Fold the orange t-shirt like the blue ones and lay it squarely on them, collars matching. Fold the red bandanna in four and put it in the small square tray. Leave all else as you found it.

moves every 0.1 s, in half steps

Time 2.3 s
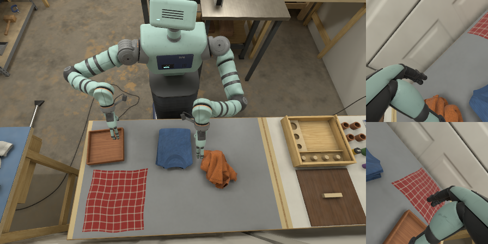C565 R428720342500600500511500401081t513490603i518589604m503590605e368699408 L527708317500600500489500599081t513510603i518411604m503410605e579703374

R502496502 L502496502
B500504500
B502513500
B504526499
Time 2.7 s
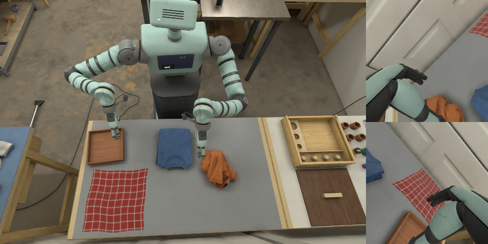C565 R431720342501600500511500401081t513490603i518589604m503590605e371699407 L529708317501600500490500599081t513510603i518411604m503410605e581703374

B505539499
B506549499
B507556499
B508560499
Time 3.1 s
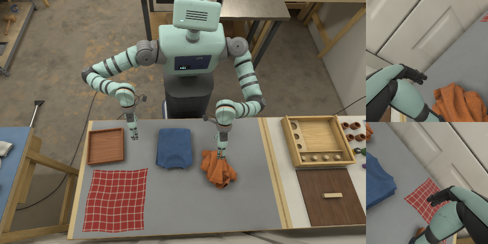C565 R455719342500600500510500401081t513490603i518589604m503590605e391699407 L554708316500600500490500599081t513510603i518411604m503410605e602704373

B508561499
B507559499
B507554499
B506546499
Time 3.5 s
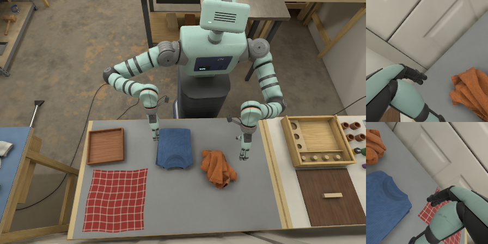C565 R480719341500600500510500400081t513490603i518589604m503590605e417699407 L578708316500600500490500600081t513510603i518411604m503410605e627703372

B504536500
B503524500
L491496505 B502511500
hold
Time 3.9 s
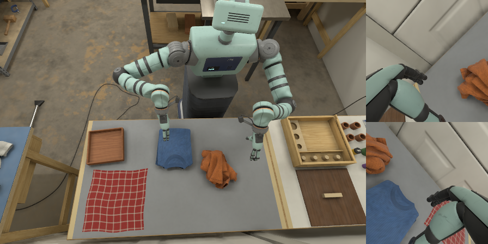C565 R489719341500600500510500400081t513490603i518589604m503590605e428699407 L588708315500600500490500600081t513510603i518411604m503410605e639703371

hold
hold
hold
hold
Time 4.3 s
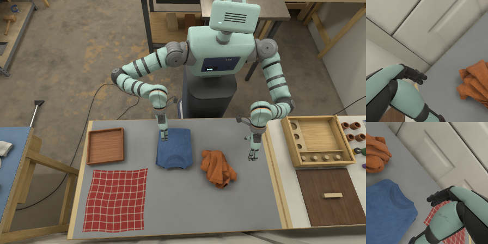C565 R488720341501600500510500400081t513490603i518589604m503590605e428699407 L586708315500600500490500600081t513510603i518411604m503410605e639703371

R518496491500494502500
R528498478497486504500t500501500
R540498466495478505500i500499500m500499500
R551498457495472507500t501500500i500499500m500499500
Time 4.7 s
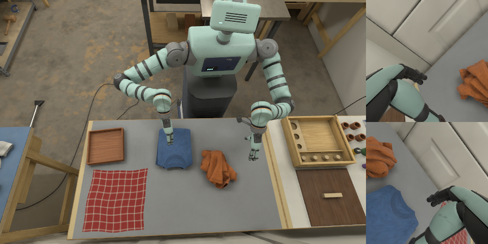C565 R494720335497600498522499403081t513491603i518588605m503589605e432701400 L586708315500600500490500600081t513510603i518411604m503410605e639703371

R558500454495470507500t500501500m500498500e546536434
R559502456495470507500i500499500e552538439
R557502458495470507500e551532445
R555502458495470507500t500501501i500499501m500499500
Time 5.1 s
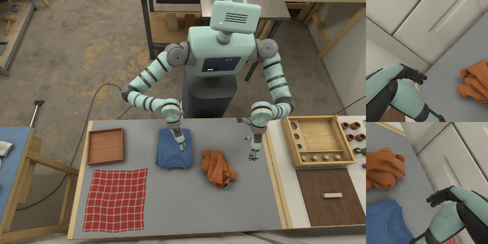C565 R507721324492599494544498410081t513492604i518587605m503588605e442707386 L587708315500600500490500600081t513510603i518411604m503410605e639703371

R555504460493470507500m500499500
R555504460493470505500i500499501m500498500
R552506461495470505500
R552508463495470507500t500501500i500498500
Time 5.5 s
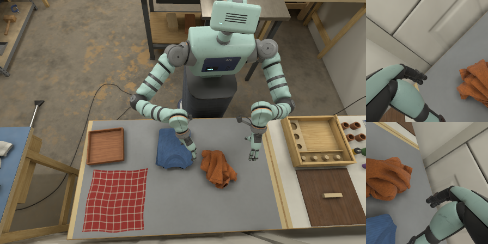C565 R518723315489599488564498423081t513492604i518585606m503586605e453711377 L586708315500600500490500600081t513510603i518411604m503410605e639703371

R552508465493470507500m500499500
R552508465493472507500t500502500m500499500
R552510467495470507500t500505501m500499500
R550512467495470507500t500502500m500498500e554512476
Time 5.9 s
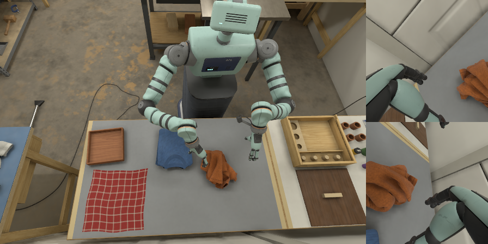C565 R528725307487598483578500437076t513495604i518581607m503585605e463713370 L587708315500600500490500600081t513510603i518411604m503410605e639703371

R547514469493474505500t500503501i500504499m500499500
R547518471493476503500t500508501i500501500m500497500
R547528473494476501500t499500500i500501499m500498500
R547536473494476501500t500505500m500498500
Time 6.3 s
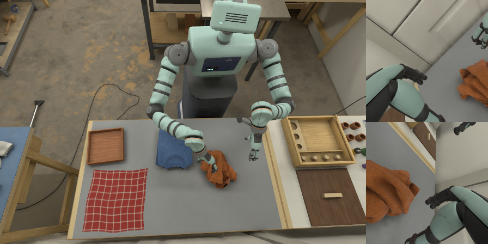C565 R538730300488596476589500454070t513500605i518582606m503583605e474715366 L587708315500600500490500600081t513510603i518411604m503410605e639703371

R546546475494476501500t500497499i500503499
R544550476492476501500t500498499i500502498m500498500
R542554478492478501500
R540556478493478503500t500499500i500501499
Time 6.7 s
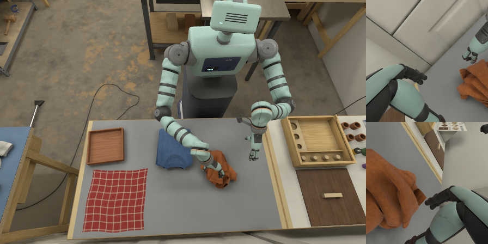C565 R550744293492595469596500473070t513498604i517580607m503581605e484719365 L587708315500600500490500600081t513510603i518411604m503410605e639703371

R533546483493482503500i500502498
R524532489496488501500t500501500i500503498
R510516498498494500500t500503500i500507498m500499500
Rt500512501i500501500m500496500
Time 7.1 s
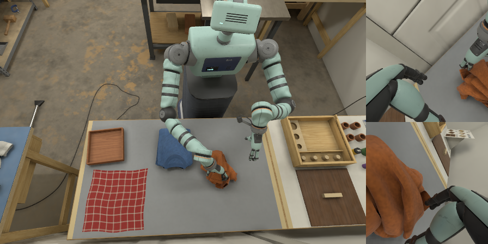C565 R554750290493594466598500481068t513499605i517580607m503580605e490720364 L587708315500600500490500600081t513510603i518411604m503410605e639703371

R499496504t500499500i501503498m500499500
Ri501502499m500501500
Ri500502498
Ri500503498
R500494502t500499500i500503498
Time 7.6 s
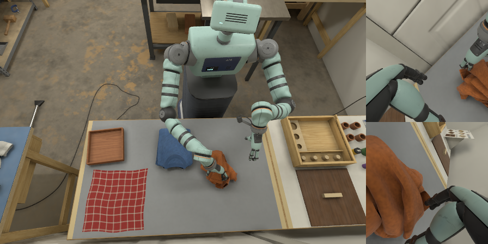C565 R554750290493594466598500481068t513499605i517579607m504580605e490720364 L587708315500600500490500600081t513510603i518411604m503410605e639703371

R499492504i500503498
R499494504t500510501i500502500m500497500
Rt501521500i500495501m500493500
Rt501530498i500487502m500490500
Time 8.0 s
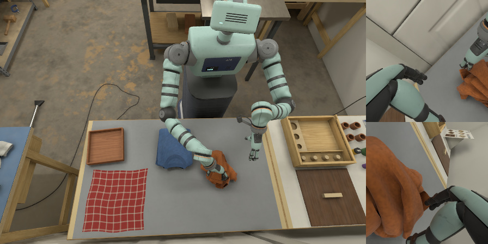C565 R554750290493594466598500481058t513507605i517579607m504577605e490720364 L587708315500600500490500600081t513510603i518411604m503410605e639703371

Rt500491499i500504498m500503500
R500500502500498500500
R500504500i500509497
R501512496500496500500i500502499
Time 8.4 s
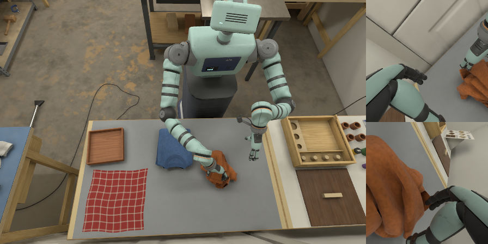C565 R554751290494594466598500482066t513502605i517581606m503579605e490720364 L587708315500600500490500600081t513510603i518411604m503410605e639703371

R503520492500494500500
R503524490500492500500
R503526492500492500500
R501522492498494500500
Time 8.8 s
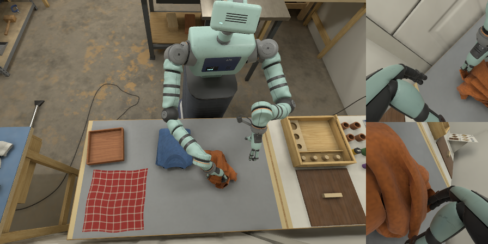C565 R555757288496594466599500487069t513499605i517580606m503580605e494720364 L587708315500600500490500600081t513510603i518411604m503410605e639703371

R501516494498496500500
R500508498500496500500
R500502502
hold
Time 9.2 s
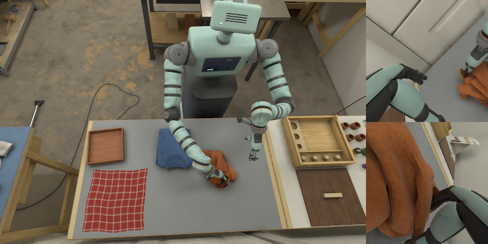C565 R555759286497594466599500490069t513499605i517580606m503580605e495720364 L587708315500600500490500600081t513510603i518411604m503410605e639703371

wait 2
Rt500503500i500497500m500497500
Rt500508501i500496501
Rt500501500i501500500m500499500
Rt500504500i500498500m500498500
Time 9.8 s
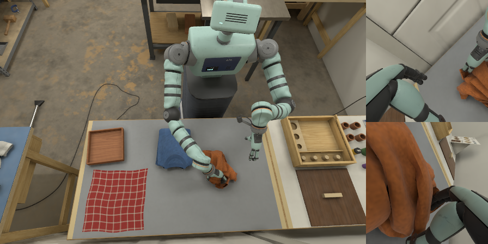C565 R555760286497594466599500490062t513503605i518578606m504577605e495720364 L587708315500600500490500600081t513510603i518411604m503410605e639703371

Rt501520499i500487500m500493500
Rt502538493i499475498m500486498
Rt504543486i499470494m500482497
Rt503533485i500474491m500479496
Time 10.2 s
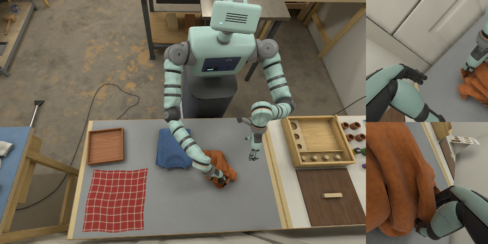C565 R555760286497594466599500490012t515535600i517555604m504564604e495720364 L587708315500600500490500600081t513510603i518411604m503410605e639703371

Rt502516491i500485494m500486497
Rt500501499i500495498m500498500
Rt498482505i500507501m500508502
Rt498474506i500513502m500512503
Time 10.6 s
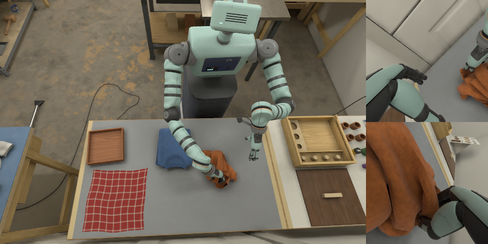C565 R555760286497594466599500490010t514534600i517555603m503558603e495720364 L587708315500600500490500600081t513510603i518411604m503410605e639703371

Rt498473504i501515502m500511502
Rt499485501i500508501m500506501
Rt500495500
hold
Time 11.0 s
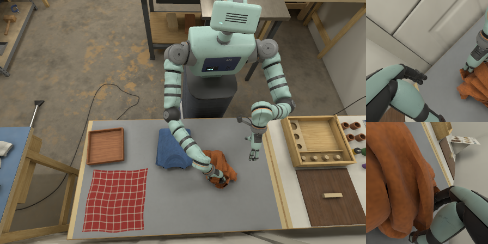C565 R555760286497594466599500490046t512510604i517568605m503568605e495720364 L587708315500600500490500600081t513510603i518411604m503410605e639703371

Rt500504500i500497500m500497500
Rt501509500i500496500m500498500
Rt500502500i500499500
Rt500505500i500497500m500498500
Rt501517497i500488498m500493499
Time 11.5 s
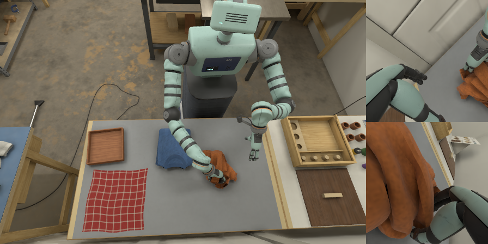C565 R555760286497594466599500490038t513515604i517565605m503566605e495720364 L587708315500600500490500600081t513510603i518411604m503410605e639703371

Rt503530490i500479495m500488497
Rt504537482i499473490m500484495
Rt503525488i499482493m500487496
Rt502512495i500488496m500494499
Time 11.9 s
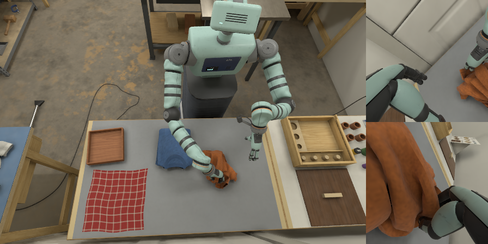C565 R555760286497594466599500490004t513536600i515552603m503553602e495720364 L587708315500600500490500600081t513510603i518411604m503410605e639703371

Rt501507498i502492498m501497500
Rt500501501i501495500m501498501
Rt500498501i501497500m500499501
Rt499498502i500497500
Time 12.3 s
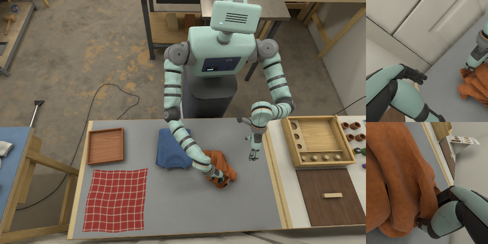C565 R555760286497594466599500490007t514533602i517552604m504552604e495720364 L587708315500600500490500600081t513510603i518411604m503410605e639703371

Rt500503500i500494499m500497500
Rt502518493i499486495m500493498
Rt504531482i499477489m501487495
Rt505534478i499475487m501486494
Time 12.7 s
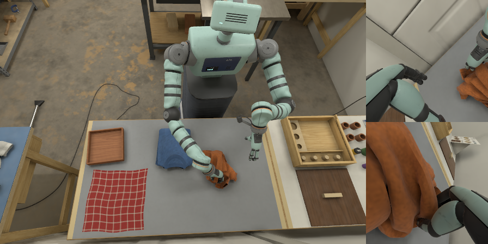C565 R555760286497594466599500490003t514534602i517550604m504550604e495720364 L587708315500600500490500600081t513510603i518411604m503410605e639703371

hold
Rt505534477i499474486m500486493
hold
Ri498473486m499485493
Ri499473485
R499492504t505535477 L501496504
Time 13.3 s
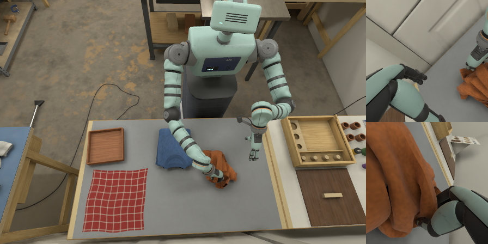C565 R555759286497594466599500490003t515534603i518549605m507549605e495720364 L587708315500600500490500600081t513510603i518411604m503410605e639703371

R501480506498502498500t505536476i498473484m498485492 L506494511496504499500
R501466508499504496500 L514492516492508501500t500499500i500501500
R502448512499508494500 L521490523490514500500t500494501i500504501m500502500
R502436516499510492500 L524488528488518502500t500499500i500501500
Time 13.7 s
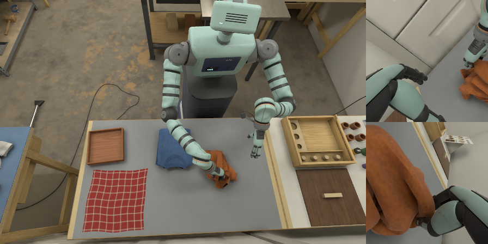C565 R555751288498594465599496485003t515534603i518549605m508549605e492720364 L590707319499600494498506600081t513507604i518414605m503411605e643706374

R501432518498508490500i498473485 L526488530488518502500
R501430518498508490500 L526490530488516500500t500501500i500500501m500502500
R502432516499510492500 L524490528486516500500m500501500
R500432516499510492500i498472484 L524490528486518502500t500499501m500502500
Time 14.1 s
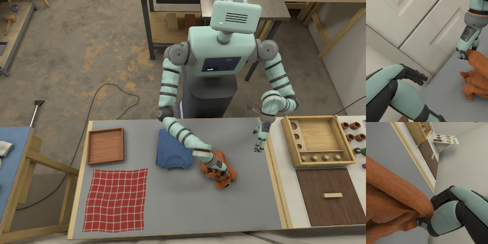C565 R556737292502593464597489478003t515534603i518549605m508549605e487718364 L596705324497599483511517598081t513508604i518414605m503413605e651711380

R500432516500508490500 L522490528488518502500i500501500
R500432516498508490500 L520492527488518502500t500498501i500500499
R499432518498508490500e492492497 L520492525488516502500t500494501m500501500e517532533
R497432518500508488500 L518494525488516502500t500498500i500498499m500501500
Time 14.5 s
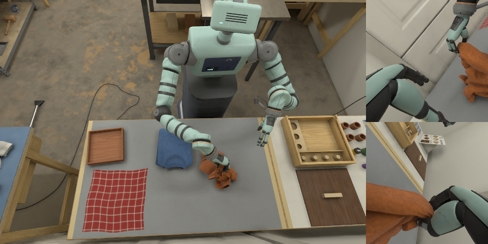C565 R556722295507592462594481472003t515534603i518549605m508549605e484716363 L600704329492596474524527593076t513505605i517418606m503415605e657717387

R495432517500508486500 L518494527490514502500t500496501i500498499m500502500
R495432517498508484500 L518494527489514504500t500490502i500502500m500504500
R495434519499506482500t505536476 L518494525489514506500t500501500i500497499m500501500
R495434519499506482500 L516494525489512506500t500495501i500499500m500503501
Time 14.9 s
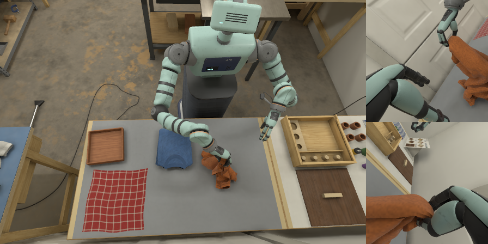C565 R555708299517590461589469468003t514534603i518549605m508549605e480713363 L604703335485593467532536587069t513501606i517421607m504417605e661723396

R497434520498508484500 L516494525489512504500t500505498i500494498m500499500
R497432520498508484500 L516496525489514504500t500501500m500502500
R497432520498508484500 L514496524489514504500t500490501i500503501m500505500
R495432517498506484500e501490496 L515496522489514504500t500502499i500498499m500501500
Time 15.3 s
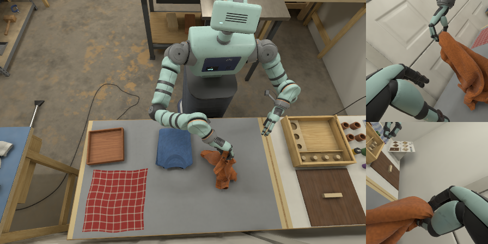C565 R555693302525587458583458463003t514534603i518549605m508550606e478710362 L608703339478589461540545580064t513497606i517421607m504421606e664729404

R495434517501506482500 L513496522489514506500m500499500
R495434517501508482500 L511496522489512506500t500506498i501497498
R496434516498508484500 L511496520489512504500t500498500i501500500m500501500e490528529
R498432516498506484500 L509496520489514504500t500489501i500505501m500505500
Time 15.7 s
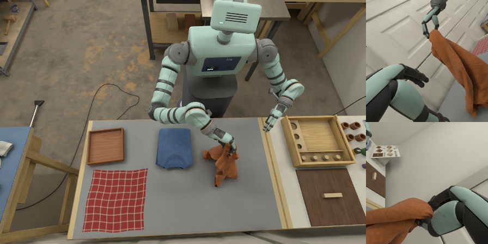C565 R554681305533584457576449459002t513535603i518549605m508550606e477706361 L610702343471585456545552573070t513501605i518418606m504419605e663735412

R498432516498506484500 L507496519489514506500t500499500i500501500m500501500
R496432514496506483500m496483491 L505494517489512506500t500496500i500504500m500501500
R496432512496506485500 L504494515491512505500t500506499i500499499m500498500
R496432512496504487500e510478489 L504496515493512505500t500504499m500499500
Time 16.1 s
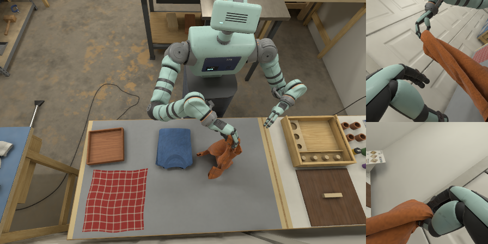C565 R554664308541578453566439456002t511535602i518549605m502550606e477700359 L611701347462580453550560563064t513498605i518422606m504421605e661739418

R496432512494502485500 L504496515493510507500
R498432512494502485500t508535476 L504494515493510507500
R496430512496504487500 L504494515493512507500t500495501i500503501m500502500
R496432512496504487500 L504494513493512507500t500499500i500499500m500499500
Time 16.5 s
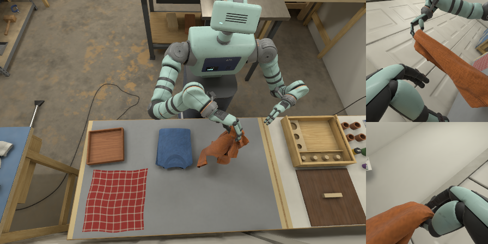C565 R554650310548572450559431457002t511535602i518549605m501550606e479694357 L612701349454575452551566555064t513498605i518421606m504421605e660742422

R497432510494504485500 L504496513493510507500t500495500i500503500m500501500
R497432510494504485500e517478493 L502496512493510507500t500501500i500500499m500501500
R498432510494502487500 L500494510493510507500t500497500i500501500m500502500
R499432508496502487500 L502494510493510507500t500491500i500505501m500505500
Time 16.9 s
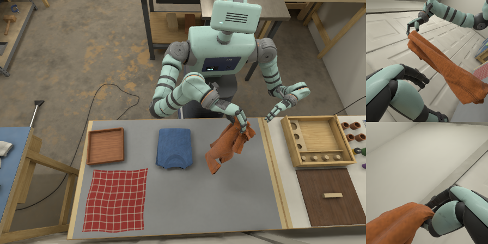C565 R554635311554565446550424459002t510535602i518549605m501551606e482688355 L613700352446570452551572547061t513496605i518422606m504422606e658744424

R497432508496504485500 L502496510493510507500t500499500i500502500m500501500
R497434508494504485500 L501494508493510507500t500495500i500505500m500502500
R497446506496502489500 L499494508495510505500t500505500i500498500m500499500
R497462506497502491500 L499496506497506504500i500498500
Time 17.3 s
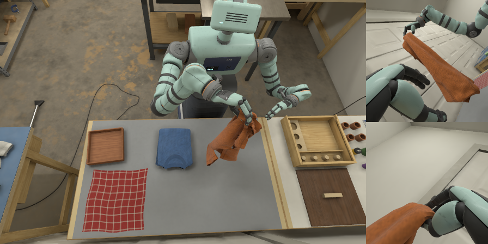C565 R554622312558559444542419460002t510535602i518549605m501551606e484681354 L613699353440565453551576540057t513494605i518425606m504424606e656745426

R497480504 L499498504498502502500
hold
R499498504498500500500
R499498504
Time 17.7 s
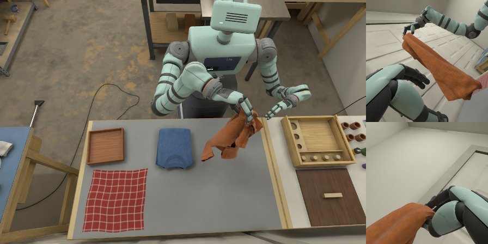C565 R554621312559557443541418460002t510535602i518549605m501551606e485680354 L613699353439564453551577539061t513497605i518424606m504424606e656746426

hold
hold
L497494504
hold
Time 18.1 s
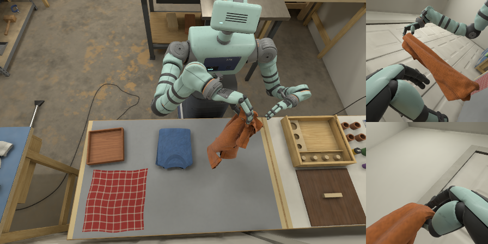C565 R554621312559557443541418460002t510535602i518549605m501551606e485680354 L613699353439564453551577539061t513497605i518424606m504424606e656746426

hold
hold
hold
hold
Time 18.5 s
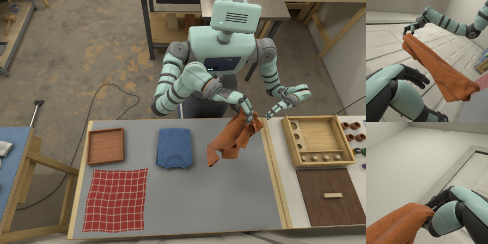C565 R554621312559557443541418460002t510535602i518549605m501551606e485680354 L613699353439564453551577539061t513497605i518424606m504424606e656746426

hold
hold
hold
hold
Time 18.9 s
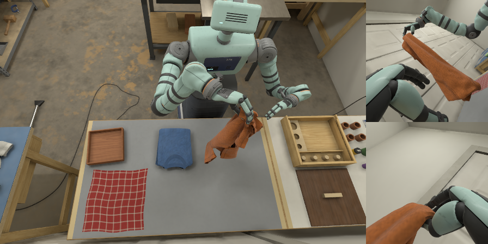C565 R554621312559557443541418460002t510535602i518549605m501551606e485680354 L613699353439564453551577539061t513497605i518424606m504424606e656746426

hold
hold
hold
hold
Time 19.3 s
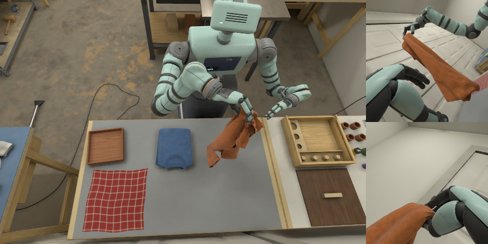C565 R554621312559557443541418460002t510535602i518549605m501551606e485680354 L613699353439564453551577539061t513497605i518424606m504424606e656746426

hold
hold
hold
hold
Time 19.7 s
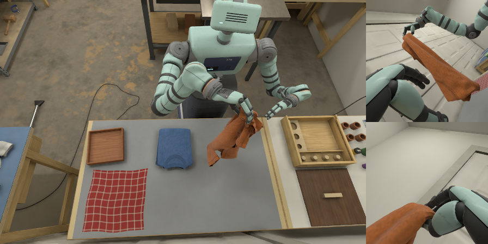C565 R554621312559557443541418460002t510535602i518549605m501551606e485680354 L613699353439564453551577539061t513497605i518424606m504424606e656746426

hold
hold
hold
hold
hold
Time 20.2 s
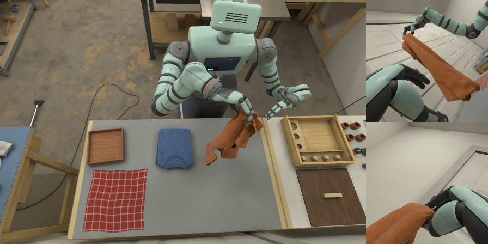C565 R554621312559557443541418460002t510535602i518549605m501551606e485680354 L613699353439564453551577539061t513497605i518424606m504424606e656746426

hold
hold
hold
hold
hold
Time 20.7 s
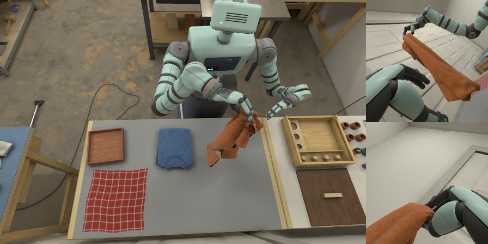C565 R554621312559557443541418460002t510535602i518549605m501551606e485680354 L613699353439564453551577539061t513497605i518424606m504424606e656746426

hold
hold
hold
hold
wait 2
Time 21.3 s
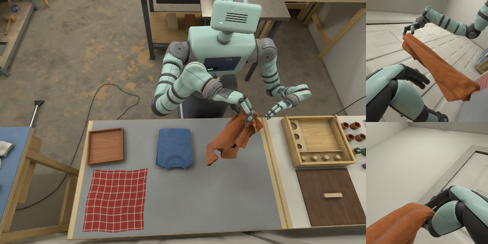C565 R554621312559557443541418460002t510535602i518549605m501551606e485680354 L613699353439564453551577539061t513497605i518424606m504424606e656746426

R500492502500504500500 L502504486499496496500
R503488505498506498500 L505512466495490491500e478508483
R507486505498510498500 L508522451490482486500t500496500i500502500m500502500e463514476
R510484503498514498500 L507528438487476482500t500500499i500500499m500501500e457516475
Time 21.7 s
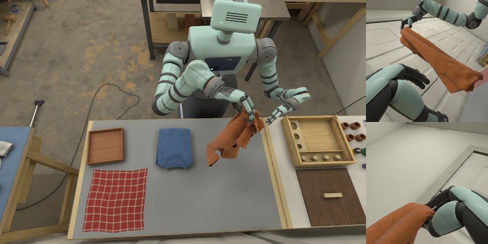C565 R555620312556556440539417459002t510535602i518549605m501551606e486678354 L614702346447566446552575540060t513496605i518424606m504424606e652747423

R509482505496516497500 L508532436487474482500t500497500i500502500m500502500e453516477
R509480507496516497500 L507530440487474480500t500501500i500499500m500500499e448516480
R509482507496514497500 L506530448487476478500e450514484
R509482505496514497500i498472484 L501530452488480476500i500500499e453510487
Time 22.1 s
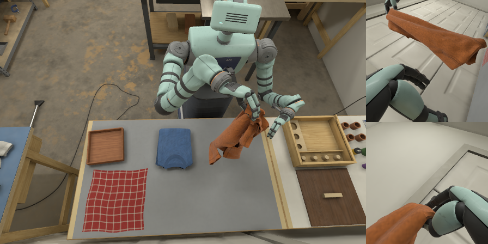C565 R557616312550554432532416456002t510535602i518549605m501551606e489675353 L616710332468566432555571543058t513496605i518425606m504425605e641750419

R507484505496512497500 L501528456488482474500i500501500m500500501e459508488
R507484505496512497500 L500528460488484470500t500501500i500499500m500500501
R509484505496512497500m504482490 L500530464488486470500t500500499i500500501e483504495
R507484505496512499500 L499528467490486470500t500501500e496502499
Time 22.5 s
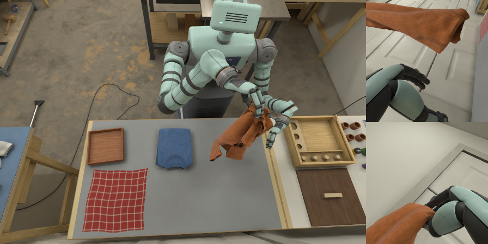C565 R559613313544552427527414456002t509535602i518549605m500551606e493672353 L617717322490564424564563544059t513496605i518424606m504425606e635752417

R507486505496512499500 L498526471490486470500t500496500i500504500m500502500e492502501
R507486505498512498500 L498524473488486470500t500499500i500500499m500501499e492502501
R507486505498510498500 L497522479490488470500t500497500i500499500m500501500e494502501
R507486505496510499500 L497520481493492469500t500501500i500499500e502500498
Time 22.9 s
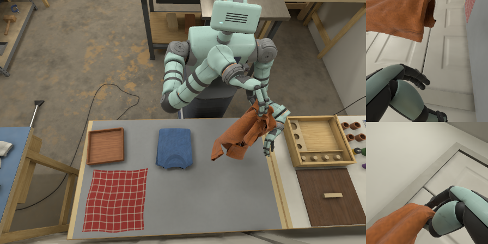C565 R560611313538550422522413455002t509535602i518548605m500551606e497670353 L618723315512558419573550547056t513494605i518426605m504426605e634752418

R505486505496510499500 L495518483493494467500e503498496
R505486505498510498500 L494518485493494467500i500501500
R505488505498510498500 L494518485493494469500
R507488505498508500500t510535477 L494518485495494469500i500499500
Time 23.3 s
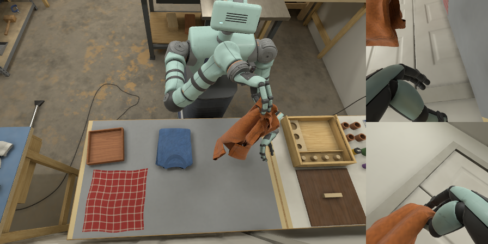C565 R562609313532548419518412455002t509535602i518548605m500551606e500667353 L617728311529548417581533548056t513495605i518426606m504426606e633752418

R505488505496508499500 L494516487495494467500i500501500
R505488505496510499500 L491514491495494467500t500499500m500501500e501498496
R505488505498510500500 L491510493495496467500t500496500i500502500e500498498
R505488505498508498500 L493508495495496469500t500499500i500501500e494500497
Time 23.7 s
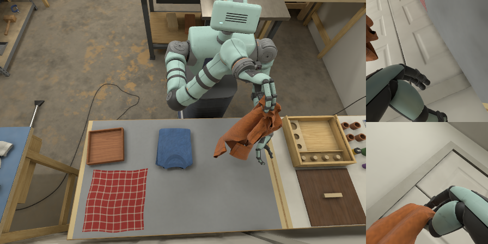C565 R563607313526547416515412455002t509535602i518548605m500551606e503665354 L616731308543535417585514551055t513494605i518427606m504427606e632752417

R505488505498508498500 L492504497495496469500e494502497
R505488505498508500500 L492502499495494467500e503498494
R505488505496508499500 L492500501495494467500
R506490503496508499500 L492500501497496467500
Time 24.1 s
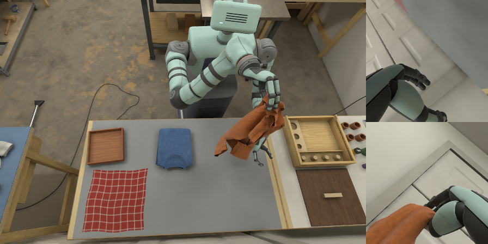C565 R564605313522545414511411456002t508535602i518548605m500551606e506663354 L615732307554520418584495554054t513494605i518427606m504427606e632752417

R504490503498508500500 L490500500497496467500
R503488505498508500500 L490500498497496465500
R503488505498508500500 L492500499497496467500
R505490505498506500500 L492500501497496467500i500499500
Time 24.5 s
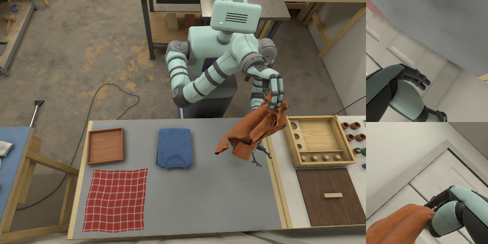C565 R565603313516544412508410457002t508535602i518548605m500551606e509661355 L614732307559503420578475557054t513494605i518427606m504427606e631752416

R505490505498506500500 L490500500497496467500i500501500m500501500
R503488505498508500500 L490500500497496467500
R503490505498508500500 L490500500497496467500
R503490505496508499500 L490498500497496467500
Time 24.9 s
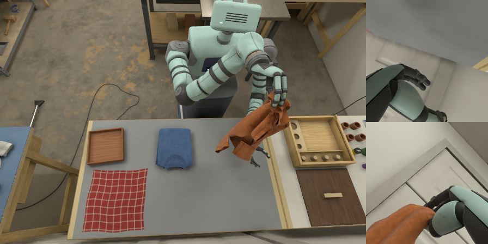C565 R566601314512543411506410457002t508535602i518548605m500551606e512659356 L612732307560486422568457560053t513494605i518428606m504428606e630752415

R503490505496508499500 L490498500497494467500t500499500
R505490505498506500500 L490498502497494467500
R506490503498506500500 L489496504495494467500
R504490503498506500500 L487492506495492467500i500499500e502496488
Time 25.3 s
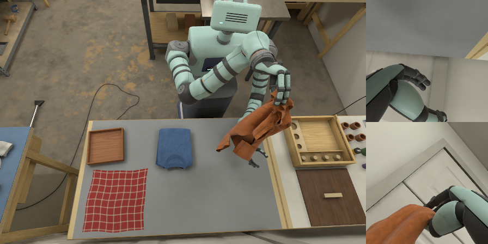C565 R568600314507542409504409459002t508535602i518548605m500551606e514657357 L610732307558469425552444564053t513493605i518428606m504428606e629752414

R503488505498506500500 L485488506495492469500i500501500
R503488505498508500500 L487486508495492469500
R503490505498508500500 L486484512495492467500i500501500
R503490505498506500500 L484484512495492467500i500499500
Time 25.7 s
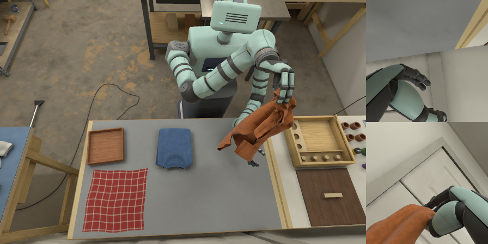C565 R569598314502541409501409459002t508535602i518548605m500551606e517655358 L606729308553452430533436569052t513493605i518429606m504428606e629751412

R503490505498506500500i498473484 L482482511495492469500i500501500m500501500
R505490505496506499500 L482480513495492469500
R504490503496508499500 L481480515495492467500i500501500
R504490503498508500500 L483480516495492467500
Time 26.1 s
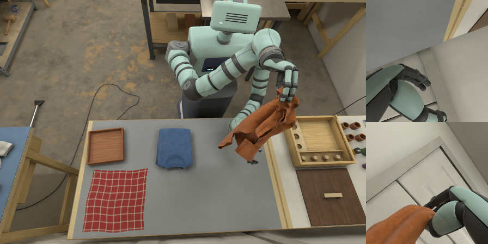C565 R570596314497539408499408461001t507535602i518547605m500551606e519654359 L602725311543437435512433573052t513493605i518429606m504428606e628751411

R503490505498506500500 L481480515495492469500
R503490505498506500500 L479480515495492469500
R503492505498506500500 L479480517490490470500
R505490505498506500500i498473484 L477480519488488472500
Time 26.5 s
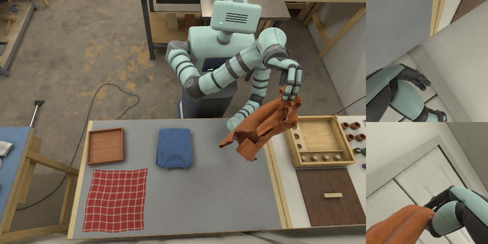C565 R571595314492538408497407462001t507535602i518547605m500551606e522652360 L598721315531425441491436576052t513493605i518429606m504429606e628750410

R503488505498508500500 L475480520488486472500t500496500i500503500m500502500
R504490503498508500500 L474478522486486472500t500499500i500501500m500501500
R504490503498506502500 L472478524486488472500
R503490505498506502500m505481490 L472478526488488472500
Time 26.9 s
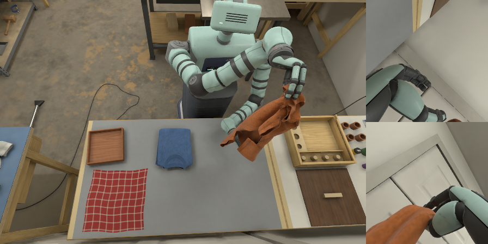C565 R572593314487537408495407464001t507535602i518547605m500551606e524650362 L592717319519415451470448580049t513491605i518431606m504430606e625750408

R503490505498506500500 L469478530488488470500
R503490505498506500500 L469476532486488472500
R503490505498508500500t512536476 L469476532486488472500
R503490505496508499500 L467476533486486472500m500501500
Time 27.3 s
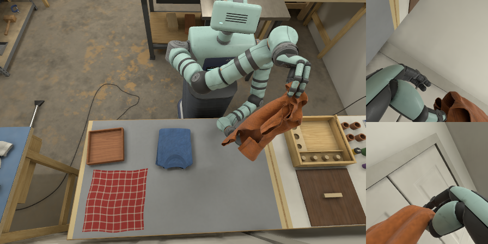C565 R573592314482536408493407465001t507535602i518547605m500551606e527648364 L585712326503408461453464580049t513492605i518430606m504430606e624749407

R506490503498506500500 L464474535486486472500t500499500
R504490503498506500500 L464474535488488472500
R501492504 L471478530489492476500
R501494504498504502500 L480482523492494485500
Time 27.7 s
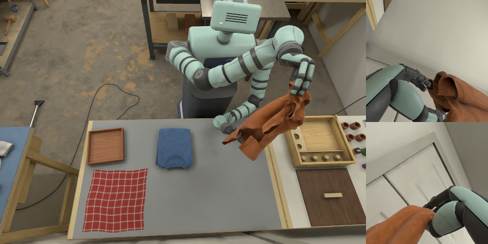C565 R574590314478534409492406467001t507535602i518547605m500551606e529646365 L577707333488406469440482578048t513491605i518430606m504430606e624749406

L488490512495496491500
R499496504500500500500
hold
hold
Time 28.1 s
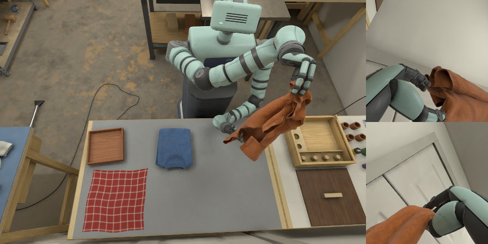C565 R574590314477534409492406467001t507535602i518546605m500551606e530646366 L575706335485406470438486577048t513491605i518430606m504430606e624748405

hold
hold
hold
R497498504
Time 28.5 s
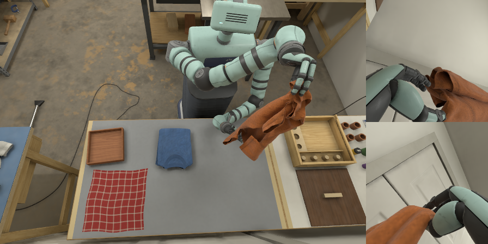C565 R574590314477534409492406467001t507535602i518546605m500551606e530646366 L576706335485406470438486577048t513491605i518430606m504430606e624748405

hold
R497496504
R497496504
L498496502m500501500
L494490497498500500500i500501500
L489484492496502499500t500498500i500502500m500502500
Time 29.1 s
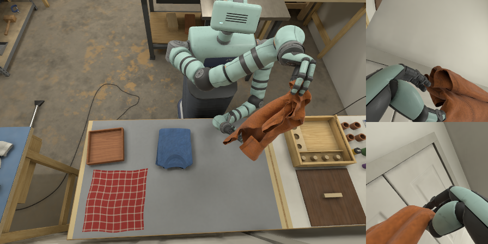C565 R574590314477534409492406467001t507535602i518546605m500551606e529646366 L575706334485406471438486577048t513491605i518430606m504431606e624748405

L483478489496502497500t500493499i500504499m500503499
L482474485495502495500t500498500i500502500
L484470485492502497500t500495500i500503500m500503500
L484468487494502497500t500488498i500509499m500505499e494478471
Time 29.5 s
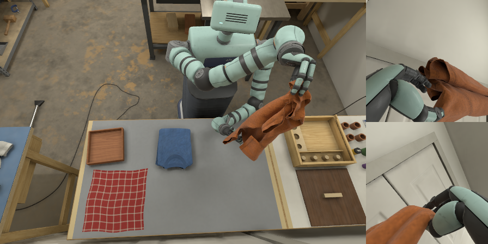C565 R574590314477534409492406467001t507535602i518546605m500551606e529646366 L571700331482405476439491579039t513486604i518435605m504435605e621745400

L485466490496502497500t500497500i500502500m500501500e498480471
L489464492496502497500t500502500e497484477
L491464493m500499501
L493462493
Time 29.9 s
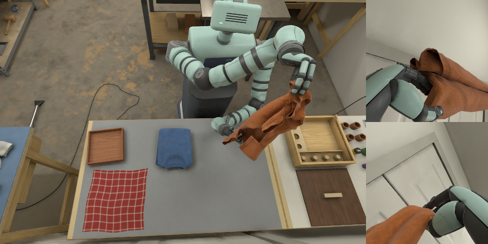C565 R574590314477534409492406467001t507535602i518546605m500551606e529646366 L569693328481404478440494580036t513485604i518436605m504435605e621741395

L494468497
L496476499
hold
L498494502
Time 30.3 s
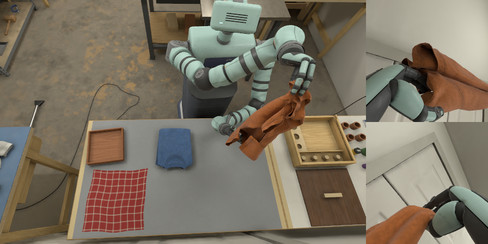C565 R574590314477534409492406467001t507535602i518546605m500551606e529646366 L568689328481404478440494580037t513485604i518436605m504436606e620740393

hold
hold
hold
hold
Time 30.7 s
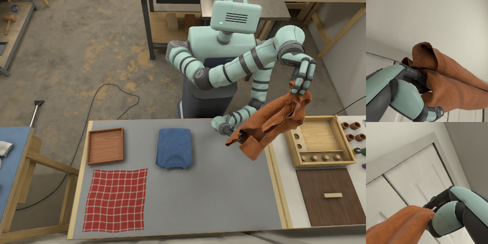C565 R574590314477534409492406467001t507535602i518546605m500551606e529646366 L568689327481404478440494580037t513485604i518436605m504436606e620740393

hold
hold
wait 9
Lt500496500i500504500m500504500
Lt500495500i500505500m500505500
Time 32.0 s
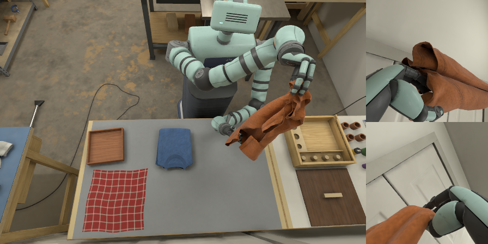C565 R574590314477534409492406467001t507535602i518546605m500551606e529646366 L568689327481404478440494580033t513484604i518438605m504438606e620740393

Li500505500m500506500
Lt500496500i500505500m500506500
Lt500497500i500505500m500506500
Lt500497500i500505500m500506500
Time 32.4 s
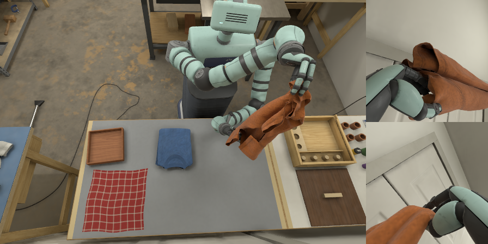C565 R574590314477534409492406467001t507535602i518546605m500551606e529646366 L568689327481404478440494580023t513479604i518443605m504444606e620740393

Lt500497500i500505500m500506500
Lt499497500i500505500m500506500
Lt499496500i500505500m500506500
Lt500496500i500505500m500506499
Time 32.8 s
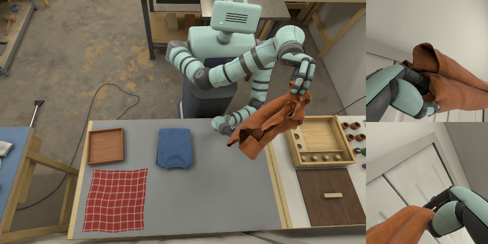C565 R574590314477534409492406467001t507535602i518546605m500551606e529646366 L568689327481404478440494580012t513475604i518450606m504452606e620740393

Lt500496500i500506500m500506499
Lt500496500i500506500m500505500
Lt500496500i500506499m500505500
Lt500496500i500506499m500505500
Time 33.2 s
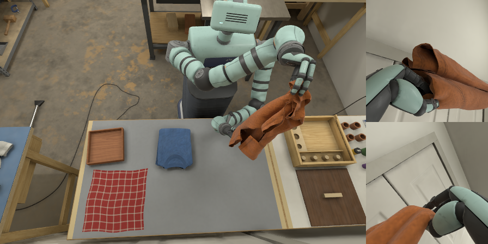C565 R574590314477534409492406467001t507535602i518546605m500551606e529646366 L568689327481404478440494580001t513471604i518457605m504459605e620740393

Lt500495500i500505499m500505500
Lt500495500i500505499
Lt500494500
Lt501487496i499508497m500505497
Lt503470486i497519490m501511493
Lt506458473i495528482m502516489
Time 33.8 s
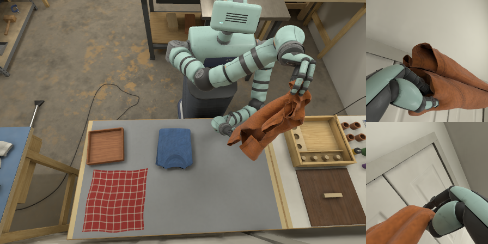C565 R574590314477534409492406467001t507535602i518546605m500551606e529646366 L568689327481404478440494580000t513469605i518459605m503461606e620740393

Lt507457471i495529481m502516489
hold
hold
hold
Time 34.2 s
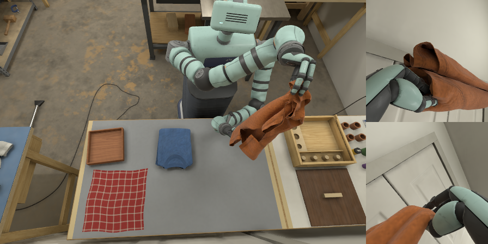C565 R574590314477534409492406467001t507535602i518546605m500551606e529646366 L568689327481404478440494580000t512467605i518460605m503462606e620740393

Li495528480
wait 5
L503498507503502505500
L507498509506506511500
R497498504 L510500512507508517500
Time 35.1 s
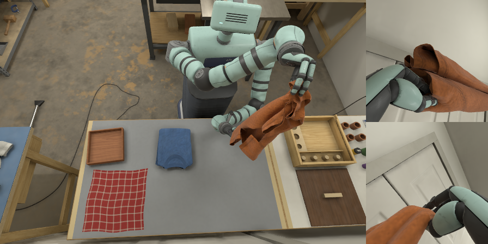C565 R574590314477534409492406467001t507535602i518546605m500551606e529646366 L569689328484404476442489581000t512467604i518460605m503462606e620741394

R497500504 L514502516511508522500
L516502517512510524500i495528481
R499500504 L516502517512510524500
L516502517512510524500
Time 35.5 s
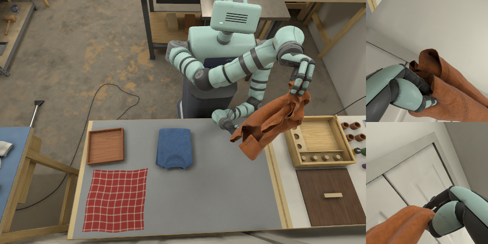C565 R573591314477534409492406467001t507535602i518546605m500551606e529647365 L573690331497405469450474583000t512467604i518460605m503462605e618745399

R500500502 L516500517512510524500
L512500514511508520500
L508500511508506513500
R497498504
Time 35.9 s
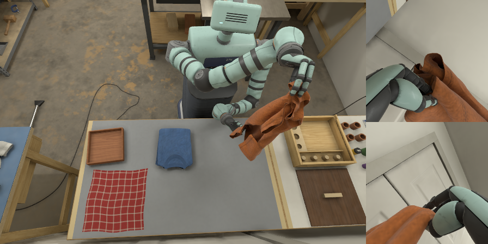C565 R574591314477534409492406467001t507535602i518546605m500551606e529647365 L576691333510409459462459583000t512467604i518460605m503462605e617748404

L500496502500500502500
L500496502
hold
hold
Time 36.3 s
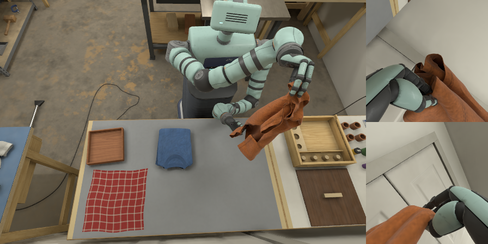C565 R574591314477534409492406467001t507535602i518546605m500551606e529647365 L577691333511409459462458583000t512467604i518460605m503462605e617748405

hold
hold
hold
hold
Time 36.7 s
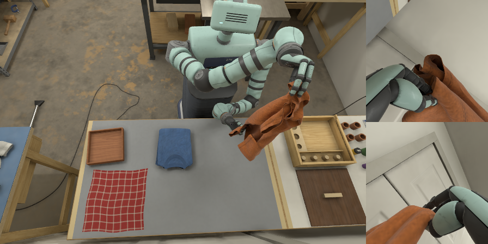C565 R574591314477534409492406467001t507535602i518546605m500551606e529647365 L577691333511409459462458583000t512467604i518460605m503462605e617748405

hold
hold
hold
hold
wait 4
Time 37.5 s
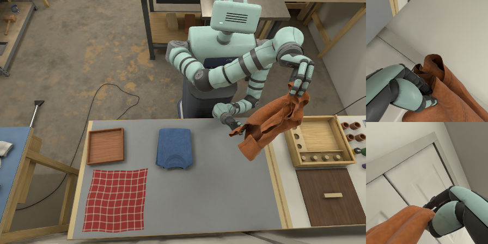C565 R574591314477534409492406467001t507535602i518546605m500551606e529647365 L577691333511409459462458583000t512467604i518460605m503462605e617748405

R496500501 L502498500503504507500
R494502501 L506496499506506513500
R490506498 L512496500511508520500
R486508498 L514496498514510524500
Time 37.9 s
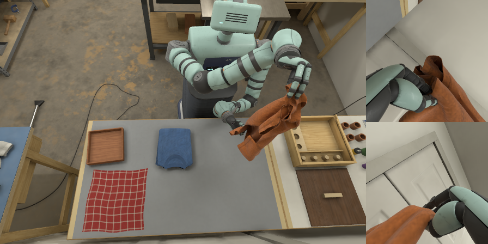C565 R572593314477534409492406467001t507535602i518546605m500551606e528648364 L579691333519414453472449581000t512467604i518460605m503462605e615749406

R484510496 L516496498516512527500
R485510494 L517494496514512528500
R487510494e483508491 L517494496514512528500e492500501
R488510496 L517496496514512526500e502494490
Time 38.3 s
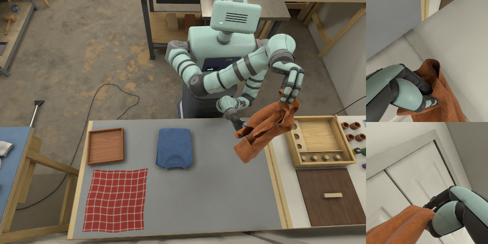C565 R569596312477534409492406467001t507535602i518546605m500551606e525651362 L583691331531425441492436577000t512467604i518460605m503462605e612750408

R489510494500498500500 L517494495512510528500e500494488
R489510494502494500500 L517494493507508531500e498492486
R489510492502494498500 L515492492505508533500e500492484
R489508492500494498500 L517492493505508533500e500490484
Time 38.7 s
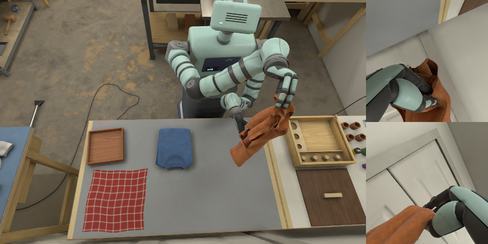C565 R567599310481535408493406466001t507535602i518546605m500551606e522654360 L587691329543438435513433573000t512466604i518460605m503462605e612749406

R489510492500492500500 L518492491505508531500e502490484
R489508492502492500500 L518490491503508531500e503490482
R489510490502494500500 L518488491503506533500e503490482
R489510490500494500500 L518488491505508533500e501488480
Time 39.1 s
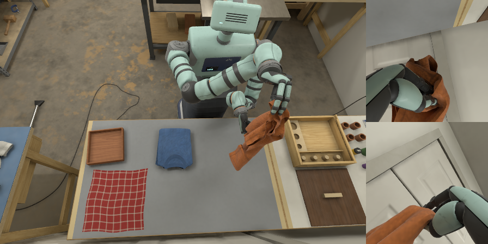C565 R565601307485536408495407465001t507535602i518546605m500551606e517657358 L592689326553452430533436569000t512466604i518460605m503462605e613747402

R489510492500492500500 L516488490505508533500e503488480
R489510492502492498500 L516488490505508531500e503488480
R489510492502494498500 L516486490505508531500e505486483
R489512492502494500500 L517486493505508533500e505486483
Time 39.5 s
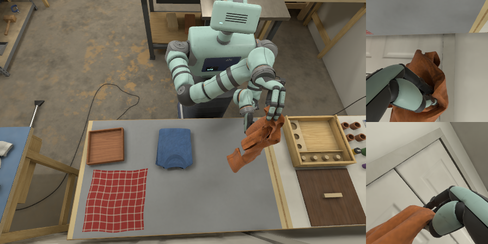C565 R563605304491537408496407463001t507535602i518546605m500551606e513659356 L596688323558469425552444564000t513466604i518460605m503462605e613744398

R489512492502492500500 L517486495505506533500e505486483
R491512493502492500500 L515484494503506533500e505488481
R489512492502494500500 L513484494503506533500e505486481
R489512492502494500500 L515482494503504533500e505484481
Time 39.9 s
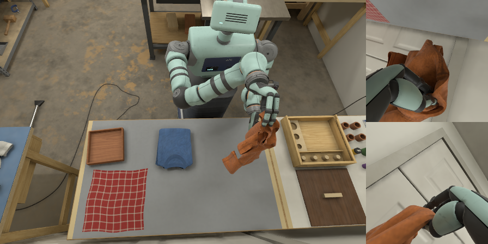C565 R561608302495538408499408462001t507535602i518546605m500551606e509662355 L599686321560486421568457560000t513466604i518460605m504463605e614741394

R489512492502492500500 L515478494503504533500e505482481
R489514494502492500500 L515476496503504533500e507482479
R487514494502492498500 L515476496503504533500e507482479
R489514492502492498500 L515474494501504533500e508482477
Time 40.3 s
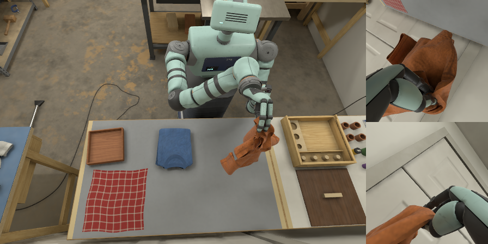C565 R559612300501540408500408460001t507535602i518546605m500551606e504666354 L603682319559504419578474556000t513466604i518460605m504463605e614737390

R489514492502492500500 L515474496501504533500e510480477
R489516494502492500500 L512474498503504533500e510478477
R486516496502492500500 L510470498503504533500e509476479
R486516498502492500500 L510470500503504533500e509476479
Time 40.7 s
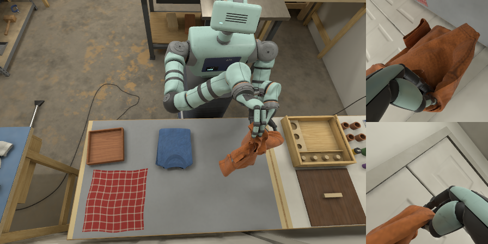C565 R556616298507541409503409459001t507535602i518546605m500551606e499669353 L605677318553520418584494553000t513466604i518460605m504463605e616732385

R488518500502492500500 L506470501503504533500e511476479
R486518500502492500500 L504470503503504533500e511476479
R488518500504492501500 L502470502503504533500e511476481
R488518500504492501500 L501470504505506533500e511476481
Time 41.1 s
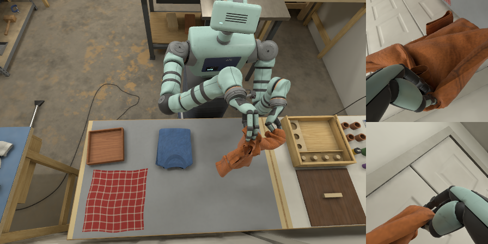C565 R554621297512544411506410457001t507535602i518546605m500551606e493673353 L605672318544535417585514551000t513466604i518460605m504463605e617727380

R488518502504490501500 L499468506505506533500e513474482
R486518502504490501500 L499468506505506533500e515474482
R486520502506492501500 L499466506505506531500e519472483
R486522500506492501500 L497464508505506531500e521470483
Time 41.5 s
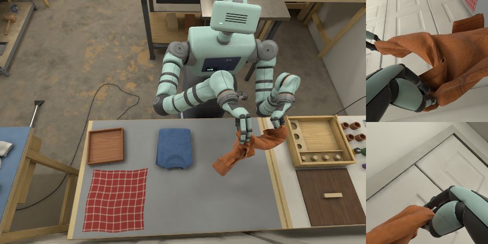C565 R551626297517546413509411455001t507535602i518546605m500551606e488677353 L605666318532546417582530548000t513465604i518460605m504463605e620721376

R486524500504490501500 L497460508505504533500e521470485
R486526502504490501500 L495458509505506533500e522468485
R481530503506490501500 L494454511505508531500e526464486
R477540503506488503500 L494448511506508529500e527458484
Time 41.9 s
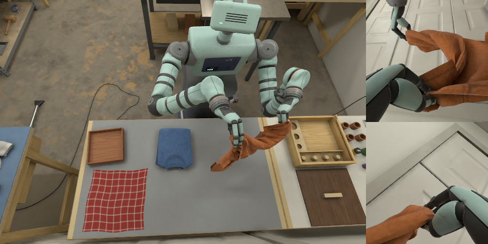C565 R547634297524550417514413452001t507535602i518546605m500551606e481681355 L603657320513557419574549546000t513465604i518460605m504463605e625713372

R471554504508484503500 L487434516506510525500
R465568505510480503500 L481422521507514521500
R464568509510480503500 L479422521507514519500
R468562511510482503500 L481432519507510519500
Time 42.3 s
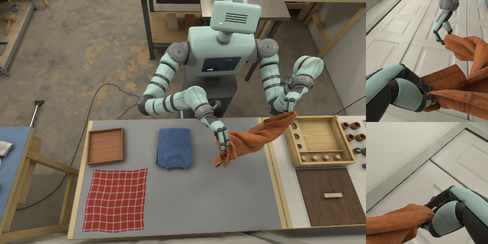C565 R540649298534556424523417449001t507535602i518546605m500551606e468690360 L598641324496563422569558543000t513465604i518460605m504463605e627699367

R478552511508486503500 L485448516503498523500e481466489
R484542510504490503500 L488462510498486526500
R487538508504490503500e470516522 L489468508498480528500
R489534508504490503500e472512522 L489468508498478528500i495529480
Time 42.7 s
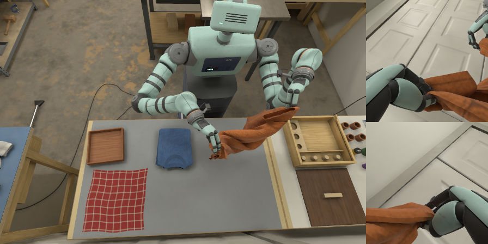C565 R537659300539559429529419448001t508535602i518546605m500551606e459696366 L595633325492561422552570549000t513465604i518460605m504464605e623693365

R489530508504492503500e477512519 L491470509498478526500
R490530511504492503500e479512517 L491474509498480526500
R493526509504492503500e481508517 L493478507498480526500e494494499
R495520509504492503500 L495482505498478526500e508492499
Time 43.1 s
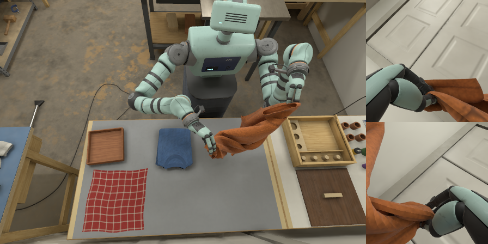C565 R535666301542562433533421448001t508535602i518546605m500550606e454698370 L593628326493559420529578555000t513465604i518459605m504464605e618690365

R497514510504492503500 L497484506498478526500e498496500
R497512508504492503500 L497488506498480526500e486500500
R497504508504492501500 L499490506499484522500e492500501
R499500506 L499496504500488514500e502500500
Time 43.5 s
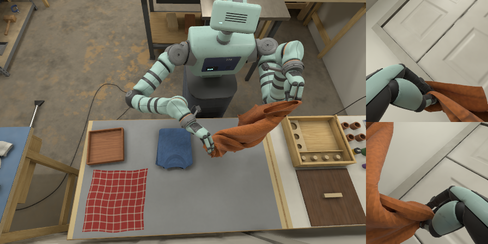C565 R534668303545564437537423448001t508535602i518546605m500550606e451697373 L592626326494557418507582557000t514465604i518459605m504464604e616689365

L501496504499494506500
R504498503
hold
hold
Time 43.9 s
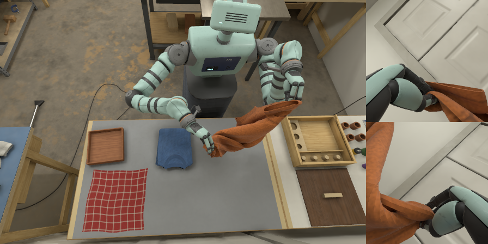C565 R534669303545564438537423448001t508535602i518546605m500550606e451697373 L592626326494557418504582557000t514465604i518459605m504465604e616689365

hold
hold
R504496503 L503498505
R506496503
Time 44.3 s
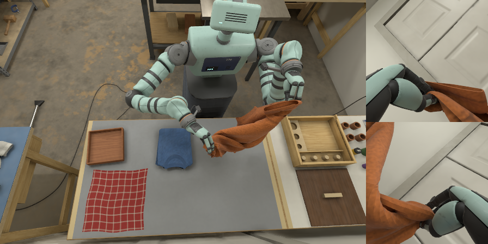C565 R534669303545564438537423448001t508535602i518546605m500550606e451697373 L592627326494557418505582557000t514465604i518459605m504465604e617689365

hold
L504496503
hold
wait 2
Rt510534479i498476486m504483491
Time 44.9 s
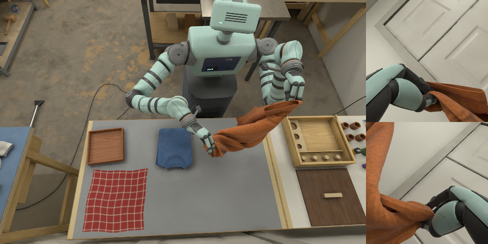C565 R534669303545564438537423448001t508535602i518546605m500550606e451697373 L592626326494557418505582557000t514465604i518459605m504465604e617689365

Rt507517492i499490495m504494496
Rt504489502i500512501m500511499
Rt504474502i500523501m496516499
Rt505471502i500524500m498519499
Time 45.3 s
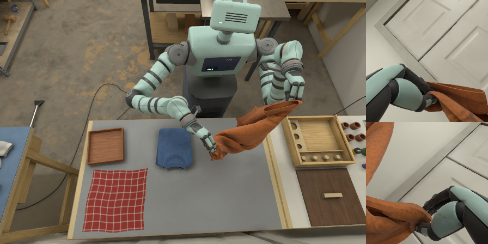C565 R534669303545564438537423448029t512520604i518562606m504562606e451697373 L592626326494557418505582557000t514465604i518459605m504465604e617689365

Rt502480500i500515499m499511499
Rt500493500i500505500m500505500
hold
Ri500499500
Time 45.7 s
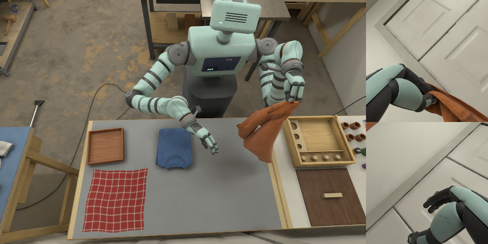C565 R534669303545564438537423448050t513508605i518571606m503571605e451697373 L592626326494557418505582557000t514465604i518459605m504465604e617689365

Rt500501500m500499500
hold
hold
R498500510501504506500
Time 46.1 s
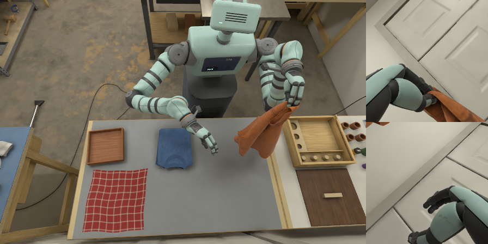C565 R534669303544564438537423448049t513509604i518570605m503570605e451697373 L592626326494557418505582557000t514465604i518459605m504465604e617689365

R496504516502512510500t500499500m500501500
R495506521504520513500
R492510527505524517500i500501500
R492510529507526519500
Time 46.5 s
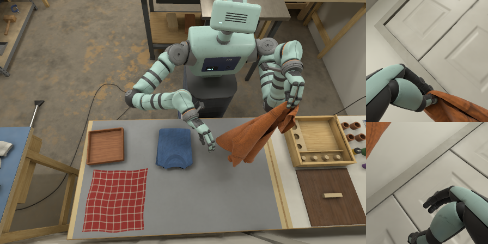C565 R532672307527571434537430439050t513508604i518570605m503570605e451695372 L592626326494557418505582557000t514465604i518459605m504465604e617689365

R492510527505528521500t500499500m500501500
R492510525505528521500i500501500
R494510525507528519500t500499500m500501500
R496508524507528519500m500501500
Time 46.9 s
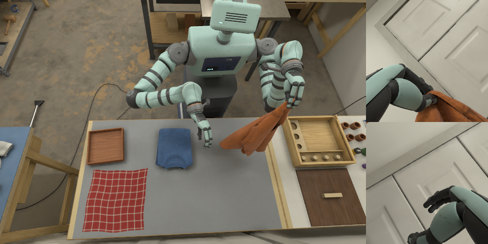C565 R529675312502576435533438429052t513507604i518571605m503571605e454690369 L592626326494557418505582557000t514465604i518459605m504465604e617689365

R499508522507526519500
R499506520507518505500
R497504518508512487500
R495506517510506475500
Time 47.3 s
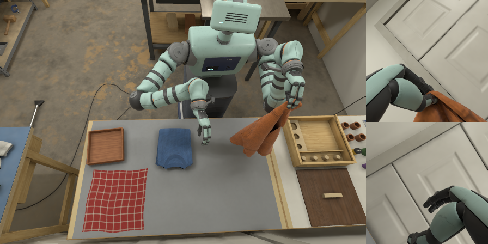C565 R528677316496580440522442422052t513507604i518571605m503572605e458688365 L593627326494557418505582557000t514465604i518459605m504465604e617689365

R495506517511502469500
R495506517509502467500
R497506518509502467500
R498506516509502467500
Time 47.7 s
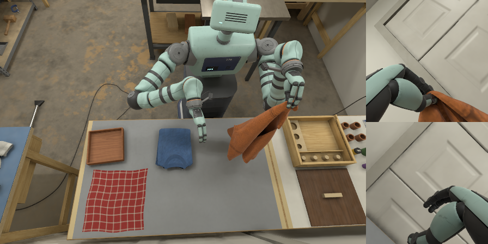C565 R528679320516582446507444417052t513507604i518571605m503572605e455692368 L592626326494557418505582557000t514465604i518459605m504465604e617689365

R498506516509502469500
R498506516509502469500
R498506516509502467500
R500506516509502467500
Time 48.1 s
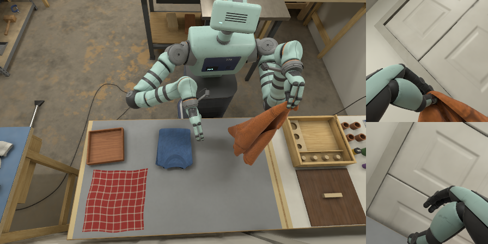C565 R528681322533580450494449414052t513507604i518571605m503572605e452697372 L592626326494557418505582557000t514465604i518459605m504465604e617689365

R500506514511502469500
R500508514511502469500
R502508514509502469500
R504506513509502467500
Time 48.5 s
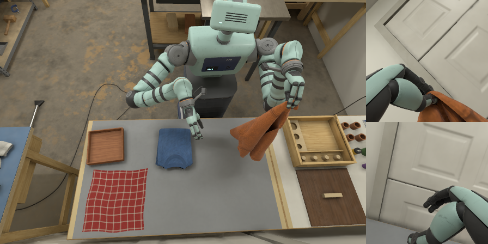C565 R528683326553572456480461410052t513507604i518571605m503572605e450703376 L592626326494557418505582557000t514465604i518459605m504465604e617689365

R504506513509502467500
R504506513509500469500
R504506513509500469500
R506504511509502467500
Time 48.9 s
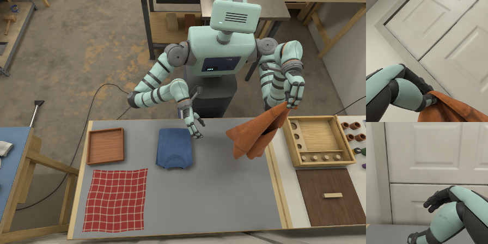C565 R529684328568562460472472408052t513507604i518571605m503572605e449711380 L592626326494557418505582557000t514465604i518459605m504465604e617689365

R509504509509502467500
R511506510509502469500
R511504510509502469500
R511504510509502467500
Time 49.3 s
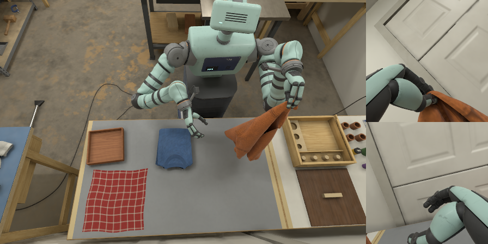C565 R531686329582543463465488407052t513507604i518571605m503572605e452720384 L592626326494557418505582557000t514465604i518459605m504465604e617689365

R511504508509502469500
R511502506508502475500
R509500505505502483500
R508498503502500490500
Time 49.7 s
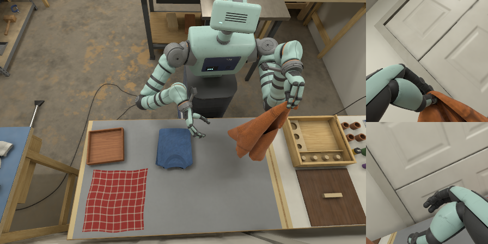C565 R533686330588530464462499407052t513507604i518571605m503572605e456727387 L592626326494557418505582557000t514465604i518459605m504465604e617689365

R504496503
hold
hold
hold
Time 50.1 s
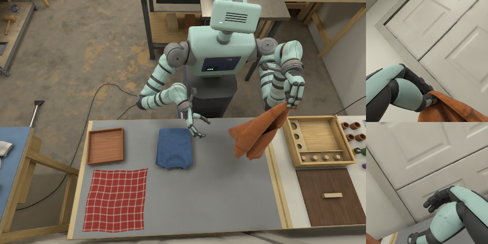C565 R534686330589530464463499407052t513507604i518571605m503572605e456728387 L592626326494557418505582557000t514465604i518459605m504465604e617689365

hold
hold
hold
hold
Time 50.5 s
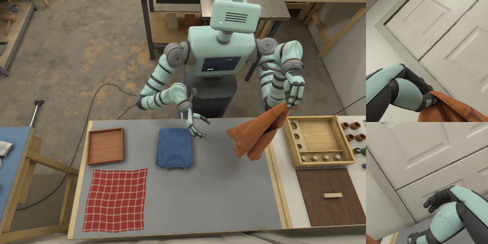C565 R534686330588530464463499407052t513507604i518571605m503572605e456728387 L592626326494557418505582557000t514465604i518459605m504465604e617689365

hold
hold
hold
hold
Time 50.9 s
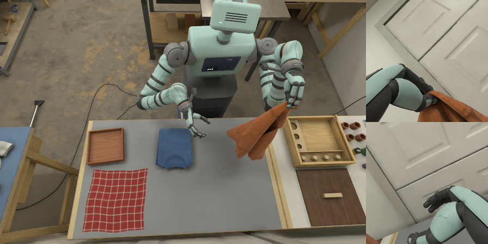C565 R534686330588530464463499407052t513507604i518571605m503572605e456728387 L592626326494557418505582557000t514465604i518459605m504465604e617689365

hold
hold
hold
hold
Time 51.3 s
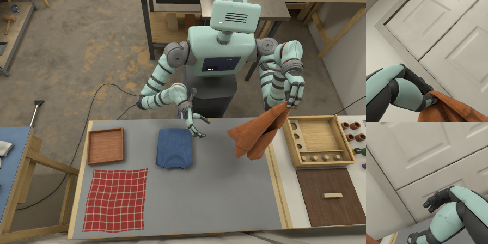C565 R534686330588530464463499407052t513507604i518571605m503572605e456728387 L592626326494557418505582557000t514465604i518459605m504465604e617689365

hold
hold
hold
hold
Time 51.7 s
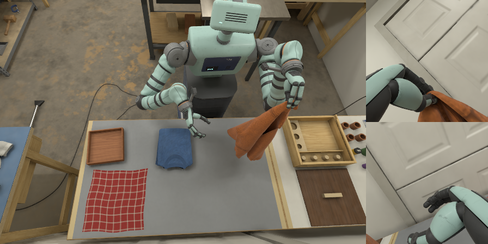C565 R534686330588530464463499407052t513507604i518571605m503572605e456728387 L592626326494557418505582557000t514465604i518459605m504465604e617689365

hold
hold
hold
hold
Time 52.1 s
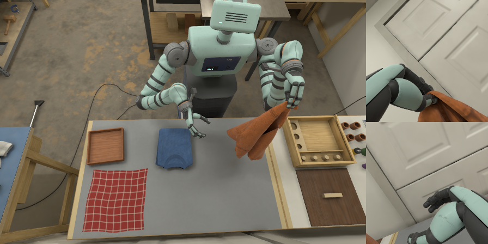C565 R534686330588530464463499407052t513507604i518571605m503572605e456728387 L592626326494557418505582557000t514465604i518459605m504465604e617689365

hold
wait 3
R514510502498504498500m500499500
R528522502497508495500t500502500i500498500m500498500
R544536505497512493500t500506500i500496500
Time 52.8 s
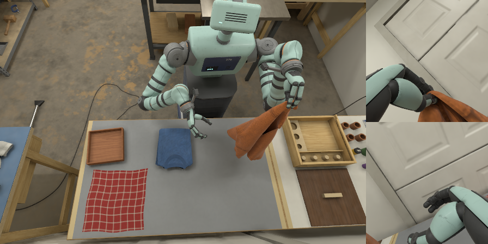C565 R536689330588528461460499408051t513507604i518571605m503571605e460731387 L592626326494557418505582557000t514465604i518459605m504465604e617689365

R554546504495514491500t500502500i500498500m500498500
R558550503493514491500t500506500i500496500m500497500
R558552503495516491500t501513498i500491499m500494499e566552532
R558552505496516489500t500501500i500499500m500499500e562544534
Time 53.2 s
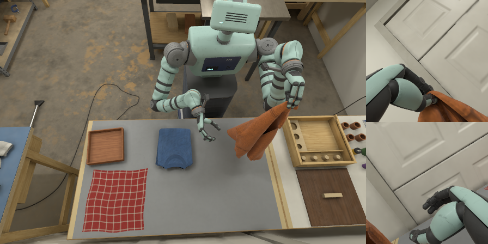C565 R548700330585520451450499413039t513515604i518565605m503567605e475744393 L593626326494557418505582557000t514465604i518459605m504465604e617689365

R558550505494516489500t500507499i500494500m500496500e557538535
R556550503493516491500t499496501i500502501m500499501
R554548502493514491500t500498500i499500500m500498500
R544540503495512493500i500502500e549522534
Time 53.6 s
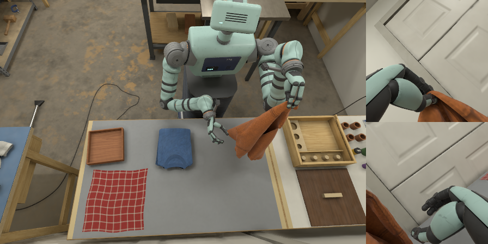C565 R561712330580511441440500420036t513516604i518564606m503565605e488752401 L593626326494557418505582557000t514465604i518459605m504465604e617689365

R532526503497508495500e538516526
R516512502498504498500e519506511
R504502503
hold
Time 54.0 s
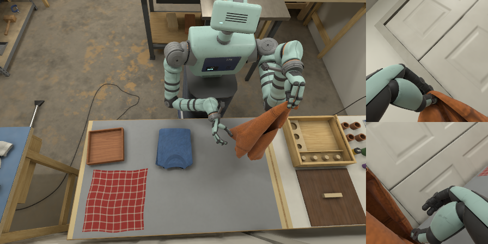C565 R565715330577509437437500422037t513515604i518564605m503564605e493754405 L593626326494557418504582557000t514465604i518459605m504465604e617689365

hold
hold
hold
R498496500
hold
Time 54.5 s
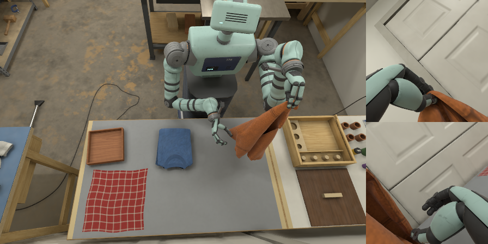C565 R565715329577509437437500422037t513515604i518564605m503564605e493754405 L593626326494557418505582557000t514465604i518459605m504465604e617689365

R498498502
R498498502
hold
hold
R509498497i500499500m500499500
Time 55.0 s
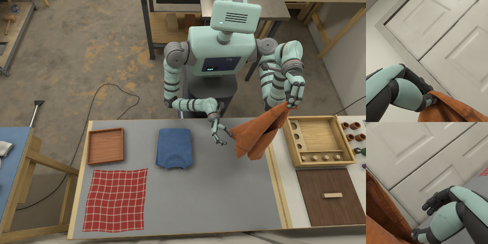C565 R565716329577509437437500422037t513515604i518564605m503564605e492754405 L593626326494557418505582557000t514465604i518459605m504465604e617689365

R519500493500500498500t500502500i500498500m500498500
R528502488t500506500i500496500
R531504482t500502500i500498500m500498500
R530504476t500505500i500496500m500498500
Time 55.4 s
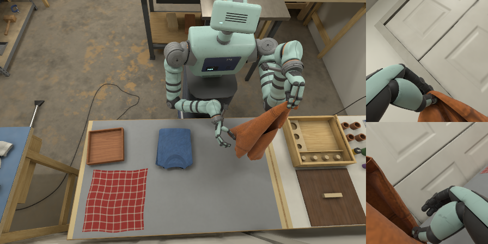C565 R570717326577508437437500422031t513518604i518561605m503562605e497753403 L593626326494557418505582557000t514465604i518459605m504465604e617689365

R528500474t501513497i500491498m500495499e520488473
R524500473t500501500i500499500m500499500e516486472
R520500473t500497501m500499501e516488474
R516498476e514490478
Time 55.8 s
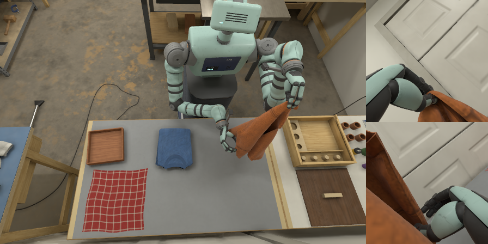C565 R576717319577508437437500422024t513522604i518558605m503560605e501750397 L593626326494557418505582557000t514465604i518459605m504465604e617689365

R511498481e509492483
hold
R500496500m500500499
hold
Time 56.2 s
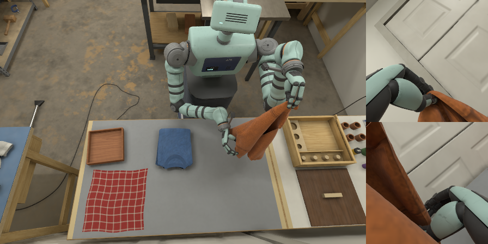C565 R577718317577508437437500422027t513520605i518560605m503559606e503749395 L593626326494557418505582557000t514465604i518459605m504465604e617689365

hold
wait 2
Rt500506500i500495500m500496500
hold
Ri500495500m500496500
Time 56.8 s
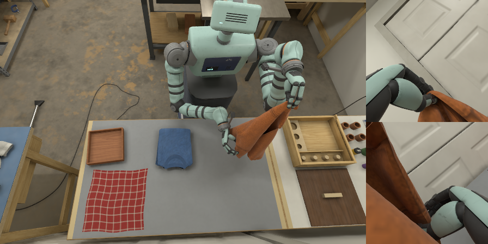C565 R577717317577508437437500422019t513524605i518555605m503556605e503749395 L593626326494557418505582557000t514465604i518459605m504465604e617689365

Rt500505500i500495500m500496500
Rt500504500i500495500m500496500
Rt500505500i500495500m500496500
Rt500505500i500494500m500496500
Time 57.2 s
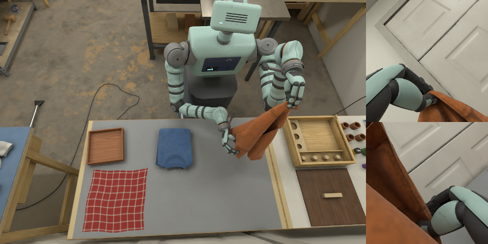C565 R577717317577508437437500422009t513529605i518550606m503552605e503749395 L593626326494557418505582557000t514465604i518459605m504465604e617689365

Rt499505500i500494500m500496500
Rt499505500i500494500m500496500
Rt500505499i500494499m500496500
Rt500506500i500493499m500495501
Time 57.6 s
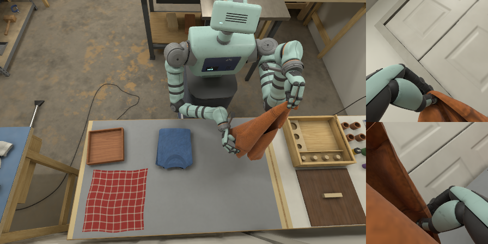C565 R577717317577508437437500422001t513532605i518545606m503547605e503749395 L593626326494557418505582557000t514465604i518459605m504465604e617689365

Rt500507499i500493498m500495500
Rt500502499m500494500
Ri499497499m500493499
Rt500506498i499496498m500496498
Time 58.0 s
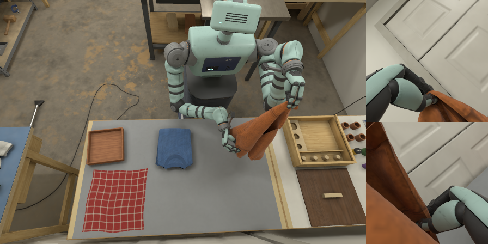C565 R577717317577508437437500422000t513530606i518542605m503542606e503749395 L593626326494557418505582557000t514465604i518459605m504465604e617689365

Rt502523492i498487494m501494496
Rt505538481i496478488m501490493
Rt508548468i496470480m501485490
hold
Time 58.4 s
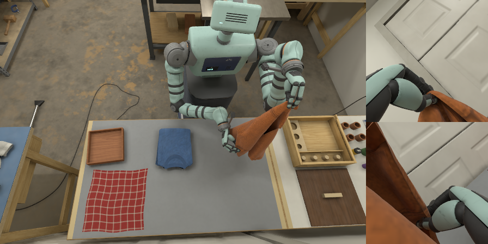C565 R577717317577508437437500422000t512532606i518542605m504542605e503749395 L593626326494557418505582557000t514465604i518459605m504465604e617689365

hold
R490490498497500506500 L504498501
R479480493494500513500t509545469i495472481 L507500497502498500500
R468468487492500523500 L511500494
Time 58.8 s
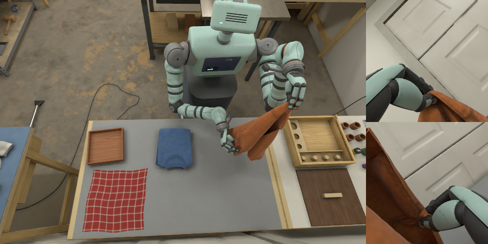C565 R574715315577512437437494422000t510535605i518540605m504542605e501749394 L594627325495558419504582558000t514465604i518459605m504465604e617690365

R458458483490500529500e459476461 L513502492502498500500
R456456483489500531500t510544470e456472459 L515504492502496500500
R456454485489500531500e457470461 L517504493
R457452487489500531500e457468461 L519504493500498500500
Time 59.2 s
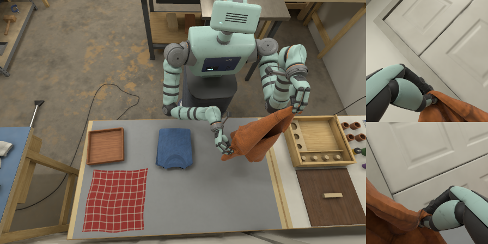C565 R564706311572525436441473424000t510535605i518540605m504543605e492743386 L598629323496559419503581559000t514465604i518459605m504465604e620691365

R459454490489500531500e459464463 L517504493502496500500
R459452490491500533500e459462465 L517506495
R459450492491500533500e461458466 L517506496
R461450492491502531500e460456468 L519508497502498500500
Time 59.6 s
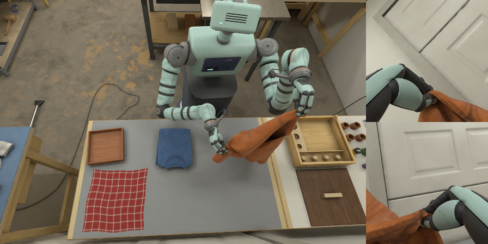C565 R555697309565537433450454426000t510536605i518540605m504543605e482735378 L602631321498560420502580560000t514465604i518459605m504465604e623693365

R461450492493502531500 L519508497
R460450494493500533500 L517508496502498500500
R460448494493500533500 L519510497
R462446494491502533500 L519510497502498500500
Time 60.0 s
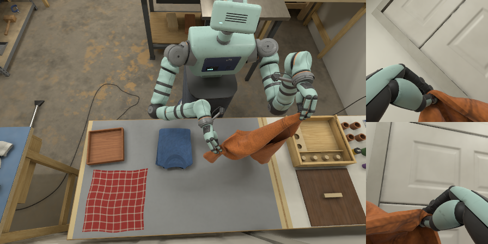C565 R546686307553548431463439430000t509536604i518540605m504543605e474725372 L606634319498561421501579561000t514465604i518458605m504465604e625695366

R464446495491502533500e461442478 L518510499
R468446497493500531500e463438478 L518510499502498500500
R472444498493500531500e470438481 L519510497
R474442498493502531500e478440483 L517512495502498500500
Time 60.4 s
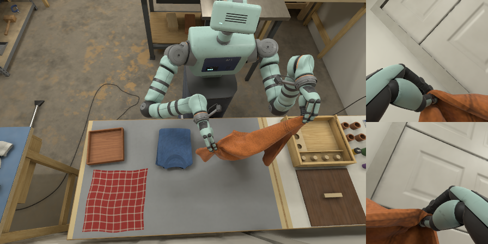C565 R539675305540556427479428434000t509536604i518540605m504544606e467712368 L609636318499562421500579562000t514465604i518459605m504465604e628698367

R478440501495502530500e485438481 L519512495
R480438501498504528500e491438482 L519512497502498500500
R482434501498504528500 L519510497
R484432502498504528500 L517510495502498500500
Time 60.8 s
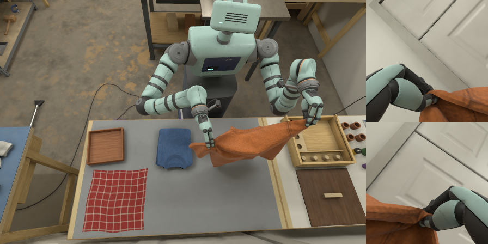C565 R534662305525561425494424436000t509537604i518540605m504544606e464698364 L613640316500563422499578563000t514465604i518459605m504465604e631700369

R484432502498504528500 L517514495
R486430502498502528500 L517514495502500498500
R490432502498502528500 L517512495502500498500
R493442503499504522500 L513508496502498500500
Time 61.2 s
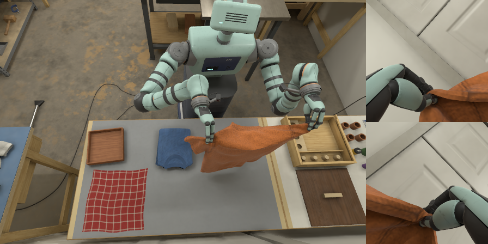C565 R530648304510564424508423437000t509537604i518540605m504544606e465685361 L617643314501564423499577564000t514465604i518459605m504465604e634703370

R495458503498502516500 L510506498
R498476502
R500490502500500502500
hold
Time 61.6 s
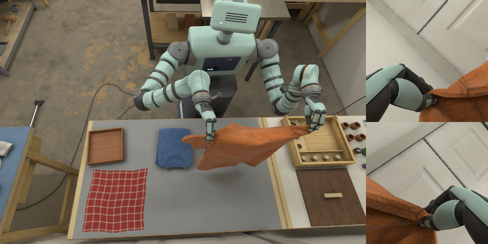C565 R530644304507564424512423437000t509537604i518540605m504544606e466680360 L618644314501564423499577564000t514465604i518459605m504465604e635704371

hold
hold
hold
R501498504
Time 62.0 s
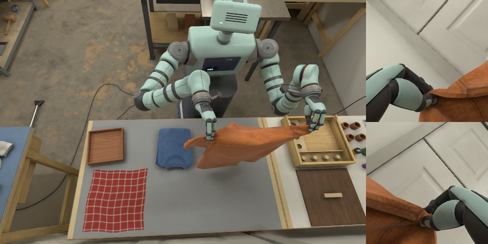C565 R530644304507564424512423437000t509537604i518540605m504544606e466680360 L618644314501564423499577564000t514465604i518459605m504465604e635704370

hold
hold
hold
hold
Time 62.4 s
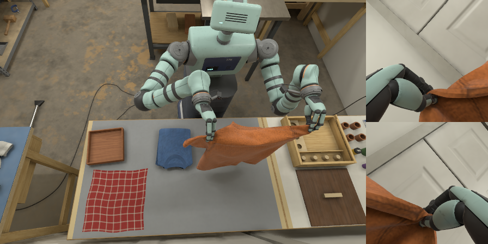C565 R530644304507564424512423437000t509537604i518540605m504544606e466680360 L618644314501564423499577564000t514465604i518459605m504465604e635704370

hold
hold
hold
hold
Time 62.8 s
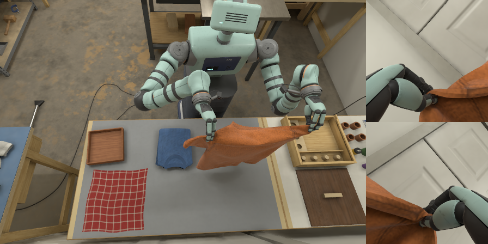C565 R530644304507564424512423437000t509537604i518540605m504544606e466680360 L618644314501564423499577564000t514465604i518459605m504465604e635704370

hold
hold
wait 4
B500502500
B500512500
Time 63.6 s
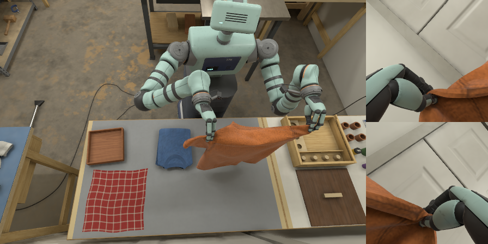C565 R530644304507564424512423437000t509537604i518540605m504544606e466680360 L618644314501564423499577564000t514465604i518459605m504465604e635704371

R503496505 B500527501
L516500504 B500540501
B500548501
B500550501
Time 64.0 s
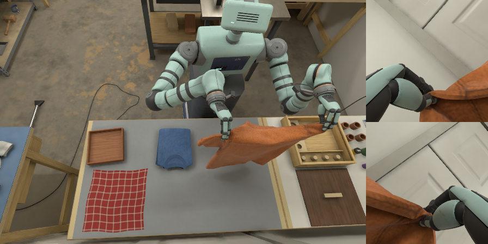C565 R546644306507564423512423437000t509537604i518539605m504544606e483680361 L634644315502564424498577564000t514465604i518458605m504465604e651704373

B500544501
B500531501
B500514500
hold
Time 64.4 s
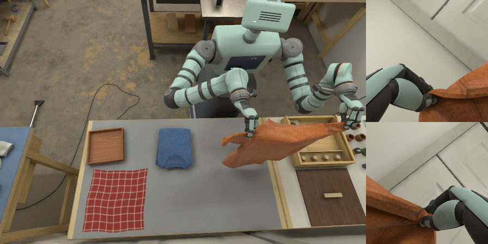C565 R563644308507564424513423437000t509537604i518539605m504544606e496680363 L651645317501564423498577564000t514465604i518458605m504465604e665704374

hold
hold
hold
hold
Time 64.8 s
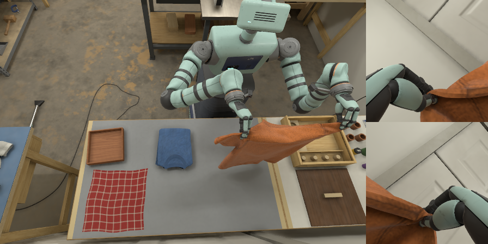C565 R559644307507564424512423437000t509537604i518539605m504544606e496680363 L647644317502564424499576564000t514465604i518458605m504465604e664704374

hold
hold
hold
hold
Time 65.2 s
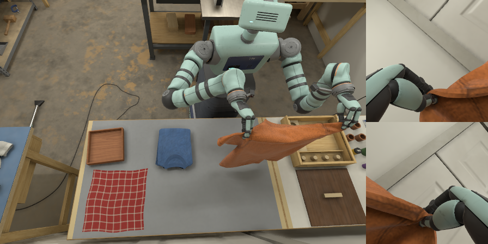C565 R560644307507564424512423437000t509537604i518539605m504544606e496680363 L648644317502564423498577564000t514465604i518458605m504465604e665704374

hold
hold
hold
hold
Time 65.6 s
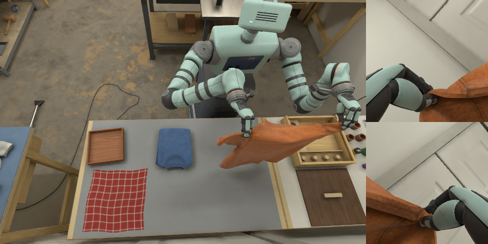C565 R560644307507564424512423437000t509537604i518539605m504544606e496680363 L648644317502564423498577564000t514465604i518458605m504465604e665704374

hold
hold
hold
hold
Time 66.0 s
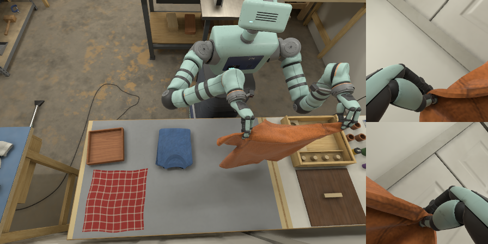C565 R560644307507564424512423437000t509537604i518539605m504544606e496680363 L648644317502564423498577564000t514465604i518458605m504465604e665704374

hold
hold
hold
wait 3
R501496492498500500500 L503498492498500500500
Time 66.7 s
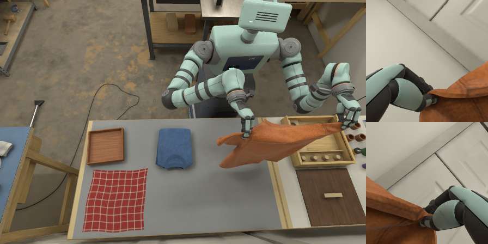C565 R560644307507564424512423437000t509537604i518540605m504544606e496680363 L648644317502564423498577564000t514465604i518458605m504465604e665704374

R501498478496500499500 L505500479496500499500
R501500464494500499500 L506502462494500499500
R501500454492500499500 L507502453492500501500
R502500450492500499500 L508504451492500501500
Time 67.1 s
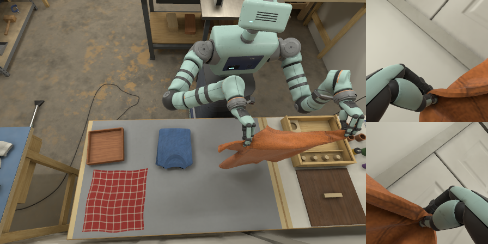C565 R560645299508561421511421440000t509537604i518539605m504544606e497682363 L649645309502561421498579561000t514465604i518458605m504465604e667705375

R502500450492500499500 L508506451492498499500i495530480
R501500452492500499500 L507506453492498499500
R503502452492500499500 L507508453490500500500
R503502452490500497500 L507508453490500500500
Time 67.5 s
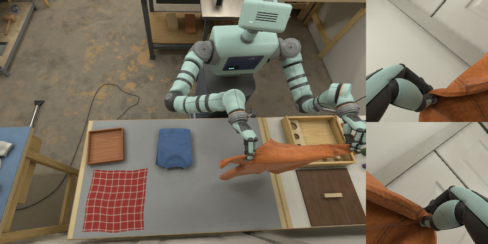C565 R561645287508557418510418444000t509537604i518539605m504544606e499683361 L651647297503557418498582557000t514466604i518459605m504465604e669706376

R503502452490500497500 L508510451492500501500
R503504454492500499500 L505510452492500499500
R503504454492500499500 L505510452492500499500
R505504454492498499500e517498495 L505510454492500501500
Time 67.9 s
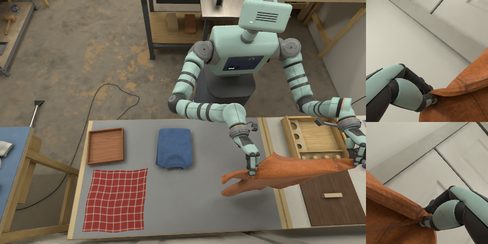C565 R561647276509552415509414449000t509537604i518539605m504544606e503684360 L652650285503552415499585552000t514466604i518459605m504465604e669705376

R505506454492498499500e519496493 L507510455492500501500
R505508456492500499500e524500491 L507512455492500499500
R505514454494500499500 L505516452494500499500
R505516454494498499500 L505516452494502501500
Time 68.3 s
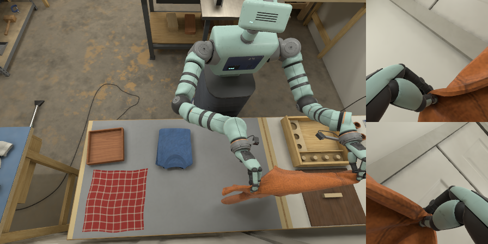C565 R563649265510548413509412453000t509537604i518539605m504544606e508684359 L653654274503548412499588548000t514466604i518459605m504465604e668703375

R505518456494498499500 L505516454494502501500
R504522458494500499500 L505518456494502499500
R504524460492500499500 L504520458494500499500
R503520466 L505514466494500501500
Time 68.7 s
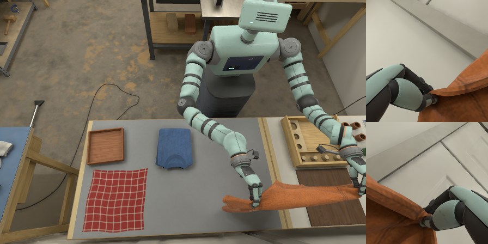C565 R564655254511543411508410457000t509537604i518539605m504544606e514686357 L654658263502544410499590544000t514466604i518459605m504465604e666700373

R501512478496498499500 L504510476
R501504492 L501504492498500500500
hold
hold
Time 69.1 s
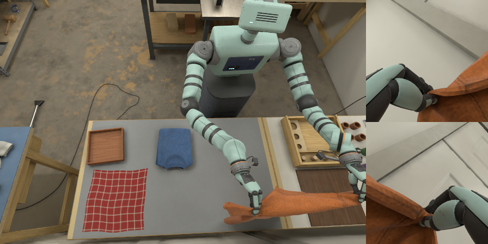C565 R564657250512542410509409459000t509537604i518539604m504544606e517686357 L655660259502542409499591542000t514466604i518459605m504465604e665699372

hold
R498508510 L499506508
R498520516502500500500 L500518514502502500500
R497532522504500501500 L499530520504502501500
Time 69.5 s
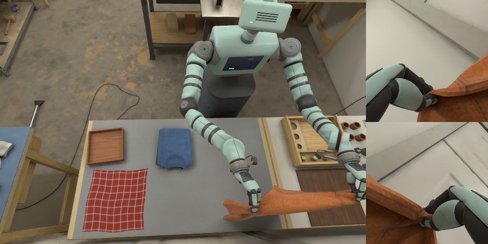C565 R564660252512543410509410458000t509537604i518539604m504544606e515688357 L655662260501543410499590543000t514466604i518459605m504465604e666701373

R496542528504498501500 L498540526504502501500
R497546534504498501500e474532512 L497544532504502499500
R497544534506498501500 L497544532504502499500
R495542536506498501500 L497542534506500501500
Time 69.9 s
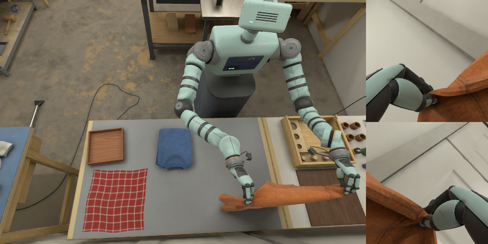C565 R563670258513546412510411455000t509537604i518539605m504544606e509695360 L654673266500546411500589546000t514466604i518459605m504465604e668711378

R497542536508498501500 L495540534508500501500
R496540538508500501500 L495538536508502499500
R496538540508500501500 L496538538508502499500
R496538540508498503500 L498536540508502501500
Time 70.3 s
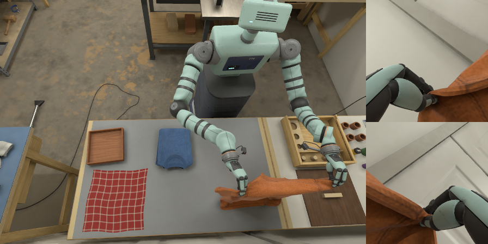C565 R563680266513551415510414450000t509537604i518539605m504544606e504703364 L653682274500551414501586551000t514466604i518459605m504465604e670720383

R496538542508498503500 L496536542508502501500
R496536542508500501500 L496536542508500499500
R496536542510500502500e477516517 L496536542510500500500e512528526
R495536544510498502500 L496536542510502500500
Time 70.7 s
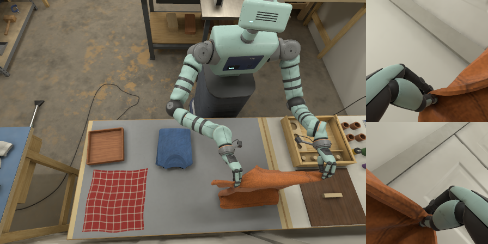C565 R562689275513557419512418445000t509537604i518539605m504544606e498708368 L652691283499557418500582557000t514465604i518459605m504465604e672727390

R495536544508498501500 L496536542508502499500
R496536542508500503500 L496534542508500501500
R496536542510500503500 L496534542508500501500
R496536542510498502500 L496536540508502499500
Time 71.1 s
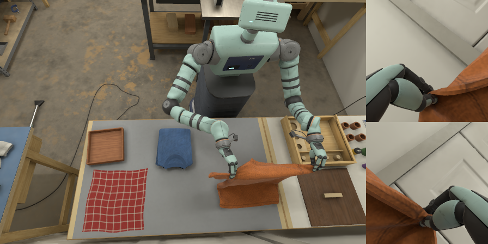C565 R561698284512562422514422440000t509537604i518539605m504544606e494713373 L651700292499562421501579562000t514465604i518458605m504465604e673734397

R495536544508498501500 L496536540510502500500
R497536544508500503500e483514520 L496534542510500500500
R497536544510500503500 L495534544508500499500
R496534542510500502500 L496534542508502499500
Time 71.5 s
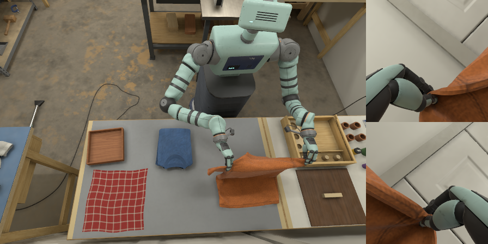C565 R560707294512567427516426435000t509537604i518539605m504544606e489717378 L651709301498567426501574567000t514465604i518458605m504465604e674740405

R496534542510500502500 L496534542510502500500
R495536544508498503500 L496536542510500500500
R495536544508498503500 L496536542508500499500
R495534544510500502500 L496534542508500499500
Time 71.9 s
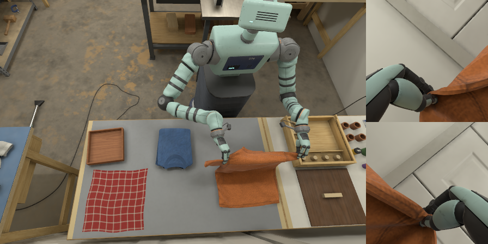C565 R559716303511572431517430430000t509537604i518540605m504544606e486722384 L649717310498572430502570572000t514465604i518458605m504465604e674745413

R495534544510500502500 L495532544510502502500
R495534544508500503500e486510522 L495532544510502502500
R497534544510498503500 L498534542510500500500
R495534544510498503500 L498534542510500500500
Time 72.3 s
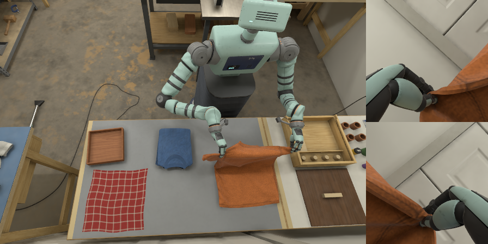C565 R558724312511576436519435426000t509537604i518540605m504544606e483725389 L649725319498576436502564576000t514465604i518458605m504465604e674749421

R495534544510500503500 L495532544510502500500
R495534544512500502500 L495532544510502500500
R497534546512500502500 L495534544510500500500
R495534546510500503500 L495534544510500500500
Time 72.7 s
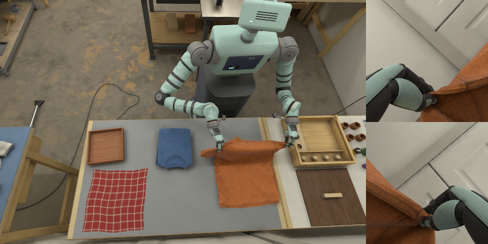C565 R557733322509581442520442421000t509537604i518540605m504544606e481728396 L648733329498581441503559581000t514465604i518458605m504465604e674751431

R495532544510498503500e488506523 L495532544512502500500
R495532544512498504500e489504521 L495532544512502500500
R495532546512500504500e490508523 L495532544510500500500
R497532548510500502500 L495530544510500500500e506502537
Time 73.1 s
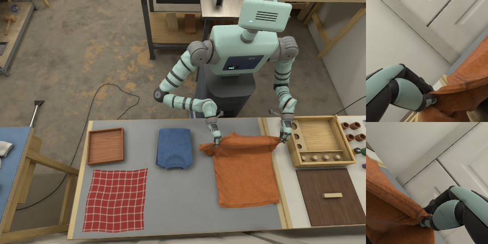C565 R556741332508586449522448417000t509537604i518540605m504544606e479730401 L646741339497586448504552585000t514465604i518458605m504465604e674753440

R497530546510500502500 L495528546510502500500e506500537
R495530546512498504500 L497528546510502500500e502500539
R495528548512498504500 L495528546512502500500
R494528550512500504500 L495526546512502498500
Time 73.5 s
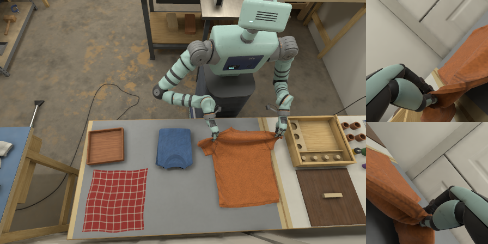C565 R554748342507589456524455414000t509538604i518540605m504544606e477732408 L645748349497590455505545589000t514465604i518458605m504465604e675753449

R496528550510500503500 L495524548510502500500
R496526550510498503500i495472481 L497524548510500500500
R495524548512498504500e490500525 L497524548512500500500
R496520540510498503500e491498519 L496518540510502500500
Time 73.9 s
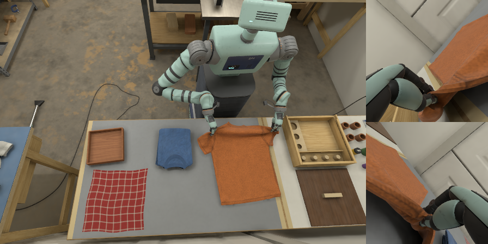C565 R553755353505593463525463411000t509538604i518540605m504545606e475734415 L644754359497593463506537593000t515465604i518458605m504465604e674753459

R498512528506500501500e496500514 L496512528506502499500
R498506514504500501500e497500508 L500506514
R499500506
hold
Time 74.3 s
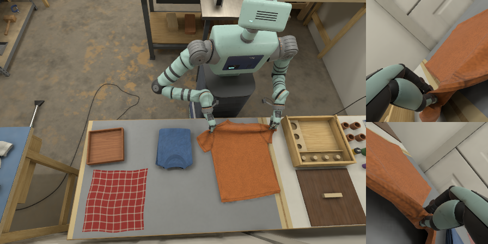C565 R553757357504594466526466410000t509538604i518540605m504545606e475734417 L644757363498594466507535594000t515465604i518458606m504466603e674752462

hold
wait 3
L500498500
hold
hold
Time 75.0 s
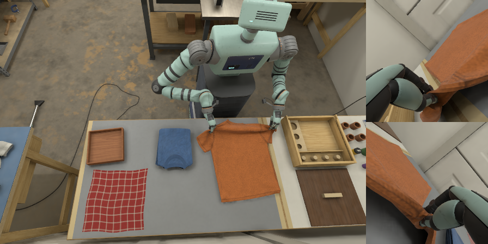C565 R553757357504594466526466410000t509538604i518540605m504545606e475734417 L644757363498594466507535594000t515465604i518458606m504466603e674752462

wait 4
R499502504502500500500 L497502504502500500500
R499508506504500499500 L497508508504500501500
R499514508509498497500 L496514512508500499500
R498518510510498498500 L496518512510500500500
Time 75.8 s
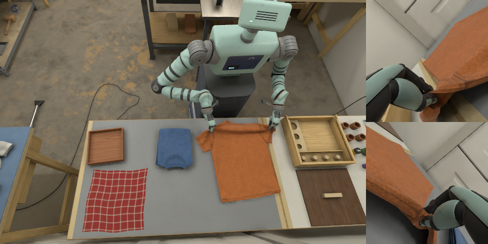C565 R553759358506595469526469409000t509538604i518540605m503545606e474733418 L643759364498595469507531595000t515465604i518458606m504466603e674752462

R498520510510498498500 L495520509508500499500
R499520508510498500500 L495520509508500499500
R499520508510500502500 L497520508510500500500
R501522508508500501500 L497522506510500500500
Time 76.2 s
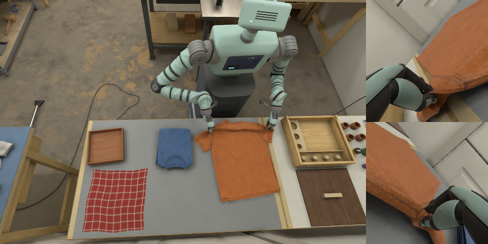C565 R553764360506597477527476407000t509538604i518540605m503545606e473733418 L642764366498597476507525597000t515465604i518458606m504466603e672753463

R501518506506500501500 L497518504506500499500
R499510504504500501500 L499510504504500499500
R500504502 L500504502
R500500502502500500500
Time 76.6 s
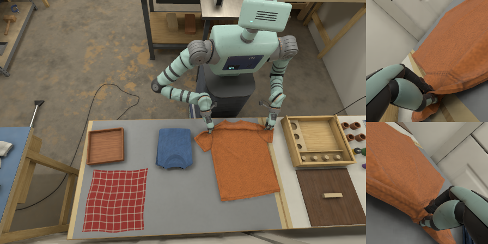C565 R553767361506598480527479406000t509538604i518540605m503545606e474734419 L642767366499598479507521598000t515465604i518458606m504466603e672753462

hold
hold
Rt511540472 Lt505462474m501510493
Rt509531481i496480488m501489493 Lt503470482i496523487m500503496
Rt505505496i499502499m500506498 Lt499496496i499500498m499485502
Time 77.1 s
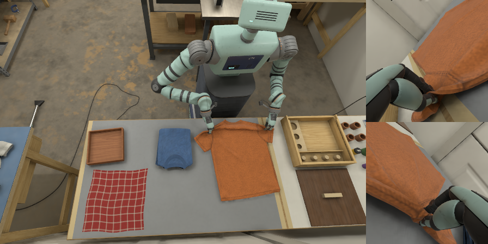C565 R553767361506598480527479406000t509538604i518540605m505546607e474733418 L642767366499598479507521598000t515465604i518458606m504466603e672753462

Rt504478501i500525502m499520499 Lt498520501i500480500m499471503
Rt504472501i500525501m498517499 Lt497526501i500476500m499468503
Rt504470501i499525499m498516500 Lt498526501i499477499m499477500
Rt501486500i499511499m499507500 Lt499512500i499489499m500490499
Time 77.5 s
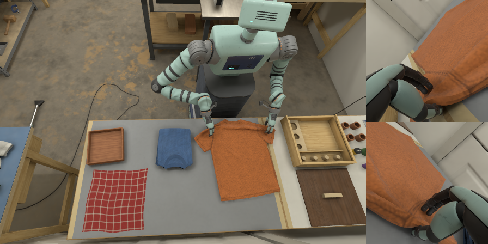C565 R553767361506598480527479406038t513514605i518564606m504565605e474733418 L642767366499598479507521598039t513486605i518435606m503434606e672753462

Rt500496500i499503500 Lt500503500i499497500m500498500
Ri500499500
Rt499500500 L500498502i500501500
hold
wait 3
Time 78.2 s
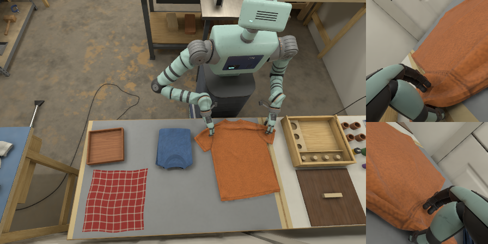C565 R553767361506598480527480406045t513510605i518568605m503568606e474733418 L642767366499598479507521598044t513489605i517433605m503432606e672753462

R500480500502496502500i500501500m500501500e495488481 L500480502504502501500t500501500i500499500m500499500
R500462500506492503500t499498500i500502500m500502500 L499462504508504499500t500502500i500498500m500498500
R501450496507486505500t500499500 L498448500508508499500
R502440490507482507500m500501500e521520497 L497440495508512499500t500501500
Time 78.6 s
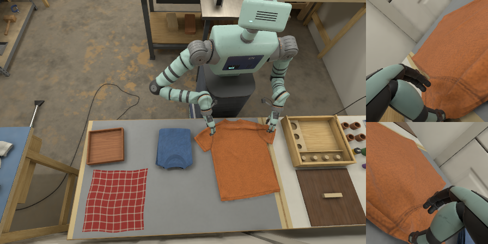C565 R552759360504599485535484408047t512509605i518569605m503569606e472729413 L642759366498599484511516598047t513491605i517431605m503431606e672754457

R497438477504478511500e530534503 L486440484508514499500
R490444460498476512500t500501500m500499500e507492467 L474442474506516499500
R489450442496476514500i500499500e489456438 L463448464504516499500
R491454430496476514500i500498500m500498500e490448432 L454452459504516499500t500499500i500501500m500501500
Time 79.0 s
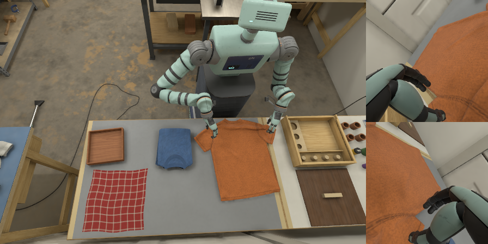C565 R551749352498599485550488414047t512510605i518569605m503569606e474729407 L636749361498599489522511597047t513491605i517431605m503431606e670754438

R493458426496474512500t500505500i500497500e497452439 L449458464504516499500
R497462429496474512500t500501500i500499500 L446464471502516500500
R502468436494476511500i500499500 L442470483502516500500
R507476440492474511500t500501500 L442476493504516499500
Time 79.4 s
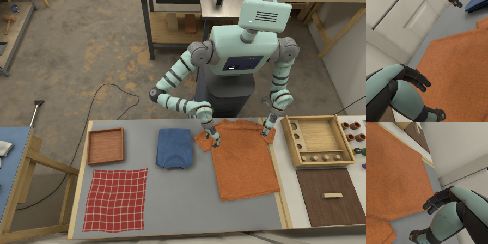C565 R550741334492598481569492428043t512512605i518567605m503568606e475720394 L623741354498600492535508593046t513490605i517432605m503431606e663752421

R511478443490474511500t500501500m500499500 L438478495504518499500e480482448
R511480443488474510500i500499500m500498500 L432478494502518498500e497474443
R513482441488474510500 L428480495502516500500t500499500i500501500m500501500e497470441
R513482441488474512500t500501500i500498500 L426482495504516501500e495466441
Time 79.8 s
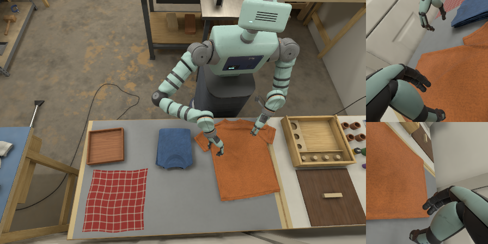C565 R552737320489595471583493444041t513513605i518566605m503566606e479716386 L607737352499600495547505588045t513490605i517432605m503432606e660747408

R513484441490474513500t500504500i500497500m500498500 L424484492504516499500t500496500i500503500m500502500e487464441
R513486443490474511500t500501500i500498500m500499500 L422486494504516499500t500499500i500501500m500501500e487460441
R512488445488474510500 L422488494504518501500e482460445
R512490447488474510500t500500499m500499500 L422490494502518500500e482456447
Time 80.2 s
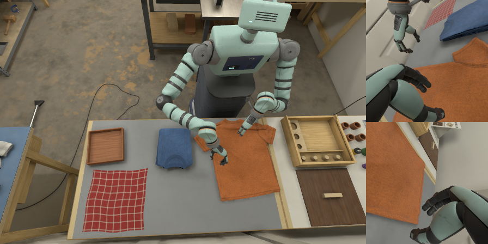C565 R555735306487592462592497462038t513514605i518564605m503565606e485713378 L590735350500600499558501582042t513488605i517433605m503433606e656738395

R512494447489474508500t500501500 L424492494502516500500e486450447
R512496449489476508500t500501500 L426494495502514502500t500499500m500501500e478456456
R510498451487478506500i500499500 L426498495502514502500e474460462
R511500453486478502500m500499500 L428502497500514502500t499500500e475456462
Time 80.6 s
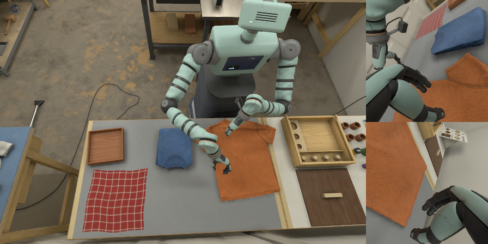C565 R557735294491587452598499480036t513515604i518564605m503564605e492712373 L573735349501600500566499575042t513488605i517433605m503434606e651728384

R511504453486480500500 L428504497500512502500t500499500i500501500e477452464
R509506453488480502500 L428506497499512504500i501500500e473450467
R509510455488480502500t500501500i500499500 L428508497499512504500i500501500e468450471
R511512455486480502500m500499500 L430512497500512502500m500501500e458464481
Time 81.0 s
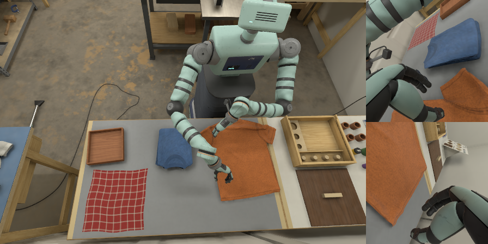C565 R559737283498582443600499495035t513515604i518563605m503563605e500712369 L557737348501600500573499569041t513487605i518434605m503434606e644717377

R511516457486480502500t500504500i500497500m500498500 L430516497500512502500i500501500e448482494
R510516459488480500500t500501500i500499500m500499500 L429516499499512504500
R507514467490484500500 L441514499499510504500
R507510479492490501500 L458510500500508502500
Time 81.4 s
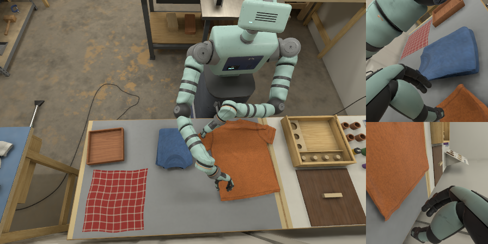C565 R561741274506578437600499509032t513517604i518561605m503562605e509712365 L543741347501600501578499562040t513487605i518434605m503435606e633713377

R505504491494494501500 L477504503
hold
hold
hold
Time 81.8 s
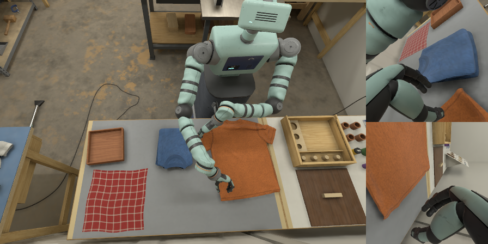C565 R561742273507576436599499511032t513517604i518562605m503562605e511712365 L541741347500600500579500562040t513487605i518434605m503435606e630713377

hold
hold
R501502504 L502502502
R502518502502500500500e511528496 L502518502e498526498
R502538502e507556493 L502534500e499550492
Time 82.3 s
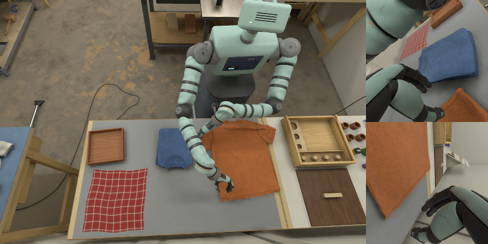C565 R561743273507576436599500511032t513517604i518562605m503562605e512714365 L541742347500600500579500562040t513487605i518434605m503435606e630715377

R502550500e499570492 L502546498502500500500e498562488
R500542498e493564491 L500542498e498560488
R502530502e489558490 L502532502e498556486
R501510506e489542490 L501514506498500500500e498540488
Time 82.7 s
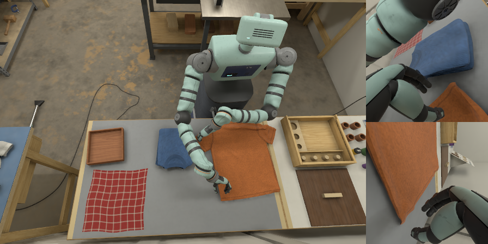C565 R561755272507577437599500511032t513517604i518562605m503562605e510729363 L541754347500600501579499561040t513487605i518434605m503435606e630729374

R501492506498500500500 L501498506
L501492506498500500500
hold
hold
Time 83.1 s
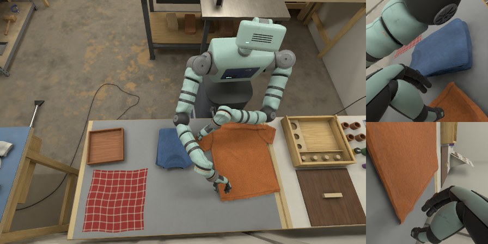C565 R561754273507577436599499511032t513517604i518562605m503562605e509731363 L541754347500600500579500562040t513487605i518434605m503435606e629731374

hold
R507510497 L500512498
R513522494500500498500 L498524500
R517532493501500494500 L496534499
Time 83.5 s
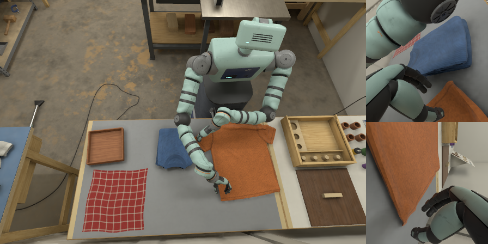C565 R562757272508577437599499511032t513517604i518562605m503562605e511731362 L540757347500600500579500562040t513487605i518434605m503435606e629732374

R518538491499500494500 L494540499e502506502
R515536494499502494500 L494538499500500502500e507496495
R510532498501502494500 L498532502e506498499
R504524501 L502526502
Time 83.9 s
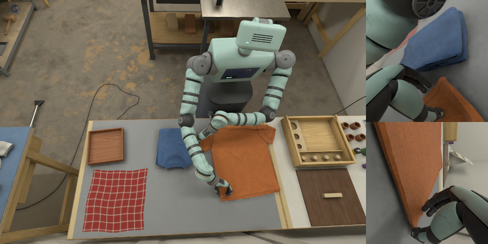C565 R565766269511577437599493510032t513517604i518562605m503562605e516734362 L539766346500600500579500562040t513487605i518434605m503435606e630732374

R501518504 L502520502
R501512504 L502512502
R502506502 L502506502
hold
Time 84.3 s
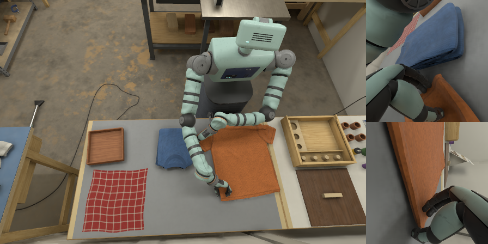C565 R566768270512576436599493510033t512516604i517561605m503562605e517734363 L539769346499600500579501562040t513487605i518434605m503435605e630734375

Lm500499500
Ri501501500
hold
Rt501502500i501499500m500499500 Lt500499500i500502500m500501500
Rt501504500i501498500m500498500 Lt501492499i500505500m500502500
Rt502512498i501493499m500496499 Lt502481496i500512498m500506499
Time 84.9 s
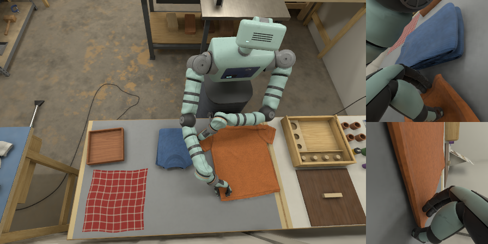C565 R566769270512576437599493510030t512518604i517561605m503560605e517734363 L539769347499600500579500562035t513483604i518437605m503436605e630734375

Rt502516496i500490498m500494498 Lt503472492i499518496m501510498
Rt501511498 Lt502480495i499514497
Rt500500501i501497500m500499500 Lt500494499i500505499m500505500
Rt499493502i501501501m500501501 Lt499503502i500499501
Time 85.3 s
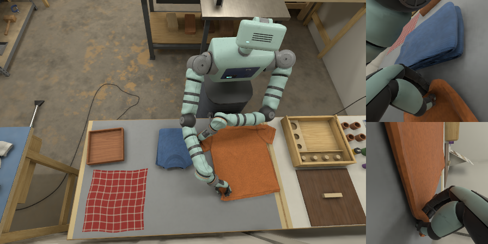C565 R566769269512576437599493510014t513529603i517555604m503556604e517734362 L539769346499600500579500562004t515464600i517450603m504445603e630734375

Rm500501501 Lt499508503i500496501m500498501
Rm500499501 Lt498515504i500492502m500495502
Lt499516503i501490502m500494502
Lt499514502i501491502m500494502
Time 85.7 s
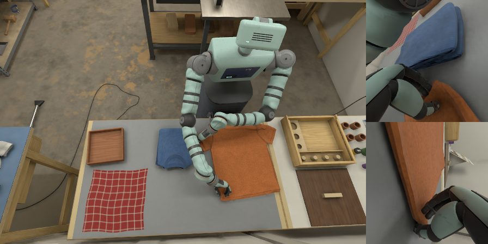C565 R566769270512576437599493510020t512523604i517556604m503556605e517734363 L539769347499600500579500562022t513477604i518443604m504442604e630734375

Lt499511501i501492501m500495501
Lt500509501i500494501m500495501
Li500495501
Lt500499500i500499500m500499500
Rt500499501m500501500 L502502500t501486498i500508499m500504500
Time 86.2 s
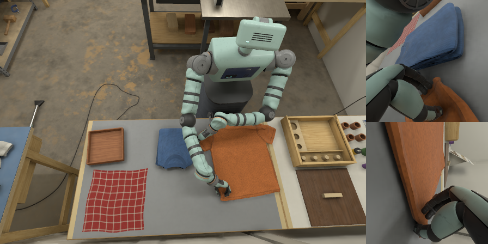C565 R566769270512576437599493510020t512523604i517556604m503555605e517734363 L539769347499600500579500562034t512484604i518437606m504439605e630734375

Lt502473492i499517496m500508498
Ri501501501 Lt504464484i499524492m500512496
Rt501501500i501499501m500499500 Lt504471486i499520492m500512496
Rt501507498i501498500m500497499 Lt502486494i500512496m500507499
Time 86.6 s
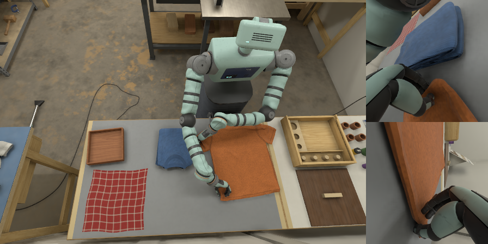C565 R566768270512576437599493510020t512523605i517556605m503556605e517734363 L539769346500600500579500562000t513461598i517450603m504450602e630734375

Rt502515495i501493498m500494498 Lt501493498i500509497m500502501
R500504502t502517495i500491497m500494498 Lt501498500i501506498m500500501
Rt501510497i500493498 Lt500501502i500505499m500500501
Rt501510496i500491497m500496499 Lt500502502i500504500
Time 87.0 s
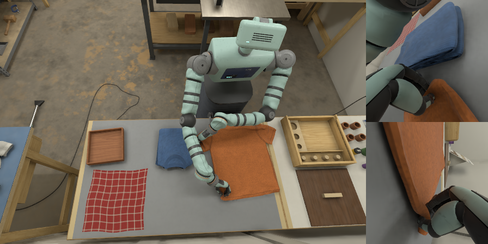C565 R566769270512576437599493510002t514536601i517552604m503550603e517734363 L539769346499600500579500562000t513462601i517450604m504450603e630734375

Rt501511496i500490497m500496499 Lt500505502i500501500m500499501
Rt502517492i500486495m501493498 Lt500508503i500499501m500498502
Rt502519490i500484494m501493497 Lt499510503i500497501
Rt503523486i500480492m501491496 Lt499506502i500500501m500500501
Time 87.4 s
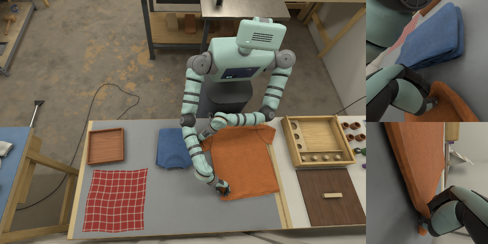C565 R566769270512576437599493510000t514537601i516551604m504548604e517734363 L539769346499600500579500562007t513469603i517450605m504450604e630734375

Rt503523487i501481492m500491496 Lt500496499i500502499
Rt502522488i499482492 Lt502486495i500508497m500504499
Rt501520490i497484494m500492497 Lt502481493i500511496m500505498
Rt503524486i500480491m500491496 Lt503478489i499514494m500507497
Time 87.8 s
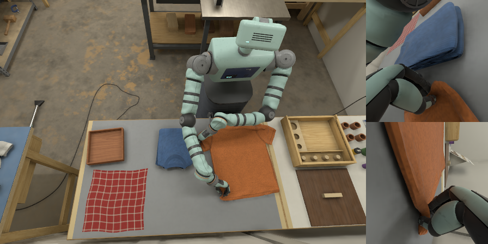C565 R566769270512576437599493510000t513537602i515550604m504547604e517734363 L539769346500600500579500562000t513464602i518452604m503453604e630734375

Rt504525486 Lt504474484i499518491m500508496
Rt505530480i501476488m500488494 Lt505469479i499522488m501510495
Rt505532479i500474487 Lt506468478i500524487m501510495
Rt505532478i500474486m502489494
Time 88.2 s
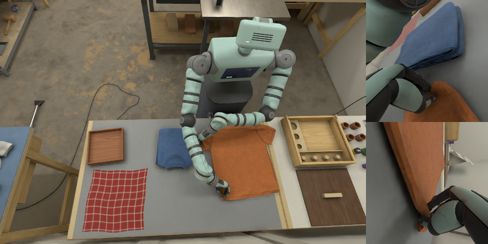C565 R566768269512576436599493510000t515538602i517551605m502541602e517734363 L539769346500600500579500562000t514462602i517452604m504455603e630734375

Ri500473486 Li499525487m500510495
Rt504532478m501492496 Lt505468477i499525486m500510495
Rt503532477 Lt505467477i499526486m500510495
Lm501510495
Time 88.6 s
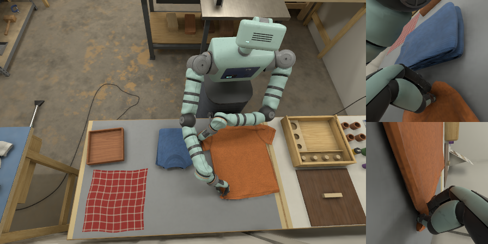C565 R566768269512576436599493510000t517538602i517550605m506542603e517734362 L539769346499600500579500562000t514462602i517452604m503456603e630734375

Ri499472485
R502502502 L504496501t505466476m500510494
R504498503 L508486503500502500500i498526485m498510494
R506490503t502533477 L514474504500506500500
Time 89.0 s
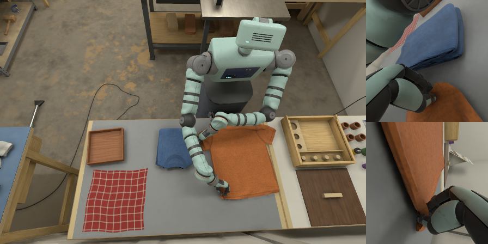C565 R566768269512577437599493510000t517538602i518550605m506542603e517734362 L540767347500600500579500561000t515463602i519453605m507456603e631734375

R510480503499498504500 L519464505500508500500
R514474504 L523458506500508500500
R516474504499500504500m498491494 L527458508498508500500
R516476504t502533476 L531462507498510502500
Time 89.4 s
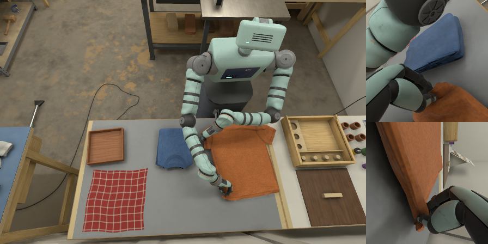C565 R569764270510577437599496510000t517539602i518551605m504540602e517733362 L545759347499600499583501555000t515463602i519453605m507456603e635731373

R516478504499500504500m499491495 L535466507497514506500
R517482505499500504500i498471484 L537468508497516508500
R519484505499500504500 L539468508497516506500
R519484505499500506500t503533476 L541472508497516506500
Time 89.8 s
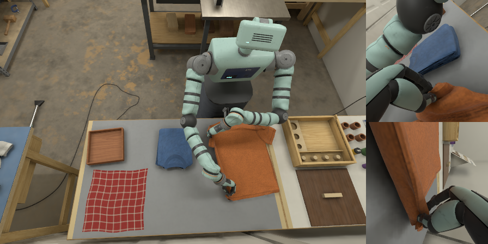C565 R572761270508577436599498510000t517539602i518551605m504536600e518731361 L552753348495600497588506546000t515463602i519453605m507456603e645730371

R519486505499500506500i498470484 L543478509499516508500
R519488507499500506500 L545484509499516508500t504466476
R521490505499500508500 L545486507497516506500
R523490506498500510500i498469483 L547486507497518506500
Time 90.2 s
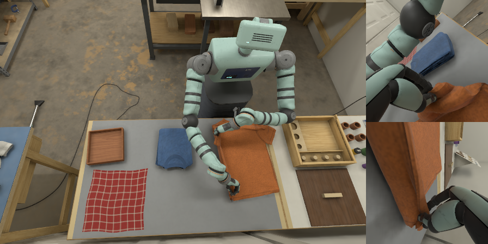C565 R576759270503577436599504510000t517540602i518552606m504535599e520730359 L563749350488599496593512533000t515463602i519453605m507456603e657731372

R523492506498500510500 L549490508499520508500
R523494506499500508500 L547492507499518508500
R521494505498500510500 L547496507499518508500
R519496505498500510500 L547500507499518508500
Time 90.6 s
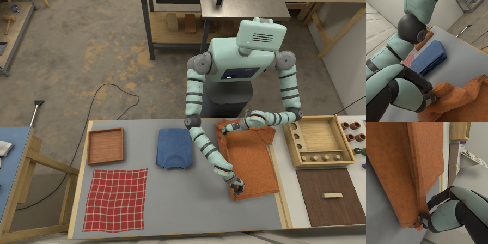C565 R581758271499576435599511510000t517541602i518552606m504535599e524728358 L572748351482598496596518521000t515463602i519453605m507456603e668733376

R519500505498500510500 L547506507498518510500
R519500505498500510500 L545510507498518512500
R517502505498500510500 L545514507500518512500e535528536
R515504506498500510500 L543518507500518510500
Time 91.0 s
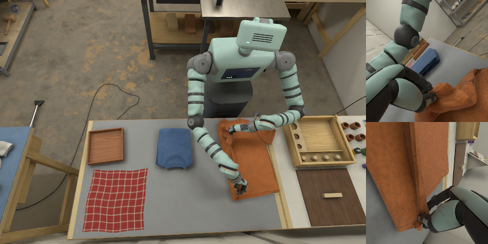C565 R585759271492575434598519510000t517541602i518552606m504535599e527727357 L583751352472596499596528506000t515463602i519453605m507456603e678737383

R515504506500500510500 L542522506498516510500
R516504504500500512500 L540522506498516512500
R514508504498500512500 L538524506500516512500
R513510506498500510500 L534528505502516510500
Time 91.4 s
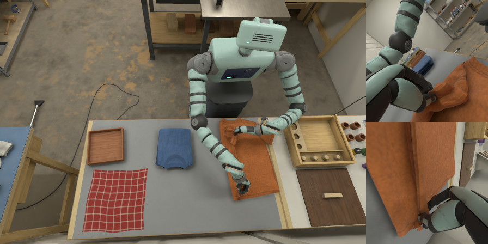C565 R588761272486574434596527510000t517541602i518552606m504535599e531725357 L592757353464593502593536495000t515463602i519453605m507456603e684742391

R511512506498500512500 L532532505502516510500
R510510503498500510500 L528532504500514510500
R508510503499500508500 L522526503499510508500
R506506503499500506500 L516522504501506504500
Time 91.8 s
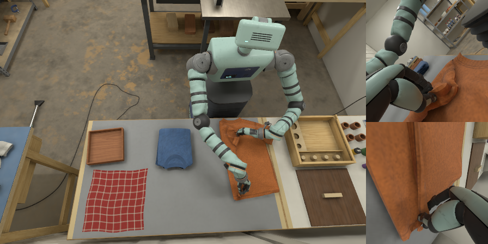C565 R589764272481572433594534510000t517541601i518552606m504535599e536724357 L596762353458591505590542486000t515463602i519453605m507456603e686745396

R504494501500500498500 L498494502502498498500
L495488503502496498500
hold
hold
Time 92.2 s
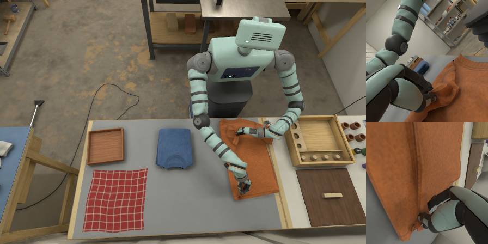C565 R590763272482572433594532510000t517541601i518552606m504535599e535725356 L596761354459591505590541487000t515463602i519453605m507456603e685745395

hold
hold
L502498502
hold
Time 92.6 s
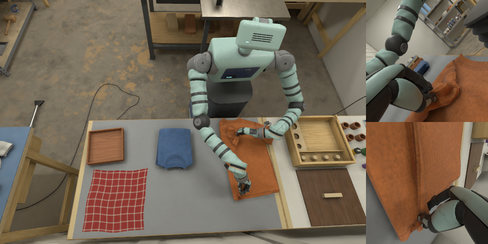C565 R590763272482572433594532510000t517541601i518552606m504535599e535724356 L596761353459591505590541487000t515463602i519453605m507456603e685745395

Le502494498
Le518468487
Le532442475
Le533432469
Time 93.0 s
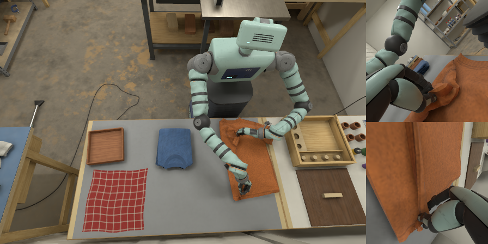C565 R590763272482572433594532510000t517541601i518552606m504535599e535724356 L596761353459591505590541487000t515463602i519453605m507456603e689738392

Le525430469
Le519432470
Le510446477
hold
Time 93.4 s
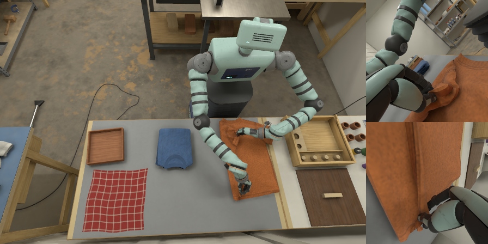C565 R590763272482572433594532510000t517541601i518552606m504535599e535724356 L596761353459591505590541488000t515463602i519453605m507456603e694724387

hold
hold
hold
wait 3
R499498504 L504498503
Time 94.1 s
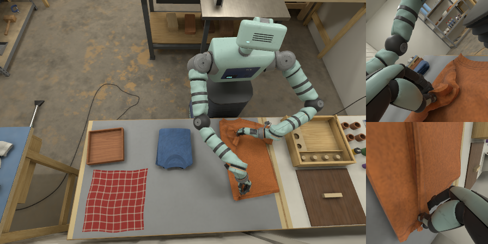C565 R590763272482572433594532510000t517541601i518552606m504535599e535724357 L596761353459591505590542487000t515463602i519453604m507456603e694723386

R499498504500500502500 L510500502500502500500
R501500504 L516502502500506500500
R503502505 L522502503500506500500
R503502507500500502500 L524502504502506500500
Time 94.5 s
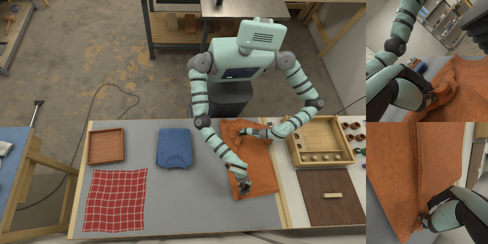C565 R590764272481572433594533510000t517541601i518552606m504535599e536724357 L600762354459591507590542484000t514463603i519453604m507456603e696724388

R501500506 L522502503502506500500
R501500504 L516502502500506500500
L512500502
L506498501500502500500
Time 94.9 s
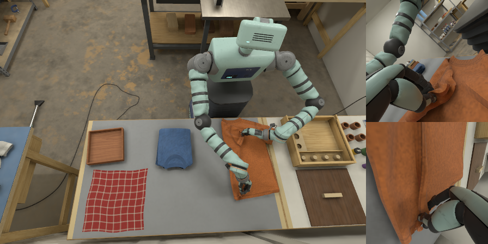C565 R591765272481572433594534510000t517541601i518552606m504535599e536724357 L604763354459591509589542482000t514463603i519453604m507456603e697724390

R499496504
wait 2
Lm497511494
Lt505465475
R497496504 L497498504
R495496503
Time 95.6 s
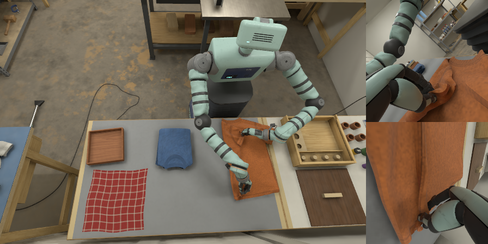C565 R591765272481572433594534510000t517541601i518552606m504535599e536724357 L604763354459591509589542481000t514463603i519453604m507456604e697724390

L498498502
hold
hold
L493494503
L490492502
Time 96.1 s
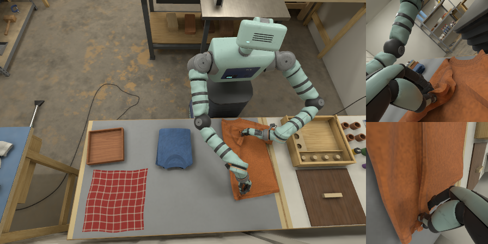C565 R591765272481572433594534510000t517541601i518552606m504535599e536724357 L603762354459591509589542481000t514463603i519453604m507456603e697724389

R497496504 L486490502500498500500
R495496503 L482490501
L480492501500498500500
R495496503 L480496501500496500500
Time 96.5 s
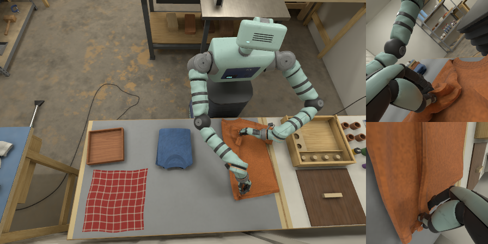C565 R590765272481572433594534510000t517541601i518552606m504535599e536724357 L600761354459591509589542482000t514463603i518454604m507456603e695724388

L480500501e488500488
R495496503 L480504501
L484504502498498500500
L488502500
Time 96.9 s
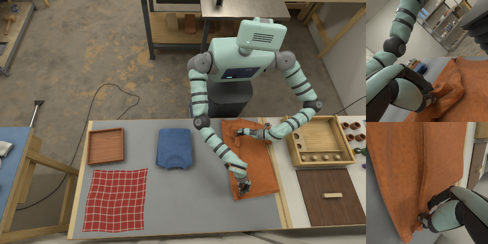C565 R590765272481572433594534510000t517541601i518552606m504535599e535725357 L596762354458591508589542484000t514463603i518454604m507456603e693724386

L494500501
hold
hold
R495494503 L491488503500498498500
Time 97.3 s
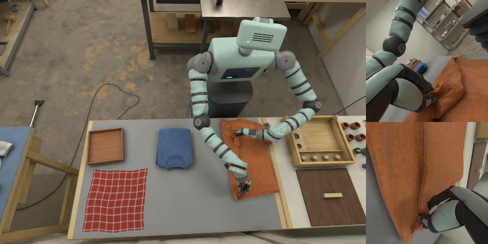C565 R590765272481572433594534510000t517541601i518552606m504535599e535725357 L595762353459591507589542484000t514464603i518454604m507456603e692725386

R493492503500500498500 L484476502499494494500
R491488503501500496500 L476466500500492490500
R491486503501500496500 L469460501498490488500
R491486503501500494500 L465460503498488486500
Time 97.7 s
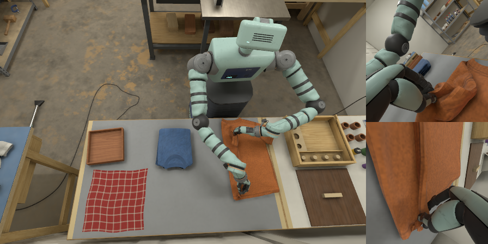C565 R588763272483573434594531510000t517541601i518552606m504535599e533725357 L589756353466594504593535490000t514464603i518454604m507456603e691717381

R491486503501500494500 L464462500498488486500
R491488503499500494500 L460468500498488486500
R492488501499500494500 L459474502500488486500
R492488501501500496500 L458478500500486488500e458450467
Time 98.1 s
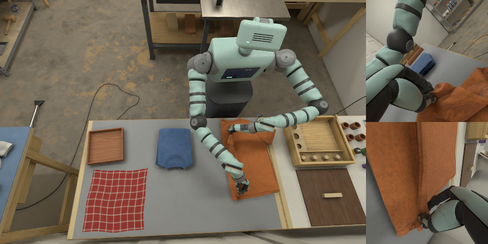C565 R587761272486574434596527510000t517541601i518552606m504535599e531725357 L581750353476597501597524499000t514463603i519454604m507456603e684705373

R491490503501500496500 L456480499500484488500
R491490503501500494500 L454482499500484488500
R491492503 L451484501502484488500
R491492503501500496500 L449488500502484488500
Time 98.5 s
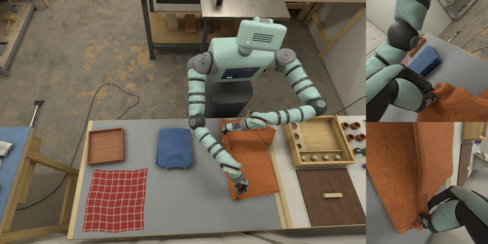C565 R585760272489575434597524510000t517541601i518552606m504535599e529726357 L571747352485599499598515511000t514463603i519454604m507456603e673695367

R493492503501500496500 L452490499500486488500
R495494503501500496500 L460492500499488492500
R497494504 L469494501499490494500
R500496502498500498500 L484496502
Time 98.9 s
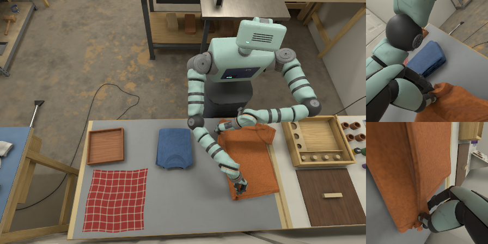C565 R584759272491575435597521511000t517541601i518552606m504535599e528726357 L563746351492600498598509519000t514463603i519454604m507456603e662690363

R500496502
Li497525485
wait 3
R501496504 L501496504
hold
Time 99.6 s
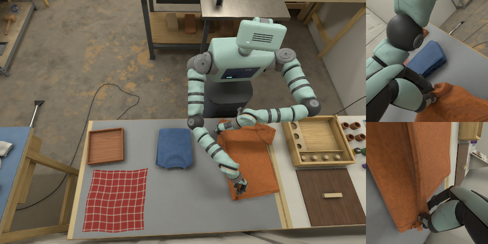C565 R584759272491575434597521510000t517541601i518552606m504535599e527726357 L563746351491600498598509519000t514463603i519454604m507457603e661690363

hold
L502498502
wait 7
R502496502500500502500 L512498504500504502500
R504498503 L523498506499506504500
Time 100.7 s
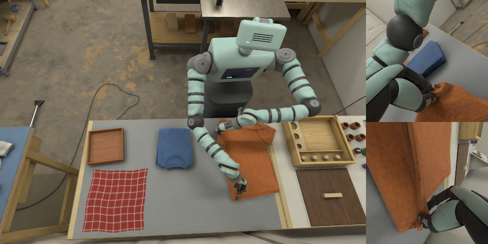C565 R584759272491575434597521510000t517541601i518552606m504535599e528726357 L564746351491600498598509518000t514463603i519454605m507457603e662691363

R507498505499500504500 L537500508501510508500
R507498505499500506500 L545502509500512510500
R508500503 L547506509498514510500
R506500503499502504500 L547508509498514512500
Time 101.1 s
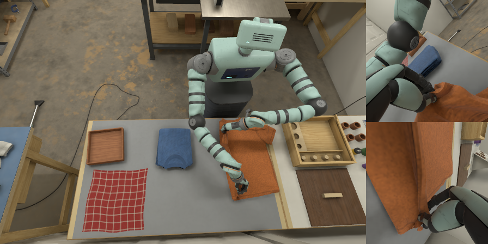C565 R586760272489574434597524510000t517541601i518552606m504535599e529726357 L571747352485599499598515511000t514463603i519454605m507457603e673695367

R506502503499502506500 L545510507500514512500
R507502505499500506500 L543512507500516512500
R507502505499500506500 L543518507500516514500
R507502505499500506500 L542522506500516516500
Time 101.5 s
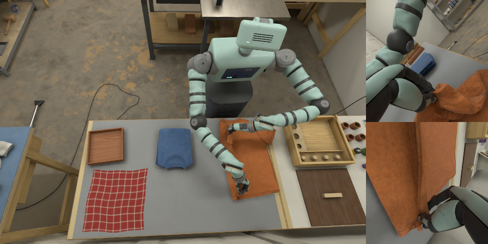C565 R587761272485573434595528510000t517541601i518552606m504535599e531725357 L582750354474596501596526498000t514463603i519454605m507457603e685704373

R508504503499500506500 L540526506500516516500
R508504503499500506500 L536528505502514516500
R507506505499500506500 L532532505502512516500
R505508505 L528534504502510516500
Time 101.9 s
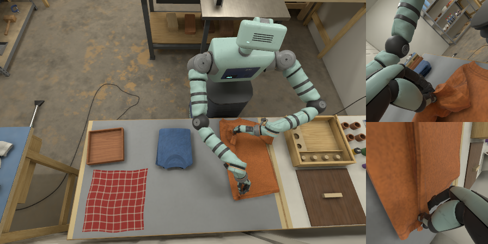C565 R589763272482572433594533510000t517541601i518552606m504535599e534725357 L590757355462592505592539488000t514463603i518454604m507457603e692718381

R504508503499500504500 L522530503502508512500
R502506502 L514522502501506508500
L506510503499504506500
hold
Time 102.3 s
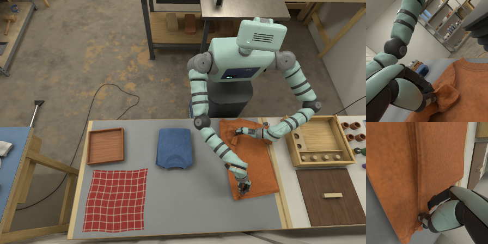C565 R590765272480572433593534509000t517541601i518552606m504535599e535725357 L594762355455589508588546485000t514463603i518455604m507457603e693726386

hold
hold
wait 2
L498496500
L498496500500500498500
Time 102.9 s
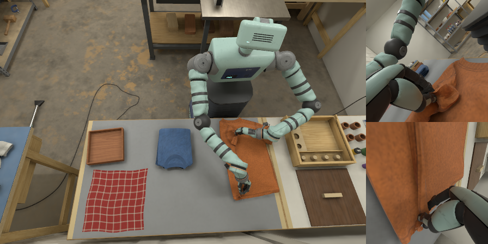C565 R590765272480572433593534509000t517541601i518552606m504535599e535725357 L594762355455589508588546484000t514463603i518455604m507457603e693726386

L498498502
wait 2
Lt505465476
Rt501527482i498472486m501500500 Lt504470481i498520489m497508496
Rt498508495i499487494m499509503 Lt500490495i499505497m497497500
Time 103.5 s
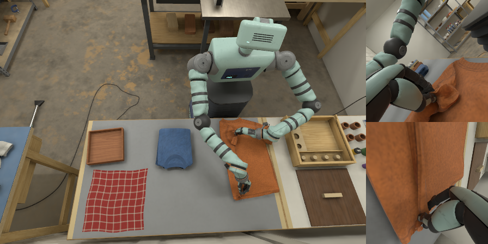C565 R590765272480572433593534509000t517541602i518552606m504535600e535725357 L594762355456589508588545484000t514462603i518454604m505457603e692726386

Rt496486502i500503499m500520505 Lt499514502i499489501m498485502
Rt496478503i500507500 Lt499522502i500484501m500483502
Rt495476503i500509500m499521504 Lt499524502i500483501m500482502
Rt498486501m500510501 Lt499514500i500491500m500492500
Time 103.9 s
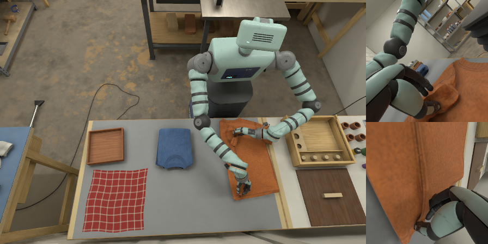C565 R590765272480572433593534509022t513523604i518558605m504556605e535725357 L594762355456589508588545484027t513480605i518440605m503440605e692726386

Rt499496500i500502500m500504500 Lt500504500i500498500m500497500
hold
Rt500501500m500499500
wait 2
R503496505 L496494499499500494500t500501500i500499500e496482485
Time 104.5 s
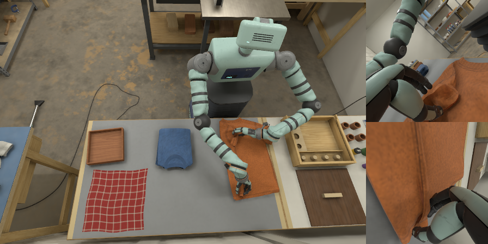C565 R590765272480572433593534509029t512519604i518560605m504560605e535725357 L594762355456589508588545484034t513484604i518438605m503437605e692726386

R507496505 L492492497498498486500t500502500i500498500m500498500
R511496506500500498500 L489490494497496477500t500503500i500497500m500497500
R515494506 L487488494494496471500
R517492505500500498500 L486488496495496467500t500503500i500497500m500497500
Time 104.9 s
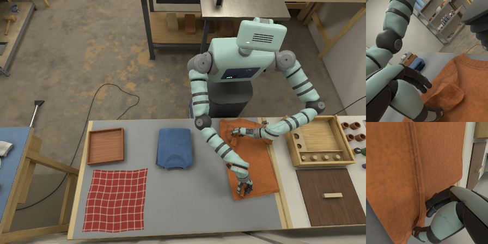C565 R593765272481572433594533510029t512519604i518560605m504560605e537725357 L592761353470595505594530486039t513486604i518435605m503435605e690715379

R516492504501500496500 L486490496495496467500
R513492506 L488492496495494467500t500504500i500496500m500497500
R511490506500500498500t500499500i500501500m500501500 L490494497495494467500t500502500i500498500
R509486505503504494500 L492496499497496469500t500504500i500496500m500496500
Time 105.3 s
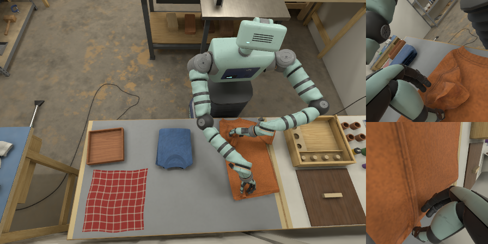C565 R596764273482573434594532510029t512519604i518560605m504560605e540724357 L590760352495600501599505489045t513489605i518431605m503432605e682702371

R507480507503510490500t500498500i500502500m500502500 L494498501497496469500t500502500i500498500m500498500
R506470513505514491500 L494498501497498469500t500505500i500496500m500496500
R505462517505516491500t500498500i500502500m500502500 L494500501497498469500t500503500i500498500m500498500
R503454521506516489500 L494504501497498469500t500505500i500496500m500495500
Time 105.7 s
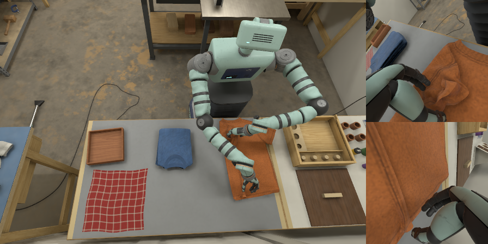C565 R598758275481577438597525502033t512517604i518562605m504562605e539723356 L590761351518598499598482491053t512493605i518428605m503428605e672693366

R503450523508514489500m500502500 L494504501497498469500t500502500i500498500m500498500
R501456520505512491500m500501500 L495502503498498475500t500504500i500496500m500496500
R500466516503508494500 L498502502498498484500
R500480510503504496500 L500500502497498491500i500498500
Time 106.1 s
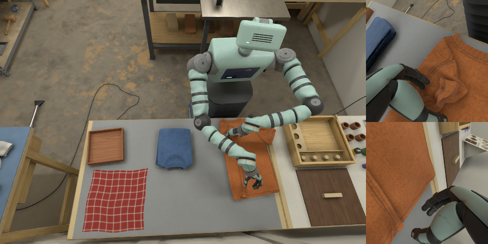C565 R598750279482580443598518494035t512516604i518563605m504563605e536723356 L590762351536593498593464493061t512497605i518424605m503424605e662688363

hold
L500498502500500500500
hold
L500496502
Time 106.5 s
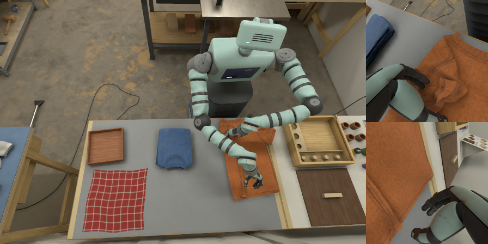C565 R598749279482581444598517493035t512516604i518563605m504563605e536723356 L590762351537593497593463494062t512498605i518424605m503423605e661688363

L502496502
L508498503e502496500
L514500504e508498501
L519500505
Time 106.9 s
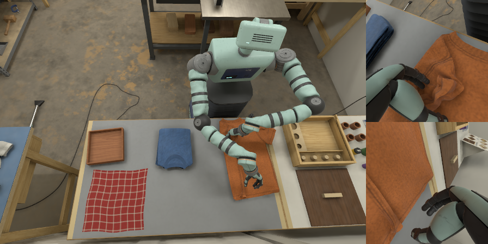C565 R598749279482581444598517493035t512516604i518563605m504563605e535723356 L592763351537593497593463494062t512498605i518424605m503423605e663686364

L525500506
L528500504
L527498506
L527496506
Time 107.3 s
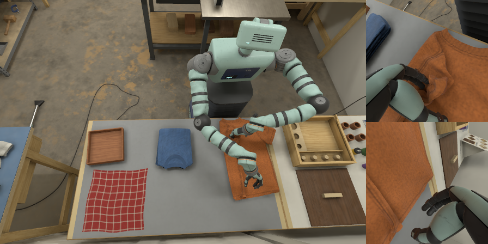C565 R598749279482581444598517493035t512516604i518563605m504563605e535723356 L598763352537593497593463494062t512498605i518424605m503423605e668687365

L528494504
L528494504
L527492506
L527488506
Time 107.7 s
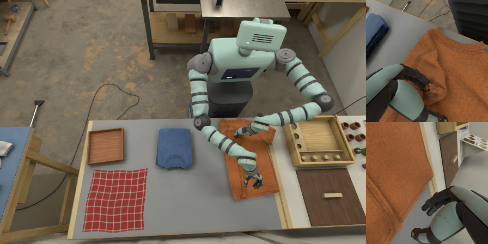C565 R598749279482581444598517493035t512516604i518563605m504563605e535723356 L604762353537593497593463494062t512498605i518424605m503423605e674686367

L523486506
L517486505
L514488504
hold
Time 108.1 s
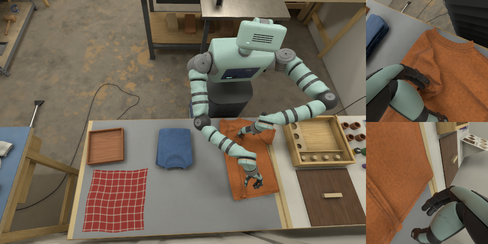C565 R598749279482581444598517493035t512516604i518563605m504563605e535723356 L608760353537593497593463494062t512498605i518424605m503423605e678684369

hold
L500496502
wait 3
L502502502
L506508501
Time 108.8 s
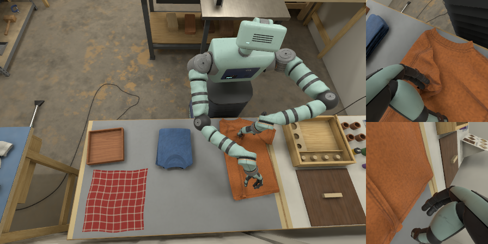C565 R598749279482581444598517493035t512516604i518563605m504563605e535723356 L608760353537593497593463494062t512498605i518424605m503423605e678684369

L512512502
L518510503
L522506503
L521502505
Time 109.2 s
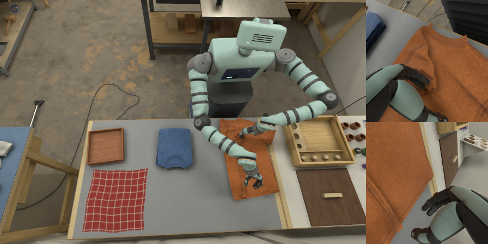C565 R598749279482581444598517493035t512516604i518563605m504563605e535723356 L612763353537593497593463494062t512498605i518424605m503423605e681686371

L523500506
L525500506
L526498504
L524498504
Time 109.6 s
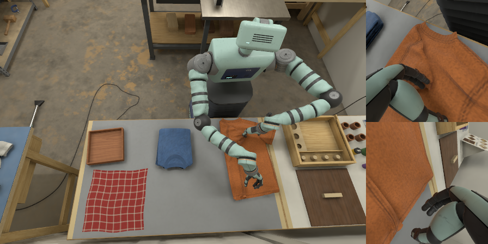C565 R598749279482581444598517493035t512516604i518563605m504563605e535723356 L617763354537593497593463494062t512498605i518424605m503423605e686686373

L523498506
L523496506
L520496503
L514496504
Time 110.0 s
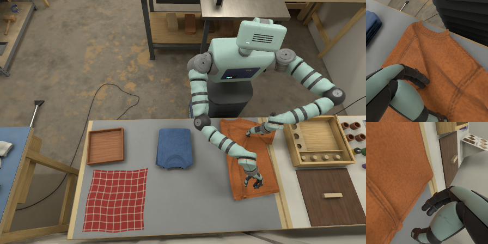C565 R599749279482581444598517493035t512516604i518563605m504563605e535723356 L622763355537593497593463494062t512498605i518423605m503423605e690686376

hold
hold
hold
hold
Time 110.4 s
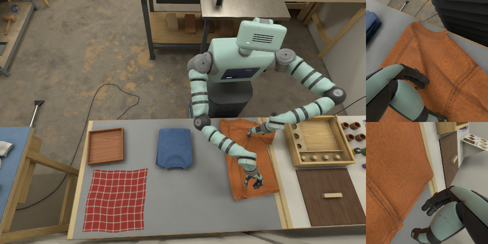C565 R599749279482581444598517493035t512516604i518563605m504563605e535723356 L623763355537593497593463494062t512498605i518423605m503423605e691685377

R510484503498498498500 L502484502501502504500t500498500i500501500m500501500
R523472506497494495500t501500500i500499500 L506468501501506508500t501490500i500506500m500504500
R535462509495492493500m500499500 L514454502502508514500t500498500i500501500m500501500
R545456511493490491500m500501500 L519444505503510519500t501487500i500508500m500505500
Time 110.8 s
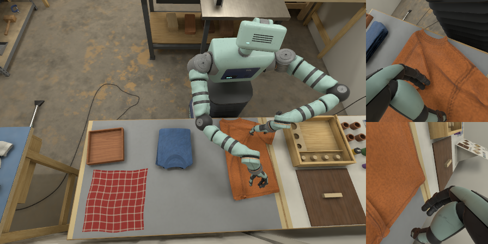C565 R605743280488580441599513497034t513516604i518562605m504563605e538721355 L625756355529596497595471489054t513493605i518427606m503425605e695684380

R549460510494490489500m500499500 L523442506503512521500t499500500i500502500m500502500
R547466507494490489500 L528444504503514521500t500494500i500504500m500503500
R545472509495490491500 L532446505505516519500t501483497i499512499m500508499
R543476511497492491500m500501500 L538448506505518517500t500499500i500503500m500505500
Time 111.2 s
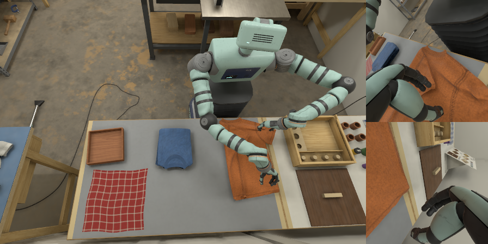C565 R616737281498578438600506504034t513516604i518562605m504562605e543718355 L632744356514599497596486477034t513480604i517436605m503432605e704682390

R543478513497492491500t500501500m500500501 L545450507505520517500t500502500i500501500m500501500e525490536
R541484512497492491500 L551454510505520517500m500502501
R532488513497492493500m500499500 L543462509504516515500t500503500
R521492509499496496500 L531474507502512510500
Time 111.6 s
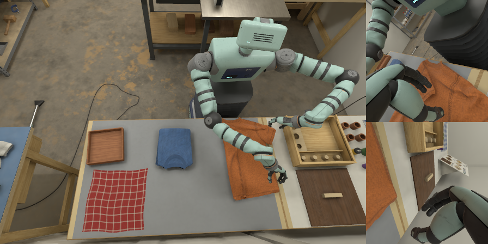C565 R625734283505577436600501510033t513517604i518562605m504562606e548716356 L641735357501600499593499464039t513486605i518435605m503434606e710680399

R509494505499498496500 L516484504
L504494503502502500500
R495498503500500500500
hold
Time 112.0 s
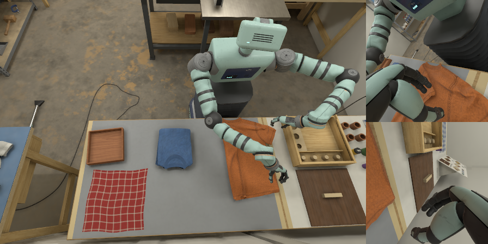C565 R626734283506577436599500510033t513517604i518562605m504562605e549717356 L643734357500600500593500462039t513487605i518435605m503435606e711680400

R498498502 L498498502
R498512502e503512496 L498510502e502534490
R498532502502500500500e500538490 L498530500502500500500e508572487
R498548500e498560484 L498546498e511594483
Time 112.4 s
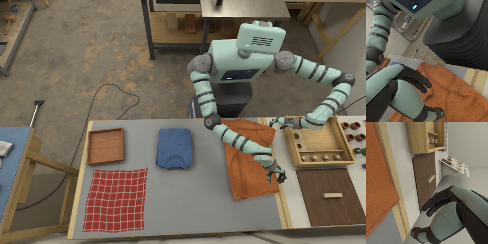C565 R626740283506577437599500510033t513517604i518562605m504562605e549720355 L643739357499600501593501462039t513487605i518435605m503435606e712687399

R498552498e495568481 L498552498e510598485
R498548500e493566481 L498548500e510590487
R497536504e493560479 L497538504e508576487
R497526506e491554476 L497530506e508570487
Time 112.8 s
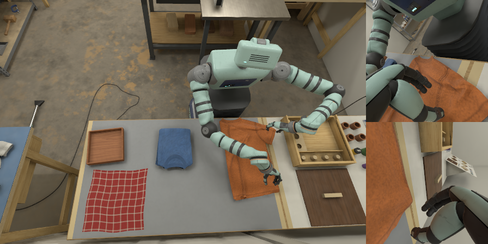C565 R626751283506577437599501510033t513517604i518562605m504562605e546736351 L643750357500600501593501462039t513487605i518435605m503435606e714706397

R497512506e492548474 L497518506e506564487
R497496504498500500500e495524481 L499502506498500500500e503544490
R497488504e497502493 Le499520494
R497488506 L497492504
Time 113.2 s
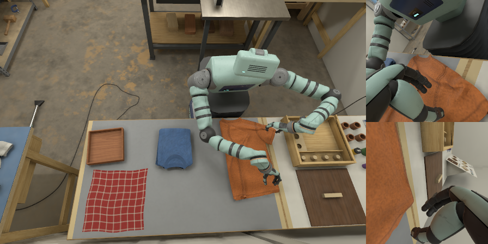C565 R626751283506577436599501510033t513517604i518562605m504562605e545742346 L643751357500600500593500462039t513487605i518435605m503435606e716715396

hold
hold
hold
Re487482492
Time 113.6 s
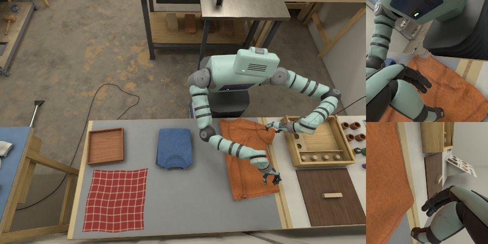C565 R626752283506577436599501510033t513517604i518562605m504562605e545742347 L643752357500600500593500462039t513487605i518435605m503435606e716715396

Re472458482
R497494504e469446481
Re474444484 L497498504
Re480442487
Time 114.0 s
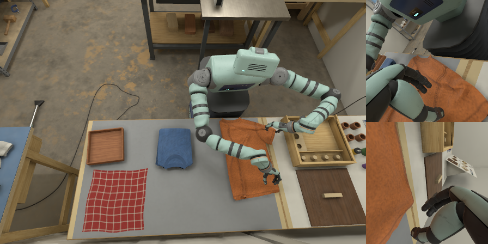C565 R626751283506577436599501510033t513517604i518562605m504562605e538731343 L643752358500600500593500462039t513487605i518435605m503435606e716715396

R498498502e485440490
Re491442493
hold
Re502490500
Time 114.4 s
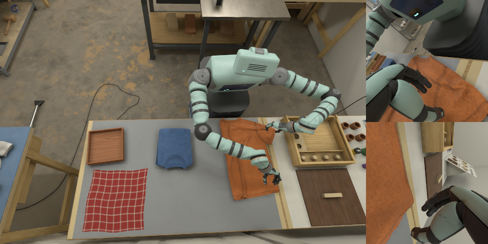C565 R626752283506577436599501510033t513517604i518562605m504562605e535719341 L643752358500600500593500462039t513487605i518435605m503435606e716715396

hold
hold
hold
R512506500500500498500 L501504504
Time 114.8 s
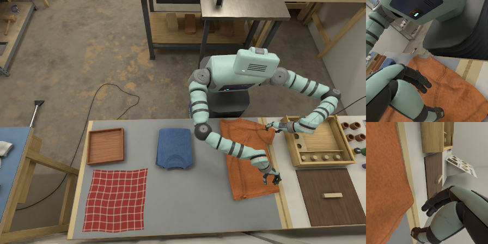C565 R626752283506577436599500510033t513517604i518562605m504562605e535719341 L643752358500600500593500462039t513487605i518435605m503435606e716715396

R529514498 L505512507
R543522494500500498500 L509522507
R552526494503500496500 L511526510500502498500
R552528494503500496500 L511528510
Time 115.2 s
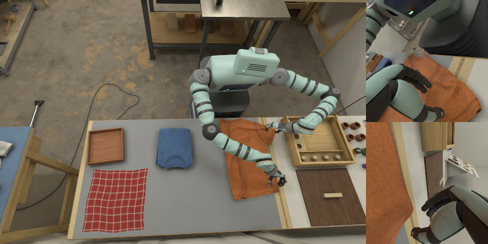C565 R636758281508578438599498510033t513517604i518562605m504562605e546722343 L645757359500600500592500462039t513487605i518435605m503435606e717716398

R545528495501500496500 L509526509
R535526499501500496500 L507524509
R522524501503500496500 L507524507500502500500
R512522502503500496500 L503522505
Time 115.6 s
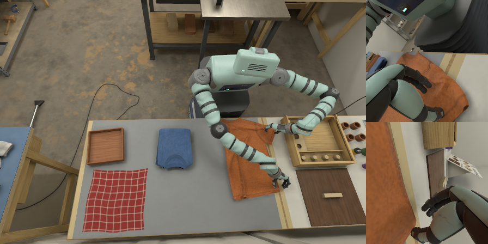C565 R644764280510579439599496510033t513517604i518562605m504562605e557725346 L647764360500600500592500461039t513487605i518435605m503435606e718719400

R506520503 L502520502
R501516504 L502520502
R499514504 L500518502
R495510503 L500512502
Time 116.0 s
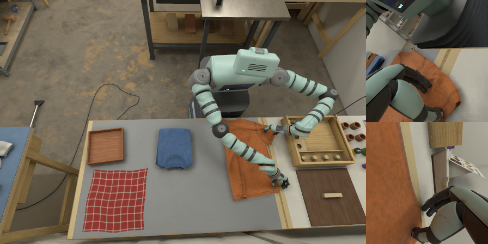C565 R645768280510579439599495510033t513517604i518562605m504562605e560728348 L648768360500600500592500461039t513487605i518435605m503435606e718721401

R495506505 L500508502
hold
R497504504
Lm501499500
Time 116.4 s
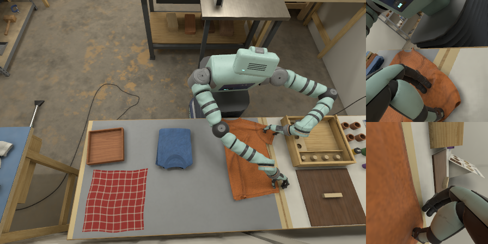C565 R645769280511579439599494510033t512517604i517562605m504562605e560729348 L648769361500600500592500461040t513487604i518435605m503435605e718721401

R497502504500500500500t501499501
hold
Lm500499500
Rt501501500i501498500m500498500 Lt500498500i500502500m500501500
Rt501504500m500499500 Lt501492499i500505499m500502500
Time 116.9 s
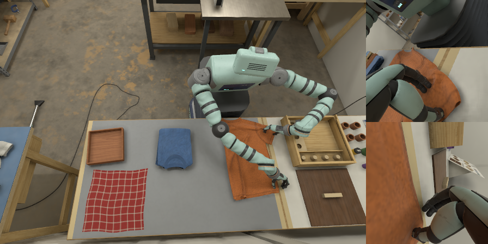C565 R645769280511578439599494510032t512517605i517562605m504561605e560729348 L648769360500600500592500461039t513487604i518435605m504435605e718722401

Rt502510498i501494499m500497499 Lt501482497i500512498m500506499
Rt501501500i501498500m500499500 Lt502473493i500517496m500509498
Rt501500500m500499500 Lt502478493i500515496m500509498
Rt501500500i501499500 Lt501489496i500509498m500507499
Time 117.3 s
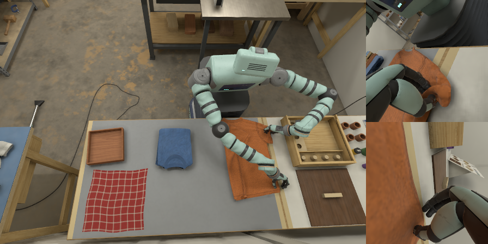C565 R645769280511579439599494510027t512521604i517561605m504560605e560729348 L648769361500600500592500461003t514463599i518450602m504445603e718722401

Rt501507498i501495499m500498499 Lt500500501i500503501m500503501
Rt502518495i500488497m500494498 Lt500503502i500501501m500500501
Rt504529488i500479494m500490497 Lt499509504i500496502m500497502
R495502503t504528487i500478493m500490497 Lt499514504i500492502m500495502
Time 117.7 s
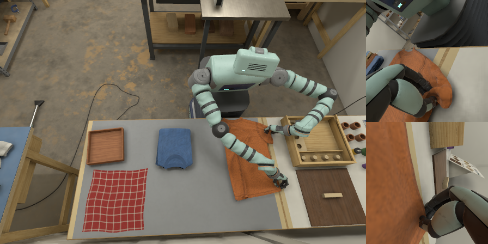C565 R645769280511579439599494510000t514540599i517550603m504552603e560729348 L648769360500600500592500461009t513469602i518450604m504446604e718722401

Rt502514493i500488496 Lt499514503i500491502
Rt501506498i500492498m500498500 Lt499512502i500491501m500495501
Rt500499502i500496500m500501502 Lt499510501i500492501m500496501
Rt499493504i501500501m500503503 Lt500508501
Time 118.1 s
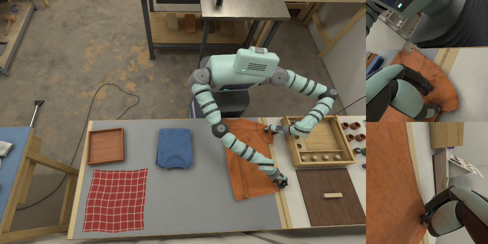C565 R645769280511579439599494510000t514540599i517551604m504549603e560729348 L648769361500600500592500461025t512479604i518442605m504441605e718721401

Lt500502501i500498501m500499501
Rt500494502i501501501m500502501 Lt501493499i500503500m500501500
Rt500492502i501503501m500502500 Lt502480495i500511497m500505498
Rt500491502i501504502m500503501 Lt503470489i499518494m500509497
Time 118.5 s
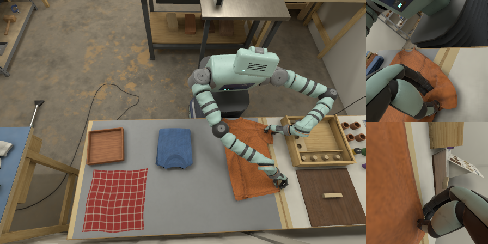C565 R645769280511579439599494510008t513531603i517550604m503553605e560729348 L648769361500600500592500461011t513470602i518447604m504444604e718722401

Rt500491502i501505502
Rt500493501 Lt501490496i500507498m500505499
Rt500496501m500499500 Lt501495498i500505499m500502500
Lt501496499
Rt501501500i501503501m500498499 Li500505499m500502500
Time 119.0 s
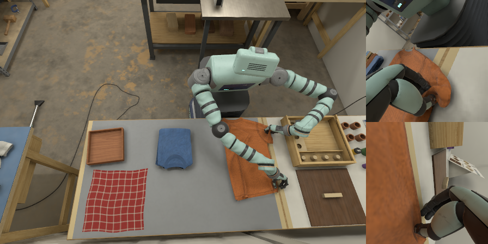C565 R645768280511579439599494510016t512524605i517550604m503554606e560729348 L648769361500600500592500461002t514464601i517450603m504449603e718722401

Rt501506498i500501500m500498499 Lt501490497i500508498m500504500
Rt502514496i500495499m500496499 Lt501488495i500510497m500504499
Rt503524491i500488496m500493497 Lt503478488i500517493m500508497
Rt505531483i500480491m500489495 Lt503479489m500508497
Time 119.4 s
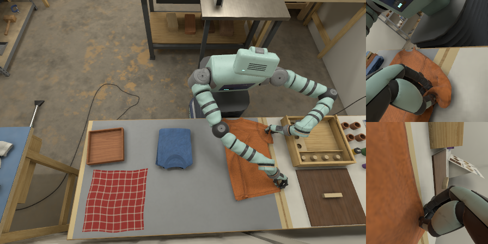C565 R645769280511579439599494510000t513536601i517548604m503549604e560729348 L648769360500600500592500461000t514463601i520451604m504450603e718722401

Rt504528483i499479489m501489495 Lt502481491i497515494
Rt503520488i500483492m500495498 Lt502485493i493509496m500506498
Rt504520489i501482492m500498500 Lt502486494i494509497
Rt503520488i500481491 Lt504485493i498512495m501507498
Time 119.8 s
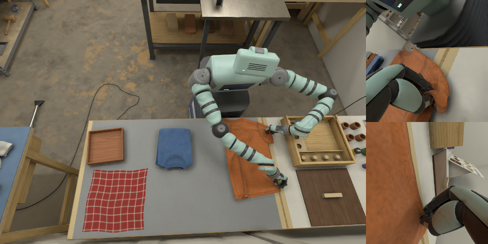C565 R645769280511579439599494510000t512539601i515548604m504541601e560729348 L648769361500600500592500461000t511461601i518453604m503451604e718722401

Rt503519490i501482492 Li499512495
Rt505526483i501476488m500495498 Lt506477487i498518491m501510496
Rt506529480i501474486m500494497 Lt507470479i497523487m501513493
Rt506529479i500473485m501494497 Lt507469478m501514493
Rt505530479 Lt508469478i498524486
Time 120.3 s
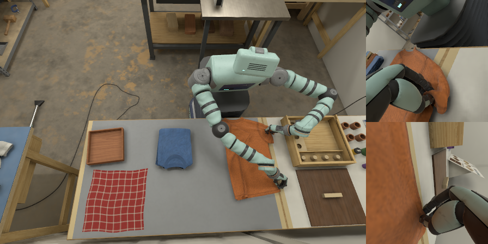C565 R645769280511578439599494510000t514540601i517549604m504538600e560729348 L648769361500600500592500461000t511461601i518453604m503451604e718722401

Ri499472485
hold
Rt505530478m499496498 Lt508469478
hold
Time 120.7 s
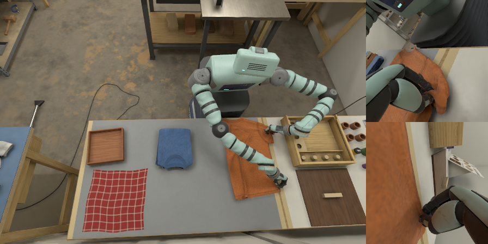C565 R645768280511578439599494510000t514540601i517548605m505537600e560729348 L648769361500600500592500461000t510461601i518453604m502451604e718722401

R495502503i498472484 L496496499500498498500
R493496503t505531478 L494490499i498525486
R491490503 L490482498498496498500
R490484502500500498500 L488474500498492498500m502515493
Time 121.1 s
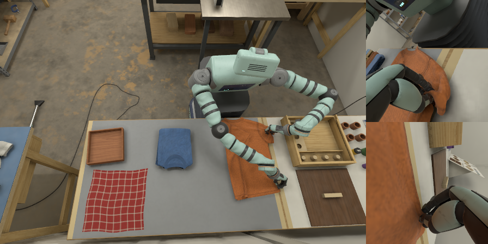C565 R644768280511579439599494510000t514541601i518548605m504536599e559728347 L647767360502600500593499463000t510461601i518454604m502451604e718721400

R489478504t505529479i497473485m500498499 L486470502498492498500t508468477
R489476504t503524485i498477489m500500501 L485470504498492498500i498525485
R491480505t502518491i498481492m500502502 L488476502500494498500
R493486503500500498500t501512494i498485494m500504502 L492484501500496498500
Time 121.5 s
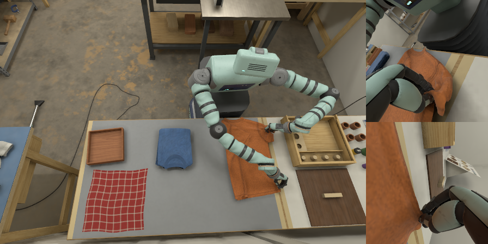C565 R643764280512579439599493510000t513540602i517548605m504537600e556727346 L644761360503600500595497468000t511461601i518454604m504451605e717718400

Rt501513494i499484494m500503502 L496490499
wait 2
Rt502514493
Rm500501501
hold
R495498505 L498498502
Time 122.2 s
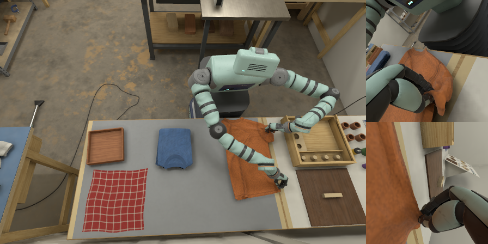C565 R643763279512579439599493510000t514539603i518547606m504538601e556727346 L644761360503600500595497469000t511461601i518454604m504451605e717718399

R493498505
Rt501515493
hold
hold
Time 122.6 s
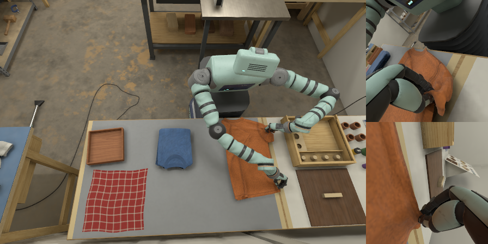C565 R642764280512579439599493510000t514540603i518547606m504538601e555727346 L644761360503600500595497469000t511461601i518454604m504451605e717718399

R493492503 L492490501498496498500
R491488503500500498500 L484482502499492496500
R486484502 L476474500499490494500
R483484504500500498500i498484493 L469470501499488492500
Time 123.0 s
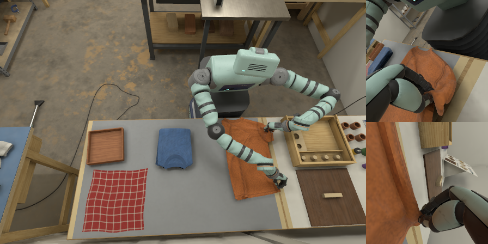C565 R641762279513579440599492510000t514540603i518548606m504538601e553726345 L641757360507600499596493475000t511461601i518454604m504451605e716716397

R481484503501500496500 L465470501497486491500
R480484501e483494495 L466472499497486491500
R480484501500500498500 L464476499499486492500
R478486501501500496500 L464478500499484492500
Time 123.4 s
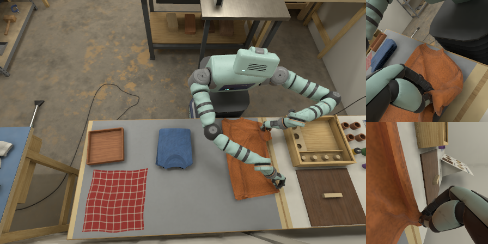C565 R637759279514579440599490510000t512540603i514548606m504538601e548725344 L633752359514599499598486486000t511461601i518454604m504451605e713714390

R476490500501498496500 L462480500498482490500
R475488502499498496500 L458482500498482488500
R471490502501500494500 L456484499500482488500
R472492500501500494500 L456486497500482488500
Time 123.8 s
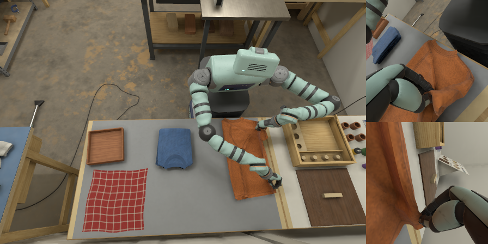C565 R632758278518578440598486511000t512540603i514548606m504538601e542726342 L625749359523597501597477499000t511461601i518454604m504451605e706710381

R472494500501500494500 L456490497500480488500
R471496502501500494500 L458494500500480488500
R471500502501500494500 L456500499500480486500
R472502500501500494500 L456506497502480484500
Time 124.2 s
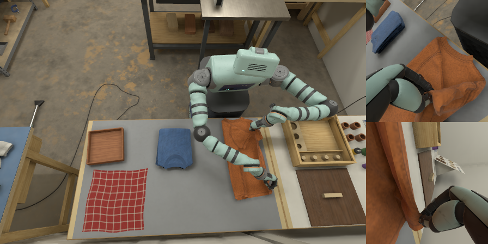C565 R626758278521578441598481510000t512540603i514548606m504538601e535728342 L616748358533594506593466514000t511461601i518454604m504451605e696706371

R472504500501500494500 L456510495502480486500
R474506500499500494500 L458512498502480486500
R474510500499500492500 L462514498502482486500
R476510500501500492500 L466516497502482486500
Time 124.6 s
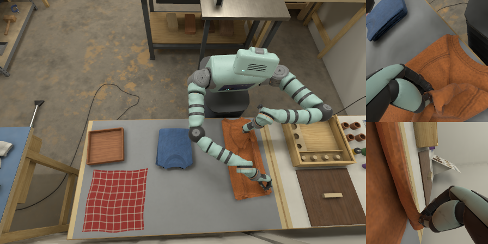C565 R620760277525576441597476510000t512540603i514548606m504538601e529732343 L607752357542590514586456526000t511461601i518454604m504451605e683702363

R477516503501500492500 L468522497504482484500
R479518503501500492500 L472528498504484484500
R484516502501500494500 L478526499504488488500
R490510502501500496500 L486518500503492492500
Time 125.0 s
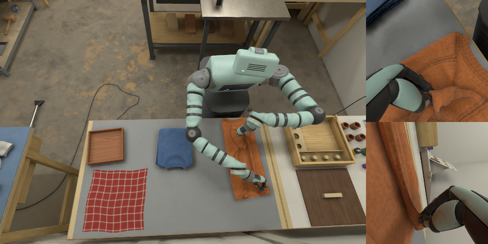C565 R616764277529576441595471510000t512540603i514548606m504538601e525736344 L602758356549584522577446533000t510461601i518454604m504451605e672701358

R495502503 L494508501
hold
hold
hold
hold
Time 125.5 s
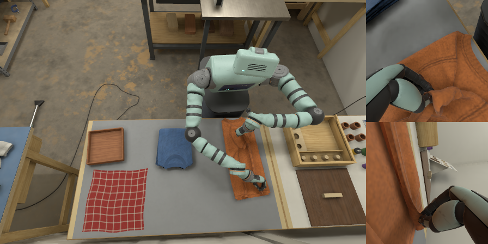C565 R616765277530576441595471510000t512540603i514548606m504537601e524737344 L601759356550584523577445534000t510461601i518454604m504451605e671701358

R502496502
R504496503
hold
hold
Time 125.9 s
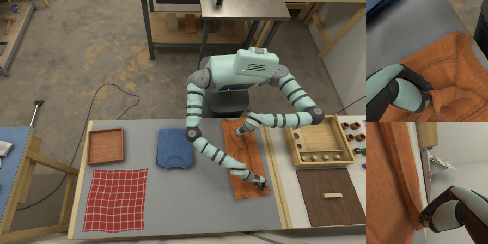C565 R617765277529576441595471510000t512540603i514548606m504537601e525737344 L601759356550584523577445534000t510461601i518454604m504451605e671701358

hold
R495498503 L498496502501498496500
R491500503 L496496501503496494500
R488500502 L496496501503496494500
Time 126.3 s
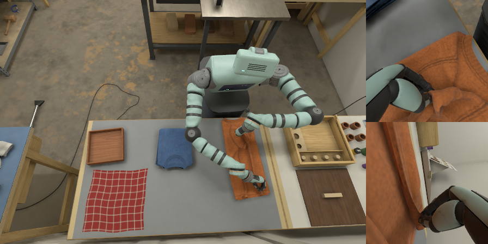C565 R615765276529576441595471510000t512540603i514548606m504537601e524737344 L601758356552582525574443534000t510461601i518454604m504451605e669700357

R488498502 L498496502503498492500
R490498502 L498494502503498492500
R491498503 L498494502503496494500
R495498503 L498496502501498496500
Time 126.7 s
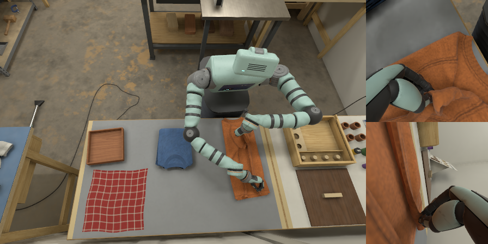C565 R613765276530575441595471510000t512540603i514548606m504537601e522738345 L600758356555579528571438534000t510461601i518454604m504451605e666699357

hold
hold
R499496504
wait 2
Rt502512494i502485494m500503501 Lt507472482i498521488m500513494
Rt501500499i502494497m499510503 Lt504493496i499504497m499500498
Rt500486501i503506499m499515503 Lt502520503i500483501m499485500
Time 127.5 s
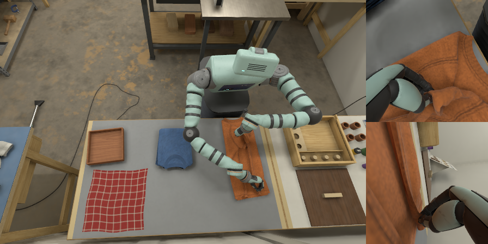C565 R613765276529576441595471510000t513539603i516548606m504539601e522738345 L600758356555579527571438534000t510461601i518454604m504451605e666698357

Rt500481502i502511500m500519504 Lt502530503i500476501m500480500
Rt500480502i502512500m500515502 Lt503533502i499475500m500481500
Rt500489501i501507500 Lt501518500i500488500m500490500
Rt500496500i500502500m500503500 Lt500506500i500497500m500497500
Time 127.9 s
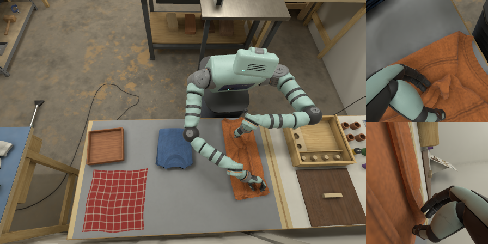C565 R613765276530576441595471510027t513519605i518559605m504558605e522738345 L600758356555579527571438534050t513492604i518429605m503430605e666698357

Lt499500500
Rt500501500
Lt500499500i500501500
hold
hold
hold
L502498502
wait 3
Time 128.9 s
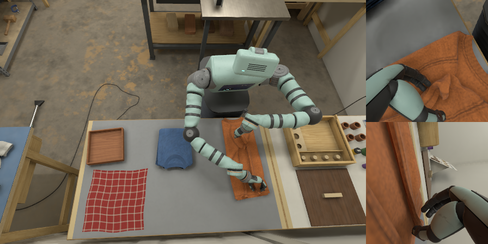C565 R613765276530576441595471510027t513520605i518559605m504559605e522738345 L601758356555579527571438534049t513491604i518430605m503430605e666698357

R495492503500500502500
R491488505499500506500
R489486504499500508500e497480495
R489484504499500508500
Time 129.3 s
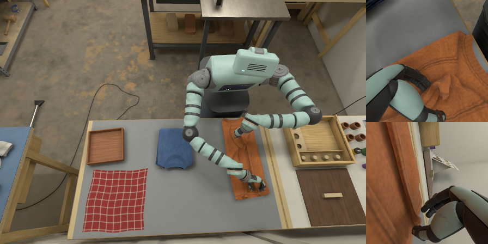C565 R611764276527576441596474510027t513520605i518559605m504559605e521735344 L601758356555579527571438534049t513491604i518430605m503430605e666698357

R489484504499500508500
R490486502499500508500
R495490503
hold
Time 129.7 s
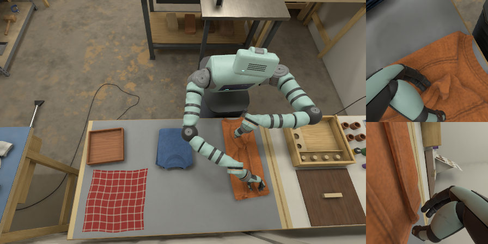C565 R609762276523577441597479510027t513520605i518559605m504559605e519732344 L601758356555579527571438534049t513491604i518430605m503430605e666698357

R499496504
hold
R499494504 L501496504
R501484504e509502505 L501486504e499486506
R501466504498500500500e516494513 L499470504e496460514
R499450506e523480522 L499454504498500500500e495442521
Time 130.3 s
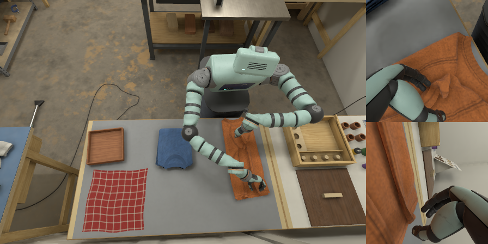C565 R609759276523577440597479511027t513520605i518559605m504559605e520731345 L601755356555579527571438535049t513491604i518430605m503430605e665693358

R499440506498500500500e527468524 L501446506e494436523
R501440506e529464523 L501444504e494438523
R501454504e529468523 L500454502e495450519
R500462502e529466523 L500460500e495458517
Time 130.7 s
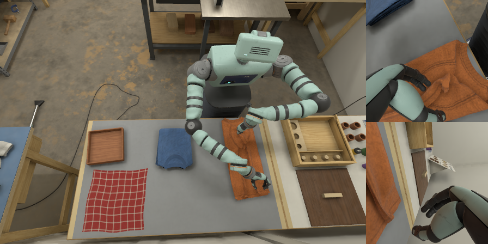C565 R609746277524576440597479511027t513520605i518559605m504559605e525723350 L601743357556579527571438535049t513491604i518430605m503430605e664679364

R500462500e529462523 L500462500e495460517
R500462502e531462521 L500462502e496460516
R499462504e531464521 L502460502e496462516
R499462504e533462521 L502460502e496462516
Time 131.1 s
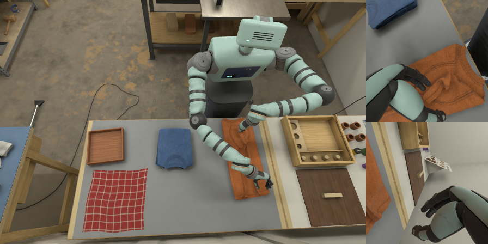C565 R609738277524576440597479511027t513520605i518559605m504559605e530715354 L601735357556579527571438535049t513491604i518430605m503430605e663669368

R501464504e535458522 L500464500e494464513
R502468502e539458522 L500466500e494464513
R500476502502502500500e543460523 L500472500e494472511
Re538472518 L500486500502500500500e495486507
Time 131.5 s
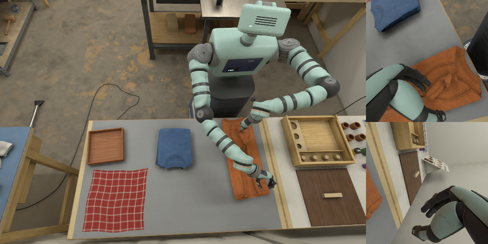C565 R609732276523577440597478510027t513520605i518559605m504559605e537706359 L601728357556579527571438535049t513491604i518430605m503430605e662660371

R499500504
hold
hold
hold
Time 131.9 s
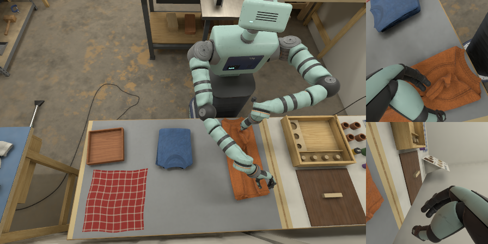C565 R609733276523577441597479510027t513520605i518559605m504559605e539705361 L601728356556578528571438534049t513491604i518430605m503430605e661660371

hold
R484490514502504500500 L505502505497502508500t500497500i500502500m500501500
R466488521506508503500t500499500m500501500 L509512505494504513500t501488499i500508500m500504500
R451488529510512503500 L515522506491508521500t500495500i500505500m500505500
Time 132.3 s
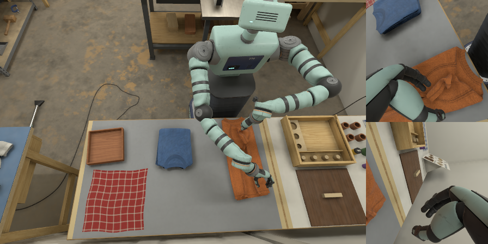C565 R606732278520578441598479507027t513520605i518559605m504559605e534707361 L602730357552582525574442534043t513488604i518433605m503431605e665662371

R438486537514518502500i500501500 L519528505490510527500t500496500i500505500m500507500
R433486538516520502500 L519530505490510529500t500497500i500505500
R436486537516518504500t500499500m500501500 L519530507488510528500t500494500i500507500m500506500
R438486535516518504500i500501500 L519530507488510528500t500491500i500505500m500510500
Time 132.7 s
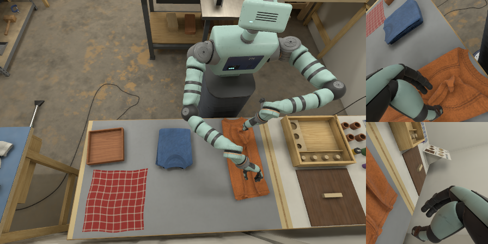C565 R592730286511585448598482491029t513519605i518560605m504560605e517710363 L605737357535593514587462532030t513482604i518440605m503438605e680672375

R438488533516520504500t500499500m500501500 L519530505488510528500t500490500i500506500m500507500
R440490533514520502500t500499500 L517530505490510529500t500492500i500505500m500505500
R443490532514518502500t500499500i500501500m500501500e457502514 L516530504490510527500t500498500i500505500m500505500
R445488528514518502500t500499500 L514530504492508523500t500497500i500505500
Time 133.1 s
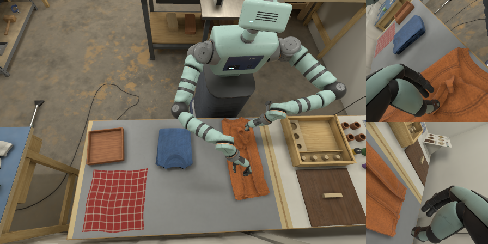C565 R578729293502590456596486475031t513518605i518561605m504561605e505710366 L608745357515599504595485527014t513473604i518446605m503447605e692684383

R445488528512518500500t500499500i500501500m500501500 L514530504495506521500t499497500i500505500m500505500
R447490528510520498500t500499500 L514530504495504521500i500504500m500504500
R449488527510520498500t500498500i500501500m500501500 L512530504494504523500t500492498i500506498m500503499
R452490525512518500500t500499500 L512528504494504523500t502480492i499514494m500507497
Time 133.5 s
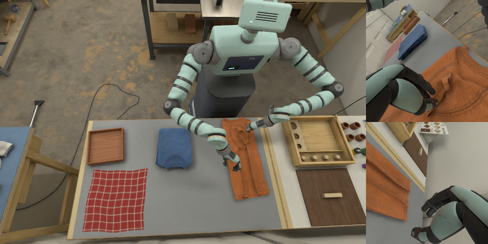C565 R567727299497593464591487460033t512517605i518562605m503562605e495709370 L611752358498600500597502524004t513469604i518452605m504452605e699693391

R454492523512518500500t500499500i500501500m500501500 L512528504495504521500t500498500i500504500m500504500
R456492524510520500500 L508526503495506521500t500502502i500500502m500503501
R460492522510520500500 L505522505495506519500t500502502i500501501m500502501
R462494521509516497500 L504520503496502514500t500498501i500503500m500503500
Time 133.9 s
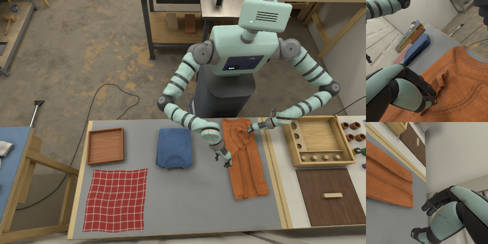C565 R557726304493596472584491446034t512516604i518563605m503563605e487706374 L612758358482598497596519519000t512466604i518455605m503456605e703701398

R464496521507514497500 L500518502t501495498i500505498m500502499
R467496519507512497500 L498516502t503481492i499514494m500506497
R469498518507512497500 L500514502t504476488i498517492m501508496
R473498518505512495500 L500514502t503485494i499511496m501505498
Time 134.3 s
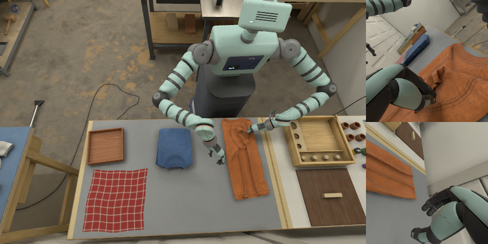C565 R549726308493597478578491438034t512516604i518563605m503563605e481705378 L612763358479598496596521519000t511462603i517458605m503459604e703704399

R475496516505512495500 L500512502t502495498i501505498m500501500
R482496513505510497500 L500506502t501501499i501502499m499500500
R488498510504508499500 L500502502t502493497i500507497m499502499
R493496505 Lt504476487i498517491m500508495
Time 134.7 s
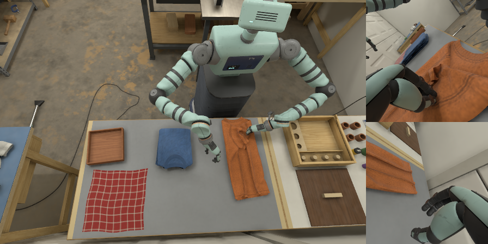C565 R545726311494598482572491431034t512516604i518563605m503563605e477704381 L612765358479598496596521519000t512464603i518458605m503459605e702706399

Lt507464475i497526484m501512492
L501498504t508464475i497527483m503512493
Lt508469477i497524484
L500498502m502512493
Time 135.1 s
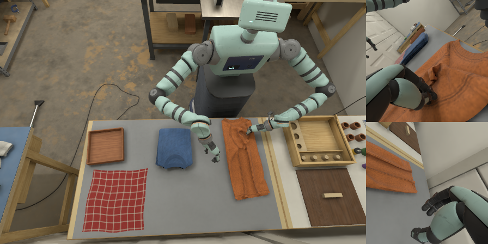C565 R545726311494598482572492431034t512516604i518563605m503563605e477704381 L612765358479598496596521519000t511457601i518462604m503460604e703706400

L494498501t508470477
L490496500
L484496500
L478498501
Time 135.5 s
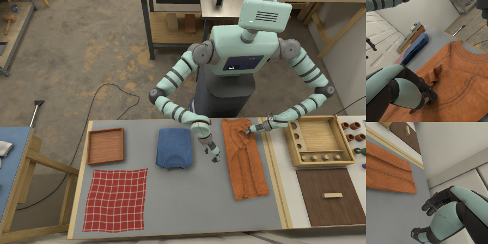C565 R545726311494598482572492431034t512516604i518563605m503563605e477704381 L610765357479598496596521519000t511456600i518462604m503460604e701707398

L476498500t507471478m502512492
L474498500
L476498498
L476496498i497520486
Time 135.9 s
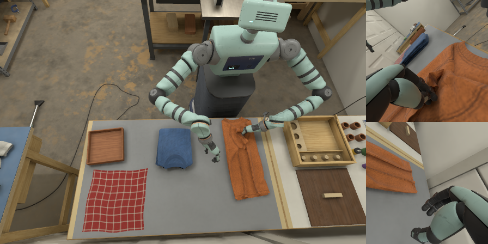C565 R545726311494598482572492431034t512516604i518563605m503563605e477704381 L604765357479598496596521519000t511454600i517465602m503460604e698708395

L476496500
L476496500
L476494498
L476494500
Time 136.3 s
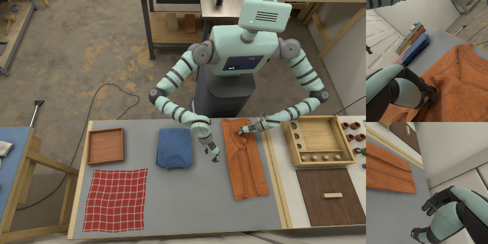C565 R545726311494598482572492431034t512516604i518563605m503563605e477704381 L599765356479598496596521519000t511453599i517465602m503460604e694710392

L480496501t507474480
L486496500
L494496501
hold
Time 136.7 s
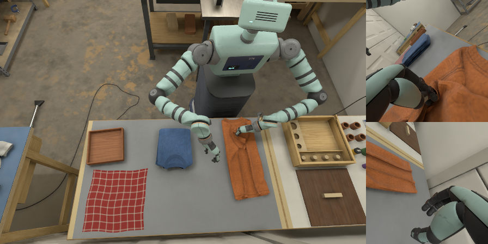C565 R545726311494598482572492431034t512516604i518563605m503563605e477704381 L596765356479598496596521519000t511453599i517465602m503460604e692710391

hold
L494496501
L486496500
L480496499
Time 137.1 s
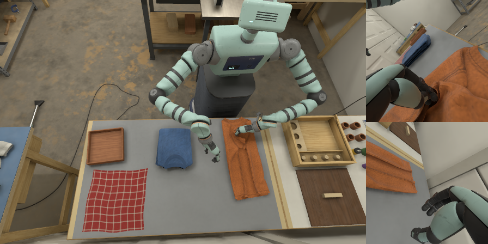C565 R545726311494598482572492431034t512516604i518563605m503563605e477704381 L594765356479598496596521519000t511453599i517465602m503461604e690711390

L474496498
L472496498
L472494498
L470494497
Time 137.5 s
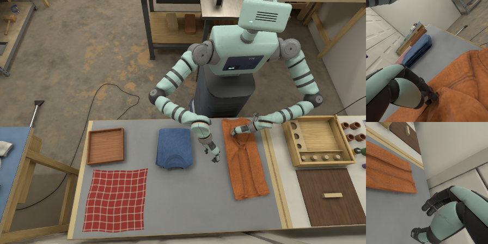C565 R545726311494598482572492431034t512516604i518563605m503563605e477704381 L588764355480598496596521519000t511453599i517465602m503461604e686712387

L470494497
L472494498
L474492498
L480488499
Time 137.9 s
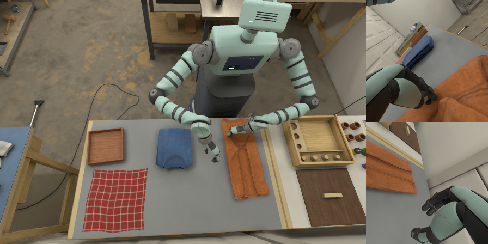C565 R545726311494598482572492431034t512516604i518563605m503563605e477704381 L582764354480598496596521519000t511453599i517465602m503461604e680713384

L484482500
L488476502
L491470503t506479486i498516490m501510495
L495472503t504485492i499511492m501507496
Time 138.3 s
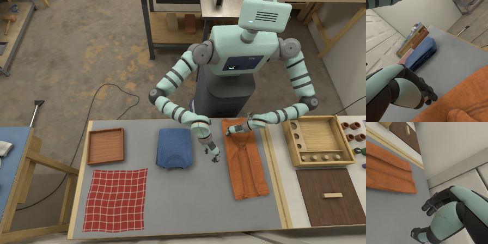C565 R545726311494598482572492431034t512516604i518563605m503563605e477704381 L579759353480598496596521519000t512453599i517465602m503460604e678711382

L497476504t502492497i500507495m500505498
L499484504t500498501i501501499m499502499
Lt499506503i503497502m499500501
Lt500508503i503497502m500500501
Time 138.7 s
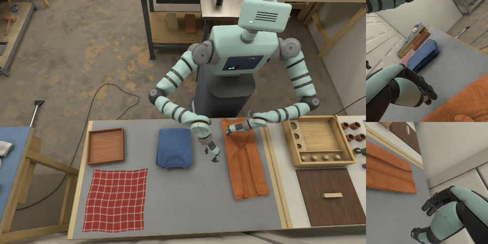C565 R545726311494598482572492431034t512516604i518563605m503563605e477704381 L578756354479598496596521519000t512454601i519462603m503459605e678710381

L502498502t498508503i502498502m500499501
Lm500499500
Lt498507502i501499500
Lt497508502i500498500
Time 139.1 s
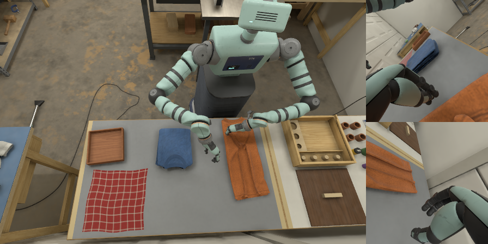C565 R545726311494598482572492431034t512516604i518563605m503563605e477704381 L578756354479598496596521519000t512456602i521460605m503460605e678710381

Lm500498501
L504494501t497506502i501499501m499499501
R507494497500502500500 L513482496500496500500t497507502i501498501m499497501
R512490490502504498500 L526468490500490498500t497510503i501497501m499496501
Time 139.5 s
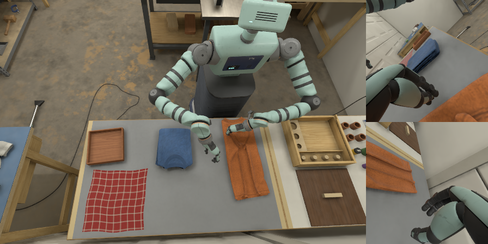C565 R545726311494598482572492431034t512516604i518563605m503563605e478704381 L579755353480598496596521521000t512457602i522458605m502460605e680709382

R519486485502506498500 L540454480503482496500t497514502i501492500m500490501
R523482479502506498500 L549444471503478494500t497508502i501496501m500497501
R526484478504506499500 L552440467503478492500t498510501i500493500m501494500
R526486478504508499500 L550444467503478492500t500504500i498498499m501499499
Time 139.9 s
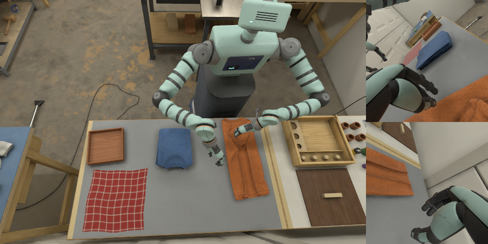C565 R550723306495599485568493427034t512516604i518563605m503563605e483702375 L589744347484599495592516535001t509467604i522454606m502454606e686699382

R526486476504508499500 L546448463501476494500t501508500i498494499m501493499
R528488476505506497500m500499500 L543452460501476494500t502502500i499498500m500498500
R530490476503506496500 L541460458503476494500t502506500i499493500m500494500
R530492476502508498500 L539466453503476494500t502503500i499497500m500497500
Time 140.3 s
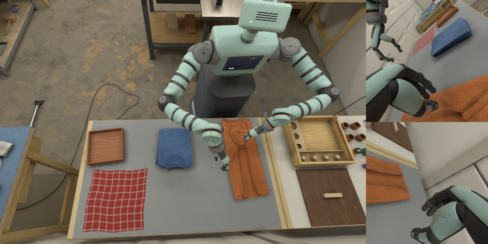C565 R556721300496599489564494424034t512516604i518563605m503562605e490701370 L599734337490599495585512552012t511473604i520449605m503449606e690690382

R532494477502508498500i500499500 L536472451503476494500t501506500i499494500m500494500
R532494477502508498500 L534476449503474494500t501502500i499497500m500497500
R532496477502508498500 L532478446503472496500t501504500i499496500m500496500
R534498477504508499500 L533480444502472498500
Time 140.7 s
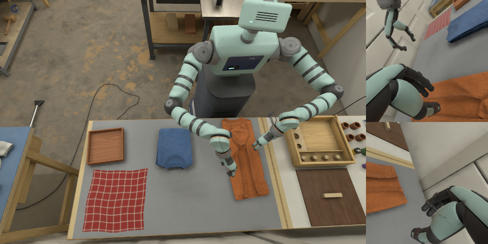C565 R563721294497600492559496420034t512516604i518562605m503562605e499700365 L607729326494600496573507568021t512478604i519444605m503443605e690685381

R536498475504506499500 L531482440500472498500i499498500
R538498475502506498500 L532484438501472496500t500502500i499498500m501498500
R538498475502508498500 L530484436503472496500
R540498476502508498500 L527484431502472498500t500502500i500498500m500498500
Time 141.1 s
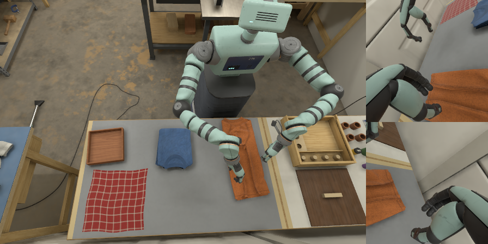C565 R571721288497600496555498416034t512516604i518562605m503562605e509698360 L614726311497600497557504582027t512480604i517441605m504441605e686682379

R542500476503506496500 L525486427500472498500
R542502476503506496500t500501500 L525490427501472496500t500502500i500498500m500498500
R542502476502508498500 L524490423503472496500
R542502476502508498500 L520492424502474498500t501502500
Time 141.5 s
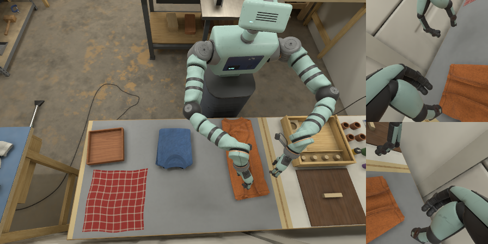C565 R580722282499600499550500414033t512516604i518562605m503562605e522695357 L620724294499600500539501592031t512482604i518439605m503439606e676681374

R533502481500506498500 L515494440500478498500i500499500
R524502489500504500500 L509496457498484498500
L503496480
R502496502
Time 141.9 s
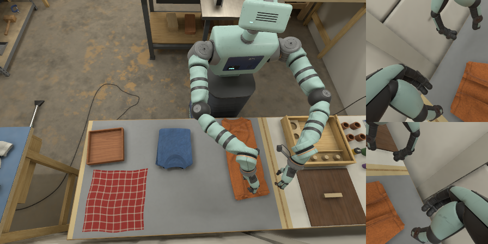C565 R586724279499600500547501412033t512517605i518562605m503562605e530693356 L622724284499600500527500596032t513483604i518438605m504438606e667680370

hold
hold
R499498504 L500500502
R499510504e508520499 L500510502e493518495
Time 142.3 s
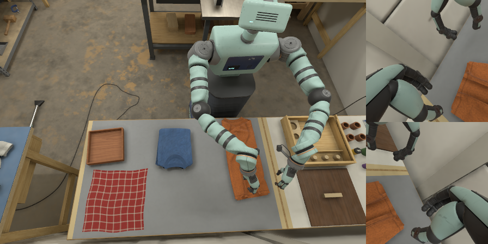C565 R586724279499600500547500412033t512517605i518562605m503562605e530693356 L622724284500600500527501596032t513483604i518438605m504438606e667681370

R500526502e507542495 L500526502e497544491
R500542500502500500500e504558488 L500544502502500500500e502566486
R500552500e500568486 L500552500e506574485
R500550500e496570485 L500552500e508574485
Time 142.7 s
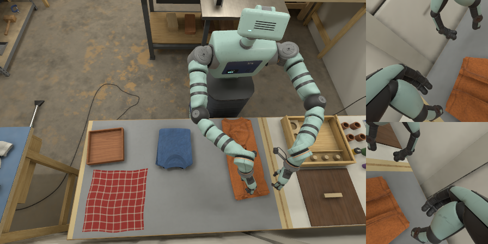C565 R586734278499600501547501412033t512517605i518562605m503562605e530705355 L622734283500600501527499596032t513483604i518438605m504438606e669693368

R500542502e496566485 L499544504500500500500e510566485
R499536506e496562485 L499536506e508562485
R499534506e496558485 L499532504e506558485
R499532504e496554483 L500532502e506556485
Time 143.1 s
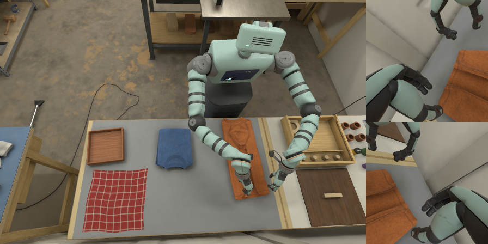C565 R586743278499600501547501412033t512517605i518562605m503562605e528719352 L622744283500600501527499596032t513483604i518438605m504438606e673707366

R500534502e496556483 L497534504e509558483
R500534502e497558481 L499534504e509558483
R500530502e495556481 L500530502e509558483
R499524504e495554479 L499526504e509556481
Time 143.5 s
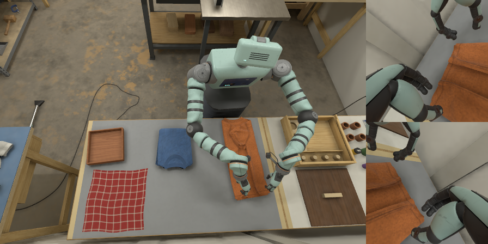C565 R586751278499600501547501412033t512517605i518562605m503562605e526732348 L622751283500600501527499596032t513483604i518438605m504438606e676720362

R499514506e495550477 L499514506498500500500e509552481
R499498506498500500500e498526486 L499498506e504532488
R499490506 L499490504
L499488506
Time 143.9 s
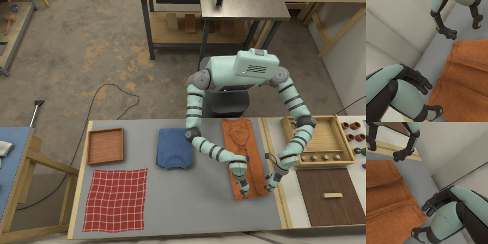C565 R586753278500600500547500412033t512517605i518562605m503562605e524739345 L622754283500600500527500596032t513483604i518438605m504438606e678726360

hold
hold
R502510486 L500510488
R506514473502502500500t500499500 L500514476502498498500m500499500
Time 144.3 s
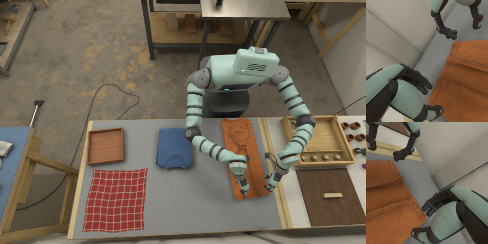C565 R586754278500600500547500412033t512517605i518562605m503562605e525738345 L622754283500600500527500596032t513483604i518438605m504438606e677726360

R510520463504502501500 L501518466504496499500
R511524457504502503500i500501500m500501500 L502522460504494499500t500501500i500499500
R512526459504504503500 L502526462504494499500
R509524465504504503500 L503524468504494499500m500499500
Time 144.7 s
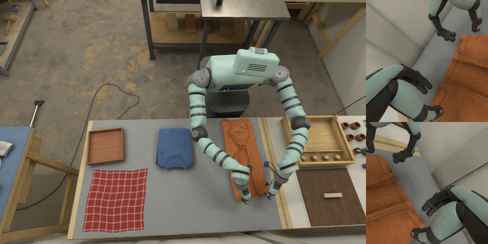C565 R589759268498600504545504411034t512516604i518563605m503563605e534734343 L623759274500600504524496597034t513484604i518437605m504437606e668726357

R506522477504502503500 L501522478505496497500
R502522488502502500500 L500522488503496496500
R500520498500502500500 L498520498
R500518502 L500518502
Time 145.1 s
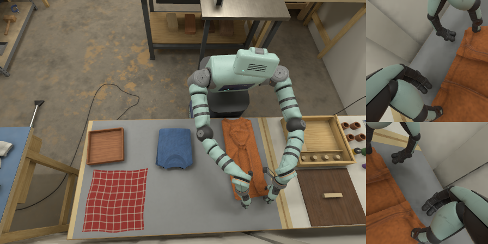C565 R590765264497600506544507410035t512516604i518563605m503563605e540732343 L623765270502600507521493598034t513484604i518437605m504437606e663727355

R499518504 L500516502500500500500
R499516504 L500516502
R499512504 L499512504
R499506506 L501506504
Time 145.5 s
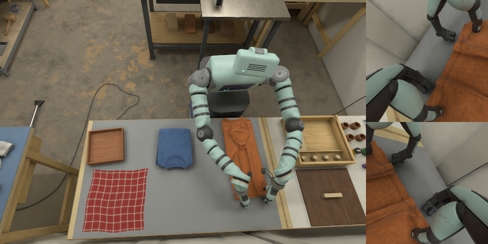C565 R590768264497600506544507410035t512516604i518563605m503563605e540733344 L623768270502600507521493598035t513484604i518437605m504437606e662728355

L501504504
R497504504
Rt501499500 Lt500501501
Lm500501500
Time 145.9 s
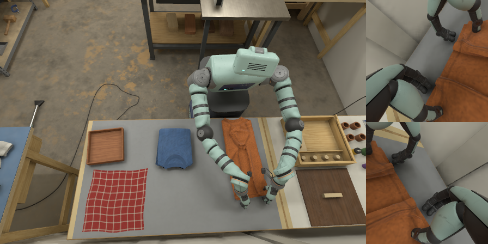C565 R590768264498600506544506410035t512516604i518563605m503563605e540733344 L623769270502600506521493598035t513484605i518437605m504436605e662729356

Rt501501500i500498500m500498500 Lt500499500i500502500m500503500
Rt501505500i500497500 Lt500494499i500504499
Rt501514498i500491499m500496499 Lt501487498i500509499m500505499
R499504504t503526493i499483496m500492498 Lt502476493i500516496m500507497
Rt504533486i499477492m500488496 Lt503474491i500516495m500509497
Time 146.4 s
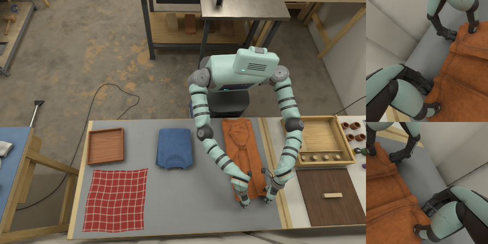C565 R590769264498600506544506410018t513527603i518555604m503558604e540733344 L623769271502600507521493598017t513473603i518446604m504442604e662729355

Rt500492502i500504501m500501501 Lt502484495i500510498m500507499
Rt498482505m500503502 Lt500497500i500502501m500503501
Rt498479506i501511504m500505503 Lt500500501i500501501
Rt499489503i501504502m500499501 Lt499501501
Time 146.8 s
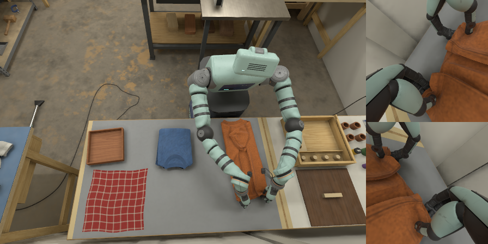C565 R590768264497600506544506410018t513526604i517555605m503557605e540733344 L623769270502600507521493598003t514465601i518450604m504447604e662729356

Rt500502500i500499500m500498500 Lt499504501i500499500
Rt501513496i500494498m500495498 Lt498510503i500496501m500499501
Rt501520494i499490497m500494498 Lt498511504i500496502
Rt502524491i499487496m500493497 Lt499507503i500498502m500501501
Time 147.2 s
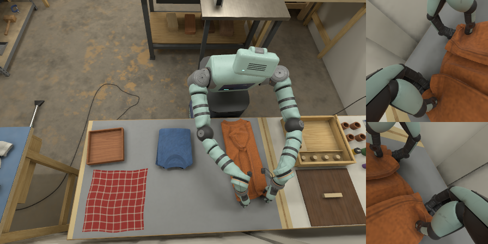C565 R590769264497600506544507410007t513532602i517550603m503553604e540733344 L623769270502600507521493598010t513469603i518447605m504446605e662729355

Rt504528484i499482492m500490496 Lt500499501i500501500m500501500
Rt504525485i500483492m501491496 Lt502484495i499511496m500506498
Rt503522488i498485493m501492497 Lt503476489i499517493m500509496
Rt501518491i497487495m500494498 Lt502483493i499511496m500507498
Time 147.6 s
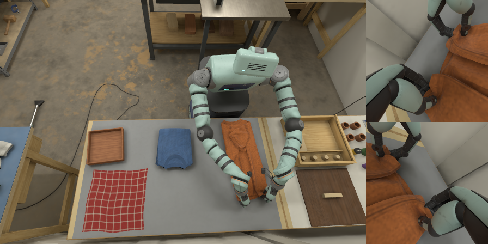C565 R590769264497600506544507410000t513537601i516549603m504550603e540733344 L623769270502600507521493598002t513465602i517452604m503450604e662729355

Rt503520490i501485494m500493498 Lt502483492i500511496m500506498
Rt503519491
Rt505528483i500479490m501489496 Lt504474485i499518491m501509496
Ri499478489
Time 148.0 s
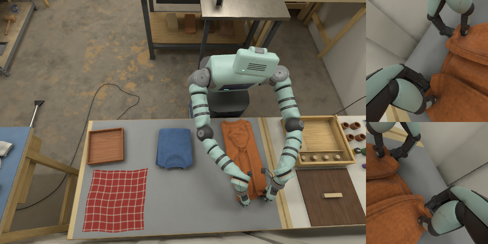C565 R590769264497600506544506410000t514537602i518549604m504549604e540733344 L623769270502600507521493598000t514465602i519452604m504452604e662729355

Rt505531479i499476487m500487494 Lt505468479i498523488m501512495
Rt505532478i498475486 Lt504467477i496523487m500512494
Rm500487493 Lt505466477i497524487m500512494
Li498525486m500513493
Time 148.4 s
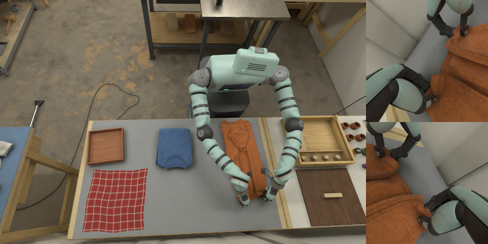C565 R590769264497600506544506410000t515538602i518549604m503548604e540733344 L623769270502600507521493598000t513464602i518452604m503452604e662729355

Ri498474486
Rt504532478 Lt506466476
Lt506465476i498526485m504512494
Rm501488494 L502500502
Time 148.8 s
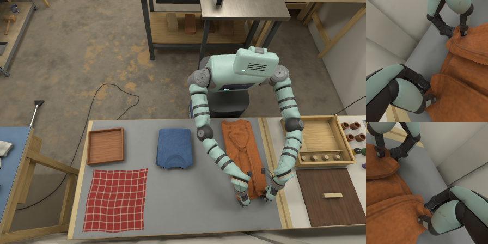C565 R590768264497600506544506410000t515538602i518549605m503547604e540733344 L623769270502600507521493598000t514464602i518451605m504453604e662729355

R497492506 L501492506
R497480510i498473485 L500480510498500500500
R498466516498500500500t505532477 L498464514498500502500
R499452522496500497500i498472485 L497450520496500501500
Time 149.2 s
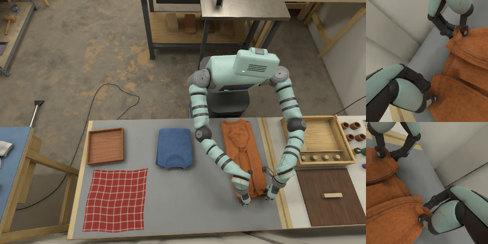C565 R590764266498600505544506410000t515539601i518550605m501543602e538734343 L623764272501600506521494598000t515464603i518451605m508453604e665728356

R496448526496500497500 L498448526
R496452526m503492496 L498452526498500502500
R496454526498500498500t505532477i498471484 L496456526496500501500
R495456530496500497500m502491495 L498456528496500501500
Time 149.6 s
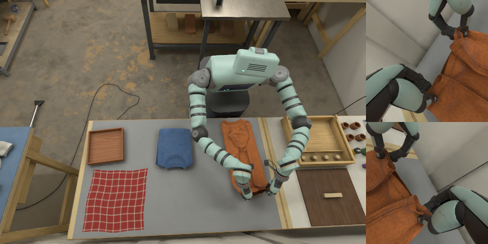C565 R589754271499600502544502410000t516539602i518549605m505544603e533734343 L622754277501600502521498598000t515464603i518451605m508453604e670725357

R495456534494500497500t504533477 L497456530496502501500
R497458536 L497458532496502501500
R496460538496500497500 L497460536496502501500
R496460538496500497500t503533476 L496462538496502501500
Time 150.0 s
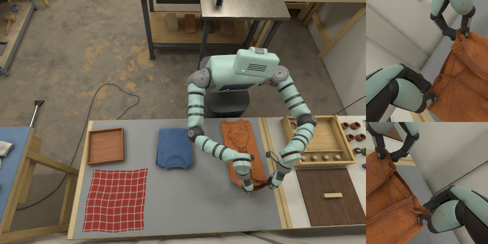C565 R588745279501600498544498410000t516539602i519550606m506544604e528735344 L622745284500600498522502598000t515464603i518451605m508453604e676722359

R494464540496500497500 L496464538496502501500
R494468540494500497500 L496466538496502501500
R496470542494500497500 L496470540494502501500
R495470546494500497500 L495472544492502501500
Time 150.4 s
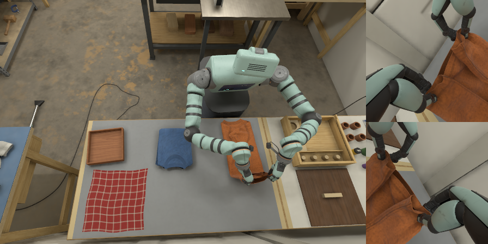C565 R587738287504600494544493410000t517539602i519550606m506544604e523736344 L621738292499600493523507597000t515464603i518451605m508453604e682720361

R495474548492500497500 L495474546491500503500
R493476547492500497500 L495476546491500503500
R496480540494500497500 L496480540494502501500
R495486530496500497500 L497486530496502501500
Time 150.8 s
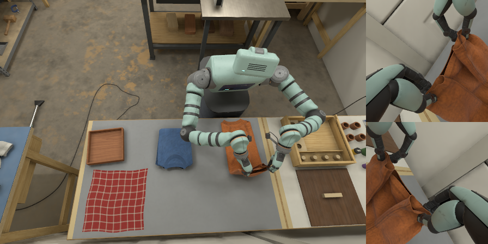C565 R586734296506599488543487411000t517539602i519550606m506544604e518736345 L620734301497599487524513596000t515463602i519451605m508453605e687719364

R497492518 L498492516
hold
hold
hold
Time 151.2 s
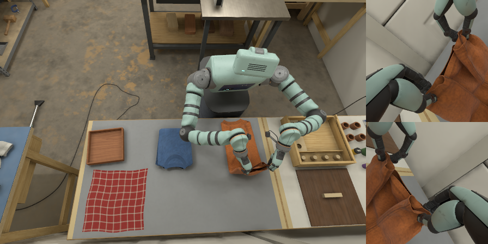C565 R586734297506599488543486411000t517539602i519550606m506544604e517736345 L620734302497599487524514596000t515463602i519451605m508453605e688719365

hold
B495500500
B482500500
B467500500
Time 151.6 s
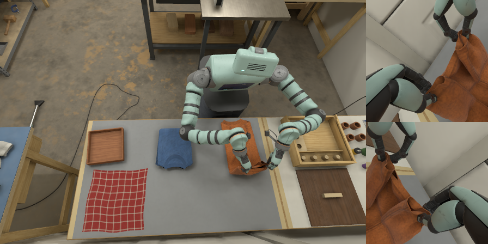C565 R586735301506599489543487411000t517539602i519550606m507544604e517736349 L619735305497599487524513596000t515463602i519451605m508453605e688718368

B455500500
B447500500
B445500500
B448500500
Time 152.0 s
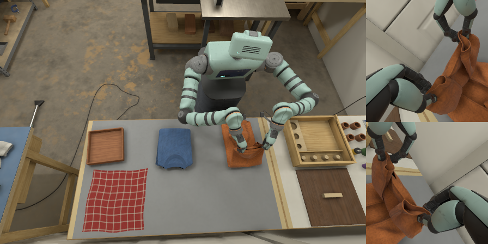C565 R583733323506599487543486411000t517539602i519550606m507544604e514736370 L617733328497599486524514596000t515463602i519451605m508453605e686718390

B457500500
R501502496 B470500500
B485500500
hold
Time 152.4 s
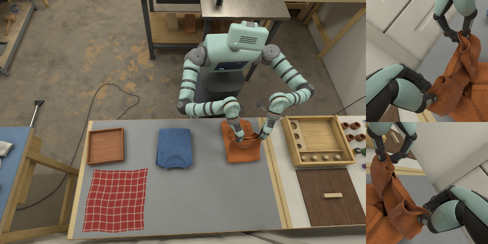C565 R582733337506599488543486411000t517539602i519550606m507544604e513737384 L616733341497599486524514596000t515463602i519451605m508453605e684719404

hold
hold
hold
hold
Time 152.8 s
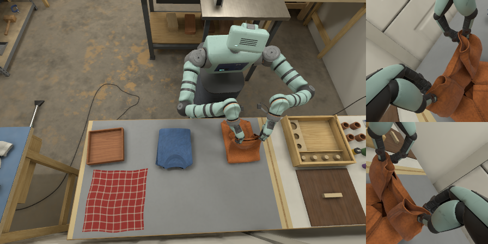C565 R582734336506599488543486411000t517539602i519550606m507544604e513736384 L616734340497599487524514596000t515463602i519451605m508453605e684718404

L499494506
hold
hold
hold
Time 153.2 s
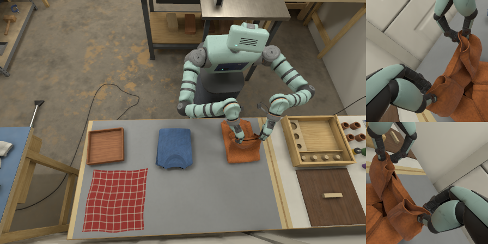C565 R582734336506599488543487411000t517539602i519550606m507544604e513736384 L616734340497599487524514596000t515463602i519451605m508453605e684718404

hold
hold
hold
hold
R498500512498500500500 L498500512498500502500
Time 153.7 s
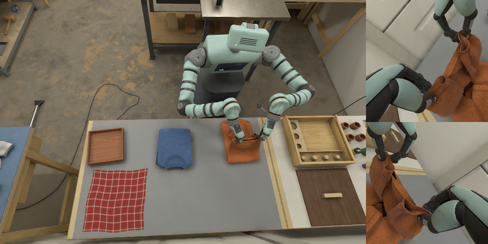C565 R582734336506599488543486411000t517539602i519550606m507544604e513736384 L616734341497599487524514596000t515463602i519451605m508453605e684718404

R498504526494500497500 L498504524494500501500
R496508538491500495500 L499508534490500502500
R495512546489500494500 L498514542488500502500
R495516548489500494500 L495516544487500504500
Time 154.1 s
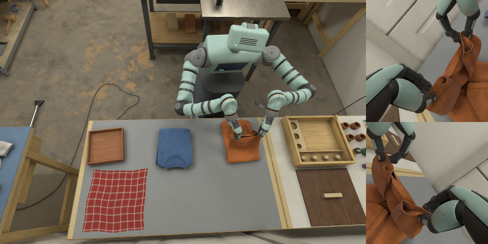C565 R581736343509598482543479412000t517539602i519550606m507544604e509741386 L615736347495598480524521595000t515463602i519451605m508453605e688721407

R495518548489500494500 L498518542489500504500i497527485
R495520546488500496500 L498520542490500502500
R497522544488500496500 L498522540488500502500
R498524542487500494500 L496526540485500504500
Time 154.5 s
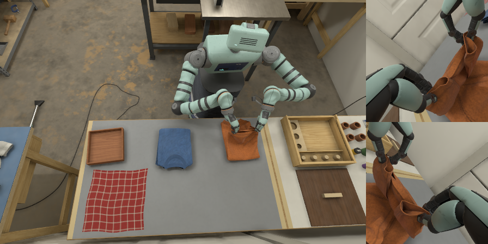C565 R581741352513595472541469414000t517539602i519550606m507544604e504748391 L615741356493595470523531592000t515464603i519452605m508453604e693726411

R498526540487500494500 L496528538485500504500
R496530540487500494500 L497530536488500502500
R496532538487500494500 L497532536488500502500
R499534536489500494500 L497532536487502504500
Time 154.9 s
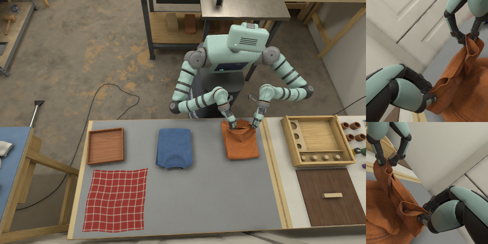C565 R580748360518591462540458418000t517539602i519550606m507544604e500758398 L614748363490591460522541589000t515464603i519452605m508453604e695734415

R499534534489500494500 L497534534485502504500
R497536532487498494500 L499536530485500504500
R497536530487498494500 L500536528485500504500
R498528524489500494500 L499530522490500502500
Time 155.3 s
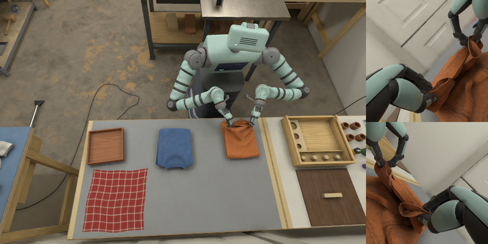C565 R580756367522586454538449423000t517539602i519550606m507544604e496766407 L614756369487586450521551583000t515464603i519452605m508453604e697744422

R497520518493500495500 L498522516492500501500
R498510510496500497500 L498510510
R499502504 L499502504
hold
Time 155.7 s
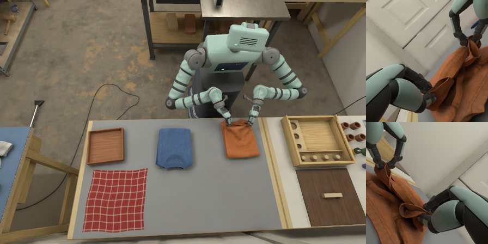C565 R580760369524584451537445425000t516539602i519550606m507544604e494768411 L614760371487584447521554581000t515464603i519452605m508453604e697748425

hold
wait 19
R500498502
L500498502e500494502
R500500502e495488509 L500500502e501488506
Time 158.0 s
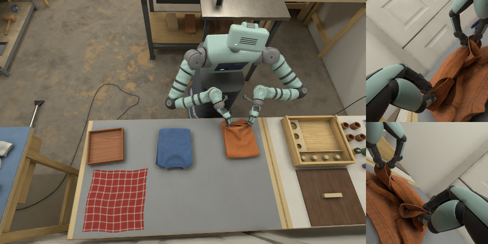C565 R580760369524584451537446425000t516539602i519550606m507544604e493768411 L614760371487584447521554581000t515464603i519452605m508453604e697748425

Re491478517 Le500482514
Re488468523 Le499476520
Re486460524 Le499470522
R500500502e486454526 Le496468524
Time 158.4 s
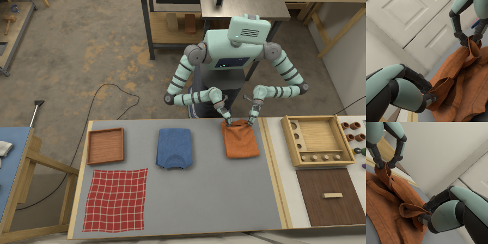C565 R580760369524584451537445425000t516539602i519550606m507544604e491762415 L614760371487584447521555581000t515464603i519452605m508453604e697743428

Re488452528 Le494466525
Re490450529 Le494462525
Re492450527 Le492462523
Re494452523 Le491464521
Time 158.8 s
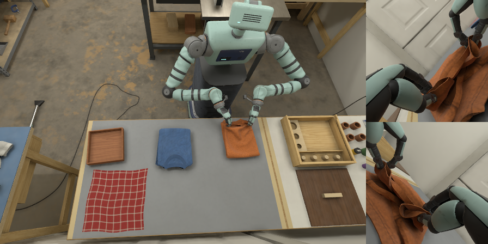C565 R580760369524584451537445425000t517539602i519550606m507544604e489751421 L614760371487584447521555581000t515464603i519452605m508453604e696735434

R500498502e499456522 Le491466519
Re501462520 L500498502e491470517
Re502466516 Le492472515
R500496502e502470512 L500496502e492478511
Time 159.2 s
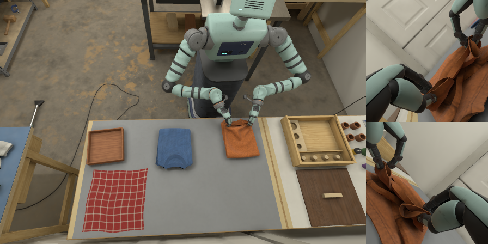C565 R580760369524584451537445425000t517539602i519550606m507544604e488743426 L614760371487584447521554581000t515464603i519452605m508453604e695728438

Re503478509 Le493482507
R500494502 L500494502
hold
hold
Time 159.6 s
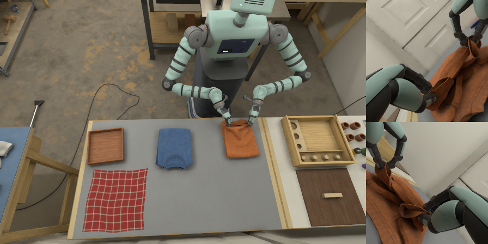C565 R580760369524584451537446424000t517539602i519550606m507544604e489740428 L614760371487584447521554581000t515464603i519452605m508453604e694726440

hold
L500496502
hold
R500496502
R499498504498500500500 L499496504498498502500
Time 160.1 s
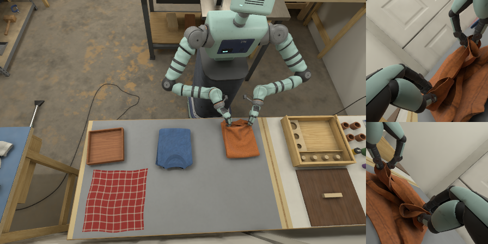C565 R580760369524584451537445425000t517539602i519550606m507544604e488740427 L614760371487584447521555581000t515464603i519452605m508453604e694726440

R499502506494502499500 L499500506496498501500
R498502510492504497500 L499502508494498501500
R498504510492504497500 L498502510491496503500
R497504510492502497500 L498504510491496503500
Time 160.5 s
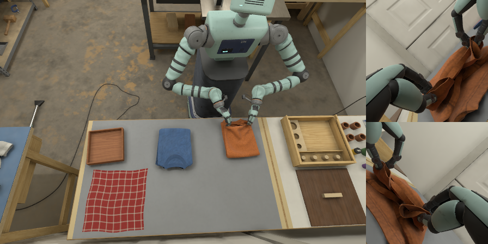C565 R580761370524581446534441427000t517539602i519550606m507544603e489743431 L613761373487581443518559579000t515464603i519452605m508453604e693729442

R497504510492502497500 L499504508491496503500
R499502508494502497500 L499502508494498501500
hold
hold
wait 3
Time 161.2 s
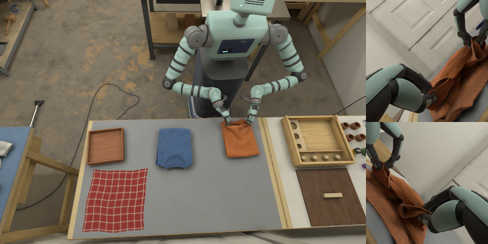C565 R579762371525579444532438428000t517540602i519550606m507544603e489745433 L613762373487579440516562577000t515464603i519452605m508453604e692732444

hold
R500496500
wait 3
Rt502531478i497471484 Lt504467478i497525486
Rt500517490i498483492m498498498 Lt501481490i498514493m496506497
Rt497491501i499502498m497511501 Lt499506500i500496499m496492500
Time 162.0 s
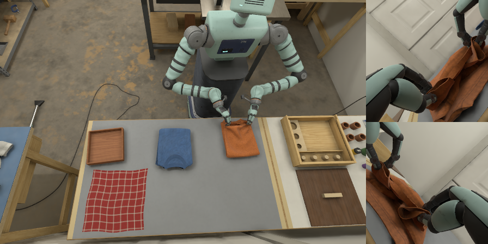C565 R579762371525579444532438428000t517540602i518550606m506544603e489745433 L613762373487579440516562577000t515464603i518452605m507453605e693731444

Rt496476502i500513499m498519502 Lt498521502i500485501m497487501
Rt496472503i500514500m498520503 Lt499524502i500483501m499483501
Rm499513501
Rt500492500i500504500m500505500 Lt500507500i499496500m500495500
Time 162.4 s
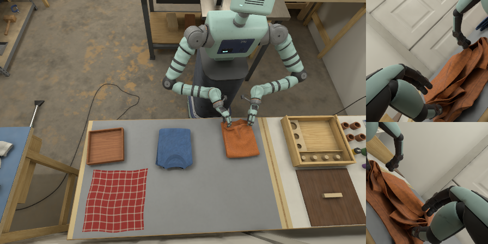C565 R579762371525579444532438428036t512515604i518564605m503564605e489745433 L613762373487579440516562577036t513484604i518436606m504436605e693731444

Rt500499500m500501500
Rm500499500
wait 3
R497498504i500501500m500501500 L499498504i500499500m500499500
R497496506502500502500t500498500i500503500m500503500 L499498506502500500500t500502500i500498500m500498500e498492498
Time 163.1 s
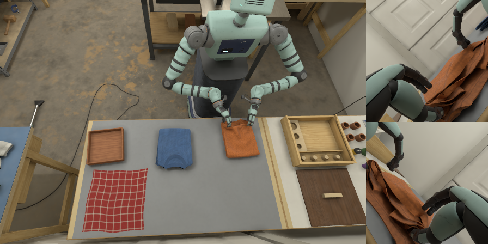C565 R579762371525579444532439428038t512514604i518565605m503565605e489745433 L613762374487579440516561577038t513486604i517435606m504435605e693732444

R499496508506500503500 L501496508506500499500
R498496510506500503500t500497500 L500494510506500499500t500503500i500498500m500498500
R498496512506500503500t500497500i500502500m500502500 L498496512506500499500t500503500i500497500m500497500
R498494510508500503500i500502500m500502500 L498496510509500497500m500498500
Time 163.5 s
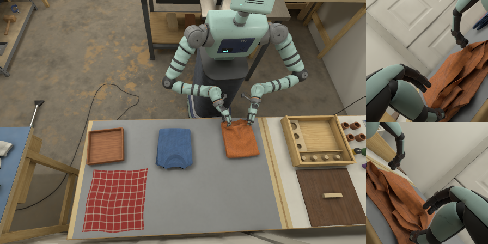C565 R579762373523582448534443425044t512511604i518568605m503568605e489744433 L613762376488582444517557580044t513489604i517432606m504432605e693730444

R498496510508500503500t500497500i500503500m500503500 L498496510509500497500t500503500i500497500m500497500
R498496510506500503500 L500496510506500499500
R496496512506500503500t500497500i500503500m500503500 L500494512506500499500t500503500i500497500m500497500
R496494512506500503500 L498494512506500499500
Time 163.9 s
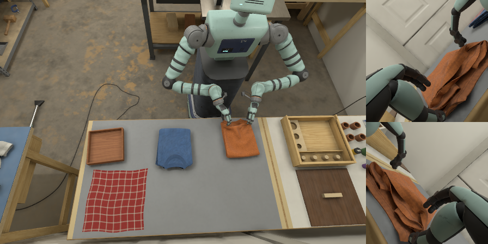C565 R578762375521585451535447423049t512509604i518570605m503570605e488743433 L613761378489585448518553583049t513491604i517430606m504430605e693729443

R499496508506500503500t501497500i500503500m500503500 L499496508504500499500t500503500i500497500m500497500
R499496506m500502500 L499496506504500499500
R499496504502500500500
Rt500499500
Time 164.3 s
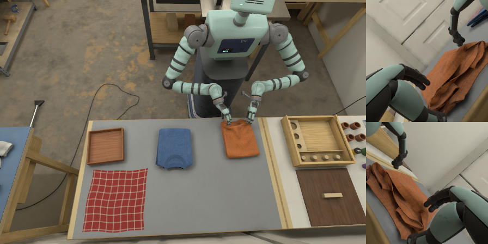C565 R578761376520586454535450421054t513506604i518573605m503573605e488743433 L613761379489587451518550585054t513494604i517427606m504427605e693729443

hold
hold
R498496502502500502500t500498500i500502500m500502500 L502496502502500498500t500502500i500498500m500498500
R498496500506500503500 L502494502506500499500t500503500
R496494499510500503500t500494500i500505500m500506500e500488484 L504494503510500498500t500506500i500494500m500494500
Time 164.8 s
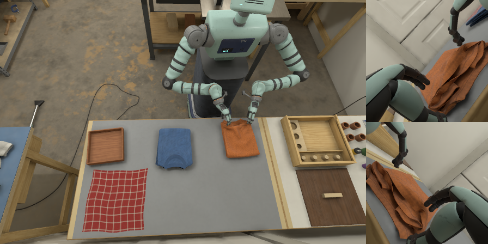C565 R578761376519588457536453420058t513504604i518575605m503575605e489743432 L614761379490588454518547586058t512496604i518425606m504425605e693728443

R494494499513500506500t500498500i500502500m500502500 L506494503512500498500t500502500i500498500m500498500
R494494499513500506500t500493500i500506500m500506500 L504494503514500498500t500506500i500494500m500494500
R496496499513500506500t500497500i500503500m500502500 L502496502515500496500t500503500i500497500m500497500
R496496499513500506500t500493500i500507500m500507500 L502496502515500496500t500508500i500493500m500492500
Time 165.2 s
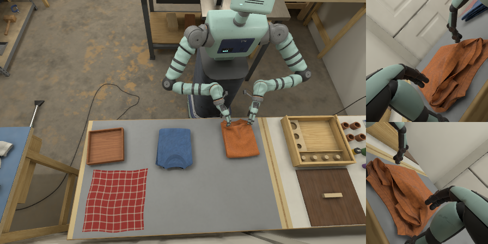C565 R577761376515593466538463415070t513498605i518580605m503580605e489741429 L614761380492593464519537591070t512502604i518419606m503420605e694725440

R498496500513500506500t500498500i500503500m500503500 L501496504515500496500t500503500i500498500m500497500
R498498502510500503500t500494499i500506500m500507500 L501498504510500498500t500506499i500494499m500494500
R500502502506500503500t500497500i500503500m500504500 L501502504506500499500t500503499i500497499
R499508504504500503500t500496499i500503500m500504500 L499510504t500504499i500496499m500496500
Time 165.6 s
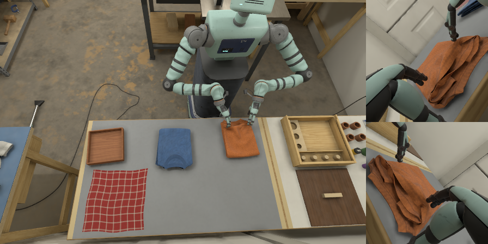C565 R576762376512595472539470413081t513492604i518587605m503586606e490740427 L615762380493595470520530593081t512508604i518414605m503413606e694724439

R499516506 L499516504502500498500
R499520506502500500500t500498500i499501500m500502500 L499520506e496502497
R499522508504500501500 L499522506504500501500m500499500
R499522508 L499520504i500499500
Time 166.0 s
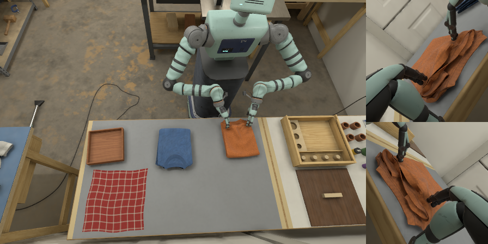C565 R576767377512596474539472412081t513490603i518588605m503588606e490741428 L615767381493596473520528594081t512510603i518412605m503412606e693725439

R499520508502500502500i500502500m500501500 L499520504502500498500
R498514510 L499516506502500498500t501501500i500499500m500499500
R498508510502500500500 L501510508
R498504510e498498500 L501504508
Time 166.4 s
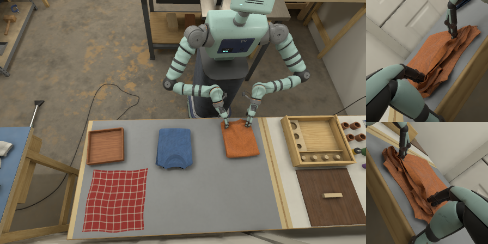C565 R576770378511596475539473412081t513490603i517588605m503590605e490742430 L615770382494596474520527594081t513511603i518411604m503410606e693726440

R498502512498500500500e498500502 L498500510498500500500
R500502514496500499500m501499500e497504508 L498500512496500501500m500501500
R500502514496500497500 L498500514
R498500516 L498500516498500502500
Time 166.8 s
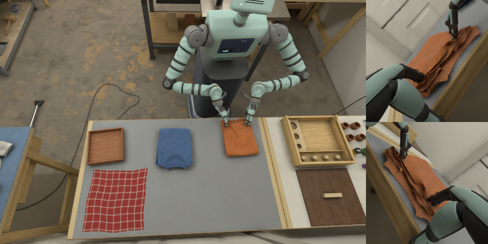C565 R576771381512596473539470413081t513490603i518589604m504591605e489743432 L614771384493596472520529594081t513511603i518411604m503409605e693728441

R498500516498500500500i501501500 L498500516496500499500
R498500514498500500500 L500498514496500499500m500502500
R498498510498500500500m500498500 L498498512
hold
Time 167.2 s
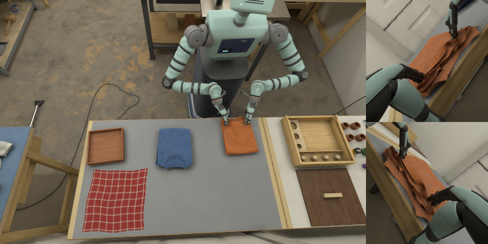C565 R575771383512595471539469413081t513490603i518590604m504590605e488744434 L614771387493595470520531593081t513511603i518411604m503410605e693729444

hold
R500498502m500498500 L500498502
Ri500499500
hold
Ri499499500
Rm500498501
Lm501502500
Li500501500
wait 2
Rm499498500
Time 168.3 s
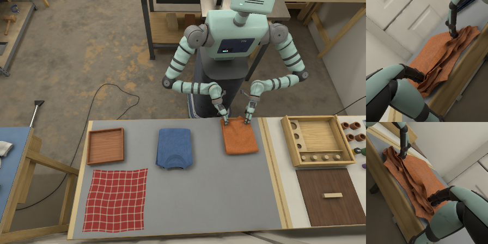C565 R575771383512595471539469413081t513490603i517589604m504590605e488744434 L614771387493595470520531593081t513511603i518411604m504411605e693729444

Rt500501501i500498501m499497501 Lt500499501i500502501m500502501
R499500504496500497500i500497501 L499500504496500501500m500503501
R501500508492500497500t500502500i500496501m500497500 L499500508492500501500i500503501m500504500
R500502512492500497500t500501500m500496500 L498500512491500503500t500497501i500505502m500502500
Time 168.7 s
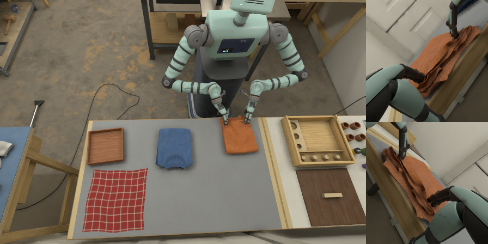C565 R575771384514594468538465415081t513492604i517587605m503588605e488744435 L614771388493594466519535592081t513509604i518413605m504413605e693730445

R500502512491500495500t500502501i501497502m500498500 L496502512490500502500t499499500i500503501
R500502510491500495500m500497500 L497502510490500502500t499497500m500502500
R500502512490500497500t500503501i500497501m501498500 L499500508490500502500t500497500
R498500510490500497500t500504501m500499500 L499500508490500502500t500496501
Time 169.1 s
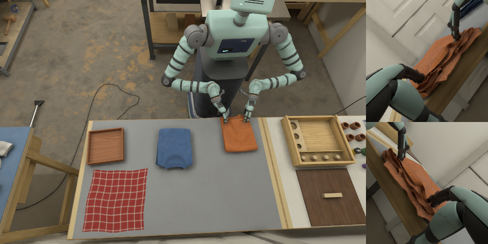C565 R576772386517591461537458417079t513494605i518585605m503587605e487746439 L614772389491591459519542589079t513506604i518414605m504414605e694733448

R498502510490500497500t500511502i500493502m500497501 L498502510490500500500t500489502i500507502m500504501
R500502510491500495500t500502500i500496500m500496500 L497502510490500500500t500498500i500503500m500504500e499506508
R501500508489500494500t500507501i500494501 L497502508490500502500t500493501i500503501m500503500e499506508
R501502508488500496500t500495499i500501500m500500499 L499500508488500502500t500503499i500496499m500501500e498508510
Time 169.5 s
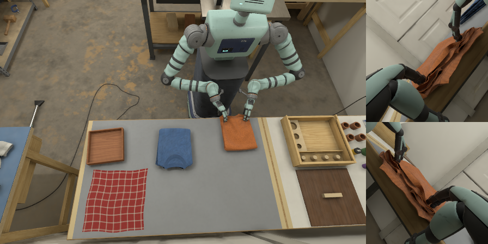C565 R576772388520587454535450421069t513501606i517582606m503584605e486747443 L613772390489587451518550585069t513499605i518418606m504417605e693735451

R501502508488500496500t500500499i500497500m500496500 L499500508488500502500t500499499i500501499m500505500
R500500510489500494500i500497499m500495500 L497500508487500504500i500506499
R500500510489500494500m500494500 L497500508487500504500t500497500i500503500m500505500
R501500508489500494500t500503499i500496499m500495500 L499500508488500502500i500503500m500505500
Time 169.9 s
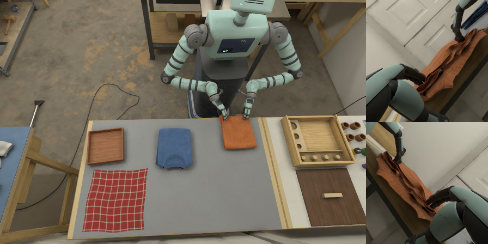C565 R576773389523581447533442426067t513500605i517580605m503579605e485748447 L613773392487581443517558580065t513498605i518420606m504421605e693737454

R501500508489500494500t500504500i500496500m500498500 L499500508488500502500t500494500i500503500m500502500
R499498504488500496500t500519500i500487501m500493500e499500504 L497500504490500502500t500482499i500512500m500506500
R500498500490500497500t500503500i500495500m500496500 L498498502490500502500t500498500i500501500m500504500
R502498498491500495500t500502499i500495500m500495500 L498498500490500502500t500501500i500503500m500505500
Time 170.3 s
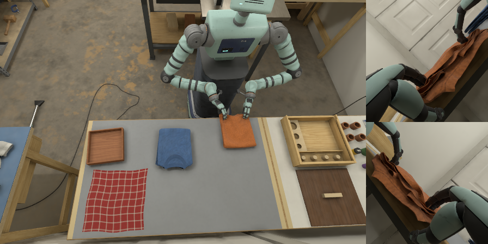C565 R576773389526576440531435431051t513510605i517573605m503574605e485749448 L612773392486576437515565574051t513489605i517425606m504426605e693739457

R502498498489500494500t500506499i500494500m500496500 L498498498490500502500t500497500i500502500m500502500
R502498498488500496500t501521496i500486499m500492499 L499496496488500502500t501481497i500512499m500505499
R500498498490500497500t500502500i500497500m500497500 L499496496488500502500t500498500i500501500m500503500
R500498498491500495500i500497500m500496501 L498498498490500502500t500503500i500504500m500505500
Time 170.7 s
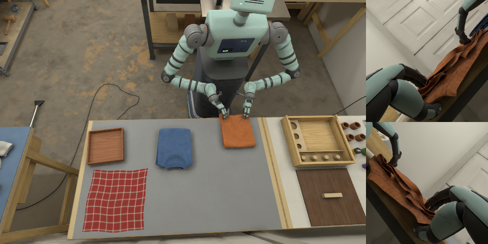C565 R577772388529570434528429436037t513519603i517567605m503569605e485750450 L612772391485570430514572568040t513482604i517430606m504430605e692740458

R500498498490500497500m500497501 L498498498490500502500t499507501i500503500m500504501
R500496498492500497500m500496500 Lt500494499i500505499m500501500
R500498500t500499500i501498500m500497500 Lt500501500i500501500m500501500
L500498502498500500500i500501500m500502500
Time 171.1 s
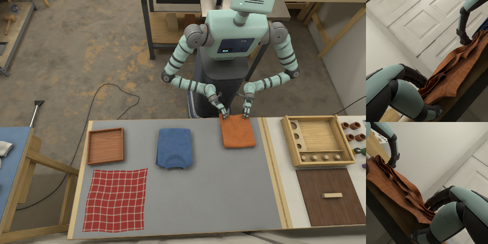C565 R577772388530566432527425439040t513513604i518566605m503566605e486750451 L612772390484567427513574566039t513484604i517433605m504432605e691741458

hold
Lm499503500
Rt500502500i500498500m500497500 Lt500499500i500502500
R500498500498500500500t500505500i500497500 L500496500t500497500m500501500
R502496500496500499500t500501500i500499500m500498500 L500496500496500501500t501489498i500507499m500504499
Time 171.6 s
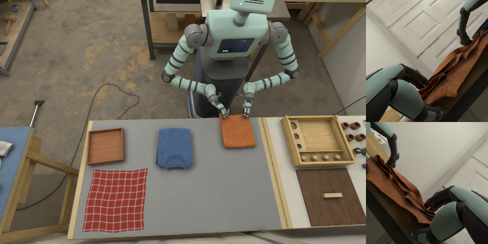C565 R577772388530566431527425440038t513515604i518565605m503565606e486750451 L612772390484566427514575565039t513486604i517434605m503434605e691741458

R502496500496500499500t500503500i500498500m500498499 L500496500494500501500t500497500i500504500m500504500
R502496500496500497500t501515497i499489498m500493498 L498494500496500501500t500492499i500506499m500504499
R502494500494500497500t500503500i500496500m500495500 L498494500496500501500t499503501i501500500m500501500
R500494500494500497500t500503500i500497500m500498500 L498494498494500501500t499499500i500504500m500505500e497498493
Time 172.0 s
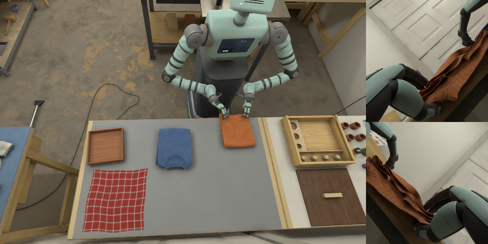C565 R577771387531563428525422443025t513523603i518560605m503560605e486751451 L611772389483563424513578562029t513480604i518439605m503437605e690742459

R500496500496500497500t501515496i500488497m500494498 L498494500494500501500t500499501e497498491
R502496500496500497500t503532486i499477492m500488496 L500496500496500501500t500497500i500504500e498502498
R502494500494500499500t505536480i499473489m500485495 L500496500496500501500t500496500i500504500m500505500e498504500
R500494500494500499500t503527484i499477490 L500494500494500501500t500496500i500504500m500505500
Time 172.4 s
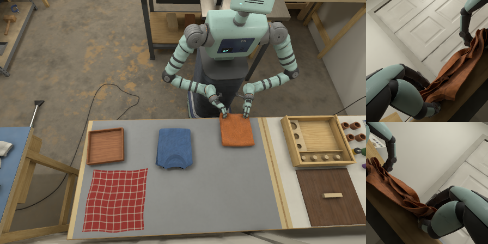C565 R578770387532559426524419446005t514536600i517553604m503553603e487751451 L611771389483560422512580558022t513477604i518443605m503443605e690742458

R500498498494500497500t502521489i500480492m501491497 L498494498494500501500t500496500i500504500m500505500
R500500498496500497500i499479492m501490497 Lt500496500i500505500m500505500
R500496500t502521488i498478491m501489496 L500492500498500500500t500496500i500505500m500505500
R500492500t502523487i498477490m500488496 L500490500498500500500t501487496i500508497m500505498
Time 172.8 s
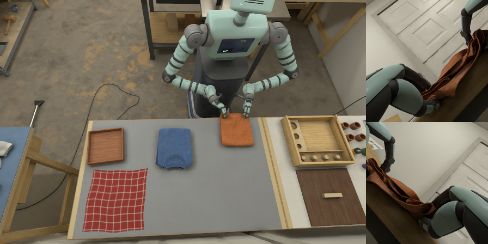C565 R578770387533557425523418448003t513537600i513552604m504552604e487751451 L611770389483557420512582556012t513473604i518448605m503448606e690742458

R500490500t504524486i503476490m500488496 L498488500t503471487i499519492m501511495
R500490500t504525485i502475489 L498488500t505463477i499525487m501514493
R500490500t503526485m501487495 L500488498t504470483i499520491m501511495
R500488500t501521489i498479491m501490496 L500490500t504473484i500520490
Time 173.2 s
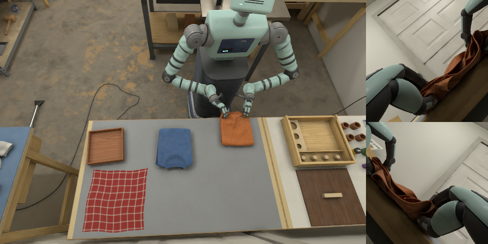C565 R578768386533557425523418448003t516536601i518552605m504551605e487751451 L611768388483557420512582556003t514466603i518450605m504451604e690742457

R500488500t500515494i498483494m500492497 L500488502t502479490i499517493m500508497
R500488500t499512496i498486495m500493497 L500488500t501485494i499512496m499506498
L498492500i501513496
Ri500485494 Lt502484493i502513495m500507497
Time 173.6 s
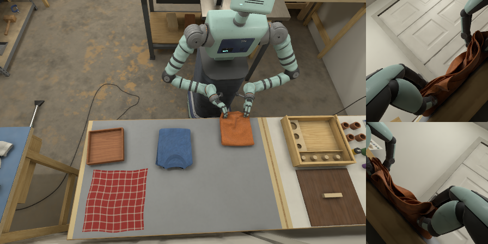C565 R578766386533557425523418447003t515535602i517552605m504550605e487751451 L611766388483557420512582556004t514467603i518450605m503451605e690741457

Rm500493497 L500496502i500514495
Lt501483493i499513495
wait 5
R500490500502500500500 L500492500502500500500
R501482496504500501500e496492485 L500484498504500501500
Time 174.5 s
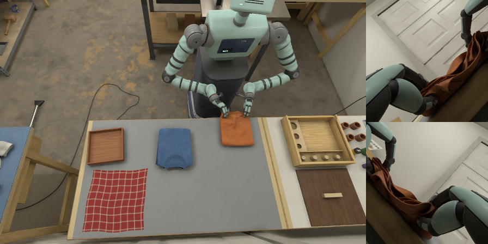C565 R578766386533558425523418447003t515535602i517552605m503550605e487751450 L611766388483558420512582557004t514467603i518451605m504451605e691741457

R501476492506500501500 L501474496506500501500
R500470488510500502500 L501468494510500502500
R500464488510500502500 L501464494512500502500e511482483
R500462486510500502500t500514494 L501462492510500502500e509480481
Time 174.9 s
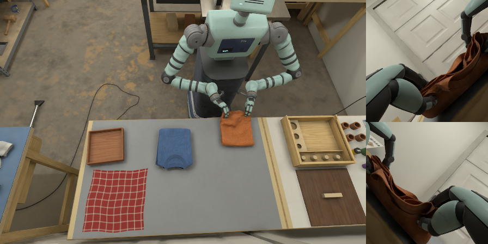C565 R578760383532563429524422442003t515535602i517552605m503550605e486749447 L611760386482563425511577562004t514467603i518451605m504451605e692738455

R500462486510500502500 L502462490510500502500e507482481
R500458486510500500500 L504460488510500500500
R502456486512500500500 L502458488512500500500
R502456484514500502500 L500454486514500502500
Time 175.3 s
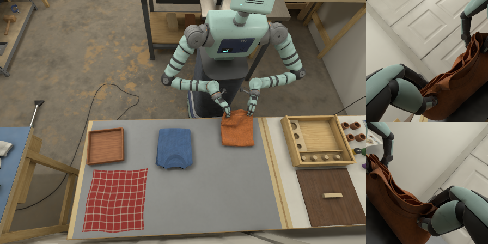C565 R579752380532569435525428435003t515535602i517551605m503550605e486747441 L612752384482569430510572569004t514468603i518451605m504451605e694734451

R501454482516500502500e508482461 L502452484516500502500
R501450482516500500500e511480457 L502450484516500502500
R503448482514500500500e513482457 L501448482514500502500
R503448482514500502500e517482458 L501448482514498500500
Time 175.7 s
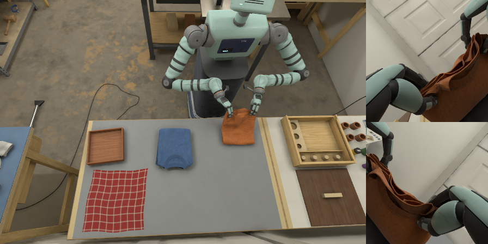C565 R579742376531577444525436427003t515535603i517551605m503550605e488743432 L612742380480577439509563577004t514468604i518451605m504452605e695729445

R501448482514502502500e519480458 L503448482514500500500
R501450482516502502500 L503450480514500502500
R503450482516500502500 L503450480516500502500e500458464
R503452482514500500500 L503450482516500500500e500454464
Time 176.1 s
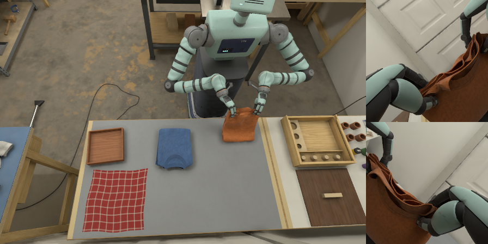C565 R579732372530583453526446420004t514535603i517551605m503550605e493739423 L613732376480583448509554584004t514468604i518451605m504452605e695720437

R501454482516500500500 L501452482516500502500e499456469
R500454484516500502500 L501454482516500502500
R502454484516500502500 L500454484516500500500
R503454482516500500500 L502454484516500502500
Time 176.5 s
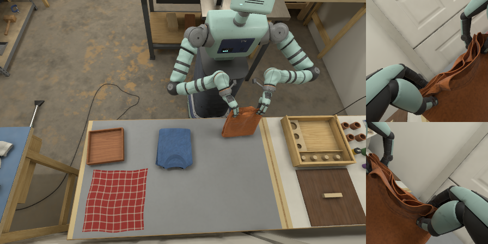C565 R580722368529589464527457414004t514534603i517551605m503550605e498733415 L613722372479589459508543590004t514468604i518451605m504452605e694711431

R501454482516500500500 L503456482516500502500
R501456482516500502500 L501456482516500500500
R501456482514500502500 L501456482516500500500
R502456484514500502500 L503456482516500502500
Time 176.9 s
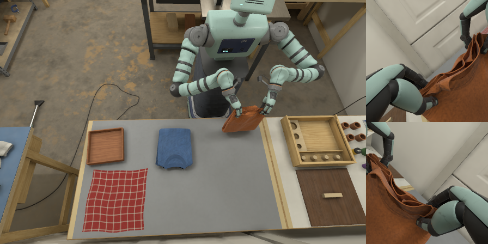C565 R580713364528593475527468409004t514534603i517550605m503550605e502724407 L613713367478593470508532594004t513468604i518452605m504452605e693701426

R502456484516500502500 L502456484514500502500
R500458484516500500500 L500458484514500502500
R500466486512500500500 L500466486512500502500
R499476492508500501500 L499476492508500501500
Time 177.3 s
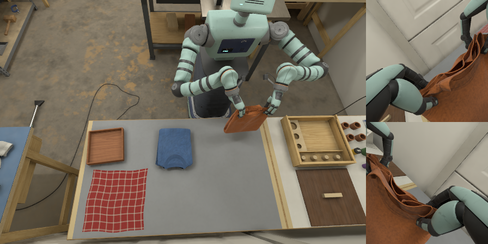C565 R581706360527595485528478407004t514534603i517550605m503550605e505715401 L614706364476595480507523597004t513468604i518452605m504452604e691694422

R500486498 L500486498504500501500
R500492502
hold
L500496502
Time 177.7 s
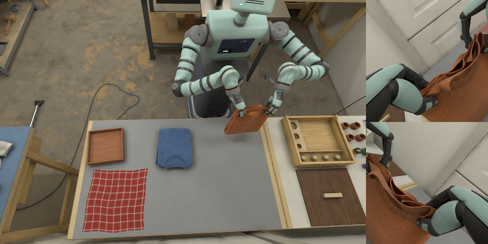C565 R581704360526596487528480406004t514534603i517550605m503550605e506713400 L614704363476595483507520598004t513468604i518452605m504452604e691692422

hold
hold
hold
hold
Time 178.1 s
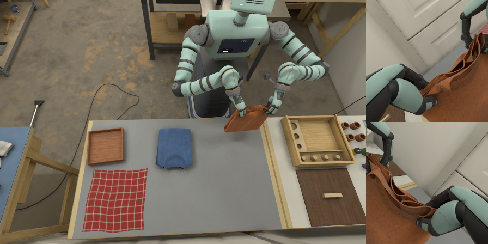C565 R581704360526596487528480406004t514534603i517550605m503550605e506713400 L614704363476595482507520598004t513468604i518452605m504452604e691692422

R499498504
hold
hold
hold
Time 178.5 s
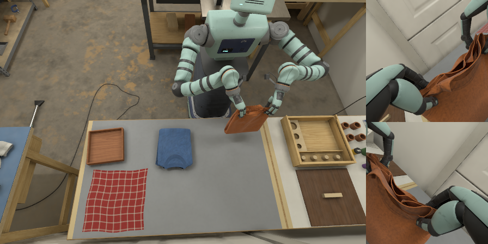C565 R581704360526596487528480406004t514534603i517550605m503550605e505713400 L614704363476595482507520598004t513468604i518452605m504452604e691692422

hold
hold
hold
hold
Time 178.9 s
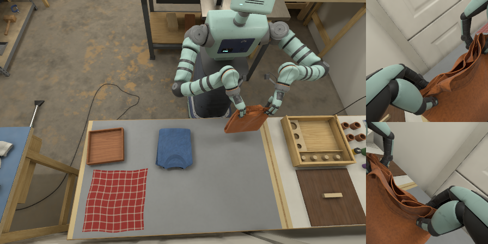C565 R581704360526596487528480406004t514534603i517550605m503550605e505713400 L614704363476595482507520598004t513468604i518452605m504452604e691692422

hold
hold
hold
hold
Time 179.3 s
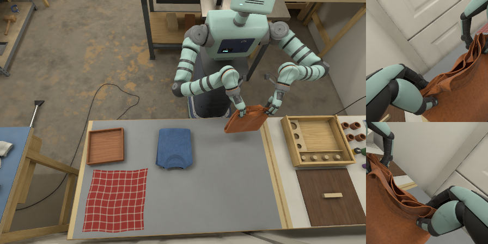C565 R581704360526596487528480406004t514534603i517550605m503550605e505713400 L614704363476595482507520598004t513468604i518452605m504452604e691692422

hold
hold
B501495500
B503486500
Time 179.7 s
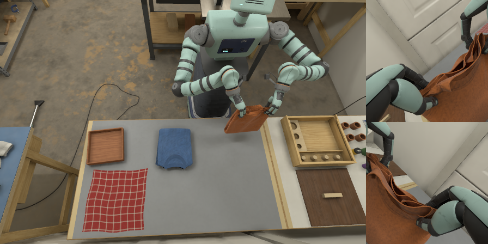C565 R581704360526596487528480406004t514534603i517550605m503550605e505713400 L614704363476595482507520598004t513468604i518452605m504452604e690692422

B505477500
B506468499
B508459499
B510451500
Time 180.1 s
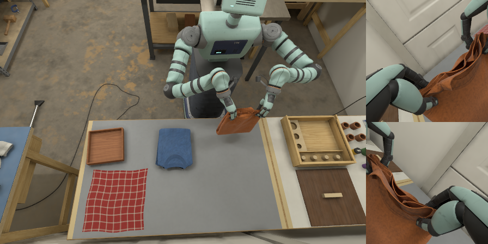C565 R567704355526596487528480406004t514534603i517550605m503550605e491713396 L600704359476595482508520598004t513468604i518452605m504452604e676692417

B511445500
R500496502 B512440499
B512437499
B513435499
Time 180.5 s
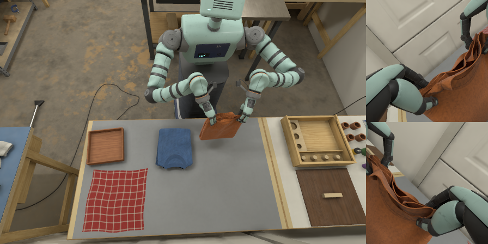C565 R541704348526596487528480406004t514534603i517550605m503550605e466713388 L574704351476595482508520598004t513468604i518452605m504452604e651692410

B513434499
B513435499
B512437499
B512441499
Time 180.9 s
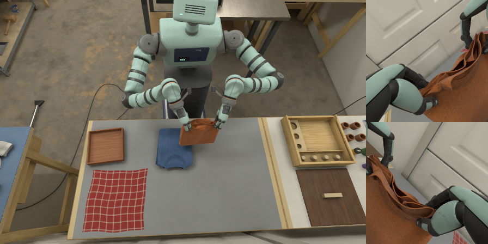C565 R512704339526596487527480406004t514534603i517550605m503550605e438713380 L545704342476596483508520598004t513468604i518452605m504452604e623692401

B511445499
B509452500
B508460500
B507468499
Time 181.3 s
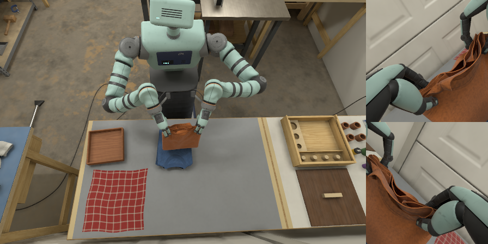C565 R490704333527596487527480406004t514534603i517550605m503550605e417713374 L523704336476596483508520598004t513468604i518452605m504452604e602692394

B505477499
B502487500
hold
hold
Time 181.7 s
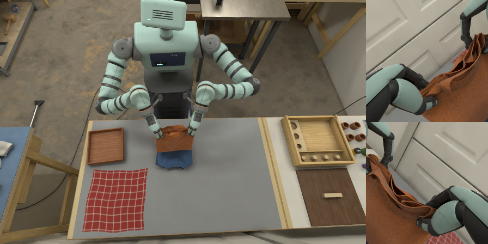C565 R484704331527596487527480406004t514534603i517550605m503550605e410713372 L517704334476596483508520598004t513468604i518452605m504452604e595692393

hold
hold
hold
hold
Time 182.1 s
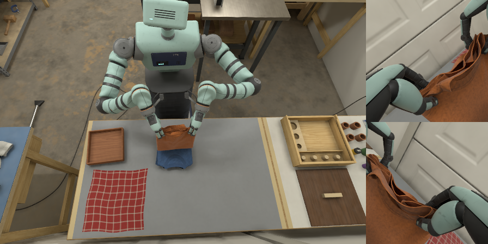C565 R485704331526596487527480406004t514534603i517550605m503550605e410713372 L518704334476595483508520598004t513468604i518452605m504452604e595692392

hold
hold
hold
hold
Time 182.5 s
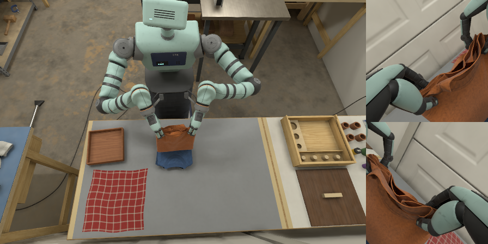C565 R485704331526596487527480406004t514534603i517550605m503550605e410713372 L518704334476595483508520598004t513468604i518452605m504452604e595692392

hold
hold
hold
R499496508502500500500 L499496508502500500500
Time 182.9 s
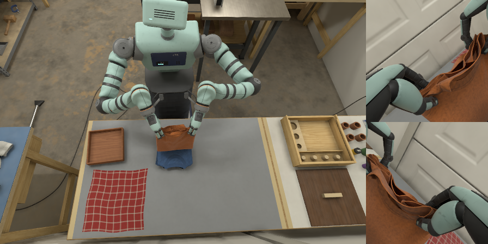C565 R485704331526596487527480406004t514534603i517550605m503550605e410713372 L518704334476595483508520598004t513468604i518452605m504452604e595692392

R500498516504502501500 L500498514504502501500
R498498524506502499500 L499498520506502499500
R498498528508502499500 L498498526508502499500
R498498528510502500500 L498496528510502500500
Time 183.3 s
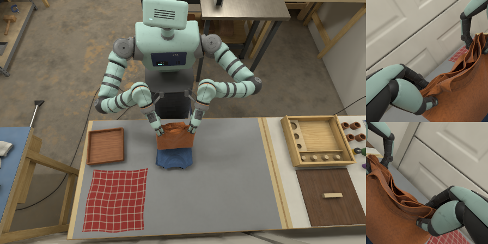C565 R485704335526596491526484405004t514534603i517550605m503550605e409712372 L518704338476596487509516598004t513468604i518452605m504452604e596691393

R497498530510502500500 L498498526510502500500t502481492
R497498530510502500500 L498498526510502500500i499512495
R498498528510502500500 L498498526510502500500
R498498528510502500500 L498498526510502500500
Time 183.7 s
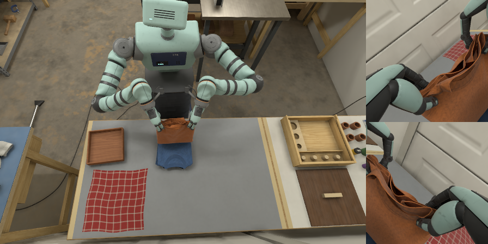C565 R484705341527596497524490403004t514533603i517550605m503549605e407708372 L517705343476597494511509599004t513468604i517452605m504452604e597688394

R497498530510502500500 L498498526510502500500
R497498530510502500500 L498496528510502500500
R497500530510502500500e496492499 L498496528510502500500
R497500530510502500500e496492499 L498498526510504500500
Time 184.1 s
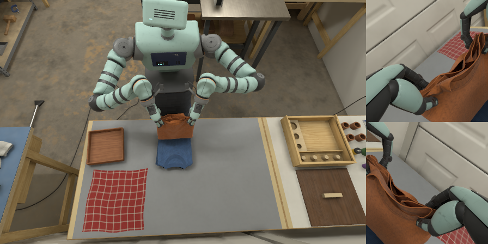C565 R484705348527596505522499403004t514533603i517550605m503549605e405705371 L517705350476597502512500599004t513468604i517452605m504452604e598686394

R498498528510502500500e494488499 L498498526510504500500
R498498528510502500500e494486499 L498498526510502500500
R497498530510502500500e494486499 L498498526510502500500
R497498530510502500500 L498498526510502500500
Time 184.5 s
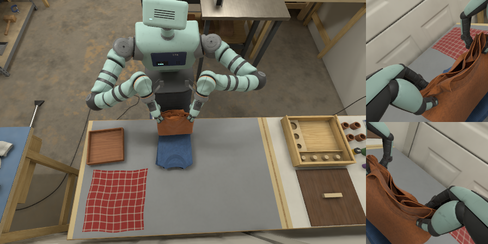C565 R484706354528595512521506402004t514533603i517549605m503549605e403701371 L517705355477597510514493599004t513468604i517452605m504452604e599684395

R498498528510500500500 L498498526510502500500
R498498524508500501500 L499498522508502499500
R499498518506502501500 L500498516506502499500
hold
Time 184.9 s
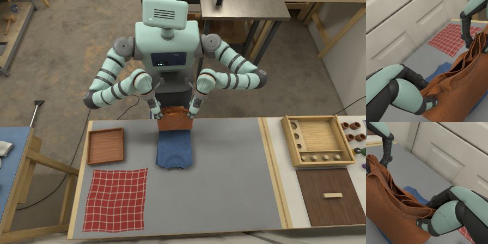C565 R483706359528595517519512403004t514533603i517549605m503549605e401698371 L517705360477596517516487598004t513468604i517452605m504452604e599682396

R499498504502500500500
hold
hold
hold
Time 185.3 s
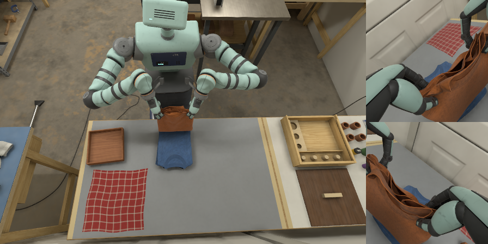C565 R483706359527594518519513403004t514533603i517549605m503549605e401698371 L517705360477596517516486598004t513468604i517452605m504452604e599682396

hold
hold
hold
hold
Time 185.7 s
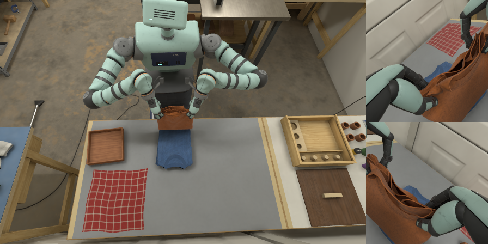C565 R483706359527594518519513403004t514533603i517549605m503549605e401698371 L517705360477596517516486598004t513468604i517452605m504452604e599682396

hold
hold
hold
hold
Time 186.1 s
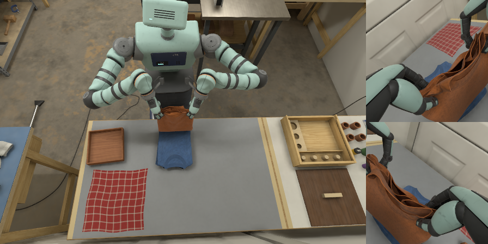C565 R483706359527594518519513403004t514533603i517549605m503549605e401698371 L517705360477596517516486598004t513468604i517452605m504452604e599682396

hold
hold
hold
L497496504
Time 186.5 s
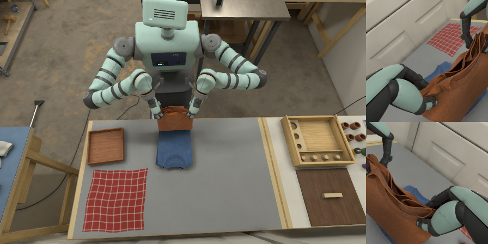C565 R483706359527594518519513403004t514533603i517549605m503549605e401698371 L517705360477596517516486598004t513468604i517452605m504452604e599682396

R499498508502500498500 L497500508502500500500
R496502514504500499500 L496502512506500501500
R495508517508500501500 L496506516508500499500
R495510517510500502500 L495510517510500500500
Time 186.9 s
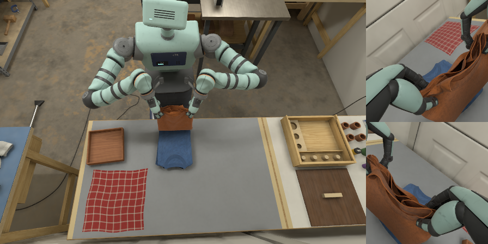C565 R483708361528594521519516403004t514533603i517549605m503549605e400698371 L516707362477595521516483597004t513468604i517452605m504452604e599681395

R496512514510500500500 L496514514510502500500
R497514510512502500500e499520504 L497516508510502502500
R497518506510502500500 L497518504510500502500
R500520502508500499500 L500518500510500500500
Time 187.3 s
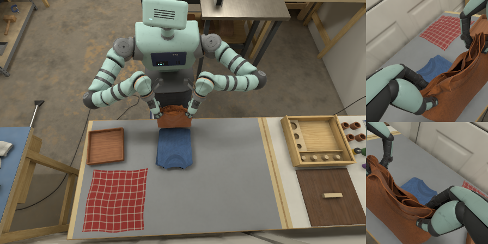C565 R482711364528592528519524405004t514533603i517549605m503549604e400701372 L515711364477593528517475596004t513468604i517452605m504452604e599683395

R500518498508500501500 L500516498508500499500
R501514494508500501500 L501514496506500501500
R500512488508500499500 L502512488506500501500e495522495
R501508482506500499500 L501508480506500499500e487520490
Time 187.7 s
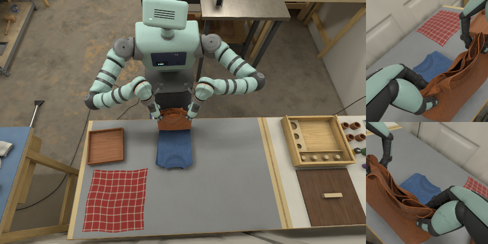C565 R482715362528590534519530406004t514533603i517549605m503549604e400704373 L516714362477591533517470594004t513468604i517452605m504453604e598686394

R500506472506500501500 L500506472506500499500
R501504466506500501500 L501504466506500501500
R502504462506500501500 L502504462506500501500
R502504458504500501500e519518497 L502504458506500499500
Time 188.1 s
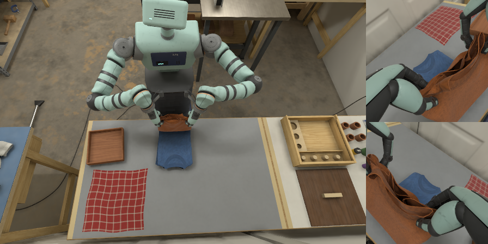C565 R483717354527588539519535408004t514533603i517549605m503549604e402706373 L516716354477589538517465592004t513468604i517452605m504453604e595688392

R500504458504500499500e521520497 L500504458506500499500
R500506460506500499500t502519492i500486495m500493498e521514497 L500506460506498501500t502479491i500513495m500506498
R501506464506500501500t502518492i500487495e519510497 L501506464504498501500
R503508468504502501500t502519491i499486495m501493497 L503508468504500501500t502481492i499512495
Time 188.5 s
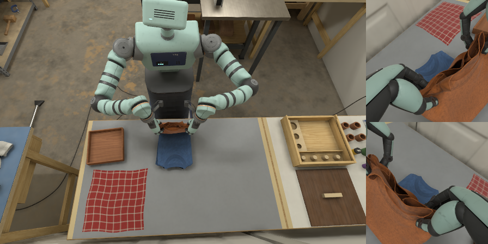C565 R483719345527586543519539410004t514532604i519548605m503549605e406709372 L516718345477587543517460590003t514469604i518452605m504453605e590690388

R500510472504502501500m501493497 L503512470504500501500
R500512472504500499500t501519492i498488495 L500514472504500499500i499512495
R500514472504500499500i499488495 L500514472504500499500t502480492
R500518474504500501500 L500516472504500501500
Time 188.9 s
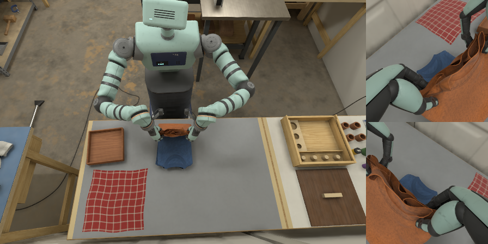C565 R483722338528584547519543412004t514532604i517548605m504548605e409710372 L517721338477586547517456588003t513469604i518452605m504453605e586692386

R502518474504500501500 L500518474504500501500
R502518474504500501500 L502520476504500501500
R502520474504500501500 L502520476504500501500
R500522476504500501500e524516500 L502520476504498499500
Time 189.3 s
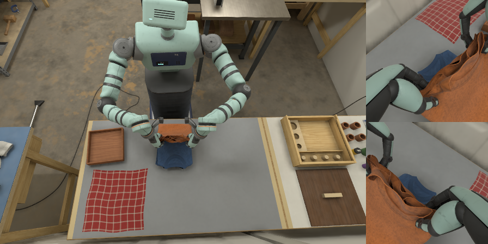C565 R484727332527582550519546413004t514532604i518548605m504548605e413712371 L517726332477584550517453587003t513469604i518452605m504453605e581694384

R499518482504500501500 L499518480504500499500m500506497
R500512488 L500512486502500500500
hold
R500498502
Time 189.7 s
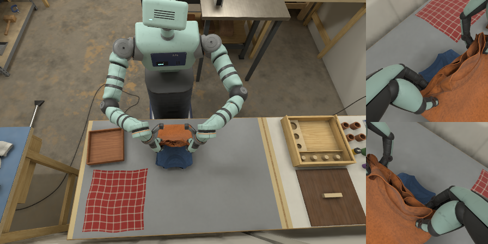C565 R484731328527581552519548414004t514532604i518548605m504548605e416714371 L517730328477582552517451586003t513469604i518452605m503453604e578696382

L499496504
hold
hold
hold
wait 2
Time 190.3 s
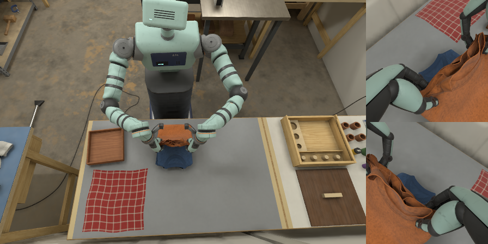C565 R484731328527581551519548414004t514532604i518548605m504548605e416714371 L517730328477583551517451586003t513469604i518452605m503453604e578696382

R499496506 L501496506 B501500500
R498496512502500498500 L500496512 B504500500
R500496516 L498498516 B508500500
R499498520500500500500 L497498520 B510500500
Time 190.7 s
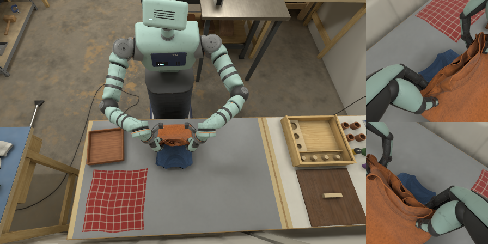C565 R484730329528581552519548415004t514532604i518548605m504548605e415714370 L517730329477583551517452586003t513469604i518452605m503453604e580696381

R496498524 L498498524502500500500 B512500500
R496496528 L498496528 B514500500
R497496530 L497496530 B514500500
R498496528 L498498528 B513500500
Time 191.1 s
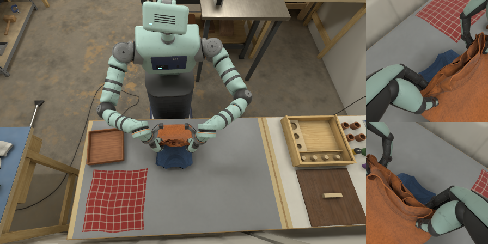C565 R484731328527581551519548414004t514532604i518548605m504548605e412715365 L517730328477582552517451586003t513469604i518452605m503453604e584696377

R498496526 L498496526 B512500500
R498496524 L498496524 B510500500
R497496518e499508504 L497496518 B508500500
R498496512 L498496512 B505500500
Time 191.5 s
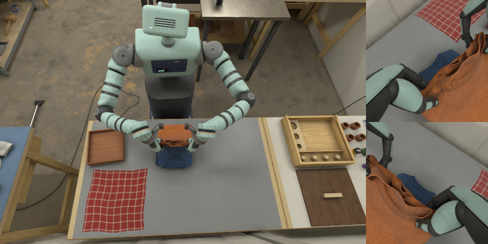C565 R484731328527581552519548414004t514532604i518548605m504548605e410716362 L517730328477582552517451585003t513469604i518452605m503453604e587696374

hold
hold
R499496504 L499496504
hold
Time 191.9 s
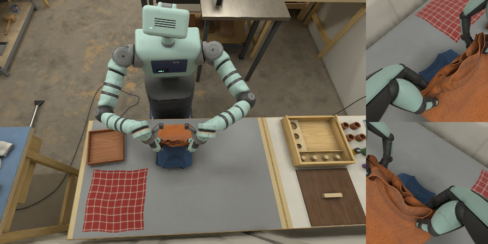C565 R484730328527581552519548414004t514532604i518548605m504548605e410716362 L517730328477582552517451585003t513469604i518452605m503453604e587696374

R501500496 L501500496
R500502490 L502502490502500500500
R500504486502500500500 L500504486
R500506486 L500504484
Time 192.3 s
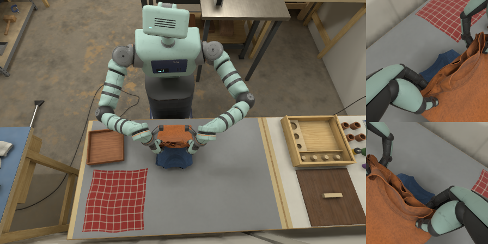C565 R484732326527581552519549415004t514532604i518548605m504548605e411716361 L517731326477582553517450585003t513469604i518452605m503453604e586696373

R500506486502500500500 L500506484502500500500
R498508486 L500508486
R498510486502500498500 L500510488502500498500
R500512488 L500512488
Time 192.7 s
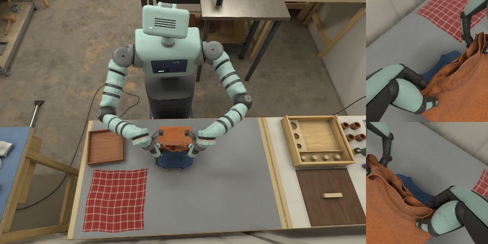C565 R484734322528579554519551416004t514532604i518548605m504548605e413717361 L517733322477581554517448584003t513469604i518452605m503453604e583697372

R500512490502500500500 L500512488
R500512490 L500512490502500500500
R502514490 L500514490
R502516490502500500500 L502516490502500500500
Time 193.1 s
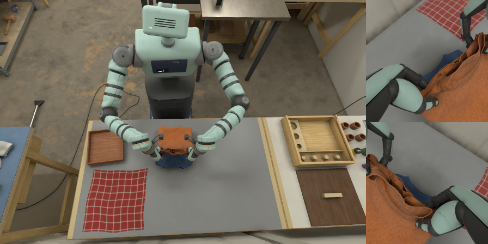C565 R484738320527579555519552416004t514532604i518548605m504548605e415718361 L517737319477580555517447583003t513469604i518452605m503453604e580699371

R499518492 L501518492
R499518492 L499520492
R499520492502502500500e517516505 L499520492502500500500
R499520494 L501520494
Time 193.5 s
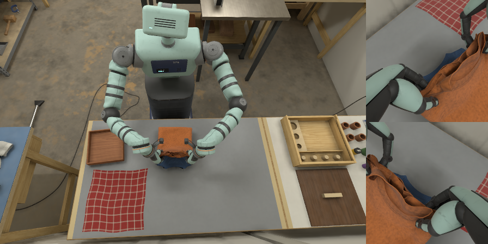C565 R484743317528578556519553417004t514532604i518548605m504548605e417721362 L517742317477579557517446582003t513469604i518452605m503453604e577701370

R500518498502500500500 L501518496
R500510500 L500510500
R500502500 L500502502
L500498502
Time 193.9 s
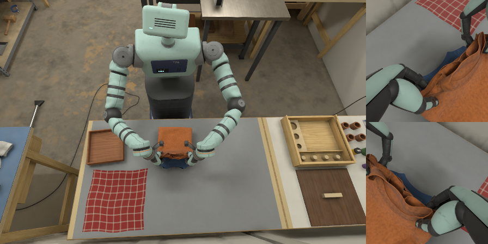C565 R484746316527577557518554418004t514532604i518548605m504548605e418722362 L517745316477579557517446582003t513469604i518452605m503453604e576703370

hold
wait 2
R500500502 L500500500
R500506500 L500504498
R499510496 L498510498502500500500
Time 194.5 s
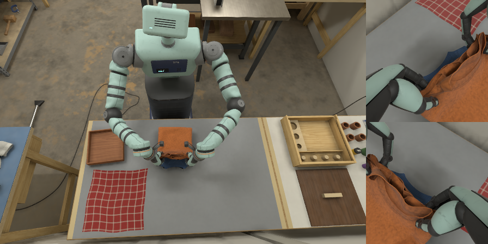C565 R484747316528577557518554418004t514532604i518548605m504548605e419723363 L517746315477579557517446582003t513469604i518452605m503453604e576704370

R499514494 L499512496
R499514496 L501514496
R498514498 L501516496
R500516498 L500516498
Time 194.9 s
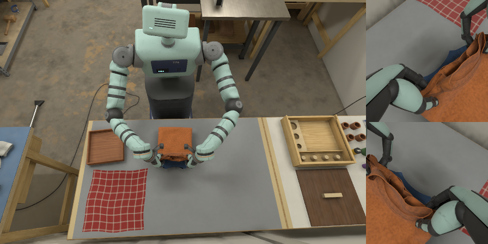C565 R484750314528577557518554418004t514532604i518548605m504548605e420724363 L517750314477578558517445582003t513469604i518452605m503453604e574705370

R500516498 L498514498
R498514498 L500514498
R498514498 L500516498
R500512498 L500512500
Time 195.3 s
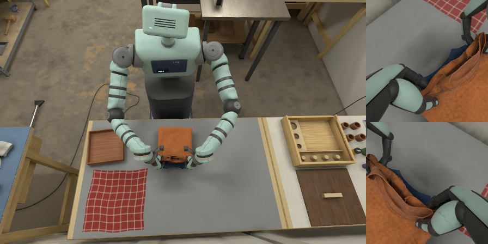C565 R484755313528577557518554418004t514532604i518548605m504548605e421725364 L517754313477578558517445582003t513469604i518452605m503453604e572707370

R500508500 L500506500
L500502502
hold
hold
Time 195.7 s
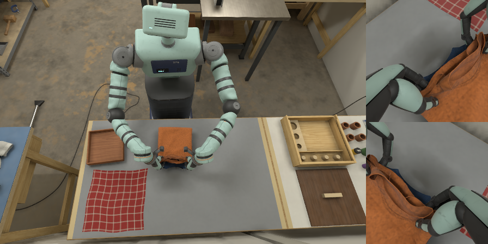C565 R484756313528577557518554418004t514532604i518548605m504548605e421726364 L517755313477578558517445582003t513469604i518452605m503453604e572708370

hold
R500498502t501519492
Rt500512495i499492497m500497498 L500496500t501487495i499508497m500503499
R500496502t499502499i499499500m500501500 L500496502t500497499i500501500m500498500
R499494504t499496500i500503500m500503500 L501494504t499503500i500497501m500496501
R499494506t499493500i500506500m500505500 L501494506t499506500i500494500m500494500
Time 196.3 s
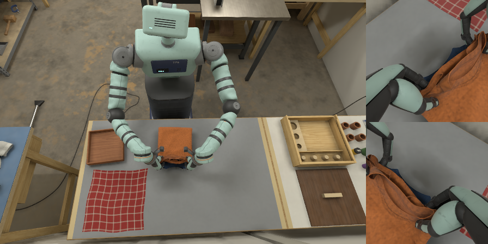C565 R484756313528577557518554418006t513530604i518549605m504549605e421726364 L517755313477578558517445582006t513470604i518451605m503451605e572708370

R499494506t499495500 L501494506t499504500i500497500m500497500
R499492506t499493500i500507500m500505500 L501494506t500508500i500493500m500494500
Rt500496500i500503500 L501492504t500503500i500498500m500498500
R497494504t500495500i500504500m500505500 L501492504t500505500i500495500m500495500
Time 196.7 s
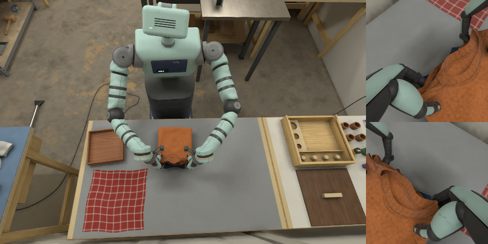C565 R484755314528577557518554418021t512523604i518556605m504556605e420726364 L518754313477578558517445582020t513477604i518444605m503445605e573707370

R497492506 L501494506t500502500i500498500m500498500
Rt500495500i500505500m500505500 L501494506t500505500i500494500m500494500
R499494504t500497500i500503500m500503500 Lt500502500i500498500m500498500
R499494506t500495500i500505500m500505500 L501492504t500506500i500494500m500494500
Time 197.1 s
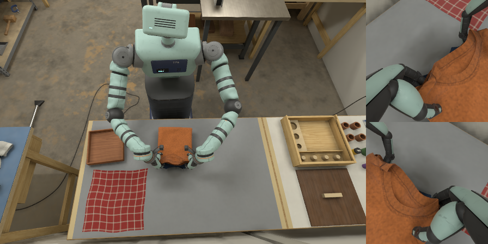C565 R483754314528577557518554418030t512518604i518561605m504561605e420726364 L518754314477578558517445582028t512481604i518440605m503440605e573707370

R499494506t500497500i500503500m500503500 L501492506t500502500i500499500m500498500
R499494504t500495500i500505500m500505500 Lt500507500i500494500m500494500
R499492504 L501494504
R499494504
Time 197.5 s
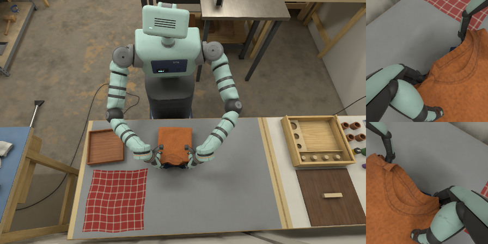C565 R483754315528577557518554418040t512514604i518566605m504566605e419726364 L518753314477578558517445582039t512486604i518435605m503435605e574707370

R499496504
hold
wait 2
R498496498t501498500i500501500m500501500 L500496498t500501500i500499500m500499500
R499494494t501497500i500503500m500502500 L501496494t500502500i500498500m500498500
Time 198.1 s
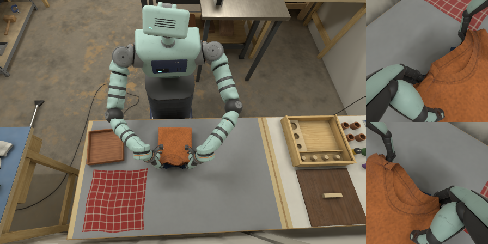C565 R483754314528577557518554418042t512512604i518567605m504567605e419725364 L518753314477578558517445582043t512488604i518433605m503433605e574707370

R499494492t500496500i500503500m500503500 L501494492t500503500i500497500m500497500
R499494492t500498500 L501494492i500498500
R499494492t500497500i500503500m500504500 L501496492t500503500i500497500m500496500
R499494492m500502500 L499494494m500498500
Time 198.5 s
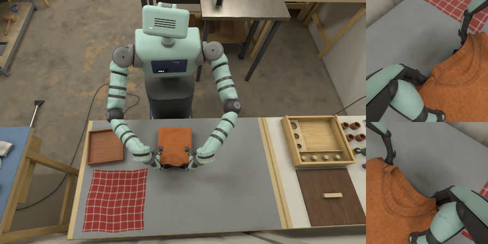C565 R483753312528577557518554418049t513509604i518570605m504570605e420724363 L518752312477578558517445582048t512491604i518430605m503430605e572706369

R499496492t500496500i500504500m500503500 L499494492t501504500i500496500m500496500
R499496492t500498500i500502500 L501494492t501503500i500498500m500498500
R499494492t500496500i500503500m500504500 L501494492t500504500i500497500m500496500
R499492492t500498500i500501500m500502500 L501494492
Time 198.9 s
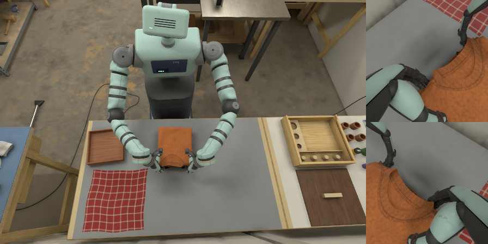C565 R483753310528577557519554418055t513506604i518573605m504573605e422723362 L518752309477578558517445582056t513495605i518427605m503426605e569705368

R499494492t500496500i500504500m500504500 L501494492t500503500i500496500m500497500
R499496492t500498500i500502500m500501500 L501496492
R499496492t500496500i500504500m500504500 L501496494t500504500i500496500m500497500
R499494494 L499494494t500503500i500498500
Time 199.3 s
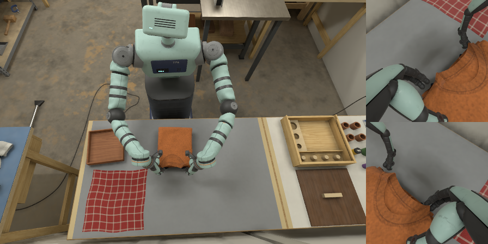C565 R483752307528577557519554418062t513502604i518577605m504576605e423721361 L519751307477578558517445582062t513498605i518423606m503423605e567704367

R500494498
L500496502
hold
hold
R500490498m500499500 L502488500
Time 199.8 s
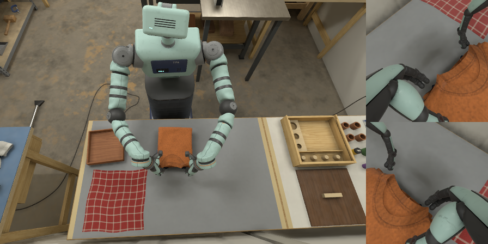C565 R483752307528577557518554418066t512500604i518578605m504579605e424721361 L518751306477578558517445582066t513500605i518422606m503422605e566704367

R499480494t500501500i500499500 L501480496t500499500i500501500m500501500
R499472492 L502472490t500495500i500502500m500502500
R498466488t500502500i500498500m500498500 L502464488t500498500i500501500
R498462486498500500500 L502464488496500497500t500495500i500503500m500502500
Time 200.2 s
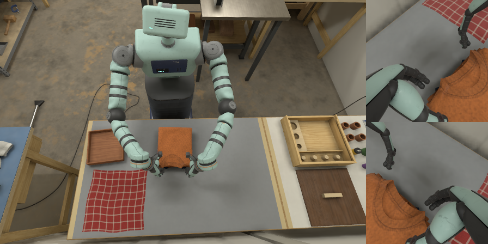C565 R483748304528577557518554418065t512501604i518578605m504578605e425717359 L519747304477578558517445582062t513498605i518423606m503423605e564700366

R496462485493500503500t500504500i500497500m500497500 L500464486494498497500t501487500i499509500m500505500
R494464485485502508500t500506500i500497500m500499500 L500466486485496494500t500498500i500503500m500503500
R491464482476504512500t501514500i500491500m500496500 L500464488476496488500t500491500i500505500m500505500
R482464483474504514500t500503500i500496500m500496500 L500466488472496488500t499503500i500500499m500502500
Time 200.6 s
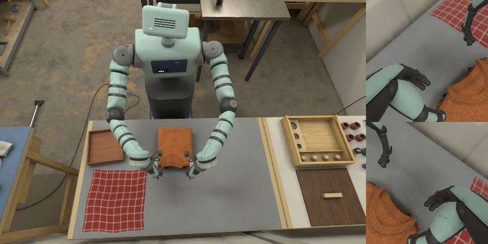C565 R481740299524584548514546412053t513508604i518573605m504575605e424713357 L519739299480585548512453588050t513490605i518429606m503427605e565696365

R474466482471504516500t500511500i500492500m500495500 L498468486472496488500t499500500i500502500m500502500
R467468479471504516500t500498500i500499500m500498500e488496500 L496468485474494488500t500499500i500501500m500501500
R463468478474504514500t500503500i500497500m500499500 L496468483474494488500t500498500i500503500m500503500
R457470477474504514500t501512498i500491499m500495499 L496470483472496486500t500497500i500503500m500502500
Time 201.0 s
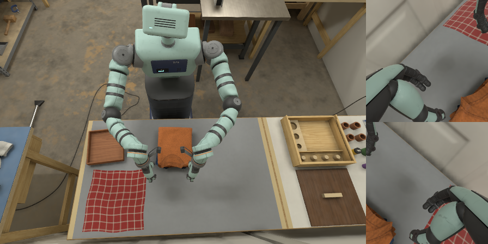C565 R475734294516594531508530405044t513513604i518568605m504571605e420711357 L519734295486594531506469595047t513489605i518431605m503429605e568693366

R451470474471502516500t500502500i500497500m500495500 L495472483472496486500t501486498i500510499m500506499
R447472474471502516500m500495500 L493474481472494488500t500497500i500503500m500504500
R445474473474504514500t499499500i500499500m500501500 L493476481474494488500t500492499i500506500m500504500
R453478479478504511500t500507499i500495499m500499500 L494480487477496490500t501485496i500511498m500507499
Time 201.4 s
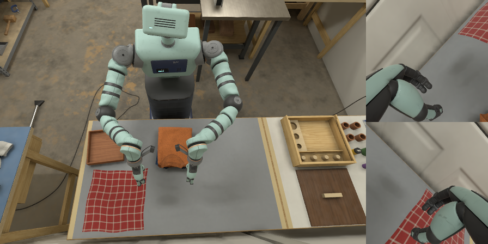C565 R462728287504600508503507400036t513516604i518563605m504566605e413710358 L518728289497600508499492600033t513482604i518437605m503435605e568691365

R466484485485502508500t500500501i500499500m500500501 L497484491483498493500t500503500i500499500m500502500
R483492493491500505500t500505500i500497500m500497500 L501490496
Rt500495501i500503501
Rt500496500
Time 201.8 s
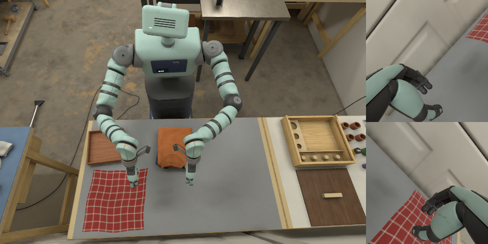C565 R457727284500600500502500400030t513520604i518561605m504565605e410710359 L517726287500600500498500600033t513483604i518437605m503437605e568691365

Rm500499500
hold
hold
B500497500
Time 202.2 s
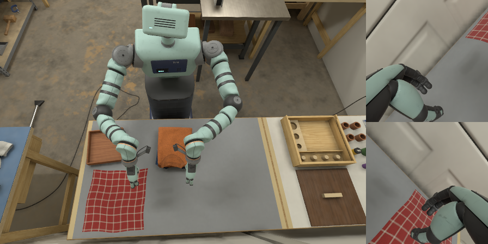C565 R457727284500600500502500400036t513515604i518563606m504564605e410710359 L517726287500600500498500600035t513484604i518436605m503437605e568691365

B501488500
B501476500
B501463500
L486496502 B502452500
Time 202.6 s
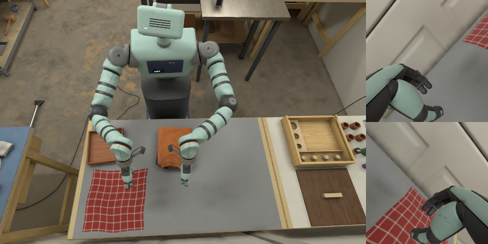C565 R449726283500600500502500400036t513515604i518563606m504564605e400710358 L509727286499600500498500600035t513484604i518436605m503437605e558691364

L490496502498500498500 B503445501
B503440501
L502498502 B502438500
B502439500
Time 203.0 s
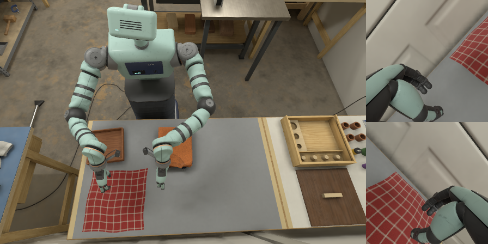C565 R422727279500600500502500400036t513515604i518563606m504564605e375710354 L482727282500600500498500600035t513484604i518436605m503437605e533691361

B502442500
B502449500
B502457500
B502468500
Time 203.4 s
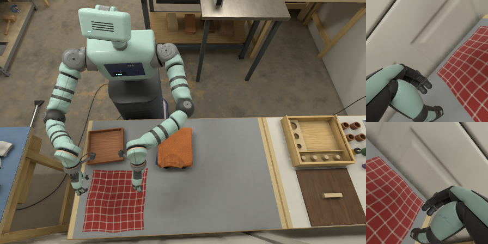C565 R401727276501600500502500400036t513515604i518563606m504564605e352710351 L461726280500600500498500600035t513484604i518436605m503437605e510691358

B501480500
hold
hold
hold
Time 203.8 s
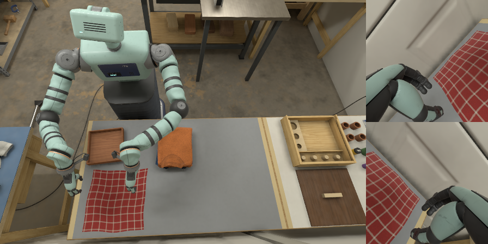C565 R395727275500600500502500400036t513515604i518563606m504564605e347710350 L454726279500600500498500600035t513484604i518436605m503437605e506691357

hold
R494498501
hold
hold
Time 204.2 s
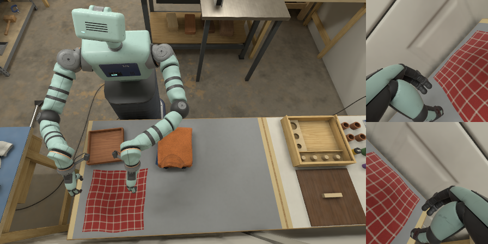C565 R394727275500600500502500400036t513515604i518563606m504564605e347710350 L454726279500600500498500600035t513484604i518436605m503437605e505691357

hold
hold
R502504502 L502506502e494516497
R500524502e505530493 L500524502e495546493
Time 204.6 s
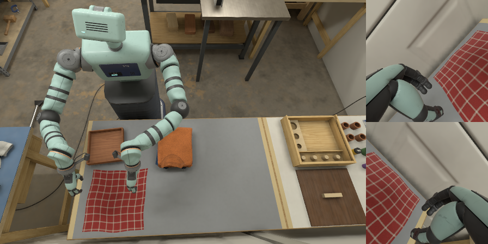C565 R395727275500600500502500400036t513515604i518563606m504564605e347711350 L455727279500600500498500600035t513484604i518436605m503437605e505692357

R500544500502500500500e506552489 L500542500502500500500e496572487
R500550498e502562486 L500552498e498582486
R500548500e498560486 L500548500e500580486
R499536504e496554485 L501536504e502572486
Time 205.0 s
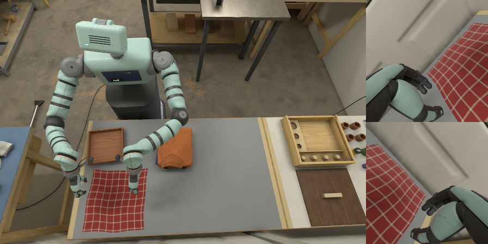C565 R395739274500600501502501400036t513515604i518563606m504564605e347724348 L454739278500600501498499600035t513484604i518436605m503437605e506709354

R501520506e495544481 L501522506e502562484
R501502506498500500500e495530479 L501504506498500500500e500548484
R499492504 L501492506e497524491
R499490504 L499490504498500500500
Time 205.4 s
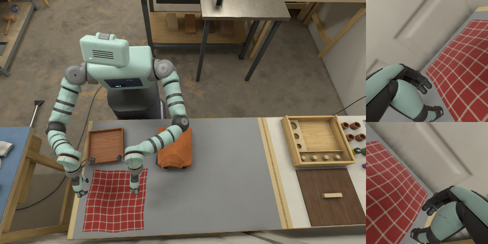C565 R395742275500600500502500400036t513515604i518563606m504564605e345731345 L455742278500600500498500600035t513484604i518436605m503437605e507719351

hold
hold
hold
R501512494 L501512492
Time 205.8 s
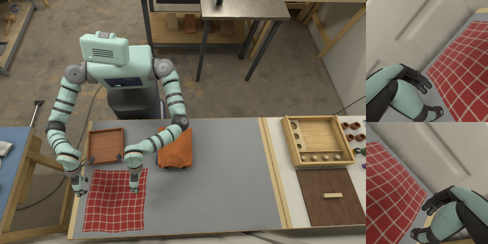C565 R394741275500600500502500400036t513515604i518563606m504564605e345730345 L454741279500600499498501600035t513484604i518436605m503437605e507719352

R500524488m500499500 L500524484t500499500
R497534481 L500534476t500500501i500501500
R497542477 L497542469500500500500t500500501
R498544475 L497544469t500501500
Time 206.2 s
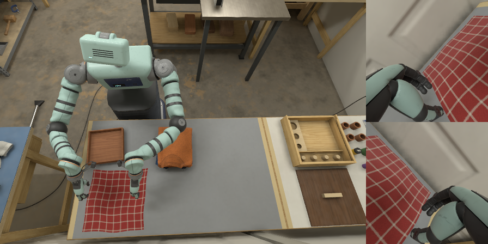C565 R394749271500600501502501400035t513515604i518563606m504563605e346732346 L454749273500600500498500600035t513484605i518437605m503437605e503721351

R497542477t500501500i500499500 L498542473500500500500t500499499
R499538482 L499538478
R500534486498502500500 L501534482
R500530490 L500532486
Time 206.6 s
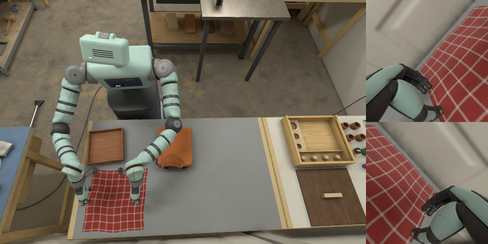C565 R394758266500600500502500400034t513516604i518562606m504563605e349735346 L454758267500600500498500600034t513484604i518437605m503437605e497723351

R499528492 L500528488
R501524494500500502500 L501524494t500496500i500502500m500501500
R501522496 L500522498500500500500t500501500i500499500m501500500
R500518498 L502518498t500501500i500500501m500501500
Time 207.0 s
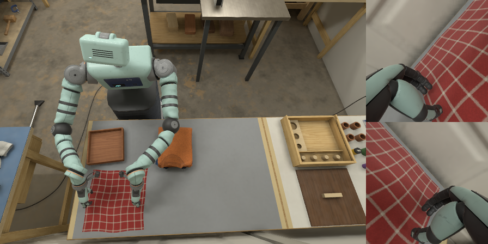C565 R393765264500600500501500400034t513516604i518562606m504563605e350736346 L454765265500600501498499600032t513482604i518438605m503437605e494724351

R502514500 L502514500i500499500
R502508502 L502510502
R500504502 L499504504
R500502502 L499500504
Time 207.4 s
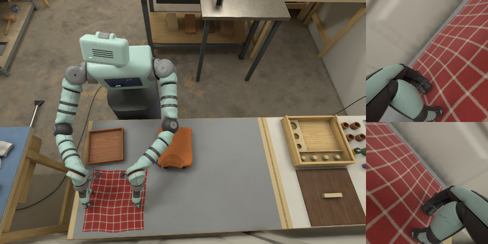C565 R394768263500600500502500400034t513516604i518562606m504563605e350737347 L454768264500600501498499600033t513484604i518437605m503438605e493725351

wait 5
L501496504
hold
L501496506
hold
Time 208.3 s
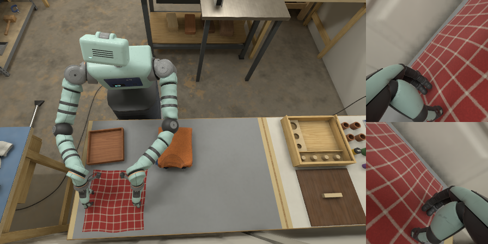C565 R394768263500600500501500400034t513516604i518562606m504563605e350738347 L454768264500600500498500600033t513484604i518437605m503438605e494726351

L501496504
hold
R500496502498500500500 L502498502
R502498502 L502500502498500500500
R502500502498500500500 L499500504496500499500
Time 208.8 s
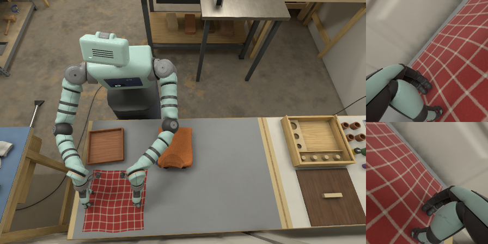C565 R394768263500600499502499400034t513516604i518562606m504563605e350738347 L454768264500600500498500600033t513484604i518437605m503438605e494726351

R500500502496500499500 L501500504496500499500
L502500502496500501500
R500500502498500500500
R502500502498500500500
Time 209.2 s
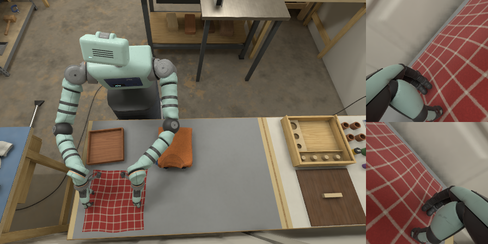C565 R394768263500600497501497400034t513516604i518562606m504563605e350738347 L454769264500600497498503600033t513484604i518437605m503438605e495727351

hold
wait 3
Rt500501500i500498500 Lt500498500i500501500
Rt501508499i500494499m500498500 Lt501488498i500507499m500504499
Rt500502500i500499500m500499500 Lt500498500i500502500m500501500
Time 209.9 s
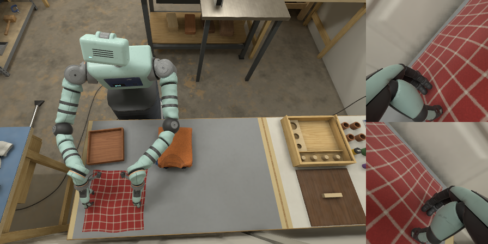C565 R394769263500600497501497400032t513517604i518560605m504562605e350739347 L454769264500600497498503600029t513481604i518439605m503439605e495727351

Rt500506499i500496499m500498500 Lt501488498i500508499m500505499
Rt501513497i499491498m500496499 Lt499503501i500500501m500501501
Rt500499500i499500500m500499500 Lt500497500i500502500m500501500
Rt501507499i500495499m500497500 Lt499505502i500498501m500499501
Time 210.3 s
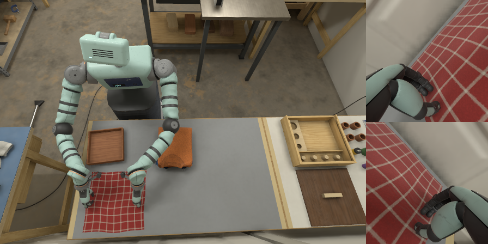C565 R394769263500600497501497400018t513526603i517554604m504559604e350739348 L454769264500600497498503600022t513476604i518443605m503442605e495727351

Rt499494502i501505501m500500501 Lt500504501
Ri501503501 Lt500501500i500501500m501500500
Rt500506499i500496499m500497499 L501498504t500501500i500501500m500502500
Rt502517495i499487497m500493498
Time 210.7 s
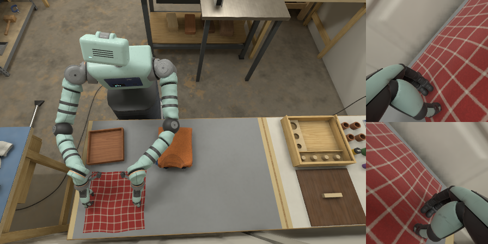C565 R394769263500600497501497400020t513524604i518556605m504558605e350739348 L454769264500600497498503600023t513478604i518443605m504442605e495727351

Rt500497500i500501500m500498500
Rt499491502m500501501
Rt499491503i500506502m500501501 Lt500498500i500502500m500502500
Rm500501501 Lt500494499i500505499m500502499
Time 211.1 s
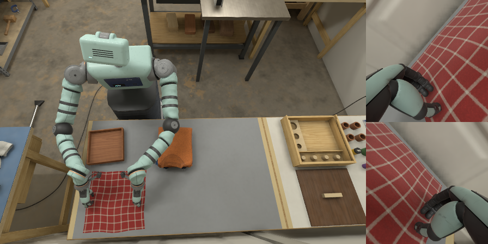C565 R394769263500600497501497400018t513526604i518556605m504556605e350739348 L454769264500600497498503600022t513478604i518443606m503443605e495727351

Rt501506499i500495499m500498500 Lt500499500i500502500m500502500
Rt500498501i500499500m500499500 Lt500494499i500505499m500502500
Rt500499500i500499500m500498500 Lt501488497i500508498m500504499
Rt500504499i500498499m500498499 Lt500501500i500501500m500501500
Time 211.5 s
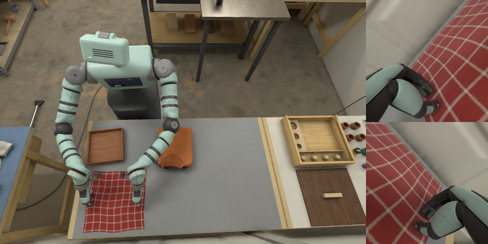C565 R394769263500600497501497400014t513527604i518554605m504555605e350739348 L454769264500600497498503600011t513471603i518450604m503446605e495727351

Rt501512497i500492498m500496499 Lt500494498i500504499m500503499
Rt501516495i500490497m500495498 Lt499505502i500496501m500500501
Rt501515494i500491497m500495498 Lt499503502i500498501m500501501
Rt499491503i500504502m500501501 Lt500502501i500500501m501500500
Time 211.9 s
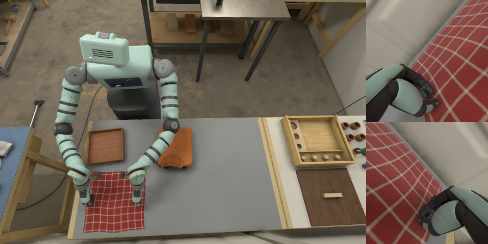C565 R394769263500600497501497400000t513539601i518546603m504549603e350739348 L454769264500600497498503600010t513471604i518449605m503448605e495727351

Rt500495502i500502501m500502501 Lt501489496i500509497m500504498
Rt501506498i499495498m500498500 Lt503476489i499518493m500509496
Rt500496502i500502501m500500501 Lt504473486i499518491m500510496
Rt500503499i500499500m500499500 Lt499508503i500495502m500498502
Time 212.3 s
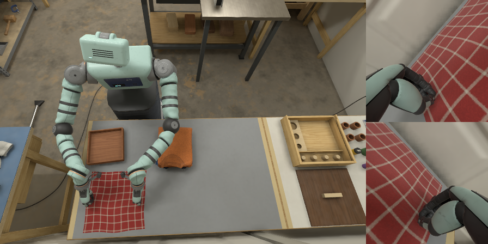C565 R394769263500600497501497400000t513537602i517547604m504549604e350739348 L454769264500600497498503600000t512460600i517456603m503455602e495727351

Rt501510496i500493498m500497499 Lt501505503i500499501m500496503
Rt500496502i500500501m500498501 Lt502493498i500508497m500501500
Rt501503499i500498499m500499500 Lt501503501i500499500m500499500
Rt500493502i500502501m500501501 Lt501493498i500504498m500503499
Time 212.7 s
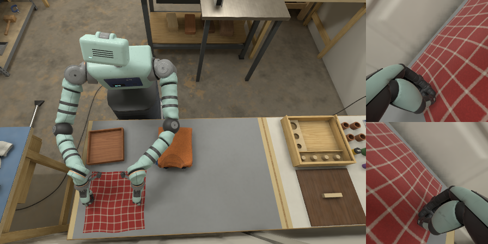C565 R394769263500600497501497400000t513537603i518546604m504548604e350739348 L454769264500600497498503600000t513464602i517454604m503453604e495727351

Rt501505498i500496499m500498499 Lt500505503i500498502m500499502
Rt503520490i499486494m500493497 Lt500502502i500500501m500502501
Rt500500502i500499501m500497501 Lt500500502i500502501m500503501
Ri500499501m500498502 Lt500497501i500504500m500505500
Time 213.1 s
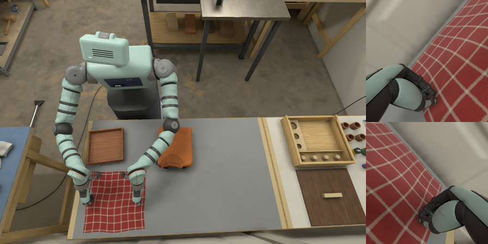C565 R394769263500600497501497400000t512537603i518545605m504544604e350739348 L454769264500600497498503600000t512465605i517455605m503455605e495727351

Rt500498502i500497501m500498501 Lt500496500i500505500m500505500
Rt500503501i500495500m500496501 Lt500494500i500506499m500505500
Rt500504500i500494499m500495500 Li500506498m500505500
Ri500494498m500495500 Lt502482493i499513495m501506497
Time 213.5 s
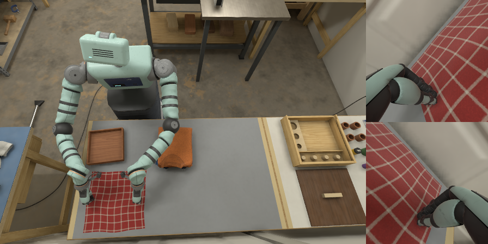C565 R394768263500600497501497400000t512537605i518544606m504541606e350739348 L454769264500600497498503600000t512464606i518457606m503460606e495727351

Rt502521492i498484493m500493496 Lt505464481i497523488m501512493
Rt505536480i496475486m501488492 Lt508455469i495530481m502515490
Rt508545469i495470480m502485490 Li494528481m501515490
Rt509541470m502486491
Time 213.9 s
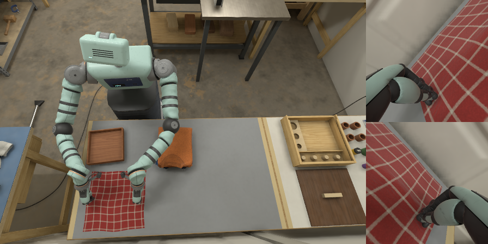C565 R394769263500600497502497400000t512544603i518539604m503538604e350739348 L454769264500600497498503600000t512457603i518461604m503462605e495727351

Rt508539471
Rt508536473i495473482
Lt509463472
Rt508532475i495475483m501491494
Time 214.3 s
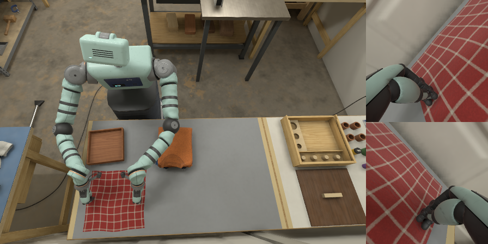C565 R394769263500600497501497400000t511551600i518537604m504533601e350739348 L454769264500600497498503600000t511453602i518462604m504463604e495727351

Ri495475483m501492495
Rt509529477
hold
Rt509528478i495475482 Lt509466474
Lt509469476i496524484m501508495
Lt501512504i500494503m499491504
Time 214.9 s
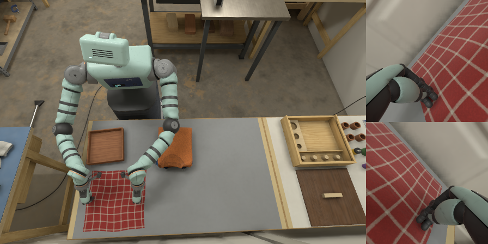C565 R394769263500600497501497400000t510553599i517535603m504531601e350739348 L454769264500600497498503600000t511450600i518462604m504467601e495727351

Rt502487505i500506502m499510504 Lt501515503
Rt502483505i501508503 Lt501513503i500496501m499491503
Rm498510503 Lt501505500i500503499m499493502
Rt506524484i496477486m500494496 Lt501499498i500506498m498494502
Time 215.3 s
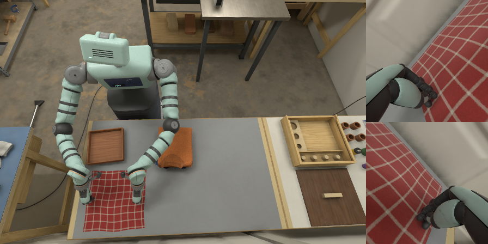C565 R394769263500600497501497400000t511549599i518539604m504534600e350739348 L454769264500600497498503600000t511454600i518460605m504467600e495727351

Rt508530479i495473482m500492496 Lt500505501i501500500m498492504
Rt508528480i496476483 Lt499507503i501499501m498492505
Rt508526480m501493497
Rm501493496
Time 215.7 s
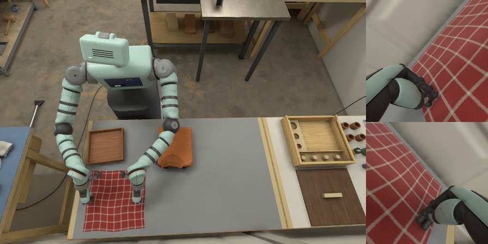C565 R394769263500600497501497400000t510555598i517535602m504532601e350739348 L454769264500600497498503600000t512454600i520460605m504466600e495727351

Rt502482506i501508504m499510504 Lt499507503i501499500
Rt502481505m498510503 Lt498508503
Rt501485504i501505503 Lt498507502m498493504
Rt506523483i496477485m500494496
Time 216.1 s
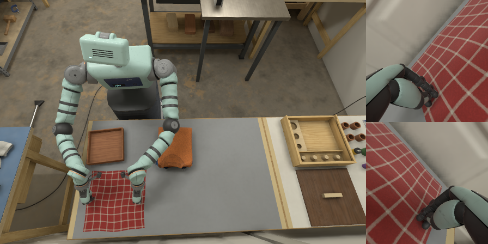C565 R394769263500600497501497400000t511551597i518539604m504533600e350739348 L454769264500600497498503600000t512454600i520460604m504466600e495727351

Rt507527481i495474482m500492496 Li501498501
hold
Rt507523483i497480486
Rm500493496 Lt497507502
Rt503496501i500500501m499505502
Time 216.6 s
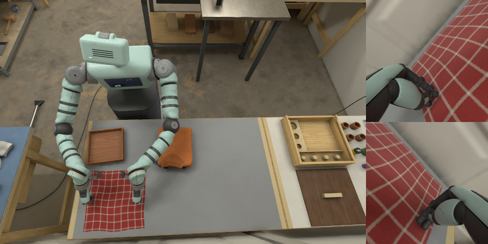C565 R394769263500600497501497400000t511555597i517534602m504532601e350739348 L454769264500600497498503600000t512455599i521460605m504466600e495727351

Rt502489503i501503502m498507502
Rt501480505i501507502m497510503
Rt506520485i496477485m499495497
Rt507526482i495474482m500492496
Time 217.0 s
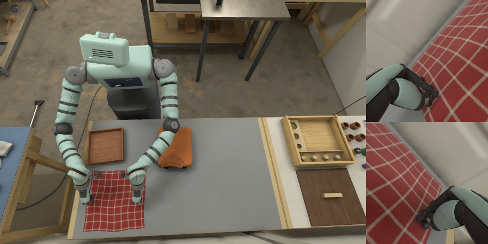C565 R394769263500600497501497400000t511552596i518536603m504534600e350739348 L454769264500600497498503600000t512455599i521460605m504466600e495727351

Rt507525484 Lt496507502i501498500
Ri497480485 Li501498501
Rt507523483
Rt503499499i500497499m499503501 Li501498501
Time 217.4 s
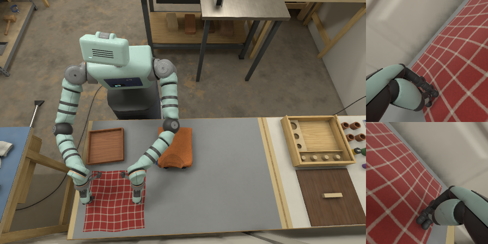C565 R394769263500600497501497400000t511556597i517533602m504533600e350739348 L454769264500600497498503600000t512455599i521459605m504466600e495727351

Rt502494500i500500501m498505502 Lt497504502i500502499m498496504
Rt500480506i501509504m498509504 Lt500488496i496513494m499501502
Rt500485505i498504501m498507503 Lt502478489i495519489m500505499
R500492502500498500500t501486506i500504501m499507503 L500492502500498500500t502481491i498516492m500503499
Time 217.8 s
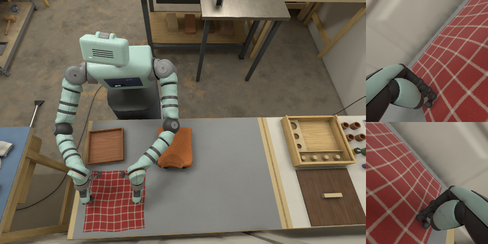C565 R394769263500600497501497400000t511551597i519539604m504535601e350739348 L454769264500600497498503600000t510453600i516461604m504468601e495727351

R500486502500496500500t501486506i500504501m499509503 L500488502500496500500t503494498i502508496m499496502
R500486502502496500500t501479507i500509502m498512504 L499486508500496500500t501513503i503491501m498487503
R500492500t501478507i501511502m498513504 L498490514t499519505i503486502m498487503
R502494500t500478508i501511501m499514505 L500494512t498518505i500490502m498486504
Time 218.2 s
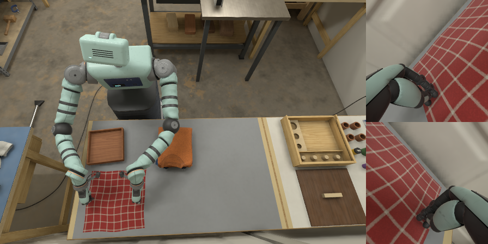C565 R393767263500600498504498400000t512550596i518540605m504535599e350738347 L453767265500600497496503600000t513453600i520460604m504464601e495727351

Rt500474509i502514501m499518506 L501496506t497522505i501488502m498485504
Rt499474510i502514500m499516506 Li501489501m499484504
Ri502517502m499516506 Lm499488503
Rt498474509i503517504m499517507 Lt500507500i499497500m500495501
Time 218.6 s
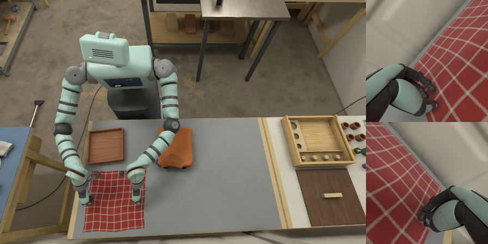C565 R394767263500600498504498400000t513549597i518539600m504538598e350738347 L453767265500600497496503600014t510473605i521446605m502447604e495727352

Rt497474508m499516506 Lm501498501
Ri503516506m498515506 Lt501501500i498500500
Rt496474508i504516506m498514506 Lt501500500i499501500m501500500
Rm499513506 Li499501500
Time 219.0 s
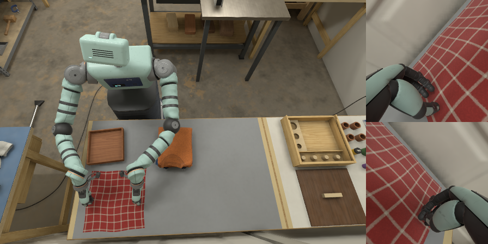C565 R394767263500600498504498400000t513549597i518540600m504540597e350738347 L453767265500600497496503600018t511476604i519445605m503446605e495727352

Rt496474507i504516506m499514507 Lt501499500m500501500
hold
Rt499492501i500502501m500504502 Lt501501500i499499500m500499500
Rt501495500i499503500m500504501 Lt501502500i499498500m500498500
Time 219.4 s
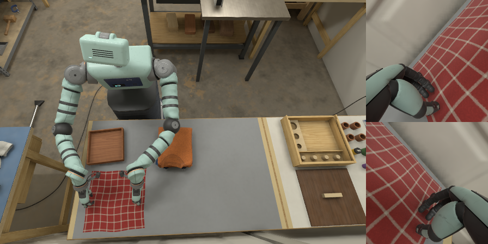C565 R394767263500600498504498400017t509525604i522555606m503553604e350738347 L453767265500600497496503600017t512475604i519446605m503446605e495727352

Ri498502500
hold
Rt501498501i498501500m501502501 Li500499500
Rt502497501i498502500m501503501 Lt500503500i500497500m500497500
hold
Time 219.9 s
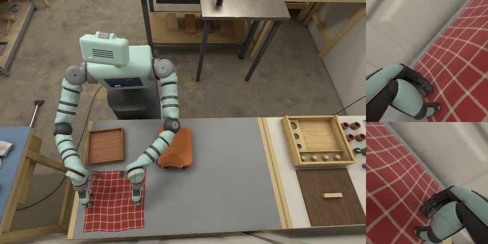C565 R394767263500600498504498400025t511520604i519558606m503558605e350738347 L453767265500600497496503600021t512478604i518443605m503444605e495727352

hold
Rt501500500
Rt500497500i500503500m500503500 Lt501504500i500497500m500497500
Rt501498500i499503500
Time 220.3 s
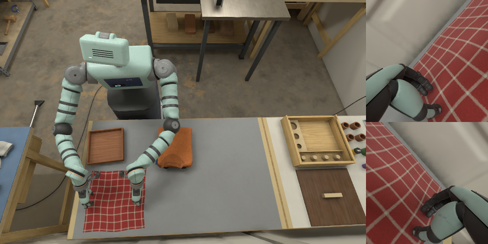C565 R394767263500600498504498400030t512518604i519560606m503560606e350738347 L453767265500600497496503600029t513481604i518440605m503440605e495727352

Rt501498500
Rt501500500i499499500m500499500 Lt500501500
Rt500497500i500503500m500503500 Lt500503500i500497500m500496500
hold
Rt500497500
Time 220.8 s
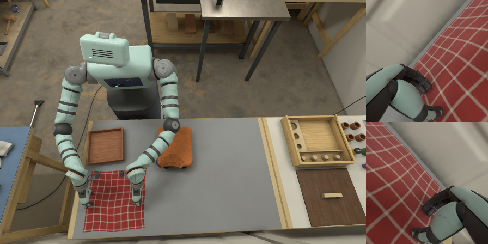C565 R394767263500600498504498400035t512516604i518563606m503563606e350738347 L453767265500600497496503600036t513485604i518437605m503436605e495727352

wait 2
Ri500499499 Li500499500
Rt500497500i500503499m500503499 Lt500503500i500497500m500498500
Ri500503500m500503500
Rm500502500
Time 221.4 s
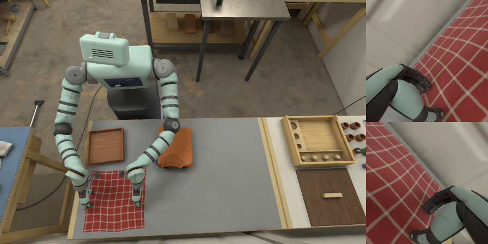C565 R394767263500600498504498400043t512512604i518567605m503567605e350738347 L453767265500600497496503600042t513488604i518433605m503433605e495727352

hold
Rt500496500i500503500m500503500 Lt500503500i500497500m500497500
Lt500503500
hold
Rt501500500i499500500m500501500 Lt500501500i499500500m501500500
Rt500497500i500503500m500503500 Lt500504500i500496500m501496500
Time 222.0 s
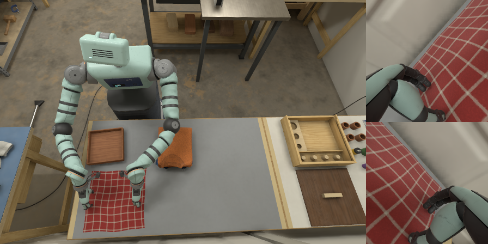C565 R394767263500600498504498400049t513509604i517570605m503570605e350738347 L453767265500600497496503600048t513491604i518431605m503431605e495727352

Rt500497500
Li500497500m500497500
Rt500499500 Lt500501500i499500500m499500500
Rt500497500i500503500m500503500 Lt500503500i500497500m500497500
Ri500503500
hold
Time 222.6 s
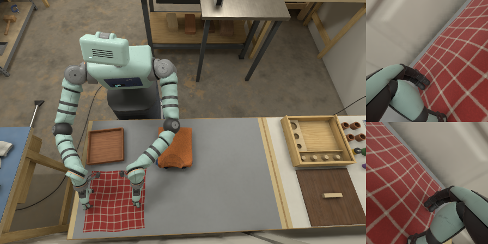C565 R394767263500600498504498400057t512505604i518574605m503574605e350738347 L453767265500600497496503600058t512496604i518425605m504425605e495727352

hold
R500500502m500501500 L501498504
R500504502 L501502504
R502504502 L502504502
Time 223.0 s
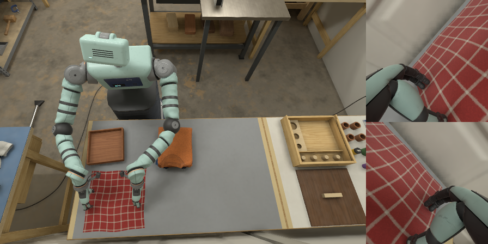C565 R394768262500600498504498400059t512504604i518575605m503575605e350738347 L453768265500600497496503600059t512496604i518425605m504425605e496727352

R502504502 L500506502
R499504504 L499504504
R499504504 L501502504
R500506502 L501504504
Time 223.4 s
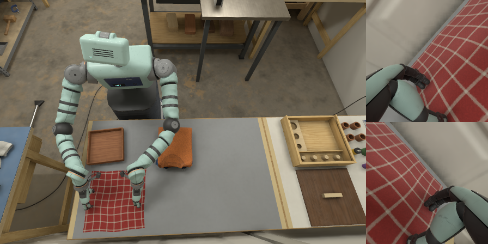C565 R394769263500600498504498400059t512504604i518575605m503576605e350738347 L454769265500600497496503600059t513496604i518425605m504425605e495728352

Rt500498500 L500504502
hold
Lt500502500
hold
Rt501498500 Lt501502500
Rt501500500m500499500 Lt501500500i500501500m500501500
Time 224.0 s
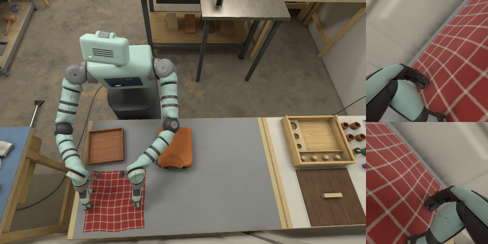C565 R394769262500600498504498400059t512504604i518575605m503575605e350738347 L453769265500600498496502600059t512496604i518425605m504425605e495727352

Rt500503500i500499500 Lt501499500i500502500
Rt501509500i500495500m500497500
Rt501514500i500492500m500495500 Li500501500m500501500
Rt501513500 Lt501498500i500501500
Rt501516499i500492500m500494500 Lt501496500i500502500
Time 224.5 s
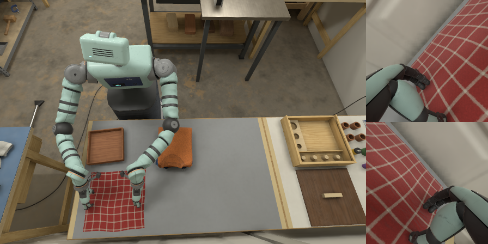C565 R394769263500600499504498400045t513511604i518568605m503571605e350738347 L453769266500600498496502600057t512496604i518427605m504426605e495727352

Rt501511499i500495499 Lt501490500i500506500m500503500
Rt501506500i500498500 Lt500497500i500501500m500501500
Rt500498500i500503500m501500500 Lt501484500i500508500m500505500
Rt500492501i500506500m500502500 Lt502475496i500515498m500509499
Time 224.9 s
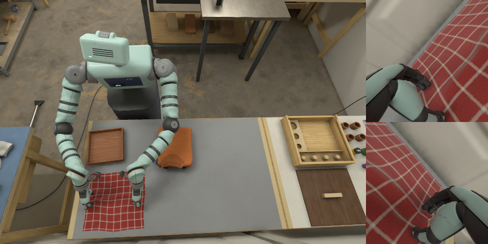C565 R394769263500600498504498400037t513517604i518566605m504568605e350738347 L453769266500600498496502600045t512489604i518433605m504429605e495727352

Rt500491501
Rt500490501m500503500 Lt500509500i500493500m500498500
Rt500489500m500501500 Lt499519502i500487501
Rt500488500 Li500485501m499493501
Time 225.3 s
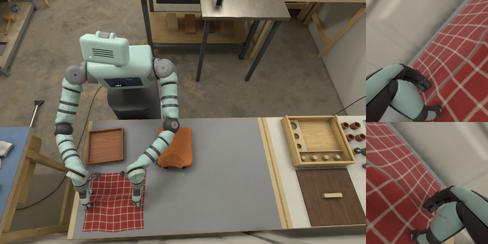C565 R394769262500600498504498400045t513513604i518570605m504570605e350738347 L453769265500600497496503600037t513482603i518434605m504431605e495728352

Rt500489500 Lt499513501i500494500m500498501
Lt500510501i500499500
R500498502500500500500 L502498502t500508501i500502500
Lt500507501
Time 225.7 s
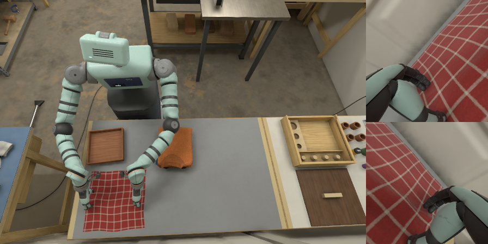C565 R394769262500600499504499400054t512503604i518570605m504570605e350738347 L453769265500600498496502600053t513494605i518429605m504429605e495727352

Rt500498500 Lt500504500
Rt500502500 Lt500502500
Rt500503500 Lt500500499
Rt500504500i500497500m500499500 Lt500499500
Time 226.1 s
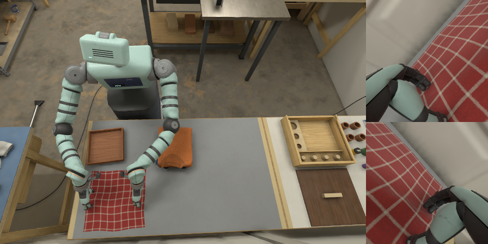C565 R394769262500600498504498400053t513504604i518570605m504570605e350738347 L453769265500600498496502600054t513496604i518430605m504429606e495728352

R502500502498500500500i500498500 L499500504496500499500t500498500
R502502502i500501500m500501500 L499500504494500499500
R500502502498500500500i500504500m500502500 Lt500497500
Rm500503500 Lt501496500
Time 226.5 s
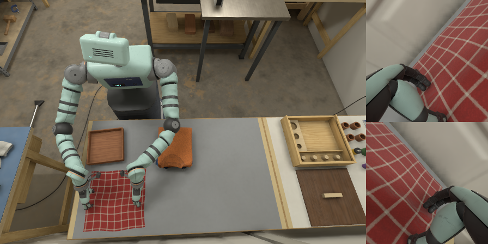C565 R394769263501600498504498400053t512505604i518571605m504571605e350738347 L453769265500600495496505600053t512495604i518430605m504429606e496728352

Rm500502500
Rt500503500i500499500m500499500
Rt500504500i500499500m500499500 Lt501496500
Lt501498500i500501500
Rt501511500i500494500m500498500 Lt501493500i500505500m500502499
Rt500505500i500497500m500497500 Lt500496500i500502500
Rt501511500i500493500m500496500 Lt501490500i500505500m500503500
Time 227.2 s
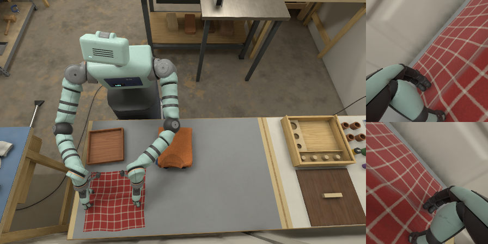C565 R394769263501600498504498400046t513509604i518567605m504569605e350738347 L453769265500600495496505600046t513491604i518433605m504431605e496728352

Rt500501500i500499500m500499500 Lt500499500i500501500m500501500
Rt500506500i500497500m500498500 Lt500495500i500503500m500501500
Rt501514498i500492499m500495499 Lt500499500i500499500m500501500
Rt501518497i499489498m500494499 Lt500499500
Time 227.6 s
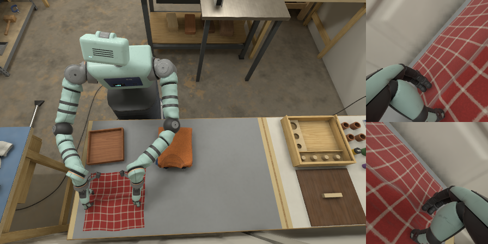C565 R394769263501600498504498400033t513517604i518560605m504565605e350738347 L453769265500600495496505600042t513488604i518435605m504433605e496728352

Rt501516497i499490498m500494499 Li500500501m500500501
Rt500507500i500496500m500496500 Lt500493500i500505500m500501500
Rt500500501 Lt500498500i500501500
Rt500497502m500498501 Lm500502500
Lt500499500i500499500
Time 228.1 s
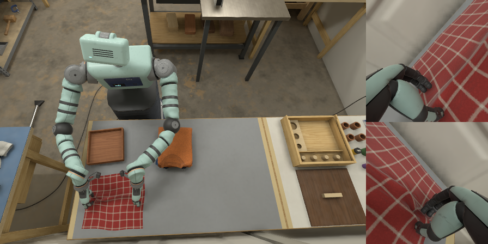C565 R394769262501600497504497400018t513527603i518555604m504559605e350738347 L453769265500600495496505600039t513487604i518436605m504434605e496728352

Rt500496501i500501500 Lt500497500i500503500
Rt499492501i500505501m500502500 Lt500499500i500501500m500501500
Rt499489501i500508501m500505500 Lm500501500
Rt499489501i500508500
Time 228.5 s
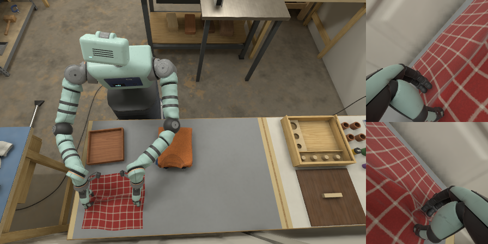C565 R394769262501600497504497400025t513523603i518559605m504561605e350738347 L453769265500600495496505600038t513486604i518437605m504435605e496728352

Rt500489501i500505500 Li500499500
Rt500490501
Rt500491501
Rt500496501i500499500m500499500 Lt500498501i500501500m500502500
Rt500504500i500498500 Lt500496500i500503500
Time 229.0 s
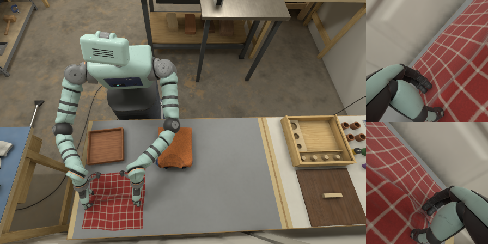C565 R394769262501600497504497400037t512514604i518564605m504564605e350738347 L453769265500600495496505600037t513486604i518436605m504436605e496728352

Rt501511499i500494500m500497500 Lt500499500i500501500
Rt501517497i500491499m500496499 Lt500499500
Rt502517496i500491498m500495499 Lt500498500i500501500m500501500
Rt501510498 Lt500496500i500503500
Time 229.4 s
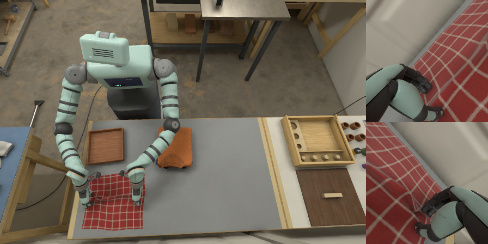C565 R394769262501600498504498400017t513529602i518556604m504560604e350738347 L453769265500600495496505600035t513485604i518438605m504437605e496728352

Rt500501500i500498500 Lt500499500i500501500
Rt499496502i500501501m500499501 Lt500495499i500503499m500502499
Rt499495502i500502501 Lt500498500i500499500m500501500
hold
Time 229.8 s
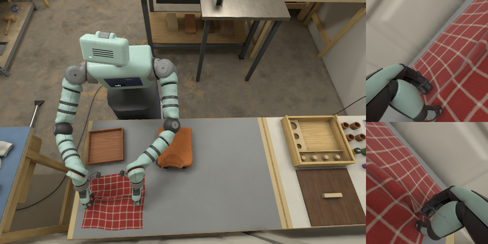C565 R394769262501600497504497400015t513529603i518555604m504557605e350738347 L453769265500600495496505600031t513483604i518439605m504439605e496728352

Rt500496501
hold
Rt500496501 L502502502498500500500
L502500502494500501500
Rt500496501i500501500 L502500502488500500500t500501500i500498500m500498500
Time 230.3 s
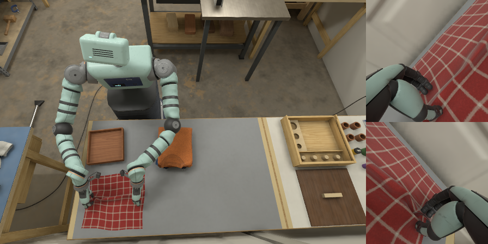C565 R394769262501600497504497400016t513528603i518556605m504557605e350738347 L453768265500600494496506600032t513483604i518439605m504439605e496729352

L502498502488500498500t500502500
L502498500490500498500
L502500498492500501500t500504500i500497500m500497500
L502500498t500503500i500498500m500498500
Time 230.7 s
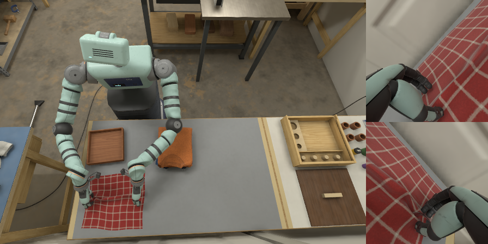C565 R394769262501600497504497400017t513527603i518557605m504557605e350738347 L453768265500599486496514599037t513486604i518436605m504436605e499730353

L502500498t500506500i500496500m500495500
L501500496t500504500i500499500m500499500
L501500496502500500500t500507500i500496500m500496500
L500502498504500501500t500506500
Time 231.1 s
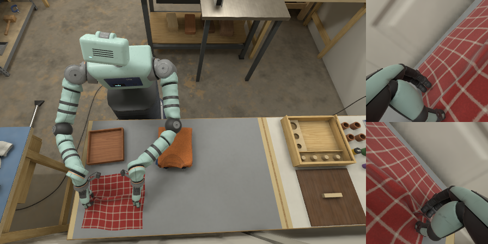C565 R394769262501600497504497400017t513527603i518557605m504557605e350738347 L453768264500599487496513599045t513490604i518432605m504432605e498730353

L500502498508500499500
Rt500496501 L502504500512500500500t500505500
L502504500512500500500
L500504502512500500500
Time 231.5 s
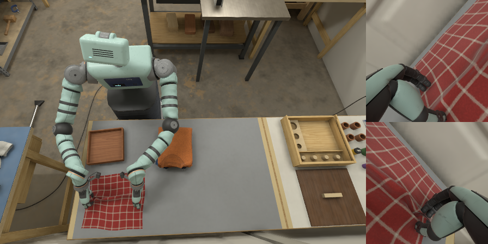C565 R394769262501600497504497400017t513527603i518557605m504557605e350738347 L454769263500600496496504600050t513493604i518431605m504431605e494727352

L500502502t499502500
hold
Lt500500501
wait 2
Lt500494500i500504500m500502500
Lt500501500i500499500m499500500
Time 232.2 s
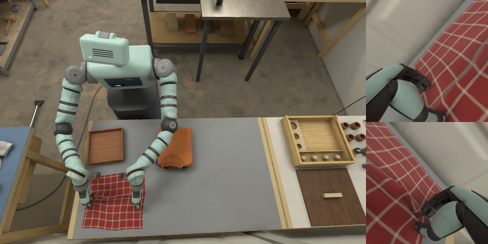C565 R394769262501600497504497400018t513527603i518557605m504557605e350738347 L453769263500600498496502600048t513492605i518433605m504431605e492726351

L502502502502500500500t500499500i500502500m500501500
L502502502506500501500t501489499i500508499m500505499
Lt500498500i500499500m500499500
Lt500494499i500504500m500503500
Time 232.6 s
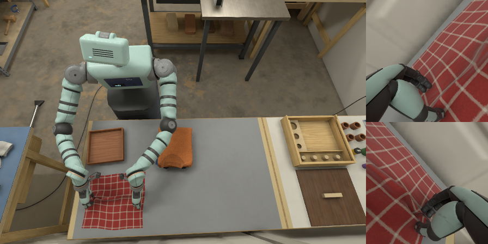C565 R394769262501600497504497400018t513527603i518557605m504557605e350738347 L453769263500600501496499600041t513488605i518435605m503433605e491725351

Lt500491499i500507500m500506500
Lt500493499i500506499m500505500
Lt499500500i500499500m500499500
Lt499507500i500493500m500495500
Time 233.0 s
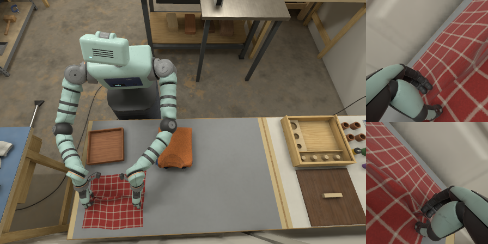C565 R394769262501600497504497400018t513527603i518557605m504557605e350738347 L453769263500600500496500600032t513483604i518439605m503437605e491726351

Lt499508501i500492501m500494501
Lt500507501i500492501m500495501
Lt500505500i500494500m500496501
Lt500501500
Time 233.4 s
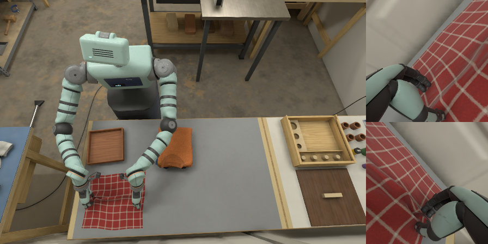C565 R394769262501600497504497400018t513527603i518557605m504557605e350738347 L453769263500600500496500600046t512491605i518431605m503432605e491726351

Lt500498500i500499500m500499501
Lt501492499i500505500m500501500
Lt501484498i500510499m500504499
Lt501480496i500514498m500506499
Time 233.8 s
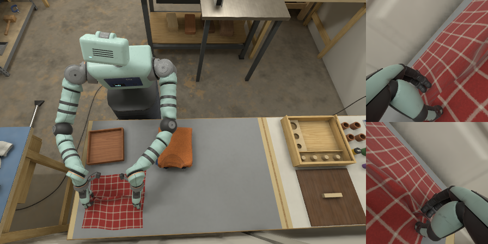C565 R394769262501600497504497400018t513527603i518557605m504557605e350738347 L453769263500600500496500600032t513480604i518436605m504435604e491726351

Lt501487498i500510499m500506500
Lt500496500i500505500m500504500
Lm500503500
Lt499504501i500499500m500501500
Lt499508502i500496501m500498501
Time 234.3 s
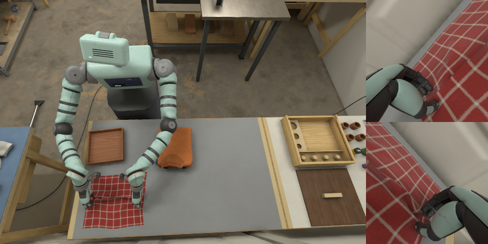C565 R394769262501600497504497400018t513527603i518557605m504557605e350738347 L453769263500600500496500600019t513473603i518443604m504441604e491726351

Lt499512501i500493501m500496501
Lt500511501i500493501m500495501
Lt500509501i500494501
Li500495501m500496501
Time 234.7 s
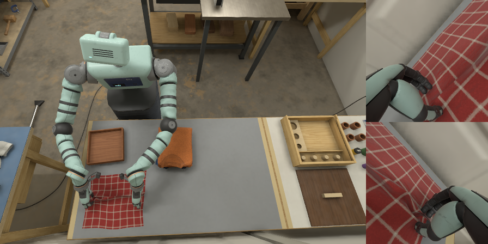C565 R394769262501600497504497400018t513527603i518557605m504557605e350738347 L453769263500600500496500600035t513485604i518438605m504437605e491726351

Lt500502500i500495500
Lt500499500i500497500m500499501
Lt500498500i500499500m500500501
Lt500495499i500502500m500501500
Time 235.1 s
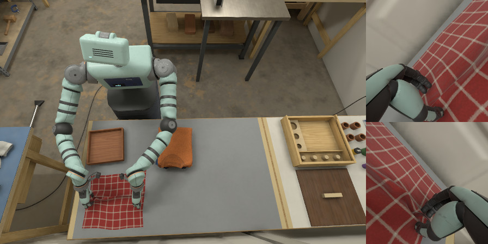C565 R394769262501600497504497400018t513527603i518557605m504557605e350738347 L453769263500600500496500600037t513485605i518435605m504436605e491726351

Lt501488498i500508499m500503499
Lt501481496i500513498m500506499
Lt502478493i500516496m500508498
Lt501486496i500511498m500507499
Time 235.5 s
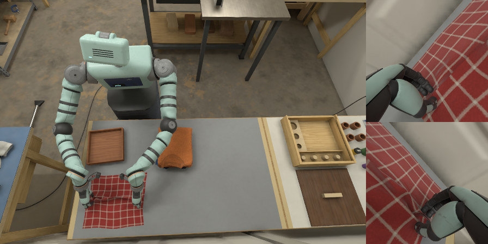C565 R394769262501600497504497400018t513526603i518557605m504557605e350738347 L454769263500600500496500600007t514465600i518449603m504443603e491726351

Lt500496500i500504500
Lt499503502i500500501
Lt499505503i500498501m500500501
Lt499510503i500495501m500497501
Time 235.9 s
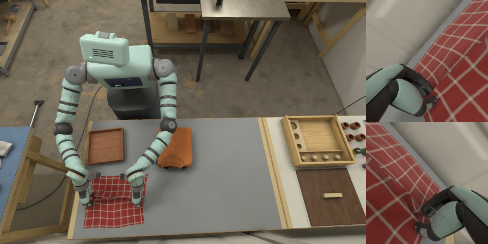C565 R394769262501600497504497400018t513526603i518557605m504557605e350738347 L453769263500600500496500600007t513467602i518449604m504446604e491726351

Lt499513503i500492502m500496502
Lt500511502m500496502
Lt500508501i500493501m500496501
hold
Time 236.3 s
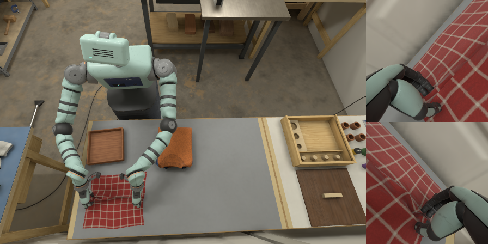C565 R394769262501600497504497400018t513526603i518557605m504557605e350738347 L453769263500600500496500600024t513479604i518442605m504442605e491726351

Lt500502500i500495501m500497501
Lt500499500i500498501m500499501
Lt500499500i500497500m500498500
Lt500493499i500503499m500501499
Lt501488497i500508498m500504499
Lt501483495i500511497m500506498
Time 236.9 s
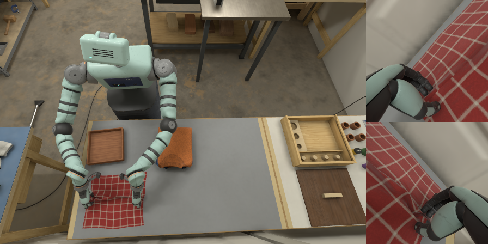C565 R394769262501600497504497400018t513526603i518557605m504557605e350738347 L453769263500600500496500600019t513474603i518443604m504442604e491726351

Lt501488496i500508498m500504499
Lt500496499i500503500m500502500
Lt500504502i500498501m500500501
Lt499506502i500497501
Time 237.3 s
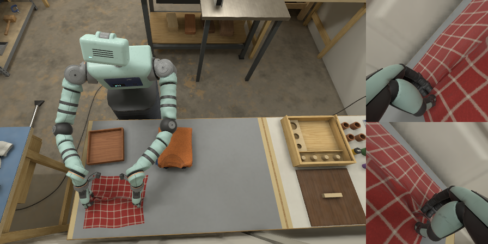C565 R394769262501600497504497400018t513526603i518557605m504557605e350738347 L453769263500600500496500600004t514465601i518450603m504447604e491726351

Lt499505502i500498501m500500501
Lt499504502i500498501
Lt500504502i500498501m500499501
L502500502
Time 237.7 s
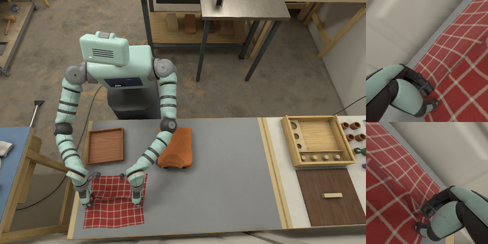C565 R394769262501600497504497400018t513526603i518557605m504557605e350738347 L453769263500600500496500600011t513471603i518448604m504447604e491726351

Lm500500501
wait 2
R502500502
R502494502 L502494502t500502500m500499500
R502486502 L502486502t500504501i500498501m500498501
R500476502500500500500t500497501i500502501m500501501 L499476504t500508501i500495501m500494501
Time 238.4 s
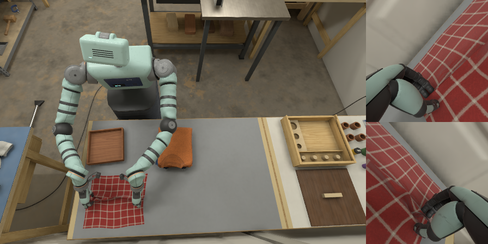C565 R394768262501600497504497400020t513524604i518557605m504557605e350738347 L454768263500600501496499600015t513473604i518446605m504446605e491725351

R499470504502500500500t500495501i500503501m500503501 L499470506t500505500i500497500m500497500
R501470506t500494500i500504500m500504500 L501472508498498500500t500507500i500495500m500495500
R501474506502498502500t500496500i500502500m500502500 L503476509t500501500i500499500m500499500
R502480512t500497500m500501500 L504480515t500503500i500497500m500497500
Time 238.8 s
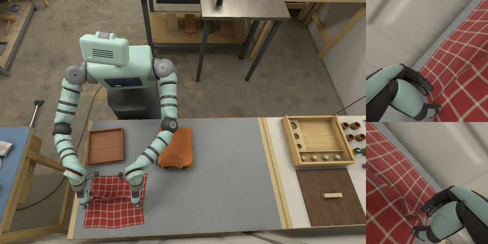C565 R393763263500600499504499400029t513519604i518560605m504561605e350736346 L454763264500600500495500600026t513480605i518441605m504441605e493724350

R501484522502500500500i500501500 L502484525t500502500
R498486538 L504486541i500498500
R498486552 L508486556e547516513
R497490558 L508490564
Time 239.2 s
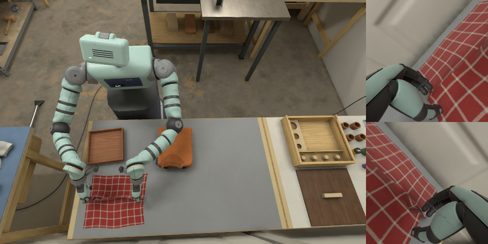C565 R393760270500600499504499400031t513518604i518561605m504561605e345738349 L454760271500600499495501600030t513482605i518440605m504439605e501727352

R497496558 L508496564
R497504558 L509504562
R497512558 L507512562
R498518554 L507518560
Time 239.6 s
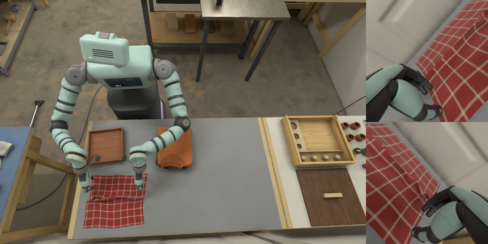C565 R393761283500600499504499400031t513518604i518561605m504561605e339743354 L456761285500600499495501600030t513482605i518439605m504439605e511732357

R499520548 L506520552
R499518534 L505520535
R499516518 L501516520
R501516508 L500514510
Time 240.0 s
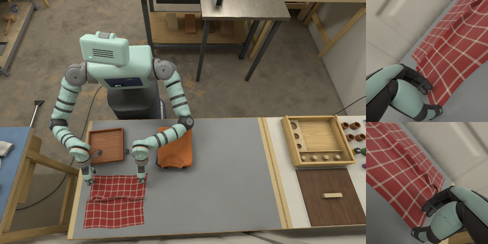C565 R392766290500600499504499400031t513518604i518561605m504561605e336746358 L457766293500600499495501600030t513482605i518439605m504439605e515736361

R502512502 L500512502
R500510502 L500510502
R500508502 L502510502
R500506502 L502506502
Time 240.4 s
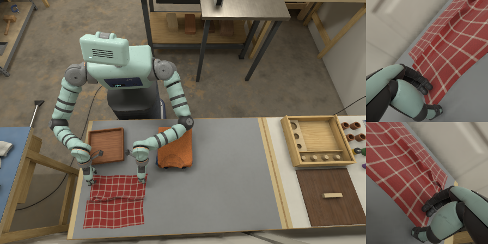C565 R392769290500600500504500400031t513518604i518561605m504561605e336748359 L457769293500600500495500600030t513482605i518439605m504439605e515738362

R502502502 L500502502
R502502502m500501500 L500502502
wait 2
Rt500502500i500499500m500499500 Lt500499500i500501500m500501500
Rt500509498i500495499m500497499
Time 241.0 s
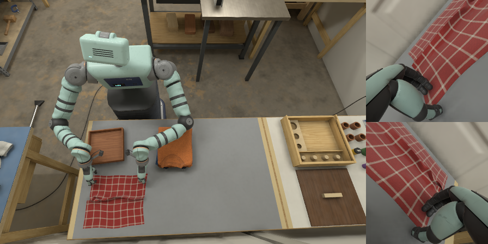C565 R392769290500600499504499400031t513518604i518561605m504561605e336748359 L457769293500600499495501600030t513482605i518439605m504439605e515738362

Rt501518496i500489498m500495499 Lt500497500
R500502502t503528490i499482495m500491497 Lt501489498i500506499m500503499
Rt503525489i499483494m500491497 Lt502480495i500512497m500506498
Rt499486504i500508503m500503502 Lt502477493i499515496m500508498
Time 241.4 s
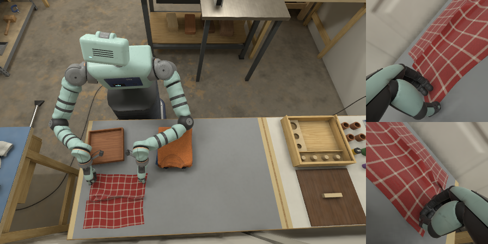C565 R392770290500600500505500400000t514541598i517547602m504552602e336748360 L457769293500600500495500600016t513473603i518445604m504443604e515738362

Rt498481507i501510504m500506504 Lt499506501i500498501m500500501
Ri501512504 Lt499508503i500496502m500498502
Ri501510502 Lt499504502i500499501m500499501
Ri501506502m500501501 Lt500505501i500496501m500498501
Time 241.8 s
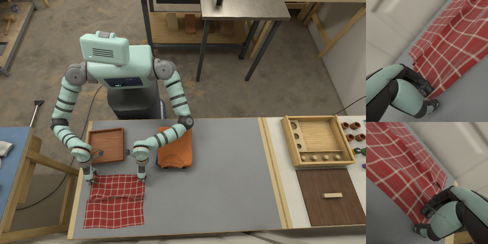C565 R392769290500600499505499400019t513524604i518555605m504556605e336748360 L457769293500600500495501600014t513472603i517447604m504445604e515738362

Rt501500500 Lt500505501m500499501
Rt500502500i500500501m500498500 Lt500504501i500498501m500501501
Rt500506499i500497499 Lt500497500i500500501m500500501
Rt500503500i500497499m500496499 Lt501490498i500505499m500502500
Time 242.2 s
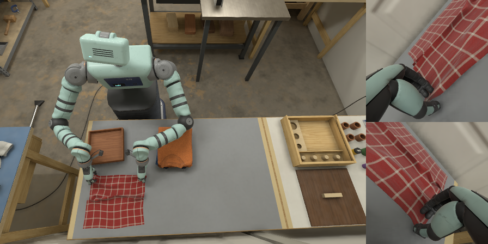C565 R392769290500600499504499400019t513524604i518555606m504555606e336748360 L457769293500600499495501600016t513475604i517447605m504446605e514738362

Rt500505499i500494499m500498499 Lt502480493i500511496m500505498
Rt500501500i500498500m500498500 Lt502481493i500512496m500506498
Rt501509497i500495498m500497499 Lt499507503i500497502m500500501
Rt502520492i499488495m500493497 Lt499503501i500499501m500498501
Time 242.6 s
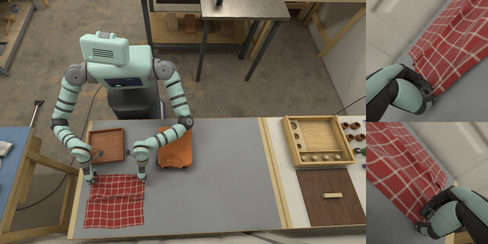C565 R392769290500600499504499400010t513529604i518551605m504552605e336748359 L457769293500600500495500600001t514464602i518452604m504450604e515738362

Rt503528486i499482492m500490496 Lt500493498i500505499m500502500
Rt503520490i499487494m500493497 Lt499505501i500497501m500499501
Rt504523487i499483492m500494497 Lt500503501i500498501
Rt504522488i500483493m500495498 Lt500496499i500502499m500501500
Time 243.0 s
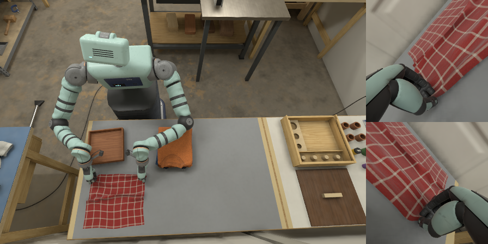C565 R392769290500600500505500400000t513536601i518548603m504547602e336748360 L457769293500600500495500600004t513468603i518452604m504450604e515738362

Rt503521489i499484493 Lt501488496i500506498m500503499
Rt503516493i498487495m500495499 Li500506498
Lt500504501i500497501m500498501
Lt500494498i499503499m500501500
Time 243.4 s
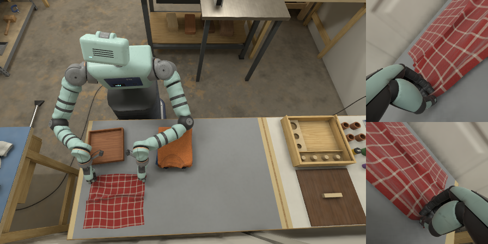C565 R392769290500600500505500400000t511539601i517548604m503547603e336748359 L457769293500600500495500600000t513465603i518453604m504452604e515738362

Rt504513494i499487495 Lt502486494i499509497m500504499
Rt503510496i498490496m501496499 Lt502482492i499511496m500505498
Rt503512495i498488496m501495499 Lt504475486i499517492m500507496
Rm501495498 Lt503476487m500507497
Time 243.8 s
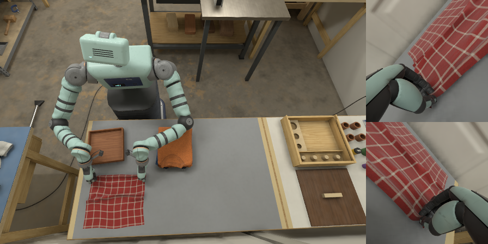C565 R392769290500600499505500400000t511539601i517547605m503547604e336748359 L457769293500600500495500600000t513464603i518453604m504455603e514738362

Rt506522488i499481491m501491496 Lt505468479i499523488m501509496
Rt508531479i499475485m501487493 Lt505467477i497524487
Rt508531478 Lt505466476i497525486m500508496
Ri498475485 Lt505465476
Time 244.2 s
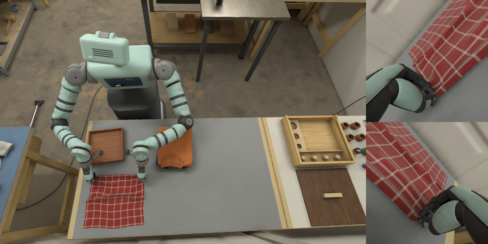C565 R392769290500600499505499400000t511539601i518546605m505547604e336748359 L457769293500600500495500600000t514463603i518453604m504458602e514738362

Rt507531478 Li498526485
Ri498475485m499486493 Lt506465475i498527485
Lm502506497
hold
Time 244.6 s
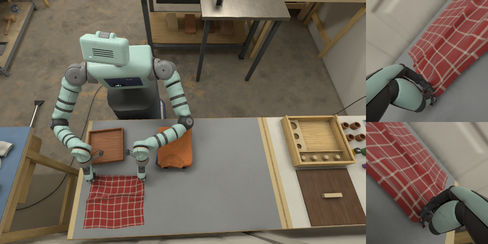C565 R392769290500600500505500400000t511540601i518544604m504547604e336748359 L457769293500600500495500600000t514463603i518452605m503460601e514738362

Rt508530478i498476485
Lt506464475m501507496
hold
R500496502 L502496502i498528484
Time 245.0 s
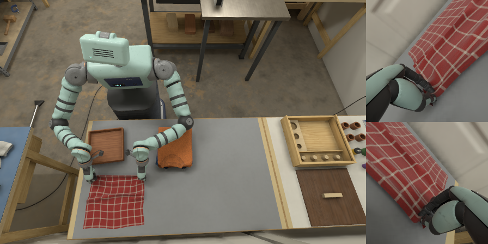C565 R392769290500600500505500400000t511540601i518544604m504547604e336748359 L457769293500600500495500600000t514463603i518452605m502460602e514738362

R500490502 L502492502t506464474
R500484500 L500484500
R500478502t508531478 L502478502t506464474i498529483
R499476504 L501476504
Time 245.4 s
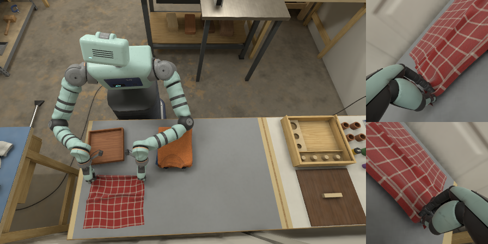C565 R392767290500600500504500400000t511540601i518544604m504546604e336747359 L457767293500600500495500600000t514462603i518452605m502461601e515737361

R500478502 L500478502
R500484502 L502482500
R500488502 L502488502
hold
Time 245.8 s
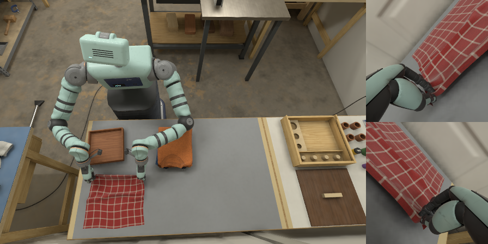C565 R392763290500600500505500400000t511541601i518544604m504546604e336746358 L457763293500600500495500600000t514462603i518452605m502461601e515735360

hold
hold
Le509478493
Le518452487
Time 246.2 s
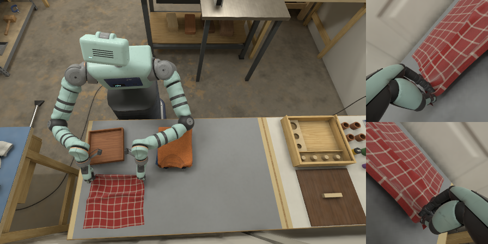C565 R392763290500600500505500400000t511541601i518544604m504546604e336746358 L457763293500600500495500600000t514462603i518452605m502461601e516734360

Le519440485
Le516438486
Le510448489
hold
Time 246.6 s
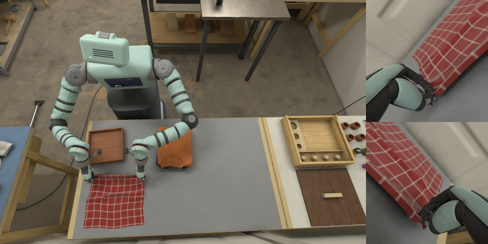C565 R392763290500600500505500400000t511541601i518544604m504546604e336745358 L457763293500600500495500600000t514462603i518452605m502461601e519721357

hold
hold
hold
R499488504 L501488504
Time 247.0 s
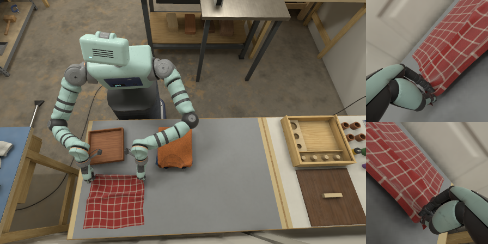C565 R392763290500600500505500400000t511541601i518544604m504546604e336745358 L457763293500600500495500600000t514462603i518452605m502461601e519720357

R499480506 L501480506
R498470510 L500472510
R498464512 L500464512
R498462512 L500460512
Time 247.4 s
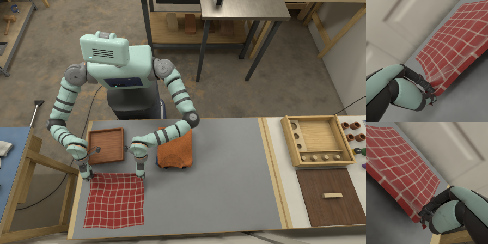C565 R392757292500600500504500400000t511541601i518544604m504546604e336743357 L457757295500600500495500600000t514462603i518452605m502461601e520717357

R498462512 L500462512
R498460512 L500462512
R498460512 L500462512
R498460512 L500462512
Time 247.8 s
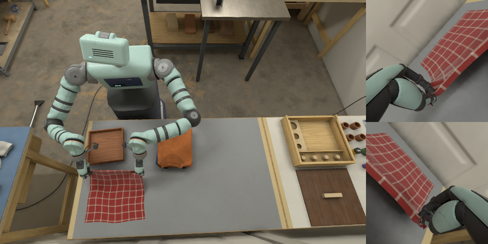C565 R392749294500600500505500400000t511541601i518544604m504546604e335739355 L457749297500600500495500600000t514462603i518452605m502461601e521713357

R498462512 L500460512
R498462512 L502462512
R498462512 L500462512
R498460512 L500462512
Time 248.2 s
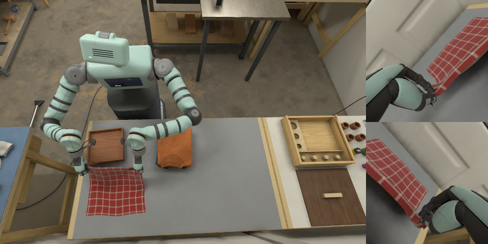C565 R391741296500600500504500400000t511541601i518544604m504546604e334735353 L456741299500600500495500600000t514462603i518452605m502461601e522708356

R498460512 L500462512
R500460512 L500460512
R500462514 L500460512
R498460514 L500462512m502507496
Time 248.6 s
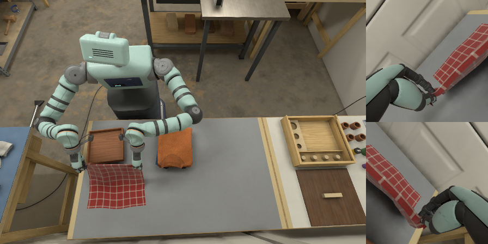C565 R391734299500600500505500400000t511541601i518544604m504546604e332728350 L456733301500600500495500600000t514462603i518452605m502461601e522703356

R498462512 L500464512
R498468510 L500468510
R499476508 L501476508
hold
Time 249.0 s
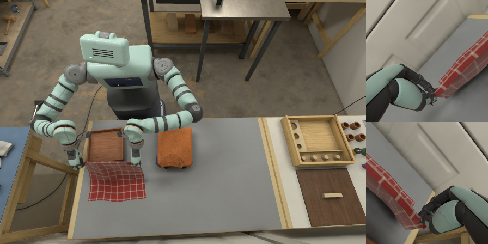C565 R391728300500600500504500400000t511541601i518544604m504546604e331722349 L456728303500600500495500600000t514462603i518452605m503461602e523699356

R499494504 L502494502
hold
hold
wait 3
R500504502 L502506502
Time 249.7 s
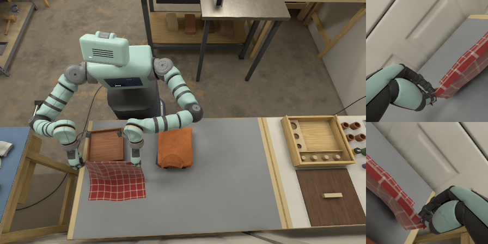C565 R391728300500600500504500400000t511541601i518544604m504546604e331722349 L456728303500600500495500600000t514462603i518452605m503461602e523698356

R500514500502500500500 L500514500502500500500
R498522498 L498522498
R497528495504500501500e509532505 L499528496504500501500
R497530493m501486492 L499530494504500501500
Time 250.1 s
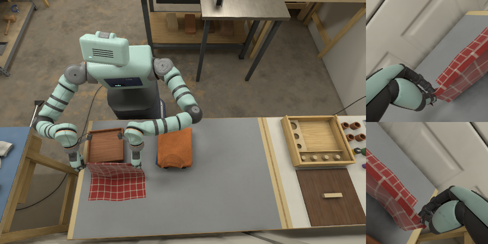C565 R390734299500600502505502400000t511541601i518544604m503546604e331726350 L455733302500600502495498600000t514462603i518452605m503461602e522701356

R499528492504500501500 L499530492504500501500
R500526488504500501500 L500528488504500501500
R500526484504500501500 L503526482504500501500
R501526480504500501500 L503526480504500501500
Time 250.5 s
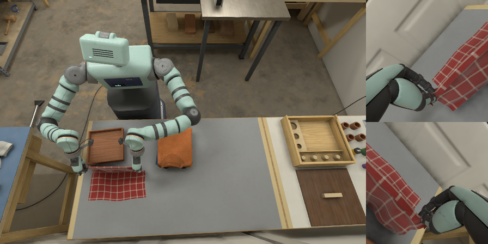C565 R390740296499600506504506400000t510541601i518544604m502546604e333730351 L455740299499600506495494600000t514462603i518452605m503461602e520705355

R501524478504500499500 L501526478
R501522478 L504524476502500498500
R501522478502500500500 L503522478504500499500
R501522478502500500500 L503522478
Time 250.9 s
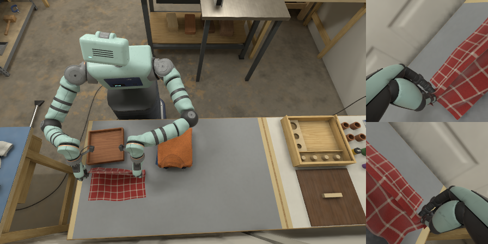C565 R391746290500600508505508400000t510541601i518544604m502546604e336733350 L456745293500600509495492600000t514462603i518452605m503461602e518709354

R501520478502500500500 L503522478502500500500
R501520478502500500500i498476485 L503522478502500500500
R501520478502500500500e523514495 L502522476502500500500
R501520478502500500500 L502522476502500500500
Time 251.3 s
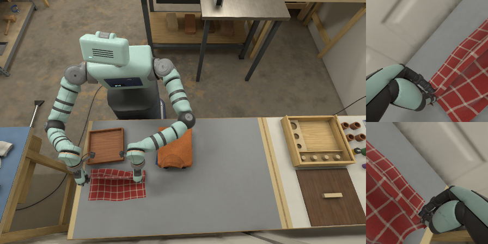C565 R391751285500599511505511401000t510541601i518544604m502546604e340736350 L456751288500599511495489599000t514462603i518452605m503461602e514712353

R500520476502500500500 L504522476502500500500
R502520476502500500500 L504520476502500500500
R501520478502500500500 L504520476
R501518478 L502522476500500500500
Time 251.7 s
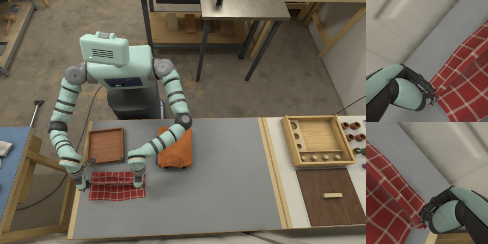C565 R391756280499599513505513401000t510541601i518544604m502546604e343737349 L456755282499599512496488599000t514462603i518452605m503461602e511714352

R502520476500500500500 L504522476502500500500
R500520476 L503520478
R499518478500500500500 L503520478
R501514482 L503516482
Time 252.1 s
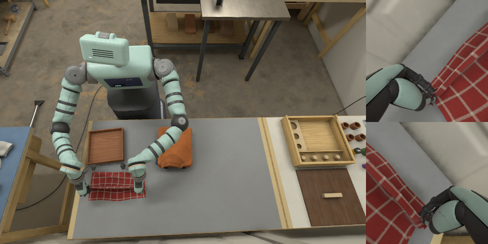C565 R391760274500599514505514401000t510541601i518544604m502546604e346737348 L456760277499599514496486599000t514462603i518452605m503461602e506716351

R500508488 L502510488
R501502494500500500500 L503504494
R500500500 L502500500
L502500502500500500500
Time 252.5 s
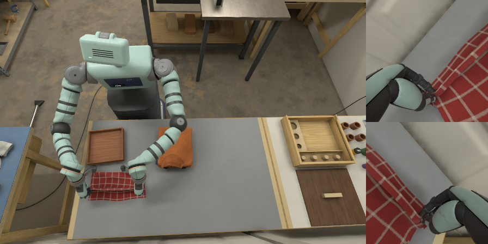C565 R392762272500599514505514401000t510541601i518544604m502546604e348736347 L456761275499599513496487599000t514462603i518452605m503461602e504717351

hold
hold
R500498500 L502498500
R500502498 L502502498
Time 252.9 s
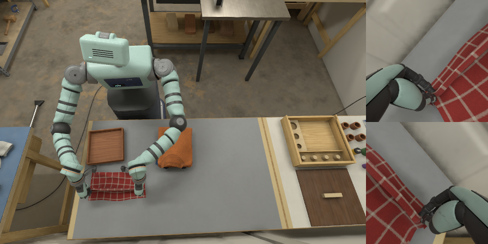C565 R392762272500599514505514401000t510541601i518544604m502546604e348737347 L456762275499599514496486599000t514462603i518452605m503461602e504717350

R501506494 L503506494
R501508492 L503508492
R501508492 L501508492
R499508492 L501508492
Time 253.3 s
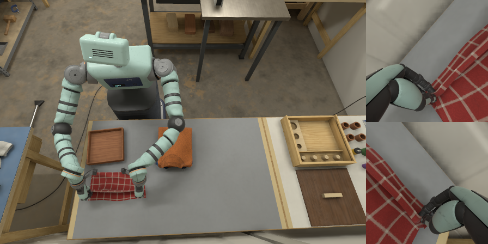C565 R392765270499599514505514401000t510541601i518544604m502546604e349737347 L456764273499599514496486599000t514462603i518452605m503461602e502718350

R499508492 L503508492
R501506492 L503508492
R501504494 L503506494
R501502496 L503504496
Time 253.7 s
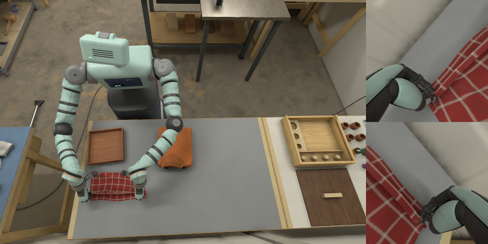C565 R392767268500599514505514401000t510541601i518544604m502546604e351736346 L457767271499599514496486599000t514462603i518452605m503461602e499718350

hold
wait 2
Rt508528480i498477486m503487493 Lt505465476i498528484m501507496
R500496502t505517491i499486493m502492496 L502498502t503477487i498520491m501502499
R500496500498500500500t503498500i499499499m502499499 L502496502t500497498i499506498m500494502
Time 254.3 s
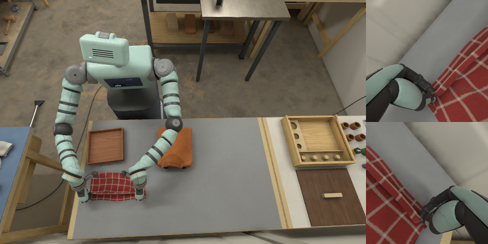C565 R392767268500599514505514401000t510541601i517544604m501546604e351736346 L457767270499599514496486599000t514462603i518452605m504460602e499718350

Rt503489504i501505501m502503501 L502496500498500500500t499506501i499500500m499492503
R500494500498500500500t504483504i502508501m501507501 L502496500t498513501i499495500m499486503
Rt504486504i501505501m502504501 L500496502498500500500t497510502i499498500m500490503
R502494500498500500500t501490501i500507500m501506500 L500494502t499510501i500494500m500491501
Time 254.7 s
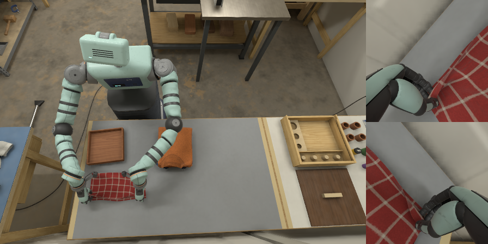C565 R392767267500599512505512401012t513527605i518551605m503551605e351736346 L457767270499599512496488599010t513472604i518449605m503448605e499718350

Rt500498500i500502500m501502500 L500494502498500500500t500503500i500498500m500498500
R500494500t499496500i500505500m500505500 L500494500t500505500i500494500m500496500
R500494500498500500500t499499500i500501500m500502500 L500494500498500500500t500501500i500498500m500499500
Rt500494500i500506500m500506500 Lt500506500i500494500m500495500
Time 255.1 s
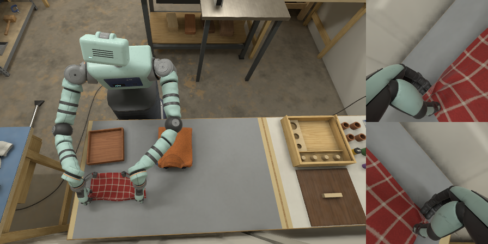C565 R392766266500599511505511401021t513523605i518556605m504556605e351736346 L457766269500599511496489599020t512477605i518445605m503444606e498718350

R500496502498500502500t500499500i500501500m500501500 L502496502498500500500t500502500i500498500m500499500
R500494500t500495500i500505500m500505500 L502494502t500505500i500495500m500495500
hold
L500496502
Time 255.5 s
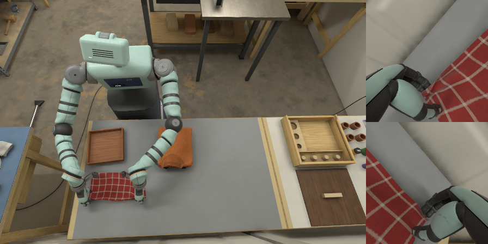C565 R392766266499599510505511401029t513519605i518560605m504560605e351736346 L457766269500599511496489599029t512481605i518440605m503440606e498718350

hold
hold
L501496504
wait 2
R502496502
L501494504
hold
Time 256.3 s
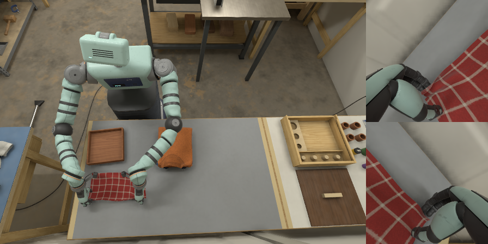C565 R392766266499599511505511401032t512517605i518561605m504562605e351736346 L457766269500599511496489599031t512482605i518439605m503438606e498718350

hold
hold
R502498502496500499500t500501500i500498500m500498500 L498498502496500501500t500499500i500501500m500502500
R502500502492500499500t500503500i500497500m500497500 L496498501494500501500t500497500i500503500m500503500
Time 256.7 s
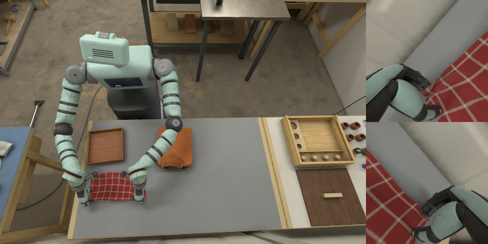C565 R392766266500600509505509400031t512518605i518561605m504561605e351736346 L456766268499600509495491600030t512482605i518439605m503439606e499718350

R499500504492500499500t500506499i500498500m500499500 L496496501494500499500t501493499i500504499m500502499
R500500502492500499500t501512497i499495499m500497499 L494496501494500499500t500497500i500502500m500503500
R500502502492500499500t500502500i500499500m500499500 L494496501494500501500t500495499i500503499m500503499
R500502502492500501500t501508498i500494499m500496499 L496496499494500501500t501487496i500508498m500505498
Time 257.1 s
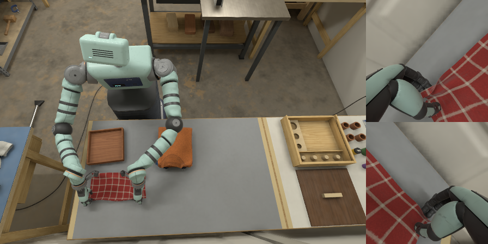C565 R392767265500600503505503400020t513525604i518557605m504558605e349738348 L455766268500600504495496600020t513476604i518444605m503443605e499719350

R502500502492500501500t500497501i500500501m500498500 L496496499494500499500t500501500i500501500m500501500
R502500502492500499500t500503500i500498500 L494496501494500499500t501493498i500504499m500503499
Rt501514495i499490497m500495498 L496496501t499505502i500498501m500500501
R500498500498500500500t500501501i500496500m500496500 L500496500t500499500i500501500
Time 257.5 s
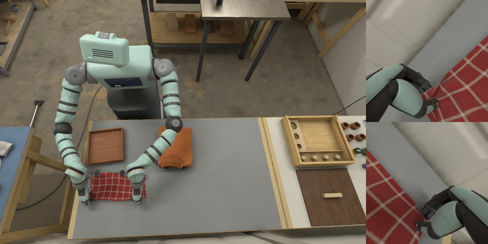C565 R392768265500600498505498400006t514533602i517550604m504554604e348740349 L454766267500600501495499600014t513472603i518446604m503445605e499719350

Rt500503499i500497499m500498500 Lt501486496i500509498m500505499
R502496500t501512495i500491497m500495499 L502496500t500499501i500502501m500504501
R500494500t504529483i499480490m500489495 L500496500i500501502m500504501
Rt505531479i499478488m500487494 L500496500t500497499i500502499m500502499
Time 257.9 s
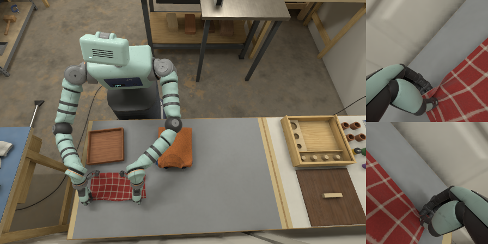C565 R392768264500600498505498400000t513541599i518545603m503547602e348740349 L454766266500600501495499600008t513470604i518449605m503449605e498719350

R500496500t505525483 L502496500t503477489i499516493m500509496
Rm501493497 L502496500t505466480i499523488m501512494
Rt505524484i498479489 L502498500t505470480i499521489m501511495
R500496500t505525483i498478488m501493497 L502498500t505471480i499522488
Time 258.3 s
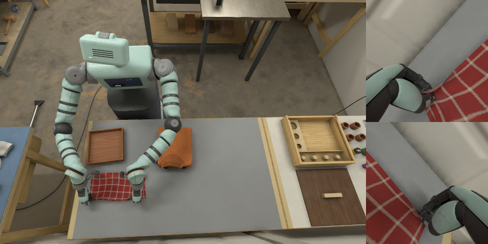C565 R392768264500600498505498400000t514542599i518546603m504544602e348740348 L454766265500600501496499600000t514460601i517454603m504455603e497719350

Ri498477488m500492497 L500496500m500509495
Rt505526482i498476487 L500496500t505471480i499523487m500510496
Rm500492496
Rt505527481i498475486m501492496 L502496502t505472480i498524486
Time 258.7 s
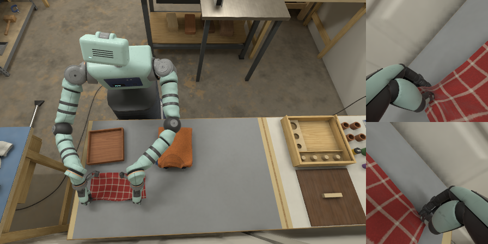C565 R392768264500600498505498400000t514543600i518546604m503543602e349739348 L454766265500600501495499600000t513458600i518454604m504457603e496719349

R502496502i498474485 Lt505471479i498525486m500509495
Rt505527480m501491495
Rt505528480 Li498526485m501509495
Lm502507496
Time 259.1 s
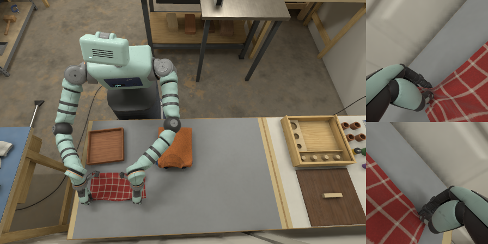C565 R392768264500600498505498400000t514543600i518546605m506543603e349739348 L454766265500600501495499600000t514457600i518453604m504459603e496719349

hold
Lm499509495
Ri497473484m498490494
Lm499509494
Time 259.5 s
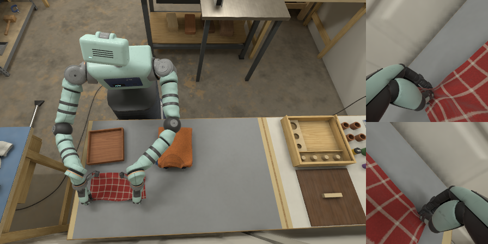C565 R392768264500600498505498400000t514543600i518546605m504543603e349739348 L454766265500600501495499600000t514456600i518453605m503460602e496719349

Rt505528479 Li498528484
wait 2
Rt505529479
hold
Ri497472483
R499494504t505529478m502491495 L501494506
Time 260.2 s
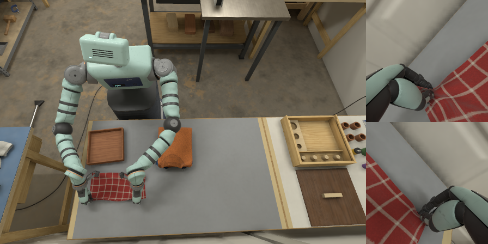C565 R392768264500600498505498400000t514544601i518547605m502542602e349739348 L454766265500600501495499600000t515456600i518453605m505459603e496719349

R499490506i497471483 L500490510
R500486510 L502484512
R500480514 L504480517
R500478516502500500500 L501478518
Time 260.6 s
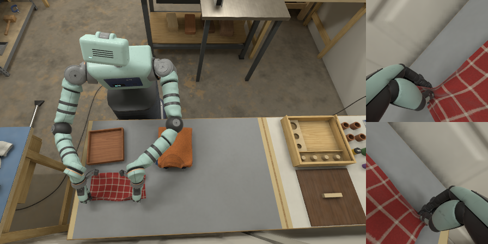C565 R392765266500600498505498400000t514544601i519546606m504542603e348739349 L455763267500600501495499600000t515456600i518453605m505459603e499718350

R500478516m501490495 L501478518498500500500
R500478516 L503478519
R500478516t505529478 L503480519
R500478516i496470482 L504478517e512488500
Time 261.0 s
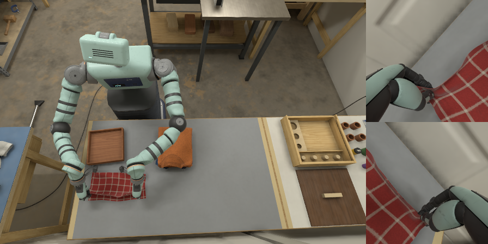C565 R392761269500600499505499400000t513544600i519546606m502542604e346739349 L455759271500600500495500600000t515456600i518453605m505459603e503717350

R500478516502500500500 L502478516
R498480512t506529478m503489493 L502480514
R498484510t506530477 L500484512
R501488508 L500490510
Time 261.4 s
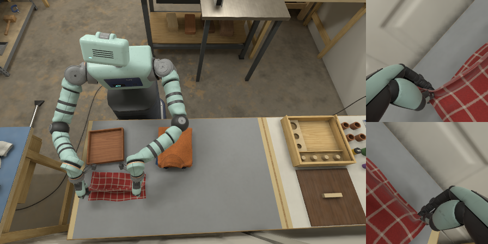C565 R391758271500600499505499400000t512546600i518541605m501546605e345738349 L455756273500600500495500600000t515456600i518453605m505459603e506715351

Rm503485492
Rt507528479 L502496502
Ri497476484
Rm502483490
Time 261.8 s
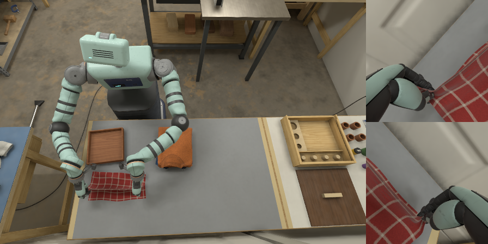C565 R391758271500600500505500400000t512547600i518541604m503547606e345738349 L455756273500600500495500600000t515456600i518453605m505459603e506715351

L502496502498500502500
Ri497475484
hold
L499496504
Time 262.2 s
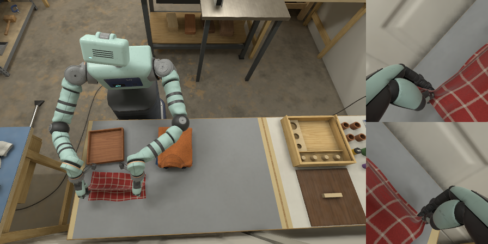C565 R391758271500600500505500400000t511547600i518541605m502547606e345738349 L455756273500600500495500600000t515456600i518453605m505459603e507715351

R501492506t508528478 L499492508
R500484512 L500488512
R499476518 L501482518
R501470522 L500478524
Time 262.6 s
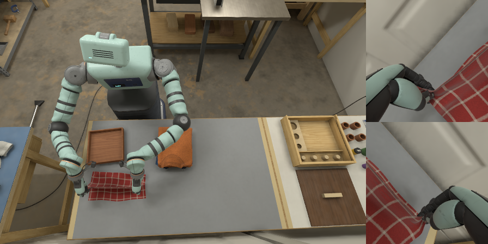C565 R391755273500600500505500400000t511547600i518541605m502547606e344738349 L455754275500600500496500600000t515456600i518453605m505459603e508715351

R500468526 L500476524
R500470526 L500476526
R500472526 L500476526
R500472526 L500476526
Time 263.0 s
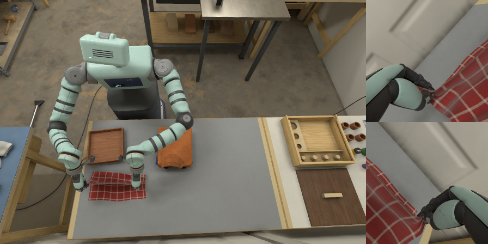C565 R391749279500600499505499400000t511547600i518542605m502547606e342737349 L455749281500600499495501600000t515456600i518453605m505459603e512713352

R500470526 L500476526
R500470526 L500476526
R500472526 L498478528
R500474528 L500478528
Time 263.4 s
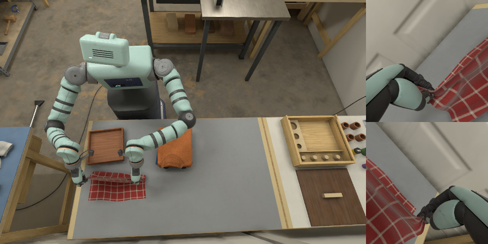C565 R391743284500600499505499400000t511547600i518542605m502547606e340736350 L455744287500600499495501600000t515456600i518453605m505459603e515710353

R500474528 L500478528
R500474528 L500478528
R500474528 L500478528
R499474530 L497478530
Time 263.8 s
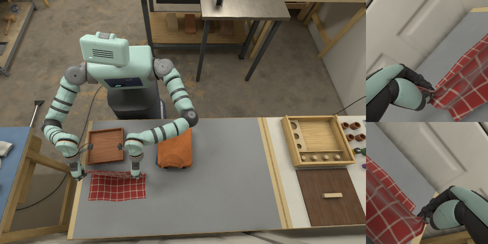C565 R391738290500600499505499400000t511547600i518542605m502547606e337733350 L454740292500600499495501600000t515456600i518453605m505459603e518708354

R499474530 L499478530
R497476530 L499478530
R499476532 L499478532
R499476530 L499478530
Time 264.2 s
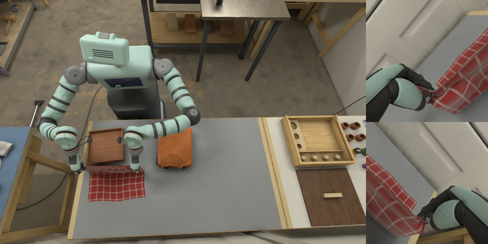C565 R391734297500600499505499400000t511547600i518542605m502547606e333729350 L454736299500600499495501600000t515456600i518453605m505459603e520705355

R500480526 L498482524
R499486520 L499486520
R500492510 L500492512
R499494504
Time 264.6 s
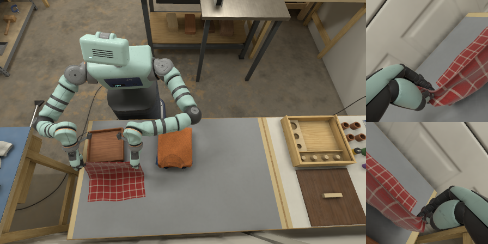C565 R390732300500600500505500400000t511547600i518542605m502547606e331726350 L454734302500600499495501600000t515456600i518453605m505459603e521702355

hold
hold
hold
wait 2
R502502502 L499504506
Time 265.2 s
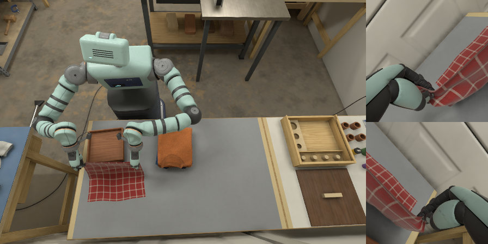C565 R390732300500600500505500400000t511547600i518542605m502547606e331726350 L454734302500600500495500600000t515456600i518453605m505459603e521702355

R500506502 L498512510
R498512502502498500500 L498522512502498500500
R498516500e509526505 L496526512
R498516498502498500500 L497524508502498500500
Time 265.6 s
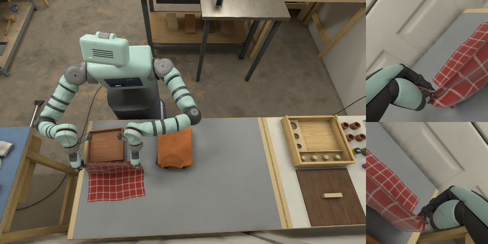C565 R390735299500600501506501400000t511547600i518541605m502547606e331729351 L453740304500600501494499600000t515456600i518453605m505459603e521705356

R498516498 L499522504502496500500
R499516492502498500500 L500520498
R502516486 L499514492502500500500
R503516480502500500500 L500512484504500501500
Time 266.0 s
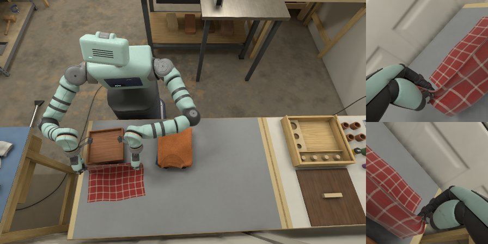C565 R390740296500600503507503400000t511547600i518541605m502547606e333733352 L453744302500600503493497600000t515456600i518453605m505459603e520707355

R502516476504500501500 L504510476
R502514474 L504510476502500500500
R504514476502500500500 L503512478502500500500
R503516478502500500500 L501512480502500500500
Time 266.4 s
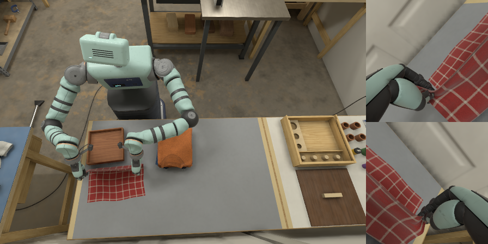C565 R390744290500600506507506400000t511547600i518541605m502547606e336735351 L453747297499600505493495600000t515456600i518453605m505459603e518710354

R503516478502500500500 L501512482502500500500
R501516480502500500500 L503514482502500500500
R501518480502500500500 L503514482502500500500
R501518480502500500500 L503514482502500500500
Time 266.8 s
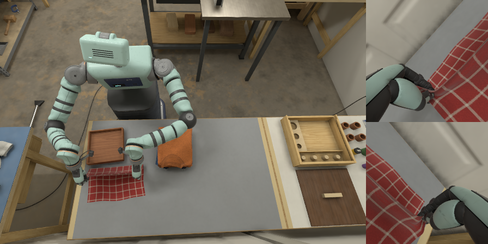C565 R390749285499600508507508401000t511547600i518542605m502547606e339736350 L454751292499600508493492599000t515456600i518453605m505459603e516712354

R501516480502500500500 L502516484502500500500
R503516480502500500500 L502516484502500500500
R503518480502500500500 L501514482504500501500
R501516480502500500500 L501514482
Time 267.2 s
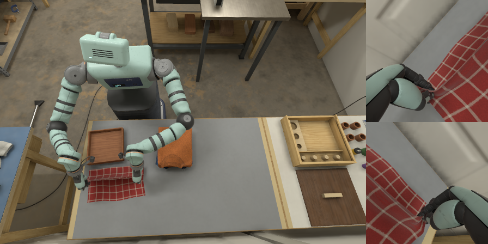C565 R391753280499599510507510401000t511547600i518542605m502547606e342737349 L454755288499599511493489599000t515456600i518453605m505459603e513714353

R501516480502500500500i497474483 L503514482502500500500
R501516480502500500500 L502514484
R501516478502500500500 L502512484502500500500
R501516478502500500500 L503512482
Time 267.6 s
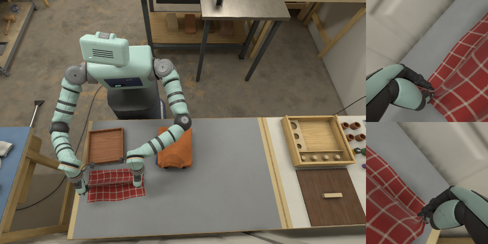C565 R391758275499599512507513401000t511547600i518542605m502547606e346737348 L454759284499599512493487599000t515456600i518453605m505459603e510716352

R503516480502500500500 L501512482502500500500
R502512484 L500510486
R500506490500500500500 L502506490
R500500498
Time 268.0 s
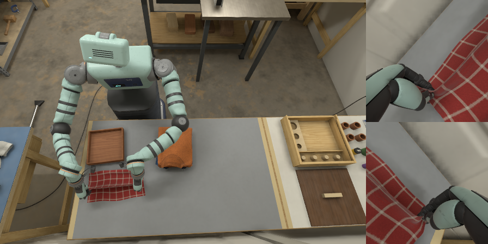C565 R391761271499599514507514401000t511547600i518542605m502547606e348736347 L454762280499599513493487599000t515456600i518453605m505459603e507717351

L502498502500500500500
R502496502
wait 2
R500498500 L500496500
R500500498 L500498500
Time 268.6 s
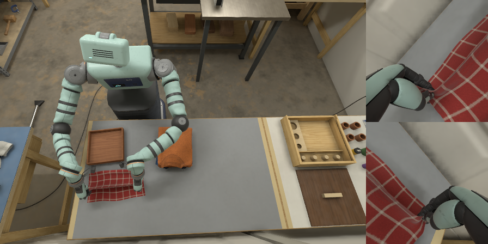C565 R391761271499599514507514401000t511547600i518542605m502547606e349736347 L455762280499599514493486599000t515456600i518453605m505459603e506717351

R501502494 L500502498
R501504492 L502504498
R502506490 L503504496
R502506490 L501502496
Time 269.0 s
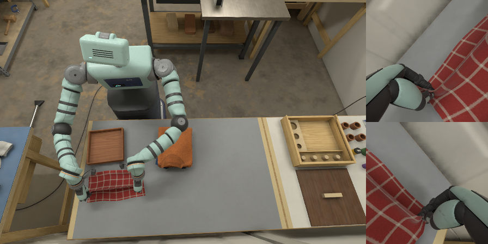C565 R391763269499599514507514401000t511547600i518542605m502547606e350736346 L455763279499599514493486599000t515456600i518453605m505459603e505718351

R501504492 L501502496
R499506492 L501504496
R500506490 L502504498
R502506490 L502504498
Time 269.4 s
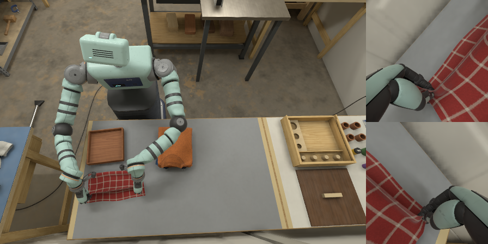C565 R391765266499599514507514401000t511547600i518542605m502547606e352735345 L455765278499599514493486599000t515456600i518453605m505459603e504718351

R501504492 L503504496
R501504492 L501502496
R501504494 L500500498
R501502496 L502500500
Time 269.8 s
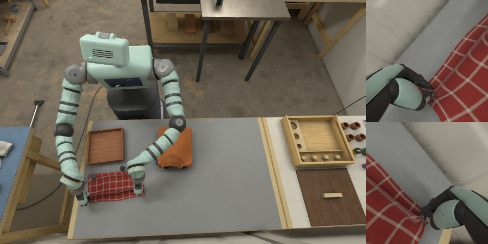C565 R392767264499599514507514401000t511547600i518542605m502547606e354734344 L455766276499599514493486599000t515456600i518453605m505459603e503719351

hold
L500498502
hold
hold
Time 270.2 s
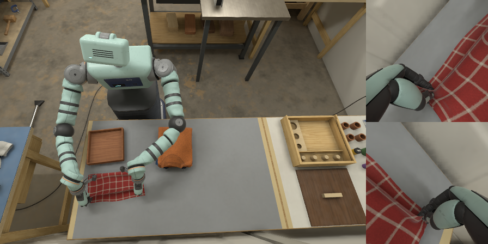C565 R392767263499599513507513401000t511547600i518542605m502547606e354734344 L455766276499599514493486599000t515456600i518453605m505459603e503719351

Rt507527479 Lt504473481
Rt506521485i497478487m502485492 Lt503479486i498523487m499506496
R500496502498500500500t503503498i499492496m502493496 L502496502498500500500t500495498i499512495m499499500
Rt502489504i500502500m501497498 Lt498511503i499501499m499493502
R502496502498500500500t501479504i500509500m499503498 L502496502498500500500t498517504i499496500m500489503
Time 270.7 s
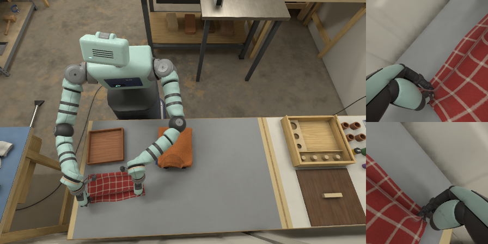C565 R392767263499599513507513401000t512546600i519543605m504548607e354735344 L455766276499599513493487599000t514458601i519452605m503458603e503719351

R502496502498500500500t501482505i499505500m500499498 L500496502498500500500t498516504i499498500
R502496500498500500500t502477504i498510500m500504498 L500496502498500500500t499516502i499494500m501490501
R500494500498500500500t501491501i499505500m500503500 L500496500498500500500t500506501i500497500m500496500
R500494500498500500500t500494500i499507500m500507500 L502496500498500500500t501504500i500495500m500496500
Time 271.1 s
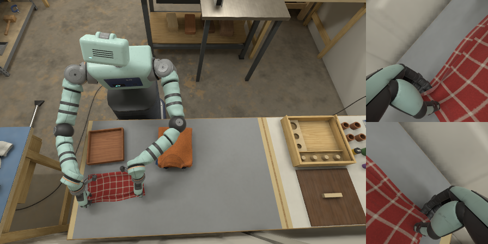C565 R392767262499599511507511401015t513524605i518552605m503551604e354735344 L455766275499599511493489599017t512476604i517447605m504446605e503719351

R500496500498500500500t500500499i500502501m500504501 L502496500496500499500
R502496500496500499500t500497500i500505501m500506501 L502496498t500503500i500495500m500496500
R502496498t500498500i500502500m500503500 L500496498498500502500i500497500m500498500
R500496498t500495500i500505499m500505500 L500496500498500502500t500505500i500496500m500496500
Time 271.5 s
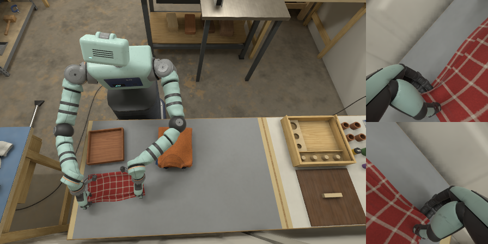C565 R392767262500600509507509401023t513522604i518557606m503557605e354735344 L455766274499600509493491599023t513478604i517442605m503443605e503719351

R500496498498500500500t500498500i500501500m500501500 L502496498498500500500t500503500i500498500m500498500
R500496498496500499500t500497500i500503500m500503500 L503496496496500499500t500503500i500497500m500497500
R500496498494500501500t500498500i500502500 L501496496494500499500t500502500m500498500
R501496496494500501500t500498500m500502500 L501496492494500499500
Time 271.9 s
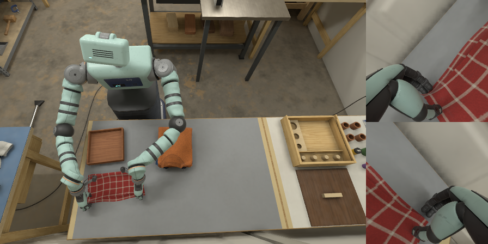C565 R392767260499600507507507400029t513519604i518560605m503560605e354735344 L455766273500600507493493600030t512482604i518439605m503439605e503719351

R501494492494500499500t500498500i500502500m500502500 L502496488494500499500t500502500i500499500m500499500
R502494490494500499500 L504496486494500499500m500499500
R502496490494500499500 L504496484494500501500i500499500m500499500
R502496488494500499500t500499500i500501500 L503496480494500501500
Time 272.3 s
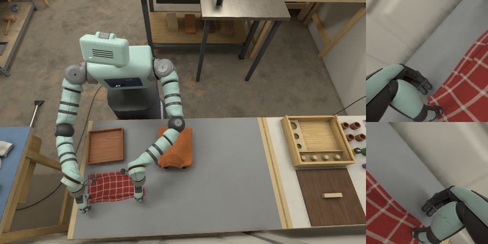C565 R392766258500600503507503400033t513517604i518562605m503562605e354734344 L456766269500600503493497600033t512483604i518438605m503438605e502719350

R502496488494500499500t500499500i500501500m500501500 L505496479494500499500t500501500i500499500m500499500
R502496486494500501500 L503496478492500499500
R502494486492500501500t500499500i500501500 L503494478492500499500i500499500m500499500
R502496490494500499500 L504496484
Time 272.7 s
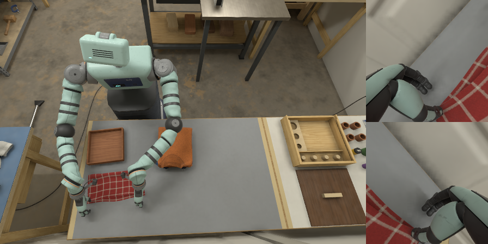C565 R392766254500600498507498400034t512516604i518563605m503563605e356733343 L457766263500600498493502600034t512484604i518437605m503437605e498719350

R501496494496500499500 L504496488496500499500
R500496498
hold
hold
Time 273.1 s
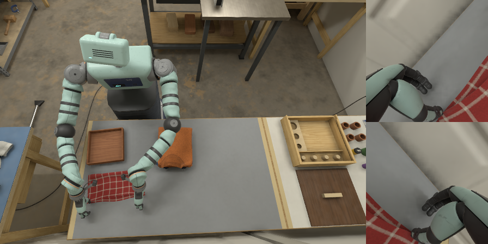C565 R392766252500600496507496400035t512516604i518563605m503563605e356733343 L457766261501600496493504600035t512484604i518437605m503437605e496719349

R499488504498492500500 L497486506498504500500
R499478506498484502500 L495476509498510500500
R499470508495478503500 L492464513498516498500
R497464508493472503500 L487458516497520495500
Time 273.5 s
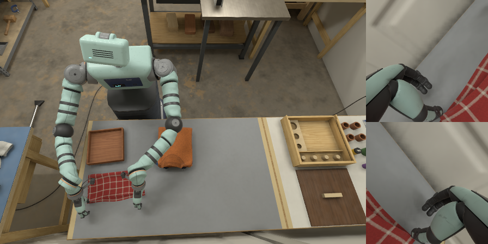C565 R392763253499600494518494402035t512516604i518563605m503563605e354732343 L456762262501600495500505600035t512484604i518437605m503437605e499717349

R495468507493468503500 L483460518497522495500
R497474508493468505500 L479466519497524495500
R497480508493468505500 L475474518497526495500
R498486510493468503500 L473480520495528495500
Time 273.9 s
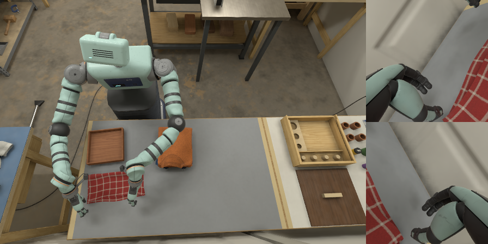C565 R391758254498599488541490409035t512516604i518563605m503563605e350731344 L451755266504600492518508598035t512484604i518437605m503437605e502715350

R496490512493468503500 L468482523495528495500e502492500
R496492512493468503500 L464484525497530495500
R496492512493468503500 L458484526497530495500
R496494512493468505500i500499500 L453488527495530495500
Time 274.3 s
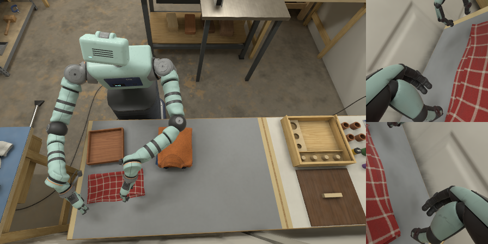C565 R391757255499599484560487421035t512516604i518563605m503563605e346731345 L444752270506599487538510592035t512484604i518437605m503437605e503714350

R496492512493468505500 L451488527495530493500
R498492514495468503500 L449490527495530493500
R498494514495466503500 L445488528497530495500
R498494514493466505500 L445488528497528495500i500501500m500501500
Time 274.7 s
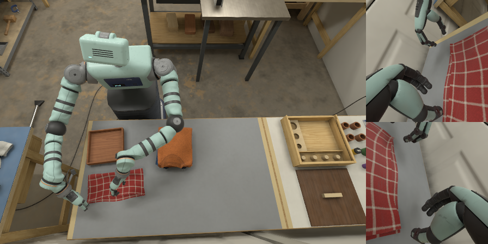C565 R390756257501598478580486442034t512516604i518562605m503563605e345731346 L431750276507598482561510579035t512484604i518437605m503437605e500714349

R498494514493468505500 L443492528495528495500
R498494514493468503500 L443494528495530495500
R498496512493468503500 L443494526495530495500
R498496512493468505500t500501500 L444494524495530495500t501499500
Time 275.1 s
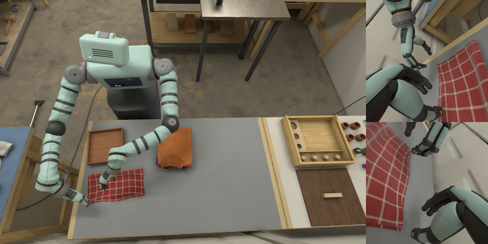C565 R389755259504596473592486464034t512516604i518562605m503563605e345731346 L418749281506597476577510563034t512484604i518438605m503438605e494714348

R500496514493470505500m500499500 L442498523495530493500
R500498514495472503500 L440500523497530495500
R500502514495474503500 L434506524497528495500
R500504514495474503500t500501500i500499500 L428512523495528495500
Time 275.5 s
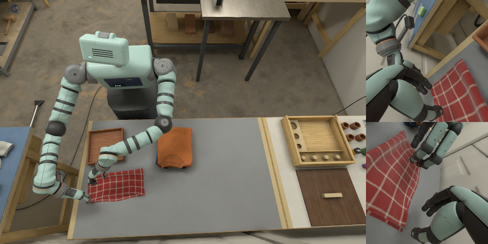C565 R389756262507595470598488486033t512516604i518562605m503562605e346730345 L404750285505596472590508544033t513483604i518438605m503438605e484714348

R500508514495474503500t501500500 L426516523495530495500
R500508512495474503500t501500500 L432520520495530495500
R500510512493474505500t500499500 L443522518495530495500
R500512510493476503500t499500500 L457522514495528495500
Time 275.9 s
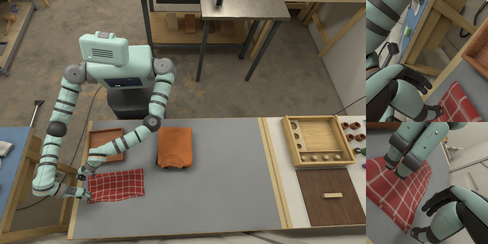C565 R389759264511594468599491506033t513517604i518561605m503562605e348730344 L389755289502595468597505522033t513483604i518438605m503438605e470716350

R501512506497482504500i500501500 L476520511496520497500
R501512504500490502500 L491520507496510497500
R501516504500496502500 L497522504
R501518504 L500520502
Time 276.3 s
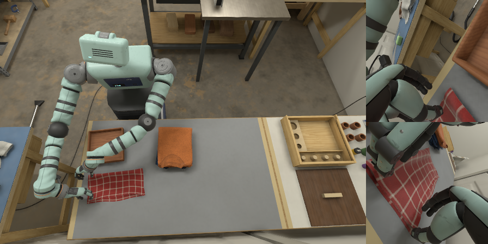C565 R388762264513594468598492516033t512517604i518562605m503562605e350729343 L385760290501594466599503512033t513483604i518438605m503438605e464718352

R501514504 L501516504
R501510504 L501512504
hold
hold
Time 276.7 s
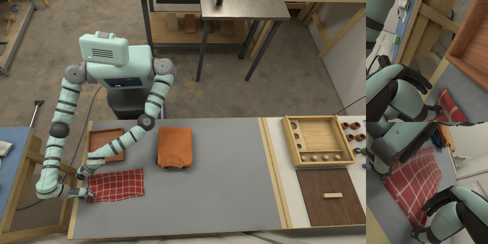C565 R388766264512594468598492516033t512517604i518562605m503562605e351731344 L384764289501594466599503512033t513483604i518438605m503438605e463720353

hold
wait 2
L506496503
hold
L503496505
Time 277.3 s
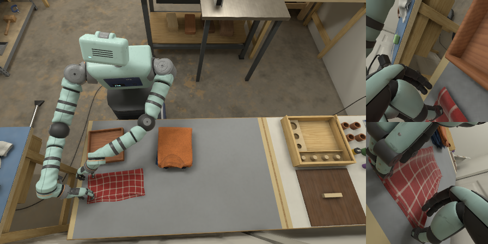C565 R388766264512594468598492516033t512517604i518562605m503562605e351730344 L385764289501594465599503512033t513483604i518438605m503438605e464720353

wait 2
R501498504 L503498505
R501500504 L503500505
R501502504 L504504503
R501502504 L502506502
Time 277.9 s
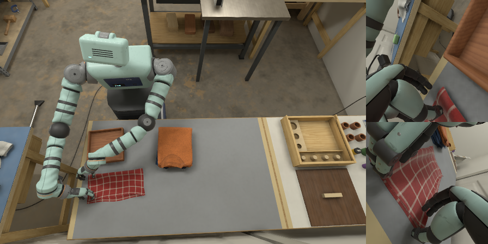C565 R388767264512594468598492516033t512517604i518562605m503562605e351731344 L385765289501594465599503512033t513483604i518438605m503438605e463720353

R501502504 L502506502
R501502504 L503506505
R501504504 L503506505
R501504504 L503506505
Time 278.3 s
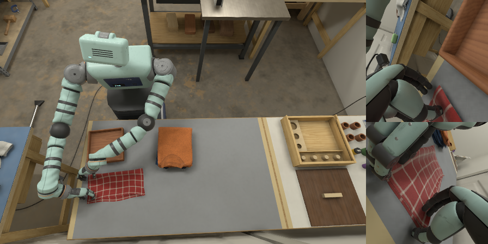C565 R388768264512594468598492516033t512517604i518562605m503562605e351731344 L385768289501594465599503512033t513483604i518438605m503438605e463722353

R501502504t501500500 L501504504
R502502502 L502502502
L504500503
L504498503
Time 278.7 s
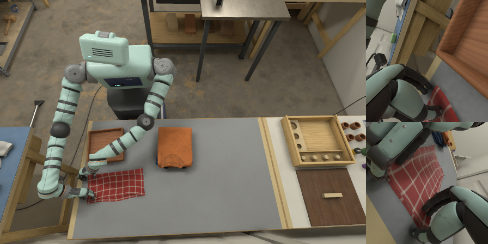C565 R388768264512594467599493516033t512517604i518562605m503562605e352731344 L385769289501594465599504512033t513483604i518438605m503438605e462722354

hold
hold
R504502503499500504500t502499501 Lt500501500
R504502503499502508500
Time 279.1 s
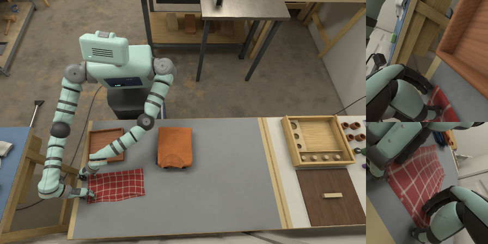C565 R389768264510594467599495515033t512517604i518562605m503562605e352731344 L385769289501594465599503512033t513483604i518438605m503438605e462722354

hold
R501500504
hold
Rt501503500i500499500m500499500 Lt500497500i500502500m500502500
Rt501508499i500496500m500498500 Lt501487498i500508499m500505499
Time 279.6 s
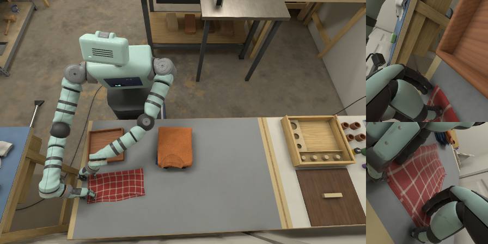C565 R389768264509594467599496515033t512517605i517562605m503562605e351731344 L385769289501594465599503512032t513483604i518438605m503438605e462722354

Rt501513497i500493499m500496499 Lt502478495i500514497m500508498
Rt501500500i500499500m500499500 Lt500502500i500499500m500499500
Rt500499500i500499500 Lt499508502i500496501m500498501
Rt500495501i501501501m500500501
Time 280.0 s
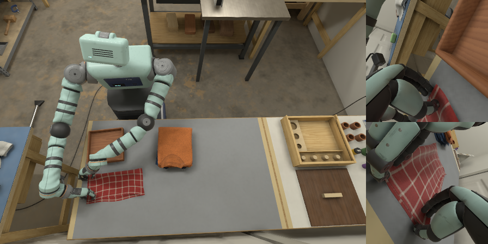C565 R389768264509594467599496515024t513522604i517559605m503560605e351731344 L385769289501594465599503512021t513476603i518443604m503441605e462722354

Rt500501500i500499500m500499500 Lt500503501i500498501m500501500
Rt501509498i500494499m500496499 Lt500501500
Rt500499500i500499500m500499500 Lt500501500
hold
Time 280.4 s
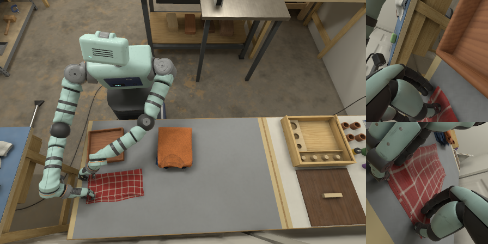C565 R389768264509594467599496515019t513526603i517556605m503557605e351731344 L385769289501594465599504512025t513479604i517442605m503442605e462722354

Rt500498500i501500500m501500500 Lt500498500i500501500
Rt501509498i500495499m500497499 Lt501490498i500506499m500503499
Rt501517495i500490497m500494498 Lt502482495i500511497m500506498
Rt502520493i500487496m500493497 Lt502480493i500514496m500507498
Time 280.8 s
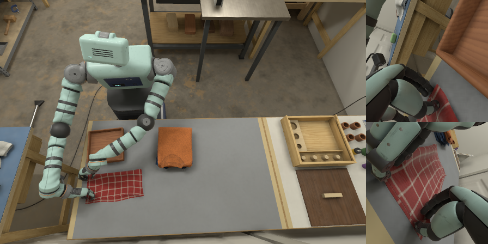C565 R389769264509594467599496515011t514530602i517552604m504555604e351731344 L385769289501594465599504512012t514470603i517447604m503444604e462722354

Rt502521491i500486495m500492497 Lt501488496i500508498
Rt501511496i500492498m500495499 Lt498513504i500493503m500498502
Rt501507498 Lt499512505i500495502m500497502
R501498504t501503500i499494499m500497500 Lt499512504i500494502m500498502
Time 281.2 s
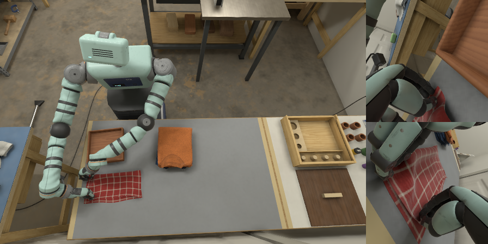C565 R389769264509594467599496515000t513541599i518546603m503550603e351732344 L385769289501594465599503512010t513470603i517449605m503446605e462722354

Rt501501500i499496499m500497500 Lt500502501i500499500
Rt501498502i500498500m500498500 Lt500495499i500503500m500502500
Rt501496502i500500501m500499500 Lt500495499i500502500
Rt501495503i500501501m500500501
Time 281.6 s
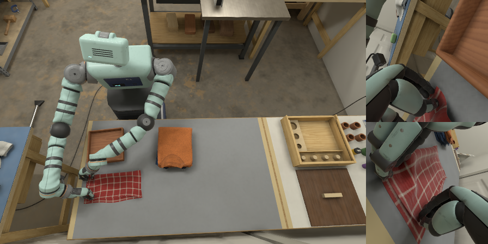C565 R389769264509594467599496515000t512538601i518546604m503549604e351731344 L385769289501594465599504512009t513470604i517449605m503447605e462722354

Lt500496499i500503499m500502499
Rt501495502i500503501m500501501 Lt500503501i500499500m500501500
Rt501495501 Lt500502501i500499500
Rt500495501i500504501 Lt501495498i500504499m500502499
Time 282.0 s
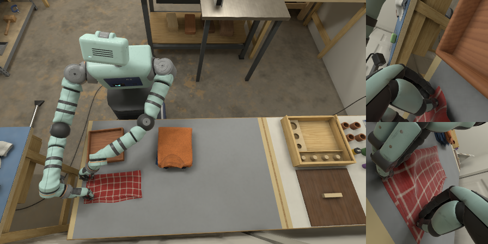C565 R389768264509594467599496515003t513533603i517546604m503550605e351731344 L385769289501594465599504512008t513470604i517450604m503448605e462722354

Rt500495501 Lt502486495i500509497m500505498
Ri501505502 Lt501493498i500505499m500503499
Rt501501500i500502501m500499500 Lt500493497i500505498m500503499
Rt502510497i500497499m500497499 Lt501490496i499508497m501503499
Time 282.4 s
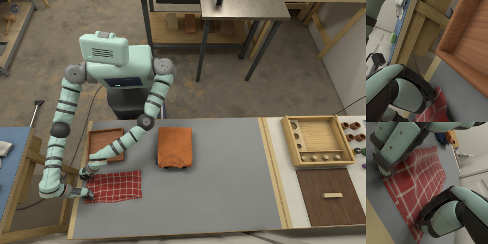C565 R389768264509594467599496515005t512531604i517547604m503549605e351731344 L385769289501594465599503512000t513462601i518455603m503453603e462722354

Rt503519492i500491496m500494497 Lt499506502i500496501m500498501
Rt502519492i500490496m500494497 Lt501497499i500503499m500500501
Rt503521489i499486494m501493497 Lt500506503i500498502m500499502
Rt504518490i499487494 Lt501499500i500501500m500500501
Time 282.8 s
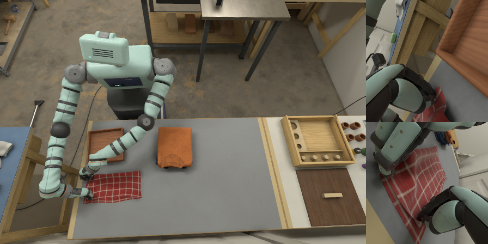C565 R389769264509594467599496515000t511543600i517543603m504545603e351732344 L385769289501594465599504512000t513465603i517454604m504452605e462722354

Rt504515492 Lt502487495i499508497m500504498
Rt505512493i500490495 Lt503477489i499514493m500508496
Rt508523485i502484491m500490495 Lt503478488i499515493m500508496
Rt509527481i502481489m500487494 Lt506471480i500522487m501510495
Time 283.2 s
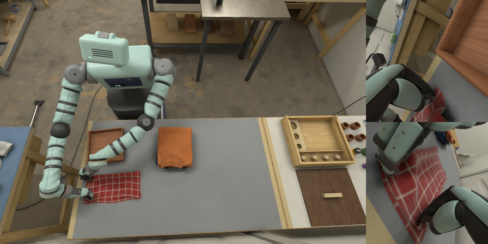C565 R389769264509594467599496515000t509543600i516540602m503546604e351732344 L385769289501594465599504512000t512458601i518455604m503456603e462722354

Rt509527481i501482489 Lt501504503i502501501m500501502
Rt503494505i501505504m500498502 Li499500501
Rt503494505i501505504m501497501 Lt501504504i499501502m499502502
Rt503496504i501503503m501496501 Lt501499501i500504500m500504500
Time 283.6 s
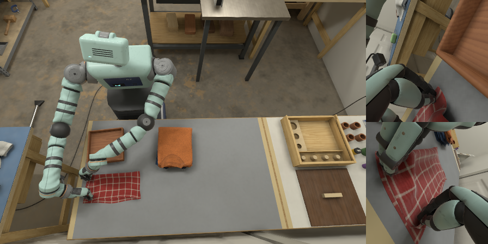C565 R389768264509594467599496515000t510540603i518541604m503545606e351731344 L385768289501594465599504512000t512462605i518456606m503457606e462722354

Rt503500501i500499500m500493499 Lt501497500i500505499m500505500
Ri500498500m500493499 Lt502492498i499506498m500503499
Rt503501500i500498500 Lt504476489i498517492m501508495
Lt506463477i497527485m502513491
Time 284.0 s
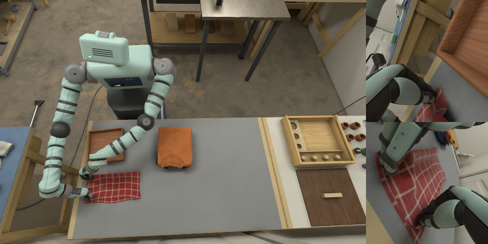C565 R389768264509594467599496515000t510539604i518540605m503542607e351731344 L385768289501594465599504512000t511459604i518457606m504459606e462722354

Rt504514495i499492497m501490495 Lt508459470i496531480m502516489
Rt507530484i497482490m502485491 Lt509461472
Rt509541472i496474483m503481488 Li496526482m502515490
Rt509540471i496475482
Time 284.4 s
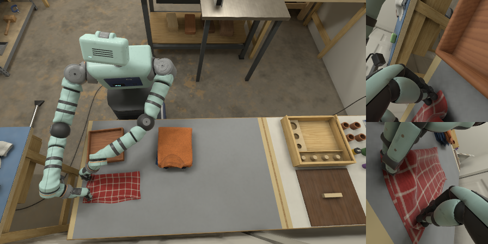C565 R389768264509594467599496515000t511545603i518537604m503540606e351731344 L385769289501594465599503512000t511452601i518463603m503461604e462722354

Rt509537472i496476483 Lt508467475i496523484m502513492
Rt509534474
Ri497478485 Lt508469476
Lt508472478
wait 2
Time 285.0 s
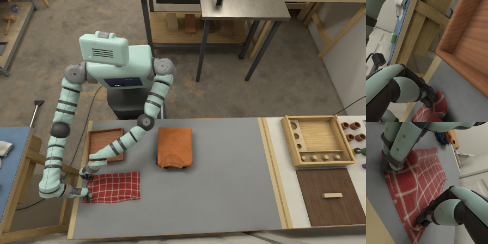C565 R389769264509594467599496515000t511549601i517536603m503539606e351731344 L385769289501594465599503512000t510446598i517465603m504468601e462722354

Lt508474479
hold
hold
hold
Lt508475480
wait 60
R501492504 L503490505
R499486504 L503482505
R500486502 Li497521486
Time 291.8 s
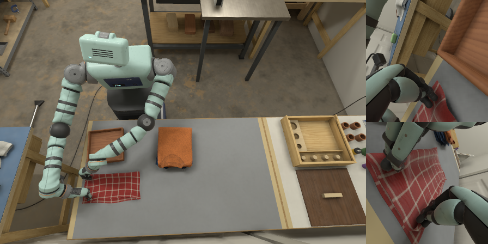C565 R389768264509594467599496515000t511549601i517536603m503539606e351731344 L385767289501594465599503512000t510446598i517465602m504468601e463722353

L501492504
hold
Lt502517506i500495502m499490505
Lt502518505i501494502m499490504
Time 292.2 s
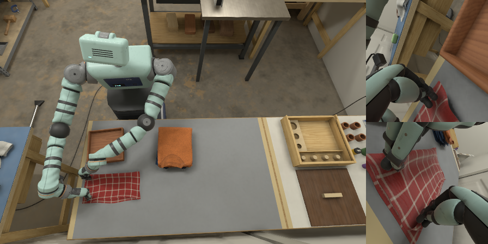C565 R388767264509594467599496515000t511549601i517536603m503539606e351731344 L385767289501594465599503512000t511447599i518462604m504468601e463721353

L503496505t501514504i501497501m498491503
Lt501508503i500502499m498493502
Lt501506503i500502498m498494502
Lt500511506i501498500m498492504
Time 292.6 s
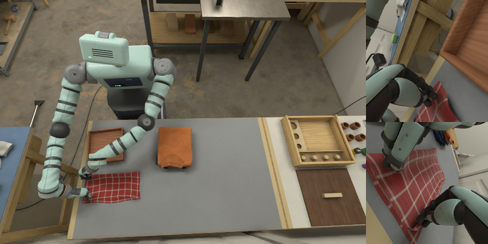C565 R388767264509594467599496515000t511549601i517536603m503539606e351731344 L385767289501594465599503512000t511450598i518463603m504466600e463721353

Li502496500
Lm498493503
Lt499511505
hold
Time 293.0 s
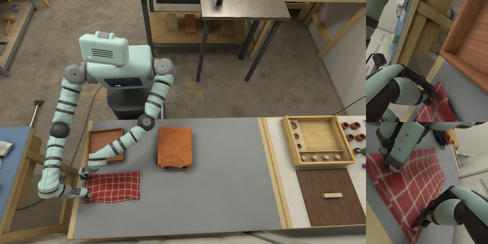C565 R388767264509594467599496515000t511549601i517536603m503539606e351731344 L385767289501594465599503512000t512451601i519462602m503463601e463721353

Li501497501
Lm499496502
Lt498511503i502497501m499495502
hold
Lm500496502
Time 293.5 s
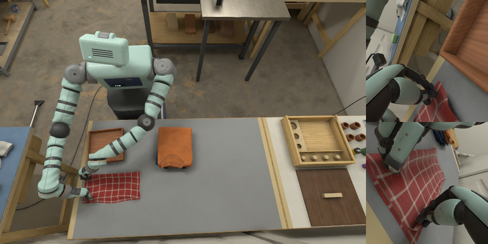C565 R388767264509594467599496515000t511549601i517536603m503539606e351731344 L385767289501594465599503512000t512453601i520460602m503461601e463721353

Lt497508503i501499501
hold
Li501499501
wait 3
L503496505
R505496505 L505496505 B500499500
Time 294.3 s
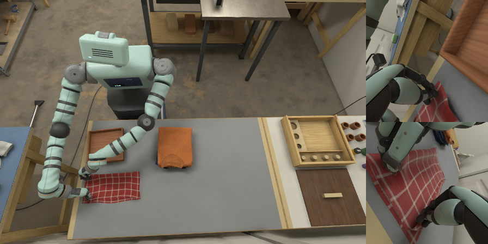C565 R388767264509594467599496515000t511549601i517536603m503539606e351731344 L385767289501594465599503512000t513453602i521460603m503461601e463721353

R507496505 L509496505 B500497500
R509496505 L512496504t496508502 B500496500
R510496503 L512496504 B500495500
R514496504 L516496504 B500493500
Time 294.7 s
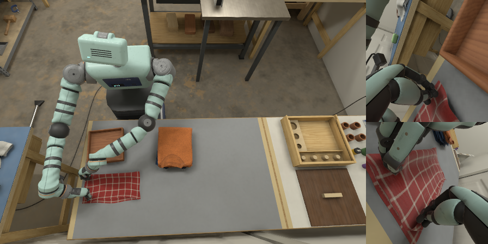C565 R389767264509594467599496515000t511549601i517536603m503539606e350731344 L385767289501594465599503512000t513453601i521460603m503461601e464722352

R517494507t508530478i497479486m502485490 L519496505 B500492500
R519496507t509532476i496477485m502484489 L519496507 B500491500
R521496505t509532475 L521496505i501498501 B500490500
R523496506i496476483 L525496506t495507503 B500488500
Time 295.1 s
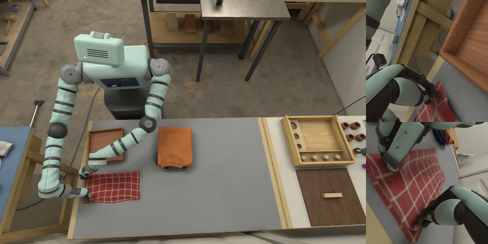C565 R389767264508594467599496515000t511549601i518538604m503539606e347732343 L385767289501594465599503512000t513454601i521460603m503461601e465723351

R525496506 L525496506 B500487500
R525496506t501490504i500505501m500502499 L528496504 B500487500
R527496506t508531475i496478484m502484489 L529496507t495510503i501498501 B500486500
R531496507t508533475i496476484 L531498507 B500485500
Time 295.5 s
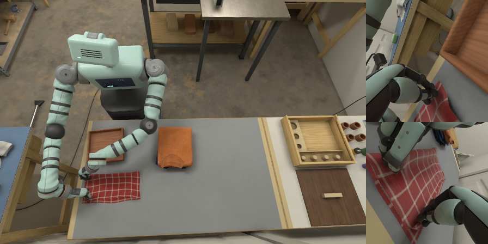C565 R388767264508594467599496515000t511548601i518537603m503540606e344732342 L385767289501594465599504512000t513454602i522459604m503461601e466725350

R531494507 L530498505 B500485500
R529496507 L529496507 B500485500
R531496507t508530477 L533496507 B500484500
R533496507 L536496505 B500483500
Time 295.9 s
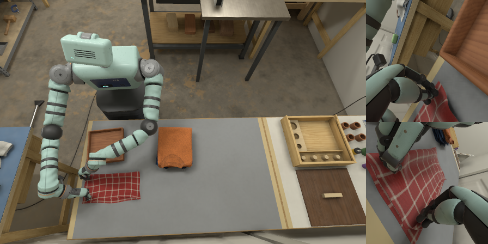C565 R388767264509594467599496515000t511552600i518537603m504533602e340733341 L385767289501594465599504512000t513454603i522459604m503461601e466726349

R531496507t509528478m501490494 L534496505 B500483499
R531496507t509527478m501492495 L531498507 B500484499
R533496507 L531498507 B500484500
R533494507m501492494 L534496505 B500484500
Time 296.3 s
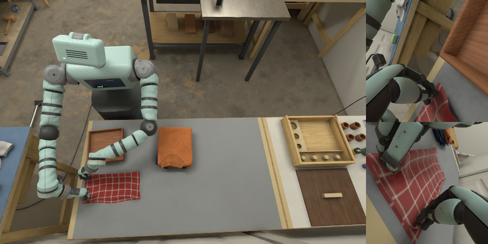C565 R388767264508594467599496515000t511553599i518537603m504532602e336733340 L384767289501594465599504512000t513455603i522459604m503461601e466727349

R531496507 L534496505 B500484500
R529496507t509526479 L532496505 B500484500
R529496507 L530496505 B500485500
R529496507 L527496506 B500486500
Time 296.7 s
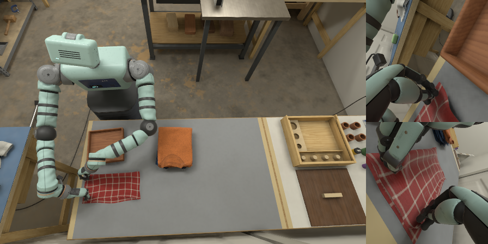C565 R387767264508594467599496515000t511554599i518537603m504532601e333732339 L384767289501594465599504512000t513455603i522459604m503461601e465728349

R527496506 L527496506 B500486500
R525494508 L525498506 B500487500
R521496507 L522498503 B500488500
R519496505 L522496503 B500489500
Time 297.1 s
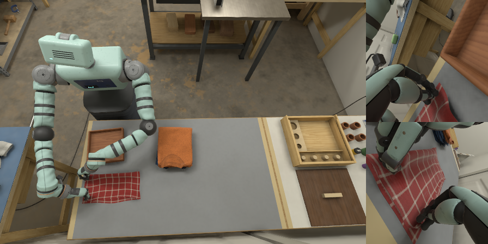C565 R387767264509594467599496515000t511554599i518536603m504532601e331732338 L384767289501594465599504512000t513455603i522459604m503461601e464728350

R519496505 L521496505 B500490500
R517496507 L517498505 B500492500
R515496506 L514498504 B500493500
R512496504 L512496504 B500494500
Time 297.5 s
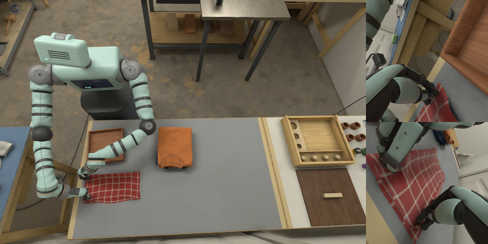C565 R387767264508594467599496515000t511554599i518536603m504532601e329731338 L384767289501594465599504512000t513455603i522459604m503461601e464729350

R508496503 L510496503 B500495500
R505496505 L506496503 B500497500
L504496503 B500498500
R501496504
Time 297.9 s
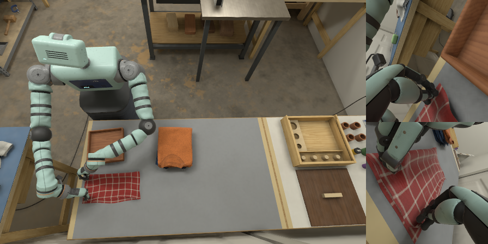C565 R387767264509594467599496515000t511554599i518536603m504532601e329731337 L384767289501594465599503512000t513455603i522459604m503461601e464729351

hold
hold
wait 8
Lt496509502i500499500
hold
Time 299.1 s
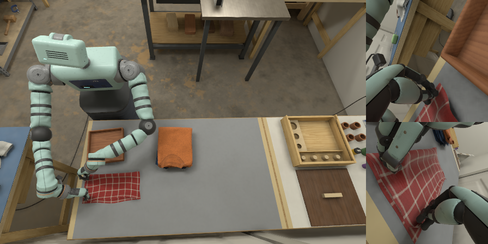C565 R387767264508594467599496515000t510554599i518536603m504532601e329731337 L384767289501594465599504512000t513455602i522459604m503461601e463729351

hold
Lt496506502i500500499
Li501500500
hold
hold
Lt496508502i500499500
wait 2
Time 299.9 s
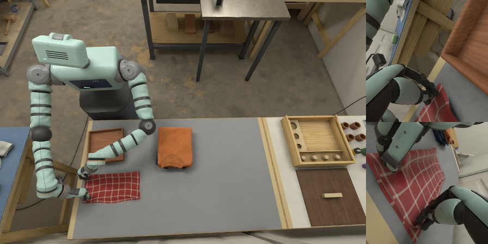C565 R387767264508594467599496515000t510554599i518536603m504532601e329731337 L384767289501594465599504512000t513455602i522459603m503461601e463729351

Lt496506501i499500500
Lt496506502
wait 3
Lt496508502i501499501
hold
hold
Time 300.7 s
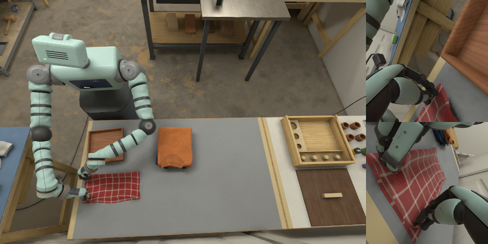C565 R387767264508594467599496515000t510554599i518536603m504532601e329731337 L384767289501594465599504512000t513455602i522458604m503461601e463729351

Lt496506501i500501499
hold
Lt496506502
hold
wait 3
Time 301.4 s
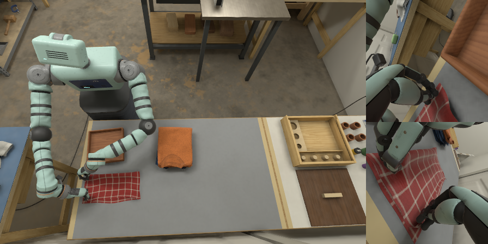C565 R387767264508594467599496515000t510554599i517536603m504532601e329731337 L384767289501594465599504512000t513455603i522459603m503461602e463729351

hold
hold
hold
hold
Li499500500
Lm500498501
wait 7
Lt495506501i501500500
hold
hold
hold
hold
hold
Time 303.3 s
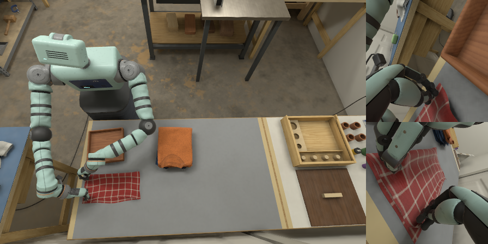C565 R387767264508594467599496515000t510554599i517536603m504532601e329731337 L384767289501594465599504512000t513456602i522459603m503461601e463729351

R499496506498502502500 L500496502502500502500i500502500m500498501
R497496506495504503500t507519487i497483490m501496497 L500494502504500503500t495507502i499499500m500496501
R495494503495504503500t504498499i499498498m499507501 L500494502504500503500t495514503i500494501m500491502
R495494503t502486505i500503501m499509503 L498494502503500505500i500493501m499492502
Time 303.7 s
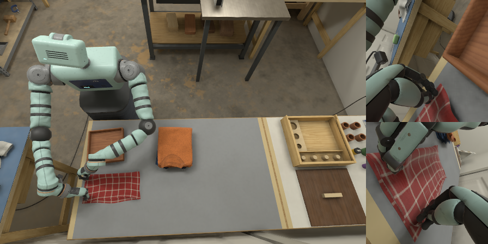C565 R386767264506593464599499512000t511553598i517538603m504533601e327732338 L384767289499595468599505512000t512457602i522457603m504459601e463729351

R497496506498502502500t502479506i501510502m499514504 L498494502503502505500t495519503i501489501m499487502
R497496506497502504500t502482506i500507502m499510505 L500494502503502505500t496515503i500494501m499491503
R497494504497502504500t502477506i500511502m499513504 Lt498513501i500493501m500491502
R497494504497502504500t501482506i500507502m499512505 L500494502504502503500t501505500i499497500m500497501
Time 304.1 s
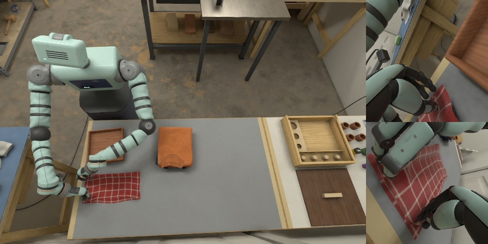C565 R386767264503593463599501511000t511550598i517539603m504534600e326733338 L383766289496595470599508511012t508473605i522449605m503449604e463729351

R497494506495500503500t501477506i501513502m499513504 L500494502503502505500t502507500i499494500m501494501
R495496505t501480507i501511502m499514506 L500494502503502505500t502502499i498498500m501498500
R495496503498502502500t500475508i502517502m499520506 L500494502t502505500i499494501m500494501
R495494503497502504500t500479508i502513504m498517507 L498494502504502503500t501502500i498497501m500498501
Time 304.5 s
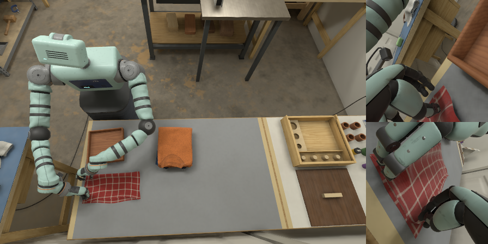C565 R385766264501592461599503510000t512549597i518539599m504536597e325734339 L383765289493596473599510510024t511479605i520442605m503442605e463729351

R495494503495502503500t499473508i502518505m498520507 L498494502503502505500t501505500i498495500m500495500
Rt499467507i503522506m498523507 L500494502503500505500
R499500504t498467507i503523506 L502502502502500502500t501503500m500497500
R499506504500500502500 L502510502
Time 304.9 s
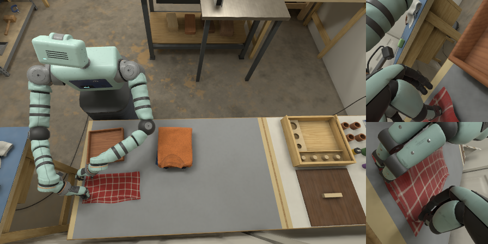C565 R384766264500591459599505509000t512548596i518539599m504539596e324734339 L383766289490596475599512510031t511483605i519439605m503439605e462730351

R499508504t497468507i504524507m498520508 L500514502t501500500
R497506504i505525508m498519508 L498512502
R491502503t496468507 L492504501i499500500
R484498502i505524508m497519508 L486502502500500498500
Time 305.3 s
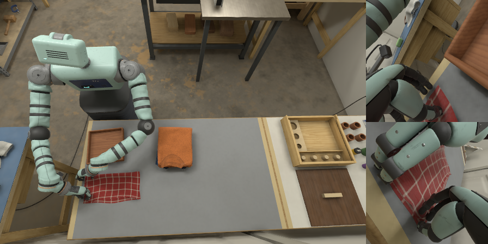C565 R383768264499591459599505509018t509524602i521554605m502554602e324735339 L382768289491596475599512510032t512483605i518439605m503438605e461731351

R480502501500500498500t498486502i501513502m499512504 L480502501
R478506499t501495501i499510501m500506503 L480500499500500498500t502499500
R478506499498500500500t502499501i499507500m501504502 L480500497500500498500
R478506499i498504499 L480500499500500498500
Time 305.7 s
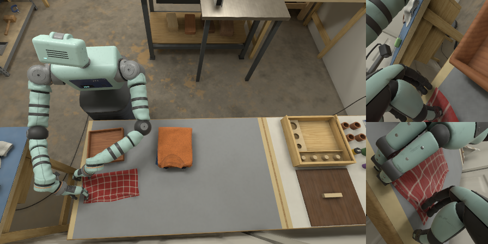C565 R380767264501591458599504509036t509516603i520566606m502562605e320736340 L378768289492596475599511510033t511484605i518439605m503438605e457730350

R476506498t502501501i497500499m501500500 L480500499
R476504498i497496499 L478500499t503498499
R476502498i498495499 L480500499500500498500
R480502499498500500500i500494499 L482500501t503498500
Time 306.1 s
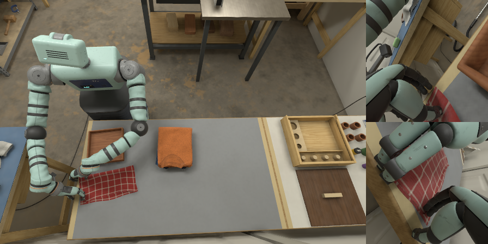C565 R374768263501591458599503509035t511516604i515565605m503562605e317737340 L374768288494597475599509510032t512483604i518439605m503438605e453729348

R488500500t501500500i500495500 L488500502
Rt502501500i499495500m501499500
Ri501496500 L500500502t503498500
hold
Ri502498500
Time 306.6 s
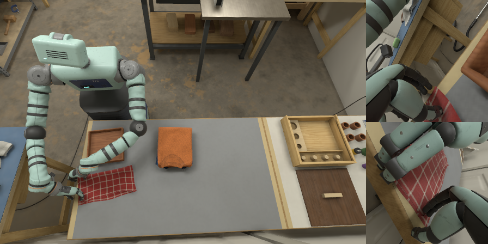C565 R374768263501590457600503509031t513517604i516560604m504561605e316737341 L372768288494597475599509510032t513483604i518439605m503438605e452729348

Lt503498500
R496494501i502499501
R492488499500500498500
R492484499501500496500
R492482499501500496500i500501500
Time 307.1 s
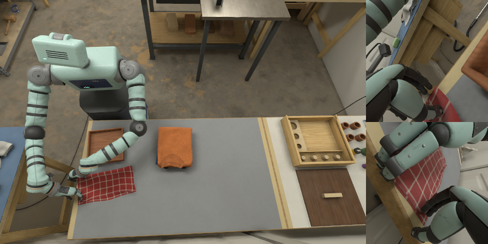C565 R373767263502591458600502509031t513517604i518560605m504561605e315737341 L372768288494597475599509510032t513483604i518439605m503438605e452729348

R494482501501500494500i500502500
R496482501501500492500
R496482501502500490500 Lt502498501
R496482501500500490500
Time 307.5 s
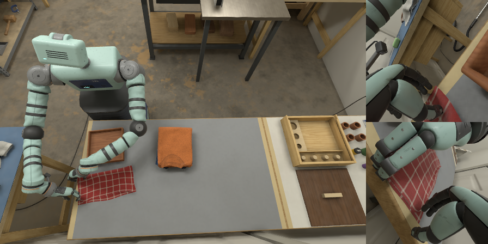C565 R371763262508591459599496509032t513517604i518561605m504561605e314736341 L372768288494597475599509509031t513482604i518439605m503438605e452729348

R495488503
R498492502500500498500 Lt501499500
hold
hold
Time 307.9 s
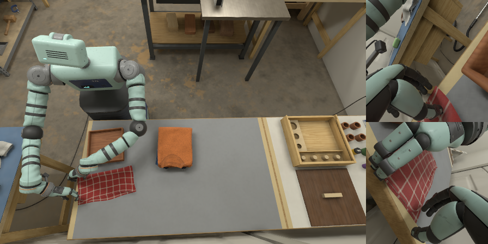C565 R371762262510590458599493509032t513517604i518561605m504561605e313736341 L372768288494597475599509510031t513482605i518439605m503438605e452729348

R514498504499500504500t500498500i500502500m500502500
R527498506501500508500t500497500i500503500m500503500
R531498507500500510500t500495500i500504500m500504500
R531498507500500510500t500498500i500502500m500502500
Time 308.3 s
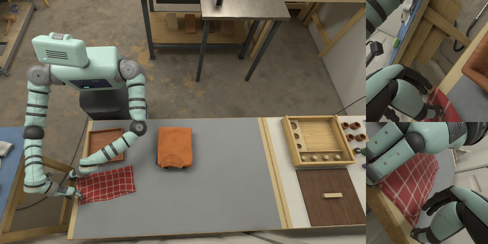C565 R375762263506591459600498509037t513515604i518564605m504564605e317735340 L372768288494597475599509510031t513482605i518439605m503438605e452729348

R531496507501500508500t500495500i500504500m500504500
R529498507501500508500
R517506505499500506500t500497500 Lt501500499
R507516505499500504500
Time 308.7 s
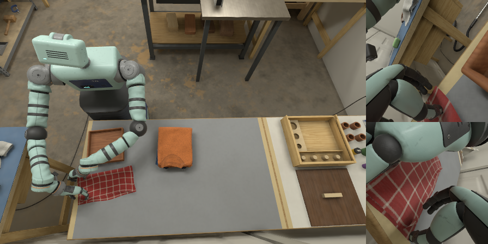C565 R381762264501591459599503509044t513511604i518567605m504568605e321734339 L372768288494597475599509510031t513482605i518439605m503438605e452729348

R503520505
R502518502500500502500 Lt501500500
R494510499
R486500496
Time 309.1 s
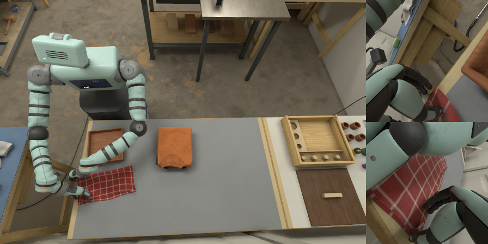C565 R381767264499591459599505509045t513510604i518568605m504568605e322735339 L372768288494597475599509510032t513483604i518439605m503438605e452729348

R483496495
R483496495
R483498495 Lt501500501
R484496496
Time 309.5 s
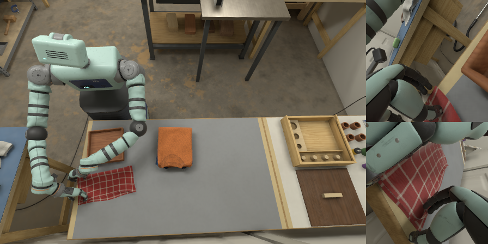C565 R377767262499591459599505510045t513510604i518568605m504568605e320734339 L372768288494597475599509510032t513483604i518439605m503438605e452729348

R484496496
R483498495
R483498495
R484496496
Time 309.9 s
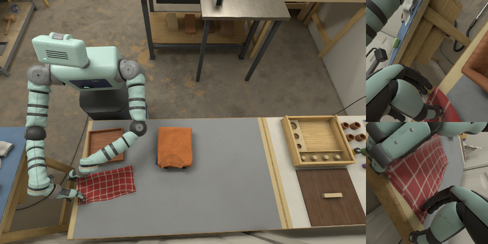C565 R373767261499591459599505509045t513510604i518568605m504568605e319734339 L372768288494597475599509510032t513483605i518439605m503438605e452729348

R490496498
hold
hold
hold
R494498501502500500500
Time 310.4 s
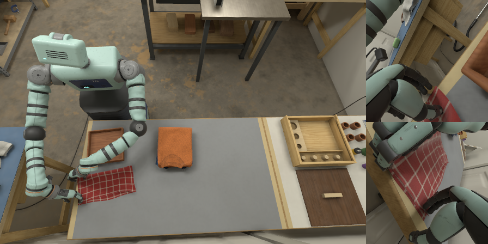C565 R372767260499591459599505509045t513510604i518568605m504568605e319734339 L372768288494597475599509510032t513483605i518439605m503438605e452729348

R486498498504500499500t500501500
R483498495505500497500
R484498496504500499500t500502500 Lt500501500
R492490501502500498500t500501500i500499500m500499500
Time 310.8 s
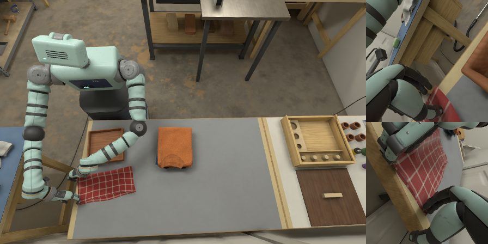C565 R369768259500592462599504510044t513511604i518568605m504568605e319732338 L372768288494597475599509510032t513483605i518439605m503438605e452729348

R501480506499500496500i500499500
R507478507499500496500i500499500
R509480507499500496500
R517488509499500496500
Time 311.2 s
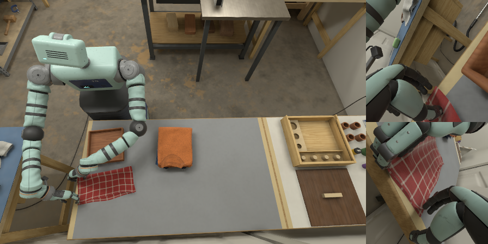C565 R370764260503592461600501510043t513512604i518567605m504567605e318732338 L372768288494597475599509510032t513483605i518439605m503438605e452729348

R529496510499500496500
R532500513497500495500 Lt501500500
R532500513497500493500
R521506509
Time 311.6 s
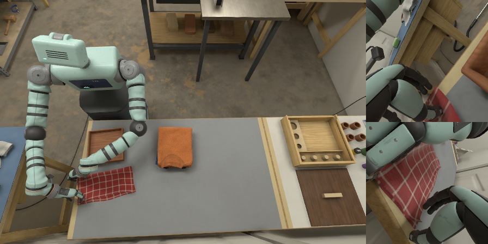C565 R377764262507591460599497510043t513512604i518567605m504567605e319735339 L372768288494597475599509510032t513483604i518439605m503438605e452729348

R507510505
R499512504500500498500
R499512504
R500512502
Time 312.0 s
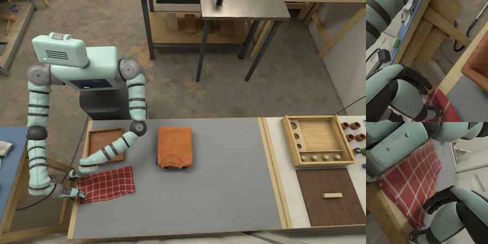C565 R377767262508591460599495510043t513512604i518567605m504567605e320736340 L372768288494597475599509510032t513483604i518439605m503438605e452729348

R500512502t500501500i500499500m500499500
R495506503500500498500
R491504503
R488504502498500500500t501500500
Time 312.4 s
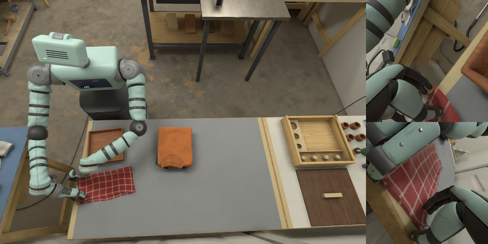C565 R377768262509591460599494510041t512514604i517567605m504566605e319737340 L372768288494597475599509510032t512483604i518439605m503438605e452729348

R486504502
R486504502i500498500
R486504502500500500500t502498501i500497500
R486504502i501495500
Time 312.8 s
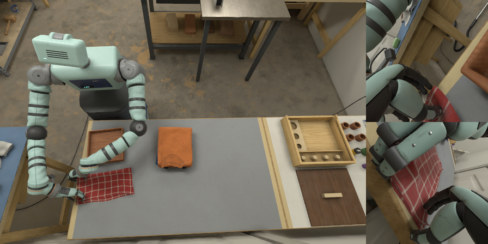C565 R374769262510591459599493510043t513513604i517569605m504566605e317738341 L372768288494597475599509510031t512483604i518439605m503438605e452729348

R486502502498500500500 Lt501501500
Ri501494500
Ri501494500
R498502502
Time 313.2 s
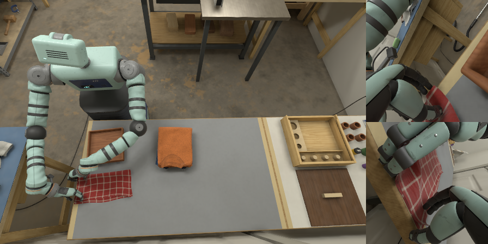C565 R373769262511590458599492510042t513512605i517567606m504566605e316739342 L372768288494597475599509510032t512483604i518439605m503438605e452729348

Rt500500499i501494499
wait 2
Ri501496500
Ri501497500 Lt502501501
hold
Ri501498500
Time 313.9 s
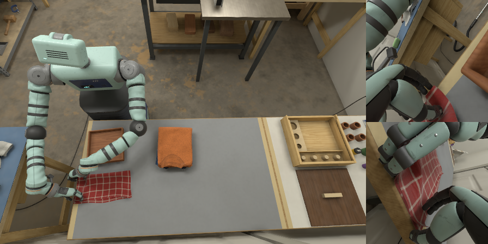C565 R373769262511590458599493510040t513512604i518564605m504566605e316739342 L372768288494597475599509510032t513483604i518439605m503438605e452729348

R498504502502500500500 L500500502500500498500t502502500i500499500m500499500
R494506501501502492500 L496502501500500490500
R490508502498502484500 L492504501499500482500t502503500i500498500m500499500
R486510502497500477500i501499501 L490506500500500476500m500499500
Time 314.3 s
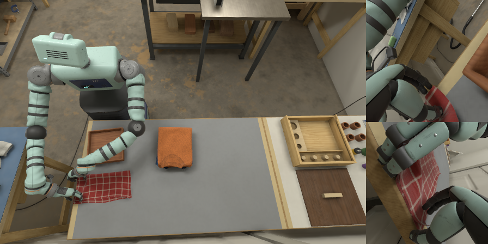C565 R372769262515590458599488509041t513512604i518565605m504566605e315741343 L372769288499597475599503509033t513484604i518438605m503438605e449727347

R486510502498500475500 L488506500500500474500t501503500i500498500m500498500
R488510502497502477500i501497500 L488506500500500474500
R490510502497502477500t499501501i500497500m500499500 L490506500500500474500m500499500
R490508502497502479500i500496500 L490504502499500480500t501498500
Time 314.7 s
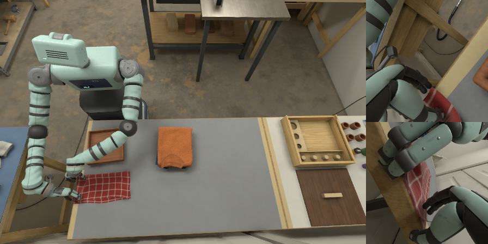C565 R370770262533584456594467509042t513512604i518568606m504566605e313746346 L370770288521595475598481509040t513489605i518436605m503436605e439721345

R488506502497502481500i500499499 L490502502498500484500t500497500i500501500
R487506504496502483500t500505499i500496499m500498499 L490500502498502486500t500494500i500502500m500501500
R489506504496502483500t500501500i500498500m500499500 L490500500498502488500t500497500i500501500
R489504504497502481500t500502500i500499500 L490502500498500488500t500494499i500503500m500502500
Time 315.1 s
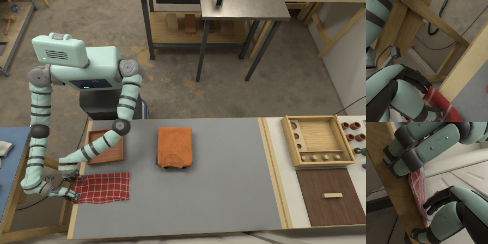C565 R368772262543578454589456508039t513515605i518569605m504565605e313750349 L368771288530592474595471509037t513486605i518437605m503436605e432719345

R490504502497502481500t500505499i500495500m500498500 L490502502498500488500t500498500i500500501m500501500
R490504502496504483500t500499500i500496500m500499500 L490500502500500486500t500496500i500502500
R491502503496504483500t500498500i500495500 L491500503500500488500t501499500i500499500m500499500
R493500503498502490500i500494500 L495500503499502492500
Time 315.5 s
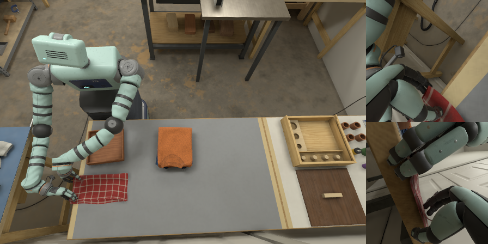C565 R366772262553569451582443507037t513516604i518568605m504564605e313753351 L365772287540588473591460509034t512485605i518438605m503437605e423717347

Ri500494500
R501500504500500500500
Ri500494499
hold
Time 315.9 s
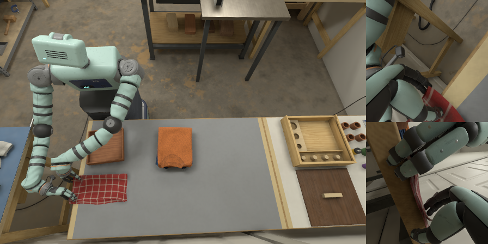C565 R365772262554568450580441507037t512515605i517565605m504564605e313753352 L365772287541587473591459508036t512485604i518437605m503436605e422717347

Ri500494499
L502498502t501498500
Ri500494500 L500500502
hold
Ri501493499 L502498502
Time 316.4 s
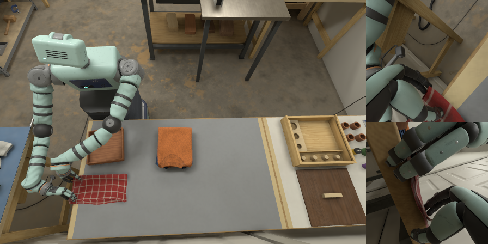C565 R366772262554568450580441507037t512515605i517565605m504564605e313753352 L365772287542587473591459508036t513486604i518437605m503436605e422717347

hold
Lt501497500
hold
R502498502t500501500i500497500 Lt500498500
R502496502499498506500t501510498i500493499m500497499 L504496503499498504500t501492499i500505499m500502500
R504494503500498510500t500504500i500501500m500496500 L506494503t500498500i500501500m500501500
R506494501500500510500t501509498i500494499m500497499 L508494503499500506500t500495500i500504500m500505500
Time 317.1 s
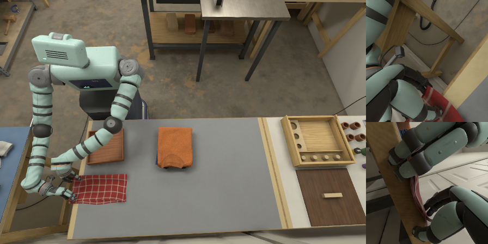C565 R366772262553570451582443508030t513520604i517564605m504561605e313753351 L365771287541587473591460509032t513483604i518440605m503438605e423717347

R506492503501500508500t500498501i500500501m500500501 L508494503501500506500t500496500i500504500
R508490503501498508500t500501501i500496501m500496501 L508494503501500504500t500496500i500504500m500505500
R506490503501498508500t499501501i500495500 L508494503501500504500t500496500i500504500m500505500
R506490503503498509500t500504500i500494500m500494500 L508492503501500506500t500496500i500504500m500505500
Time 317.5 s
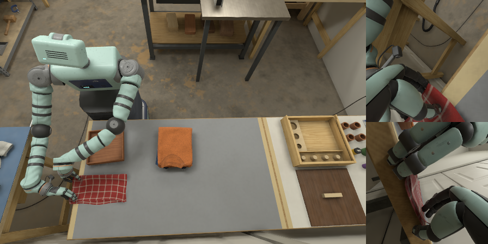C565 R367771262549573452585448508025t513521605i517561606m504558606e312752351 L366771287537589474593464509023t512479604i518444605m503443605e427717346

R506490503502498510500t500505500i500493500m500494500 L508492503501500506500t500496500i500504500m500505500
R506488501502498512500i500494500m500495500 L508490503501498508500t500496500i500504500m500504500
R506488503502498514500t500504500i500493499m500494499 L506490503501498508500t500496500i500504500m500505500
R506488503502498514500t500504500i500493499 L506490503501500508500t500495500i500504500m500504500
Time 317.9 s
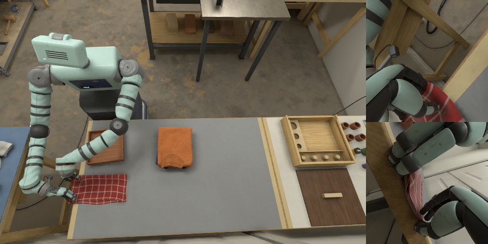C565 R368770262542578454590456508014t513526605i517553606m504551606e312749349 L367770287532591475595469509013t513475605i518449605m503449605e430718345

R506486503502498514500t500504500i500494500m500494500 L506490503502500510500t500495500i500504500m500505500
R508486503502498514500t500504500i500496500 L508490503502498510500t500495500i500504500m500505500
R506488503502498512500t500505500i500495500m500495500 L505490505501498508500t500495500i500505500m500505500
R504490503503500509500t500505500i500495500m500494500 L504492503501500506500t500495500i500505500m500505500
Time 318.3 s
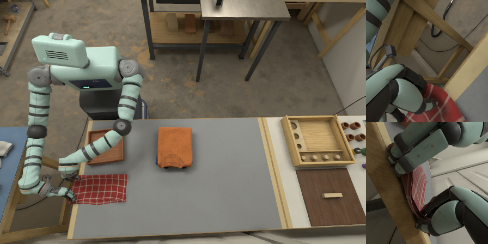C565 R368768262535583456593466509003t513531605i517547605m504545606e311746347 L368768287526593476596475510002t513469605i518454605m503455605e434719345

R504492503503500507500t499505500i500495500m500494500 L504494503501500506500t500495500i500505500m500505500
Rt500506500i500494499m500494500 L501494504499500506500t500494500i500506499m500506500
R502494502501500504500t500508499i500493498m500495499 L501494504t500492499i500507498
Rt501517494i499489496m500492496 Lt502482493i499512495m501507496
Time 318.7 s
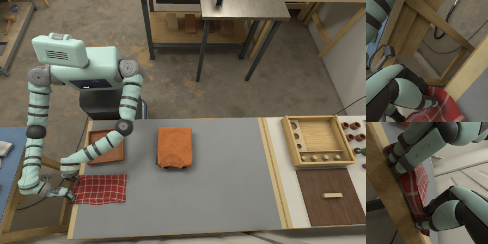C565 R369767262532585457595469509000t513531606i518544606m503543608e312744346 L368768287523594476597479509000t513469606i518457606m503457607e436719345

Rt504534483i498478489m501486491 Lt504465482i497522488m502514491
Rt507545469i496469481m503481487 L502496502t507453468i495530480m502520487
Rt507545468i497469480
Rt506544469
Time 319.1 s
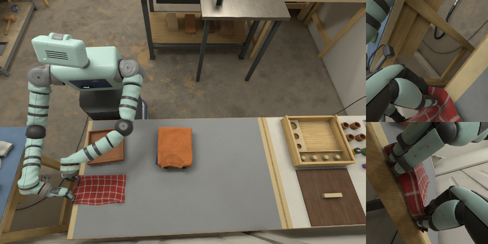C565 R369767262531585457595469508000t514534605i518543606m503538605e312744345 L368767287523594476597479509000t513467606i518458605m503457607e436719345

Ri496469480
Rm502486491
R505484505 L506486503500500502500
R512470504499500504500 L512470504
R519452505501500506500 L519452505501502504500
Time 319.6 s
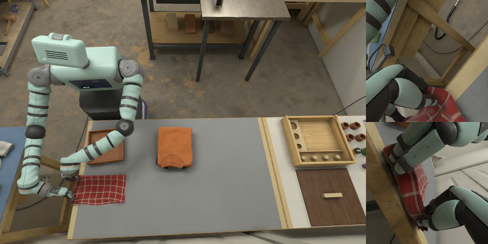C565 R370764262530585457595471509000t514535605i518544606m503537605e311743345 L369765287522595476597480509000t513467605i518458605m503456607e438718345

R527436506503502509500 L525436508501504506500e531472493
R533430507502502510500 L529430508501504506500
R533430509502502510500 L531430507501502506500
R535430509500502510500 L533430509501502506500
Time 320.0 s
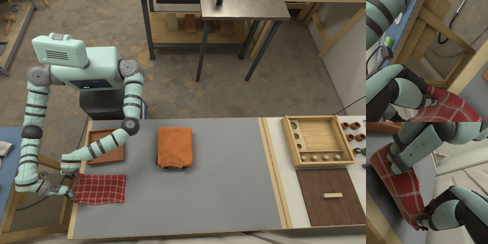C565 R376751263523588459597477507000t514535605i518544606m503537605e313736341 L374751288517596476599484507000t513467605i518458605m503457607e447712343

R537430510501500508500 L533432509501500506500
R539434510501498508500 L535434509501498506500
R541434512501498508500 L539436512501498506500
R540434514501498506500 L541436512499498506500
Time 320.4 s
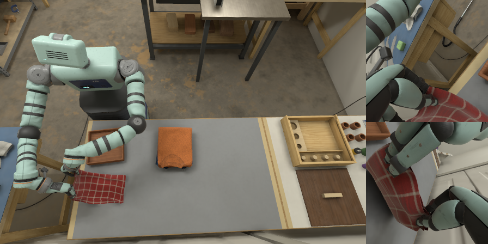C565 R384737265518590459598484507000t514535605i518544606m503537605e317726336 L382736290512596476599489507000t513467605i518458605m503457607e456706344

R542436515501498508500 L540436514499498506500
R542436515501498508500 L538436514501498506500
R542436515499496508500 L540438514501498504500
R538434514499498506500 L538436514499498504500
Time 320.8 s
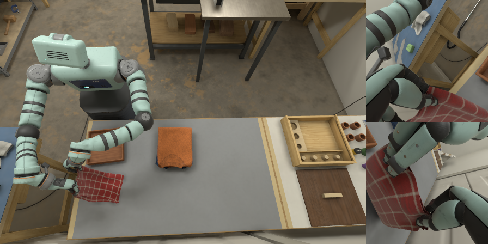C565 R393723267513591460599490509000t514535605i518544606m503537605e325715333 L391723293508597476599494509000t513467606i518458605m503457607e464700346

R536434516499498506500 L536436514499498504500
R536434516499498506500 L534434515
R536434516499500506500 L534434515502498502500
R534434517499500506500 L534434515499498504500
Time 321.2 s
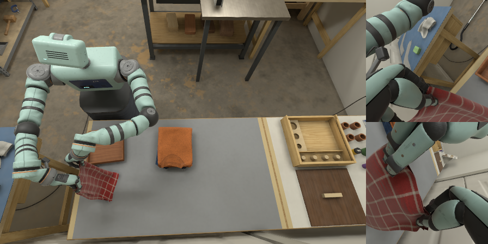C565 R401709270509591460599495510000t514535605i518544606m503537605e333703332 L398709295506597476599496510000t513467606i518458605m503457607e470693349

R532434517499498504500 L532434517499500504500
R534432517499498504500 L532432517500500502500
R531432519499500506500 L532434517500498502500
R526442518 L526442514
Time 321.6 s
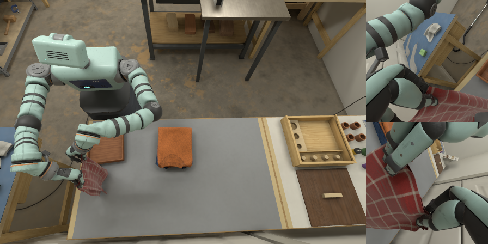C565 R409695273505592460599499511000t514535605i518544606m503537605e343690334 L406695299504597476599499511000t513467606i518458605m503457607e475686352

R518456515498500502500 L519456511502500502500
R509474509500498502500 L509474507
R501488504 L501490504500500500500
hold
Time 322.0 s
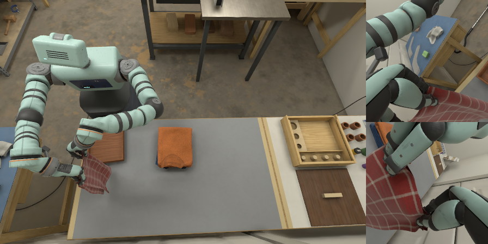C565 R412689275504592460599500512000t514535605i518544606m503537605e348683337 L409689300503597476599500511000t513467606i518458605m503457607e476683353

hold
hold
hold
R495498505 L497496504
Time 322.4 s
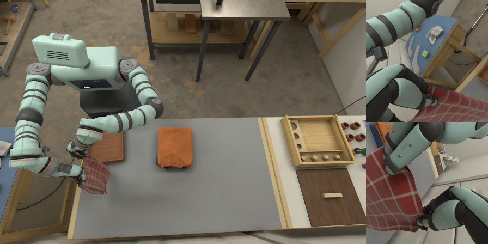C565 R412689275504592460599500511000t514535605i518544606m503537605e347683337 L409689300503597476599500511000t513467606i518458605m503457607e476683353

R493500505 L493496503
hold
hold
R497496506
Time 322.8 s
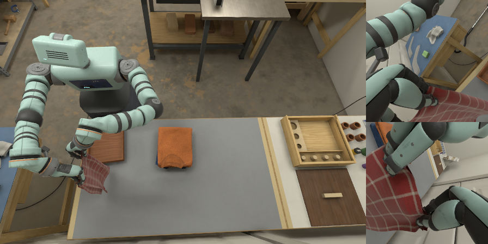C565 R411689275504592460599500511000t514535605i518544606m503537605e347684336 L408689300503597476599500511000t513467606i518458605m503457607e476683353

hold
hold
hold
hold
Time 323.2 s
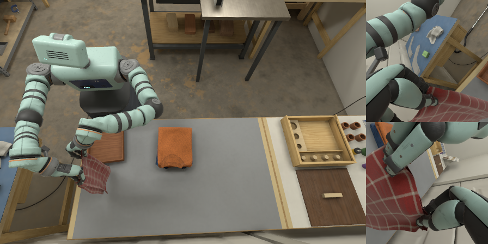C565 R411689275504592460599500511000t514535605i518544606m503537605e347684336 L408689300503597476599500511000t513467606i518458605m503457607e476683353

hold
hold
hold
hold
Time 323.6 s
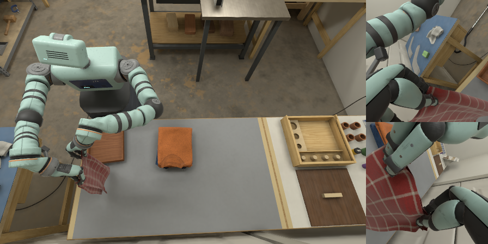C565 R411689275504592460599500511000t514535605i518544606m503537605e347684336 L408689300503597476599500511000t513467606i518458605m503457607e476683353

hold
B494504500
B483512500
B471521500
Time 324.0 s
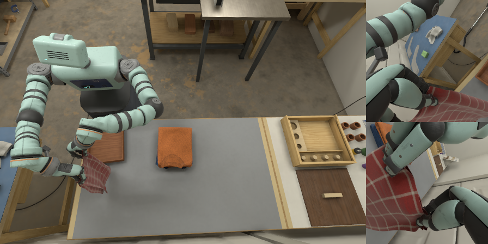C565 R412690276505592461599500511000t514535605i518544606m503537605e348684340 L409690302503597477599499511000t513467606i518458605m503457607e478683356

B462527500
B458529500
B461527500
B469522500
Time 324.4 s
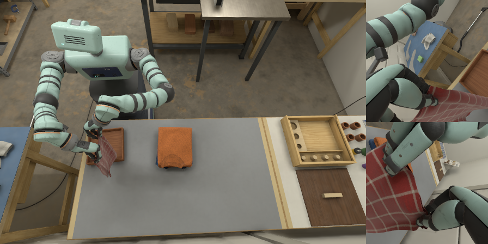C565 R424688298504591459599501511000t514535605i518544606m503537605e359684358 L421688323502597475599500511000t513467606i518458605m503457607e488683375

B481514500
hold
hold
L494498497
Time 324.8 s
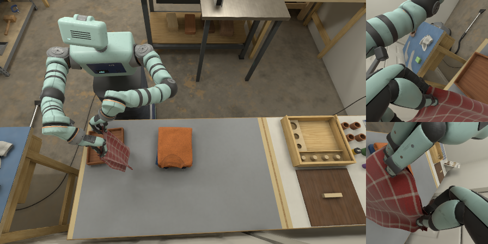C565 R426690301504592460599500511000t514535605i518544606m503537605e362684363 L423689326503597476599500511000t513467606i518458605m503457607e490683379

R499494508498500500500
hold
hold
hold
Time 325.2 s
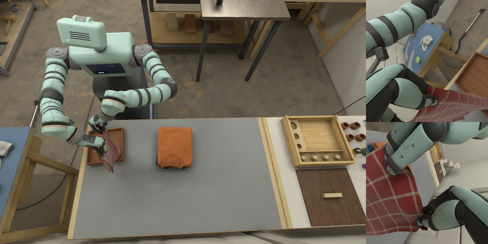C565 R427689302504591459599500511000t514535605i518544606m503537605e362684363 L424689327503597476599500511000t513467606i518458605m503457607e491683380

hold
hold
hold
hold
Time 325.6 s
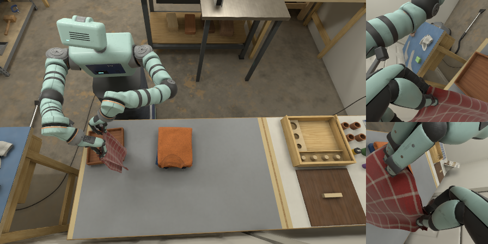C565 R427689301505591460599500511000t514535605i518544606m503537605e362684363 L423689326503597476599500511000t513467606i518458605m503457607e491683380

hold
hold
hold
hold
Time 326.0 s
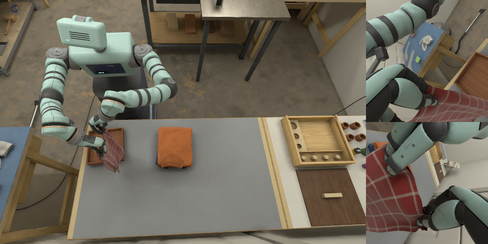C565 R427689301505591459599500511000t514535605i518544606m503537605e362684363 L423689327503597476599500511000t513467606i518458605m503457607e491683380

hold
hold
hold
hold
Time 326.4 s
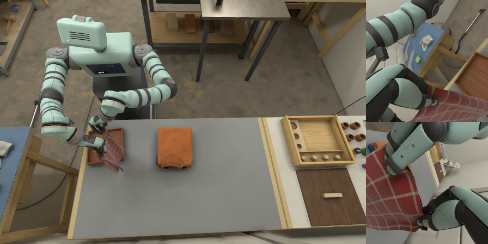C565 R427689301505591459599500511000t514535605i518544606m503537605e362684363 L423689327503597476599500511000t513467606i518458605m503457607e491683380

hold
hold
hold
hold
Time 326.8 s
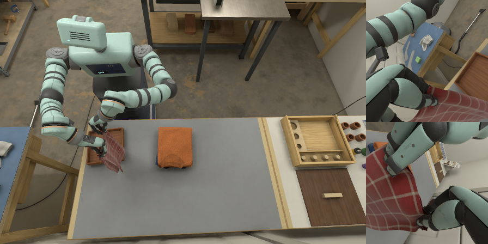C565 R427689301505591460599500511000t514535605i518544606m503537605e362684363 L423689327503597476599500511000t513467606i518458605m503457607e491683380

hold
hold
hold
hold
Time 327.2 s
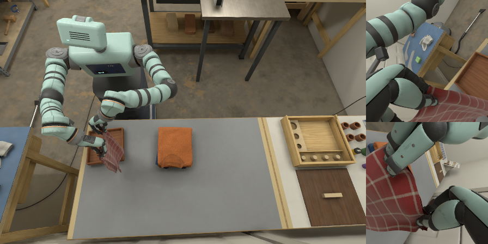C565 R427689301505591459599500511000t514535605i518544606m503537605e362684363 L423689327503597476599500511000t513467606i518458605m503457607e491683380

hold
hold
hold
hold
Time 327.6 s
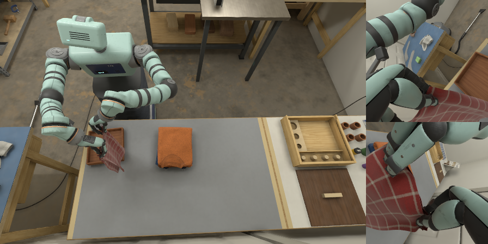C565 R427689301505591459599500511000t514535605i518544606m503537605e362684363 L423689327503597476599500511000t513467606i518458605m503457607e491683380

hold
hold
hold
hold
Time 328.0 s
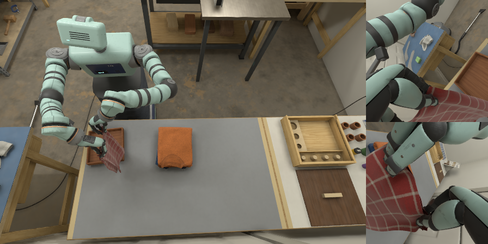C565 R427689301505591460599500511000t514535605i518544606m503537605e362684363 L423689327503597476599500511000t513467606i518458605m503457607e491683380

R504498513 L504498513
R511498524 L513498522
R517496537 L519496533
R520496543500498500500 L522496542500498500500
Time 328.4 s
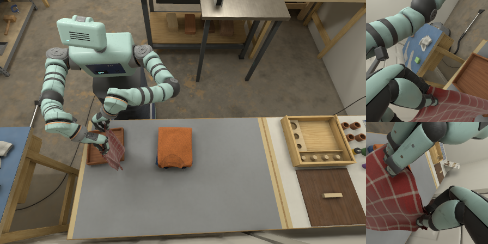C565 R429689306505591459599500511000t514535605i518544606m503537605e361686362 L426689331503597476599500511000t513467606i518458605m503457607e495683382

R519496545 L521496546
R515498545 L515496545
R511498546 L509496544
R507498546 L507498546500498500500
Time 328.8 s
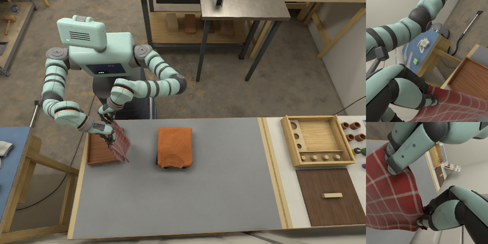C565 R433689315505591459599500512000t514535605i518544606m503537605e359690361 L430689340503597476599500512000t513467606i518458605m503457607e503683387

R503504549500498500500 L503506549
R500512553 L500512551
R497518546 L499518546
R495522536502498498500 L495522536
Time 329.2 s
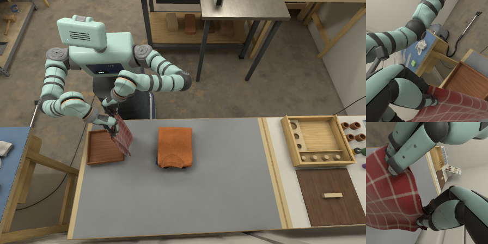C565 R434692325505591459599500513000t514535605i518544606m503537605e355694360 L431692350503597475599500513000t513467606i518458605m503457607e509684392

R487524520 L485522518
R475524506 L475522506
R460522498 L462524500
R452522497 L452524499
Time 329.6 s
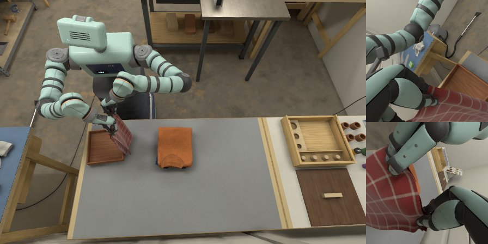C565 R429698327506591459599500514000t514535605i518544606m503537605e349700359 L426698352503597476599500513000t513467606i518458605m503457607e507686390

R452522499 L450522498500500498500
R454520499 L454518497
R456518497500500498500 L458518498500500498500
R458518496 L458518498500500498500
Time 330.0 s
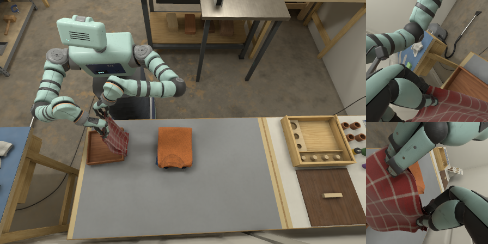C565 R421703327506591459599499514000t514535605i518544606m503537605e339706358 L417703351504597476599499513000t513467606i518458605m503457607e501688384

R458518496500500498500 L456518495500500498500
R456518495500500498500 L456518495500500498500
R456516495501500496500 L458516496501500496500
R456516495503500496500 L458516496
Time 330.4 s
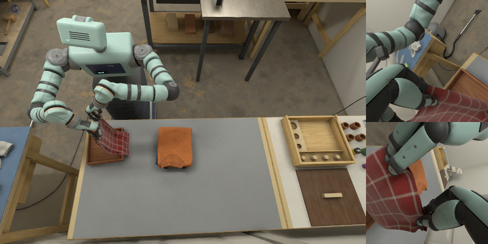C565 R410708325509591459599496514000t514535605i518544606m503537605e331712360 L407708350507597477599496513000t513467606i518458605m503457607e493688379

R456516497503500496500 L456516495499500496500
R456516497501500496500e470532512 L456516497
R456514497 L456514497501500496500
R458514496500500498500 L458514496501500496500
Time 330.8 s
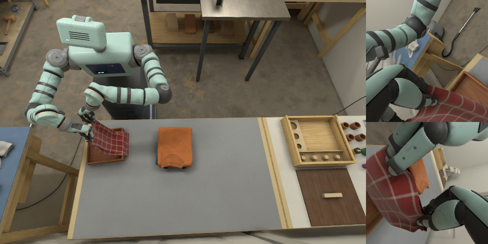C565 R400712324512591460599493513000t514535605i518544606m503537605e323718362 L397712349510597477599493513000t513467606i518458605m503457607e484688375

R466510497501500496500 L466510497
R476506498 L478506501498498498500
R490502500 L490502502
hold
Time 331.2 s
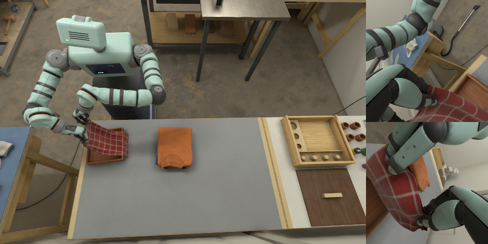C565 R395714323513591461599491513000t514535605i518544606m503537605e318720364 L391714348512597477599491514000t513467606i518458605m503457607e478688373

hold
hold
hold
hold
R502496502 L502496502
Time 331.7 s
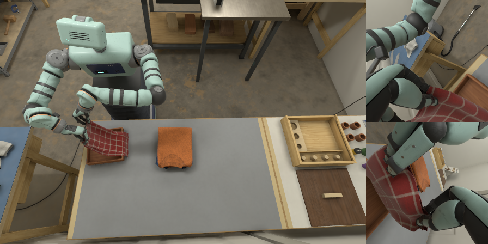C565 R395714323513591461599491513000t514535605i518544606m503537605e318720364 L391714348512597477599491514000t513467606i518458605m503457607e478688373

R504496501 L504496501
hold
hold
hold
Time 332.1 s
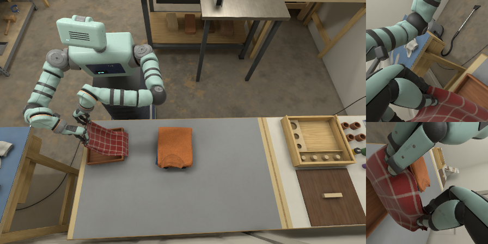C565 R395714323513591461599492513000t514535605i518544606m503537605e319720364 L392714348512597477599491514000t513467606i518458605m503457607e478688373

R496500501 L493502503
R488506502500500498500 L488506502
R480512501 L480512499500500498500
R474516498500500498500 L474516498501500496500
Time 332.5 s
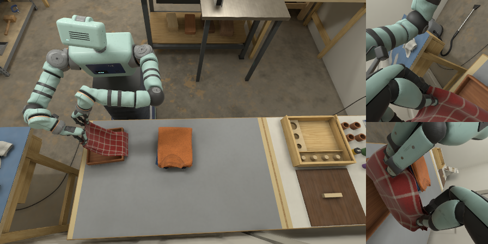C565 R392717322514591461599490513000t514535605i518544606m503537605e317722365 L388717347513597477599490514000t513467606i518458605m503457607e476689372

R470516497500500498500 L472516498
R470516497500500498500 L472516500500500498500
R474518498500500498500 L474516500500500498500
R474518498501500496500 L474516498498500498500
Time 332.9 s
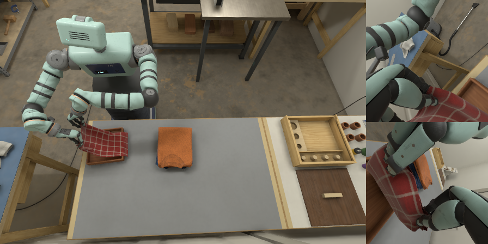C565 R386721321516591461598488514000t514535605i518544606m503537605e312726368 L382721346515596478598488514000t513467605i518458605m503457607e469691371

R472516498e490526515 L472518498500500498500
R472514498500500498500 L474518498500500498500
R480512501 L480512499
R488508502 L486508502
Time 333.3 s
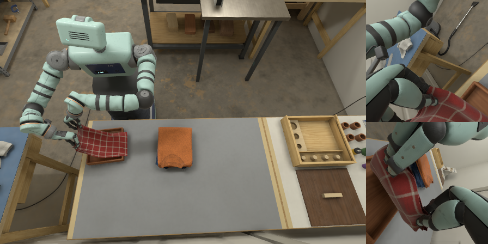C565 R380725321518591462598486513000t514535605i518544606m503537605e309731372 L377725345516596478598487514000t513467605i518458605m503457607e463692370

R496502501
L500498502
R502498502
L502496502500500498500
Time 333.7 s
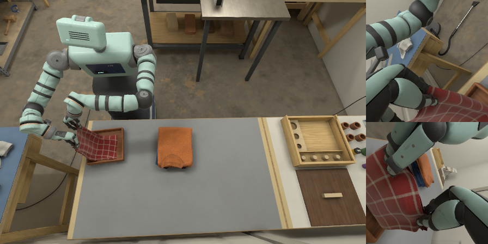C565 R380726320518591462598487514000t514535605i518544606m503537605e308731372 L376725345516596478598487514000t513467605i518458605m503457607e462693370

hold
hold
hold
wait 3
R506502503500500502500 L508504503499500504500
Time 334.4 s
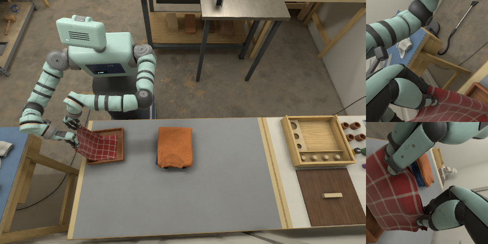C565 R380726320518591462598487513000t514535605i518544606m503537605e308731372 L376725346517596478598486513000t513467605i518458605m503457607e462692370

R512512502499500504500 L514512504499500508500
R520520501499502508500 L522520503498502512500
R526526502498502512500 L526526502498502516500
R528528502496502514500 L528530502498500516500
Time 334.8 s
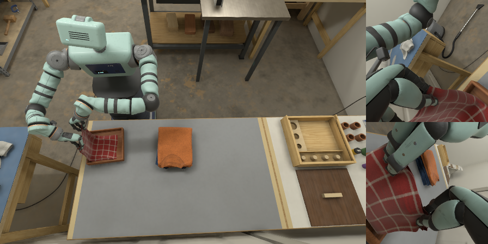C565 R384731320511591461599493513000t514535605i518544606m503537605e310732371 L380731346507597476599496513000t513467606i518458605m503457607e470700370

R528528502496500512500 L530530505498500514500
R528526502498500510500 L530526505498502514500
R528524502498502510500 L530526505498502512500
R530524503498502510500 L532526505500502510500
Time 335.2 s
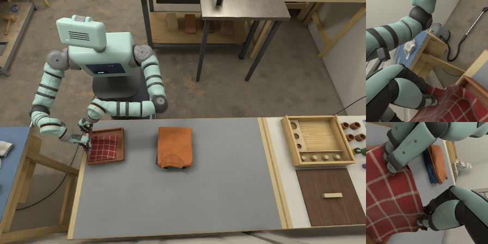C565 R390738320503591459599502512000t514535605i518544606m503537605e315733370 L386738346497597475599506512000t513467606i518458605m503457607e480709373

R530526503498500510500 L532526505500502510500
R530526503498500510500 L530526503498500512500
R528526502498502510500 L530528503498500512500e535552526
R528526502498502510500 L530528505498502512500
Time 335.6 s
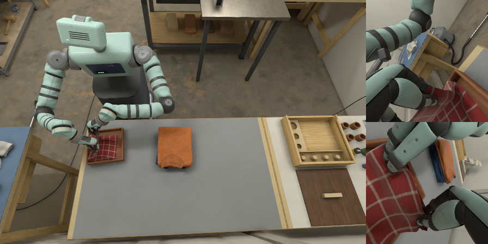C565 R396745320496591459599509511000t514535605i518544606m503537605e320735369 L393744346488596474598515511000t513467606i518458605m503457607e488719378

R526526502498500510500 L528528504498502510500
R526528502498500510500 L526528504500500510500
R524528502498502510500e533514499 L526530504500500512500
R524528502498502510500 L526530504498502512500
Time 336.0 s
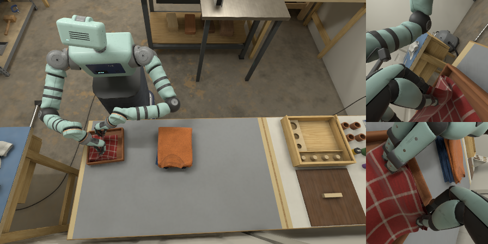C565 R401751320489590458598517510000t514535605i518544606m503537605e327736368 L399751346480594474597524510000t513468606i518459605m503457607e495728384

R524530502498500510500 L525530506498502510500
R522530501498500510500 L523532506498500512500
R520530503498502510500 L519530505498500512500
R516524502499500508500 L516526504500500510500
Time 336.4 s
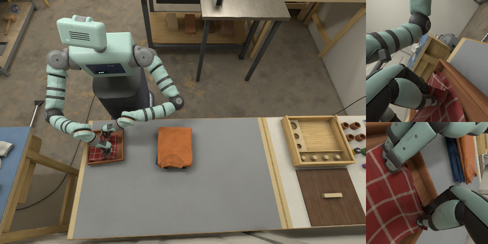C565 R406759320482589458597525509000t514535605i519544606m503537605e332738368 L403758347472592473594532509000t513468606i518459605m503457607e501735392

R510516502499500504500 L512518504501500506500i496529481
R504506501498500502500 L506508503500500502500
hold
R498498502500500500500
hold
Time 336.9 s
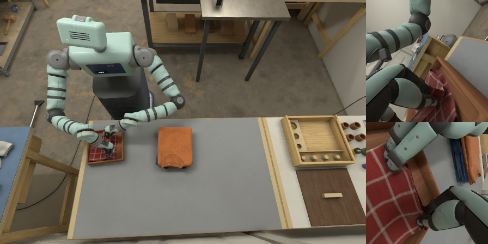C565 R407761320480588457596526509000t514535605i519544606m503537605e334739368 L405761347470591473594534509000t513468606i518459605m503457607e503737395

Rt505542471i495469481 Lt507454469m502519488
R504500503501500496500t503533480i497476487m501492494 L502498502501500496500t505463479i497521488m501513491
R510502502501500492500t500516493i498488495m500500498 L508500503502500490500t502480493i499509496m501506496
R512504502502500490500t498496499i499504499m500511500 L510502503502500486500t500500498i500493500m500495498
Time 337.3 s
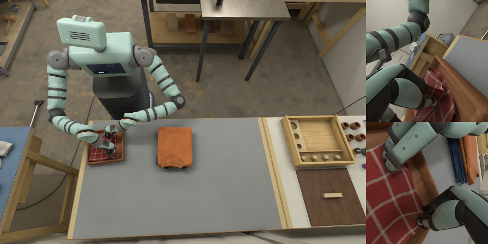C565 R408761320483589458597523509000t515536605i518545606m503538605e334740368 L406761347473592473595531509000t513468606i518459605m504456607e503736394

R512502504500500490500t498499500i499499499m500506501 L510502503500500486500t500497499i500497500m500500498
R510500503500500490500t497493500i499503498m500512501 L508498503500500486500t500502498i499493499m500495498
R506498503502500488500i500501499 L506496503502500486500t500501499i499496500m500497500
R504496503502500488500t499490500i500508499m500510500 L506496503502500486500t500507499i499491500m500492500
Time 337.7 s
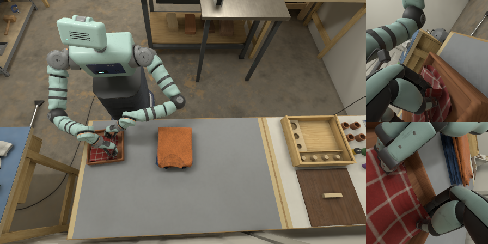C565 R411762321491591459599514509007t512530604i518548605m503550605e334742370 L408762347484595474598519509005t513469604i517451605m504452605e503732392

R506496503500500488500t500497500i500503500m500502500 L506496503502500486500t500504500i500497500m500497500
R506496503500500488500t501494500i500507500m500505500 L504494503502500488500t500508500i501493500m500493500
R506496503500500488500t501497500i500503501m500502500 L504496503500500488500t500504500i501498500m500497500
R506496503502500488500t500492500i500508501m500507500 L506496503500500486500t500508500i500493500m500492500
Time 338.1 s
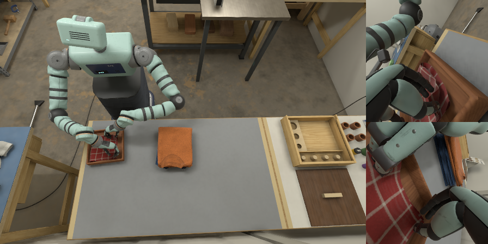C565 R413762321499591459599505509019t513524604i518555605m503555605e333745371 L410762347493596475599509509018t512476604i518445605m504445605e502729389

R504496503502500488500t500497500i500503500m500502500 L506494503502500486500t500503500i500497500m500497500
R504494503500500488500t500493500i500507500m500506500 L506494503502500488500t500507500i500493500m500493500
R506494503500500488500t500498500i500502500m500501500 L504494503500500488500t500503500i500497500m500498500
R506494503502500486500t500493500i500506500m500506500 L504494503500500486500t500508500i500493500m500493500
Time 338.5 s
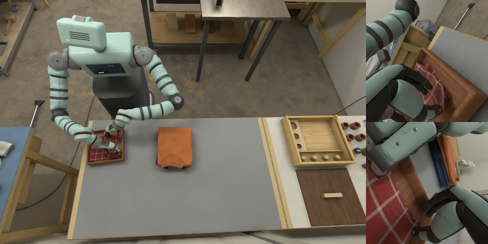C565 R414762321508591460599496509029t512519604i518561605m503560605e333747373 L411761347503597475600500510030t512482604i518439605m503439605e501725387

R504494503502500488500t500494500i500505500m500506500 L504494503502500488500
R502496502 L504496503501500492500
R500498502498500498500
R500498502i500501500
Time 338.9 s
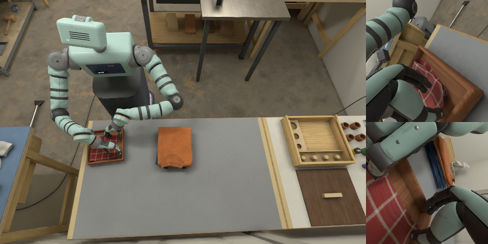C565 R415761321512591460599491509040t512513604i518565605m503566605e332749374 L412761348508597476599495510040t512487604i518434605m503434605e500722385

R500496502500500500500
hold
hold
L498498502
hold
L498498502
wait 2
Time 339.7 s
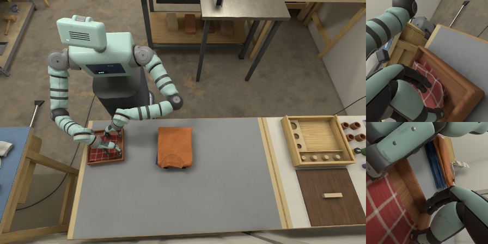C565 R415761321512591460599491509041t512513604i518566605m503566605e333749374 L412761347508597476599495510040t512487604i518434605m503434605e499722385

R500480502t500499500i500501500m500501500 L499480504t500501500i500499500m500499500
R499458504500500502500t500497500i500503500m500502500 L501460504t500503500i500497500m500497500
R497440506499500504500t500496500i500504500m500503500e507470479 L505442505i500496500m500496500
R495432509499500506500t500498500i500502500 L509434507i500498500m500498500
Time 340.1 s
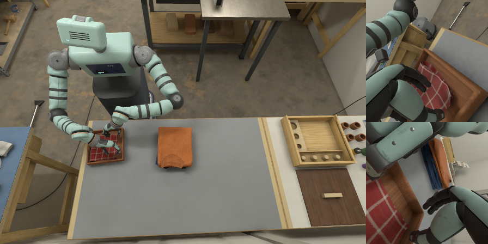C565 R415754321510591460599493509045t512511604i518568605m503568605e333745372 L413754348507597476599495510045t512489604i518432605m503432605e500717384

R486432512501504506500t500496500i500504500m500505500 L515434510500496502500t500504500i500496500m500496500
R472438512501510504500t500498500i500502500m500502500 L521440511499492504500t500503500i500498500m500498500
R455444515502512502500t500494500i500506500m500506500 L530446513499492504500t501506500i500494500m500494500
R442448520504512503500t500498500i500502500m500502500 L538450516502492502500t501502500i500498500m500498500
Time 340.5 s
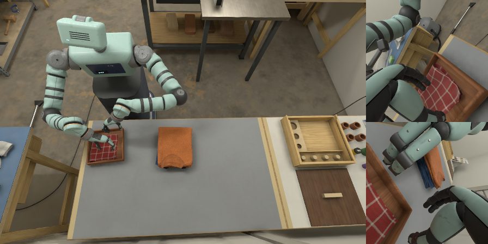C565 R410742323505591460600496504051t512508604i518571605m503571605e328737368 L416742350506597476599497513051t512492604i518429605m503429605e505709387

R434452520503510505500t500493500i500506500m500506500 L542452517502490502500t500506500i500494500m500494500
R428456523503510505500t501497500i500502500m500502500 L546456517500490502500t500502500i500499500m500499500
R427460525504512503500t501493500i500507500m500507500e442476509 L546458517500492502500t500507500i500494500m500494500
R429462526504512503500t500497500i500503500m500503500e446476512 L544462517500492502500t500502500i500499500m500499500
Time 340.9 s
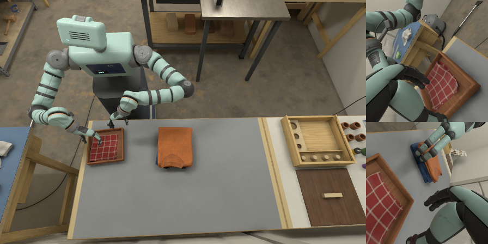C565 R393732329499592462600499495063t513502605i518577606m503577605e315730369 L427732353506597476598499521061t513498604i518424605m503424605e514702394

R431464526502512502500t500494500i500506500m500506500e445474514 L540464516500490502500t500506500i500494500m500494500
R435466527502512502500t500497500i500503500m500503500 L538466516500490502500t500501500i500499500m500498500
R437468529504512501500t500495500i500504500m500505500 L538468514500490500500t500506500i500494500m500494500
R436468533504512501500 L538468516500490498500t500502500i500498500m500498500
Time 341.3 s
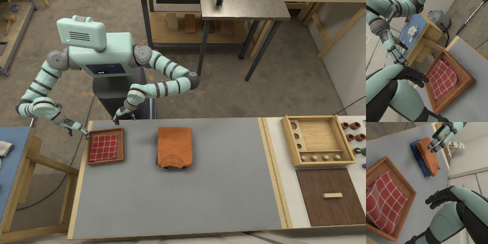C565 R379724334495593463599500486075t513496605i518583606m503583605e302724373 L437725356506597476596501528071t513502604i518419605m503419605e520696403

R436470535504512501500t500496499i500504499m500504500 L538470516500490498500t500505500i500495500m500494500
R436472537502512500500 L538472516500490500500t500502500i500498500m500498500
R435474539502512500500t500497499i500503499m501504500e447480542 L538476516502490500500t500505499i500496499m500495500
R437478539504510499500t500499500m501502500 L536478514502490500500t500502500i500499500m500498500
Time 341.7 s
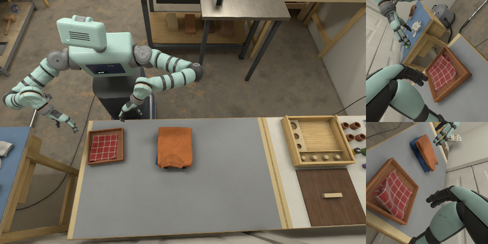C565 R365719342492593465597500477081t512492604i518587605m503587605e289717381 L445719360508597477594500535080t512507604i518414605m503414605e525691413

R448484533504510499500t500498500i500502500m500503500 L529482510500492500500t500503499i500497499m500496500
R462488523502508500500t500498500 L521488509500494498500
R480492511 L511494506
hold
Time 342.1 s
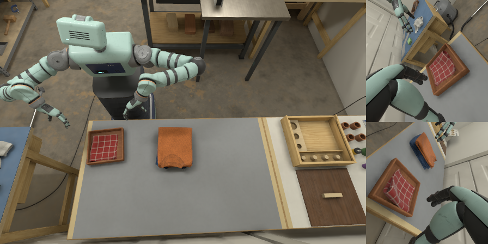C565 R356716347491594467596500471081t512489603i518589604m503590605e281714389 L450717361510597478592500540081t512510603i518412605m503411605e527688418

R500498502 L502498500
hold
hold
hold
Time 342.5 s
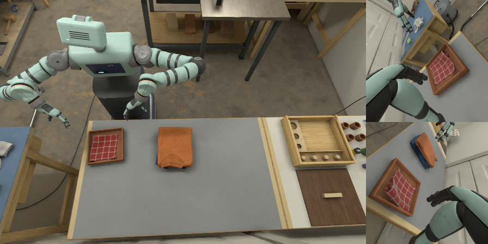C565 R356716347490594467596500471081t512489603i518589604m503590605e281714389 L450717361510597478592500540081t512510603i518412605m503410605e527688418

L480502497500502500500
L459508488502506502500
L438518480504510503500
L422524478504512501500
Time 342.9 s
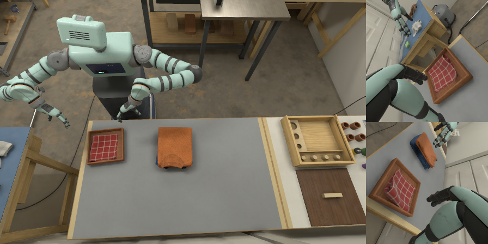C565 R356716347490594467596500471081t512489603i518589604m503590605e281714389 L440720358508598480594500535081t512510603i518412605m503410605e523692408

L418528477504512503500
L420530480504512503500
L426532481504512503500
L430536481506512503500
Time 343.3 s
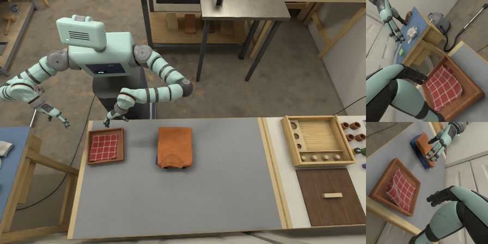C565 R356716347490594467596500471081t512489603i518589604m503590605e281714389 L423728353505598483597499526081t512510603i518412605m503410605e511698392

L432538482506512503500
L434540482504512501500
L434544484504510501500
L434550484504510501500
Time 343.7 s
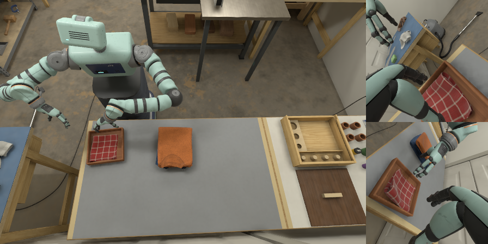C565 R356717347490594467596500471081t512489603i518589604m503590605e281714389 L407738349504599488598498518081t512510603i518412605m503410605e498706381

L438552484504510501500
L445554488504508501500
L461552492504508503500
L476550496504508503500
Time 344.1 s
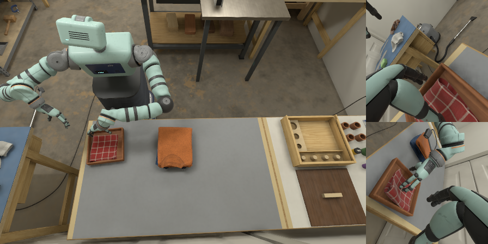C565 R356717347490594467596500471081t512489603i518589604m503590605e281714389 L396750346503600491599498511081t512510603i518412605m503410605e487714376

L488546498
L494544499
L500538502
L501532504
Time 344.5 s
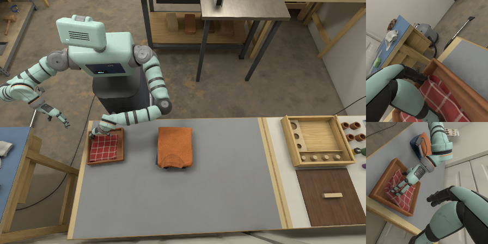C565 R356717347490594467596500471081t512489603i518589604m503590605e281714389 L395760346502600492600498510081t512510603i518412605m503410605e484721377

L502528502
L502522502
L502518502
L502514502
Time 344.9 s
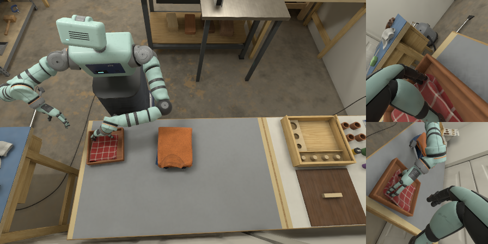C565 R356717347490594467596500471081t512489603i518589604m503590605e281714389 L395765346502600492600499510081t512510603i518412605m503410605e484725378

L502508502
L502504502
hold
Li500498499
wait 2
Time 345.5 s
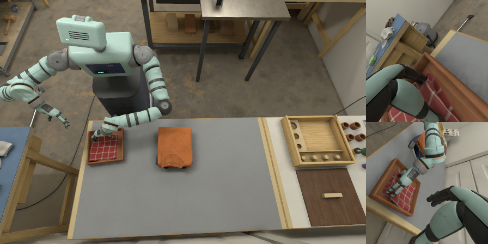C565 R356717347490594467596500471081t512489603i518589604m503590605e281714389 L395766346502600491600499510081t512510603i518413605m503410605e484726378

Li500497499
Li500496498
L504498501
Li500498499
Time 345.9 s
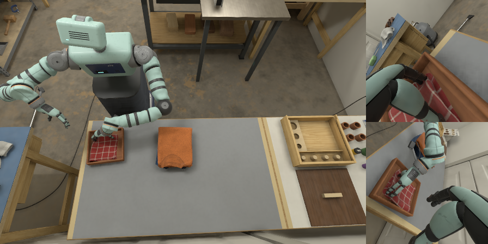C565 R356717347490594467596500471081t512489603i518589604m503590605e281714389 L395766345502600491600499510081t512510603i518412605m503410605e484726378

L502496502i500499500
Li500498499
hold
Li500499500
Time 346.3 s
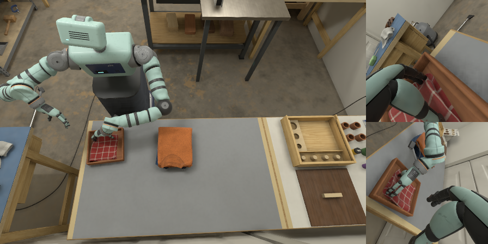C565 R356717347490594467596500471081t512489603i518589604m503590605e281714389 L395766345502600491600499510081t512510603i518411604m503410605e484726378

L502494502
L502490502
L502482502
L502474502
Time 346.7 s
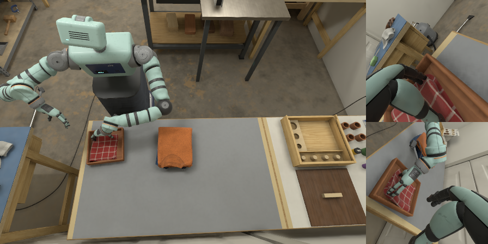C565 R356717347490594467596500471081t512489603i518589604m503590605e281714389 L395764346502600491600498510081t512510603i518410604m503410605e485725378

L502466502
L502460502
L504452503
L506444503
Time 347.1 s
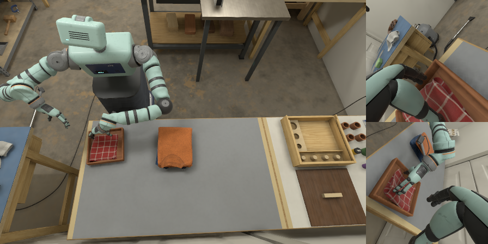C565 R356717347490594467596500471081t512489603i518589604m503590605e281714389 L396755346502600491600498510081t512510603i518411604m503410605e485719377

L512438504498498500500
L523436508496494499500
L540434514496492499500
L560434519496492501500
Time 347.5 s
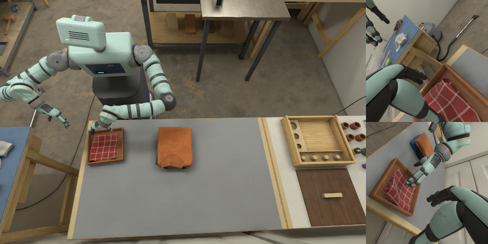C565 R356717347490594467596500471081t512489603i518589604m503590605e281714389 L402741347503599488599499514081t512510603i518411604m503410605e490710377

L573436523494490501500
L579438524494490499500e567468541
L579442524496490499500
L577450526496488499500
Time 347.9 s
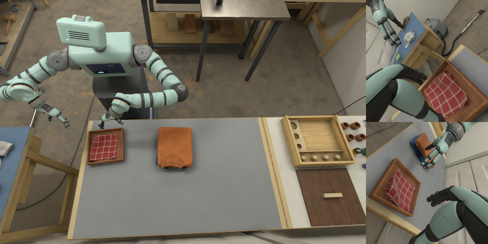C565 R356717347490594467596500471081t512489603i518589604m503590605e281714389 L419728352504599484598500522081t512510603i518411604m503410605e505702386

L575454526494488499500
L575456526494488497500
L579462528494486497500
L578464530494486497500
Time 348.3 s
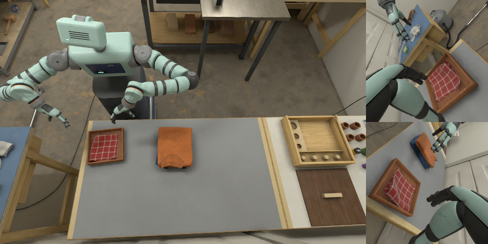C565 R356717347490594467596500471081t512489603i518589604m503590605e281714389 L436720358507598479595500532081t512510603i518411604m503410605e518695401

L567472526494490497500
L552482520496492497500
L531488511
hold
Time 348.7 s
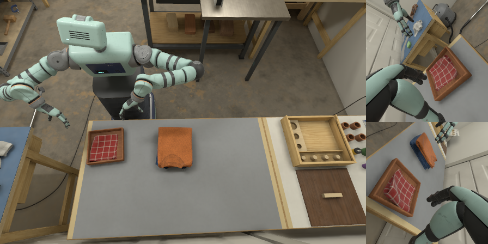C565 R356716348490594467596500471081t512489603i518589604m503590605e281714389 L446716361509597477593500536081t512510603i518411604m503410605e525690413

hold
hold
hold
hold
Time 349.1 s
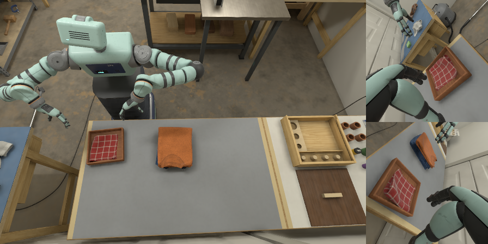C565 R356716347490594467596500471081t512489603i518589604m503590605e281714389 L445716361509597478593500536081t512510603i518411604m503410605e525690413

hold
hold
L500498502
hold
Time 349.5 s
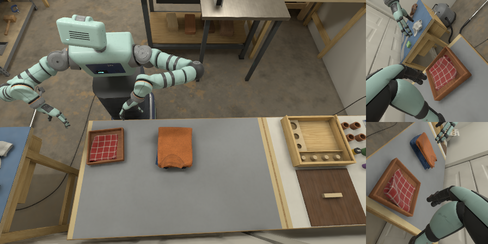C565 R356717347490594467596500471081t512489603i518589604m503590605e281714389 L445717361509597478593500536081t512510603i518411604m503410605e525690413

done
